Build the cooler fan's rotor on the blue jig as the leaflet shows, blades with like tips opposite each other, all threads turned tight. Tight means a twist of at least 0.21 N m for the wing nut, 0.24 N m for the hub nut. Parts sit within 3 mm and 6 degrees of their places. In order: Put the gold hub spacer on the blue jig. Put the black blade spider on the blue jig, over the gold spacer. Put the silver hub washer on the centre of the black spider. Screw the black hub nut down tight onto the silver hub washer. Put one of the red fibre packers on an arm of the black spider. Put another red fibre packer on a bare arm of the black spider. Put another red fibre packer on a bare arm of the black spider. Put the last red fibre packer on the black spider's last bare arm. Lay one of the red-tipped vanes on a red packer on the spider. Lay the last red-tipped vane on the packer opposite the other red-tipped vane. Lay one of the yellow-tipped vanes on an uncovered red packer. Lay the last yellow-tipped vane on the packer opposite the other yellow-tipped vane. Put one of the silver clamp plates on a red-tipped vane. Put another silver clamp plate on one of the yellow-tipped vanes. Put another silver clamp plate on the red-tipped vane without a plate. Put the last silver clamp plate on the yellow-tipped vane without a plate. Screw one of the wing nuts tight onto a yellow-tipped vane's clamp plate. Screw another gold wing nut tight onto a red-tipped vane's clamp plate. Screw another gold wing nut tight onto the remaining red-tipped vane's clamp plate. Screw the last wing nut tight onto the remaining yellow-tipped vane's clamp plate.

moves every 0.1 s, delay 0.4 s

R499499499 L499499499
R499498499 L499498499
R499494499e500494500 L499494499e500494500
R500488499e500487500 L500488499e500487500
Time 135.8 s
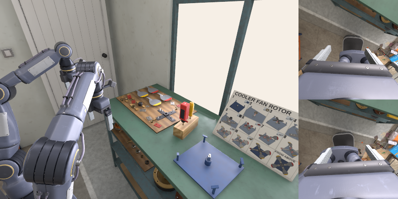C529 R446606387500600500582500442110e444573313 L399599440500600500582500443110e340573402

R500482499e500481500 L500482499e500481500
R499477499e500479501 L499477499e501479500
R499473499e500478502 L499472499e503478500
R499474499e500479502 L499474499e503479499
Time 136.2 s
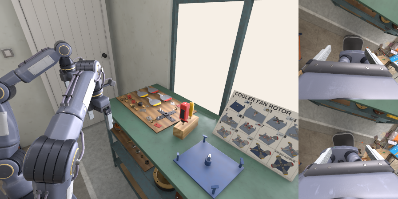C529 R446604387500600500582500442110e444572313 L399597440500600500582500443110e340572402

R500476499e500480501 L500477499e503479496
R499477499e500479501 L499478499e502479498
R499479499e500479501 L499478499e500479500
R499479500e500479500 L499478500e500479501
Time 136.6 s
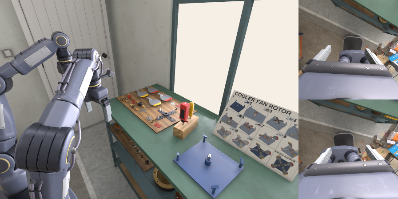C529 R446594387500600500582500442110e444563313 L399586440500600500582500443110e340563401

R499479499e500479500 L499479499e500479501
R499479499e500479500 L499479499e499480501
R499478499e500479501 L499478499e501479499
R500479499e500479500 L500479499e500480501
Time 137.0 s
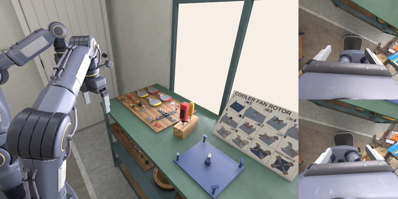C529 R446584387500600500582500442110e444554313 L399577440500600500582500443110e341554401

R500479499e500479500 L500479499e499480502
R499479499e500480500 L499479499e499480501
R499479499e500479500 L499479499e499479501
R499480499e500478500 L499479499e498479502
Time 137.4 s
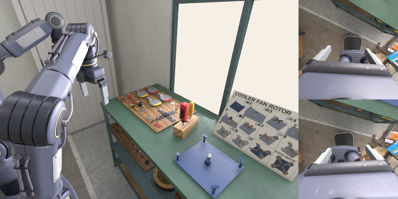C529 R446575387500600500582500442110e444545313 L399567440500600500582500443110e341545401

R499484499e500479499 L499484499e497479501
R499489499e500486499 L499490499e497485500
L499495499
hold
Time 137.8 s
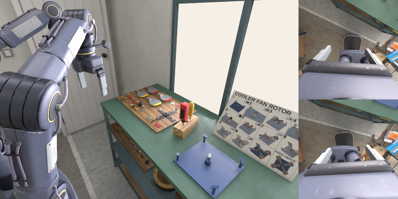C529 R446566387500600500582500442110e444535313 L399558440500600500582500443110e341535401

hold
hold
hold
B500500499
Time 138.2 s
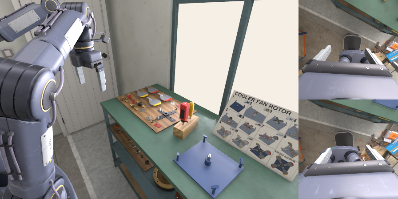C529 R446563387500600500582500442110e444529313 L399555440500600500582500443110e340529402

B501502494
B503504487
B504506481
B505508475
B507510468
B508511461
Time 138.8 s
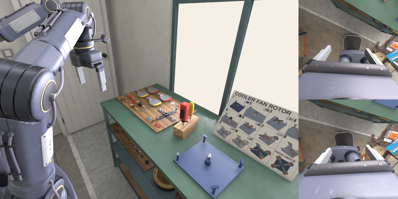C529 R446562386500600500581500442110e444529312 L400555440500600500581500442110e340529402

B509513455
B511515450
B512516446
B513517440
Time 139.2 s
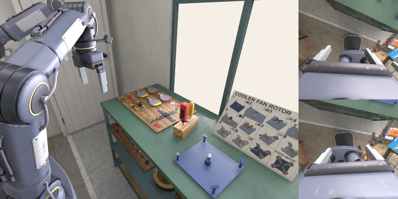C529 R448562384500600500577500436110e441529311 L406555441500600500577500436110e344529408

B514518434
B515520431
B516521428
B517522425
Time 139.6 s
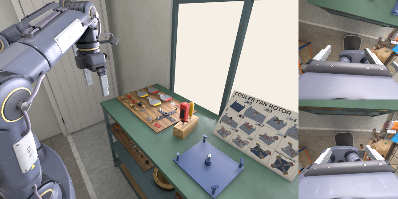C529 R453562379500600500566500425110e434529307 L420555442500600500567500425110e353529418

B518523421
B518523419
B518523417
B519524415
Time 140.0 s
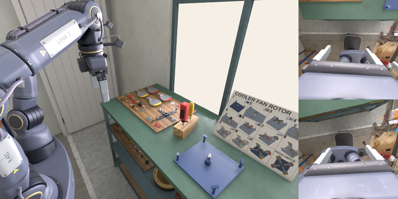C529 R457562371500600500549500413110e424529305 L438555439500600500550500413110e368529429

B519524416
B518524417
B518524416
B518523419
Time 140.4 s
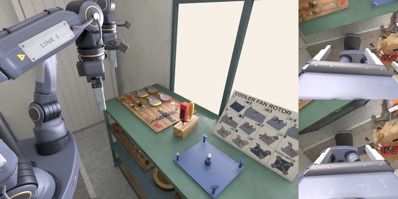C529 R461562360500600500526500404110e412529304 L459555431500600500527500404110e389529439

B518523419
B517522422
B517522423
B516521427
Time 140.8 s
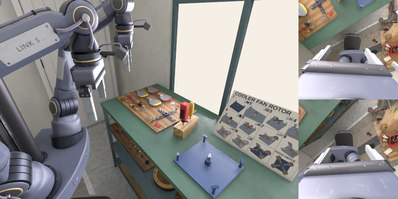C529 R461562349500600500501500400110e400529306 L478555418500600500501500400110e411529443

B515520431
B515519433
B513518440
B512517443
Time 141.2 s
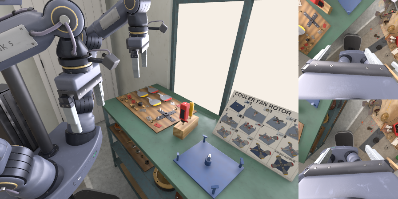C529 R459562338500600500477500403110e390529311 L491555401500600500477500403110e433529441

B511515448
B510513455
B509512460
B507510467
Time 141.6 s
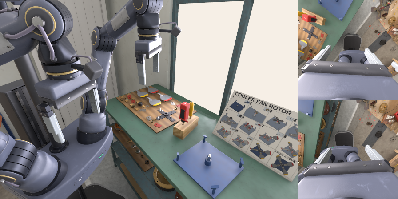C529 R455562329500600500458500409110e382529318 L500555385500600500458500409110e451529436

B505508473
B504506479
B503504485
B502502493
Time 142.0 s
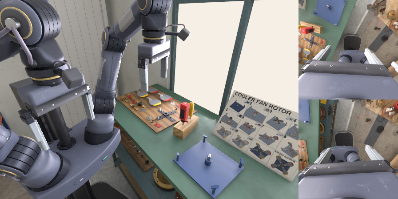C529 R452562324500600500445500416110e377529323 L503555372500600500446500416110e462529430

hold
hold
hold
L501503507500500500460
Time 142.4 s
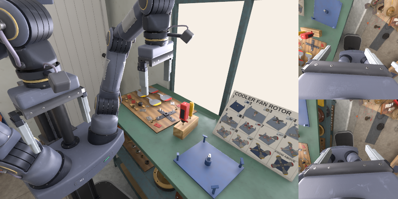C529 R449562322500600500440500420110e375529325 L504555366500600500440500420110e467529427

L503507514500500500460
L506510522500500500460
L508513528500500500460
L510519537500500500460
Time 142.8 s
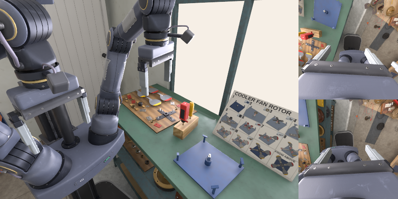C529 R449562321500600500440500420110e375529326 L505555366500600500440500420110e468529427

L512523545500500500471
L514526552
L515527554
L515528554
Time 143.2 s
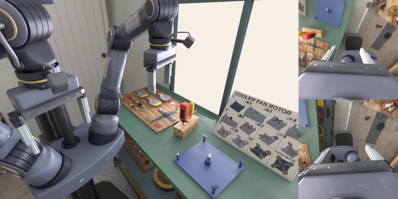C529 R449562321500600500440500420110e375529326 L508561376500600500440500420070e467529435

L515529555
L513529555
L510529556
L505529555500501499500
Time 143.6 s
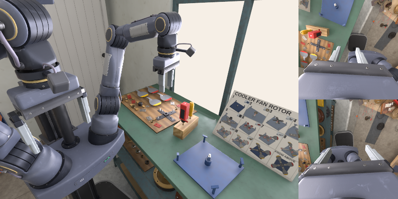C529 R449562322500600500440500420110e375529326 L515573398500600500440500420048e461529450

L501531555
L497531554
L494533556
L490532554
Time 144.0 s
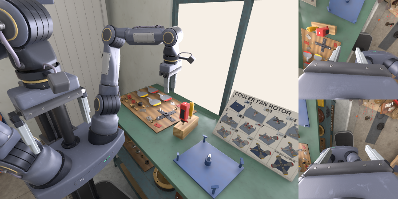C529 R450562322500600500440500420110e376529325 L522586423500600500440500420048e455531460

L487532552
L484532551e486503508
L481533552e487503507
L478532550e489503505
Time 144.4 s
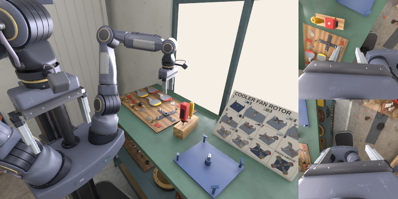C529 R450562322500600500440500420110e376529325 L521601447500600500439500421048e447532466

L475533550e490502503
L472531546e491502503
L468531546e491503504
L464531544501501500500e490505507
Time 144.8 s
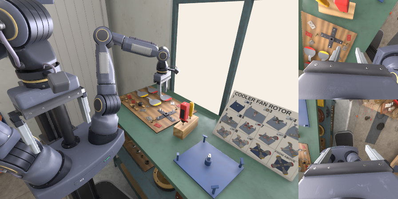C529 R449562322500600500440500420110e376529325 L515616470500600500439500421048e441533469

L462529540
L459529538
L456529537
L456528536
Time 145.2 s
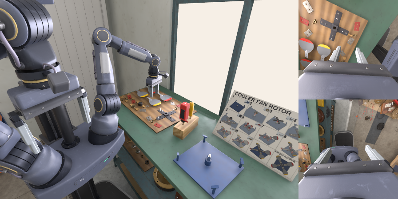C529 R449562322500600500440500420110e376529325 L502630490500600500439500421048e437534471

L456528536
L457527535
L459526534
L464524530
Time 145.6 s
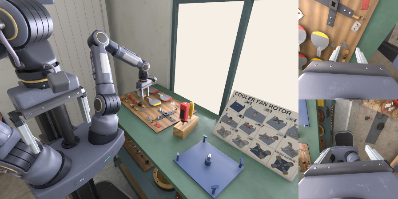C529 R449562322500600500440500420110e376529325 L485643508500600500438500421048e430538476

L472522524
L482520515
L492517506
L498512501
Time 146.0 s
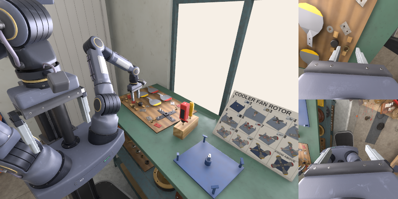C529 R449562322500600500440500420110e376529325 L467656523500600500438500421048e420547485

L500507500
L500503500
L500501500500500500500
hold
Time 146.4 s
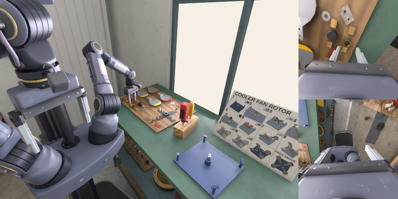C529 R449562322500600500440500420110e376529325 L460664529500600500438500421048e415554490

L500500499
hold
hold
hold
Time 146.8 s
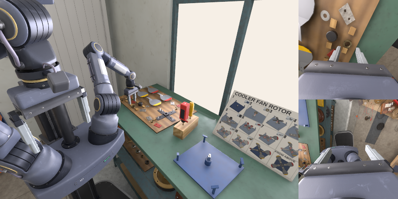C529 R449562322500600500440500420110e376529325 L460666529500600500438500421048e415555492

hold
hold
L499499499
hold
L500499499
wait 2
L501508500
L502518500
L503521500
L502519500
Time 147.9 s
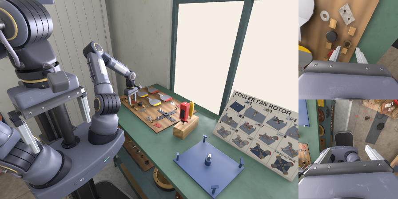C529 R449562322500600500440500420110e376529325 L460666529500600500438500421048e415555492

L501514500
L500508500
L499503499
hold
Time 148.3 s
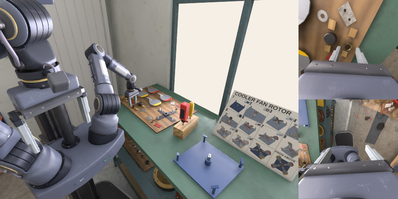C529 R449562322500600500440500420110e376529325 L461672529500600500438500421048e416559495

hold
L500499500500500500481
hold
hold
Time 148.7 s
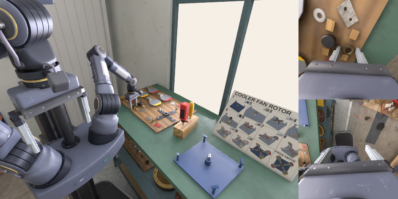C529 R449562322500600500440500420110e376529325 L462677529500600500438500421048e417562498

hold
hold
hold
hold
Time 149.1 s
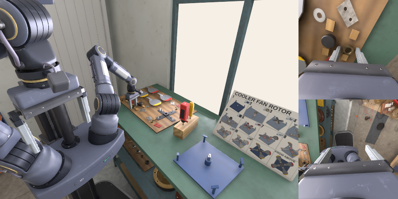C529 R449562322500600500440500420110e376529325 L462676529500600500438500421048e417562498

L500500499500500500494
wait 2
L499492499
L500483499
L506476495
L514470489
L526469479
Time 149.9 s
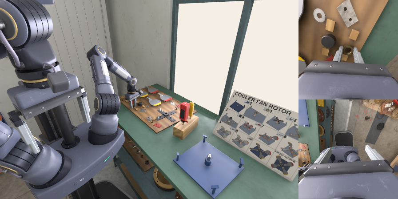C529 R449562322500600500440500420110e376529325 L462676529500600500438500421033e417562498

L535471471
L541471466
L545469464
L545469464
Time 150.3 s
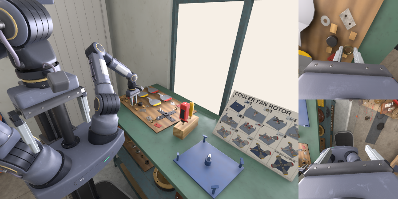C529 R449562322500600500440500420110e376529325 L465667527500600500438500421033e418555493

L545469463
L543469463
L543468463
L541469463
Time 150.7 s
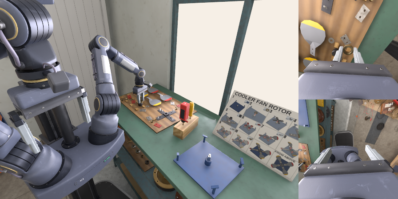C529 R449562322500600500440500420110e376529326 L481654513500600500438500421033e428545485

L541469461
L540468459
L538468458
L537470457
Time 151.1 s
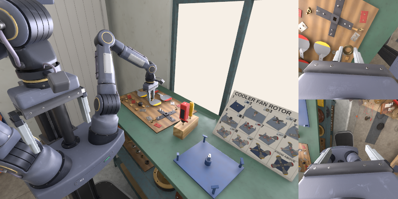C529 R449562322500600500440500420110e376529326 L501640496500600500438500421033e439537476

L536472456
L536475454
L537478451
L538485449
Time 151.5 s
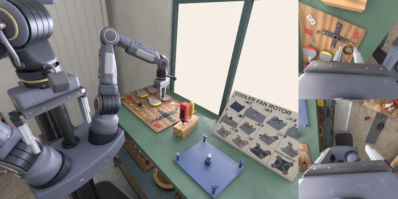C529 R449562322500600500440500420110e376529326 L518627478500600500438500421033e449533468

L538492449
L536501448e535507449
L533508449
L531515448
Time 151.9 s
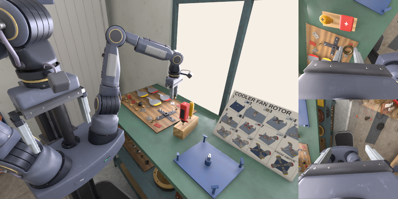C529 R449562322500600500440500420110e376529326 L534616457500600500438500421033e461529451

L529520448
L527524450
L526527450
L524528451e525528466
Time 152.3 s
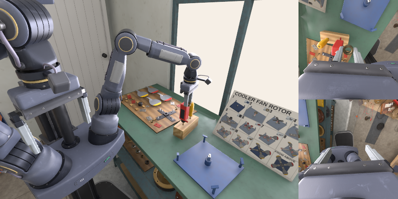C529 R450562321500600500440500420110e375529326 L550616433499600500438500421033e476532429

L523529453
L519528461
L515527471
L508523485
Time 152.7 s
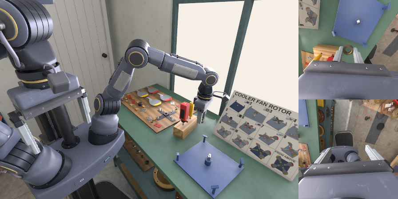C529 R450562322500600500440500420110e375529326 L562626410499600500438500421033e488542413

L502520495
L500514500
L499507501
L499502501
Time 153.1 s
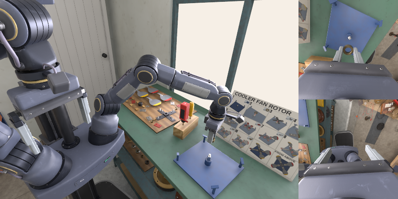C529 R450562321500600500440500420110e375529326 L570639392499600500438500421033e497554402

L499500501
hold
L499500501
hold
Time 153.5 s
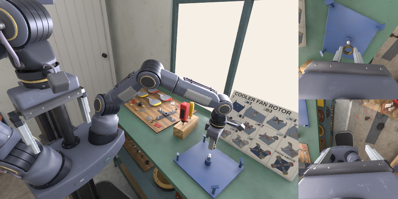C529 R449562322500600500440500420110e375529326 L571646390500600500438500421033e499557400

hold
hold
hold
hold
L498498501
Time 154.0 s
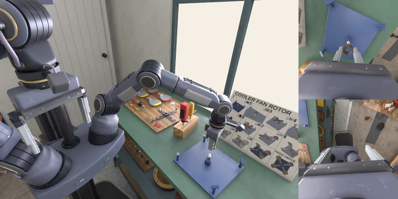C529 R449562322500600500440500420110e375529326 L571647391500600500438500421033e499557400

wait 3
L498507500
L498515499
L498522500
L498524501
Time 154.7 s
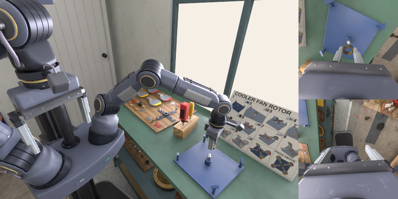C529 R449562322500600500440500420110e375529326 L571646391500600500438500421033e499557400

L498522500
L499515499
L499509500
L499505501
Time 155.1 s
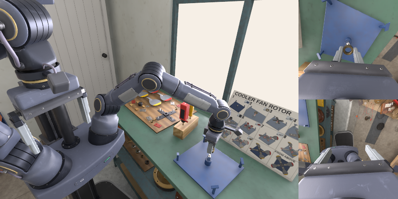C529 R449562321500600500440500420110e375529326 L570654391500600500438500421033e500559399

hold
L499500501
L499500500
hold
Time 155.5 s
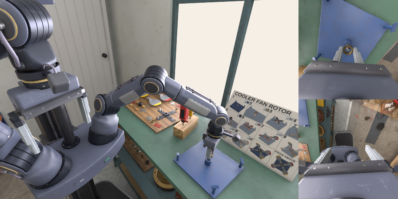C529 R449562322500600500440500420110e375529326 L570660390500600500438500421033e502562398

hold
hold
hold
hold
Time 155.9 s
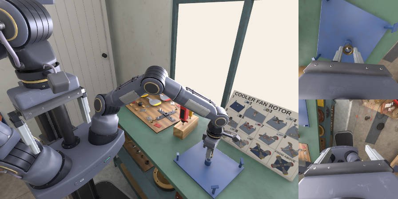C529 R449562322500600500440500420110e375529326 L570661390500600500438500421033e503563398

L500500500500501500500
L500502500
L499504500e501505495
L499505500
L499504501
L499504501
L499505500
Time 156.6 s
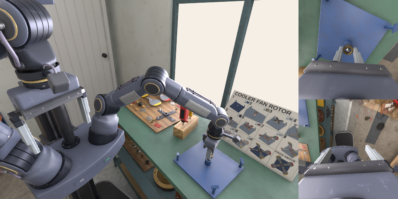C529 R449562322500600500440500420110e375529326 L570662390500600500438500422033e503563398

L499505500
L499504500
L499504500
L499504501
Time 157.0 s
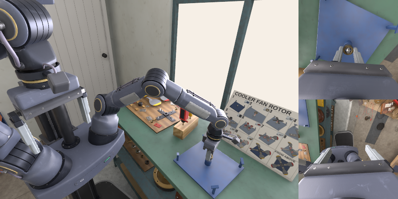C529 R449562322500600500440500420110e375529326 L570664390500600500437500422033e503565397

L499504501
L499505500
L499504500
hold
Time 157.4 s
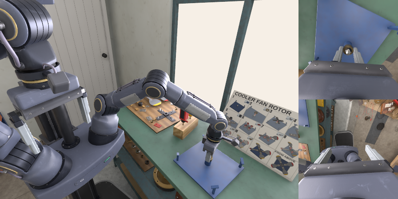C529 R449562322500600500440500420110e375529326 L570667390500600500437500422033e504566397

hold
L499500501500500500510
L499500501500500500509
hold
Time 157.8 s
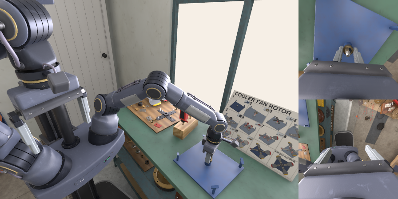C529 R449562322500600500440500420110e375529326 L570669390500600500437500422033e505567397

hold
L499495500
L499488500
L499479501
L499471502
L500464509500501500506
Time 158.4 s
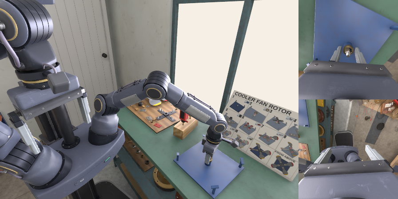C529 R449562322500600500440500420110e375529326 L570669390500600500437500422042e505567397

L500460522500502500500
L501458535500502500500
L501459546500503500500
L502462552500504500500e495484525
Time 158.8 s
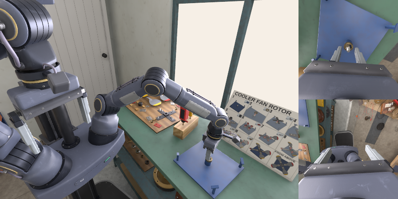C529 R449562322500600500440500420110e375529326 L570661391500600500437500422042e503563398

L502463552500504500500
L502462553501503500500
L500463554501503500500
L498465555500504500500
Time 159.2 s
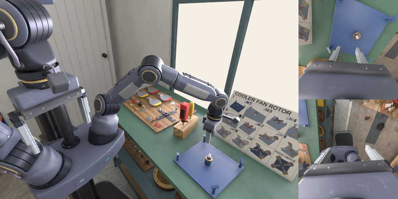C529 R449562322500600500440500420110e375529326 L571643405500600500435500424048e499553408

L496469555500504500500
L492474557500503500500
L486478559500503500500
L479488558500504500500
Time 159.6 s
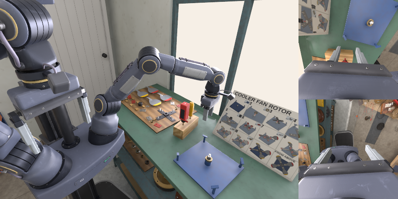C529 R450562322500600500440500420110e375529326 L573627428500600500431500428048e497548420

L471501556501504500500e490493520
L466515550501503500500e489492516
L463527543500503500500
L463535535500504500500
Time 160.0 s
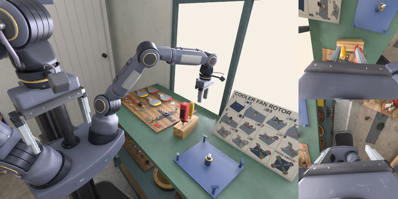C529 R450562322500600500440500420110e375529326 L571616453500600500427500432048e496545432

L463541530501504500500
L464543526501503500500
L463547524500503500500
L463547522500503500500
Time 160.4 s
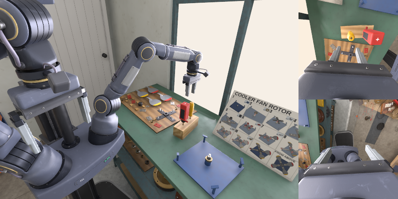C529 R450562322500600500440500420110e375529326 L558622475500600500423500436048e491541440

L464546521500504500500
L468541519e511513512
L473537516500502500500
L481530511
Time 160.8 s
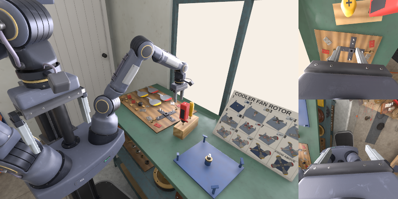C529 R450562322500600500440500420110e376529325 L542641488500600500420500440048e490542446

L489524506
L495516502
L498509500
L499505500
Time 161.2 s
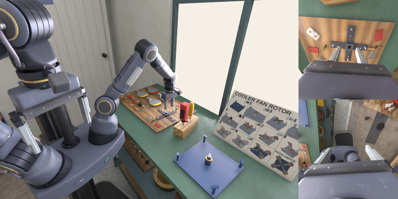C529 R450562322500600500440500420110e376529325 L529660496499600500417499444048e494547452

L499502500
hold
hold
hold
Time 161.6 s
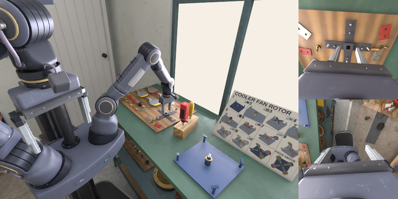C529 R450562322500600500440500420110e376529325 L527668498499600500417499444048e498551455

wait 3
L498505500
L497511501501501499500
L497512501
L498509500500500500500
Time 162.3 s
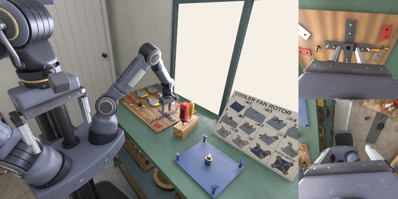C529 R450562322500600500440500420110e376529325 L527669498499600500417499444048e498552455

L498506500
L498504500
L498502500
hold
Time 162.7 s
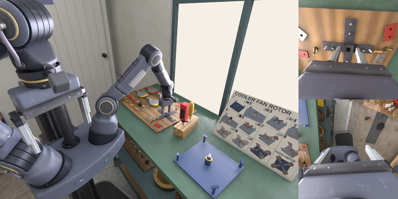C529 R450562322500600500440500420110e376529325 L526674498500600501417500445048e499553457

L499499500
L499499500500500500478
hold
hold
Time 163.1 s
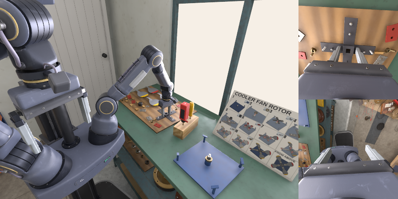C529 R450562322500600500440500420110e376529325 L526676498500600500417500445048e501555457

hold
hold
hold
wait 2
L499492500500500499490
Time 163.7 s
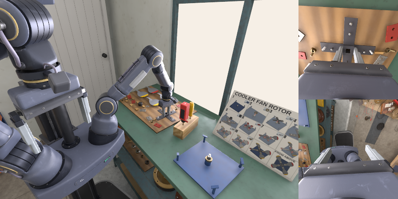C529 R450562322500600500440500420110e376529325 L526676498500600500417500444034e501555457

L499484499
L499473499500501500500
L500463497500503500500
L502453493500505500500e479475486
L503446489500506500500
L505442487500507500500
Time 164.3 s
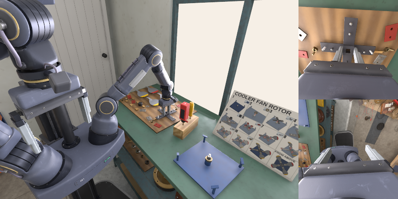C529 R450562322500600500440500420110e376529325 L526673498500600500417500445034e499553457

L505438486500507500500
L506437485500507500500
L507438482500507500500
L510442475500508500500
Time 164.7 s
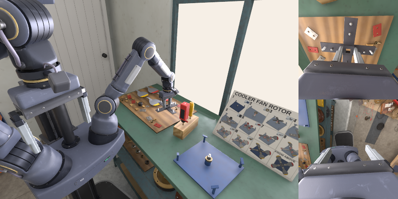C529 R450562322500600500440500420110e375529326 L527654495500600500413500450034e489542452

L513447467499508500500
L518457458499508500500
L521467450500508499500
L523478444500508499500
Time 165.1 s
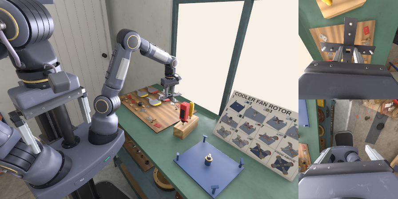C529 R450562322500600500440500420110e376529325 L530628489500600501408500460034e471532451

L524487443500507500500
L525493440500507500500
L524497442500508500500
L524500442499508500500
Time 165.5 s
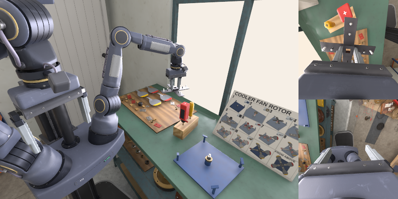C529 R450562322500600500440500420110e376529325 L537609471500600500404500471034e463530453

L525503441499508499500
L523509444500508499500e526510469
L522516445500507500500
L521525449500507500500
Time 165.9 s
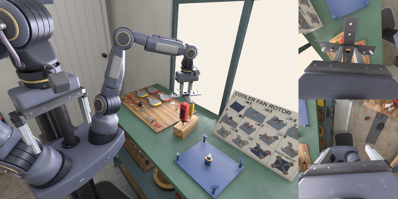C529 R450562322500600500440500420110e376529325 L547606445500600501402500482034e471531446

L520534453499508499500
L517542460499508499500
L514547466500507499500
L512549470500507500500
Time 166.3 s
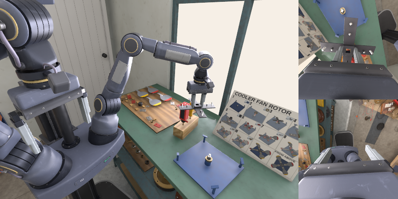C529 R450562322500600500440500420110e375529326 L558611420500600501400500494034e482536432

L511549472500507500500
L509544479500505499500
L506538486500503499500
L503528494e511516489
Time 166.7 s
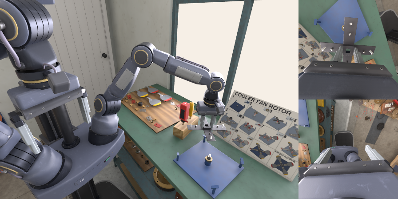C529 R450562322500600500440500420110e375529326 L566629401500600500400500505034e494544420

L501520499e507511493
L499511501e505507497
L499506501e503504499
Le502503499
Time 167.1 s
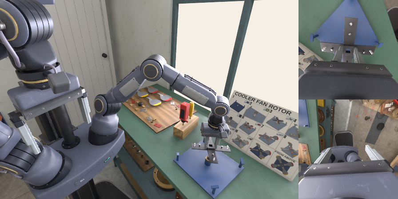C529 R450562322500600500440500420110e375529326 L570650391500600501401500513034e503555412

L499499500
hold
hold
L499498501
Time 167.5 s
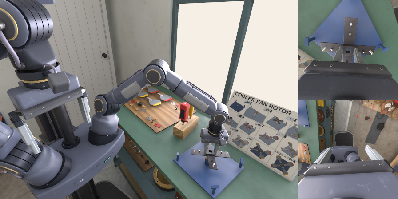C529 R449562322500600500440500420110e375529326 L570657390500600501401500513034e505559410

hold
hold
L498498500
hold
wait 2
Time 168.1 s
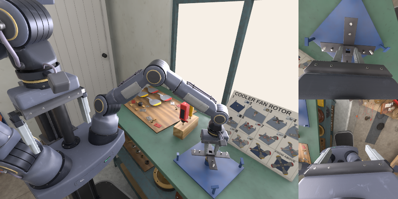C529 R450562322500600500440500420110e375529326 L570658390500600501401500513034e505559410

L500498501
L500499501499500500500
L499501501
L499502500
L499502500
L499502500
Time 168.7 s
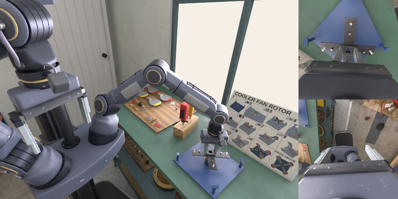C529 R450562322500600500440500420110e375529326 L570658390500600501401500513034e505559410

L499502500
L499503500
L499503501
L499503501
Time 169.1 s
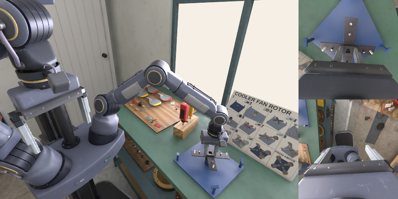C529 R450562322500600500440500420110e375529326 L570659390500600500401500513034e506560410

L498502500
L499503500
L499503500
L499502500
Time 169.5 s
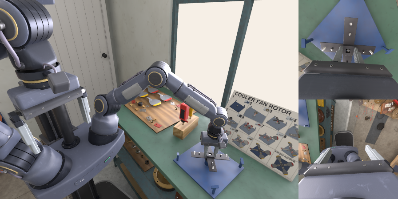C529 R450562322500600500440500420110e375529326 L570662390500600500401500513034e507561410

L499502500
L499502500
L499500500
hold
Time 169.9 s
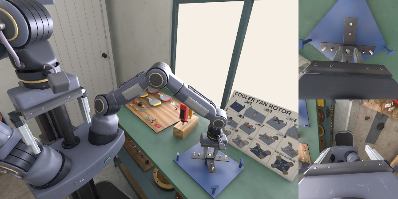C529 R450562322500600500440500420110e375529326 L570664390500600500401500513034e507562410

hold
L499500500500500500510
L499500500500500500508
hold
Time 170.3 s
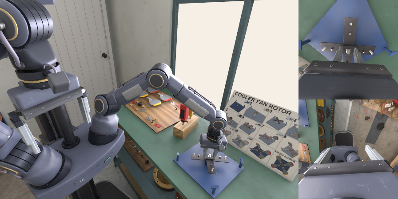C529 R449562322500600500440500420110e375529326 L570665390500600500401500513034e508563410

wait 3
L498495501
L499487501
L499478502500499500500
L499470504500498500500
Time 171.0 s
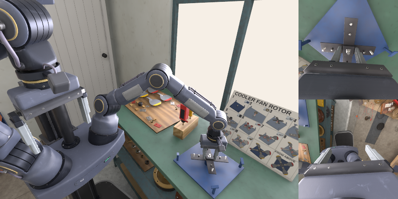C529 R450562322500600500440500420110e375529326 L570666390500600500401500513042e508563410

L498465514500494500500
L497461529500489499500
L496459542500485499500
L495459549500483500500e484478520
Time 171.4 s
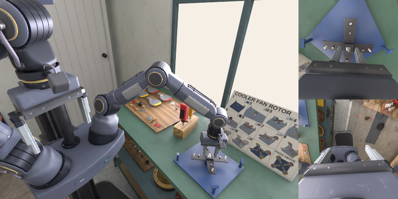C529 R450562322500600500440500420110e375529326 L570661391500600500401500513042e506561411

L495459552500482500500
L495460551500483500500
L493462553500483500500
L491464555500482500500
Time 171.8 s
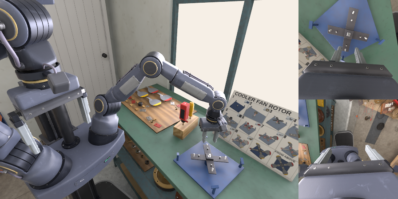C529 R449562322500600500440500420110e375529326 L570644402501600500400501498042e500551418

L488468557500482500500
L485472559500482499500
L480479559500482499500
L475487558500483500500
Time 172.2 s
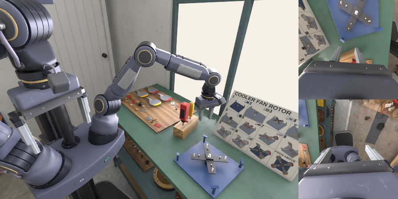C529 R449562322500600500440500420110e375529326 L568627425502600500404501472042e493543428

L472495558500483500500
L470502558500483500500
L468509557500483500500
L468517554500482499500
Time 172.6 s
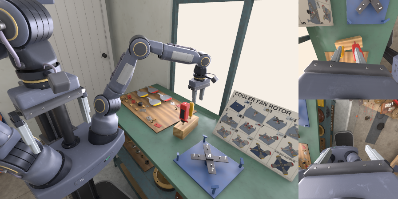C529 R450562322500600500440500420110e375529326 L563616450503600500415502447042e486538438

L468525550500482499500e501502508
L466530545500483500500
L462533541500483500500
L459533538500483499500
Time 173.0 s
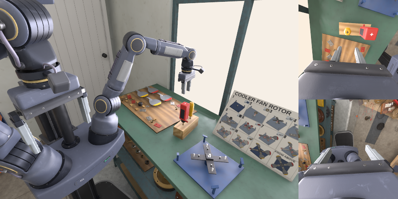C529 R450562322500600500440500420110e375529326 L551616476503600500432501427042e480536446

L456533536500482499500
L455533533500482499500
L453533533500483499500
L452533532500483500500
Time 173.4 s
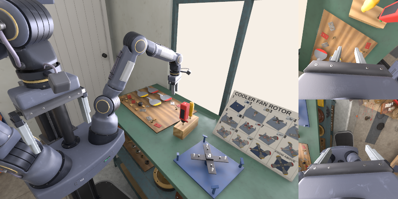C529 R450562322500600500440500420110e376529325 L537630497503600500454501411042e481537450

L452533532499482500500
L453532531499482499500e513522525
L457530529500485499500
L464526523500489500500
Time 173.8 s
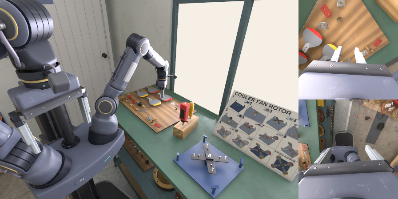C529 R450562322500600500440500420110e376529325 L518645512505600500479501402042e484541456

L473523517500493500500
L486520509
L494516503501499500500
L498510500
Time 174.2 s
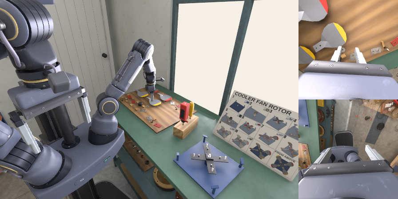C529 R450562322500600500440500420110e376529325 L499659526505600500505500400042e490550467

L499505499
L499502499
hold
hold
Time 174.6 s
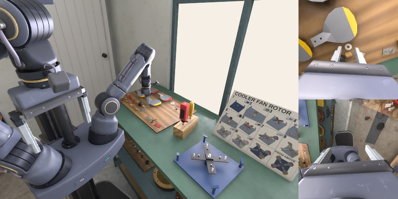C529 R450562322500600500440500420110e376529325 L492668532505600500511500401042e492556474

hold
hold
hold
L499500500
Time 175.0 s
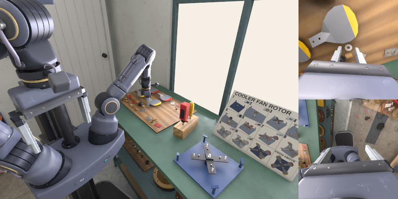C529 R450562322500600500440500420110e376529325 L491670532505600501512500401042e492557475

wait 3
L499505499
L499510499
L499511499
L500509499
L500507499
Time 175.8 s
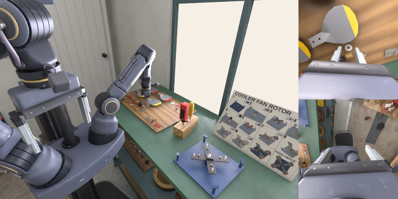C529 R450562322500600500440500420110e376529325 L492670532505600501511500401042e492557475

L499505500
L499503500
L499501500
hold
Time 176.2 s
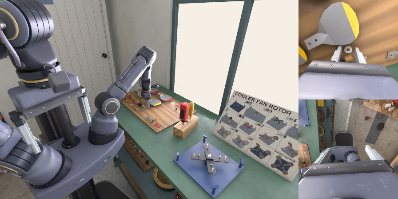C529 R450562322500600500440500420110e376529325 L492675531505600501512500401042e493560477

L499500499500500500481
hold
hold
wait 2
L499500500
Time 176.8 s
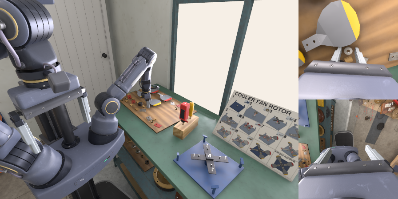C529 R450562322500600500440500420110e376529325 L492677531505600501511500401042e494561478

hold
L499500500500500499495
hold
hold
L499492500
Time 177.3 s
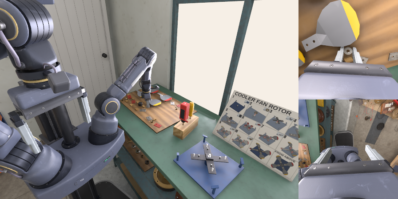C529 R449562322500600500440500420110e376529325 L492677531505600501511500401027e494561478

L500483499
L506475495
L514470490
L527469483e502481473
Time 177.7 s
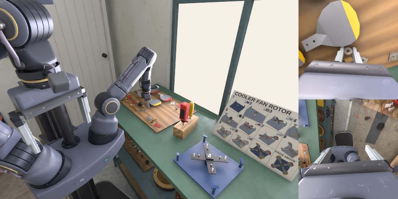C529 R450562322500600500440500420110e376529325 L492677531506600501511500401027e493561478

L538470476
L545468472
L546467471
L546466471
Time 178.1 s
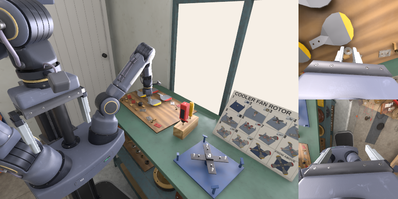C529 R449562322500600500440500420110e376529325 L496666529506600501512500401027e491554472

L547466471
L547467471
L548466470e504497479
L547467469500500501500e507500480
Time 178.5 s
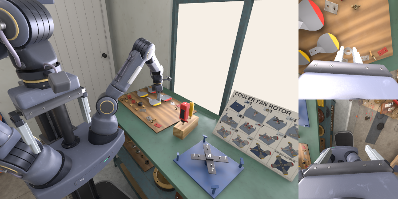C529 R450562322500600500440500420110e376529325 L516652516506600501511500401027e491546459

L546469468e508502483
L545471466
L545474461
L542479456
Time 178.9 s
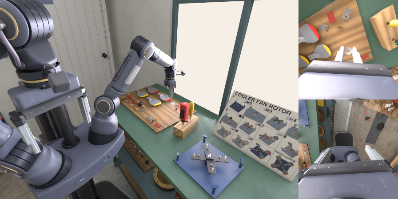C529 R450562322500600500440500420110e376529326 L537637503505600501512500401027e490542449

L539484453
L536489448
L531495444e512509475
L525502441e510508472
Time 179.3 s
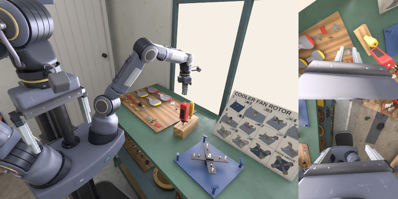C529 R450562322500600500440500420110e376529326 L557625486504600501512501401027e493543442

L519508440e507507473
L513513438e504506472
L507517439
L502521439
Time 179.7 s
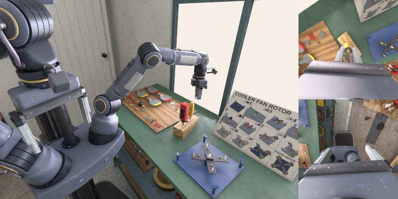C529 R450562322500600500440500420110e375529326 L571622462504600501511501401027e498547432

L499524439
L496525441
L493527442
L493526444e499513469
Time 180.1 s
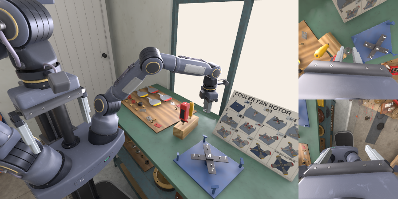C529 R450562322500600500440500420110e375529326 L576629435505600501512500401027e499549420

L494526446e499516469
L495525455e501515475
L495525465499500500500e503515480
L497524480
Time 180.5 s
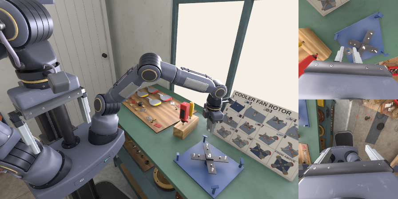C529 R449562322500600500440500420110e375529326 L574641409505600501512501401027e498552407

L498521493
L499514500
L499507501
L499503501
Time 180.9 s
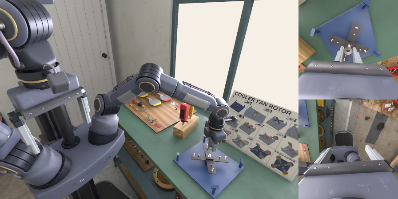C529 R449562321500600500440500420110e375529326 L572652391504600501511500401027e498559395

L499501501
hold
hold
L499500500
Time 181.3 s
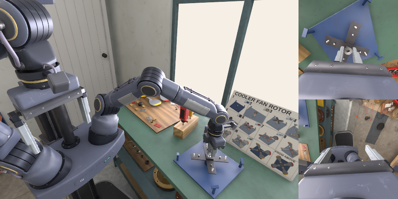C529 R449562322500600500440500420110e375529326 L572658390505600500512500401027e500562394

hold
hold
hold
hold
L499500501
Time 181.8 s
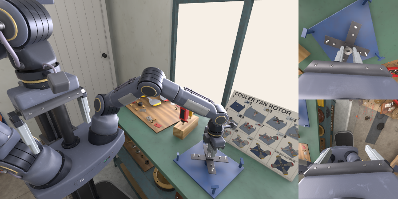C529 R449562322500600500440500420110e375529326 L572658390504600500511500401027e500562394

L499501501
L499503501
L499504501
L499505501
L499505500
L499505500
L499504500
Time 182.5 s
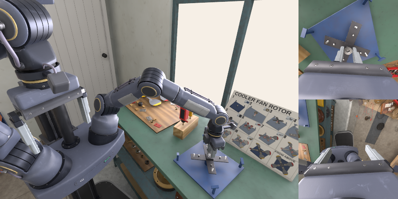C529 R449562322500600500440500420110e375529326 L572659390504600500511500401027e500563394

L499502500
L499501500
hold
hold
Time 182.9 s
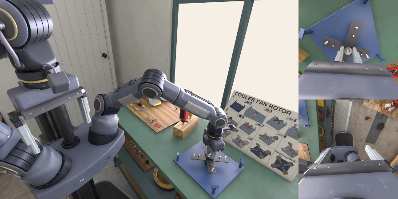C529 R449562322500600500440500420110e375529326 L572662390505600500512500401027e501564393

L499500500500500500510
hold
hold
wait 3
L499496501
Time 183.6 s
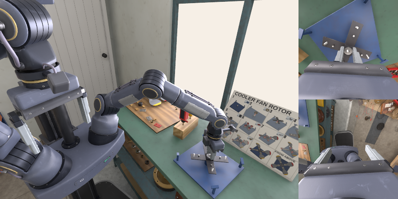C529 R449562322500600500440500420110e375529326 L572663390505600501512500401027e501565393

L499488501
L497479502500498500513
L492473506500496500500
L482471514500493500500
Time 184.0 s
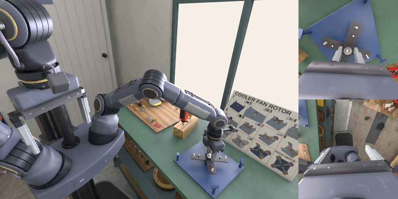C529 R449562321500600500440500420110e375529326 L572663390504600501512500401037e501565393

L470473523500490500500
L460474532499487500500
L454474537499485500500e465464515
L453475539500484501500
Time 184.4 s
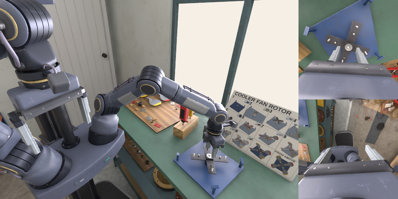C529 R450562321500600500440500420110e375529326 L570655392504600501515500401050e498560395

L453478541500483501500
L453483544500483501500
L454488547500483501500
L455492549500484501500e471483526
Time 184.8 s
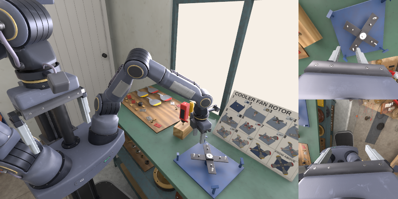C529 R449562322500600500440500420110e375529326 L555644405505600500532499405050e485544401

L457496550500484501500e474487523
L458500551500483501500e479490521
L458504553500483501500e484493517
L459507554500484501500
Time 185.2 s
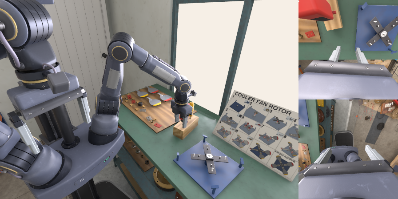C529 R449562322500600500440500420110e375529326 L535636424504600500555498417050e470532413

L460510554500483500500
L462512553501483500500
L464514554501484501500
L466516557500484501500
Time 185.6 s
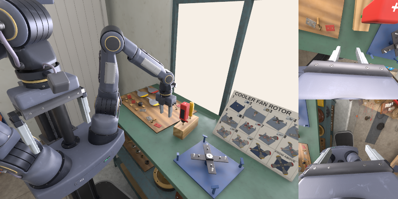C529 R449562322500600500440500420110e376529326 L518636446503600500574498432050e461527423

L469517558500484501500
L471517560501483501500
L473516559501483500500
L475515560501484500500e474515561
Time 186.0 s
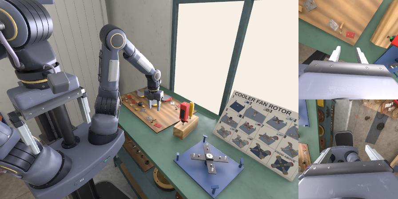C529 R449562321500600500440500420110e376529325 L502642469502600500588498453050e461527433

L476515561501484501500e473520556
L478516560501484501500e472525552
L477516561501483501500e472528548
L479514555501486501500e475527540
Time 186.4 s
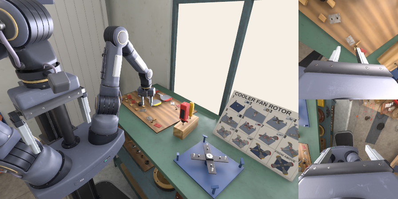C529 R450562322500600500440500420110e376529325 L490650494501600499597499476050e457530458

L482513548502489500500e479526533
L487514535502493500500e483524525
L493516519501497500500e489520519
L498514508501499500500e495513512
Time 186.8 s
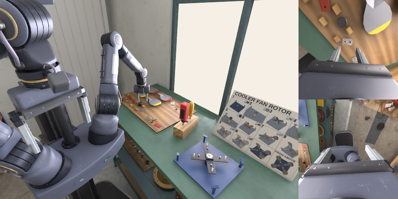C529 R449562322500600500440500420110e376529325 L481658520500600499600500500050e446541482

L499509502
L499505500
L500502500
hold
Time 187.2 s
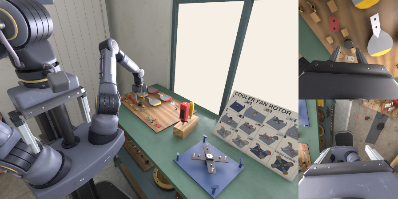C529 R449562322500600500440500420110e376529325 L476665536500600499599500511050e438551494

hold
L499499499
L499500499
hold
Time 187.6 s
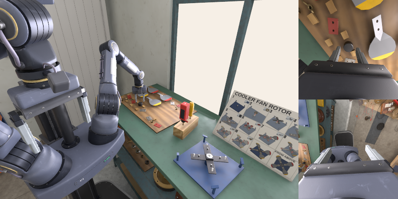C529 R449562322500600500440500420110e376529325 L475668536500600500599500512050e438554496

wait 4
L500499499
hold
hold
L500499499
hold
L500500499
L499506499
L499511499
L499512499e495510508
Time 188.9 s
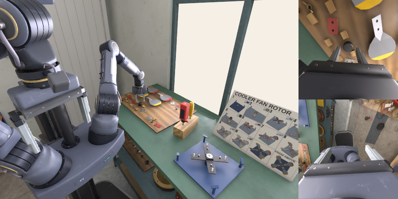C529 R449562322500600500440500420110e376529325 L476668536500600500599500512050e438554496

L500510499e493510507
L499507499e496507505
L499505499
hold
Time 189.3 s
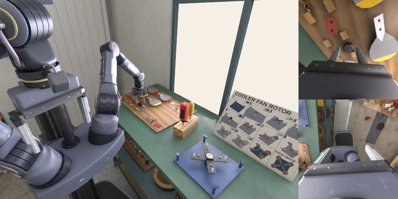C529 R449562322500600500440500420110e376529325 L476671536500600500599500512050e438555497

hold
L500499499500500500478
hold
hold
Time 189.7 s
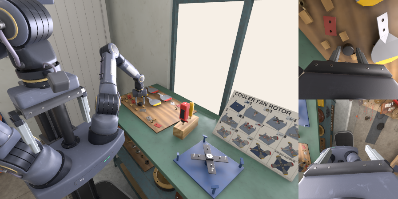C529 R449562322500600500440500420110e376529325 L476675536500600500599500512050e437558500

hold
hold
hold
hold
hold
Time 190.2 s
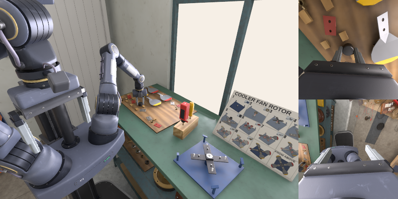C529 R449562322500600500440500420110e376529325 L476675536500600500599500512034e437558500

L499492500500500500490
L500484499
L502477492
L505474482500499500500
L511475468500498500500
L517479454500498500500
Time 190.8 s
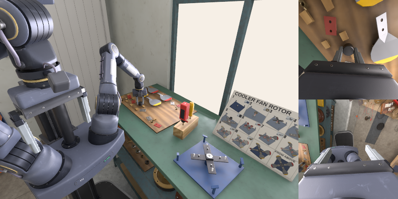C529 R449562322500600500440500420110e376529325 L476673536500600500599500512034e436558499

L520481445500498500500
L520480441500497500500
L521479440499497500500
L521479443499497499500
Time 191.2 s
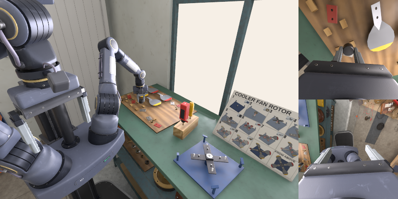C529 R449562322500600500440500420110e376529325 L479662526500600500599500513034e438549491

L518483451e539478439
L515487459499498500500e550487432
L516487462499498500500e543494433
L522484457500498499500e526498434
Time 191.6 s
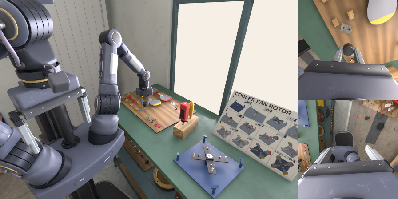C529 R449562322500600500440500420110e376529325 L488654500500600501598500517034e447536473

L527480451500498499500e511501435
L530479448499498500500e502503439
L534479447499497500500e497505447
L536482449499497499500
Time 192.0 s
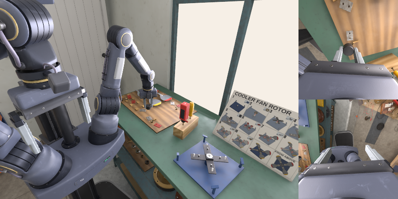C529 R450562322500600500440500420110e376529326 L495648482499600501598500521034e465529444

L537486449499497499500
L538490448
L539493448499498500500
L540497450499497499500
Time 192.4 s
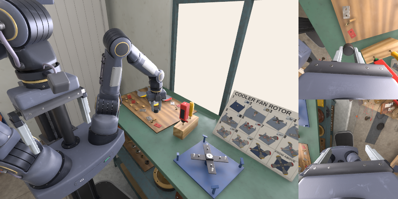C529 R450562321500600500440500420110e376529325 L508639458499600501597500525034e467530417

L543501450499497499500
L544504452499497499500
L545507455500497499500
L548510456500498499500
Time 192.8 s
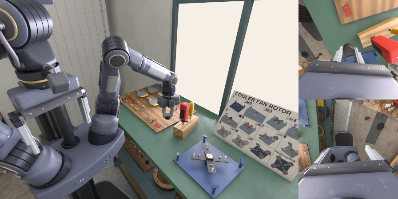C529 R449562321500600500440500420110e376529326 L524636435499600501596501528034e468535401

L550512457499498499500e531533482
L550513459499497499500e532536485
L548514461499497499500e532536490
L542516467499498499500e529535495
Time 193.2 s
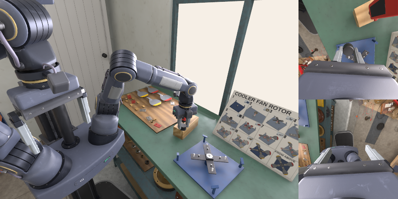C529 R449562321500600500440500420110e375529326 L543639414500600501594500533034e475545390

L533518474
L521519484
L510518494
L503513499
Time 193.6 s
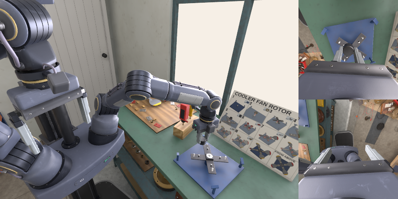C529 R449562321500600500440500420110e375529326 L563646396499600501593500536034e489560383

L500507501
L500503501
L500501501
hold
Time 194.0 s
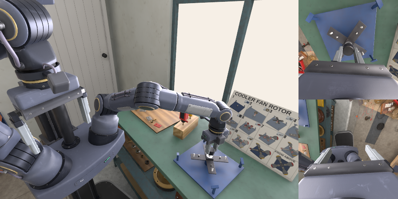C529 R449562322500600500440500420110e375529326 L570655390500600500593500537034e496571382

hold
hold
hold
L499500500
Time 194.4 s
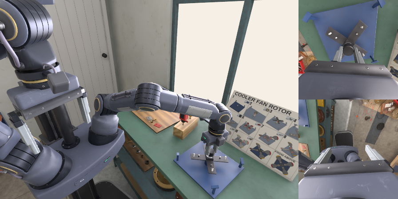C529 R449562322500600500440500420110e375529326 L571656390500600500593500537034e497572381

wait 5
L499499502
hold
hold
hold
hold
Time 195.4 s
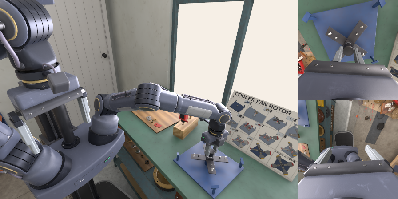C529 R449562321500600500440500420110e375529326 L571657390500600500593500537034e497572381

L498499501
L498500501
L499502501
L499504501
L499504501
L499503500
hold
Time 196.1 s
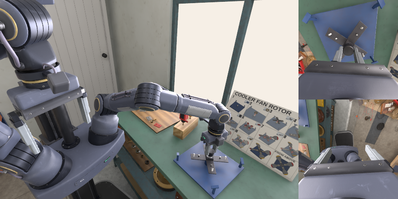C529 R449562321500600500440500420110e375529326 L570657390500600500593500537034e497572381

L499501501
hold
hold
L499501501500513500500
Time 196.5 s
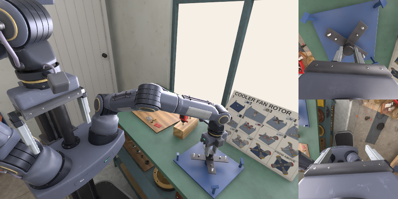C529 R449562321500600500440500420110e375529326 L570658390500600500593500537034e497572381

L499501501500528500500
L499502501500541500500e503497505
L499502501500550500500
L499502501500553500500
L499502501500555500500
L499502501500554500500
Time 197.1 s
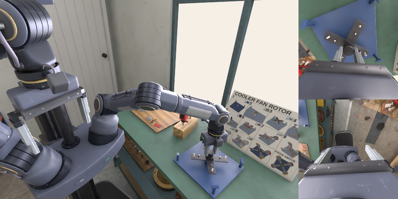C529 R449562321500600500440500420110e375529326 L570658390500600500598500518034e498571383

L499502501500554500500e504495511
L499502501500554500500
L499502501500555500500
L499502501500554500500
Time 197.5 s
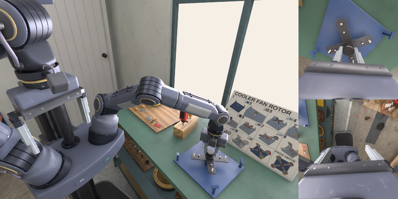C529 R449562321500600500440500420110e375529326 L570658390500600500582500443034e499567387

L499502500500554500500
L499502500500555500500e505497512
L499502500500554500500
L499502500500554500500
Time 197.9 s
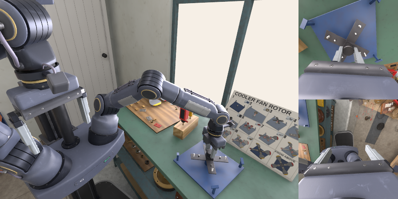C529 R449562321500600500440500420110e375529326 L570658390500600500515500401034e500564393

L499502500500555500500
L499502500500555500500e505499512
L499502500500554500500
L499502500500554500500
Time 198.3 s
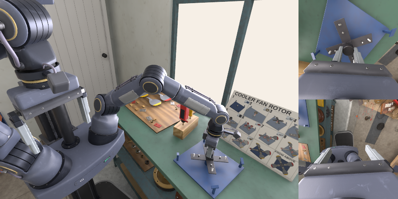C529 R449562322500600500440500420110e376529326 L570659391500600500439500421034e502561399

L499502500500554500500
L499502500500554500500
L499502500500555500500
L499502500500555500500e505502511
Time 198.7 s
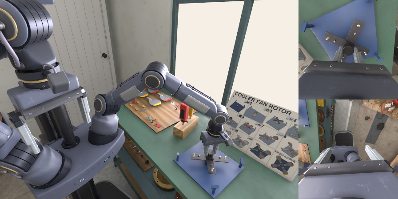C529 R449562322500600500440500420110e375529326 L570659391500600500400500491034e504560405

L498502500500555500500
L498502500500556500500
L498502500500553500500
L498502500500544500500
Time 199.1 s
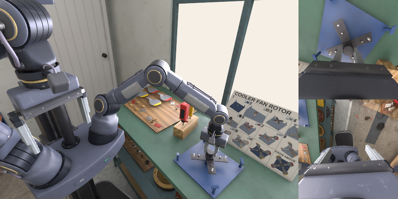C529 R449562322500600500440500420110e375529326 L570659391500600500424500566034e506560412

L498502500500532500510
L498502500500517500500
L498502500500506500500
hold
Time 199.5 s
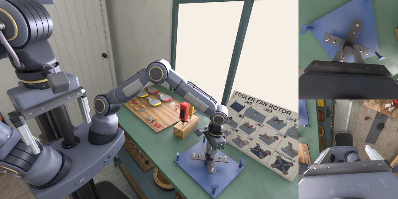C529 R449562322500600500440500420110e375529326 L571659390500600500495500600034e508560417

L499500500
hold
hold
hold
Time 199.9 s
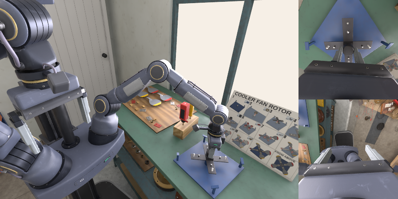C529 R449562322500600500440500420110e375529326 L570659390500600500524500597041e509561420

L499499500500487500500
L499499501500472500500
L499500501500460500500
L499500500500452500500
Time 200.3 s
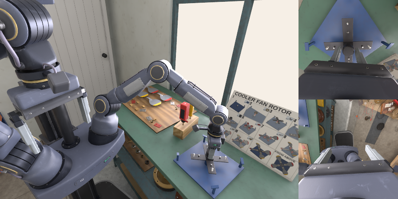C529 R449562322500600500440500420110e375529326 L570659390500600500525500597044e509561420

L499499500500448500500
L499499500500448500500
L499499500500449500500
L499499500501447500500e496501483
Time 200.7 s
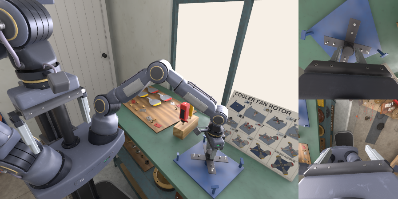C529 R449562322500600500440500420110e375529326 L570659391500600500488500599044e508560418

L499499500501448500500
L499499500500447499500
L499499501500448499500
L498499501500449500500e496503484
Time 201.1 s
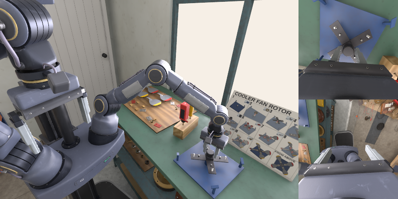C529 R449562322500600500440500420110e375529326 L570659390500600500421500561044e507560413

L499500500500447500500
L499499500500447500500
L499499500500448500500
L499499500500448500500
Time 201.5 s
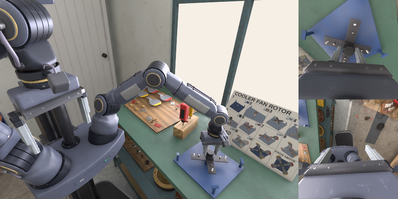C529 R449562322500600500440500420110e375529326 L570659390500600500401500487044e505560406

L499500500500448500500e496507484
L499500501500448500500
L499499501500447500500
L499499501500448500500
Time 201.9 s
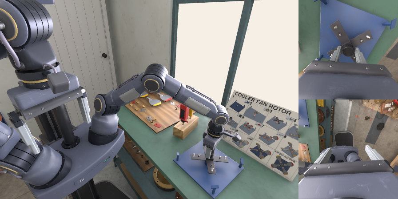C529 R449562322500600500440500420110e375529326 L570659390500600500440500420044e503561400

L499499500500448499500e496508484
L499499500500448499500
L499499500500448500500
L499500501500447500500
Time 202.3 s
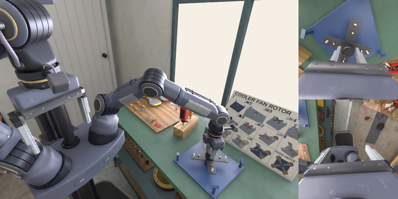C529 R449562321500600500440500420110e375529326 L570659390500600500515500401044e501564394

L499500501500448500500
L499499500500449500500e497511487
L499499500500459500500
L499499500500471500500
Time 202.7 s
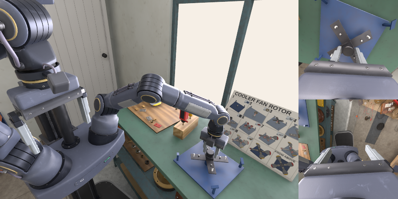C529 R449562321500600500440500420110e375529326 L570659390500600500581500442044e499567388

L499499501500485499500
L499499500500495499500
hold
L499499501500500500486
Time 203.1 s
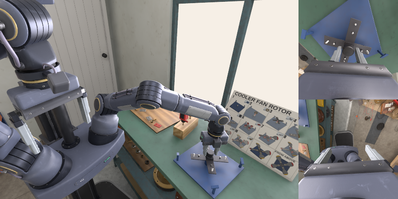C529 R449562321500600500440500420110e375529326 L570659390500600500599500510044e498571383

hold
hold
hold
hold
hold
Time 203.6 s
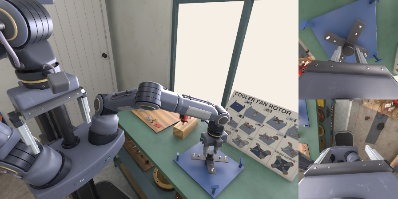C529 R449562321500600500440500420110e375529326 L570659390500600500597500524044e498571382

L499499500500500500494
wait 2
L499500500500514500500
L499500500500528500500
L499500500500539500500
L499500500500548500500e503494509
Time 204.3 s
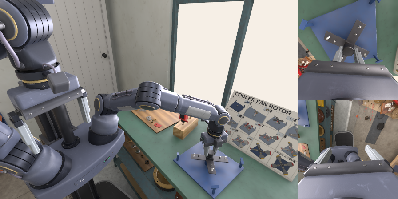C529 R449562322500600500440500420110e375529326 L570659390500600500597500524034e498571383

L499500500500552501500
L499500500500551501500
L499500500500552500500
L499500500500552501500e504495511
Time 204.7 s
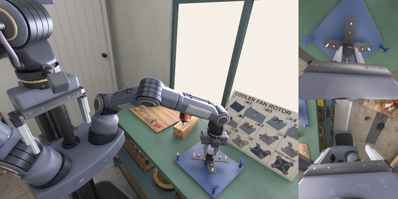C529 R449562322500600500440500420110e375529326 L570659390500600500598500478034e498569385

L499500500500552501500
L499500500500552500500
L499500500500552500500
L499500500500552500500e504497512
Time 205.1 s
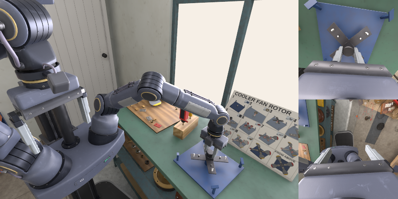C529 R449562322500600500440500420110e375529326 L570659390500600500553500415034e500565390

L499500500500552500500
L499500500500552500500
L499500500500552500500
L499500500500551500500
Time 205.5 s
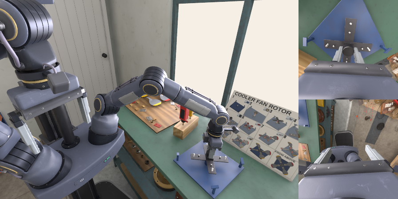C529 R449562322500600500440500420110e375529326 L570659390500600500477500403034e502563396

L499500500500552500500e504499511
L499500500500552500500
L499500500500552500500
L499500500500553500500
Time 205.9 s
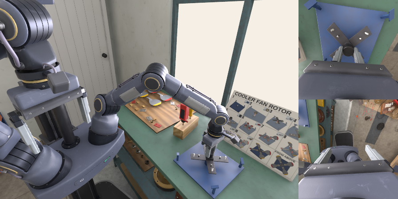C529 R449562322500600500440500420110e375529326 L570659390500600500415500447034e503561402

L499500500500551500500
L499500500500551500500e504501510
L499500500500553500500
L499500500500553500500
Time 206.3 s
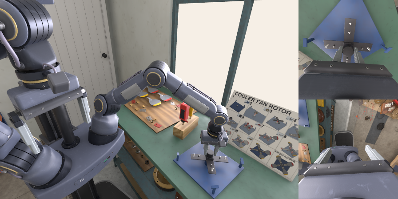C529 R449562322500600500440500420110e375529326 L570659390500600500403500524034e505560408

L499500500500552500500
L499500500500549500500
L499500500500540500500
L499500500500529500510
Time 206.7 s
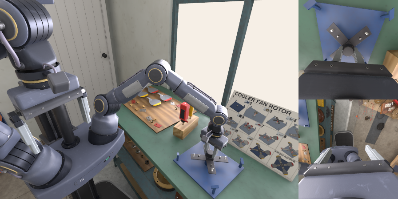C529 R449562322500600500440500420110e375529326 L570659390500600500448500586034e507560414

L499500500500516500509
hold
hold
hold
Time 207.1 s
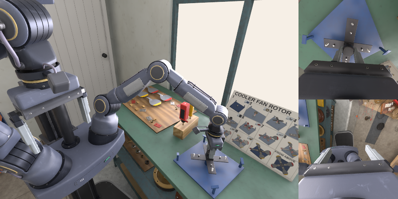C529 R449562322500600500440500420110e375529326 L570659390500600500512500599034e509561419

hold
L499498501500500500500
hold
hold
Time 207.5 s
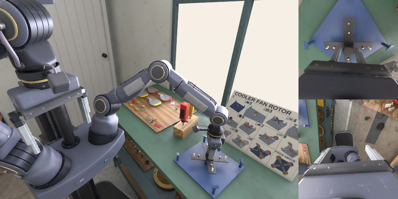C529 R450562321500600500440500420110e375529326 L570660390500600500521500598043e510561420

hold
L499499500500487500500
L499499500500472500500e497499489
L499499500500460500500
L498499500500452500500
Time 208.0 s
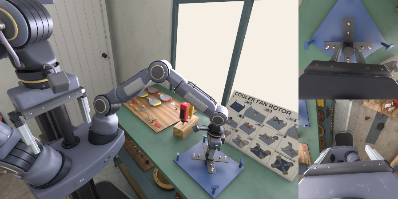C529 R449562322500600500440500420110e375529326 L570660390500600500521500598043e509561420

L499499500501449500500
L499500500501447500500
L499500500500449500500
L499499501500448499500
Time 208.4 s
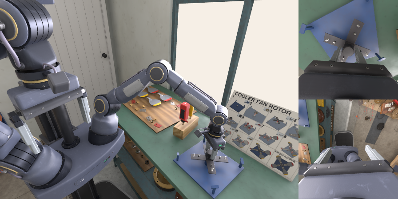C529 R449562322500600500440500420110e375529326 L570659390500600500476500597043e508561417

L499499501500447499500e495501483
L498499500500448500500
L499499500500449500500
L499499500500447500500
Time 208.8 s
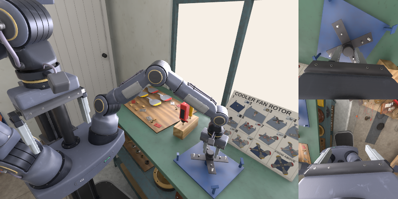C529 R450562322500600500440500420110e375529326 L570660390500600500414500551043e507560412

L499499500500447500500
L499499500500448500500
L499499501500449500500e497505483
L499499500500448500500
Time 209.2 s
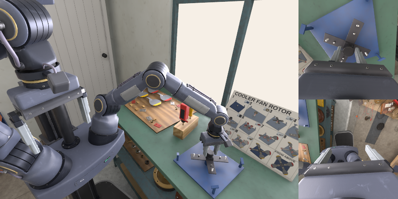C529 R449562322500600500440500420110e375529326 L570660390500600500403500475043e504560406

L499499500500447500500
L499500501500447500500
L499499501500449500500
L499499500500448500500
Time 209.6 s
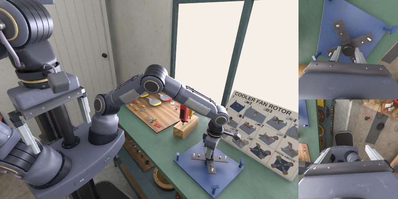C529 R449562322500600500440500420110e375529326 L570659390500600500450500414043e503562400

L499499500500447500500e496510484
L499500500500449500500
L499499500500448500500
L499499501500447499500
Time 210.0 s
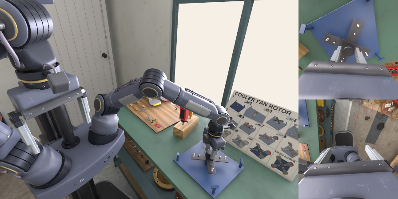C529 R449562322500600500440500420110e375529326 L570659391500600500527500404043e501564394

L499500501500447500500
L499499500500450500500e498511487
L499499500500460500500
L499499501500470500500
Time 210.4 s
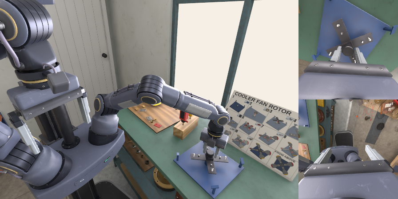C529 R449562321500600500440500420110e375529326 L570659390500600500587500451043e499567388

L499500501500484500500
hold
hold
L499499501500500500487
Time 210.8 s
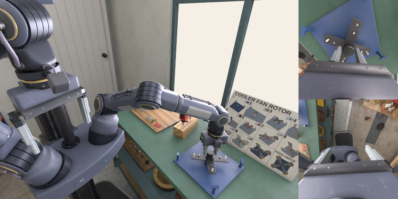C529 R449562321500600500440500420110e375529326 L570660390500600500599500516043e498571383

hold
hold
hold
hold
hold
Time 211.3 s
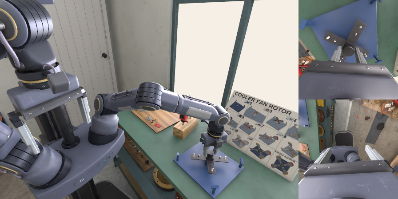C529 R449562321500600500440500420110e375529326 L570660390500600500597500525043e498572382

L499499501500500500494
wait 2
L499499500500513499500
L499499500500528500500
L499499500500540500500
L499499501500549500500e502494508
L499499501500551500500
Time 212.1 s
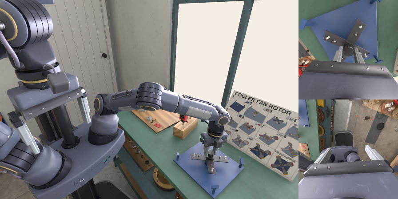C529 R449562321500600500440500420110e375529326 L570660390500600500597500523035e498572383

L499499501500551500500
L499499500500551500500
L499499500500551500500
L499499500500553500500e504495512
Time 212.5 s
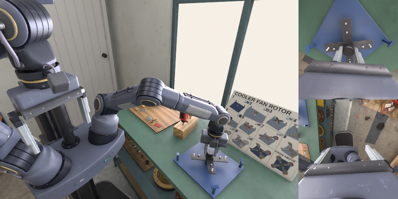C529 R449562321500600500440500420110e375529326 L570660390500600500592500460035e499569386

L499499500500552500500
L499499500500552500500
L499499500500552501500
L499499500500553501500e505497512
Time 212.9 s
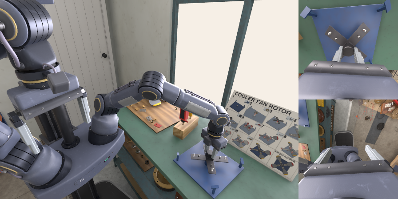C529 R449562322500600500440500420110e375529326 L570660390500600500537500407035e500565391

L499499500500553500500
L499499500499552500500
L499499500499553500500
L499499500500551500500
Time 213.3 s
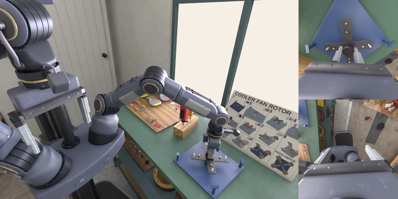C529 R449562322500600500440500420110e375529326 L570660390500600501460500408035e502563397

L499499500500552500500e504500511
L499499500500552501500
L499499500500551501500
L499499500500551501500
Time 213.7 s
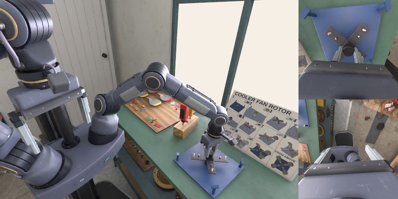C529 R449562322500600500440500420110e375529326 L570660390500600500407500464035e504561403

L499499500500552501500
L499499500500553501500
L499499500500552500500e504502511
L499499500500552500500
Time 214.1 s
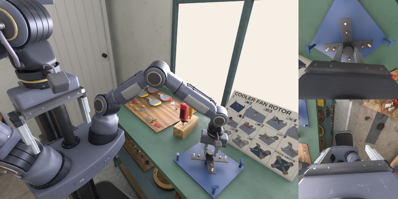C529 R449562322500600500440500420110e375529326 L570660390500600501408500540035e506560409

L499499500500550500500
L499499500500541500500
L499499500500530500510
L499499500500516500509
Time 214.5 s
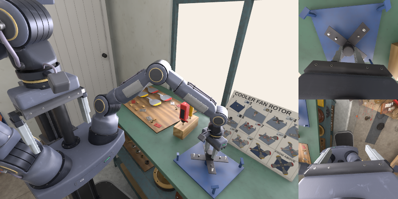C529 R450562322500600500440500420110e375529326 L570660390500600500464500593035e508560415

hold
hold
L498499500500500500500
hold
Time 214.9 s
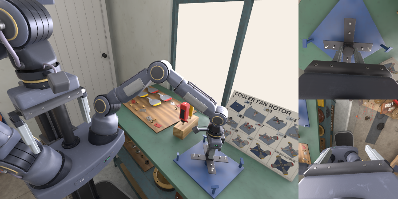C529 R449562322500600500440500420110e375529326 L570660390500600500519500598035e509561420

L499499501
hold
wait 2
L499499500500487500500
L499499500500472500500
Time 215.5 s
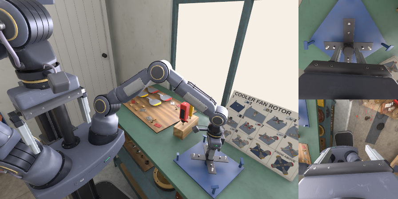C529 R449562322500600500440500420110e375529326 L570660390500600500520500598044e509561420

L499499500500461500500e497499486
L499499500500453500500
L499499500500449500500
L499499500500448500500
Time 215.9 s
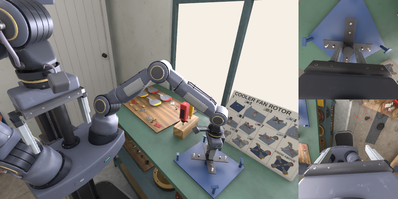C529 R449562322500600500440500420110e375529326 L570660391500600500506500600044e509561420

L499499500500449500500
L498499500500448500500
L499499501500447500500
L499499500501448500500e496502482
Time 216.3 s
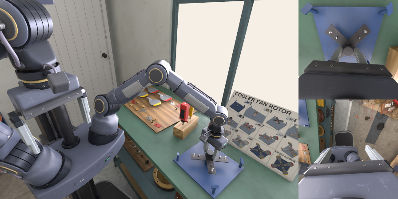C529 R449562322500600500440500420110e375529326 L570660390500600500440500580044e508560414

L499499500501449500500
L499499500500448500500
L499499501500449500500
L498500500500449500500e496505483
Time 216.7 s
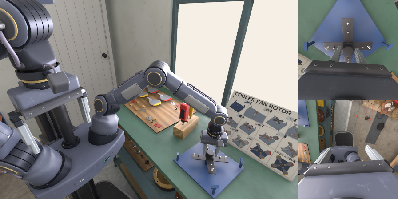C529 R449562322500600500440500420110e375529326 L570660391500600500401500514044e506560409

L499500500500449500500
L499499500500448500500
L499499501500447500500
L499499501501449500500
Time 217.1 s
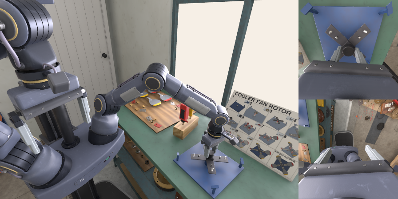C529 R449562322500600500440500420110e375529326 L570660390500600500420500441044e504561403

L499499500501449500500
L499499500500448499500e496508484
L499499501500449499500
L499499500500448500500
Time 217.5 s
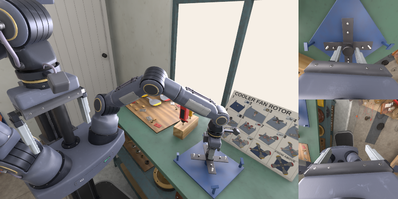C529 R449562322500600500440500420110e375529326 L570660391500600500485500401044e502563397

L499500500500448500500
L499500501500449500500
L499499501500448500500e497510487
L499499500500451499500
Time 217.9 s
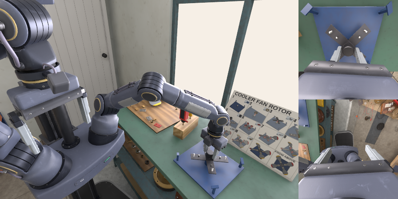C529 R449562321500600500440500420110e375529326 L570660390500600500560500420044e500566390

L499499500500460499500
L499499501500471500500
L499500501500485500500
hold
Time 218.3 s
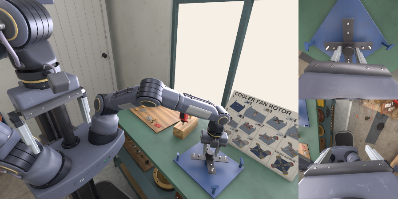C529 R449562322500600500440500420110e375529326 L570660390500600500599500486044e499569385

hold
L499499500500500500487
hold
hold
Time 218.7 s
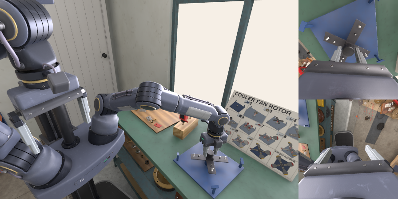C529 R449562322500600500440500420110e375529326 L570660390500600500598500522044e498571383

hold
hold
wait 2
L499499501500500500493
L499499501500500500504
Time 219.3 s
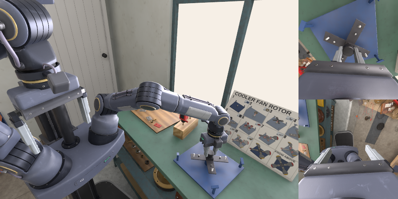C529 R449562321500600500440500420110e375529326 L570660390500600500598500522035e498571383

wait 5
L499499500500513500500
L499499500500528500500e502498504
L499499501500540500500
L499499501500548500500
L499499501500552500500
L499499501500552500500e504494511
L499499501500552501500
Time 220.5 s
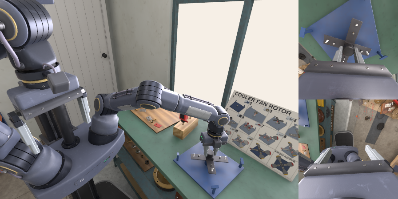C529 R449562322500600500440500420110e375529326 L570660390500600500600500502035e498571384

L499499500500553501500
L499499500500552501500
L499499500500552500500e505496511
L499499500500552500500
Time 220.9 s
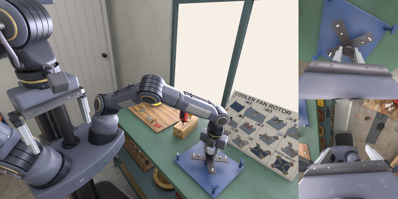C529 R449562322500600500440500420110e375529326 L570660390500600500575500433035e499567388

L499499500500552500500
L499499500500552500500
L499499500500552500500
L499499500500551500500e504498511
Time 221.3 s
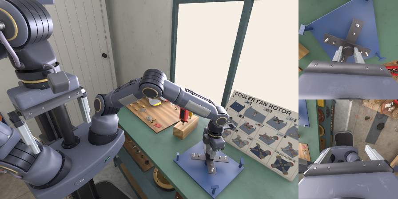C529 R449562322500600500440500420110e375529326 L570660390500600500504500400035e501564394

L499499500500552500500
L499499500500552500500
L499499500500552500500
L499499500500552501500
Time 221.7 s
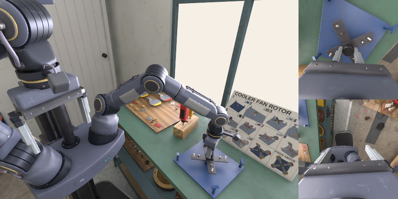C529 R449562322500600500440500420110e375529326 L570660390500600500432500427035e503562401

L499499500500551501500e505501511
L499499500500552501500
L499499500500552501500
L499499500500553501500
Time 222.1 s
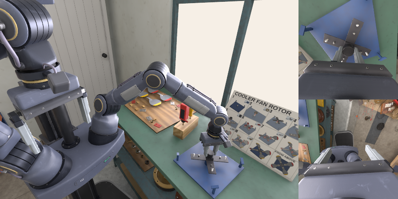C529 R449562322500600500440500420110e375529326 L570660391500600500400500497035e505560407

L499499500500552501500
L499499500500551500500e504503510
L499499500500550500500
L499499500500541500500
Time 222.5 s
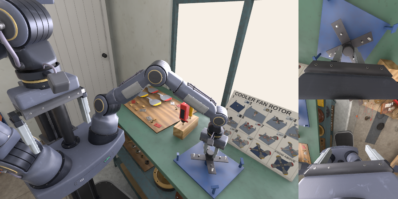C529 R449562322500600500440500420110e375529326 L570660390500600500427500568035e507560412

L499499500500529500510
L499499500500516500508
hold
hold
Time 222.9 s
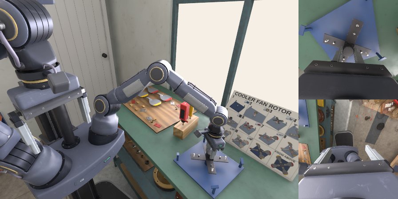C529 R449562322500600500440500420110e375529326 L570660390500600500496500600035e509561418

hold
hold
hold
hold
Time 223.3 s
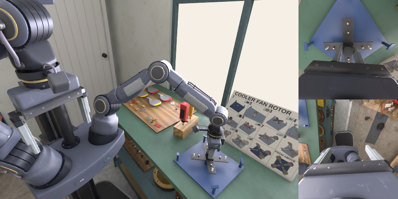C529 R450562322500600500440500420110e375529326 L570660390500600500524500597041e509561420

L498499500500487500500
L498499500500473500500
L499499500500462500500
L499499501500455500500
L499499501500451500500e496499484
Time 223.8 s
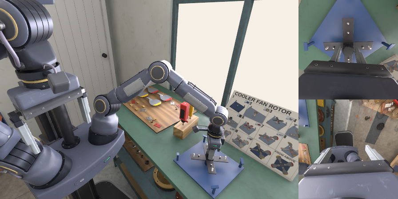C529 R449562322500600500440500420110e375529326 L570660390500600500523500597043e509561420

L499499500500450500500
L499499499500451500500
L499499500500450500500
L499499501501450500500
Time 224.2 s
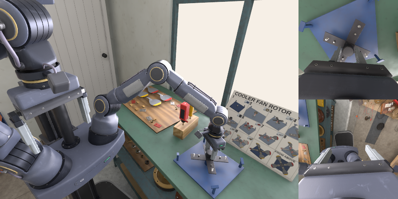C529 R450562322500600500440500420110e375529326 L570660390500600500470500595043e508561417

L499499500501450500500
L499499500500450499500
L499500501500451499500e496502484
L499499501500450500500
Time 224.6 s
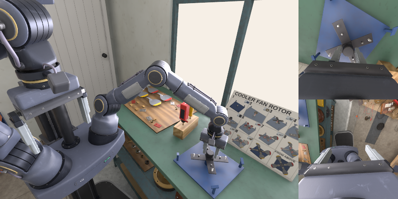C529 R449562322500600500440500420110e375529326 L570660390500600500412500548043e506560411

L499499500500449500500
L499499500500449500500
L499499500500449500500
L499499501500450500500e497507484
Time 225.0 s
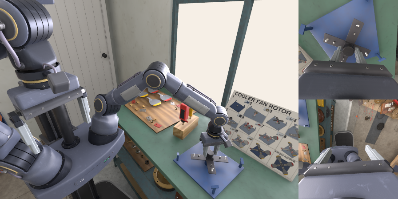C529 R449562322500600500440500420110e375529326 L570660391500600500403500475043e504561405

L499500500500450500500
L499499500500451500500
L499499500500450500500
L499499501500449500500
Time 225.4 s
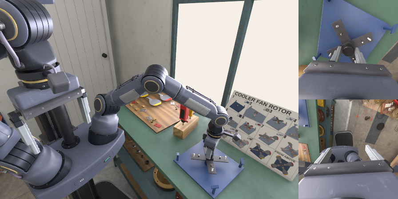C529 R449562322500600500440500420110e375529326 L570660390500600500447500415043e503562399

L499500500500449500500
L499499501500450500500e496509485
L499499501500450500500
L499499500500451499500
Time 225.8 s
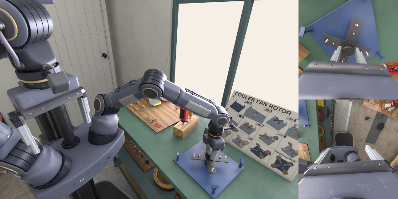C529 R449562322500600500440500420110e375529326 L570660390500600500520500402043e501565393

L499500500500452499500
L499499500500461500500
L499499501500472500500
L499499501500485500500
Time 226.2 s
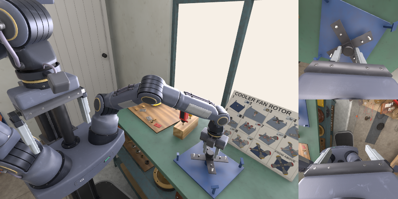C529 R449562321500600500440500420110e375529326 L570660390500600500583500444043e499568387

L499500501500495500500
hold
L499499501500500500487
L499499500
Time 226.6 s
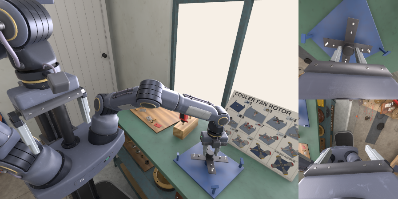C529 R449562321500600500440500420110e375529326 L570660390500600500600500500043e498570384

hold
hold
hold
hold
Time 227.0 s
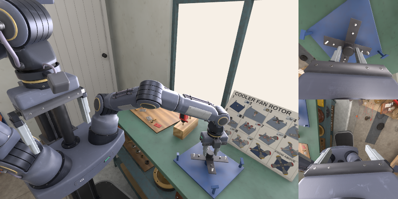C529 R449562322500600500440500420110e375529326 L570660390500600500600500505043e498570384

L499499501500500500494
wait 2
L499499501500513500490
L499499501500527500500e501499503
L499499501500538500500
L499499501500545500500
L499499500500548500500
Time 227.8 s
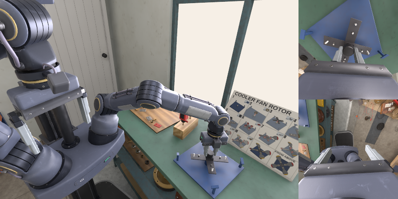C529 R449562321500600500440500420110e375529326 L570660390500600500600500505035e498570384

L499499500500549500500
L499499500500549500500e504495510
L499499501500549500500
L499500500500550500500
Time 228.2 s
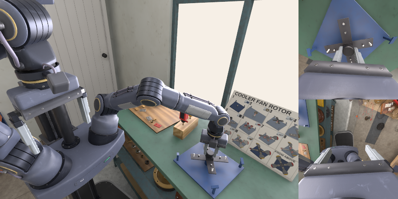C529 R449562321500600500440500420110e375529326 L570660390500600500588500453035e499568387

L499500500500549500500
L499500500500549501500
L499500500500550501500e504498511
L499500500500550500500
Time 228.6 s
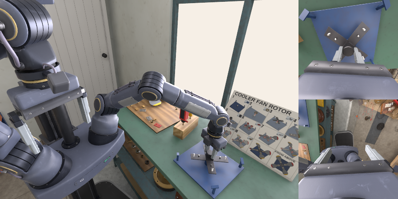C529 R449562321500600500440500420110e375529326 L570660390500600500533500406035e500565392

L499500500500550500500
L499500500500549500500
L499500500500550500500
L499500500500550500500e504499511
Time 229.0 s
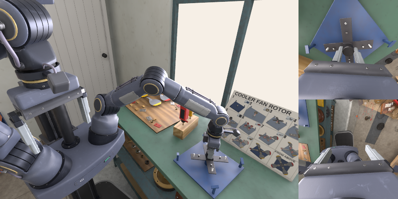C529 R449562322500600500440500420110e375529326 L570660390500600500460500408035e502563398

L499500500500549500500
L499500500500549500500
L499500500500549501500
L499500500500549501500
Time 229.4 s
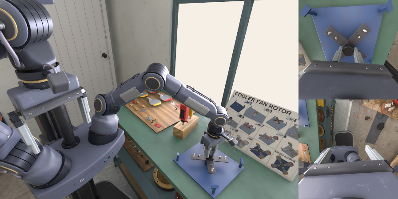C529 R449562322500600500440500420110e375529326 L570660390500600500408500461035e504561404

L499500500500550501500e504501511
L499500500499548501500
L499500500500546501500
L499499500500540501500
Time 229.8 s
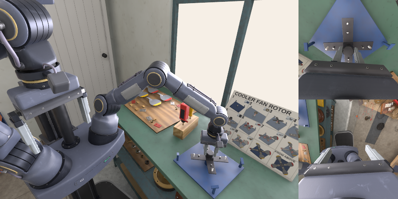C529 R449562322500600500440500420110e375529326 L570660391500600501406500533035e506560409

L499499500500533500500
L499499500500526500500
L499499500500522500500
L499499500500513500500
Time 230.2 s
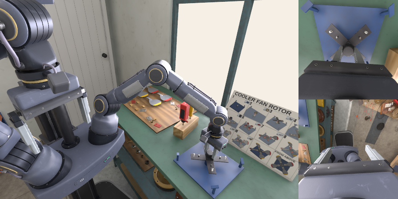C529 R449562322500600500440500420110e375529326 L570660390500600500452500588035e508560415

hold
hold
L499499500500506500500
L499499500500510500500
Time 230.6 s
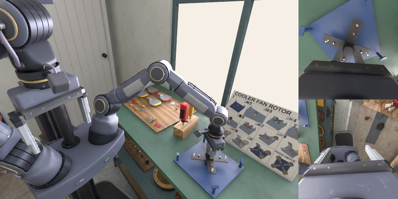C529 R449562322500600500440500420110e375529326 L570660390500600500492500600035e509561418

L499499500500512500500
L499499500500511500500
L499499500500508500500
hold
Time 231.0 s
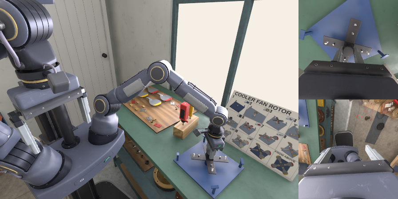C529 R449562322500600500440500420110e375529326 L570660390500600500498500600034e509561418

hold
L499499500500502500511
hold
hold
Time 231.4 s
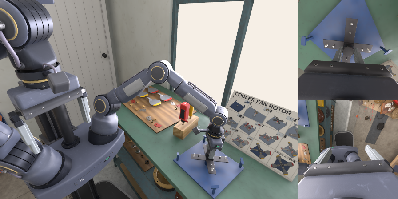C529 R449562322500600500440500420110e375529326 L570660390500600500510500599034e510561419

hold
hold
L498492501500500500500e497497497
L498484501500498500500
L494477505500493500500
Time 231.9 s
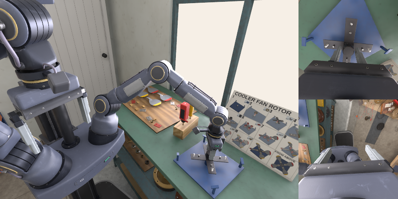C529 R449562322500600500440500420110e375529326 L570660390500600500512500599045e510561419

L490473512500488500500
L483471519500483500500
L478471525500478500500
L477471528500476500500
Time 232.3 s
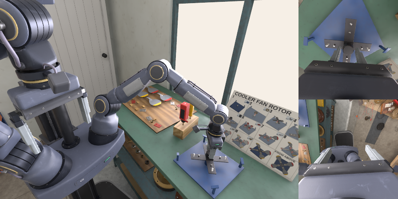C529 R450562322500600500440500420110e375529326 L570657390500600500511500599045e508560419

L476470528500476500500
L476470528500476500500
L476472528500476500500
L476472528501476501500
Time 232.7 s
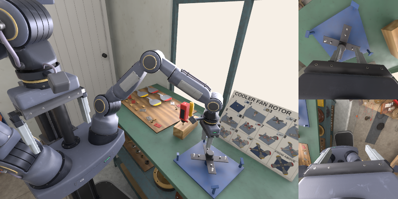C529 R449562322500600500440500420110e375529326 L564645398500600500486500599045e500549425

L476471528501476501500
L475472528500476500500
L474474530500476500500
L474475530500476501500
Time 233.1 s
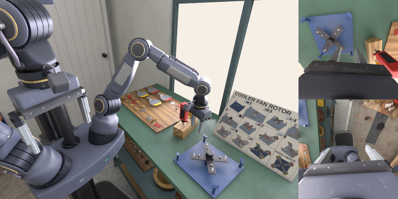C529 R449562322500600500440500420110e375529326 L554633411501600500451501587045e487539434

L474477531500476501500
L473481532500476500500
L471485534501476500500
L471492534501477501500
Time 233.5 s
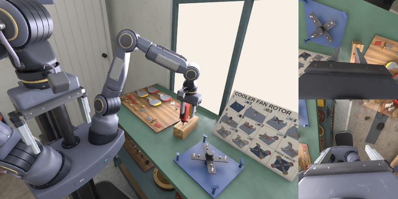C529 R449562322500600500440500420110e376529326 L544621424501600500423501564045e474532443

L471500534500476501500
L473512531500476500500
L475522529500476500500
L478530525500476500500
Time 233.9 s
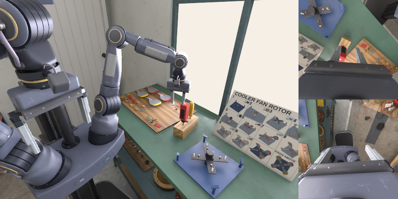C529 R449562322500600500440500420110e376529325 L533613438501600500405501532045e460530454

L482535521500476500500
L485539518501476500500
L486541515501476500500
L488541513500476500500
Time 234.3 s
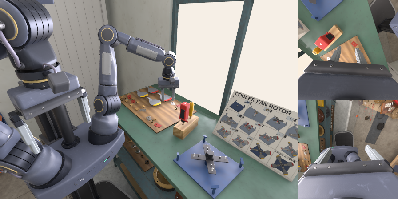C529 R449562322500600500440500420110e376529325 L522617452500600500400500496045e449530461

L489541512500476500500
L489542512500476500500
L489542512500477500500
L491539511500481500500
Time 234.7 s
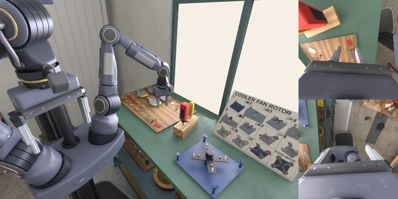C529 R449562322500600500440500420110e376529325 L515635460500600500408500460045e452530459

L492537510500485499500
L494530506500491499500
L496522503
L498513501
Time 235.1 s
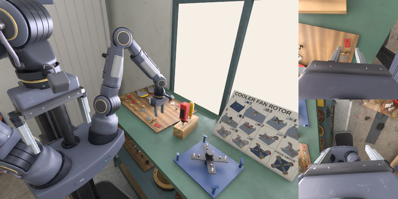C529 R449562322500600500440500420110e376529325 L511653466499600500429500430045e467531452

L498507500
L499503500
hold
L499500500
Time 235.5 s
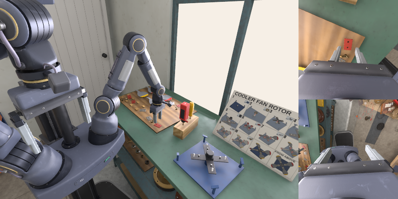C529 R450562322500600500440500420110e376529325 L509667469500600500440500420045e482537451

hold
hold
hold
hold
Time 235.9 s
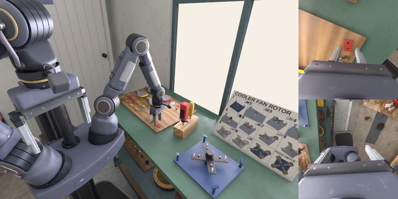C529 R450562322500600500440500420110e376529325 L509670469500600500440500420045e484539451

L500506500
L500513500
L500514500501501500500
L499511500
L499508500500500500500
L499505501
L499502501
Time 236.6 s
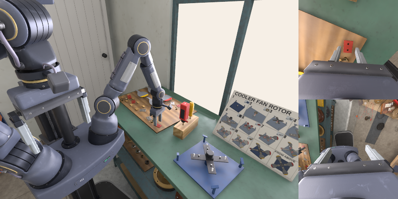C529 R449562322500600500440500420110e376529325 L509673469500600500440500420045e487541452

hold
hold
L499499499500500500479
hold
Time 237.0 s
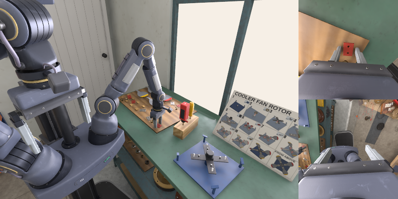C529 R450562322500600500440500420110e376529325 L509677469500600500439500420045e490544453

hold
hold
hold
hold
hold
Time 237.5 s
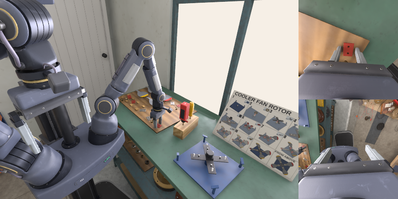C529 R450562322500600500440500420110e376529325 L509677469500600500439500420045e491544453

hold
L499492500500500500490
L499483500
L500474499500499500500e481484489
L503466498500498500500e474480488
L509457496500497500500e464478492
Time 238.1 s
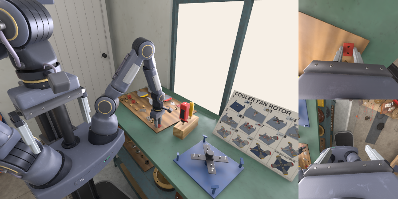C529 R450562322500600500440500420110e376529325 L509677469500600500440500420032e491544453

L513449495500495500500
L516442494500494500500
L518439493500494500500
L519440492500494500500
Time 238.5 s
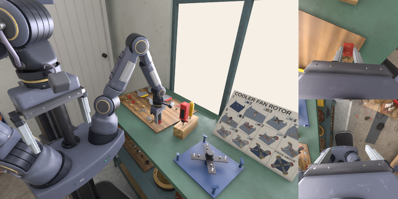C529 R450562322500600500440500420110e376529325 L510666468500600500441500420031e482537449

L521440491500494500500
L525441489500494500500
L529447485500494500500
L539460478500494500500
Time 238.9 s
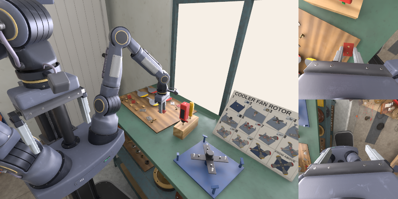C529 R449562322500600500440500420110e376529325 L517642465500600500447500415031e461530454

L548477470500494500500
L551490464500495500500
L550498460500495500500
L546505456500494500500
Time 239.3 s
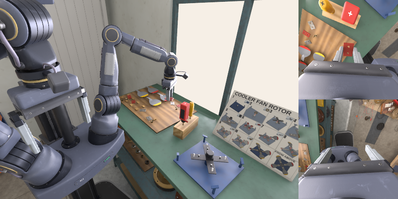C529 R449562322500600500440500420110e376529325 L528617460500600500455500411031e455530458

L542512453500494499500
L537520453499494499500
L533527454499494499500
L530533455500494499500
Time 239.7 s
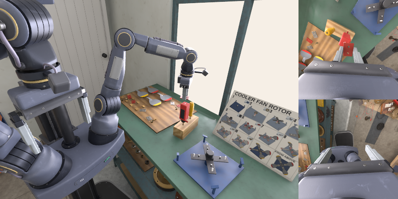C529 R450562322500600500440500420110e376529326 L549611445499600501463500407031e473532443

L528537454500494499500
L526538457499494499500
L525538458499495499500e527535470
L524539458500495499500
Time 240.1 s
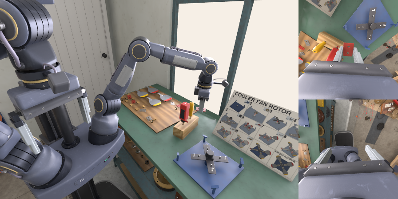C529 R450562322500600500440500420110e375529326 L565619425499600500472500404031e490540428

L523539459500494499500
L519537466
L514533477499498499500
L507526487
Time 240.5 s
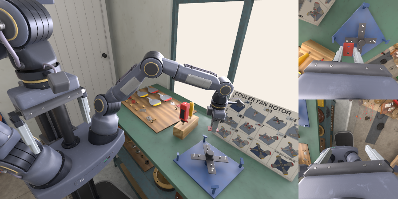C529 R449562322500600500440500420110e375529326 L577636405499600500480500402031e503554415

L502521496
L500513500
L499508500
L499504500
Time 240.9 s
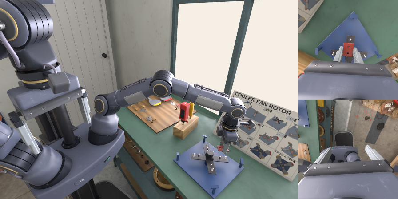C529 R450562321500600500440500420110e375529326 L585652390500600500486500401031e512571405

hold
hold
hold
hold
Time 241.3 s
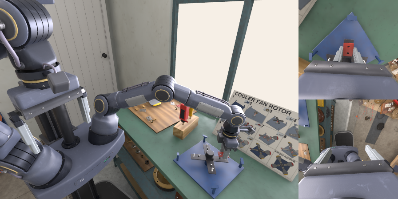C529 R449562322500600500440500420110e375529326 L586659388500600500486500401031e513575405

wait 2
L499500500
L499501500501499500500
L499502500
L499503500500500500500
L499504501
L499504501
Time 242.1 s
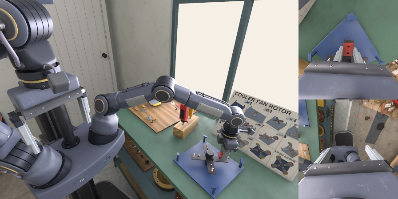C529 R449562322500600500440500420110e375529326 L586660388500600500486500401031e513575405

L499504500
L499504500
L498505500
L498504500
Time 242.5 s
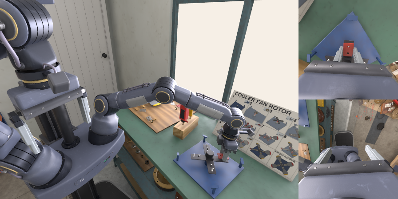C529 R449562322500600500440500420110e375529326 L586662388500600500487500401031e514577404

L499504500
L499504501
L499503501
hold
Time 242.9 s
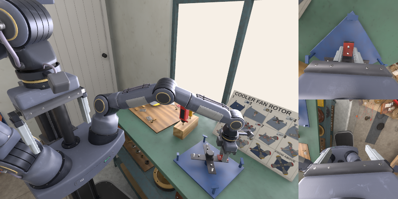C529 R450562322500600500440500420110e375529326 L586664388500600500487500401031e514578404

hold
L499500500500500500510
L499500500500500500509
hold
hold
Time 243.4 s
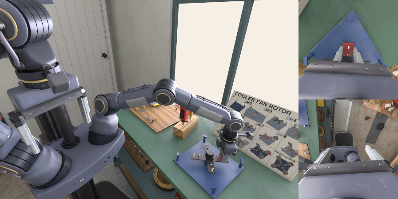C529 R449562322500600500440500420110e375529326 L586666388500600500487500401031e515579404

L499500500
hold
L499495500
L499488500
L498480501500499500500
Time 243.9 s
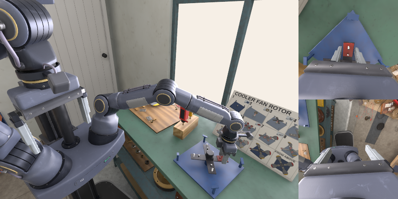C529 R450562322500600500440500420110e375529326 L586666388500600500487500401040e515579404

L496473503500498500500
L487470509500495500506
L475470518500491500500
L464472526500488500500
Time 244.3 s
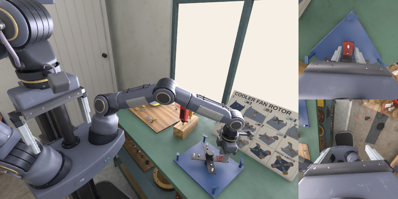C529 R450562322500600500440500420110e375529326 L586663388500600500487500401040e514578404

L455474531500486500500
L452476535501485500500e464455514
L451478537501484500500e463461516
L451480538500484501500e463465522
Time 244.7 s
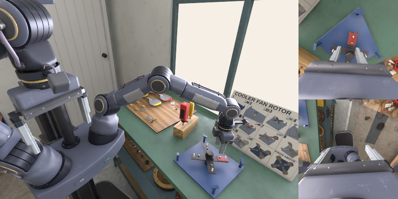C529 R450562322500600500440500420110e375529326 L579651394500600500497500400046e509566407

L451483540500484501500
L452487543500484501500
L454491543501485500500
L455493545501485500500
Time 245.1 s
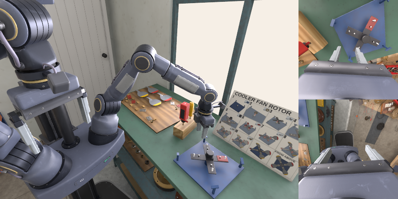C529 R449562321500600500440500420110e375529326 L559641410501600500520500402046e493545414

L455496546500484501500
L456498547500484501500
L457500546501485500500
L458503546501485500500
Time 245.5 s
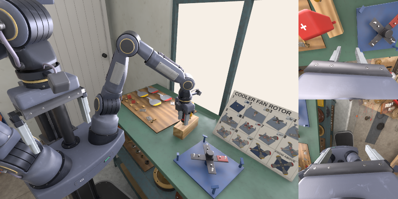C529 R449562322500600500440500420110e375529326 L539636428501600500542500409046e477533428

L458506547501484501500
L459508548501484501500
L460509548501484500500
L460511549501484500500e459511520
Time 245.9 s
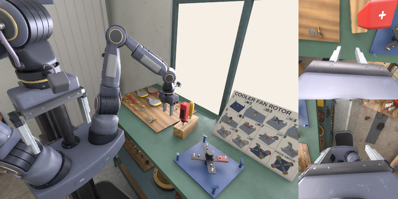C529 R449562321500600500440500420110e376529326 L521636449501600500562499422046e461529451

L462513549501485500500e467509511
L463515552501484500500e472507506
L465514552501484501500e478507504
L467513552501485501500e483508506
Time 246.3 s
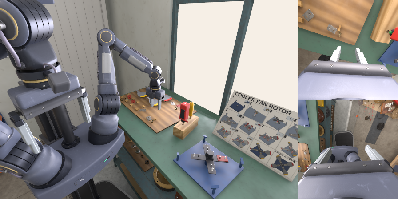C529 R449562322500600500440500420110e376529325 L504640469500600499579499439046e442536475

L468514554501484500500e485510510
L470514555501484500500e487512513
L471514555501485500500e488516515
L471514556501484500500e488519517
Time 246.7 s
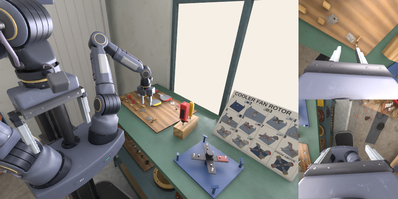C529 R449562322500600500440500420110e376529325 L489647492500600500591500459046e429540479

L471514556501484500500e489522519
L471514556501484500500e490524520
L472513554501485500500e491525520
L475513550501486501500e493525519
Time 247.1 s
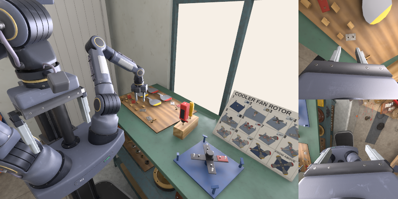C529 R449562322500600500440500420110e376529325 L476654516500600500598500481046e422546485

L479512542501490501500e496524517
L485512531501494500500e497520513
L491514518
L497514507501499500500
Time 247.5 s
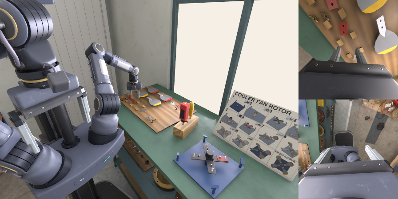C529 R449562322500600500440500420110e376529325 L465660540500600500600500504046e417557494

L500510502
L500505500
hold
L500500499
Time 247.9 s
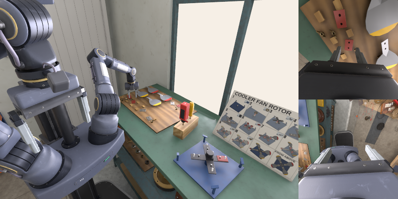C529 R449562322500600500440500420110e376529325 L459667551500600500599500512046e415566500

hold
hold
hold
hold
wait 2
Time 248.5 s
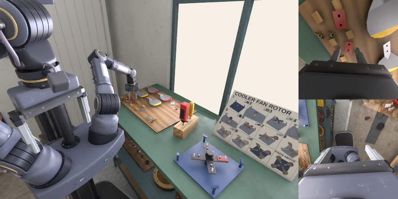C529 R449562322500600500440500420110e376529325 L459669551500600500599500513046e416568502

hold
L501500499
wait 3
L500506499
L501512498500501500500
L501513499
L500511499
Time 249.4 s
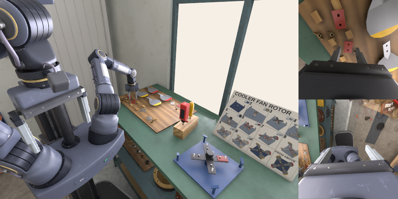C529 R449562322500600500440500420110e376529326 L460670551500600500599500513046e416568502

L500509499
L500506499
hold
hold
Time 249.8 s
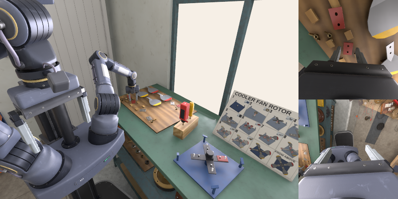C529 R449562322500600500440500420110e376529326 L460674551500600500599500512046e416571503

L499499499500500500478
hold
hold
hold
hold
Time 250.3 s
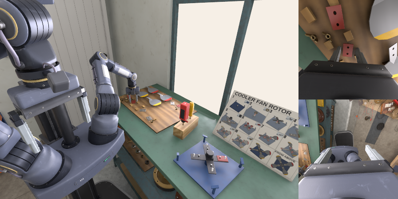C529 R449562322500600500440500420110e376529326 L460677551500600500599500512046e417572504

hold
hold
L500500500500500500490
hold
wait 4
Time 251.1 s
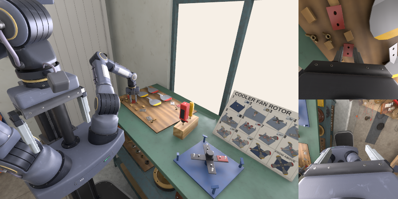C529 R449562322500600500440500420110e376529326 L460677551500600500599500512031e417572504

L500492499
L500483498
L505475493
L511471485500501500500
L521470473500502500500
L530471463
L534471458500502500500
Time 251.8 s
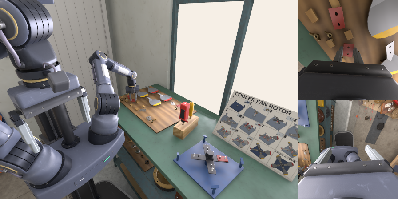C529 R449562322500600500440500420110e376529326 L460672551500600500599500512031e416570503

L536470455499503500500
L536470454499502500500
L537469453499502500500e519474477
L537469454500502500500e518476476
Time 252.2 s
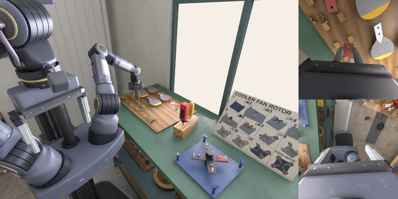C529 R449562322500600500440500420110e376529326 L471659538500600501600500510031e420559497

L537469454500502499500
L537469454499502499500
L537469455499503500500e517485479
L537469455499503500500e515489484
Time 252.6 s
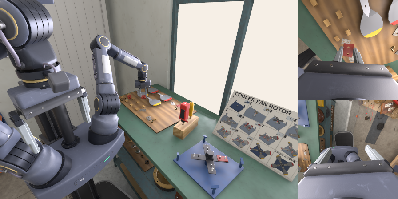C529 R449562322500600500440500420110e376529326 L486646518499600501600501506031e429545486

L537469454e514492487
L536469455499502499500e516493488
L536471455500503499500e519494488
L538473453500502500500e525494485
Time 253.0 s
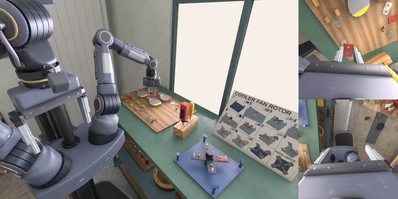C529 R449562322500600500440500420110e376529325 L502633497500600501600500502031e437537475

L538476453499502500500
L539480452499502500500
L539484451500502499500
L541489449500503499500
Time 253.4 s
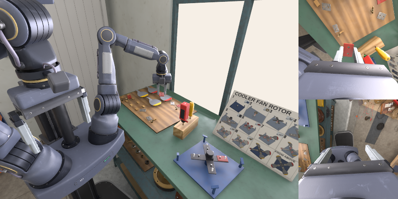C529 R449562322500600500440500420110e376529326 L518620477500600501600500499031e444533469

L540495451
L541503450500502500500
L539512452500502499500
L536522455499503499500
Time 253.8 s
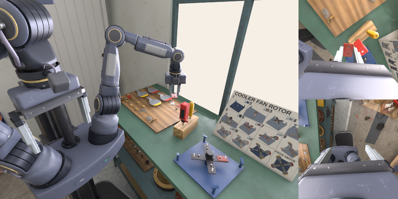C529 R450562322500600500440500420110e376529326 L535612455500600501600500496031e458530456

L535531458499503499500
L532541463500502499500
L527546468500502499500
L524549471
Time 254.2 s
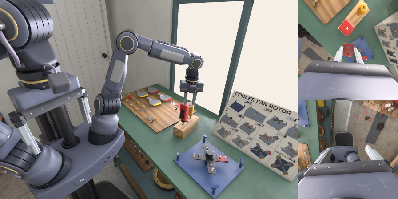C529 R450562321500600500440500420110e376529326 L552615433499600501600501492031e475532434

L522549474500502499500
L518545479
L514540485
L508531493
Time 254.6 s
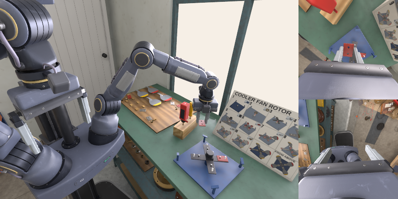C529 R450562322500600500440500420110e375529326 L565634416499600501599501489031e492543419

L502522498499500499500
L499514500
L499508501
L499503501
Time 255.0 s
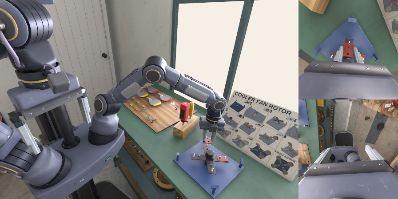C529 R450562322500600500440500420110e375529326 L572654407499600501599501487031e503556411

hold
hold
L499499500
hold
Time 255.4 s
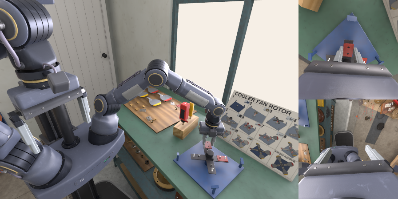C529 R449562322500600500440500420110e375529326 L573660407500600500599500487031e506560410

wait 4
L498499501
hold
L498499501
hold
hold
hold
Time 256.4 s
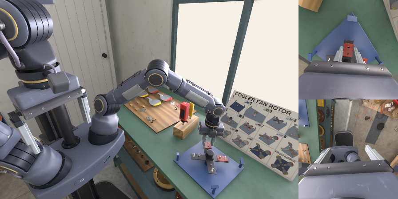C529 R450562322500600500440500420110e375529326 L572660407500600500599500487031e506560410

L499500500
L500501500
L500502501
L499503501
L498504500
L499505500
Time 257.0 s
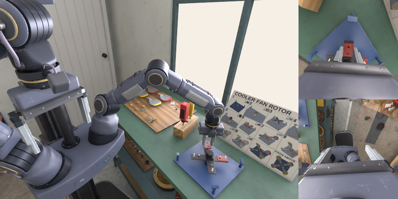C529 R449562322500600500440500420110e375529326 L572660407500600500599500487031e506560410

L499504500
L499504501
L499504501
L499505500
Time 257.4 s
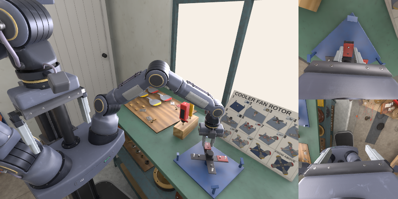C529 R449562322500600500440500420110e375529326 L572662407500600500599500487031e506560410

L499504500
L499504500
hold
hold
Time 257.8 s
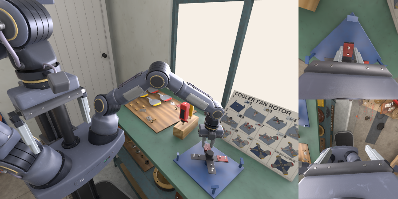C529 R449562322500600500440500420110e375529326 L572664407500600500599500487031e507562410

L499501500500501500500
hold
hold
L499499500
hold
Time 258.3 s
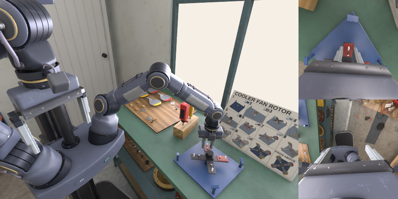C529 R449562322500600500440500420110e375529326 L573665407500600500599500487031e508563409

hold
hold
L499499500500500500510
L499499500500500500509
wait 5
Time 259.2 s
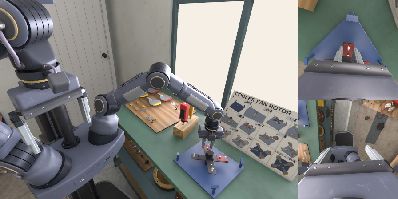C529 R450562322500600500440500420110e375529326 L573665407500600500599500486031e508563409

L499494500
L499486500500500500506
L499477502
L499469505500502500500
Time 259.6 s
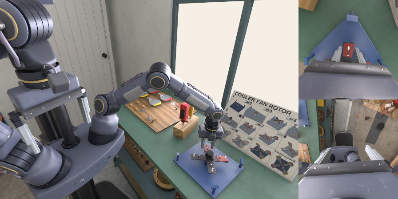C529 R449562322500600500440500420110e375529326 L573665407500600500599500486040e508563409

L501461514500505500500
L503455526500508500500
L504452536500509500500
L505452540500510500500
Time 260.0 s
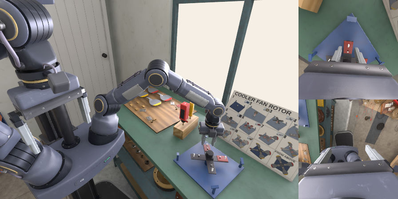C529 R450562322500600500440500420110e375529326 L573658407500600500599500486040e506560410

L506449543500511500500
L505450544500511500500
L505451545500511500500
L504453546501511500500
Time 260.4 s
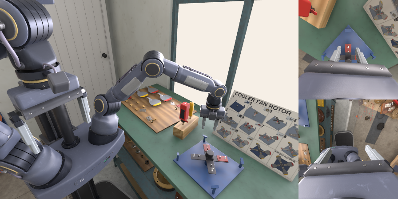C529 R449562322500600500440500420110e375529326 L575639419500600500597500474046e502552418

L502462549501510500500
L500472554500511500500
L496495557500511500500
L492519557500511500500
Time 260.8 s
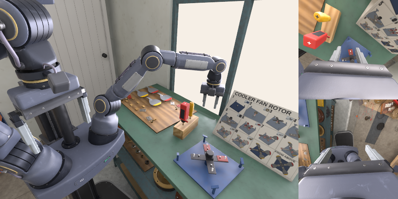C529 R449562322500600500440500420110e375529326 L578617439500600500591500458046e500549429

L491533555500511500500
L490538553500510500500
L488540552501510500500
L486538550501511500500
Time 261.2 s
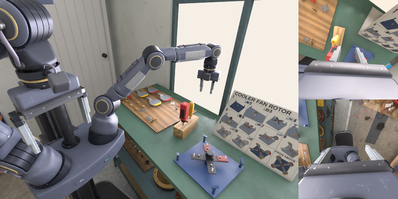C529 R450562322500600500440500420110e375529326 L578610462500600500583500444046e502552439

L484538549500511500500
L482538549500511499500
L479539550500511499500
L478537548500510499500
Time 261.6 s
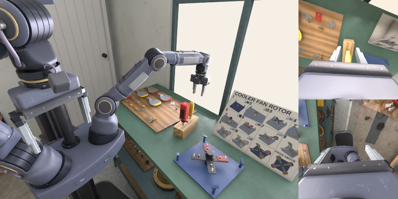C529 R450562322500600500440500420110e375529326 L575628486500600500573500431046e505557450

L477536547501510500500
L478535545501510500500
L479533541500509500500
L483529534500506499500
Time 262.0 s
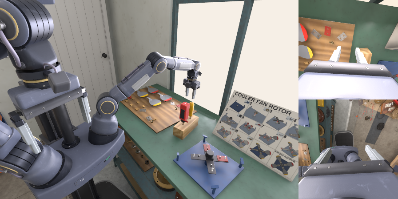C529 R450562322500600500440500420110e375529326 L567645507500600500560500420046e506564461

L488524522501503499500
L494521510
L498514503500501500500
L498508501
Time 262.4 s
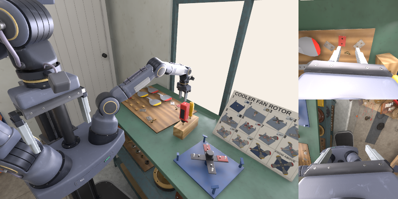C529 R450562322500600500440500420110e375529326 L559660527500600500548500413046e507575473

L498504500
hold
hold
L499499500
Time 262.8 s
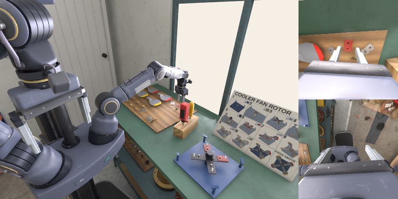C529 R450562322500600500440500420110e375529325 L557669531500600500546500411046e507582478

hold
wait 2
L498506499
L498512499
L498513499
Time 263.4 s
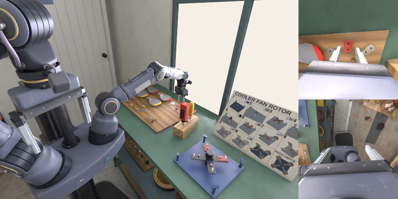C529 R450562322500600500440500420110e375529325 L557670531500600500546500411046e507582478

L498511500
L498508500
L499505499
L499502499
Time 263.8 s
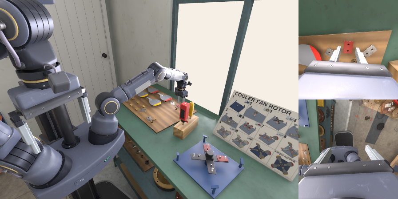C529 R450562322500600500440500420110e375529325 L557673531500600500546500411046e507584478

hold
L499499500500500500478
hold
hold
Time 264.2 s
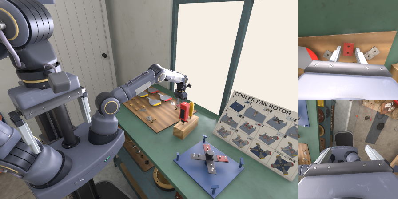C529 R450562322500600500440500420110e375529326 L557677531500600500546500411046e508586479

hold
hold
hold
hold
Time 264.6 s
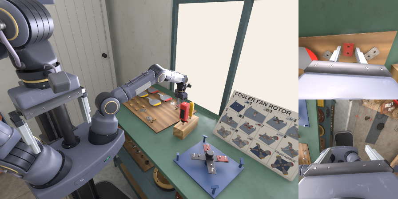C529 R450562322500600500440500420110e375529326 L557677531500600500546500411045e508586479

hold
L499491500501500500490
L499483499
L498474495500501500500
L498468491499502500500
L499460480500504500500
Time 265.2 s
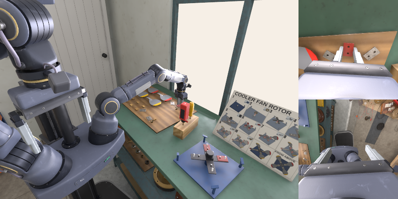C529 R450562322500600500440500420110e375529326 L557677531500600500546500411032e508586479

L499456469500505500500e494459474
L499451462500506500500
L499449460500506500500
L499449460500506500500
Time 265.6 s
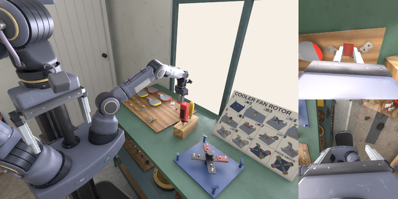C529 R450562322500600500440500420110e375529326 L557665528500600500544500410031e506579476

L499450459499507501500
L499451456499507501500
L499453453500506501500
L499458449500506500500
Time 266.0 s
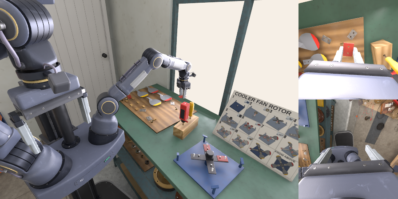C529 R450562322500600500440500420110e375529326 L557644512501600501536501407031e501560465

L499465446499507500500
L499473443499507500500
L500479439500506500500
L500486438500506501500
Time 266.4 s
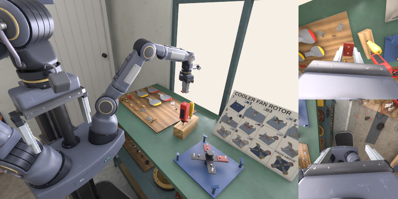C529 R450562322500600500440500420110e376529325 L556624492500600501527501404031e492546455

L499492435500507501500
L499499437500506500500
L499503435499506500500
L500510438499507500500
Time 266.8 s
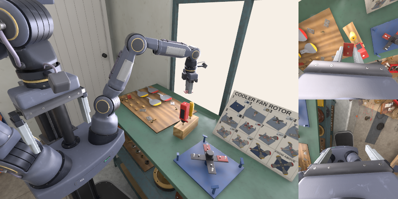C529 R450562322500600500440500420110e376529326 L556613467501600501517501401031e482537449

L500516440500507500500
L499525441500506500500
L500532445500506499500
L500539451499507499500
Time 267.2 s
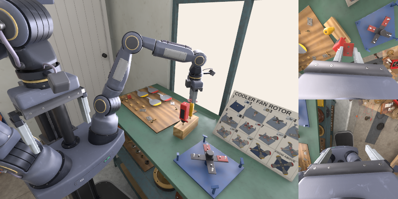C529 R449562322500600500440500420110e376529326 L555613439500600501507501400031e480535445

L499544456499507500500
L499548460499506500500
L499547464500506500500
L499543471500504499500
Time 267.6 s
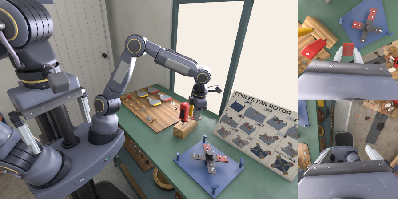C529 R450562322500600500440500420110e375529326 L555626414500600501497501400031e485537436

L500537480499502499500
L499529490
L499521497500501500500
L499513500
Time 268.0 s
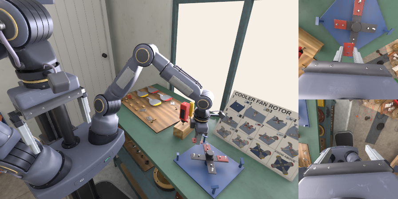C529 R450562322500600500440500420110e375529326 L555647396499600501488501401031e495544425

L500507500
L499503500
L499501501
L499500501
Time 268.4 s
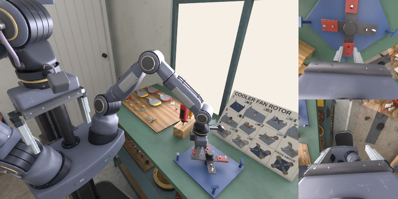C529 R449562322500600500440500420110e375529326 L555659392500600501486501401031e500550420

hold
hold
hold
hold
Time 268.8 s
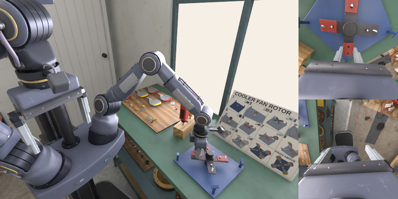C529 R449562322500600500440500420110e375529326 L555661392500600501486501401031e501551419

hold
L499500501
L499502501
L499503500
L499504500
L499504500
L499504501
L499504501
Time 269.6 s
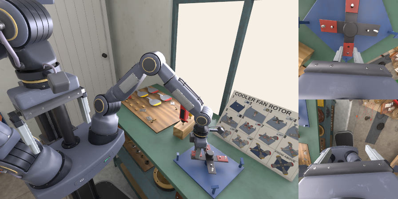C529 R449562322500600500440500420110e375529326 L555661393500600501486501401031e501552419

L499504500
L499504500
L499504500499499499500
L499503501
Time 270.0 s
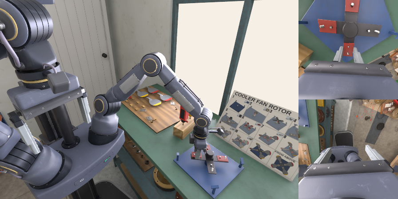C529 R449562322500600500440500420110e375529326 L555663393500600501486501401031e502553419

L499502501500500500500
L499501500
hold
hold
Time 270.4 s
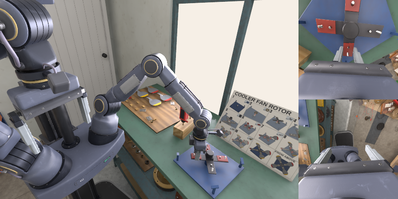C529 R449562322500600500440500420110e375529326 L555666392501600500487500401031e503554418

L499500500500500500510
L499500500500500500509
hold
hold
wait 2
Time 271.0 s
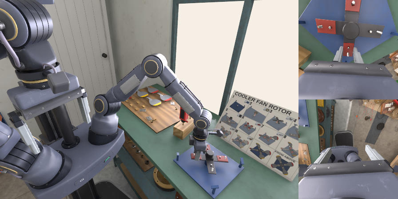C529 R449562322500600500440500420110e375529326 L555666393500600500487500401031e503554418

L499495500
L499488500
L498478502500501500506
L497470504
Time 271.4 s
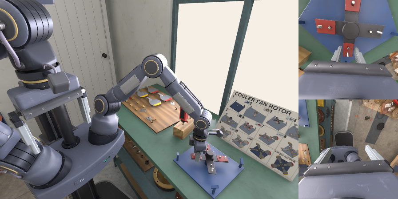C529 R450562322500600500440500420110e375529326 L555666392500600500487500401040e503554418

L492463512501503500500
L484459523501506500500
L477456533501508501500
L474456539502509501500
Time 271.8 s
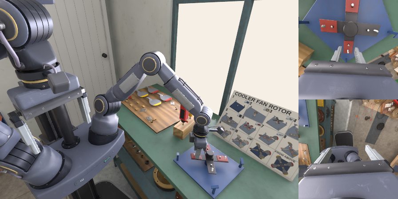C529 R450562322500600500440500420110e375529326 L555660393500600500486500401040e501551419

L473458542502509501500
L472458543502509501500
L471458544502509502500
L471460545502509502500
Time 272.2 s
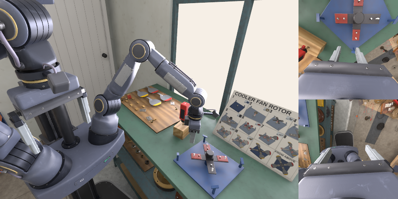C529 R449562322500600500440500420110e375529326 L548641404500600502477501403046e491541429

L469467548502509502500
L467479550502509502500
L466493554502510502500
L465507555502510501500
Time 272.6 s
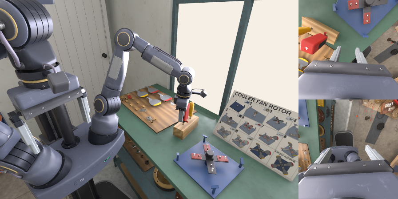C529 R449562322500600500440500420110e375529326 L536623423499600504464503407046e473532445

L465515554502509501500
L465518553502509502500
L466518553502509502500
L465519553502509502500
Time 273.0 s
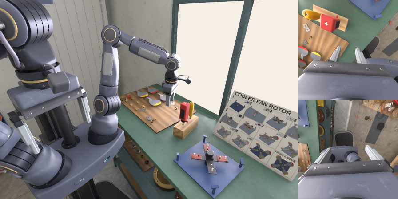C529 R449562322500600500440500420110e376529325 L523617446498600506450505413046e455530457

L465519552502509502500
L466519552502509501500
L467519553502509501500e495501501
L466520553502509502500e503501502
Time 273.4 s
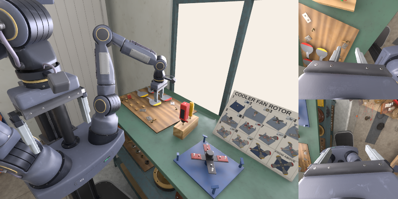C529 R449562322500600500440500420110e376529325 L509625470497600509439505421046e442530462

L469518550502508502500
L474515542502507501500
L477513537502506501500
L477512537502506501500e507505512
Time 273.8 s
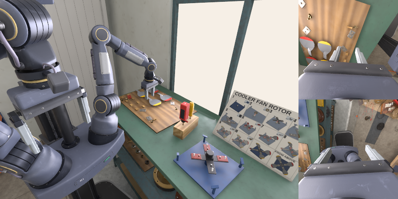C529 R449562322500600500440500420110e376529325 L494634493496599511428505430046e437530462

L477512539502507501500e488512526
L475514540502507502500e478517533
L471516545502507502500e475521536
L468518550501508502500e473526536
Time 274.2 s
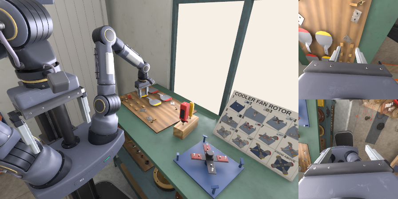C529 R449562322500600500440500420110e376529325 L483641511495599514421505438046e442531463

L467519552501509502500e473529534
L467519552502509502500
L466518553503509502500
L467518552502508502500
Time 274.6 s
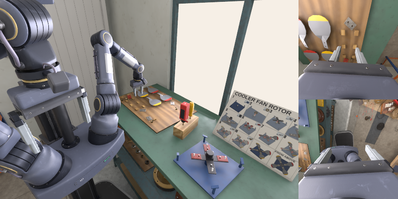C529 R449562322500600500440500420110e376529325 L472648531495599516415504448046e435538477

L471516545502506502500
L475515539502505501500
L484515526502503501500
L492517514
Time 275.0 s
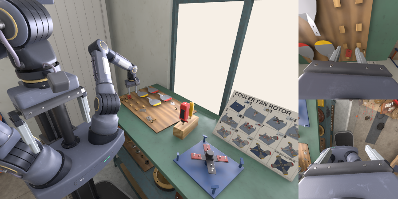C529 R449562322500600500440500420110e376529325 L458657554494598518408502460046e423552492

L497513505501500500500
L500507501
L500503500
hold
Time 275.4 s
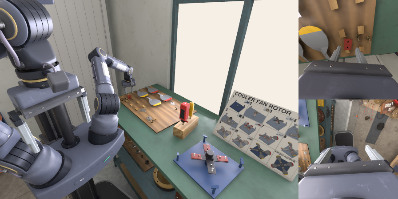C529 R449562322500600500440500420110e376529325 L449665568493598519406500466046e417565500

L500500499
hold
hold
hold
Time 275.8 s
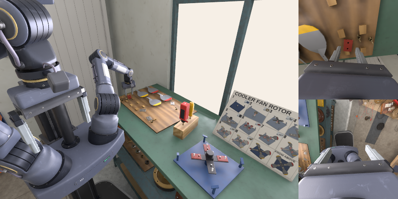C529 R449562322500600500440500420110e376529325 L449669569493598520406500466046e417568502

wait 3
L500499499
hold
hold
L500506500
L500512501501501500500
L500512502
L499510501
L499508501
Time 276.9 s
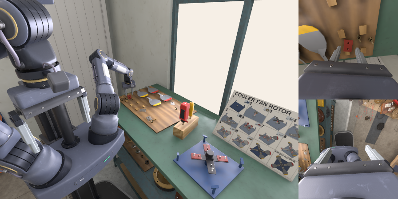C529 R449562322500600500440500420110e376529325 L449669569493598520406500466046e417568502

L499505501e503502502
L500502500
L500500499
hold
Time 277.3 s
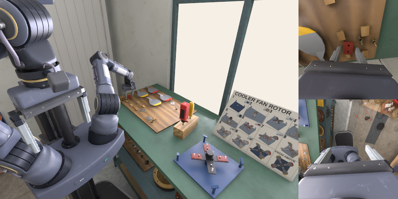C529 R449562322500600500440500420110e376529325 L449674570493598521406501467046e417572504

L499499499500500500478
hold
hold
hold
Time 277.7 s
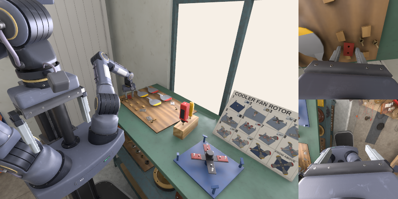C529 R449562322500600500440500420110e376529325 L449676570494598521406501467046e418572505

hold
hold
hold
hold
L500493499500500500490
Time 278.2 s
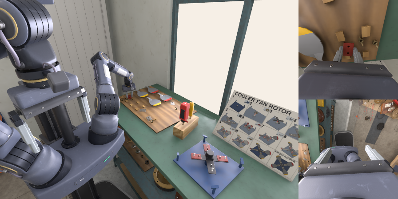C529 R449562322500600500440500420110e376529325 L449676570494598521406501467032e418572505

L500486499
L500483498
L501485498
hold
L500497499
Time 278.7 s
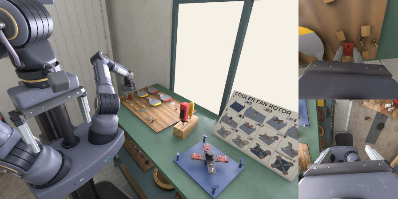C529 R449562322500600500440500420110e376529325 L449674570493598521406501467031e418572505

hold
hold
L504492495500501500500
L509485489
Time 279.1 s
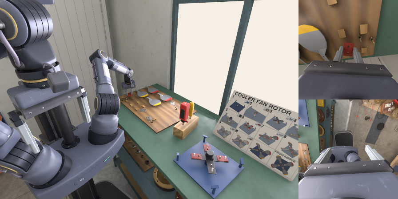C529 R449562322500600500440500420110e376529325 L449669570493598520406501467031e418569503

L517482480500502500500
L525482471499502500500
L533480463498503500500
L537478458498503500500
L539476455498503500500e523470480
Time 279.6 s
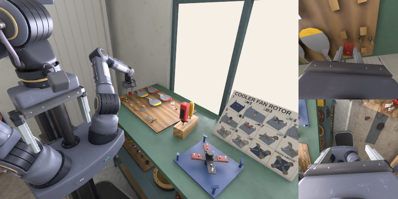C529 R449562322500600500440500420110e376529325 L452665567494598521405501468031e419566501

L541476453497503500500
L541476453497504500500
L539477454498504500500
L539476455498503500500
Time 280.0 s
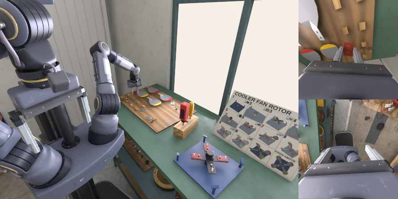C529 R449562322500600500440500420110e376529325 L466657550494598519404500472031e424555495

L540475453498503500500
L539476452497504500500e522482473
L538476451497504500500e521484473
L537475451498504499500e516487476
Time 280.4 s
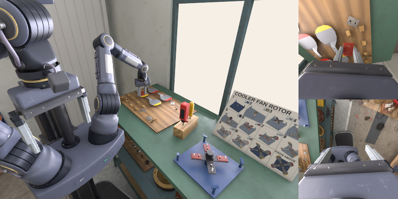C529 R449562322500600500440500420110e376529326 L484646530495598517403499478031e434543485

L535475450498503499500e510491482
L533476450497503500500e507496489
L534475450497504500500e508498493
L534475449498504499500
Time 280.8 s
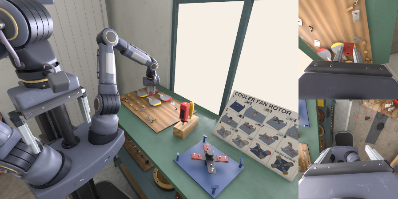C529 R449562322500600500440500420110e376529326 L500636508495599514401498483031e444535473

L533476448498504499500
L532478447498503500500
L533480447498503500500
L533484445498504500500
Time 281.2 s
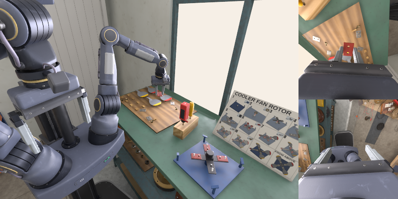C529 R449562322500600500440500420110e376529325 L515626486496599512401498488031e448532466

L532488445498504499500
L532493444498504499500
L530499446498503499500
L529508445498503499500e530505457
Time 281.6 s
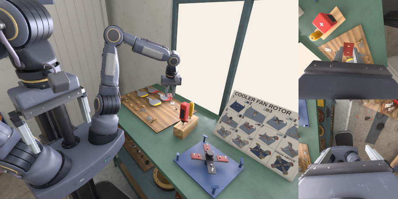C529 R450562322500600500440500420110e376529325 L529617463497599510400497494031e456530458

L527515445497504499500e530509457
L525521446498504499500
L524526448498503499500
L522530449498503499500
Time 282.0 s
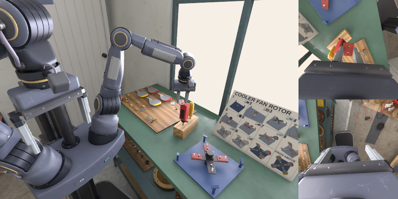C529 R450562322500600500440500420110e376529326 L542615438498600507400498499031e468530442

L521533449498504499500
L521534450498504499500
L521533452498503498500
L520533452498503498500
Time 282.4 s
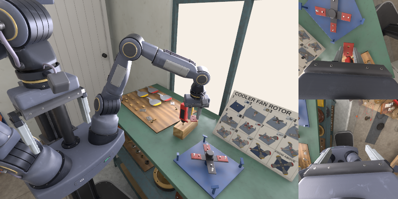C529 R449562322500600500440500420110e375529326 L553625413498600505400498505031e481535423

L519533453498503499500e522534470
L516531462498503499500e518532474
L512530472
L507525485
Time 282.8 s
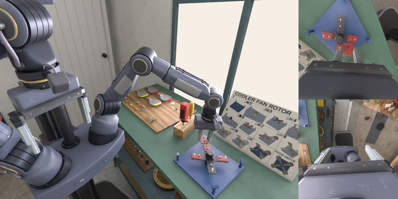C529 R449562322500600500440500420110e375529326 L562641390499600502401499510031e492546409

L503520495
L501513500
L499508501
L499504501
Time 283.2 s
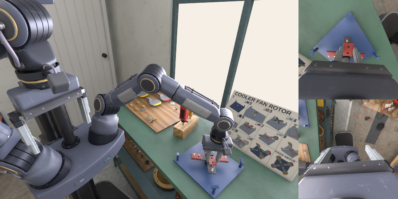C529 R449562321500600500440500420110e375529326 L567655375499600501401499513031e500560397

hold
hold
hold
L499499501
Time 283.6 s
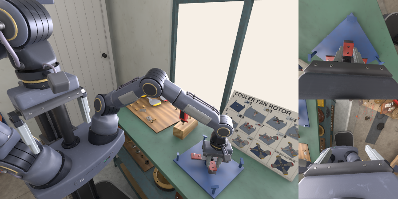C529 R449562322500600500440500420110e375529326 L568660374500600500401500513031e502564396

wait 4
L499500501
hold
L498499501
hold
L499499501
hold
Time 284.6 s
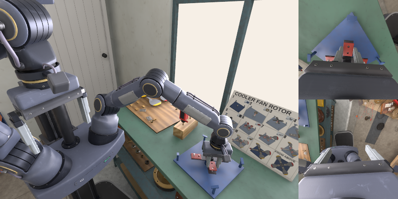C529 R449562321500600500440500420110e375529326 L568661374500600500401500513031e503564396

hold
L500500501
L500502501
L499504501
L499504501
L499504501
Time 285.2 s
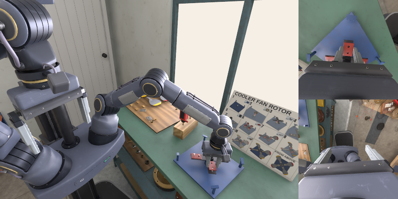C529 R449562321500600500440500420110e375529326 L568661375500600500401500513031e502564396

L499505500
L499505500
L499505501
L499505501
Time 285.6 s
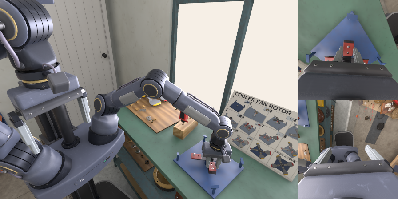C529 R449562321500600500440500420110e375529326 L568662375500600500401500513031e503565396

L499503500
L499501500
hold
hold
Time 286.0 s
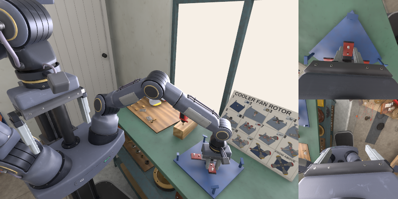C529 R449562321500600500440500420110e375529326 L568665375500600500401500513031e504566395

L499499500
hold
hold
hold
L499499501500500500510
L499499501500500500509
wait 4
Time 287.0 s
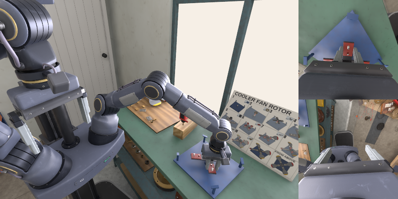C529 R449562321500600500440500420110e375529326 L568665375500600501401500513031e504567395

L499497500
L499492500
L499485501
L499477502
L497471507499499500506
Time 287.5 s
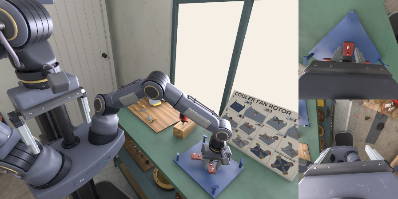C529 R449562322500600500440500420110e375529326 L568665375500600501401500513040e504567395

L495468518499497501500
L492466531499495502500
L490466542499494502500
L488467548498493502500
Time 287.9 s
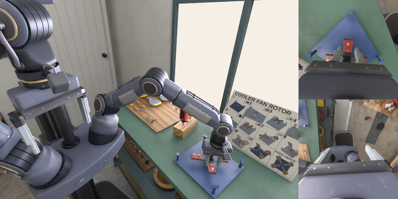C529 R449562321500600500440500420110e375529326 L568658375500600500401500513040e502563397

L488467550498493502500
L488468549499494503500e487481525
L488468549499493503500
L488467549499493503500
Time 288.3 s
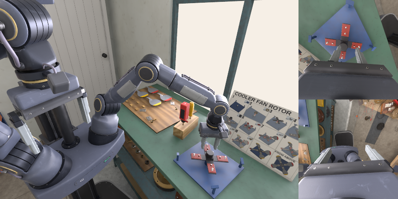C529 R449562322500600500440500420110e375529326 L565643390498600498400498505046e498553406

L488468550499493503500
L487468552499493503500
L487470551499493503500
L488474550500494503500
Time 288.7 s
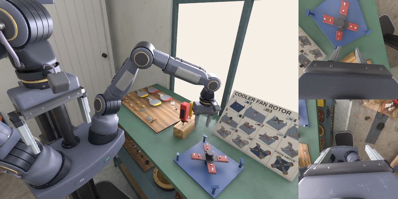C529 R449562322500600500440500420110e375529326 L561629412494600495400494495046e492543419

L488483550500494503500
L488492547499494502500
L490497541499495502500
L492499531500497502500
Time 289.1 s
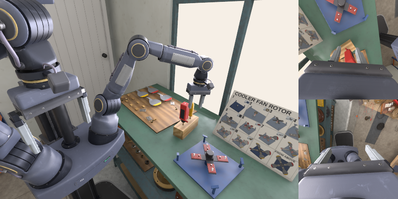C529 R449562322500600500440500420110e375529326 L556616435491599493402490484046e486538431

L494501522e503503502
L496500514e502502500
hold
L498499501
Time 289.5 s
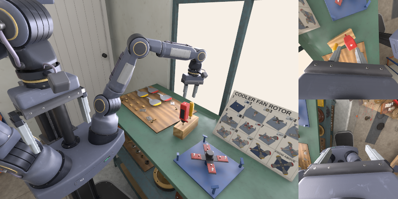C529 R449562322500600500440500420110e375529326 L552613454488599491404486477046e486537438

hold
hold
hold
hold
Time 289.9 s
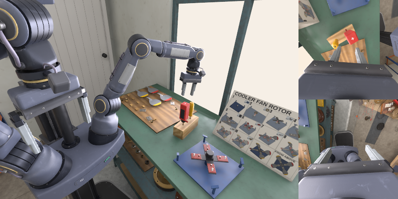C529 R450562322500600500440500420110e376529325 L552613459487599491404485476046e487538439

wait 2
B498501500
B492503500
B483507501
B473511501
B463515501
B455519502
B448522502
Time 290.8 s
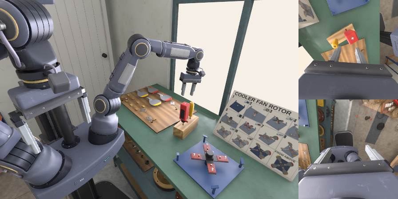C529 R449563322500600500440500420110e375529327 L551613459487599492404485476046e486538440

B443523502
B440524502
B439525502
B439525503
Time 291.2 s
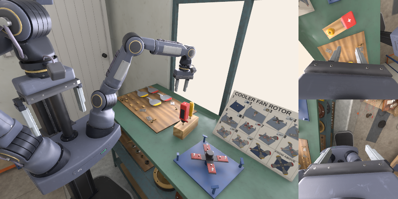C529 R441562337500600500440500420110e366529341 L542613474487599491404486476046e477538455

B441524503
B447522502
B453520501
B460517501
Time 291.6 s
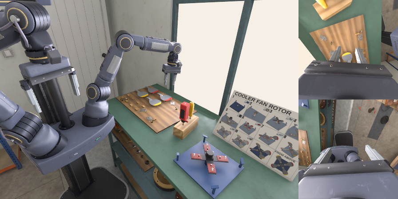C529 R427562361500600500441500420110e353529364 L527613499487599491404486475046e463538479

B468513501
B478509501
B488505501
hold
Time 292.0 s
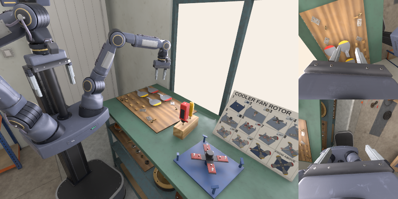C529 R414562384500600500441500419110e340529386 L514613523487599491404486475046e449538502

hold
hold
hold
hold
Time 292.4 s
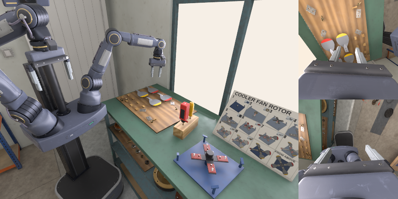C529 R408562394500600500441500419110e334529396 L507613533488599491404486475046e443538511

hold
hold
L500503507500499500500
L502508516500498501500
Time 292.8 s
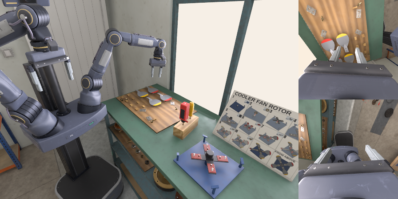C529 R409562393500600500441500419110e335529395 L508613532487599491404485475046e443538511

L504512525499497501500
L505516532499496502500
L505521541500495502500
L505525548500494502500
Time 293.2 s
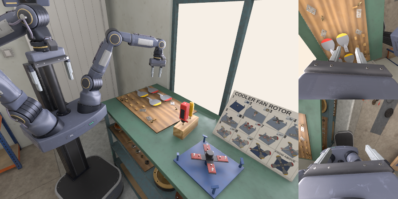C529 R409562393500600500441500419110e334529396 L508614533487599491405485474046e444539512

L504527552499493502500
L501528552499493502500
L496529552500494503500
L492528551500494503500
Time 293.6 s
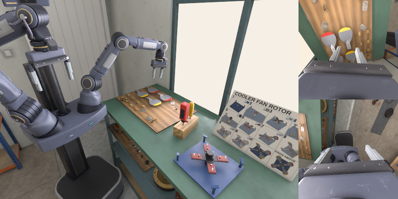C529 R409562393500600500441500419110e334529395 L511621547485598490407482469046e453546515

L487528550500493502500
L482528550500493502500
L477528548500494503500
L473528546500494503500
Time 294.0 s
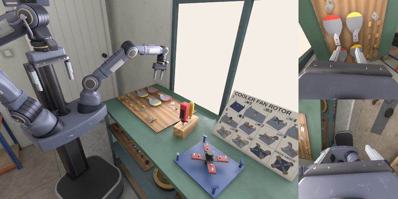C529 R409562393500600500441500419110e334529395 L512634570481597487411477460046e464563528

L471526543501494503500
L471524539500494503500
L475522533500495502500
L479521526
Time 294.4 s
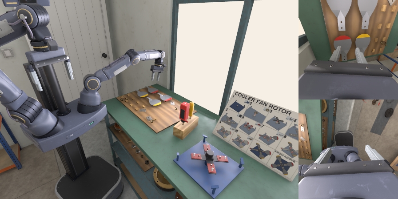C529 R409562393500600500441500419110e334529395 L506647592478596484417473451046e466580545

L487519515501499500500
L494516506
L498511501
L499507499
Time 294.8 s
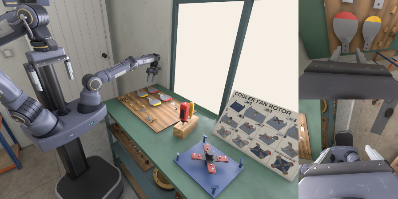C529 R409562393500600500441500419110e334529395 L495658610475595482423469444046e459597560

L499502499
L499501499
hold
hold
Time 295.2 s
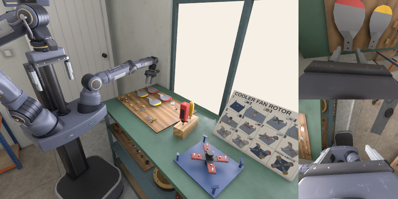C529 R409562393500600500441500419110e334529395 L492665614475595482423469443046e457604564

hold
hold
hold
L496505498
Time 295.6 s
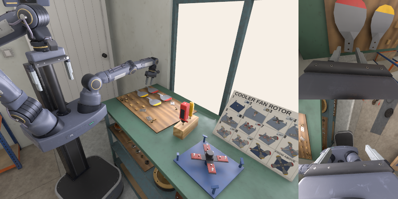C529 R409562393500600500441500419110e334529395 L492667614475595483423470443046e457604564

L494511497
L494512496
L495510497500500501500
L497507498
L497505499500500500500
L498502499
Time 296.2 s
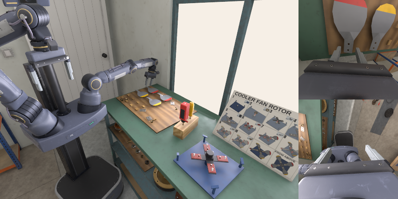C529 R409562393500600500441500419110e334529395 L491669614475595483423470443046e458602562

hold
L499499499500500500476
hold
hold
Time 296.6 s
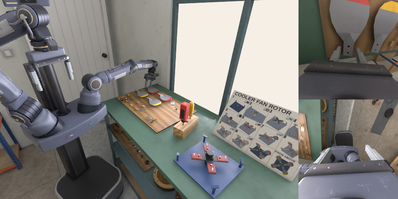C529 R409562393500600500441500419110e334529395 L490673613474595482424469443046e459602561

hold
hold
hold
hold
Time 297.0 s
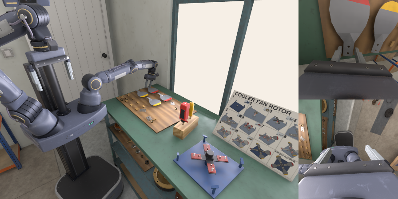C529 R409562393500600500441500419110e334529395 L490673613474595482424469443034e459602561

hold
L499492500
L499483499
L503474495501499499500e506483492
L509470489501497499500
L520466478503495499500
L528466469504493499500
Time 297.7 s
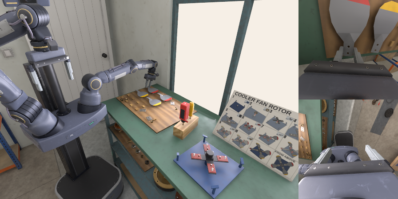C529 R409562393500600500441500419110e334529395 L490672613474595482424469443031e459601561

L532463462504492499500
L530461458504492499500
L526459454504492498500
L518459452504491498500
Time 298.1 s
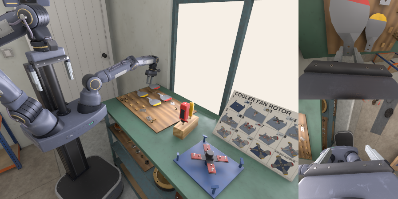C529 R409562393500600500441500419110e334529395 L495660608476596484426471439031e462591555

L509459450504491498500e496456456
L502458449504492499500
L496461450504492499500
L492463452504492498500
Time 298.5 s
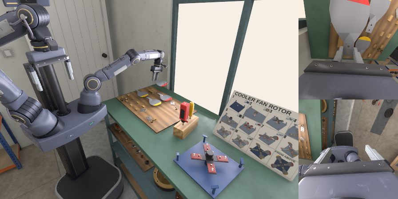C529 R409562393500600500441500419110e335529395 L508644590480597488433478429031e466575540

L490469459503493498500
L490474466502495499500
L492482476501497500500
L495488485
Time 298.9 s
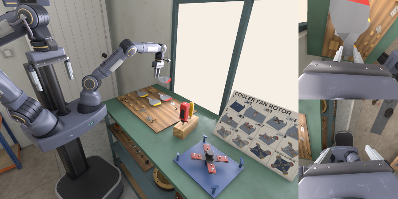C529 R409562393500600500441500419110e334529395 L509627567485598492443485419031e460555521

L497493492
hold
hold
hold
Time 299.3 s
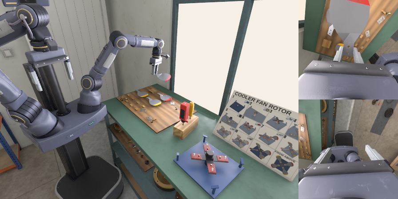C529 R408562393500600500441500419110e335529395 L505616553487599495449489415031e449543513

hold
L499499499 B504498500
B511496500
B520493500
B528490500
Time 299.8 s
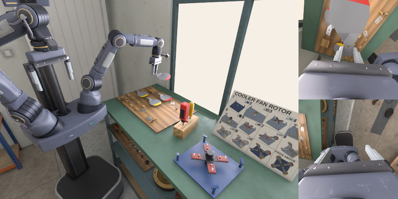C529 R409562393500600500441500419110e335529395 L505614551487599494449488415031e448542512

B535487500
B542484499
B547482499
B554480500
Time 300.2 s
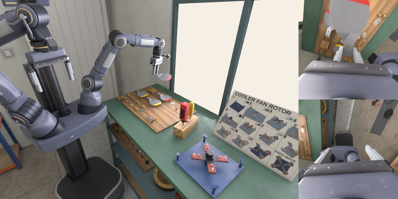C529 R411562390500600500441500419110e337529391 L507614547487599494449488415031e451542508

B557479500
B561477499
B564476499
B564476500
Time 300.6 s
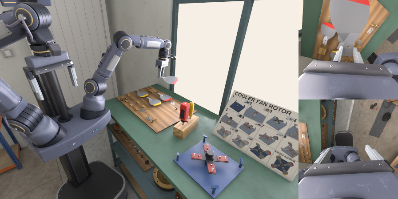C529 R421562374500600500441500419110e348529376 L518614531487599494449488415031e461542492

B565475500
L498499501 B565475499
B563476499
B559478499
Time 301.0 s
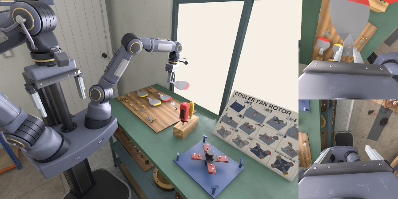C529 R437562350500600500441500419110e363529352 L534615507487599495449488415031e477542469

B557479500
B552481500
B546483499
B540485499
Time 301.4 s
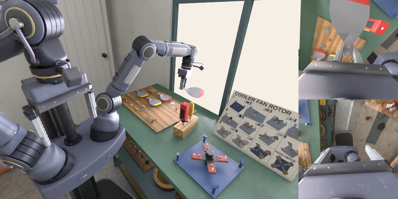C529 R454563324500600500441500419110e379529327 L551615481487599495449489415031e493542444

B533488500
B525491500
B518493500
B509496500
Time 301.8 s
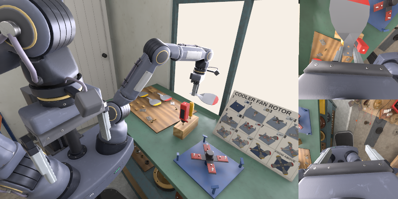C529 R467562304500600500441500419110e393529307 L564615461487599495449489415031e507542423

hold
hold
hold
hold
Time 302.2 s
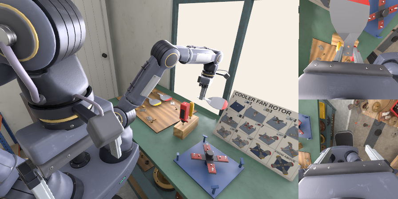C529 R474562293500600500441500419110e399529297 L571615450487599495449489415031e514542413

hold
hold
hold
L499490497500499499500
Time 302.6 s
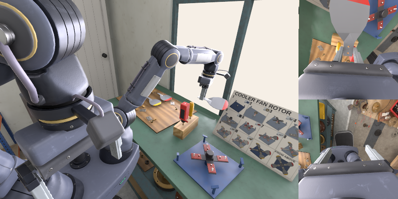C529 R474562293500600500441500419110e400529296 L571614450487599494449488415031e514542412

L501482492501497499500
L503478481502496499500
L506480468502495499500
L510490455503493498500
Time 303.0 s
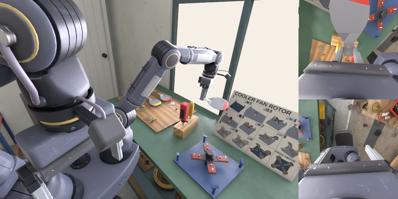C529 R474562293500600500441500419110e400529296 L572615450487599495449489415031e514542412

L512503448503492498500
L512518448503492497500
L511531449503492497500e503502472
L510540453503491497500
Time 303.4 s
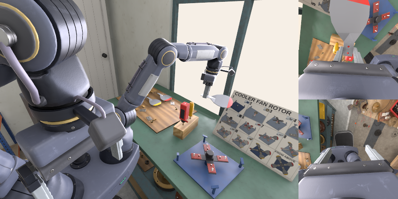C529 R474562293500600500441500419110e400529296 L573607442489599496454491412031e510539409

L510545457503491497500
L509547461503491496500
L508548462503492496500
L508546464502492496500
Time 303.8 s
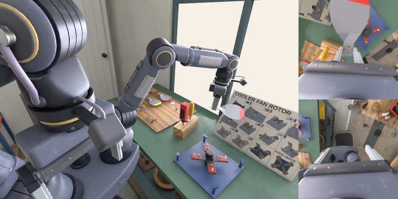C529 R474562293500600500441500419110e400529296 L578614420492600500465498407031e509538399

L508545466502492496500
L506541473501495497500e514522474
L503536481501497499500
L501528490500499499500
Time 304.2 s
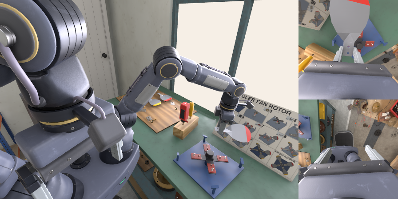C529 R474562293500600500441500419110e400529296 L583635401497600505478504403031e514543387

L500520497
L499513500
L499507501
L499503500
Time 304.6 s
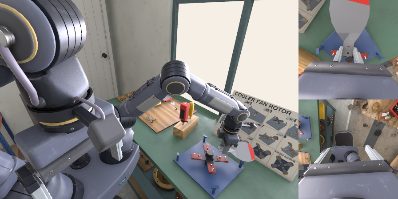C529 R474562293500600500441500419110e400529296 L585653389499600507486507401031e520553375

hold
hold
L499499501
hold
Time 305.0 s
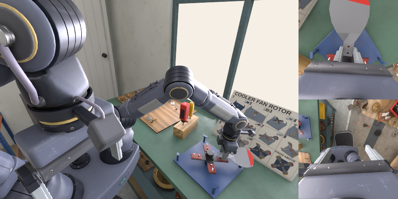C529 R474562293500600500441500419110e400529296 L585660388500600507486506401031e522556375

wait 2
L500499500501500500500
L501500500
L500502500501499500500
L499503500
L499504500500500500500
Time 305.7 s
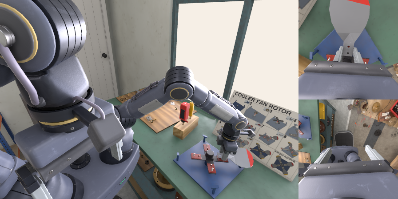C529 R474562293500600500441500419110e400529296 L585661389500600507486507401031e523556375

L499504500
L499504501
L499504501
L499504501
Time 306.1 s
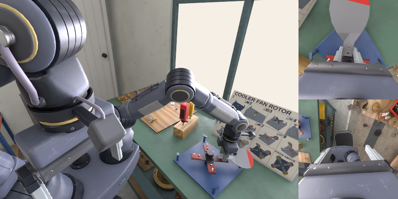C529 R474562293500600500441500419110e400529296 L586662388500600508487508401031e523557374

L499504500
L499503500
hold
hold
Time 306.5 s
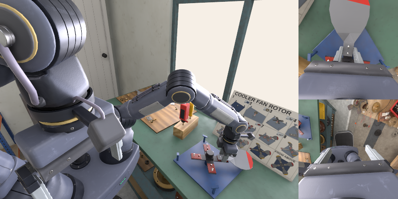C529 R474562293500600500441500419110e400529296 L586664388500600508487508401031e524558373

L500499500500500500500
hold
hold
hold
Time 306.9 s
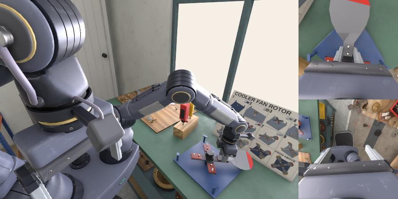C529 R474562293500600500441500419110e400529296 L586665388500600508487508401031e525558374

L499500501500500500510
L499500501500500500509
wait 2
L499500500
hold
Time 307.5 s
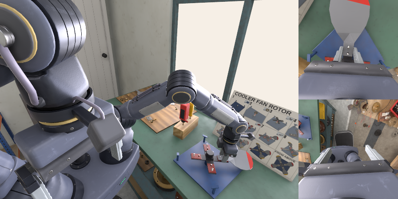C529 R474562293500600500441500419110e400529296 L586665388500600508487507401031e525559374

hold
L499495500
L498490499
L499482500500499500500
L499475502500497500506
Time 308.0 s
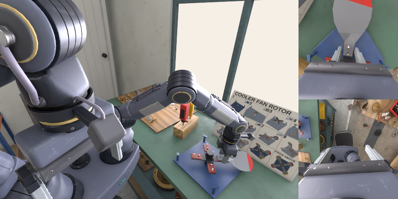C529 R474562293500600500441500419110e400529296 L586665388500600508487508401040e525559374

L502468510499491500500
L505464521498484501500
L507462531498480501500
L507462536499478501500
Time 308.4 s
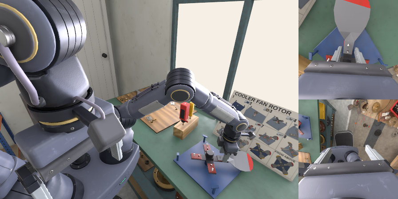C529 R474562293500600500441500419110e400529296 L586661388500600508487508401040e523556374

L507462539499477501500
L506464540498477502500e507502517
L502466543498477502500
L498471545499477502500
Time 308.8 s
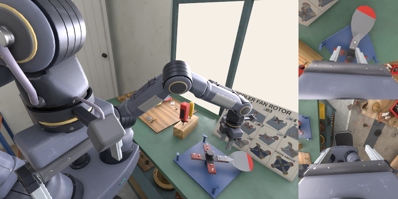C529 R474562293500600500441500419110e400529296 L588646396497600505508505400046e521552380

L489477547500478502500
L481482548500477502500
L474484545499477503500
L469486541499478503500
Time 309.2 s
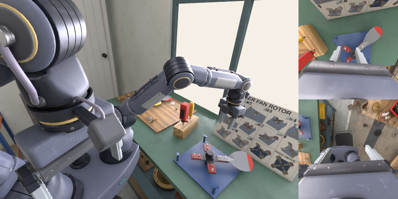C529 R474562293500600500441500419110e400529296 L591630414494600501542504409046e524551388

L469488536500481502500e493493511
L472489529501484502500
L480492520501490502500
L485494514500495501500
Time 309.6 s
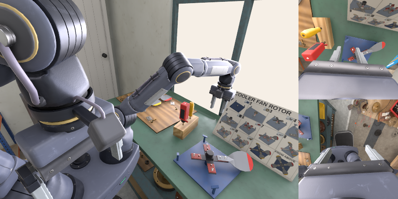C529 R474562293500600500441500419110e400529296 L585622434490599498570505429046e524550397

L490496508500498501500
hold
hold
hold
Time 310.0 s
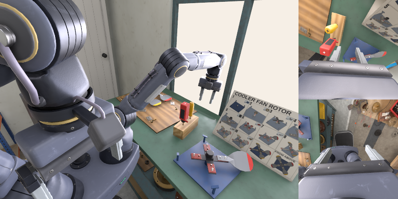C529 R474562293500600500441500419110e400529296 L574617448488599495585508448046e521547402

hold
B499500500
B493503500
B483507500
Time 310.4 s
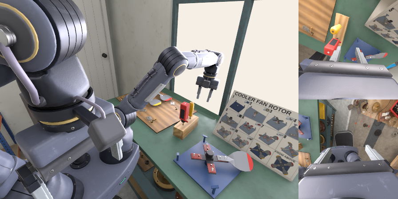C529 R474562293500600500441500419110e400529296 L572617450487599495586509449046e520546403

B472512499
B462515499
B453518499
B448521499
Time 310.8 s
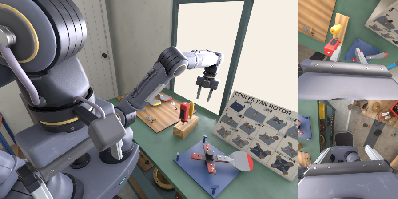C529 R474563293500600501441500419110e399529297 L572617450487599495586509449046e520546404

B443523499
B441524499
B439525499
B442524499
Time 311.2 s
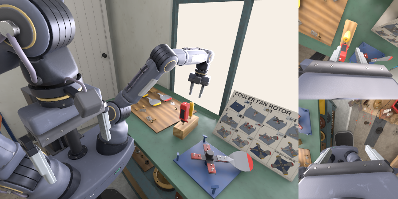C529 R464562308500600500441500420110e390529311 L563616465487599495586509449046e511546418

B445522499
B450520499
B457517499
B467513499
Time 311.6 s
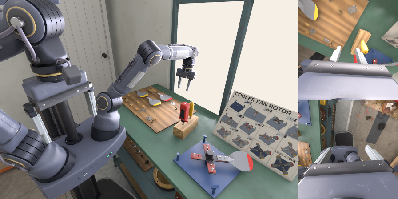C529 R449562332500600500440500420110e375529335 L549616488487599495585509449046e497546441

B476509500
B487505500
hold
hold
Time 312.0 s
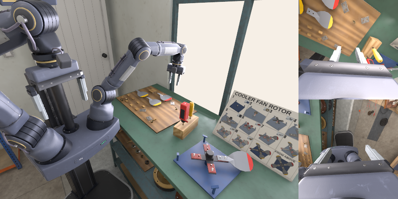C529 R437562352500600500440500420110e363529355 L536617508487599495585508448046e485546461

hold
hold
hold
hold
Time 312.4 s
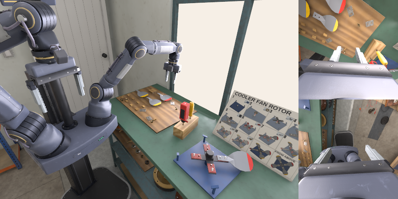C529 R433562358500600500440500420110e359529361 L533616514487599495585508448046e481546467

hold
hold
L501504507500496500500
L503509516500492501500
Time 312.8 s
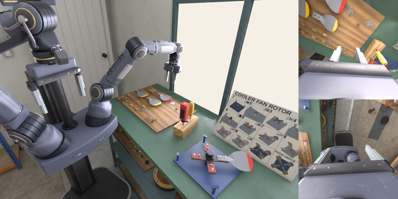C529 R433562357500600500440500420110e359529361 L533617513487599495585509448046e481546467

L505514526500487502500
L507519533501483503500
L507524539501480503500
L506526542501478503500
L503527544501477504500
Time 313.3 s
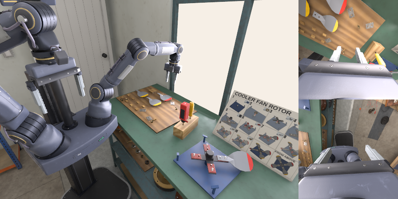C529 R433562357500600500440500420110e359529361 L534619516486599495588509453046e484549469

L499529546502477504500
L493529545502477504500
L487528543502477504500
L481528541502477505500
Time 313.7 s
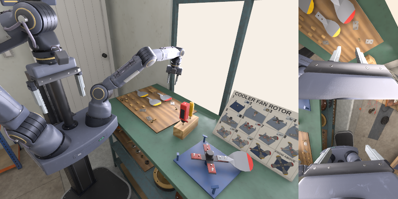C529 R433562357500600500440500420110e359529361 L538629532483598491597515481046e494563481

L476528538502477505500
L472528537503477505500
L469526534503479505500
L471524530502483504500
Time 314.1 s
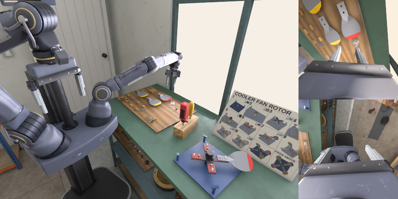C529 R433562357500600500440500420110e359529361 L536642552480597487596522516046e497581500

L476522524502488503500
L485520514501494502500
L493517505
L497512501
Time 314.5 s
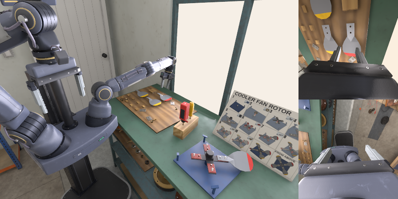C529 R433562357500600500440500420110e359529361 L525654569476596483583529548046e492594516

L499507500
hold
L499501500
hold
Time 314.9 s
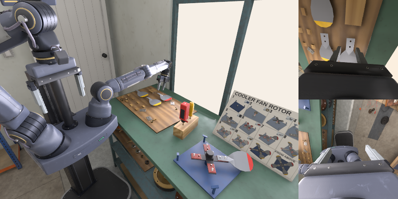C529 R433562357500600500440500420110e359529361 L519664576475595482576531557046e488601523

hold
hold
hold
hold
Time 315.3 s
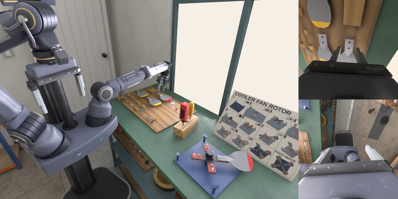C529 R433562357500600500440500420110e359529361 L519666576475595482576531557046e488603523

L497506499
L495513499
L495514499
L496511498
L497508498e504505496
L497505499
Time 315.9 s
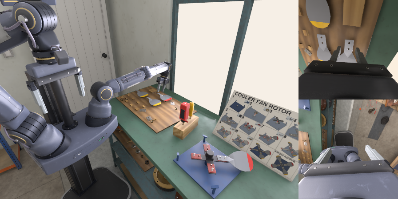C529 R433562357500600500440500420110e359529361 L518668576475595482576531557046e488603523

L498502499
hold
hold
L498499500500500500476
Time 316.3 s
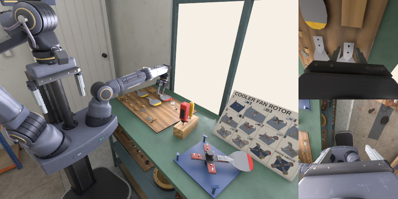C529 R433562357500600500440500420110e359529361 L517673576475595482576531557046e490605521

hold
hold
L499499499
hold
hold
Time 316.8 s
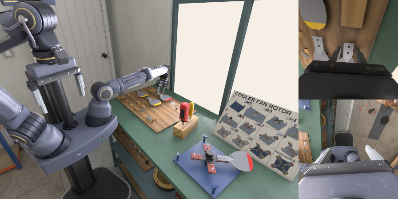C529 R433562357500600500440500420110e359529361 L517673576475595482576531557046e490605521

hold
hold
L499491500500501500500
L500483499500502500500
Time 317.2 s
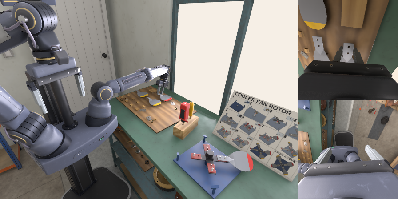C529 R433562357500600500440500420110e359529361 L517673576475595482576531557032e490605521

L503475493500503499500
L508470486499506498500
L517469473498511497500
L524471462497515496500
L530470454496517495500
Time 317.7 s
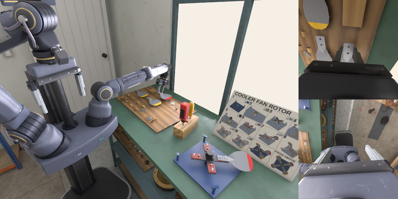C529 R433562357500600500440500420110e359529361 L517669575475595483577531555031e490603520

L532468452496519495500e511474461
L531469453497519495500e509477464
L531469452497518495500e505478468
L531468451496519495500e501480471
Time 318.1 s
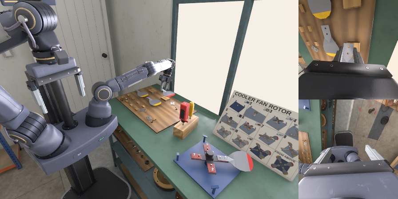C529 R433562357500600500440500420110e359529361 L526656562477596484588528539031e496591509

L530469452497519495500e501483474
L528469451497519495500e500484475
L526468449497519495500e498485476
L524467448497519495500e496486476
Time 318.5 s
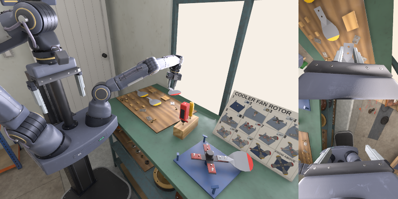C529 R433562357500600500440500420110e359529361 L540643540480597486597522511031e499579493

L521466446497519495500
L517467446498519495500
L514469444498519495500
L512472442498519495500
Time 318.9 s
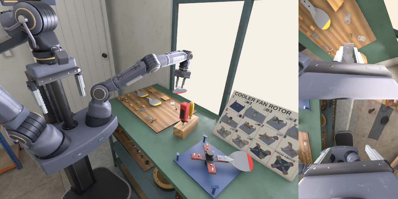C529 R433562357500600500440500420110e359529361 L552630518483598487597515482031e499572481

L512476441498519496500
L512484440498519496500
L512491437498519496500
L510496435499519496500
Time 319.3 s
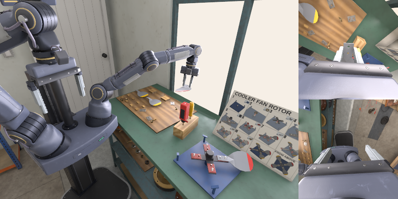C529 R433562357500600500440500420110e359529361 L559616494487598489589507454031e496565471

L507499436499519496500
L502500436499519496500e496503468
L498502435499520496500e493502467
L494512438499520496500e489499466
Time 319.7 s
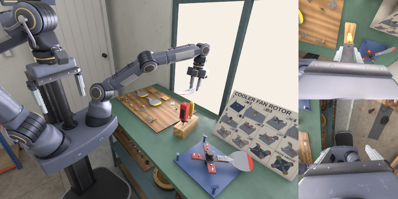C529 R433562357500600500440500420110e359529361 L565610467489599490572501430031e494563460

L492523441499520496500e487499466
L490533445499519496500e487502466
L490539449500519496500
L490542455500519496500
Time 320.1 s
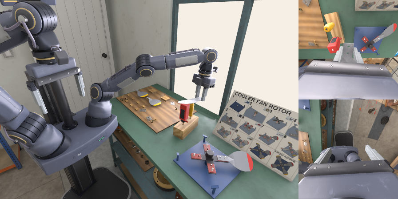C529 R433562357500600500440500420110e359529361 L565611439493599492548496412031e492563447

L489545456500520496500
L488546458500519497500
L489545460501518497500
L491541468501513498500
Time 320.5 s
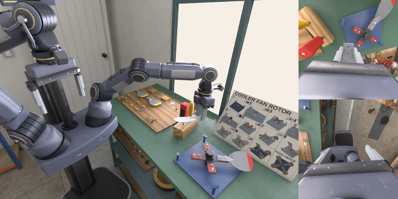C529 R433562357500600500440500420110e359529361 L561627415496600493520494402031e486564432

L493537475500509498500
L496529486
L498522495
L499514501
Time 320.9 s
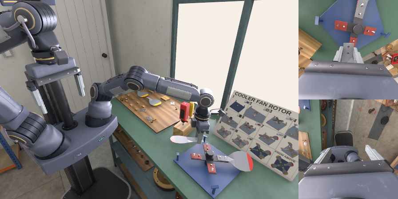C529 R433562357500600500440500420110e359529361 L556647397499600495492495400031e483570422

L499508501
L499503501
hold
L499499501
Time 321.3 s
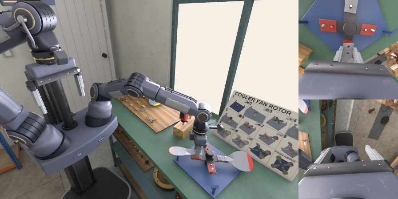C529 R433562357500600500440500420110e359529361 L555660392500600495487495401031e483576417

hold
hold
L499500501
hold
hold
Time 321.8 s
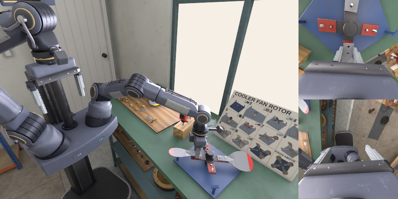C529 R433562357500600500440500420110e359529361 L555661392500600494487494401031e484577417

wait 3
L499498501
Le501503498
L499499501
hold
L499499501
hold
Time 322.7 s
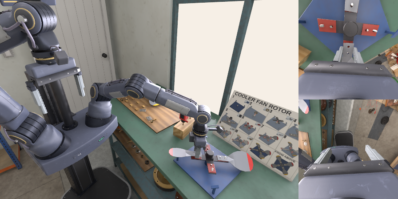C529 R433562357500600500440500420110e359529361 L555662392500600494487494401031e484577417

L500499501500501501500
L500501501
L500503501
L499503501
L499503501
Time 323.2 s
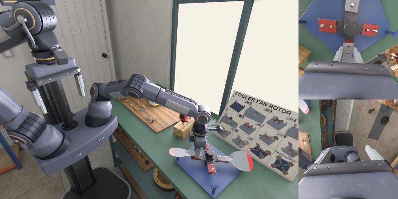C529 R433562357500600500440500420110e359529361 L555662392500600494487494401031e483577417

L499504501
L499504501
L499504501
L499504501
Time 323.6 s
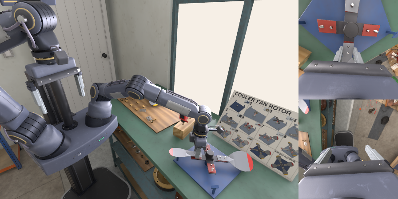C529 R433562357500600500440500420110e359529361 L555663393499600494486494401031e484578417

L499504501
hold
hold
L500499501500500500500
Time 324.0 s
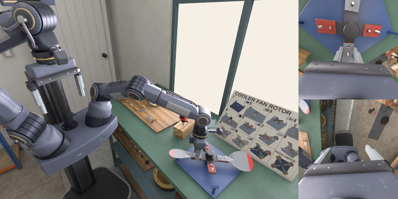C529 R433562357500600500440500420110e359529361 L555665393499600494486494401031e484579417

hold
hold
hold
L499499501
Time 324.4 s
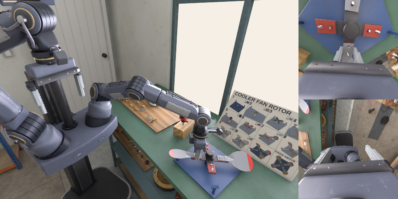C529 R433562357500600500440500420110e359529361 L555665393499600495486495401031e485580417

hold
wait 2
L499499501500500500510
L499499501500500500509
hold
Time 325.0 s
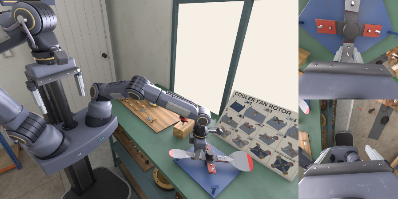C529 R433562357500600500440500420110e359529361 L555665393499600495486495401031e484579417

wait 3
L499498500
L499495500
L499490501
L499482502
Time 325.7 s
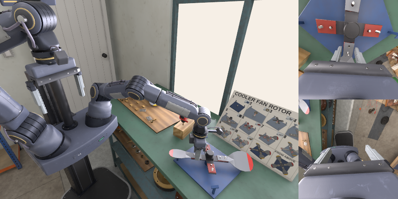C529 R433562357500600500440500420110e359529361 L555665393499600495486495401040e484579417

L499477503500501500506
L500478505
L500485505499501501500
L500492503
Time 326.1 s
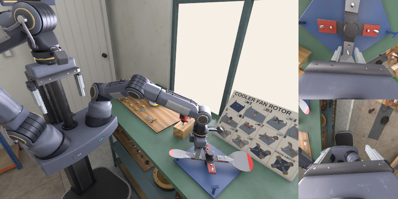C529 R433562357500600500440500420110e359529361 L555662393499600495486495401040e484578417

L499498502500500500500
hold
L499499500
hold
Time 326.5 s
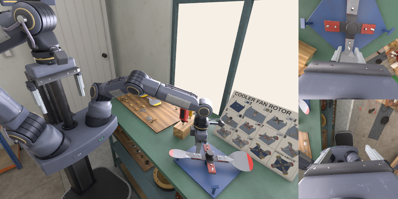C529 R433562357500600500440500420110e359529361 L555654394499600494485494401040e483574419

hold
L499498502
L500492506500501500500
L501483513499502501500
L502474522499502501500
L503469530499503501500
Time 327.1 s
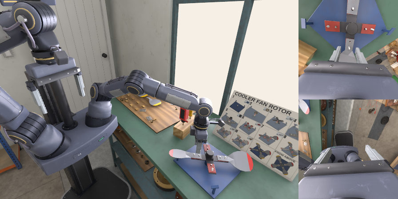C529 R433562357500600500440500420110e359529361 L555654394499600494485494401046e483574419

L504462538499505501500
L505457543499506502500
L506454546499506502500e505487526
L505456548498506502500e506490526
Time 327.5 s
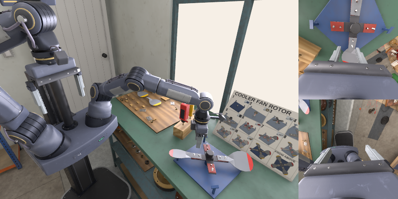C529 R433562357500600500440500420110e359529361 L556647400498600493483493402046e484570423

L504460552498505502500
L503466555499505502500
L502475560499506502500
L499486562498506502500
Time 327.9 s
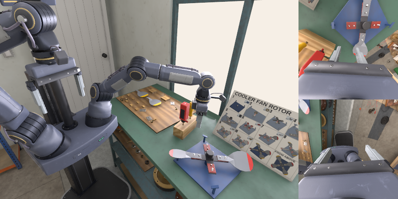C529 R433562357500600500440500420110e359529361 L559629418495600492475491404046e485561434

L494497565498506501500
L488505565498506501500
L483511562499506502500
L480513561499506502500e498496522
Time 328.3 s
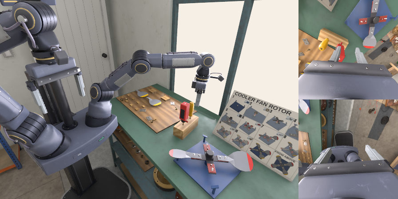C529 R433562357500600500440500420110e359529361 L562615441491599490467488406046e488558447

L478515561498505501500e498497522
L476516558498505501500e499499523
L475518560499506501500e500501525
L475518559498506501500e502505526
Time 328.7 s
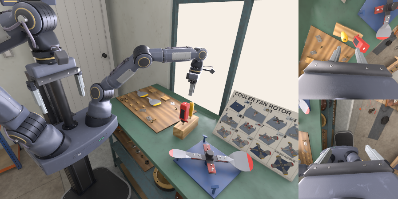C529 R433562357500600500440500420110e359529361 L558616469488599488459484410046e489555460

L475517558498506501500e504508526
L474517559498506502500
L474517556498505501500
L471518557498505501500
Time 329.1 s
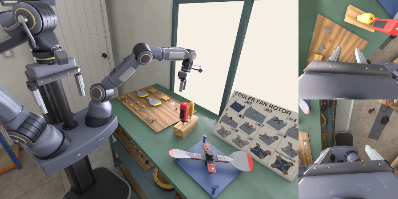C529 R433562357500600500440500420110e359529361 L549624496485598486452480415046e488554471

L467517555498506501500
L465516552498506501500
L461517550498505501500e498514527
L457517548498505501500e497514526
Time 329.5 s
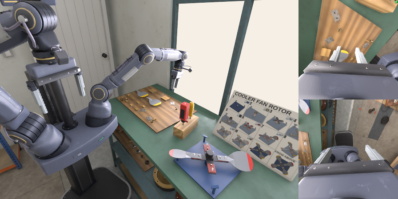C529 R433562357500600500440500420110e359529361 L539632522481597484445476420046e490559483

L454516546498506501500
L453516542498506501500
L450516541498505501500
L449515540498505501500
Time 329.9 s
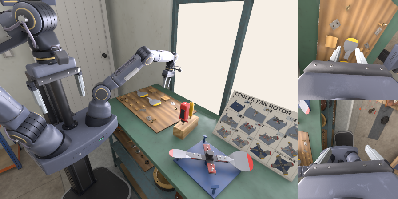C529 R433562357500600500440500420110e359529361 L525640546478596482439472426046e490565497

L449515539498506501500
L449515540498506501500e487521530
L450515539498505501500e484524531
L450515539498505501500e480526533
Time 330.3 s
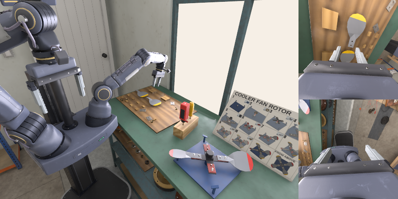C529 R433562357500600500440500420110e359529361 L505648566475595480434468432046e487570510

L456514534498504500500e479525530
L464513527499503500500
L476516517500502500500
L489517508500501500500
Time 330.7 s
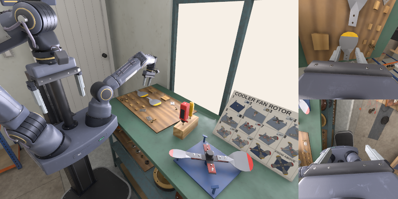C529 R433562357500600500440500420110e359529361 L484655584471593479429464440046e481579523

L497513502
L499508500
L499504499
hold
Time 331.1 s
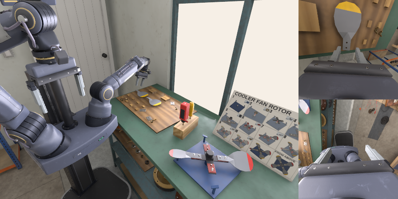C529 R433562358500600500440500420110e359529361 L469661596470593478426463444046e473588534

hold
hold
L499499500
hold
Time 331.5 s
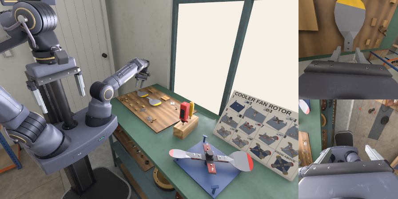C529 R433562357500600500440500420110e359529361 L468666597469593478426462444046e472591535

hold
hold
hold
L499500499
L499500498
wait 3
L497505497
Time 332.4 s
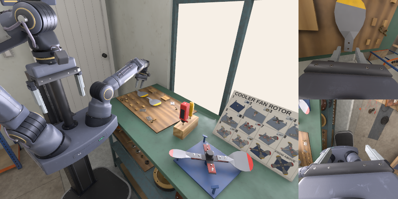C529 R433562357500600500440500420110e359529361 L468666597469593478426462444046e472592535

L495511496500501500500
L495512495
L496510496
L496508497
L497505498
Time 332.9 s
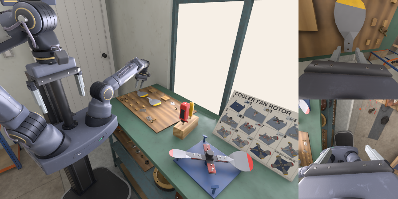C529 R433562357500600500440500420110e359529361 L468667596469593478426463444046e473591535

L498503499
hold
hold
L499499499500500500476
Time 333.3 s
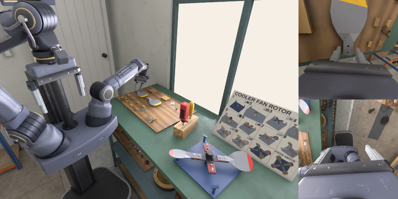C529 R433562357500600500440500420110e359529361 L466672595469593479426462445046e474592534

hold
hold
hold
hold
hold
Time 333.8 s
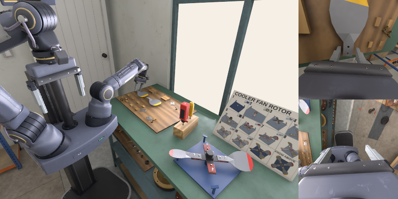C529 R433562357500600500440500420110e359529361 L466673595469593478426462445046e474592534

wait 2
L499492499
L500484499
L506477495501497500500
L513476489503493500500
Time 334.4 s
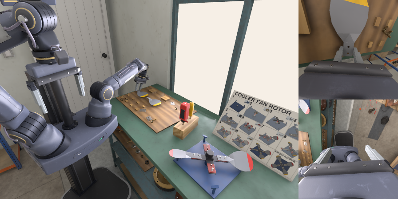C529 R433562357500600500440500420110e359529361 L466673595469593478426462445031e474592534

L526480480505488501500
L538485472507483502500e523482472
L544488465507480502500
L546488461507479501500
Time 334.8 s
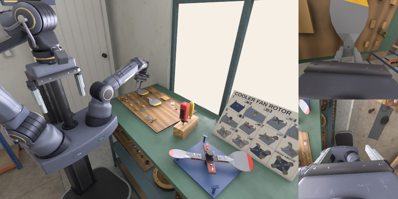C529 R433562358500600500440500420110e359529361 L468666593470593479427463442031e474588533

L543487457508479501500
L539486454508478501500
L534486450507478501500e513475457
L529487447506478501500
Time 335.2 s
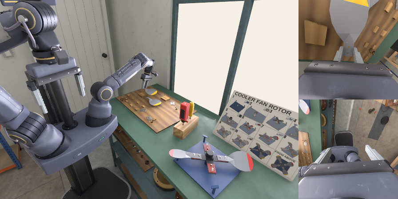C529 R433562357500600500440500420110e359529361 L484660580473595481446469421031e483579521

L524487444506478501500
L518487444506478500500
L515487443506478500500e492472455
L511488446505480500500e491477458
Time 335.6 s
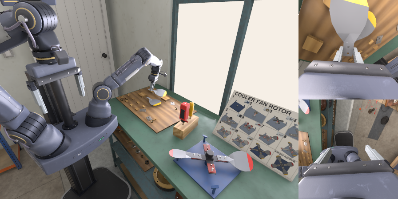C529 R433562357500600500440500420110e359529361 L501655559478596485476479405031e489568503

L508490455504484500500e490481467
L505492464503487500500e489485475
L503494473502492500500
L502496482501496500500
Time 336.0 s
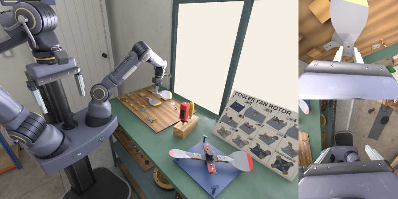C529 R433562357500600500440500420110e359529361 L508650534482598488508489401031e487555483

L501497491
hold
L499499500
hold
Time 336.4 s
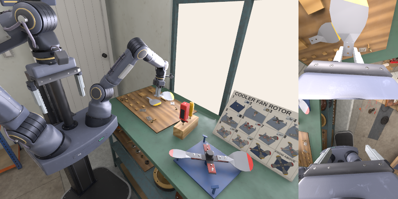C529 R433562357500600500440500420110e359529361 L510647519484598489524494403031e482548472

B501500500
B507496500
B520489501
B533483501
B542478501
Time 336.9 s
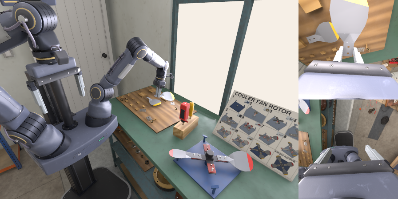C529 R433562357500600500440500420110e359529361 L511646518484598489525493403031e481547470

B547474502
B547474502
B545476502
B535482501
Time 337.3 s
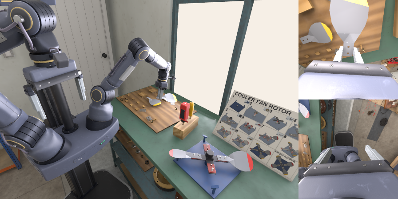C529 R438562347500600500440500420110e363529353 L515646508485598489525493404031e485547462

B524487501
hold
hold
hold
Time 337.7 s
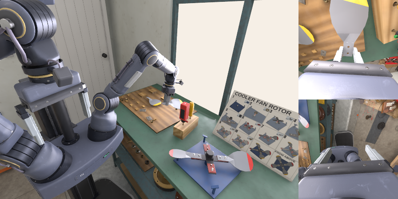C529 R449563326500600501441500420110e374529332 L525646488484598489526494404031e495547442

hold
hold
hold
L498499500
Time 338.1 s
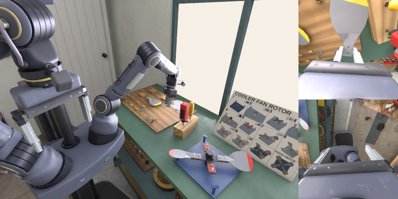C529 R450562323500600500441500419110e376529326 L526646485484598489526493404031e497547436

hold
hold
hold
L500490498501498500500
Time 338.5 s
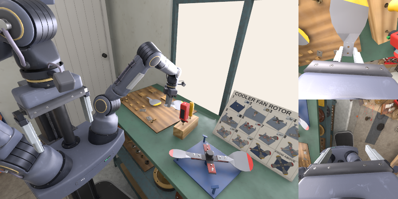C529 R451562323500600500441500419110e377529326 L527647484484598489526494404031e498547436

L501479496501495500500
L503468493502492499500
L506461489503489499500
L510452483503487500500e481486483
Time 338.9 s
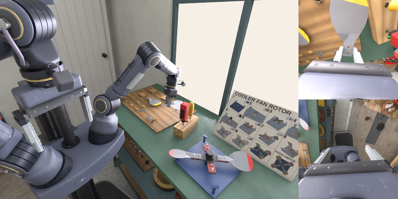C529 R451562323500600500441500419110e376529326 L526646484484598489526494404031e498547436

L514449477503485500500e483489480
L519452468503484499500e485492476
L524458459503484499500
L528471453503484499500
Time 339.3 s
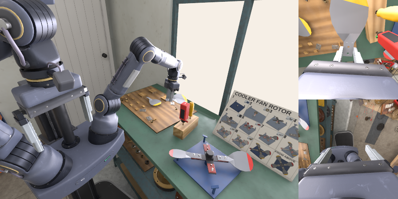C529 R450562323500600500441500419110e376529326 L529631480487599491540497408031e491541433

L531481448503483499500
L532491446503483499500
L533499446503483499500e512517466
L533509446502483498500e515522466
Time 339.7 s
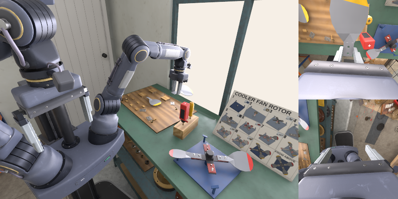C529 R450562323500600500441500419110e377529326 L538612465490599493560501420031e484538423

L532517448502483498500
L529527451502483498500
L527535456502483497500
L523544464502483497500
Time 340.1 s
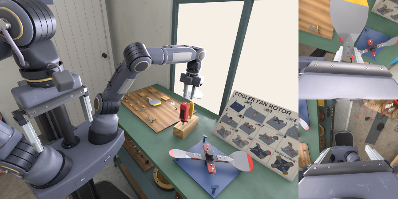C529 R450562323500600500441500419110e376529326 L552610441492600496578503438031e487543409

L519551469502483497500e514534475
L516554475502484497500e513536476
L514553479502485497500
L511549483501488498500
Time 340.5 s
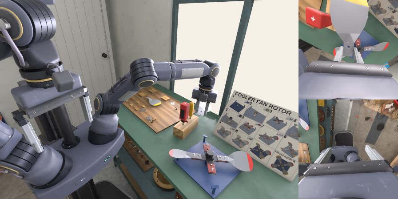C529 R450562323500600500441500419110e376529326 L564623420496600498592503460031e492554396

L507540489500493499500
L503531495
L501522498
L500513501
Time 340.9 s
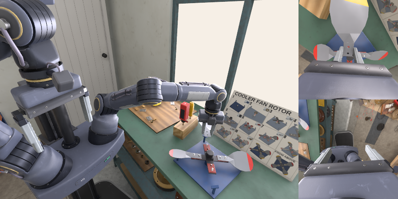C529 R450562323500600500441500419110e376529326 L571646409499600500598501483031e498569386

L499507501e500507496
hold
L499501500
hold
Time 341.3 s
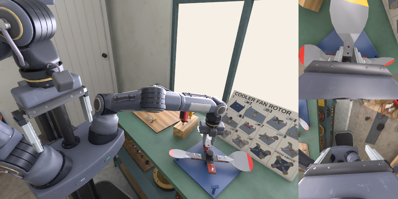C529 R450562323500600500441500419110e376529326 L573659406500600500599500487031e501576385

hold
L499499500
hold
hold
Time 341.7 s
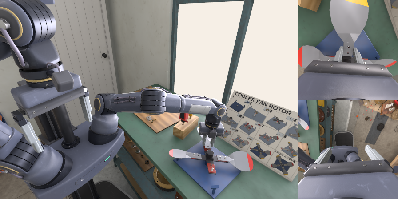C529 R450562323500600500441500419110e376529326 L572661406500600500599500486031e501578384

hold
L499500500501500499500
L499501500
L498503501
L498504501
L499504501
L499504500
L499505500
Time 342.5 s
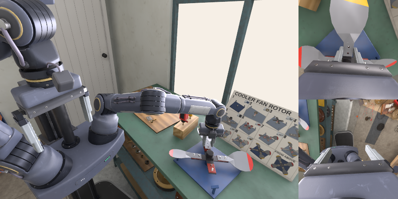C529 R450562323500600500441500419110e376529326 L573661406501600501599499486031e501578383

L499505500
L499504501
L499502500
hold
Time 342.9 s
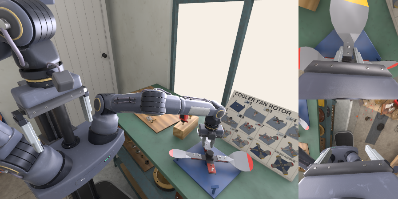C529 R450562323500600500441500419110e376529326 L572663406500600500599500486031e501579383

hold
L499499500
hold
hold
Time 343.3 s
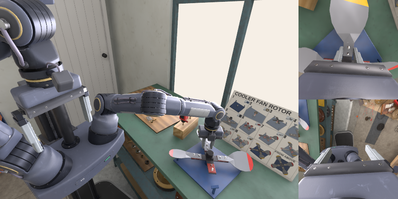C529 R450562323500600500441500419110e376529326 L572665406501600500599499486031e502580383

hold
L499500501500500500510
L499500501500500500509
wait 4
L499496500
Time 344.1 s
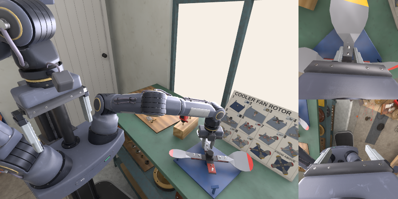C529 R450562323500600500441500419110e376529326 L572665406501600500599500486038e502580383

L499490500
L499483501
L499475502500499501500
L497468507499497501506
L495461518499496501500
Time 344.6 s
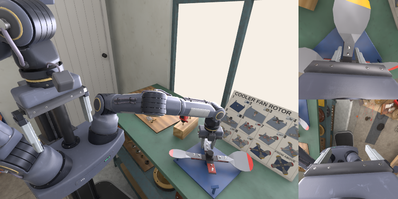C529 R450562323500600500441500419110e376529326 L572665406500600501599500486040e502580383

L492456528498495502500e499480515
L490454534498494503500
L490454538498493503500
L489453541498493503500
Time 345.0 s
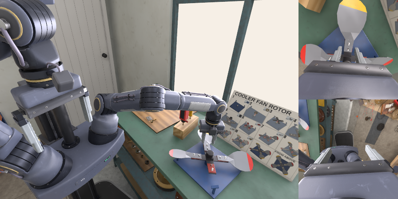C529 R450562323500600500441500419110e376529326 L572655408500600500599500489040e500574385

L488455543499493503500
L486459546499493504500e504487528
L484465550498493504500e505490529
L481477553498493503500e506493529
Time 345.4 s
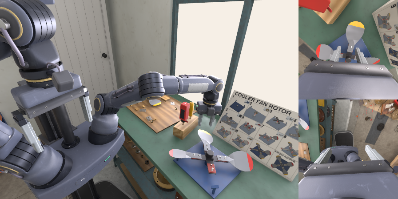C529 R450562323500600500441500419110e376529326 L569635422496600497600504497046e500564393

L478488556499493503500
L476500557499493504500
L475508556499493504500
L473514555499493503500
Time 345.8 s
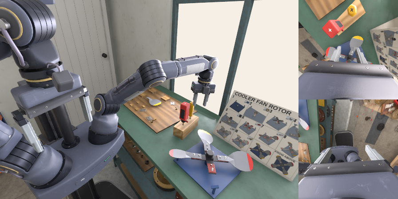C529 R450562323500600500441500419110e376529326 L564617442492599494599509508046e501557406

L473517553499493503500e511510528
L471520553499493503500e513514529
L471522552500493504500
L471523550500493504500
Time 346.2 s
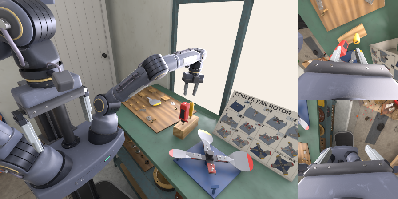C529 R450562323500600500441500419110e376529326 L555616467487599491597514518046e505556419

L470523550500493503500
L468523549500493503500e508521537
L467523548500493504500e506524538
L466523547500493504500e503524540
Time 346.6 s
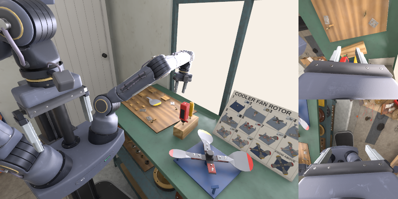C529 R451562323500600500441500419110e376529326 L544625490483598488594520528046e510561432

L464523547500493503500e499523542
L463523546500494503500e496525542
L463523545500494504500e492527543
L463522543500493504500e488527543
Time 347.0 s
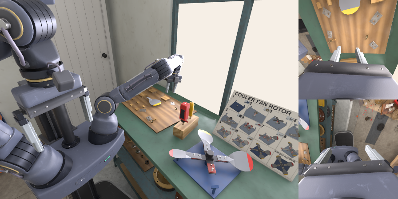C529 R450562323500600500441500419110e376529326 L531636512479597485589525538046e513570449

L461522544500493504500e483529544
L462521543500494503500e478529544
L466520538501495503500e477527538
L470519532501496502500
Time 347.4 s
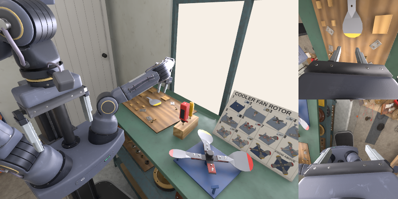C529 R450562323500600500441500419110e376529326 L516646533475595482583531546046e512581468

L478518524501497501500
L487517514
L495516505
L499511501
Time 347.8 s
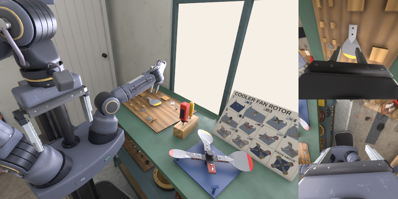C529 R450562323500600500441500419110e376529326 L501656552471593479576536554046e504594487

L499506500500500500500
hold
L499500499
hold
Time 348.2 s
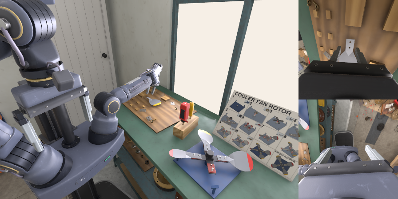C529 R450562323500600500441500419110e376529326 L495664559471593479574536556046e498600495

hold
hold
hold
hold
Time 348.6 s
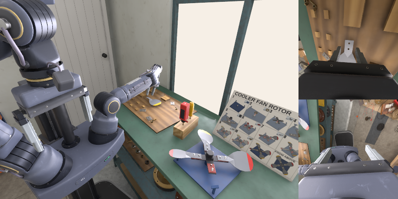C529 R450562323500600500441500419110e376529326 L495666559470593479574536556046e497602495

L498506499
L496513498499500501500
L496514497
L496511497
L497508497
L497505498
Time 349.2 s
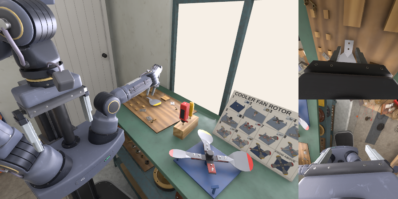C529 R450562323500600500441500419110e376529326 L495667559470593479574536556046e498602495

hold
hold
L499499499500500500476
hold
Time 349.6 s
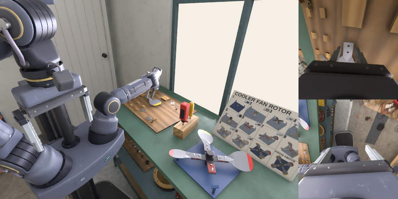C529 R450562323500600500441500419110e376529326 L493673558469593478574538556046e498605495

hold
hold
hold
hold
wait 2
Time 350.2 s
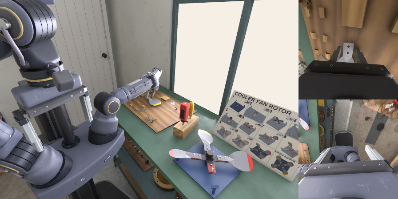C529 R450562323500600500441500419110e376529326 L493673558469593478574538556045e498605495

L499491500
L499483499500501499500
L503475494
L510470487500502499500e513483485
L520467477500504498500
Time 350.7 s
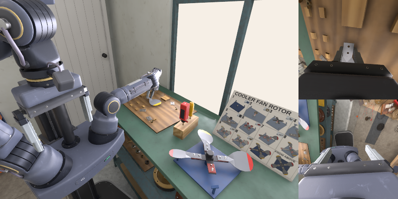C529 R450562323500600500441500419110e376529326 L493673558469593478574538556032e498605495

L529466466500505497500
L533466460500506497500
L535465458500506497500
L535464459500506496500e514471459
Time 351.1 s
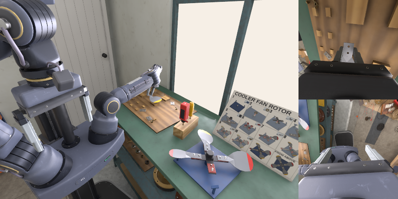C529 R450562323500600500441500419110e376529326 L495664555470593479576536554032e501598491

L535464459500506496500
L537464457500506497500
L535465458500506497500
L536464457499506496500
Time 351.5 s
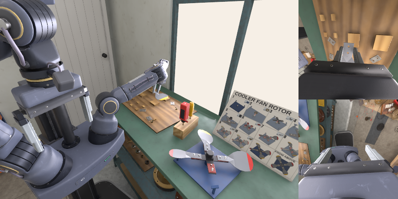C529 R450562323500600500441500419110e376529326 L509649539473595482582532548032e510583473

L534466458500506497500e498481469
L535468455500506497500e498484467
L535472452500506497500e496485467
L532476450500506496500e494486468
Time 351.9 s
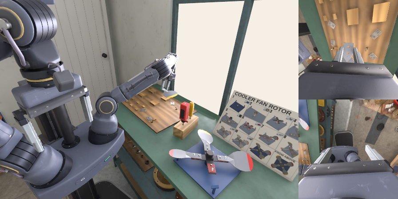C529 R451562323500600500441500419110e376529326 L525633520477596485588527540032e512570455

L531480446500507496500e493488466
L530485444501507497500e494491466
L529490441501506497500e494493466
L526496442500506497500e494497466
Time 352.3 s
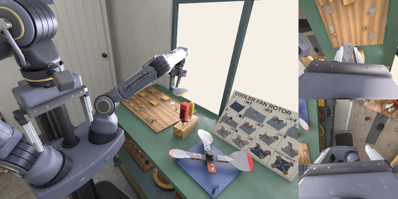C529 R451562323500600500441500419110e376529326 L540620500480597487592523532032e511562441

L523500441500507497500
L521505440501507497500
L518509438501506496500
L515514438501506497500e492505464
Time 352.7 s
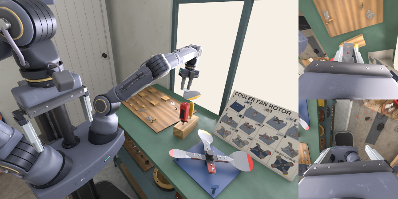C529 R451562323500600500441500419110e376529326 L553614475484598491596518523032e507558426

L512517440501506497500e493509465
L509522440501507497500e491510465
L506525442500507497500e490511466
L504529442501507497500
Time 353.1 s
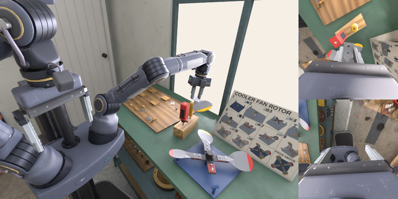C529 R451562323500600500441500419110e376529326 L563616448488599494598513513032e503558411

L502530444501506497500
L501530444501506497500
L501531443501506497500
L502531443501507497500e493524473
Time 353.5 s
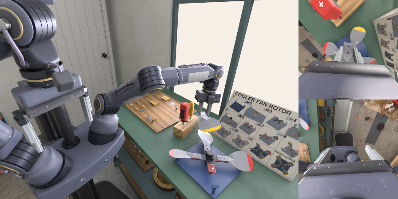C529 R450562323500600500441500419110e376529326 L567626422491600496600509503032e499562395

L502531446501506498500
L501530455501505498500
L501528465
L500524481500501499500
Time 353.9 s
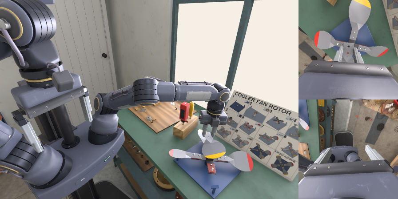C529 R450562323500600500441500419110e376529326 L567640397495600499600505494032e494568382

L500521494
L500514499
L499507500
L499503501
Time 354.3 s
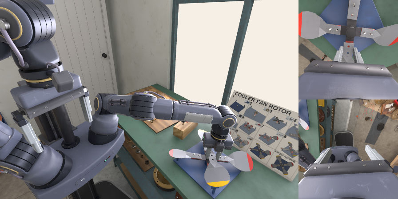C529 R450562322500600500441500419110e376529326 L568653376498600501599502487032e492579374

L499501501
L499500501
L499500501
hold
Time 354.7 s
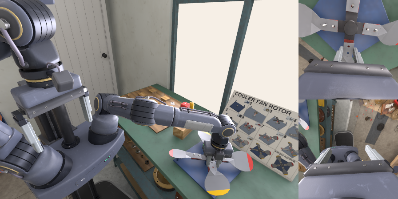C529 R450562323500600500441500419110e376529326 L568660374498600501599502487032e493582373

hold
hold
hold
hold
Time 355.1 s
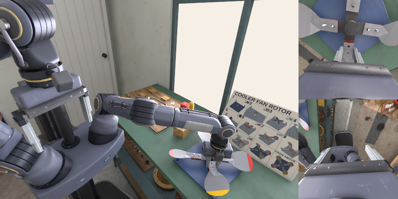C529 R450562322500600500441500419110e376529326 L568661374498600501599502487032e493582373

L499499502
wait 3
L500499501499500499500
L500500501
L500501501499500498500
L499503501
L499504500
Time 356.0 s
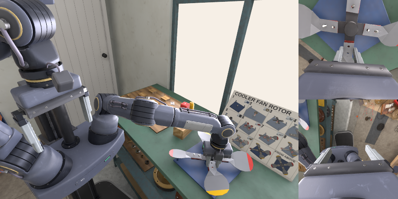C529 R450562323500600500441500419110e376529326 L568661375498600502599502487032e493582373

L499505500
L499508500
L499509500
L500499501500500500500
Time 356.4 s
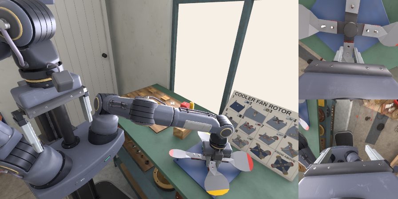C529 R450562323500600500441500419110e376529326 L568661375501600500599499487032e492582373

L499498501
hold
hold
L499498500
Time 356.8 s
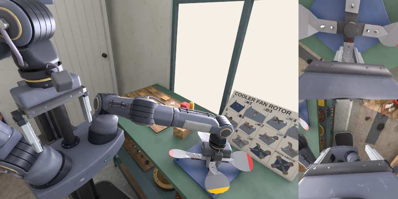C529 R450562323500600500441500419110e376529326 L568662375501600500599499487032e493582373

hold
hold
L499498501500499501500
L499496501
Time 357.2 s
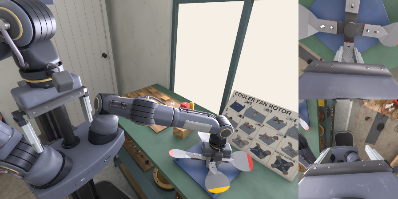C529 R450562322500600500441500419110e376529326 L568662375501600500599499487032e492582373

L499496501
L499497501
hold
L499498500
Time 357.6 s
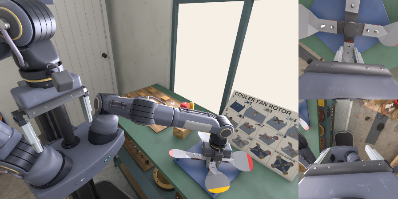C529 R450562322500600500441500419110e376529326 L568662375500600500599500487032e493582373

hold
hold
hold
L500499500502500500500
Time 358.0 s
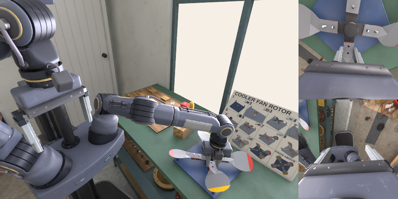C529 R450562323500600500441500419110e376529326 L568661375500600500599500488032e493581373

L500500500508501501500
L499502500511501501500
L499504501
L499504501
L499504501
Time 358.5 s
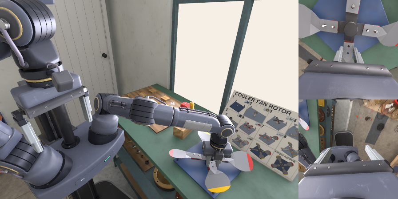C529 R450562323500600500441500419110e376529326 L568660375500600503599501487032e492581373

L499505501
L499505501
L499504501
L499504501
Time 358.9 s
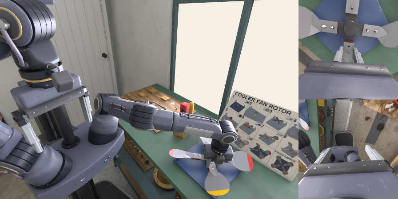C529 R450562322500600500441500419110e376529326 L568662375499599511599502487032e492585371

L499504501
hold
hold
L500499501
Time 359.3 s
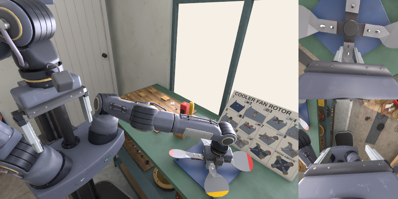C529 R450562322500600500441500419110e376529326 L568664375499599511599502487032e493586371

hold
hold
hold
L499500501500500500510
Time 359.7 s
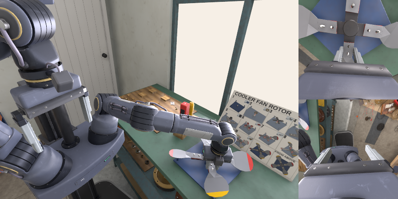C529 R450562322500600500441500419110e376529326 L568665375499599511599502487032e493587371

L499500501500500500509
hold
hold
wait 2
L499497500
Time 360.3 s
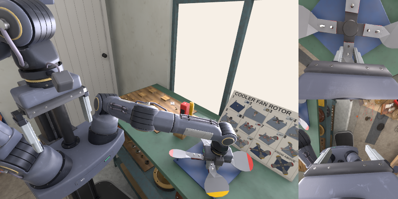C529 R450562322500600500441500419110e376529326 L568665375499599511599502487032e493587371

L499493500
L499486500
L499477501500499500500
L498470507500498500506
L495466522500497500500
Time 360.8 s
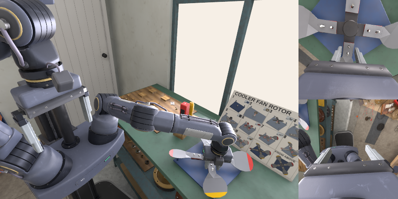C529 R450562322500600500441500419110e376529326 L568665375499599511599502487041e493587371

L492466537499496500500e494476508
L491466546499496499500
L491464552499495499500
L490464553499495500500
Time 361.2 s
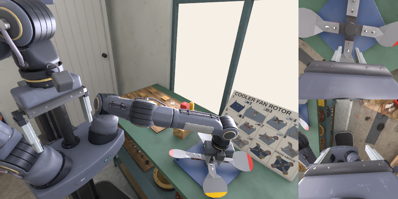C529 R450562322500600500441500419110e376529326 L568656376499599511599502488041e492581372

L490465554499495500500
L489466553499494499500e500479519
L488467553499494499500
L485468554499495500500
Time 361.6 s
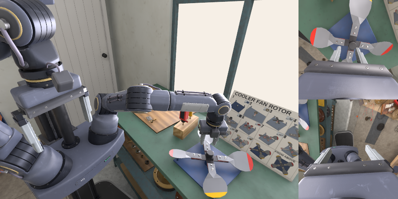C529 R450562323500600500441500419110e376529326 L565641395499600510600501495047e489569377

L482472555500495500500
L479476555500494500500
L475482555499494500500e498484521
L469490554499495500500e497486519
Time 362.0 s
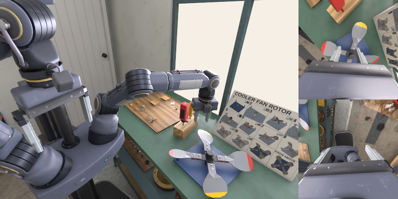C529 R450562323500600500441500419110e376529326 L561626418500600507600500503047e488558386

L464499552499495499500e495486518
L459509548499495499500e494488517
L457519543499494500500
L457528536499494500500
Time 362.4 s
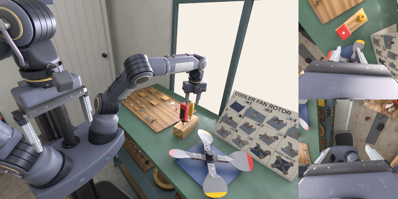C529 R450562323500600500441500419110e376529326 L553615443499600506599500511047e488549397

L456535532500495500500
L457539526500495500500
L457542523499494500500
L459543521499494500500e510501525
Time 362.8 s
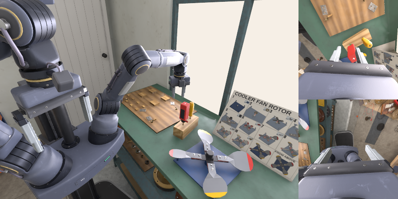C529 R450562323500600500441500419110e376529326 L537619464500600503598499519047e486544405

L459544520499495500500e512502530
L460543519499495500500e512503537
L462540518499495500500e511504541
L466537516500496500500e510507540
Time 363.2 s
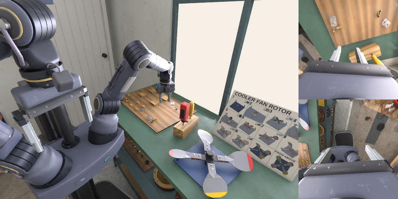C529 R450562323500600500441500419110e376529326 L519636477500600502596500528047e487541414

L474531513500497500500e509509534
L484525507e510510525
L493519503e509510515
L497512500e506507508
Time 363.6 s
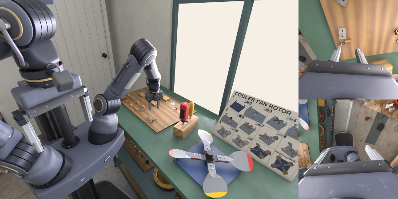C529 R450562323500600500441500419110e376529326 L502656486500600500594500535047e493543430

L498507500e504504504
L499503500e502502502
Le501501501
L499500500
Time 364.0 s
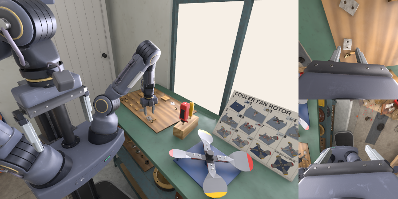C529 R450562323500600500441500419110e376529326 L495668489500600499593501537047e497547442

hold
hold
hold
hold
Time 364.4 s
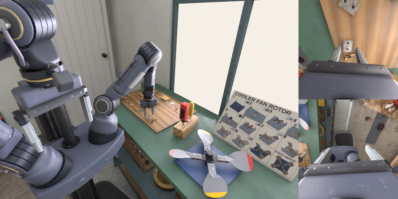C529 R450562323500600500441500419110e377529326 L495670489500600500593500537047e498548443

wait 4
L498506499
L497512499
L498513499
L498511500
L498508500
L499505500500501499500
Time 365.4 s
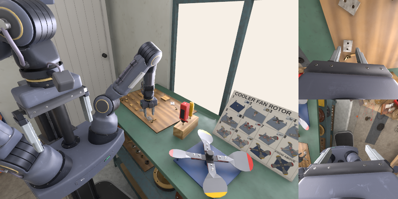C529 R450562323500600500441500419110e376529326 L494671489500600500593500537047e499549444

hold
L499500500
hold
L499499500500499500478
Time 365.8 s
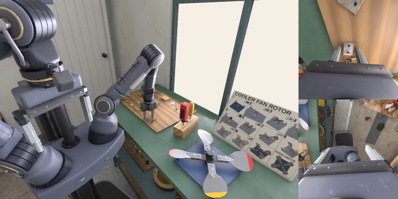C529 R450562323500600500441500419110e376529326 L494676489500600500593501537047e501552447

hold
hold
hold
hold
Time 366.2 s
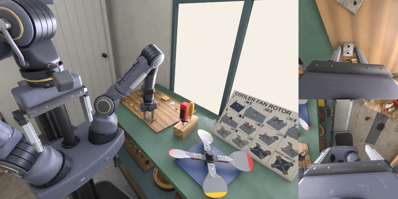C529 R450562323500600500441500419110e376529326 L494677489500600500593500537047e501552448

hold
hold
L499500500500500500490
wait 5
L499492500500501500500
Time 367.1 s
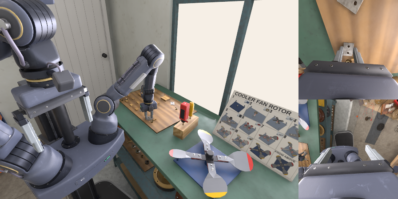C529 R450562323500600500441500419110e376529326 L494677489500600500593500537031e501553448

L499484500500502500500
L503475498500504500500
L509468496500507500500e484481476
L520462493500512500500e483481469
L530457491500517500500e482482466
L536453489500520500500e481485467
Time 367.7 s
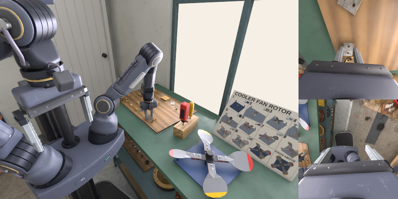C529 R451562323500600500441500419110e376529326 L494672489500600500594500535031e500550446

L540450488500522500500e481487471
L540451488500522500500e483490478
L541450487500522500500e486492484
L542451485500522500500e489495489
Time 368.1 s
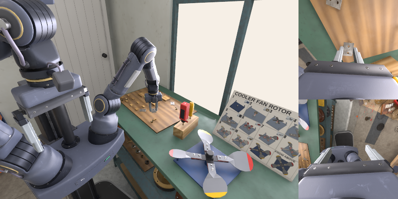C529 R450562323500600500441500419110e377529326 L505655486500600500599500515031e492542434

L543453483500522500500e493497493
L544458480500522499500e499500496
L546462475499522499500
L548470468500522500500
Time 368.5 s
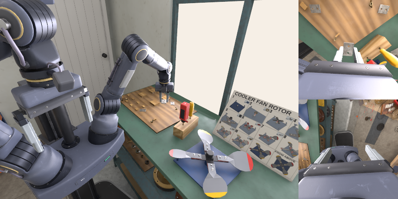C529 R450562323500600500441500419110e377529326 L522633479500600500598500482031e484537424

L548478463500522500500
L546488458500522500500e519515490
L545497454499522499500e522518488
L541506451499522499500e521519486
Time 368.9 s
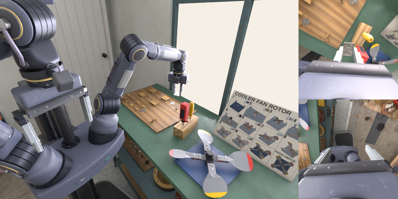C529 R450562323500600500441500419110e376529326 L542616469500600500588500452031e482537422

L537513449500522499500
L531520449500521499500
L526526448500522500500
L522531448500522500500
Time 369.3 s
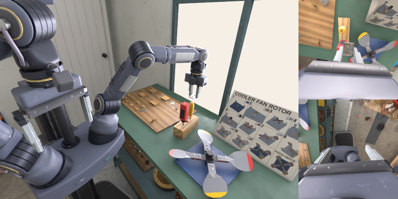C529 R450562323500600500441500419110e376529326 L562612450500600500567500425031e490543417

L518534450499521499500
L515536451499521499500e512525480
L513537450500522500500e513528479
L513537450500522500500e513531481
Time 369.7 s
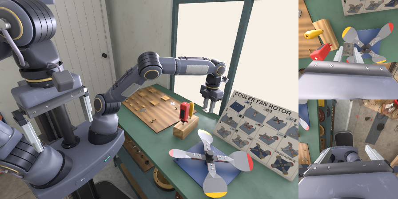C529 R450562323500600500441500419110e376529326 L575622426499600501538501408031e498552410

L512537453500520499500
L510535462499515499500
L507531471499509500500
L504527484499504500500
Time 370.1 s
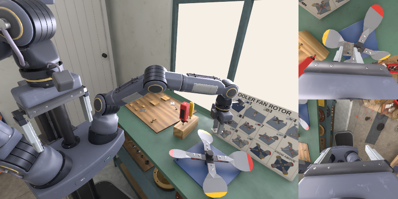C529 R450562323500600500441500419110e376529326 L581639404500600501506501400031e504563402

L501521494
L499513500500500499500
L499507501
L499503500
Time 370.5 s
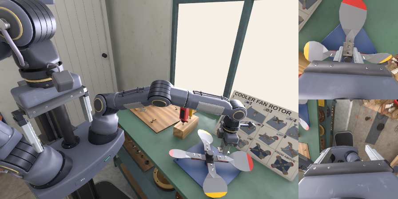C529 R450562323500600500441500419110e376529326 L585654388500600500487500401031e509576396

L499501501
hold
hold
L499499500
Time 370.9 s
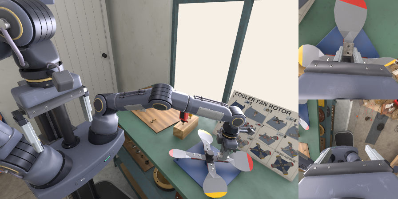C529 R450562323500600500441500419110e376529326 L586660388500600500486500401031e510580395

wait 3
L499499501
L500500501
L500501501
L499502501
L499503501
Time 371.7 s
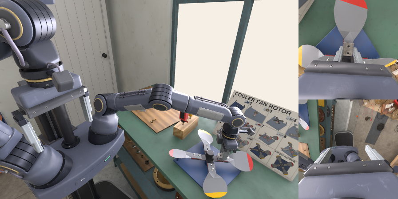C529 R450562323500600500441500419110e376529326 L586660388500600500486500401031e510580395

L499504500
L499504500
L498504500
L498504500
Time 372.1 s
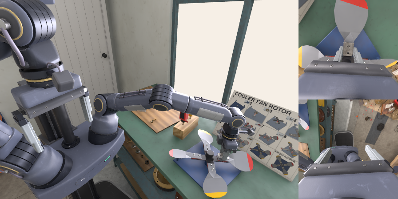C529 R450562323500600500441500419110e376529326 L586661388500600500486500401031e510581395

L499503500
L499502500
hold
hold
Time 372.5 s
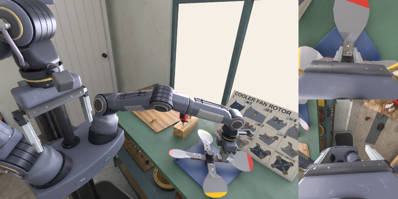C529 R450562323500600500441500419110e376529326 L586663388500600500486500401031e511582395

L499501501500499500510
L499501501500499500509
L499501501500500500500
hold
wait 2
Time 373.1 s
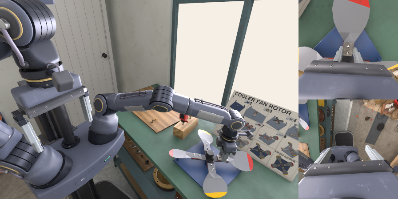C529 R450562323500600500441500419110e376529326 L586664388500600500487500401031e511582395

L499499500
L499498500
L499494500
L499488501
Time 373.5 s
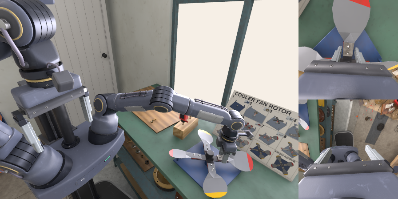C529 R450562323500600500441500419110e376529326 L586665388500600500487500401040e511582395

L498479502
L496471505
L492464513e491478503
L486461526500499500500e487469506
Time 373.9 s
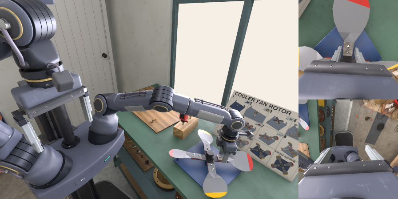C529 R450562323500600500441500419110e376529326 L586663388500600500487500401040e511582395

L481458536e483462511
L478457542e482461515
L477457544500499501500e481464518
L476457545e480466520
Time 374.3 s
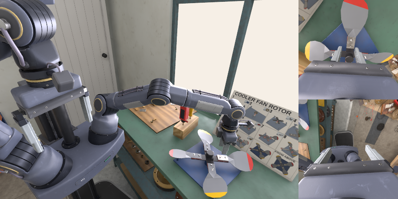C529 R450562323500600500441500419110e376529326 L584650392500600500487500401040e508575396

L474459546e478468521
L472463547501499500500e477471522
L469468548e476473524
L466472551e475474526
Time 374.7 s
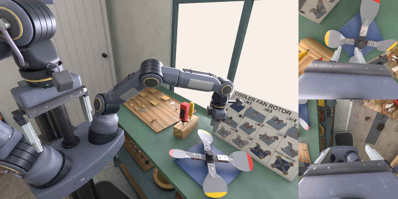C529 R450562323500600500441500419110e376529326 L575632411500600500488500401040e500557403

L464479551500499501500e475477526
L462486551e474480527
L459494551e473482528
L458500550501499500500e472484529
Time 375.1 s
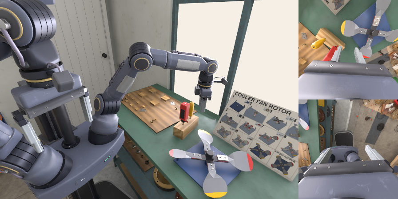C529 R450562323500600500441500419110e376529326 L563617432501600500489500401040e489543414

L457506549e472487530
L455513548e473490532
L456519544500499501500e476494531
L456524542e479496528
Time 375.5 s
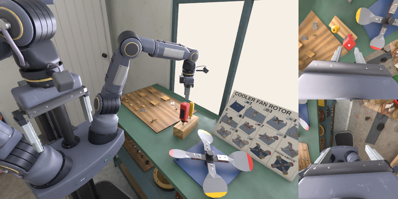C529 R450562323500600500441500419110e376529326 L547612455500600500490500400040e478534426

L456529539e483498524
L457533536501499500500
L457536534
L457538534500499500500e473508548
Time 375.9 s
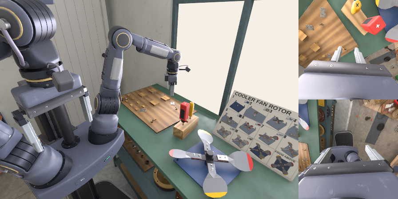C529 R450562323500600500441500419110e376529326 L529619475500600500492500400040e466529441

L458538534
L459539533500499500500
L460538532501499500500
L460537531501499500500
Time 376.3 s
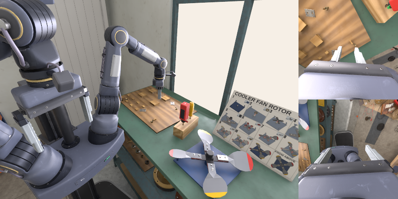C529 R451562323500600500441500419110e376529326 L511634491500600500493500400040e459529453

L463534529
L468531525
L478525517
L488521509
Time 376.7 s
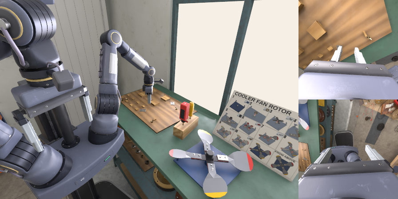C529 R450562323500600500441500419110e376529326 L494652506500600499494499400040e447536476

L495517504
L498511501e505505506
L499505500
hold
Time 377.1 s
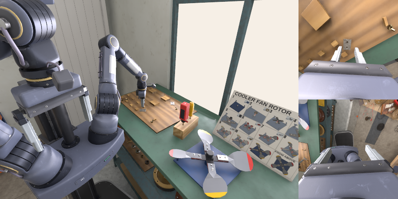C529 R450562323500600500441500419110e376529326 L482665516500600500494500400040e440545488

hold
L500500500
hold
hold
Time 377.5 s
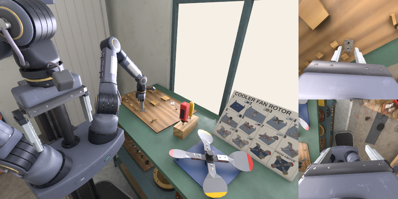C529 R450562323500600500441500419110e376529326 L481670517500600500495500400040e441548492

L499499499
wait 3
L499506499
L499512499500499500500
L499513499
L499511499
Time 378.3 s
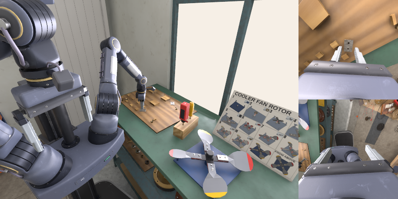C529 R450562323500600500441500419110e376529326 L481670516500600500495500400040e442548492

L499508500
L499506499
hold
hold
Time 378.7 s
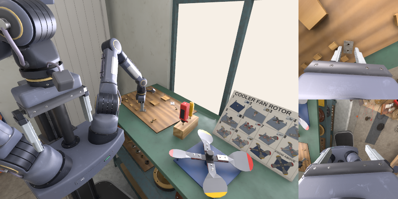C529 R450562323500600500441500419110e376529326 L481674516500600500495500400040e442551494

L500499500
L500499500500500500484
hold
hold
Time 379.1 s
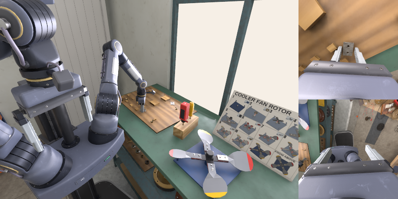C529 R450562323500600500441500419110e376529326 L481677516500600500496500400040e443553496

hold
hold
hold
hold
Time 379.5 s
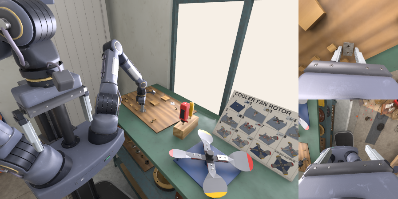C529 R450562323500600500441500419110e376529326 L481677516500600500496500400040e443553496

hold
L499492499500500500490
L500483498500499500500
L502476492500496500500
L506472483500493499500
L513470468500489500500
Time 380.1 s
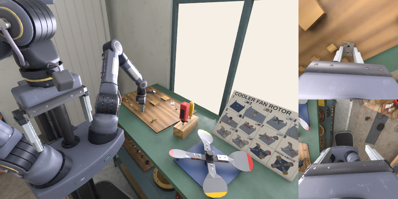C529 R450562323500600500441500419110e376529326 L481676516500600500496500400032e443553496

L519473456500486500500
L523473448500483500500
L524472444499482500500e530472440
L523472445499482500500e536475426
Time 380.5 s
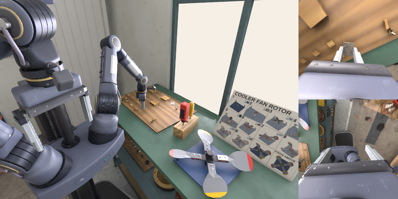C529 R450562323500600500441500419110e376529326 L483666511500600500503500400031e443545489

L525472446499482500500e535482415
L527472446499481499500e525491416
L531471447500482499500e510497426
L534473451499482499500e502501445
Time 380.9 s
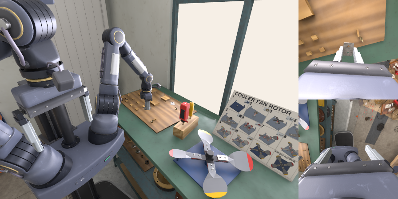C529 R450562323500600500441500419110e376529326 L493654488500600501528501404031e453533467

L539476453499482499500e502504457
L543482453499481499500
L545489453499481499500
L547495453499482499500
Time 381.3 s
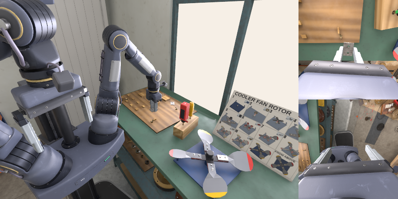C529 R450562322500600500441500419110e376529326 L504642465499600501553501415031e463528431

L547499454499482499500
L548503456499482499500
L550507458499482499500e531532467
L552513462500482499500
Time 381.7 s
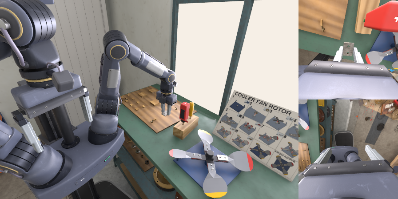C529 R450562323500600500441500419110e376529326 L523636444500600501575501434031e466532412

L554517465500482499500
L554520468499482499500
L551521471499483498500
L543522477500487498500
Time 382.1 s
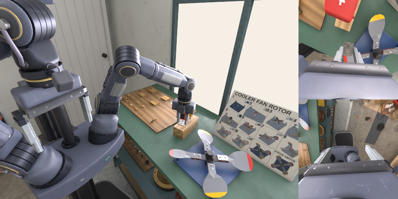C529 R450562323500600500441500419110e376529326 L543639424499600501590501457031e478543397

L534522482500492498500e524535496
L520521489499496499500e516526498
L509519496
L502512500
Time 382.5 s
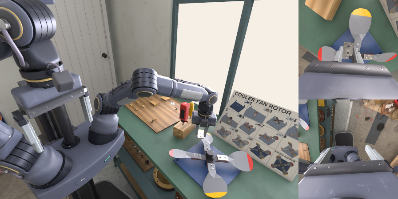C529 R450562323500600500441500419110e376529326 L565649410499600501598501481031e493561389

L500506500
L500502500
L500500501
L500499501
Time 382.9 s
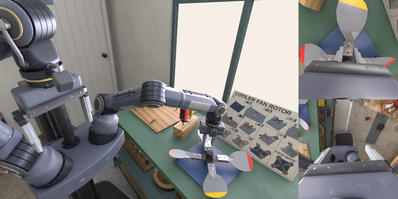C529 R450562323500600500441500419110e376529326 L572659406499600500599501487031e501572388

hold
hold
hold
hold
L499500501
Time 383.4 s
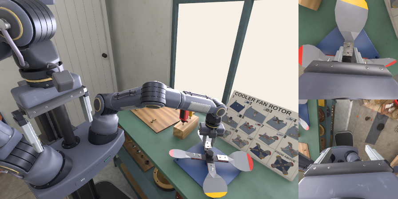C529 R450562323500600500441500419110e376529326 L573660406500600500599500487031e502573388

hold
L498501501
L498502500
L499503500
L499504500
L499504501
L499504501
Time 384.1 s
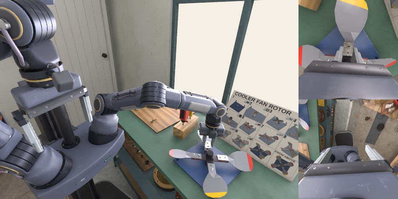C529 R450562323500600500441500419110e376529326 L572660406500600500599500487031e502573388

L499504500
L499504500
L499502500
hold
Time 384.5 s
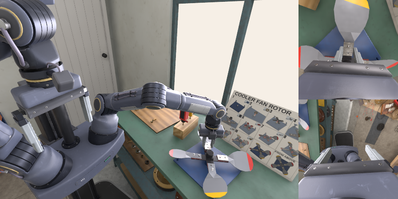C529 R450562323500600500441500419110e376529326 L572662406500600500599500487031e502574388

hold
L499501501500500500510
L499501501500500500509
hold
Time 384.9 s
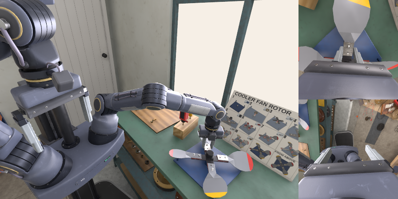C529 R450562323500600500441500419110e376529326 L572664406500600500599500487031e503575388

L499500500
L499494500
L499487500
L499479502500500499506
L499471505
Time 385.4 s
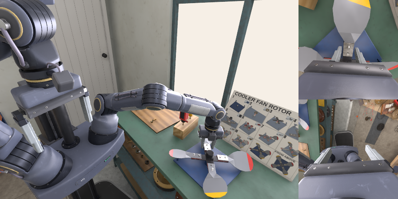C529 R450562323500600500441500419110e376529326 L572665406500600500599500487041e503575388

L499464514e496486506
L501460528
L501457539
L501455545500499500500
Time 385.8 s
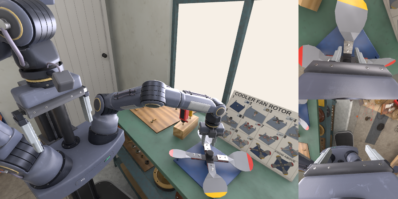C529 R450562323500600500441500419110e376529326 L572658406501600500599499487040e501572388

L501455547
L500456549
L499457552
L498461553500499501500e507494532
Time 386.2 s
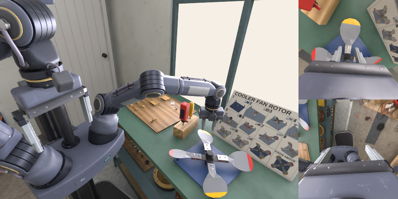C529 R450562323500600500441500419110e376529326 L573640419501600500599499487046e500564394

L495469556e509498532
L492482559e507499534
L488497562e507502532
L486511561500499499500e509506529
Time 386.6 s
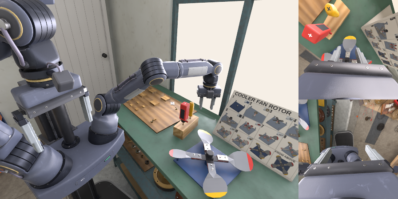C529 R450562323500600500441500419110e376529326 L574622441501600500599499488046e502557408

L485522559
L486529555
L484532553
L481534552501499500500
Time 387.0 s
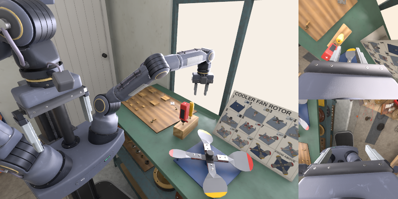C529 R450562323500600500441500419110e376529326 L571616468500600500599500489046e506557422

L479534550
L477534549500499500500e508521529
L475534550e507523531
L474533549e504523532
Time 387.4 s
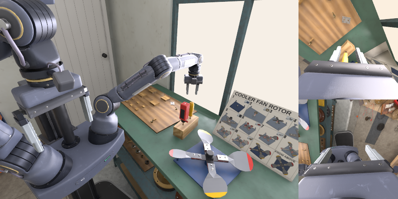C529 R451562323500600500441500419110e376529326 L566630492500600500599500490046e510562435

L473533549
L472533548501499499500
L475529542501499499500
L478526535
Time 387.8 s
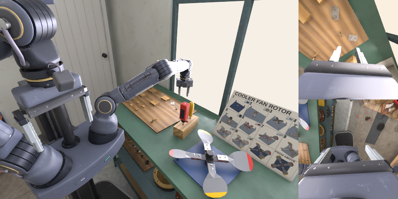C529 R451562323500600500441500419110e376529326 L556645514500600500600500491046e514570448

L484523525
L491521514
L496516505
L498510501
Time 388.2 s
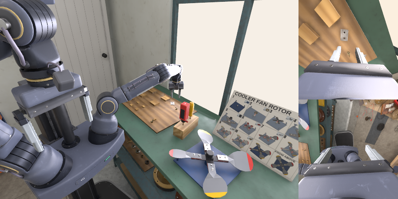C529 R450562323500600500441500419110e376529326 L546660534500600500600500492046e514581464

L499505500
L499502500
hold
L499499499
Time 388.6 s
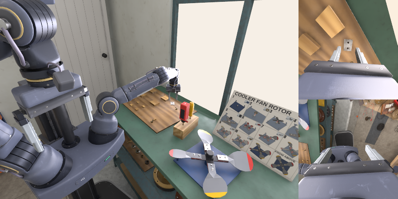C529 R451562323500600500441500419110e376529326 L543668540500600500600500492046e513587471

hold
L499499500
hold
hold
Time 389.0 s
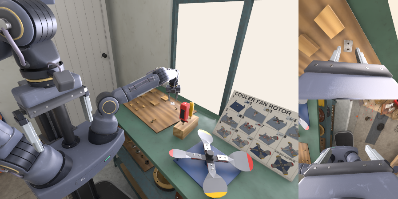C529 R451562323500600500441500419110e376529326 L543670540500600500600500492046e513588471

hold
L499505499
L498511499
L498513500
L498511500
L499508500
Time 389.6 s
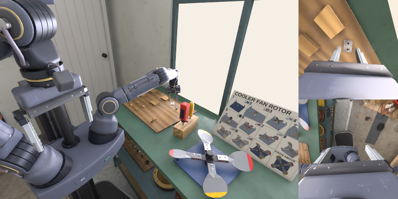C529 R450562323500600500441500419110e376529326 L543670540500600500600500492046e513588471

L499505500500500500500
hold
Le502505499
L498499499500500500478
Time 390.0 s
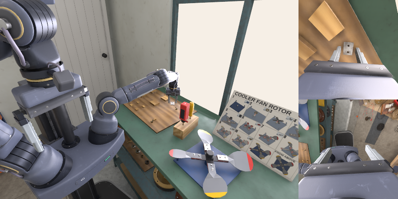C529 R451562323500600500441500419110e376529326 L543676540500600500600500492046e513591472

hold
hold
hold
L499499500
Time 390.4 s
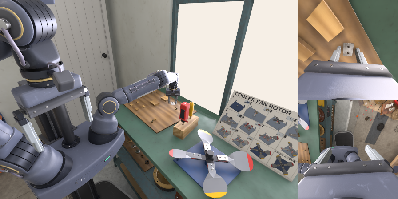C529 R450562323500600500441500419110e376529326 L543677540500600500600500492046e514593472

hold
hold
L499499500500500500490
hold
hold
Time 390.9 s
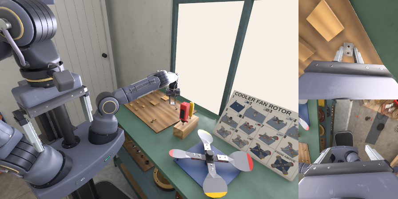C529 R451562323500600500441500419110e376529326 L543677540500600500600500492032e514593471

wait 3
L499492500
L499483499500501500500
L500474494500503500500
L502469487500505500500
L506465475500509500500
L511462463500513500500
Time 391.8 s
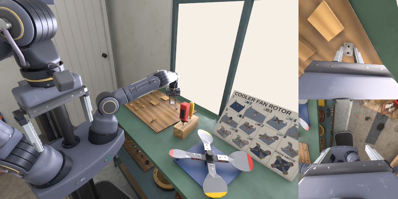C529 R451562323500600500441500419110e376529326 L543675540500600500600500491031e514593472

L513460456500516500500
L513458452500517500500e497465461
L512458452500517501500
L514458451499517501500
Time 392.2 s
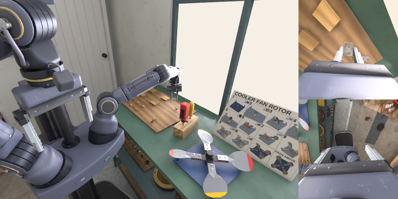C529 R450562323500600500441500419110e376529326 L545661532500600500598500481031e514582465

L514458452499517501500
L513459452500517500500
L513460450500517500500
L512462447500517500500e483479472
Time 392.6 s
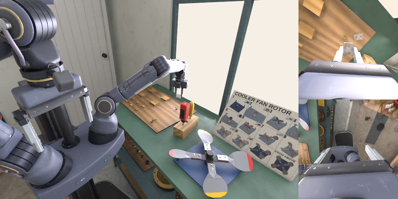C529 R451562323500600500441500419110e376529326 L551643511500600501590500456031e512566448

L512466445500517500500e484482472
L510472442499517500500e483484474
L509478439499517500500
L507484437500517500500
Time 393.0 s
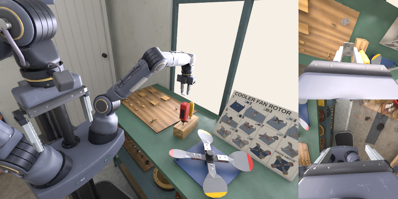C529 R450562323500600500441500419110e376529326 L557626490500600500576500435031e504553436

L504493438500516500500
L502501436500517501500
L501509436500517501500e490499473
L499517438500517500500e491501473
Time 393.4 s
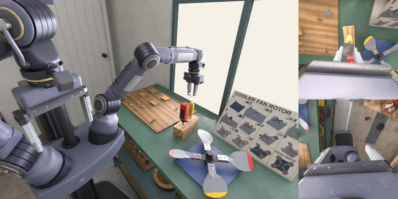C529 R450562323500600500441500419110e376529326 L561615464500600500557500418031e495546424

L497525440499517500500e493503474
L495531446499517500500e495505476
L493538448499517500500
L492540453500516499500
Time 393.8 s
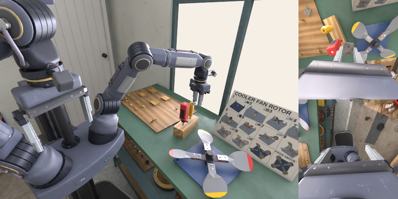C529 R450562323500600500441500419110e376529326 L561617436500600501534501406031e489543413

L492541454500516499500
L491541457500515500500
L493539465499512500500
L494535474499508500500e506517483
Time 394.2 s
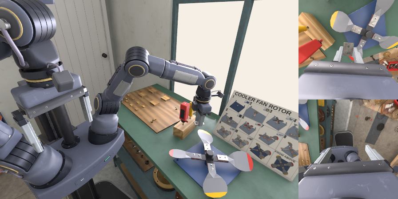C529 R450562323500600500441500419110e376529326 L559632412500600500509500400031e486545403

L497527487
L498522495
L499514500
L499507501
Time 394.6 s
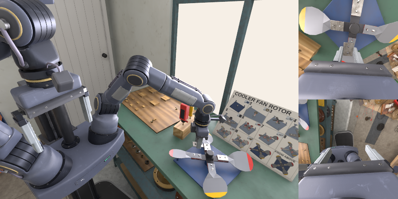C529 R450562322500600500441500419110e376529326 L555650395500600500488500401031e488551394

L499503501
L499501500
hold
hold
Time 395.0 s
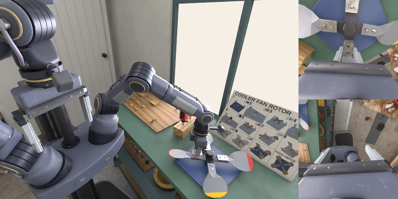C529 R450562323500600500441500419110e376529326 L555659392500600500487500401031e490556390

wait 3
L499500501
L499501501
L499502501
L499503501
L499503501
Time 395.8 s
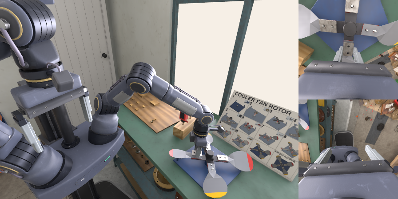C529 R450562323500600500441500419110e376529326 L555660392500600500487500401031e490556390

L499504501
L500504500
L500504500
L499504501
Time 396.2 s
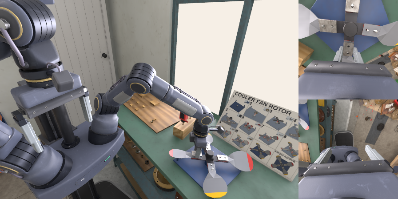C529 R450562323500600500441500419110e376529326 L555661392500600500487500401031e491557390

L499504501
L499503501
hold
L499501500500501500500
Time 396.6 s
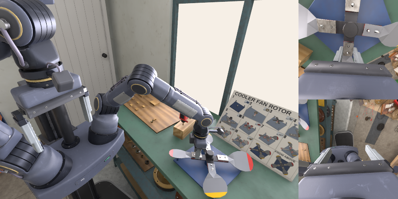C529 R450562323500600500441500419110e376529326 L555663392500600500487500401031e492558390

hold
hold
L499499501
hold
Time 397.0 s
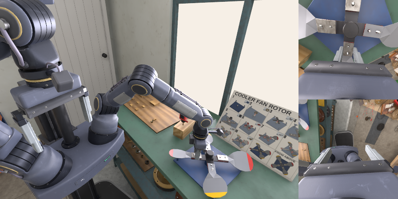C529 R450562323500600500441500419110e376529326 L555664392500600500487500401031e492558390

hold
hold
L499500500500500500510
L499500500500500500509
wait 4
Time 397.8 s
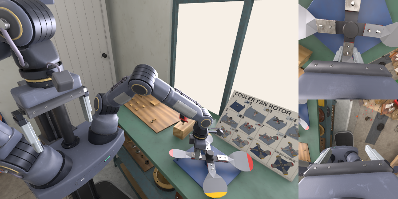C529 R450562323500600500441500419110e376529326 L555664393500600500486500401031e492558390

L500496501
L500490501
L499483501500500500506
L500476504
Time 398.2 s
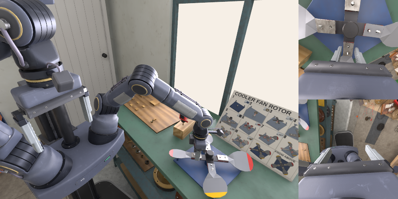C529 R450562323500600500441500419110e376529326 L555664392500600500486500401040e492558390

L503470512
L506467525
L510466537
L513467546e504490523
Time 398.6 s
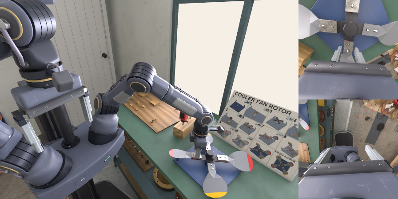C529 R450562323500600500441500419110e376529326 L555659393500600500486500401040e491556391

L513467550e506493524
L514466551500501500500e507494526
L513468550
L513468552
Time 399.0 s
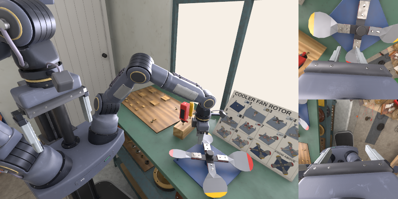C529 R450562323500600500441500419110e376529326 L559645405500600500486500401046e490550398

L513470554
L511474554
L509479556500501500500
L507485559e516512527
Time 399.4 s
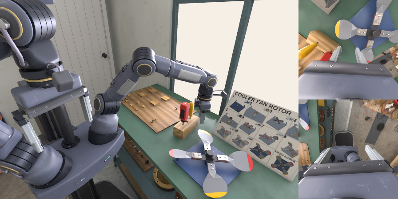C529 R450562323500600500441500419110e376529326 L566631427500600500485500401046e493547409

L504492561
L501497561
L497501560
L492508558501501499500
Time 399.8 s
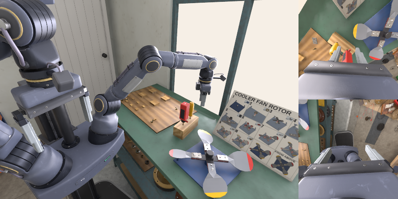C529 R450562323500600500441500419110e376529326 L572620451500600500484500401046e498549423

L489518554
L489532546
L489544538
L490550532e512523515
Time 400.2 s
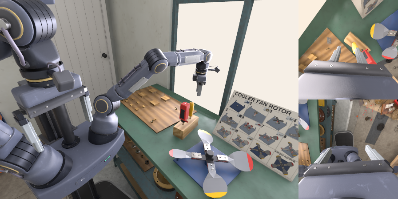C529 R451562323500600500441500419110e376529326 L572620478500600500484500401046e505555436

L489551529500501500500e513526515
L489552528
L491548525
L492540520
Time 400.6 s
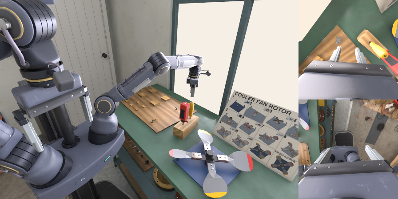C529 R451562323500600500441500419110e376529326 L569636498500600500483500401046e509562447

L494532514
L496525507
L498517502
L499510500
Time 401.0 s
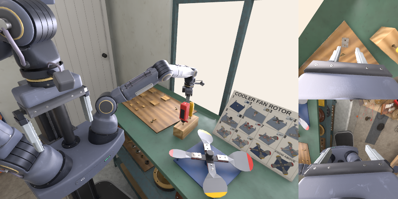C529 R451562323500600500441500419110e376529326 L565658509499600500482500402046e514574454

L499504500
L498501500
L498500500
L499500500
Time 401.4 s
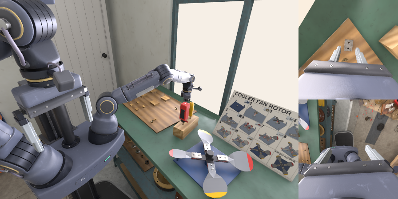C529 R451562323500600500441500419110e376529326 L564669512500600500482500402046e516580458

hold
hold
hold
hold
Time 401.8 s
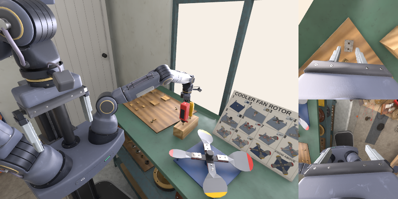C529 R450562323500600500441500419110e376529326 L564670512500600500482500402046e516581458

L498505499
L498512498
L498513499
L498510500
L499507500
L499505499
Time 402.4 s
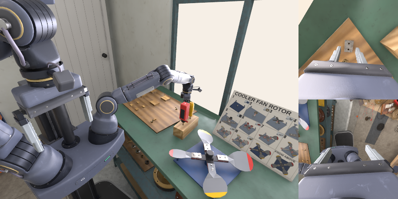C529 R450562323500600500441500419110e376529326 L564671512500600500482500402046e516582458

L499502499
hold
hold
L499499500500500499478
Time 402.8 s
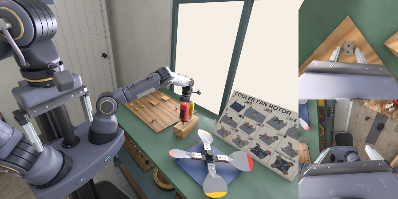C529 R451562323500600500441500419110e376529326 L564676512500600500482500402046e517584459

hold
hold
hold
hold
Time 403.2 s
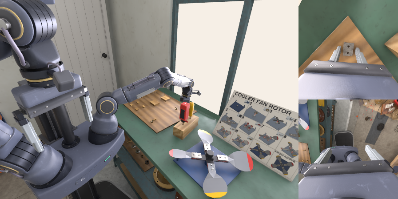C529 R451562323500600500441500419110e376529326 L564677512500600500482500402046e517585459

hold
hold
L499498499500500500490
hold
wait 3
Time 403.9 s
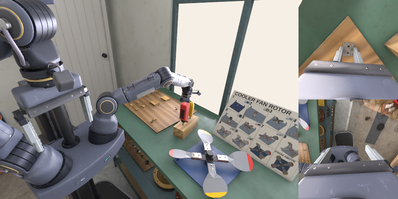C529 R451562323500600500441500419110e376529326 L564677512500600500482500402032e517584459

hold
L498492500e501499496
L498483500500501500500e500494495
L499474497500503500500e497486495
L499466494500505500500
L499457487500509500500
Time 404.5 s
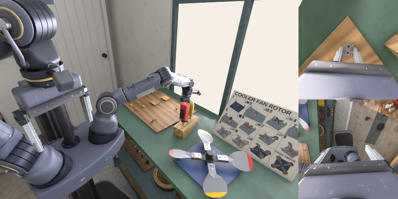C529 R451562323500600500441500419110e376529326 L564676512500600500482500402031e517584459

L500448481500513500500
L500443476500515501500
L500442474500515501500
L500442472500516500500
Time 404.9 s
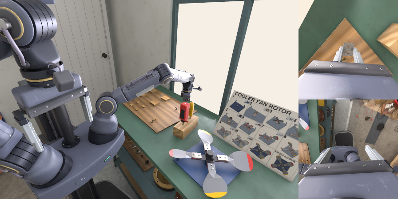C529 R451562323500600500441500419110e376529326 L564665510500600500477500403031e516578456

L500441469500516500500e482471482
L500445464500516500500
L501451457500516501500
L502461450500516501500
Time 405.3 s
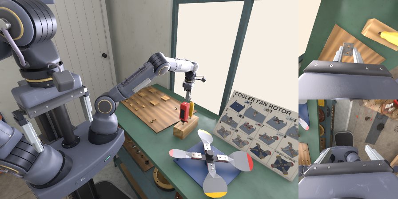C529 R451562323500600500441500419110e376529326 L565640500500600500455500410031e509563450

L503470443500516500500
L502482438500516500500
L502492435499516500500e487488476
L502502437499516500500
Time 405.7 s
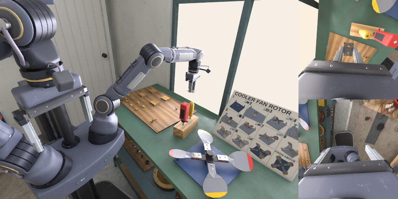C529 R450562323500600500441500419110e376529326 L565618483500600501435500424031e500550442

L502509438500516500500
L502515438500516500500
L502519438500516500500
L502523441500516500500
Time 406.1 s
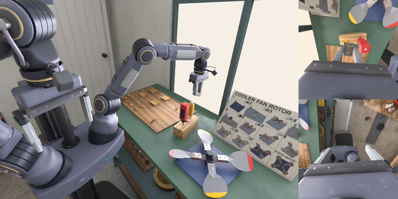C529 R450562323500600500441500419110e376529326 L566612456500600500419500442031e492543432

L502527441499516500500
L502530444499516500500e508512473
L501532445500516500500
L502533445500516500500
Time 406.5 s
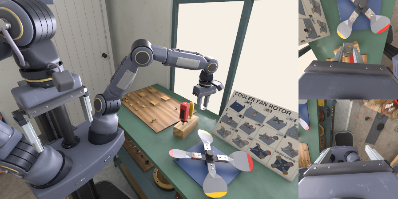C529 R450562323500600500441500419110e376529326 L567619429500600501407500463031e490542423

L502532447499515500500
L502532446499516500500
L502531449500515499500
L501531458500511499500
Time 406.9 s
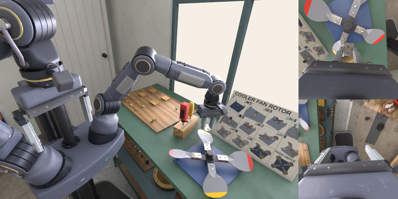C529 R450562323500600500441500419110e376529326 L567633404500600501401500487031e493547412

L501528470499506499500
L500524484
L499520495
L499514500500500500500
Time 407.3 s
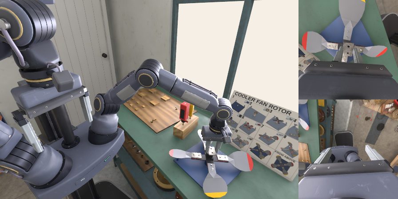C529 R450562323500600500441500419110e376529326 L568648381500600501401500510031e498556401

L500507501
L499503501
hold
L499500500
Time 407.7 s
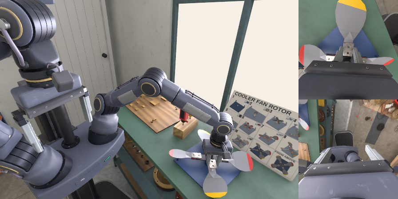C529 R450562323500600500441500419110e376529326 L568659375500600500401500513031e501563396

Le500503496
hold
hold
hold
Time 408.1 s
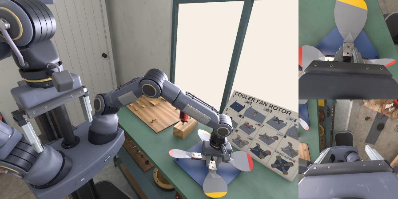C529 R450562323500600500441500419110e376529326 L568660375500600500401500514031e502565396

L499499501
L500500501
L500501501
L499503501
L499503501
L499503501
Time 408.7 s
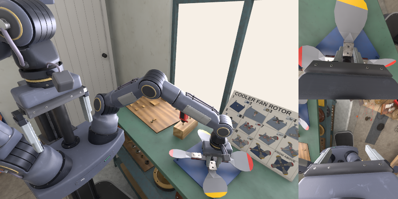C529 R450562323500600500441500419110e376529326 L568660375500600500401500514031e501565395

L499503501
L499504500
L499504500
L499503501
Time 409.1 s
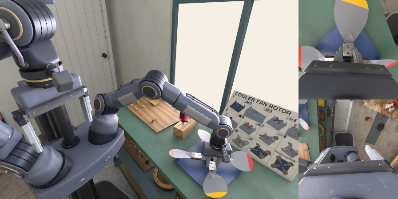C529 R450562323500600500441500419110e376529326 L568662375500600500401500514031e502566395

L499502501
hold
hold
L499500500500500500510
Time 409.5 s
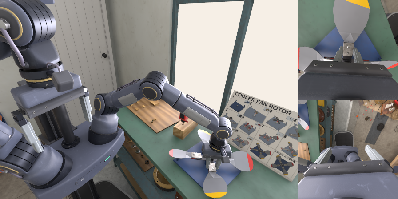C529 R450562323500600500441500419110e376529326 L568664375500600500401500514031e502567395

L499500500500500500509
hold
hold
L499495501
L499488501
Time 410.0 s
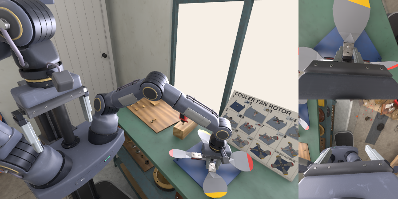C529 R450562323500600500441500419110e376529326 L568664375500600500401500513031e503567395

L497480503500498500506
L494474506500496500500
L484477514500492500500
L470487526500487500500
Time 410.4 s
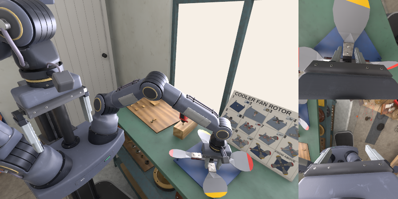C529 R450562323500600500441500419110e376529326 L568663375500600500401500513040e502567395

L460494537500483500500e474467511
L454498542500480500500
L451499544500478500500
L451500544500478500500
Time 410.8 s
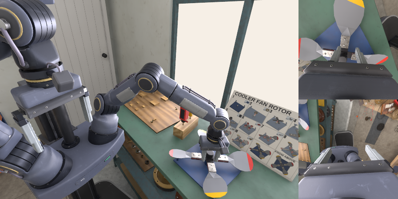C529 R450562323500600500441500419110e376529326 L563654379500600500400500504046e498559397

L451500545501478501500
L454500545501478501500e477481518
L455500547500478500500e478483520
L455501548500478500500
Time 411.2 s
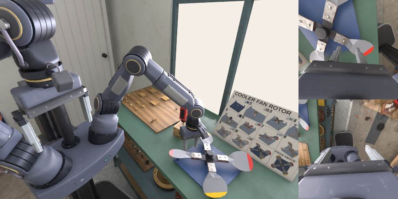C529 R450562323500600500441500419110e376529326 L544654398501600500404501473046e487545405

L457501549501479501494
L457502551501478501500
L459502551500478500500
L460502551500478500500e486494526
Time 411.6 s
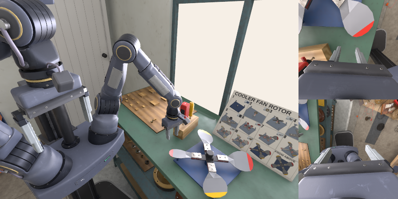C529 R450562323500600500441500419110e376529326 L524654419501600499418500443046e476535415

L461503553501478501500e487496523
L462503552501479501500e489498524
L461503554501478500500
L462502554501478500500
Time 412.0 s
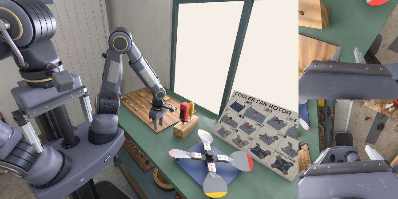C529 R450562323500600500441500419110e376529326 L507655441501600499441500419040e469530429

L463501554501479501500
L464501555501479501500
L465502557502478500506
L466502558502478500500
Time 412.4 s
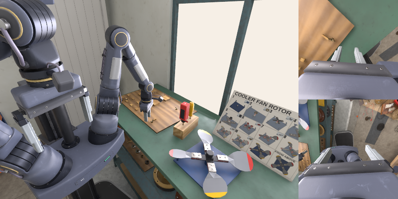C529 R450562323500600500441500419110e377529326 L490657464501600499471499404040e463528441

L468501559501479501500
L468501561501478501500
L469502561501478501500
L471501561501478500500e468518535
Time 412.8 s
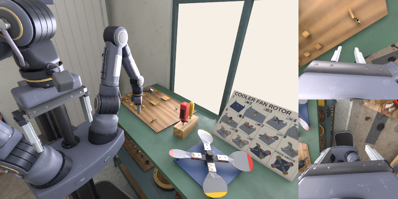C529 R450562323500600500441500419110e377529326 L476659488501600499504499400040e458530456

L473501562501478500500e465521534
L473501562501478501500e465525532
L473502560501478501500e470527530
L474501559502479500500e472529528
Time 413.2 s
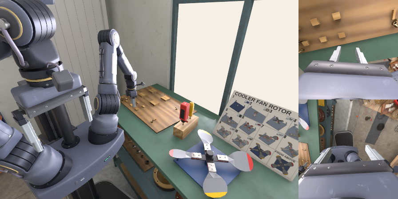C529 R450562323500600500441500419110e377529326 L463660513500600499536499407046e445535473

L476502556501481500500e476530526
L479502548501486501500e479531522
L484506534501491501500
L491512519501496500500
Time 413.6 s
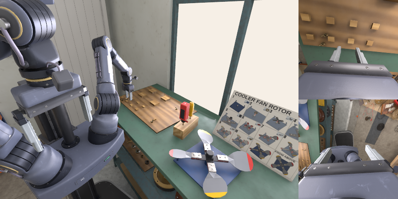C529 R450562323500600500441500419110e377529326 L452661540500600499565499424046e431546488

L497513508
L499509503501500500500e496508505
L500504500e494505502
L500502499e494504501
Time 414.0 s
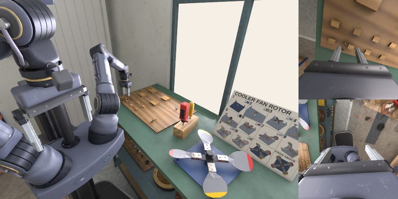C529 R450562323500600500441500419110e377529326 L445664558500600499578499437046e422559498

Le496502500
hold
hold
hold
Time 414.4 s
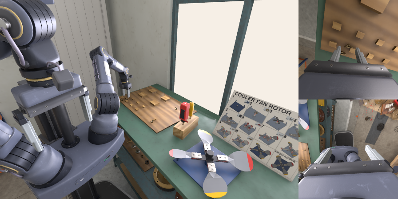C529 R450562323500600500441500419110e377529326 L444668559500600500578500438046e420563501

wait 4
L500500499
hold
hold
L500499499
hold
L500500499
L500504499
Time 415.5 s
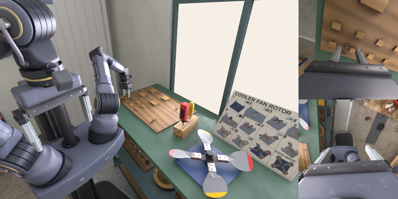C529 R450562323500600500441500419110e376529326 L444668559500600500578500437046e419564501

L499509498
L499510498
L500508499
L500506499
L499504499
hold
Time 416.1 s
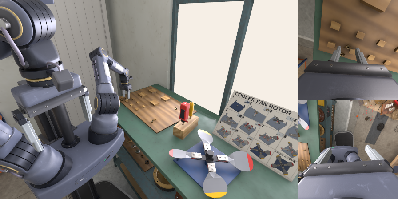C529 R450562323500600500441500419110e376529326 L444671559500600500578500437046e419565502

hold
L500499500500500500478
hold
hold
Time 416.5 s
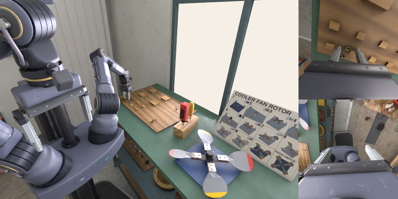C529 R450562323500600500441500419110e376529326 L444674559500600500578500437046e419567503

hold
hold
hold
hold
L499499499501500500490
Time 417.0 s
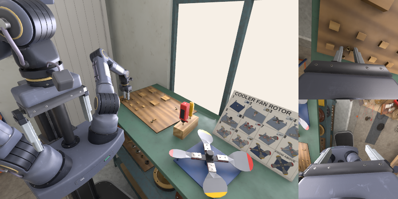C529 R450562323500600500441500419110e376529326 L444674559500600500578500437031e419567503

hold
hold
hold
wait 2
L500492499
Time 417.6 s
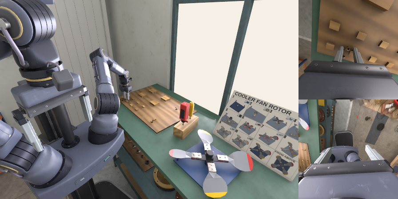C529 R450562323500600500441500419110e376529326 L444674559500600500578500437031e419566503

L501484498
L504477492
L509475484
L516475471500499500500
L523478458499498500500
L526479451499498500500
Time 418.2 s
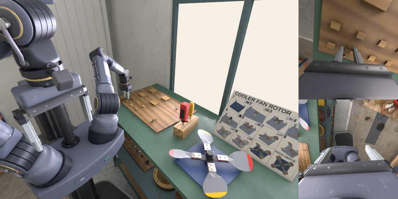C529 R450562323500600500441500419110e376529326 L444671559500600501578501437031e419564501

L529479447499498500500
L529479447500497500500
L529478448e532468459
L527480453499498499500e532473460
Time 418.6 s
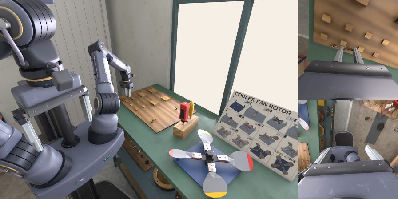C529 R450562323500600500441500419110e376529326 L451660547500600501579501439031e422552493

L524483459499498499500
L521485466
L517488472499499500500
L514491478
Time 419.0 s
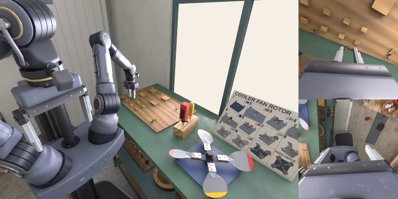C529 R450562323500600500441500419110e376529326 L463651524499600501581501441031e434537476

L513491480499499499500e479497495
L512491481e471499500
L514490479e474501500
L523485470500499500500e477501497
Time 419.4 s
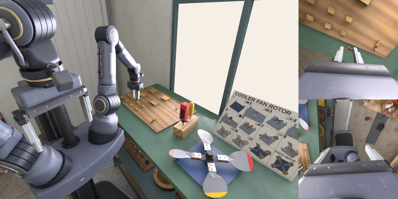C529 R450562323500600500441500419110e376529326 L472645508499600501582501443031e447530460

L532480459500497500500e481500496
L536478455
L538479454499498500500
L541478454499498500500
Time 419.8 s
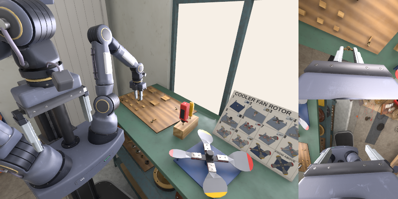C529 R450562323500600500441500419110e376529326 L478641499500600500583500444031e437529459

L541479456499498499500
L542478455499498499500
L541478456499498500500
L540479456499498500500
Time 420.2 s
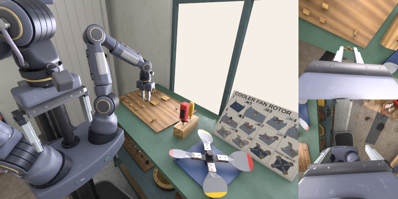C529 R450562323500600500441500419110e377529326 L493632480500600501585501447031e432529458

L540480456500498499500
L543481456500497499500
L543487458
L544504462499498500500
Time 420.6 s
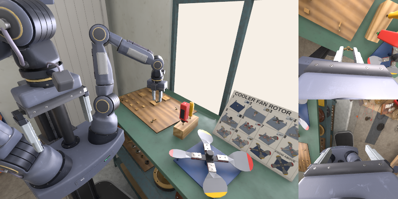C529 R450562323500600500441500419110e376529326 L510623460500600501586501450031e441529459

L544522467499498500500
L545532469500498499500
L544535471500498499500
L543536471500498499500
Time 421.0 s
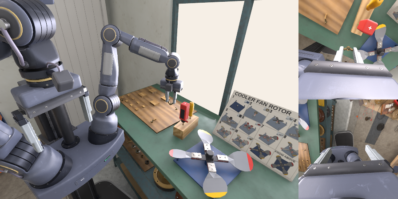C529 R450562323500600500441500419110e376529326 L528615441500600501588501453031e457530457

L543535472500498499500
L542534473499498498500
L541534474499498499500
L532532480500498499500
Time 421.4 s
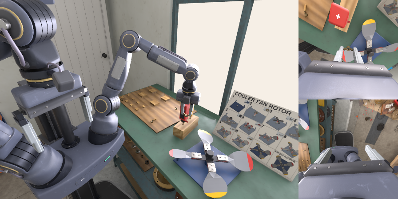C529 R451562323500600500441500419110e376529326 L548627426499600501590501456031e480536448

L523530485
L512525493
L504521498
L500513501
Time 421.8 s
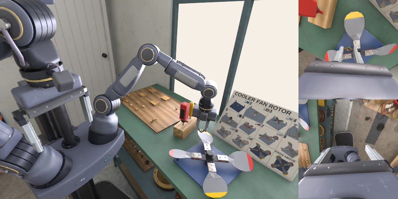C529 R450562323500600500441500419110e376529326 L566643413499600500591501459031e500550437

L499507501
L499503501
hold
L499500501
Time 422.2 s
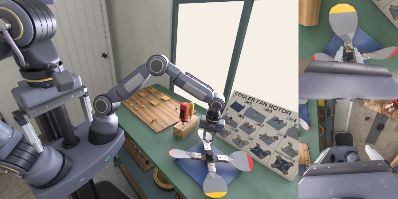C529 R450562323500600500441500419110e376529326 L573654408500600500592500460031e508558432

hold
L499500500
hold
hold
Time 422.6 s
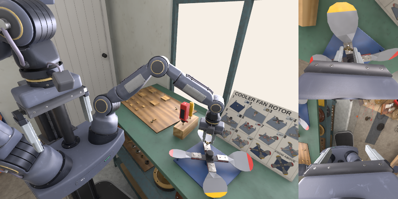C529 R450562323500600500441500419110e376529326 L573657409500600500592500460031e509559431

hold
hold
hold
L498498501
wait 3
L499500501
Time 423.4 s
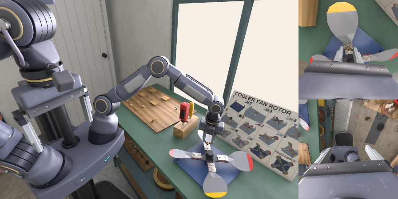C529 R450562323500600500441500419110e376529326 L573657409500600500592500460031e509559431

hold
L498501501
L498502501
L499503501
L499503500
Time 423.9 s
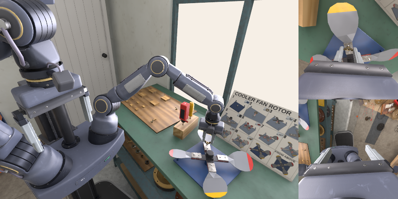C529 R450562323500600500441500419110e376529326 L573657409500600500592500460031e509559432

L499503500
L498503501
L498502501
hold
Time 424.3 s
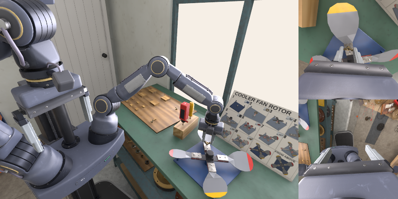C529 R450562323500600500441500419110e376529326 L573658409500600500592500460031e509560432

hold
L498502501500512500500
L499502501500526500500
L499502501500538500500
L499502501500546500500
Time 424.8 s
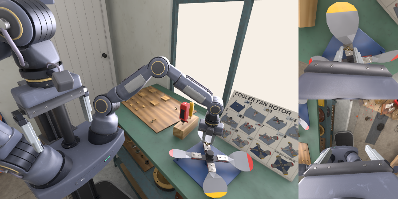C529 R450562323500600500441500419110e376529326 L573659409500600500592500460031e509560431

L499502501500549500500
L499502500500550500500
L499503500500550500500
L499503500500551500500e504508513
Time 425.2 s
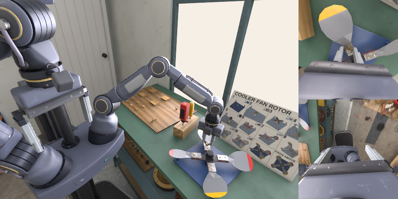C529 R450562323500600500441500419110e376529326 L573659409500600500572500431031e510561433

L499502500500551500500
L499502500500548500500
L499502500500540500500
L499502500500529500515
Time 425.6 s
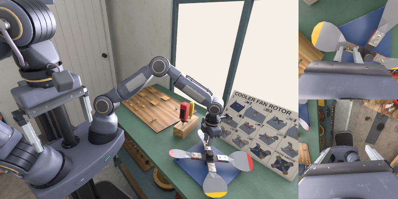C529 R450562323500600500441500419110e376529326 L573659409500600500507500400031e511562438

L500502500500515500500
L500502500500506500500
hold
hold
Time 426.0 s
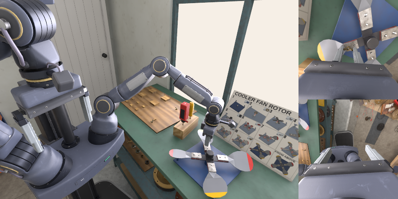C529 R450562323500600500441500419110e376529326 L573659409500600500441500419031e512565442

L499500500
L497498501
L494499503
L492499506
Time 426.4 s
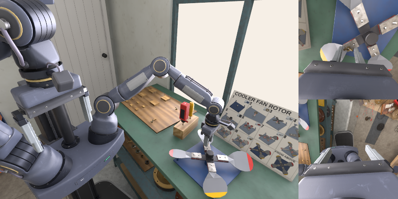C529 R450562323500600500441500419110e376529326 L573660409500600500431500428045e512565443

L493500510
L496499512
L500499513
L504499513
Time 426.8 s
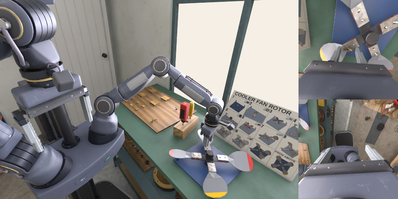C529 R450562323500600500441500419110e376529326 L572660409500600500431500428046e512565443

L508499513
L511499512
L513499507
L513499501
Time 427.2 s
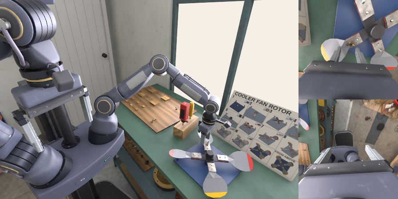C529 R450562323500600500441500419110e376529326 L571660414500600500431500428046e510563446

L515499492
L515499486
L512499483
L504500484
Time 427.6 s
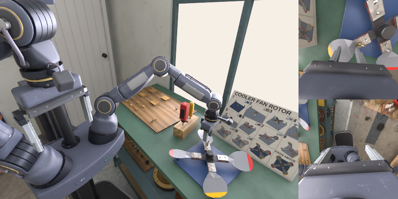C529 R450562323500600500441500419110e376529326 L576660419500600500431500428046e512566447

L495499485
L488499486
L485499491
L484498497
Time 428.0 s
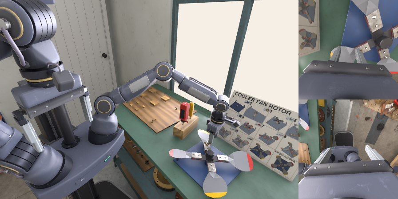C529 R451562323500600500441500419110e376529326 L582660414500600500431500428046e516572442

L482498507
L481499514e491489515
L485499517
L493499517
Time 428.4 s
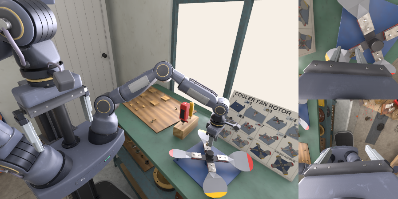C529 R451562323500600500441500419110e376529326 L579660409500600500431500428046e515569441

L503499515
L508500514
L507500510
hold
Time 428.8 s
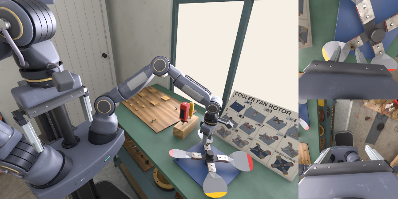C529 R450562323500600500441500419110e376529326 L573660414500600500431500428046e511565446

hold
hold
hold
hold
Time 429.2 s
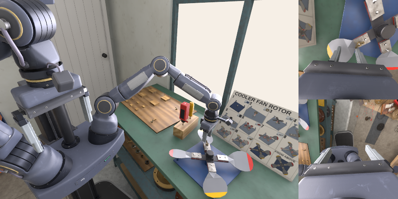C529 R450562323500600500441500419110e376529326 L575661419500600500431500428046e511566448

L499498499
hold
L499499499
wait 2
L505499499
L511499497
L516499491
L517499486
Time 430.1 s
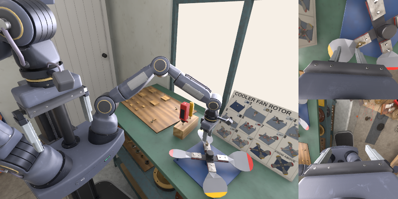C529 R450562323500600500441500419110e376529326 L575660419500600500431500428046e512566448

L513499484
L504500484
L495499486
L488499486
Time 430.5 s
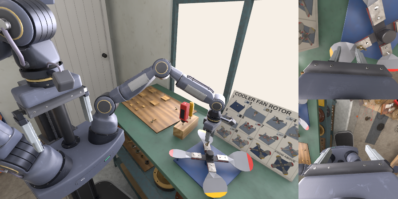C529 R450562323500600500441500419110e376529326 L579660418499600500430500428046e514569445

L485499491
L483499497
L481498508
L480499515
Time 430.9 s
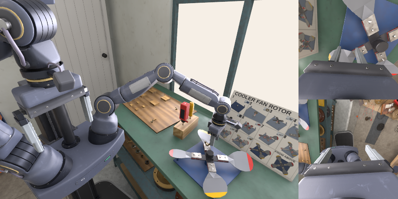C529 R451562323500600500441500419110e376529326 L582661411500600500431500428045e516572441

L485499517
L494499516
L503499515
L509499515
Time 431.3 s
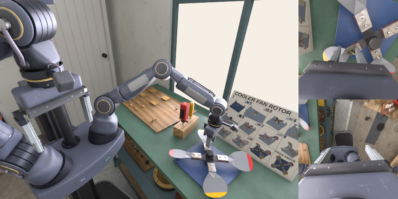C529 R451562323500600500441500419110e376529326 L576661410501600500431500428046e513567442

L513499509
L515499502
L516500493
L516499486
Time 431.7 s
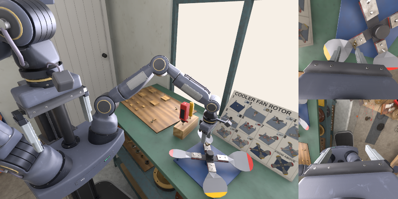C529 R450562323500600500441500419110e376529326 L573661417500600500431500428046e511564447

L512499483
L504500483
L495499484
L488499486
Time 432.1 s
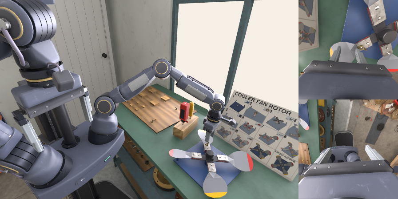C529 R450562323500600500441500419110e376529326 L579661418499600500431500428046e514569445

L485499490e496493503
L483499497
L482498508
L481499514
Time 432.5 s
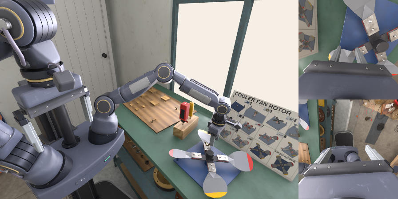C529 R451562323500600500441500419110e376529326 L582661411500600501431500428045e516572440

L485499517
L494499515
L503499515
L510499514
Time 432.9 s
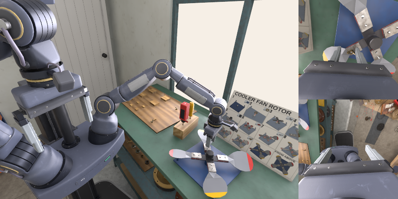C529 R451562323500600500441500419110e376529326 L576661410501600500431500428046e513567443

L513499509
L514499502
L516499493
L516499486
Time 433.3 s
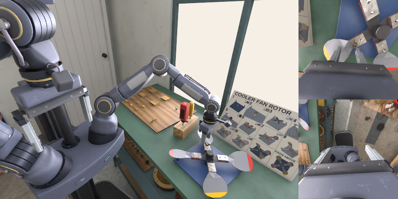C529 R450562323500600500441500419110e376529326 L573661417500600500431500428046e511565447

L512499483
L504499483
L496499485
L489499486
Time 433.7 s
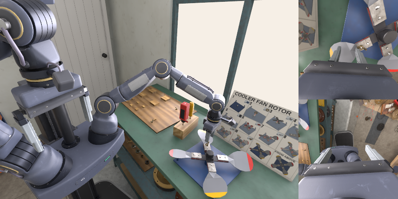C529 R450562323500600500441500419110e376529326 L579661418499600500431500428046e514569445

L485499490
L483499496
L484499505
L486499508
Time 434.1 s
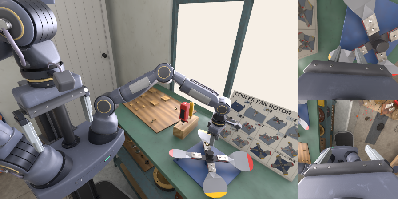C529 R451562323500600500441500419110e376529326 L582661411500600500431500428045e516572441

L488499502
L490499495
L495498494
hold
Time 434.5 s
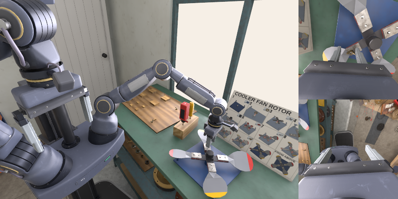C529 R451562323500600500441500419110e376529326 L576661409500600500431500428046e513567442

hold
L499499500500500500470
hold
hold
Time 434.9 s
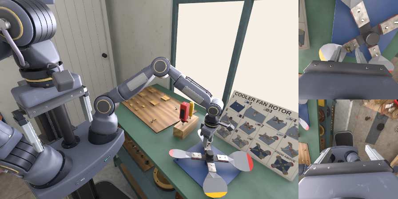C529 R450562323500600500441500419110e376529326 L573661409500600500431500428046e512565442

hold
hold
hold
hold
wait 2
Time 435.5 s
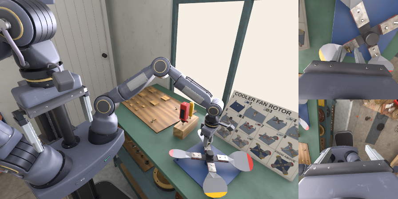C529 R450562323500600500441500419110e376529326 L573661409500600500431500428032e512565442

hold
L498499499500506500500
L498500500500514500500
L498500500500520500500
L498500500500524500500
L498500500500525500500
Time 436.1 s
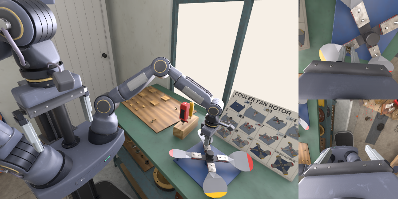C529 R450562323500600500441500419110e376529326 L573661409500600500431500428016e512565442

L498500500500525501500e502507507
L498500499500526501500
L498500499500526500500
L498500499499526500500
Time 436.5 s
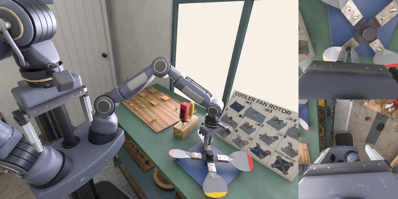C529 R450562323500600500441500419110e376529326 L573661409500600500414501449017e512566444

L498500499499526500500
L498500499500521500500
L498500499500515500497
L498500499500509500500
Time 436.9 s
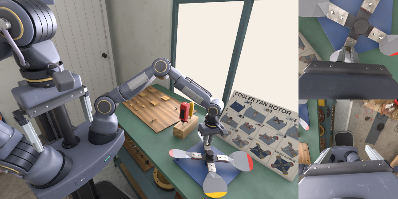C529 R451562323500600500441500419110e376529326 L573661409500600501401500485018e513568446

hold
hold
hold
hold
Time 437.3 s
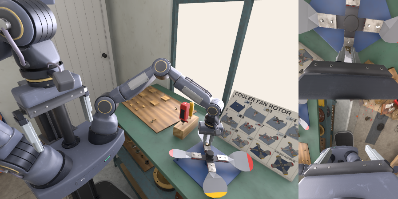C529 R450562323500600500441500419110e376529326 L573661409500600500401500515018e513569448

hold
L498500499500501501510
hold
hold
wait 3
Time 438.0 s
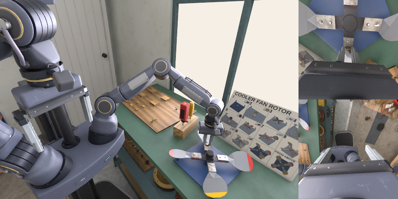C529 R450562323500600500441500419110e376529326 L573661409500600500402500517018e513569448

L499495501
L499488500
L496481501500498499518
L491476502500496499500
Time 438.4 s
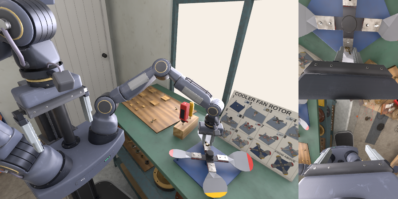C529 R450562323500600500441500419110e376529326 L573661409500600500402499518028e513569448

L480473506500493500500
L467474510500490500500
L456475514500486500500
L449473517500484500500
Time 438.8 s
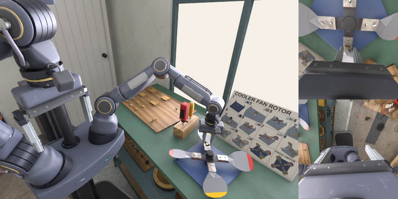C529 R451562323500600500441500419110e376529326 L572657409500600500402500517028e512567448

L446474520500483501500
L447478524500483501500
L447483529500483501500
L448489534500484501500
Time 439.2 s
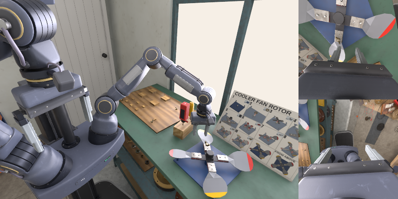C529 R450562323500600500441500419110e376529326 L560646413501600500400501502046e501553453

L450495538500484501500
L452501542500483500500
L458509544500483500500
L463516545500483501500
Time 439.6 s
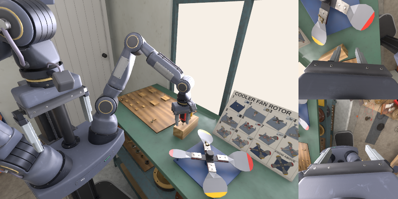C529 R450562323500600500441500419110e376529326 L537637424501600500403501477046e478538458

L466523547500483501500
L471529547500483500500
L476533545500484500500
L479535544500484500500
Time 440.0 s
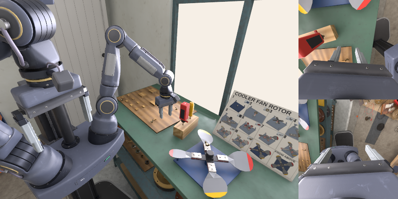C529 R450562323500600500441500419110e377529326 L517638442501600500411501454046e458530457

L482532538501487500500
L485529532501490500500
L490524522501495500500
L495520511500498500500e515511516
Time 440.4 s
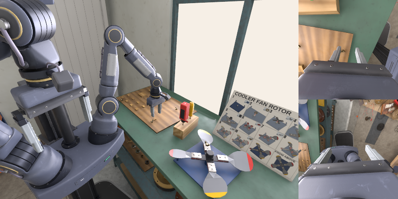C529 R450562323500600500441500419110e377529326 L505650463500600499426500432046e457530457

L498515503
L499509501
L499504500
L499502500
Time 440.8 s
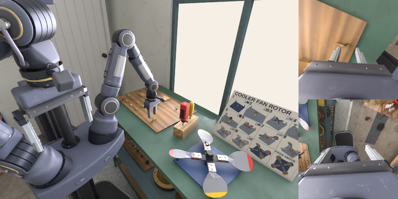C529 R450562323500600500441500419110e377529326 L500663477500600500437500422046e467535462

hold
hold
hold
hold
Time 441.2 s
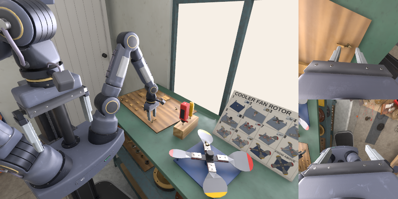C529 R450562323500600500441500419110e376529326 L499668478500600500438500422046e471538466

L499500500
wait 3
L499504500
L499509500501500500500
L499510500
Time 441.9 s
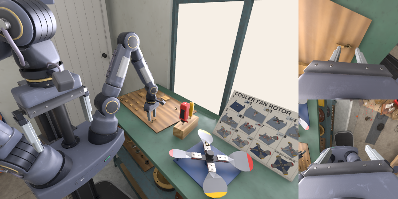C529 R450562323500600500441500419110e376529326 L499669478500600500438500422046e471538466

L498508499
L499506500
L499504500
L499502500
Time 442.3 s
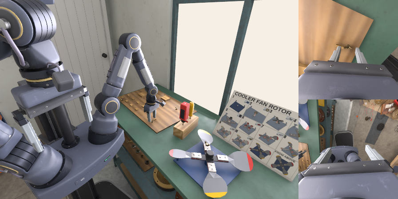C529 R450562323500600500441500419110e376529326 L499671478500600500438500422046e473539467

hold
hold
L499499500500500500478
hold
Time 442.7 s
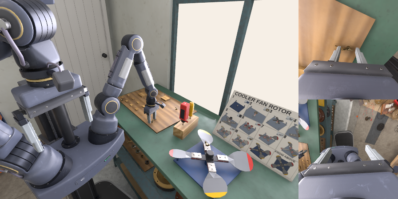C529 R450562323500600500441500419110e376529326 L499674478500600501438500422046e476541469

hold
hold
hold
hold
hold
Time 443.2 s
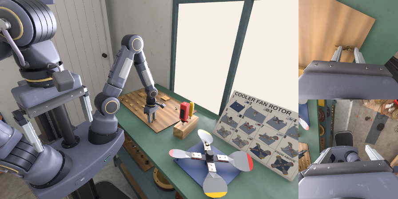C529 R450562323500600500441500419110e376529326 L499674478500600501438500422033e476541469

L499499500500500500490
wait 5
L499492500
L500484499
L502475494500497500500
L506469488500493500500
L513465477500489500500
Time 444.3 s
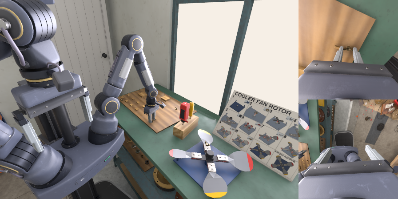C529 R450562323500600500441500419110e376529326 L499674478500600501438500422031e476541469

L521464466499486500500
L526461460499483500500
L528460457500482500500
L528464455500482500500
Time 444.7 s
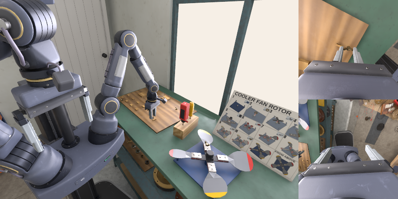C529 R450562323500600500441500419110e376529326 L501662474500600501444501417031e468535463

L530467452499482499500
L533474449499481499500
L533483448499481500500
L535492445500481500500
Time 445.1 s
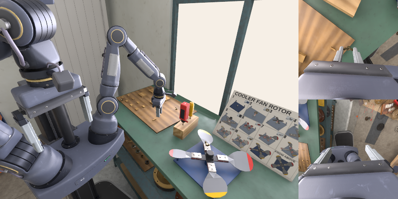C529 R450562323500600500441500419110e377529326 L513646457500600501466501406031e459530457

L535500445500482500500e546517498
L534507446499482499500
L534513447499482499500
L532518449500482499500
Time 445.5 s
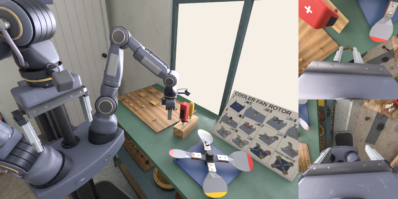C529 R450562323500600500441500419110e376529326 L526636434500600500493500400031e464532457

L530523452500483499500
L525525460499487499500
L519526471499492499500
L511525484
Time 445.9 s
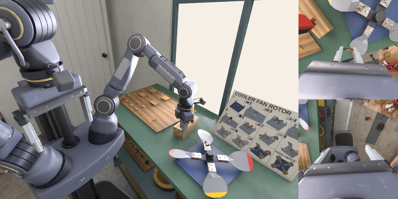C529 R451562323500600500441500419110e376529326 L541640410499600501520501402031e486540453

L504521495
L500514500
L499508502
L499503501
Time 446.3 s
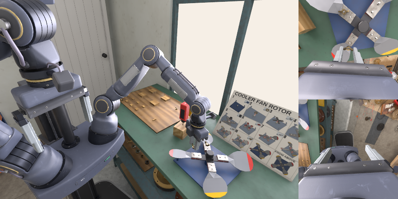C529 R450562323500600500441500419110e376529326 L551651393500600500536500407031e501551441

L499501501
hold
L499500501
hold
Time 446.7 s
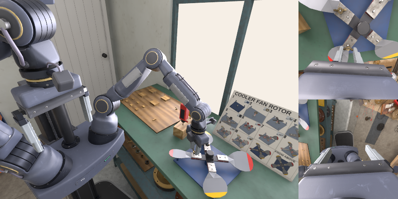C529 R450562323500600500441500419110e376529326 L552657393500600500536500407031e504554438

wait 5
L499500501
hold
hold
hold
L498499500500499500500
hold
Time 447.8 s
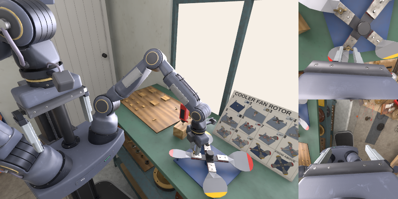C529 R450562323500600500441500419110e376529326 L552657393500600500536500407031e505554438

L499501500
L499503500
L499505500
L499505500
L499504500
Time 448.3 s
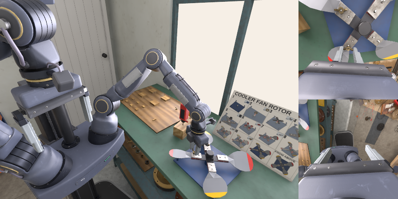C529 R450562323500600500441500419110e376529326 L551657393500600500537500407031e505554438

hold
hold
hold
L499502501500510500500e503505505
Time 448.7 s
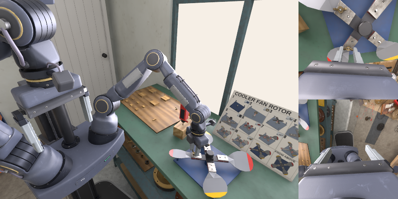C529 R450562323500600500441500419110e376529326 L552659393500600500537500407031e505555438

L499502501500522500500
L499502501500532500500
L499502501500538500500
L499502501500541500500
L499502501500540500500
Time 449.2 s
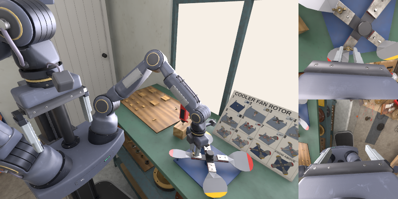C529 R450562323500600500441500419110e376529326 L552659393500600500532500405031e506556439

L499502501500533500500
L499502501500524500515
L499502501500513500500e504506504
hold
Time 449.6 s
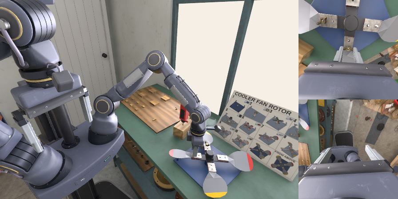C529 R450562323500600500441500419110e376529326 L552659393500600500479500402031e507558442

L499502501500501500500
hold
hold
hold
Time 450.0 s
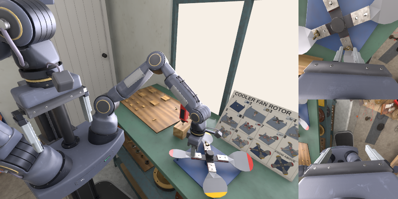C529 R450562323500600500441500419110e376529326 L552659393500600500446500416031e508560444

L496499502
L492499504
L491499508
L493499511
L498499513
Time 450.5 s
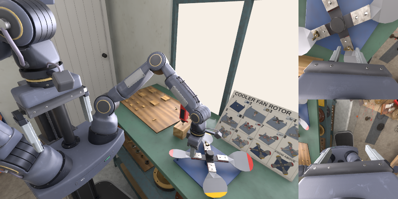C529 R450562323500600500441500419110e376529326 L552660393500600500445500416046e508560444

L502499514
L506499515
L510499515
L512499510
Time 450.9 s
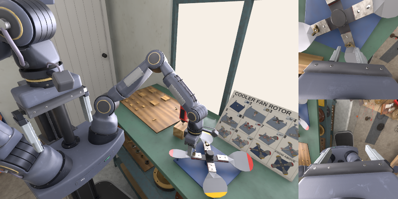C529 R450562323500600500441500419110e376529326 L549660396500600500445500416046e506558446

L513500503
L515500495
L518499490
L515499487
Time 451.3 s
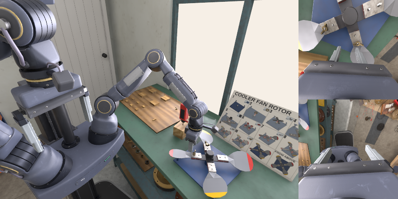C529 R450562323500600500441500419110e376529326 L552660403500600500445500417046e506558449

L508499485
L498499484
L491499484
L486499489
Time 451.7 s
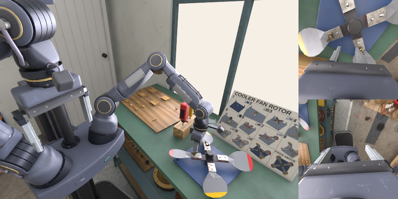C529 R450562323500600500441500419110e376529326 L559660402500600500445500417046e509562447

L483499495
L481499503e494493508
L479499510
L483499514
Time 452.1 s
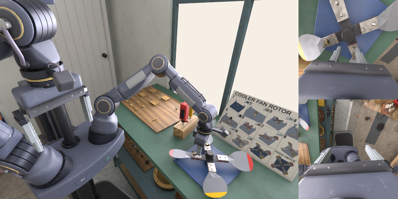C529 R450562323500600500441500419110e376529326 L560660395500600500445500416045e511563443

L491499515
L500500516
L506500516
L505499511
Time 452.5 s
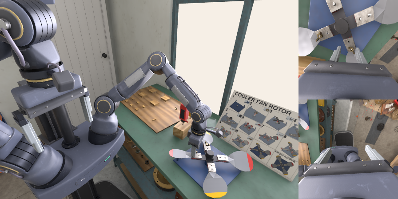C529 R450562323500600500441500419110e376529326 L552660396500600500445500416046e508559446

hold
L500499501
hold
hold
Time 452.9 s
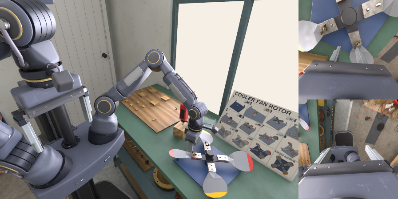C529 R450562323500600500441500419110e376529326 L552660402500600500445500417046e506558449

hold
L505499500
L511499500
L517499495
L519499490
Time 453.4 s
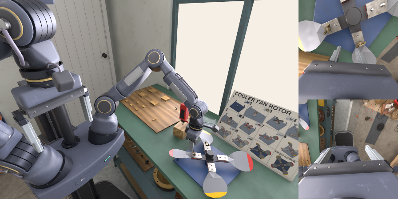C529 R450562323500600500441500419110e376529326 L552660403500600500445500416046e506558450

L515500487
L507500486
L498499485
L491499484
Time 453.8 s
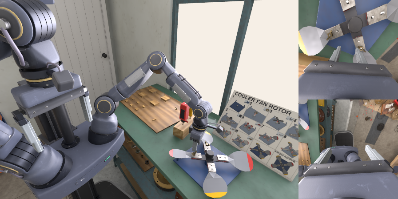C529 R450562323500600500441500419110e376529326 L558660402500600500445500417046e508561448

L487499488
L484499494
L480499503
L478499511e491491512
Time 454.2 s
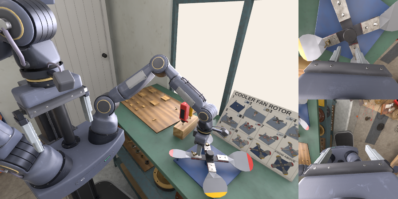C529 R451562323500600500441500419110e376529326 L560660396500600500445500417045e511563444

L483499514
L492499515
L500499515
L506499516
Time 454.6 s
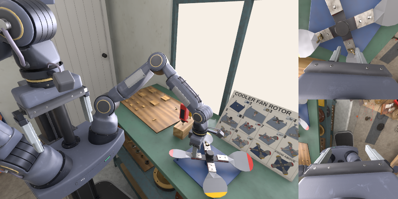C529 R451562323500600500441500419110e376529326 L553661395501600500445500416046e509560444

L511499512
L514500506
L517500496
L519499489
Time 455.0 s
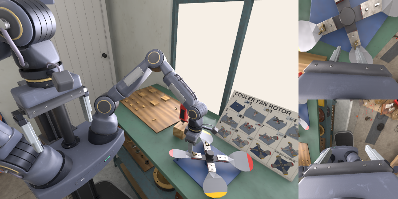C529 R450562323500600500441500419110e376529326 L551660401500600500445500417046e506558449

L515499486
L508500485
L498499485
L491499485
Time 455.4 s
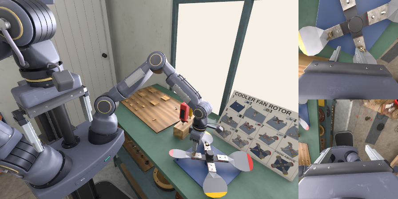C529 R450562323500600500441500419110e376529326 L557661402499600500445500417046e508561449

L486499488
L484499494
L480499503
L478499511e491491512
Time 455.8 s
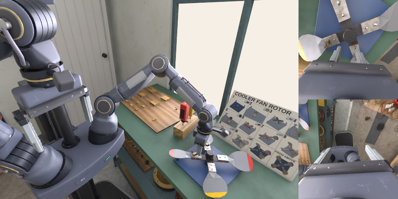C529 R451562323500600500441500419110e376529326 L560661396500600500445500416045e511564444

L482499514
L491499515
L501499515
L507499516
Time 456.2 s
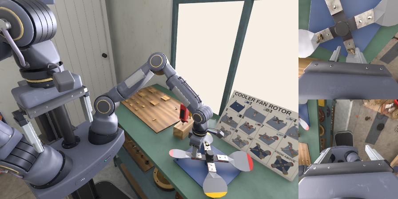C529 R451562323500600500441500419110e376529326 L554661395501600500445500416046e509561444

L511499512
L514499506
L518499496
L519500489
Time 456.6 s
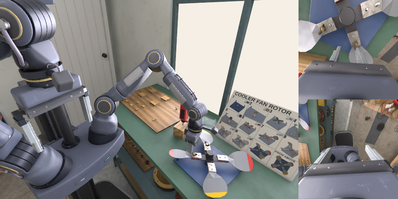C529 R450562323500600500441500419110e376529326 L551661401500600500445500417047e506558448

L515500486
L506500486
L497499485
L491499484
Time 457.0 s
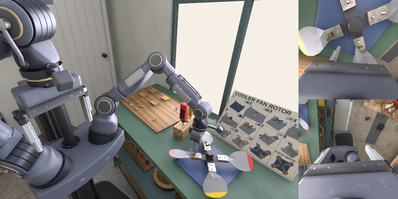C529 R450562323500600500441500419110e376529326 L558661402500600500445500417046e508561449

L487499488
L484499494
L483498501
L485498505
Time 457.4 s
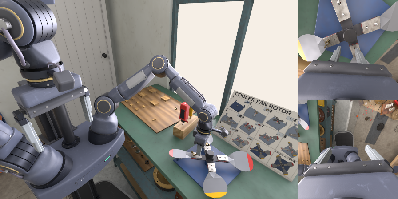C529 R450562323500600500441500419110e376529326 L560661396500600500445500416045e511564444

L488499499
L492499492
L496499493
hold
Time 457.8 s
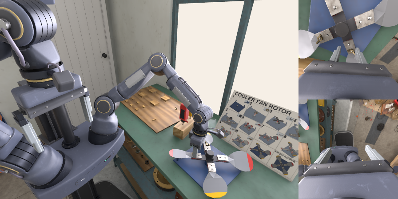C529 R451562323500600500441500419110e376529326 L554661395501600500445500416046e509561444

hold
L499499500500500500470
hold
hold
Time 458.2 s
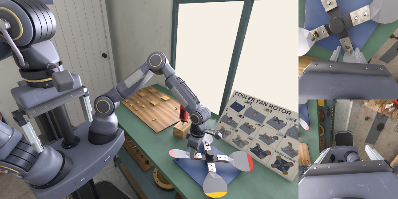C529 R450562323500600500441500419110e376529326 L552661393500600500445500416046e508560443

hold
hold
hold
hold
hold
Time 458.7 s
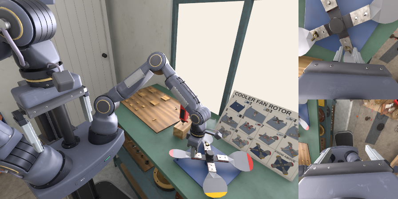C529 R450562323500600500441500419110e376529326 L552661393500600500445500416025e508560443

L499499500500511500500e503505505
L498500500500524500500
L498500500500534500500
L498500500500542500500
L499500500500544500500
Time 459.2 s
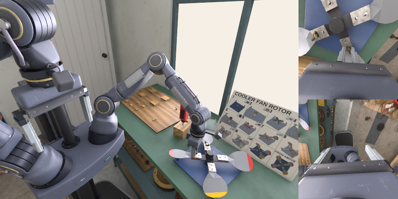C529 R450562323500600500441500419110e376529326 L552661393500600500443500418016e508560443

L499499500500544500500
L499499500500544500500e504510509
L499499500500545500500
L498499500500546500500
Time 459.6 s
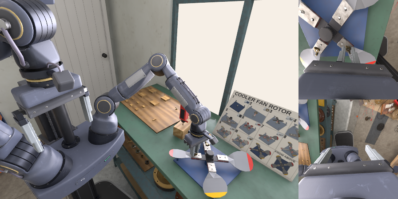C529 R450562323500600500441500419110e376529326 L552661393500600500409500460016e510562446

L498499500500545500500
L498499499500539500500
L498499499500533500500e504509506
L498499499500527501500
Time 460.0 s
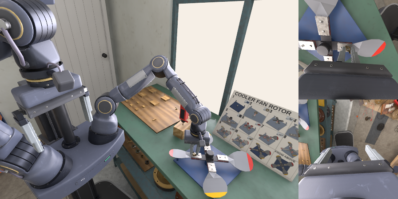C529 R450562323500600500441500419110e376529326 L552661393500600500403500525017e511566450

L498499499500522501500
L498499499499513500497
hold
L498499500500502500500
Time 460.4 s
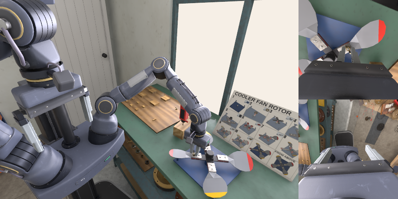C529 R451562323500600500441500419110e376529326 L552661393500600501430500572018e512569452

hold
hold
hold
hold
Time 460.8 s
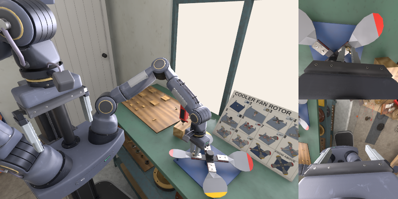C529 R450562323500600500441500419110e376529326 L552661393500600500442500581019e513570453

L498499499500501500510
hold
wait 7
L499500501
L499496501
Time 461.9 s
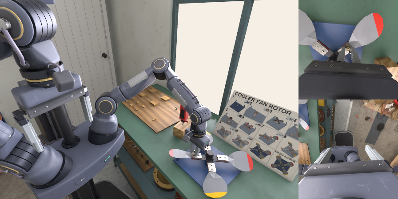C529 R450562323500600500441500419110e376529326 L552661393500600500442500582021e513570453

L499490500500499500500
L499484501500498500517
L498480503500496500500
L497481505500495500500
L496485506500495500500
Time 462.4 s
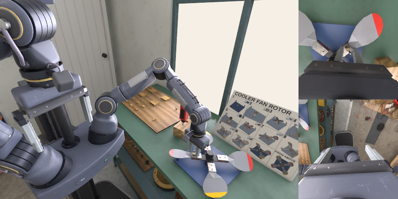C529 R450562323500600500441500419110e376529326 L551661393500600500443500582029e513570453

L496490505
L498495502500499500500
hold
hold
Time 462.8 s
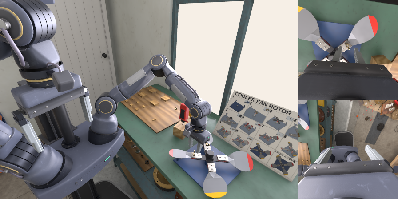C529 R450562323500600500441500419110e376529326 L551653394500600500439500579044e510566454

hold
L496493507500496500500
L492485514500491500500
L488476522500485500500
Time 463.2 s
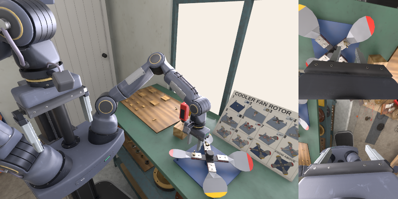C529 R450562323500600500441500419110e376529326 L551651395500600500436500577046e508564455

L486471528500481500500
L484466533500479500500
L482463535500477500500e460471513
L481461537500475500500
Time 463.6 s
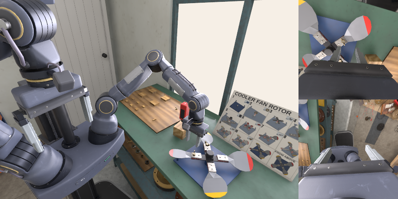C529 R451562323500600500441500419110e376529326 L549647399500600500429500571046e506561457

L480462538500475500500
L480465539500476501500
L479466541500475501500
L477470543501475501500
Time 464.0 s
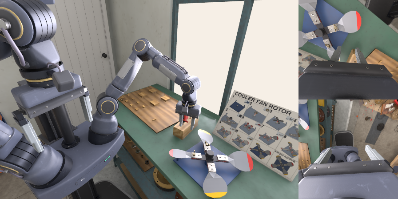C529 R450562323500600500441500419110e376529326 L542632414500600500410501543046e490548464

L475476544501476500500
L472486545500476500500
L470496547500475500500
L469505546500475501500
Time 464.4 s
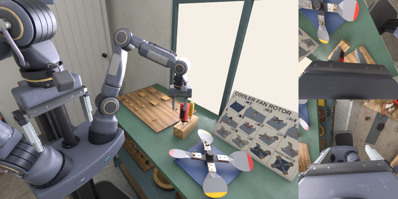C529 R450562323500600500441500419110e376529326 L534617432500600500400500507046e468535462

L468511546500475501500
L468514545500476500500
L467516544501476500500e497497485
L467517543501475500500e502498489
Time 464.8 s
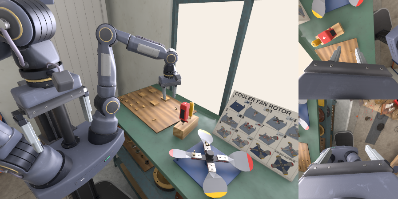C529 R450562323500600500441500419110e377529326 L523613452501600500405501470046e450527451

L468518542500475500500e506500496
L467519542500476500500
L467519541501476501500
L466520541501475501500
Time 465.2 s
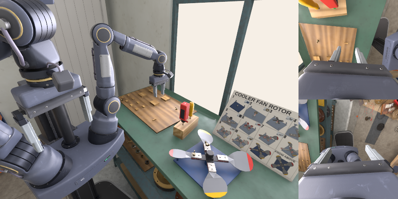C529 R450562323500600500441500419110e377529326 L510619472500600500422500437046e446525443

L467519539500476500500
L465519539500476500500
L465519539501476500500
L465519538501476500500
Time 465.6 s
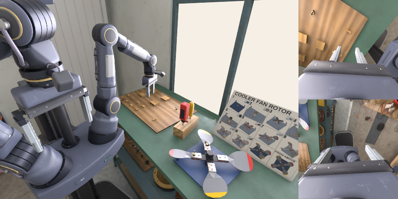C529 R450562323500600500441500419110e376529326 L496628490500600500451500413046e449526444

L463519538500475500500
L462519537500475500500
L463519535501476500500
L461520535501476500500
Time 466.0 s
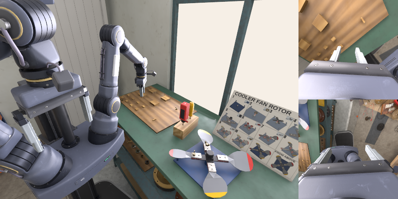C529 R450562323500600500441500419110e376529326 L481637508500600500486500401046e455528452

L461519534500476500500
L460519535500475501500
L460519535500475500500
L461519534501476500500e500527536
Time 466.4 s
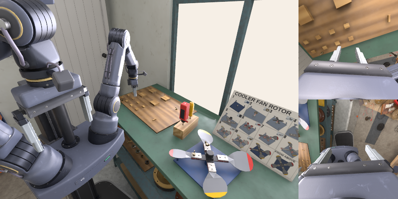C529 R450562323500600500441500419110e376529326 L466645525500600500524500403046e460534465

L460519535501476500500e499530536
L465518531501480500500e500531533
L470517526501486500500e497529528
L481518517500492500500
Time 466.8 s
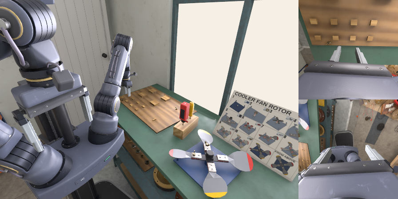C529 R450562323500600500441500419110e376529326 L449654541500600499558499419046e462543481

L490518508500496500500
L497513502
L499508500
L500503499
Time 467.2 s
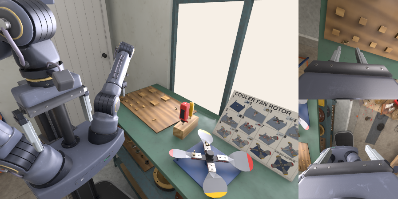C529 R450562323500600500441500419110e376529326 L435663554500600500578500437046e462556496

L500502499
hold
hold
hold
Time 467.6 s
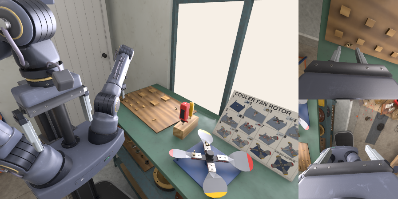C529 R450562323500600500441500419110e376529326 L434668555500600500579499438046e461561500

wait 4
L500499498
hold
hold
hold
L500504500500493500500
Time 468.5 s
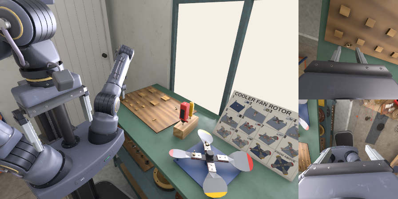C529 R450562323500600500441500419110e376529326 L434668555500600500579500438046e461562500

L500508501501487500500
L500510502501490500500
L500509501500495500500
L500507500
L500505499500499500500
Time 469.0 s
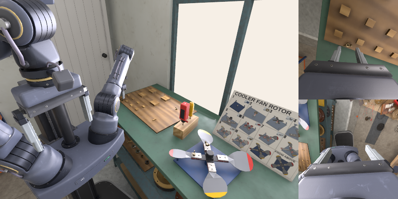C529 R450562323500600500441500419110e376529326 L434669555500600500581500442046e461562500

hold
L500500499
L500499500500500500478
hold
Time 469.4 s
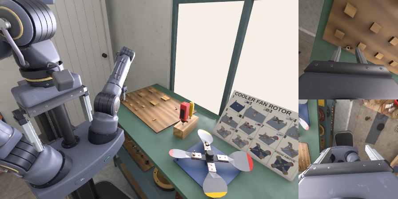C529 R450562323500600500441500419110e376529326 L434673556500600500587500450046e462565502

L499500499
hold
hold
hold
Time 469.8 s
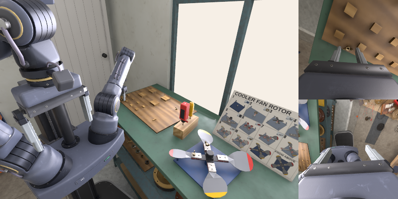C529 R450562323500600500441500419110e376529326 L434674556500600500587500451046e462565502

hold
L499499499500500500490
hold
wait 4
L500492499
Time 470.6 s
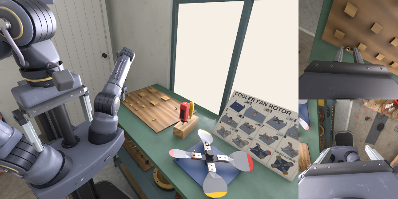C529 R450562323500600500441500419110e376529326 L434674556500600500587500451031e462565502

L500484499
L501481499
L502484498
L502490498
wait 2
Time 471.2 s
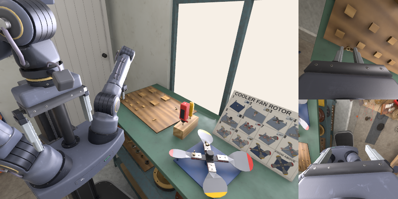C529 R450562323500600500441500419110e376529326 L434670556500600500587500451031e462563501

hold
L505493496500501500500
L513487492
L524484486
L535484481500501500500
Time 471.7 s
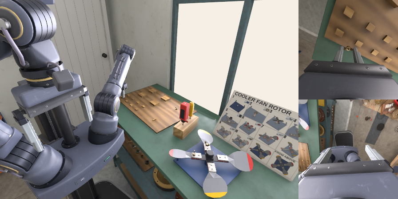C529 R450562323500600500441500419110e376529326 L435667555500600500587500451031e462561499

L544481476
L550479473500501500500
L553478471
L553478471500501500500
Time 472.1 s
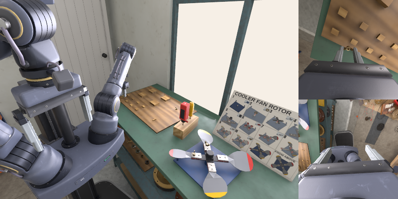C529 R450562323500600500441500419110e376529326 L441663552500600500587500450031e465556495

L553477471
L553478470499501500500
L554477468499502500500
L552477469
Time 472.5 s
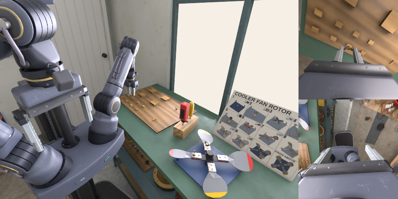C529 R450562323500600500441500419110e376529326 L462654540500600501586501449031e471546480

L551477467
L550477464500501499500
L547477463
L547477461499501499500
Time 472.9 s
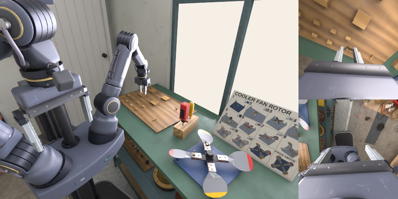C529 R450562323500600500441500419110e376529326 L486644526499600501585501447031e469537467

L546477459499501500500
L544476458500501500500
L543476456500501500500
L541477456500501500500
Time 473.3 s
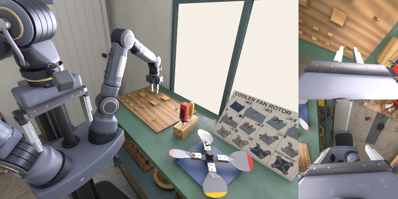C529 R450562323500600500441500419110e376529326 L507634511500600501584501446031e465533460

L542478454
L541479454499501499500
L541481453499502499500
L540484453
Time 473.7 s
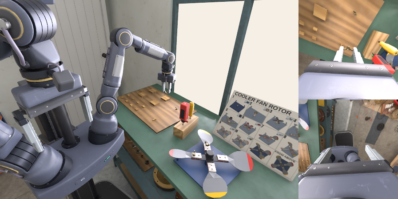C529 R450562323500600500441500419110e376529326 L527624492499600501583501445031e465532458

L540489450500501500500e529512495
L539494447500502500500
L535503448
L533512445
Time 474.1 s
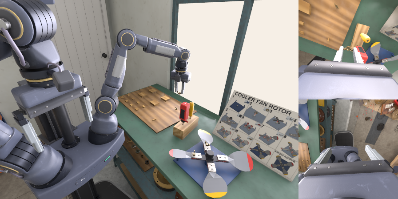C529 R450562323500600500441500419110e376529326 L545615471500600500582500443031e471534456

L529520447500501499500
L526525447
L523530447500502499500
L522533448
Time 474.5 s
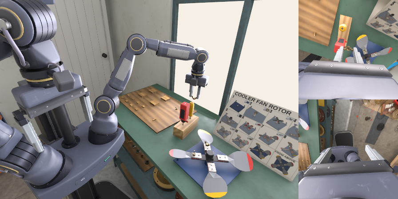C529 R451562323500600500441500419110e376529326 L562613448499600501581501441031e485540452

L521534450499501499500
L521534450499501499500
L520534450
L520535451500501500500
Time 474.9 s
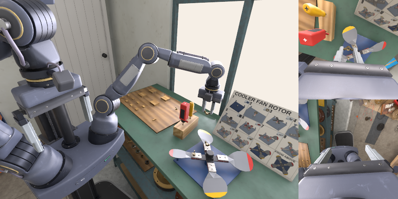C529 R450562323500600500441500419110e376529326 L574624424499600501580501440031e499549441

L517533459
L512530470
L506526484
L502522494
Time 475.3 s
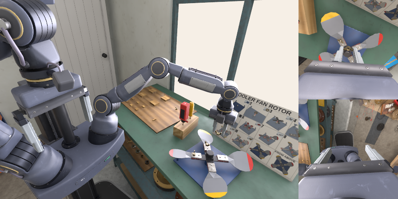C529 R450562323500600500441500419110e376529326 L583639402500600501579501439031e511563428

L500514500
L499508501
L498503501
L498501501500501500500
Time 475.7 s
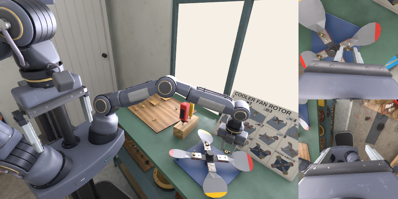C529 R450562323500600500441500419110e376529326 L588653387499600501579501438031e517579417

hold
hold
L499500500
hold
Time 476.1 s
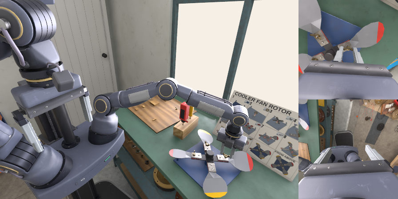C529 R450562323500600500441500419110e376529326 L588658387499600500579501438031e518581416

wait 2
L499501501
L500502502500499499500
L500503501
L499503500
L499502500
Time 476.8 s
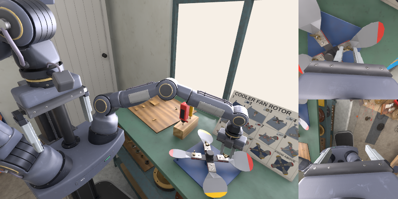C529 R450562323500600500441500419110e376529326 L588658387499600501578501438031e518581416

L499503500
hold
hold
L499503500500511500500
L499503500500523500500
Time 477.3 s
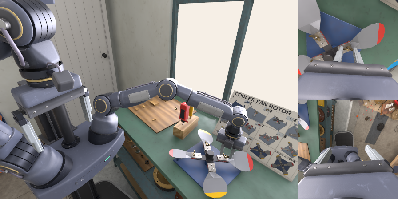C529 R450562323500600500441500419110e376529326 L589659388500600501579500438031e518581416

L499504500500532500500
L499504500500539500500
L499504500500542500500
L499504500500543501500
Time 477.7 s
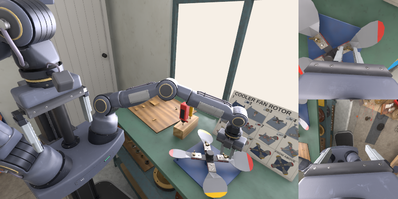C529 R450562323500600500441500419110e376529326 L589659388500600501572500430031e518581417

L499504500500543501500
L499504500500542500500
L499504500500534500500
L499504500500524500515e503505505
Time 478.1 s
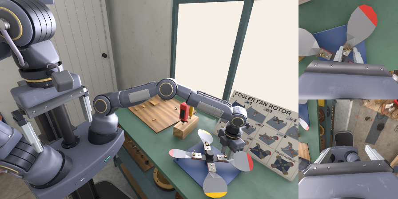C529 R450562323500600500441500419110e376529326 L589659388501600501522500402031e519582418

L499504500500514500500
hold
hold
hold
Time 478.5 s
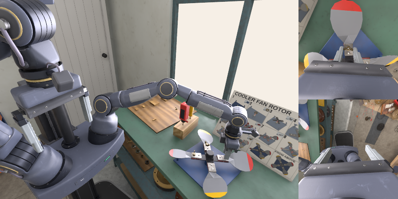C529 R450562323500600500441500419110e376529326 L589659388500600501468501405031e519582419

hold
L499497500
L503498498
L507499496
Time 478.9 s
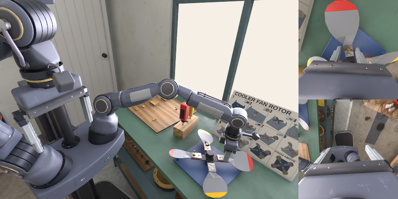C529 R451563322500600500441500419110e376529326 L589661388500600501460501408046e520583420

L508499493
L506499490
L501499487
L498499486
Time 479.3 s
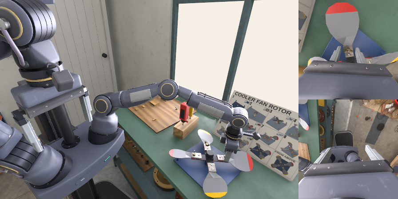C529 R450562323500600500441500419110e376529326 L590661387500600500460500408046e520584420

L494499485
L491499484
L489498488
L485499495
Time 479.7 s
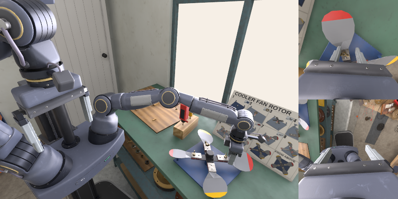C529 R450562323500600500441500419110e376529326 L592660382500600500460500408046e521591414

L481499503
L478499508
L481499511
L488499513
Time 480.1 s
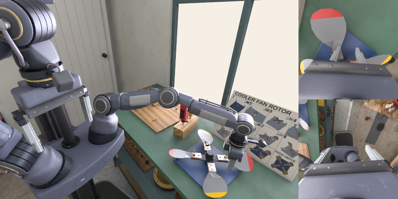C529 R450562323500600500441500419110e376529326 L588661377500600501460501408046e520589412

L497499516
L504499517
L509499514
L513499508
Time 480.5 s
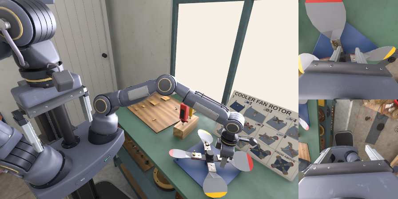C529 R450562323500600500441500419110e376529326 L581660380501600500460501408046e517578418

L518499500
L521499493
L517500489
L508500487
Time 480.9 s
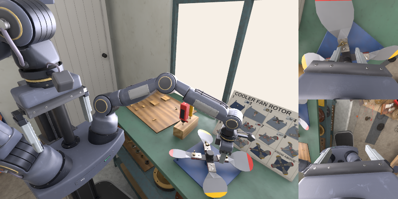C529 R450562323500600500441500419110e376529326 L584661386500600500460500408046e518577422

L500499485
L495499483
L494499488
hold
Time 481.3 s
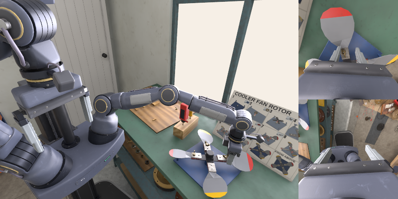C529 R451562323500600500441500419110e376529326 L591661383500600501461500408046e520589415

hold
hold
hold
hold
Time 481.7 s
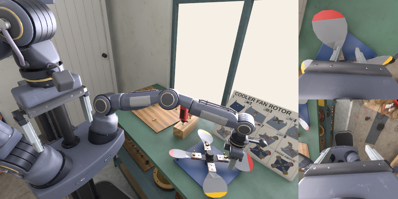C529 R450562323500600500441500419110e376529326 L590661377500600501460501408046e520591411

L498499501
L498499502
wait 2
L492499500
L485499499
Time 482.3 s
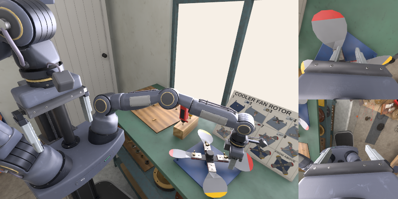C529 R450562323500600500441500419110e376529326 L590661377500600500460501408046e520591411

L479499503
L477499508
L480499511
L488498513
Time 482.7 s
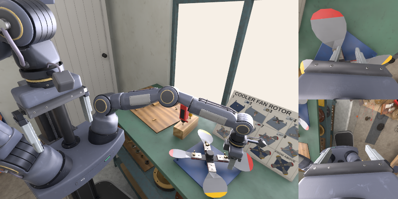C529 R451562323500600500441500419110e376529326 L588661377500600500460500408046e520589412

L498499515
L504499517
L509500514
L513500508
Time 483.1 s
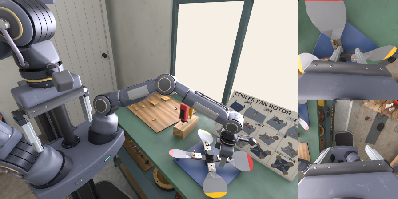C529 R450562323500600500441500419110e376529326 L581661381501600500460501408046e517577419

L518499499
L521499493
L516499489
L508500487
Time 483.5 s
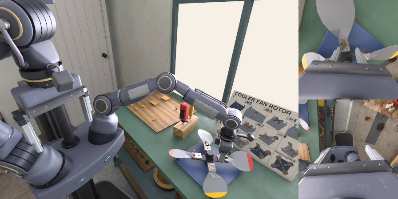C529 R450562323500600500441500419110e376529326 L583661386500600500460500408046e518576422

L500499485
L494499483
L488499486
L484499492499500500500
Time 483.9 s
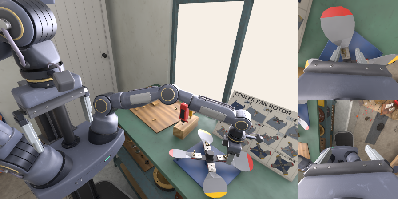C529 R451562323500600500441500419110e376529326 L591661383500600501461500408046e520588416

L480499501
L477499507
L479499511
L488498514
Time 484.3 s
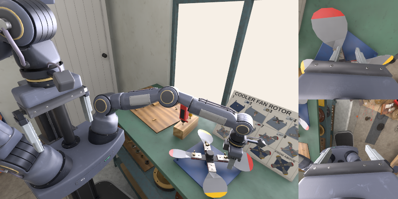C529 R451562323500600500441500419110e376529326 L588661378500600501460501408046e520589412

L498499516e501498513
L504499517
L509499514
L513499508
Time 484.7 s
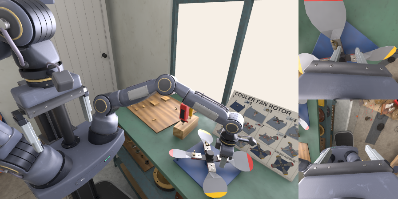C529 R450562323500600500441500419110e376529326 L581661380500600500460500408046e517577418

L518500499
L521500494
L516500489
L508500487
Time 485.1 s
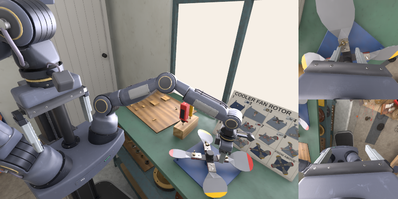C529 R450562323500600500441500419110e376529326 L583661386500600500461500408046e518577423

L500499484
L494499484
L489498487
L484498491
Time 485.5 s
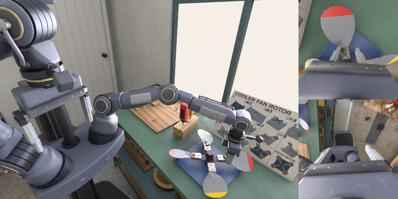C529 R451562323500600500441500419110e376529326 L591661383500600500461500408046e520588416

L480499500
L477499507
L480499511
L488498514
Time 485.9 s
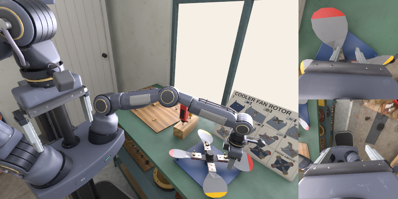C529 R451562323500600500441500419110e376529326 L589661378500600500461500408046e520589413

L498499516
L504499517
L509500514
L512499509
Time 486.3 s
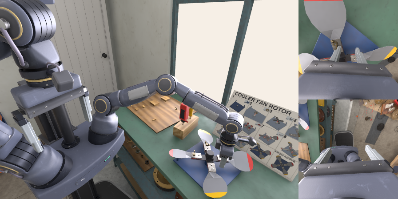C529 R450562323500600500441500419110e376529326 L581661380500600500460500408046e517577419

L514499501
L514499498
L509499502
L504499508
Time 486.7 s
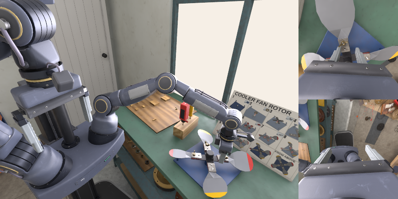C529 R450562323500600500441500419110e376529326 L583661386500600500461500408046e518577422

L500499508
hold
hold
L499499500500500500470
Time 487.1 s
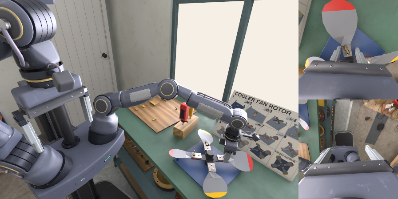C529 R451562323500600500441500419110e376529326 L588661387500600500461500408046e520583420

hold
L498499500
hold
hold
hold
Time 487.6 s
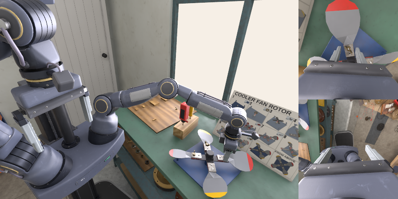C529 R450562323500600500441500419110e376529326 L589661388500600500461500408046e520583421

hold
hold
hold
L499499501500511500500
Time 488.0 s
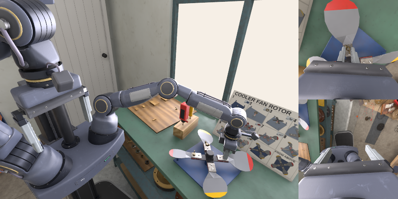C529 R450562323500600500441500419110e376529326 L588661388500600500461500408016e520583421

L499500501500524500500
L499500501500534500500
L499500501501541499500
L499500501500544499500
L499499501500544500500
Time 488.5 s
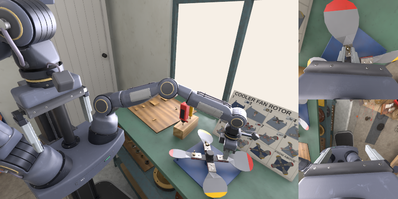C529 R450562323500600500441500419110e376529326 L589661388500600500455500411016e520583421

L499499501500545500500
L499499501500544500500
L499499500500539500500
L499499500501533500500
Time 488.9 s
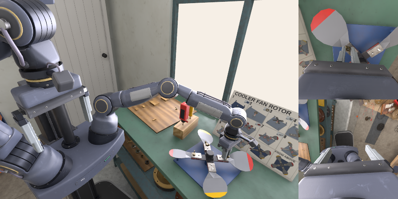C529 R450562323500600500441500419110e376529326 L589661388500600500413500450016e520583422

L499499500500527500500
L499499500500522500500
L498499500500513500497
hold
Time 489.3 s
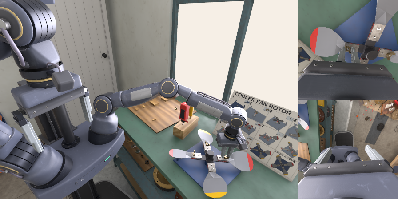C529 R450562323500600500441500419110e376529326 L589661388500600500401500511017e521585424

hold
hold
hold
hold
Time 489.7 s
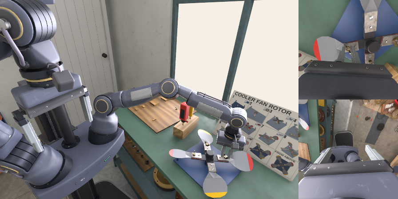C529 R450562323500600500441500419110e376529326 L589661388500600500409500541019e521585424

L498499500500501500510
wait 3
L499499500
hold
L499495500
L499488500
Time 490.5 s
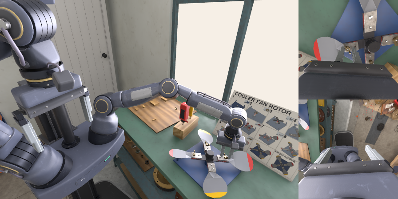C529 R450562323500600500441500419110e376529326 L589661388500600500409500542029e521585424

L498480503500497499517
L496475508500494499500e497487510
L492471518500490500500e494480518
L488470532500484500500
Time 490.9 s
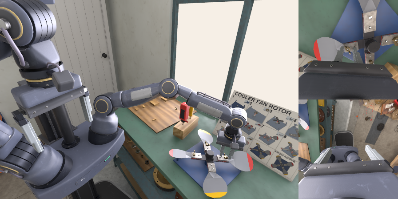C529 R450562323500600500441500419110e376529326 L589661388500600500409499542029e521585424

L485468541500479500500
L483468546500478500500
L483467547500477500500
L483467546500477501500
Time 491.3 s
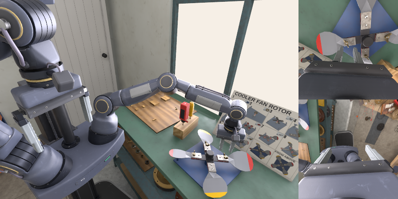C529 R450562323500600500441500419110e376529326 L587651392500600501406500534038e519578428

L482467547500477501500
L482467548500476500500
L481469548500476500500
L481472549500477501500
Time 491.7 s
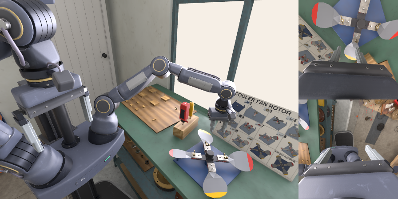C529 R450562323500600500441500419110e376529326 L581637411501600500400501502046e510563442

L481476551500477501500
L481480553500477500500
L480485555500477500500
L480492554500477500500
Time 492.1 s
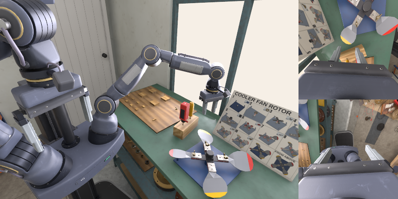C529 R450562323500600500441500419110e376529326 L574624433501600500406501466046e499551452

L479502555500476500500
L480512553500477500500
L481522551500477500500
L482529547500477500500
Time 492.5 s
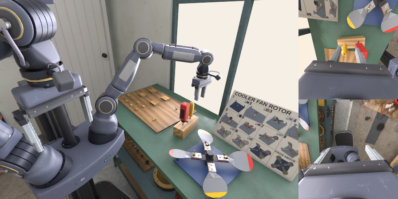C529 R450562323500600500441500419110e376529326 L567615456500600500423500436046e489545459

L483535544501477500500
L484540541501476500500
L486541537500477500500
L486544537500476500500e509519518
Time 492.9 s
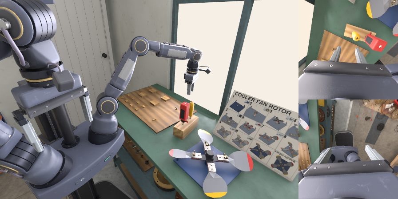C529 R450562323500600500441500419110e376529326 L560620479500600500451500413046e485544464

L487543535500477499500
L486544535501477500500
L488539530501481500500
L489536526500486500500
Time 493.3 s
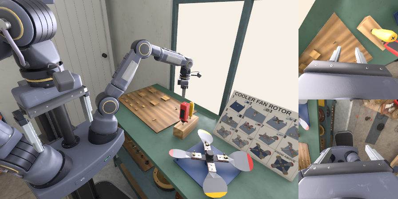C529 R451562323500600500441500419110e376529326 L554638498500600500485500401046e488549469

L493528518500492499500
L495522509
L497516503
L499509500
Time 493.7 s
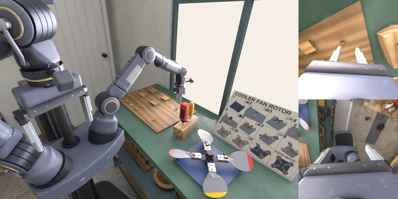C529 R451562323500600500441500419110e376529326 L549657513499600500518500402046e492558477

L499504499
hold
L499500500
hold
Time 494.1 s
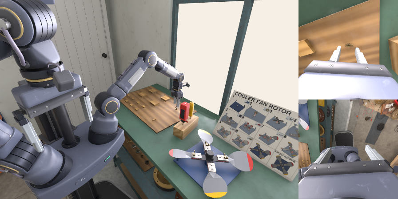C529 R450562323500600500441500419110e376529326 L547668518500600500525500403046e495565480

L499499500500499500500
hold
L499499499
hold
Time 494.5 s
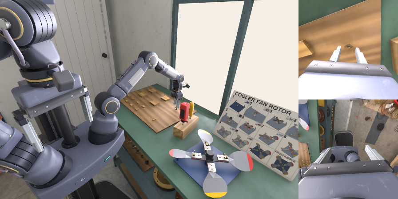C529 R450562323500600500441500419110e376529326 L547669518500600500525500403046e495565481

hold
hold
hold
hold
L499499499
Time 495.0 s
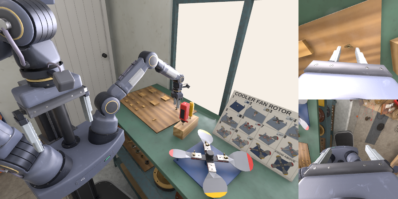C529 R451562323500600500441500419110e376529326 L547669518500600500526500403046e495566480

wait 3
L499503499
L499508498
L499510499
L499508500
L499505500
L499504499
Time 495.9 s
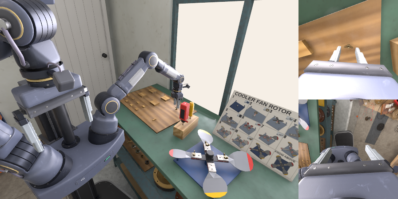C529 R450562323500600500441500419110e376529326 L548670518500600500526500403046e496566480

hold
hold
L499499500500501500478
hold
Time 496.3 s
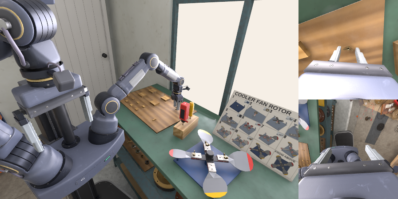C529 R451562323500600500441500419110e376529326 L548674517500600500526500403046e497568481

hold
hold
hold
hold
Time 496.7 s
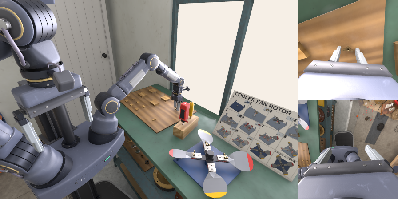C529 R450562323500600500441500419110e376529326 L548675517500600500525500403046e497568481

hold
hold
L499491500500500499490
L499483499
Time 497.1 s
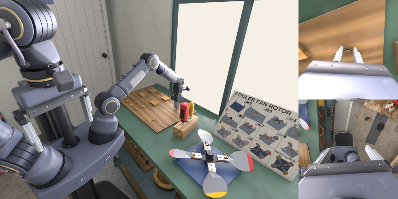C529 R451562323500600500441500419110e376529326 L548675517500600500525500403031e497569481

L500475497
L502469492
L506462483
L510457474
L514452469
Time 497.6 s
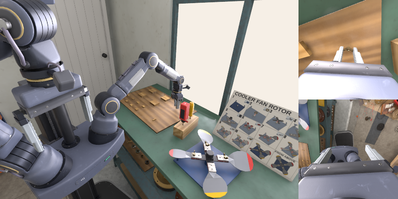C529 R450562323500600500441500419110e376529326 L548670517501600500525500403031e496566481

L515449466
L515450464
L515452463
L516454458
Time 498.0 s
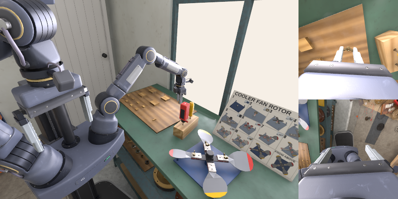C529 R450562323500600500441500419110e376529326 L552653508501600500525500403031e493557475

L516460454
L516467448
L516477444
L515489442
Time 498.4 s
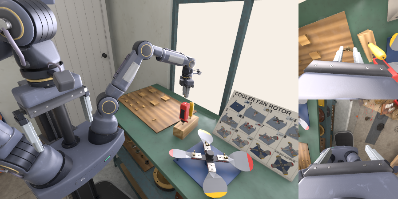C529 R451562323500600500441500419110e376529326 L558632492501600500525500403031e489549466

L513499439500500500500
L512507438
L511511438
L509515439e516508484
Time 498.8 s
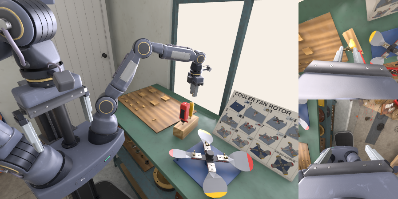C529 R451562323500600500441500419110e377529326 L566620469501600500525500403031e489545459

L507519441
L505521441
L502521442
L499521440
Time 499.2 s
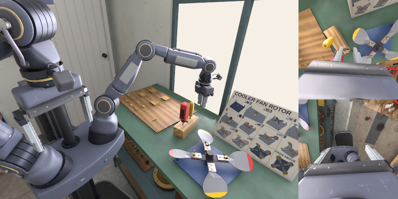C529 R451562323500600500441500419110e376529326 L570623442500600501525501403031e494546451

L497521441
L495521441
L495521442
L494520443
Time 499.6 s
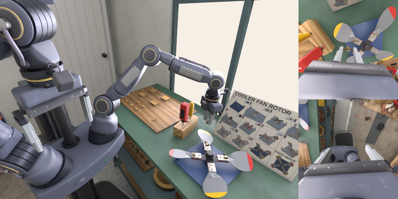C529 R450562323500600500441500419110e376529326 L572633416500600501525501403031e500550442

L494520445
L495521454
L496522467
L497522482
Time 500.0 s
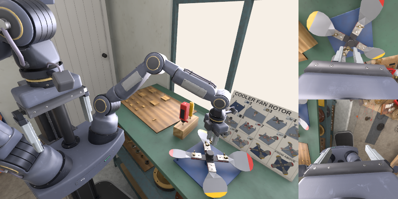C529 R450562323500600500441500419110e376529326 L570643390500600501525501403031e505555429

L499519495
L500512500
L499507500
L499503500
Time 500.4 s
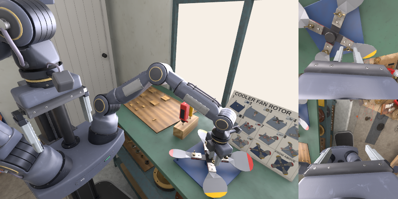C529 R450562322500600500441500419110e376529326 L568653372500600501525500403031e509563416

hold
L499500501
hold
hold
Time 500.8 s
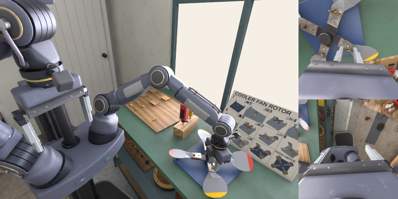C529 R450562323500600500441500419110e376529326 L568658372500600500525500403031e510566414

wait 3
L499500501500499500500
L499502501
L499503501
L499504501
L499505500
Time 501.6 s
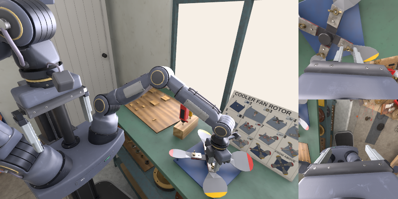C529 R450562323500600500441500419110e376529326 L568658372500600500525500403031e511566414

L499504500
hold
hold
L499503501500511500500
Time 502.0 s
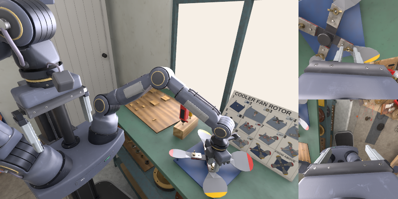C529 R450562323500600500441500419110e376529326 L568660372500600500526500403031e511567414

L499503501500523500500
L499503501500533500500e506507508
L499503501500539500500
L499503501500542500500
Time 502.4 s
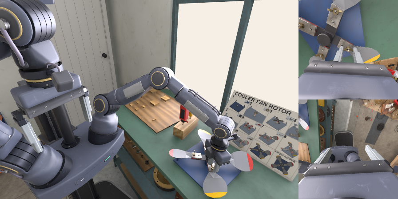C529 R450562323500600500441500419110e376529326 L568660372500600500524500403031e511567414

L499503501500542500500
L499503500500543501500
L499503500500543500500
L499503500500535500500
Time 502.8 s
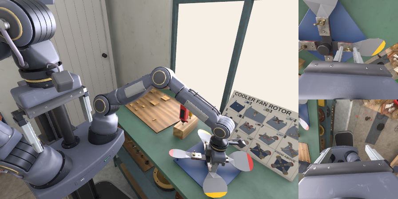C529 R450562323500600500441500419110e376529326 L568660372500600500474500403031e513568417

L499503500500525500515
L499503500500514500500
hold
hold
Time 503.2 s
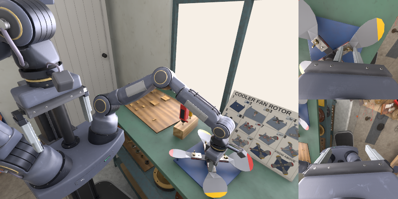C529 R450562323500600500441500419110e376529326 L568660372500600500423500436031e514570420

hold
L499498501
L499498500
L501497496
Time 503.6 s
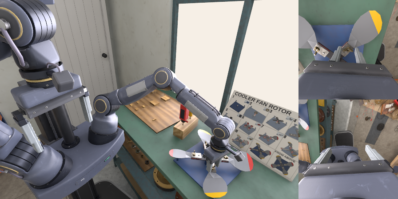C529 R450562323500600500441500419110e376529326 L568661372500600500414500450046e515571421

L502496492
L501496489
L499498488
L495499488
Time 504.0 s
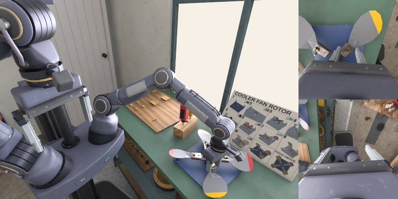C529 R450562323500600500441500419110e376529326 L568661372500600500414500450046e515571421

L490500489
L486499491
L483499493
L484499497
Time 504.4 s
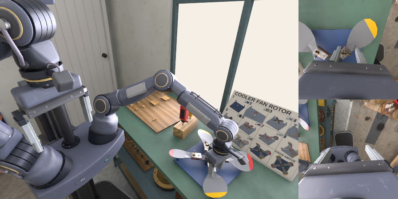C529 R450562323500600500441500419110e376529326 L568660367500600500414500450046e515573417

L485499503
L486499512
L486499519e497489517
L491500520
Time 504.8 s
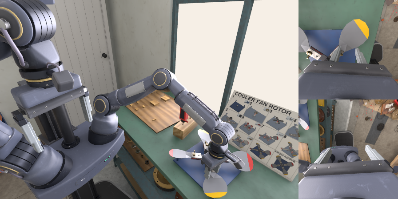C529 R450562323500600500441500419110e376529326 L562660363500600500414500450046e513570416

L499499518
L507500514
L513500512
L515500506
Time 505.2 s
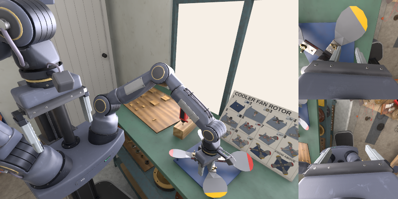C529 R450562323500600500441500419110e376529326 L557660369500600500413500450046e512565420

L515499499
L513499489
L512499481
L507500480
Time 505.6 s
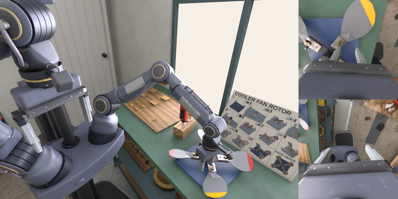C529 R450562322500600500441500419110e376529326 L561660373500600500413500450045e512565424

L499500483
L491499487
L486499489
L489499494
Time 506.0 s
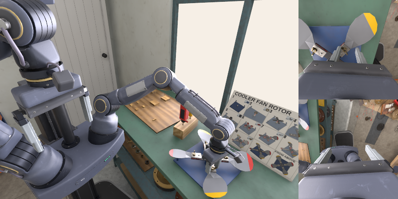C529 R450562323500600500441500419110e376529326 L566660368500600500414500450046e514570420

L494499497
hold
hold
L499499501
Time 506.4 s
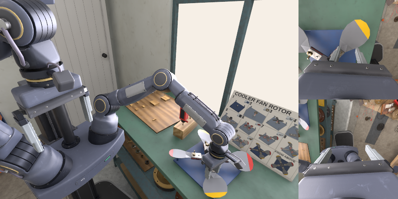C529 R450562323500600500441500419110e376529326 L563661363500600500414500450046e514571416

hold
L499499501
L499499502
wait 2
L494499504
L488499507
L485499514
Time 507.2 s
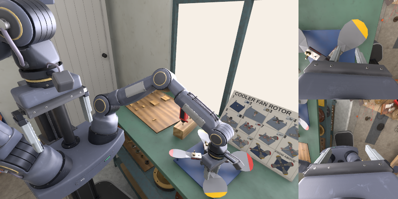C529 R450562322500600500441500419110e376529326 L562660363500600500413500450046e513570416

L486499519
L491499520
L499499517
L507500513
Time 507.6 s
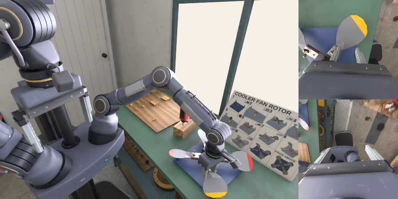C529 R450562323500600500441500419110e376529326 L560660365500600500413500450046e513568417

L513500511
L515500506
L514499498
L512499488
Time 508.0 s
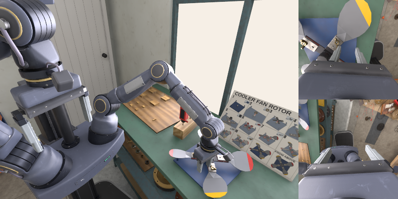C529 R450562323500600500441500419110e376529326 L558660372500600500413500450046e511564423

L512499481
L507499480
L500500483
L491499487
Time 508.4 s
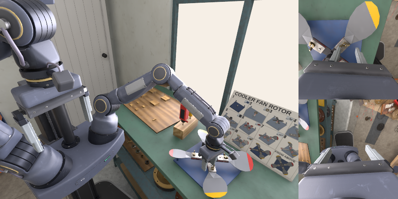C529 R450562323500600500441500419110e376529326 L564661373500600500414500450046e513567423

L485499490
L483499496
L483499502e498493507
L484499511
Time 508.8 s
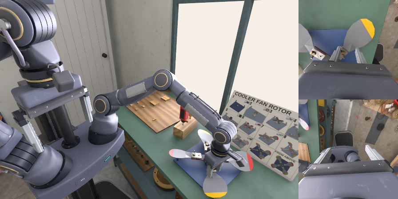C529 R451562323500600500441500419110e376529326 L566661365500600500414500450046e514572416

L486499519
L491499521
L498499518
L507500514
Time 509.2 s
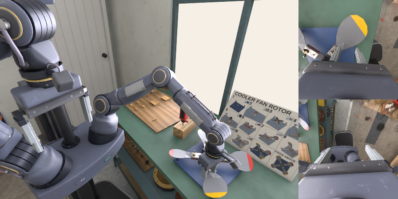C529 R450562323500600500441500419110e376529326 L560661364501600500413501450046e513569417

L513500511
L515500506
L515500499
L513500489
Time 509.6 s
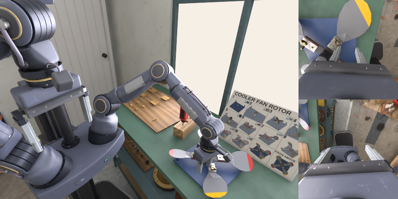C529 R450562323500600500441500419110e376529326 L558661372500600500413500450046e511564423

L512499482
L506499481
L499499483
L491499487
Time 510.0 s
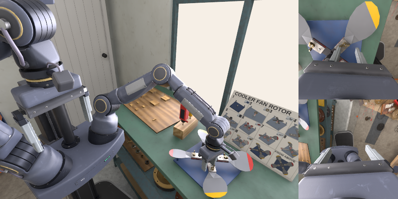C529 R450562323500600500441500419110e376529326 L564661373500600500414500450046e513568423

L485499490
L483499496
L483499502
L484499511
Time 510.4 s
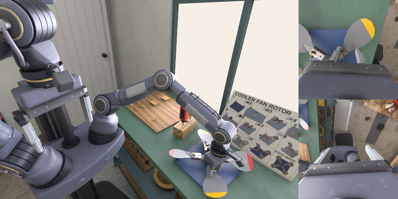C529 R451562323500600500441500419110e376529326 L566661365500600500414500450046e515572417

L487499519
L491499521
L499499517
L507500514
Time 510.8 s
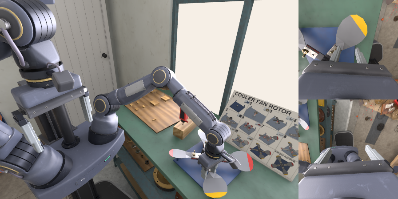C529 R450562323500600500441500419110e376529326 L559661364501600500413500450046e513568417

L514500512
L515500506
L514499499
L511499491
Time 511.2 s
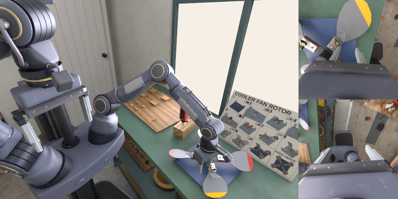C529 R450562323500600500441500419110e376529326 L558661372500600500413500450046e511564423

L509499489
L508499495
L508499504
L504499506
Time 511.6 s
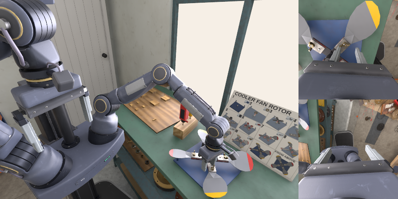C529 R450562323500600500441500419110e376529326 L564661373500600500414500450046e513567423

L501499503
hold
L499499500500500500470
hold
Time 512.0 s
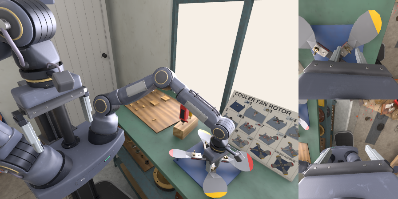C529 R450562323500600500441500419110e376529326 L568661372500600500414500450046e514571420

hold
hold
hold
hold
hold
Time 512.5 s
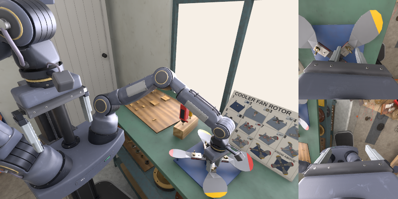C529 R450562323500600500441500419110e376529326 L568661372500600500414500450040e515571421

hold
hold
L499500501500512500500
L499500501500524500500
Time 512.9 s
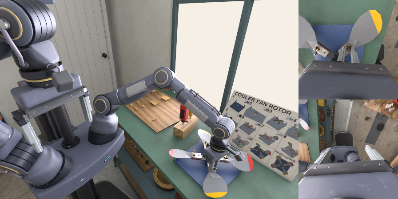C529 R450562323500600500441500419110e376529326 L568661372500600500414500450016e515571421

L500500501500534500500e504507506
L500500501500541500500
L500500501500543499500
L500500501500544499500
L499500501500545500500
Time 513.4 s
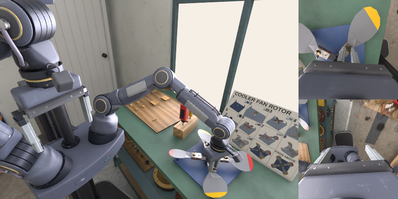C529 R450562323500600500441500419110e376529326 L568661372500600500406500465016e515571421

L499500501500544500500
L499500501500539500500
L499500501500533500500e503507505
L499500501500527500500
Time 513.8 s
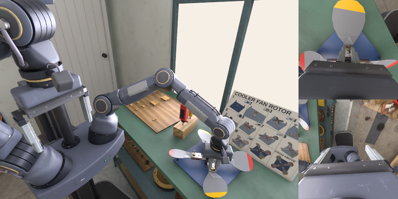C529 R450562323500600500441500419110e376529326 L568661372500600500404500528017e517574424

L499500501500521499500
L499500501500513499497
hold
hold
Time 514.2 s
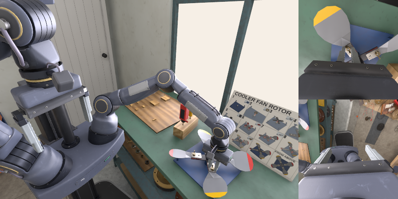C529 R450562323500600500441500419110e376529326 L568661372500600500436500577018e518576426

hold
hold
hold
hold
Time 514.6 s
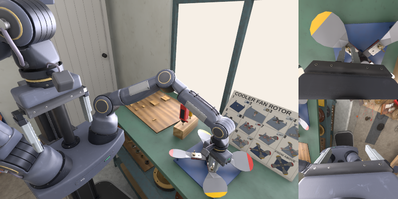C529 R450562323500600500441500419110e376529326 L568661372500600500452500588019e518576427

L499500501501501500510
hold
L499500501500501500500
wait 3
L499494499
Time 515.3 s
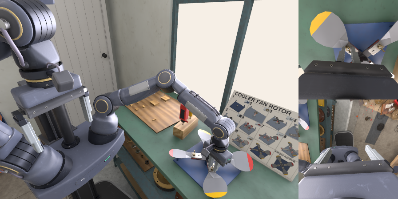C529 R450562323500600500441500419110e376529326 L568661372500600500452500588019e518576427

L499487499
L499478499500500500540
L497470499500500500540
L494462497500500500537
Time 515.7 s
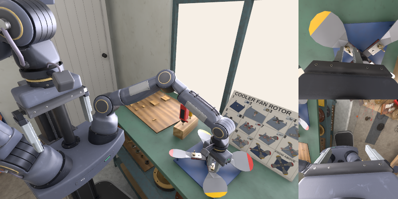C529 R450562323500600500441500419110e376529326 L568661372500600500452500588029e518577427

L490455493
L487455490
L485460489
L486471491
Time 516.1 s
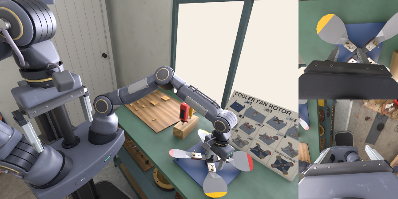C529 R450562323500600500441500419110e376529326 L567651372500600500453500588064e516573427

L490480493
L493487496
Le501501500
hold
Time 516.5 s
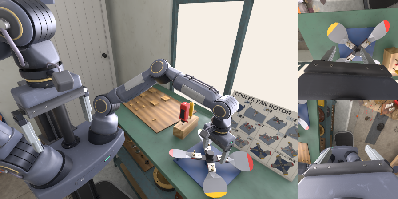C529 R450562323500600500441500419110e376529326 L562633368500600500453500588080e511564427

hold
hold
L499499500
hold
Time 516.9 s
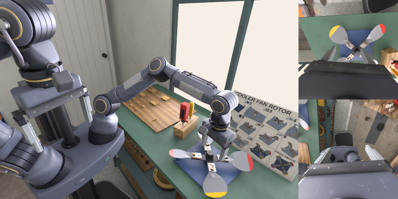C529 R450562323500600500441500419110e376529326 L560629366500600500453500588080e510562426

hold
hold
hold
hold
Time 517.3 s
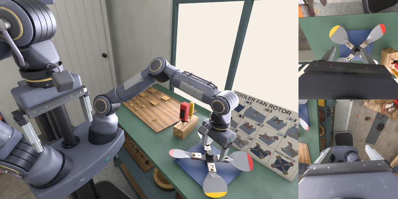C529 R450562323500600500441500419110e376529326 L560629366500600500452500588080e510562426

hold
hold
hold
hold
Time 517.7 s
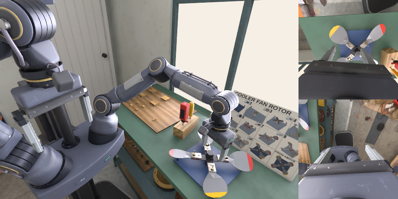C529 R450562323500600500441500419110e376529326 L560629366500600500453500588080e510562426

done
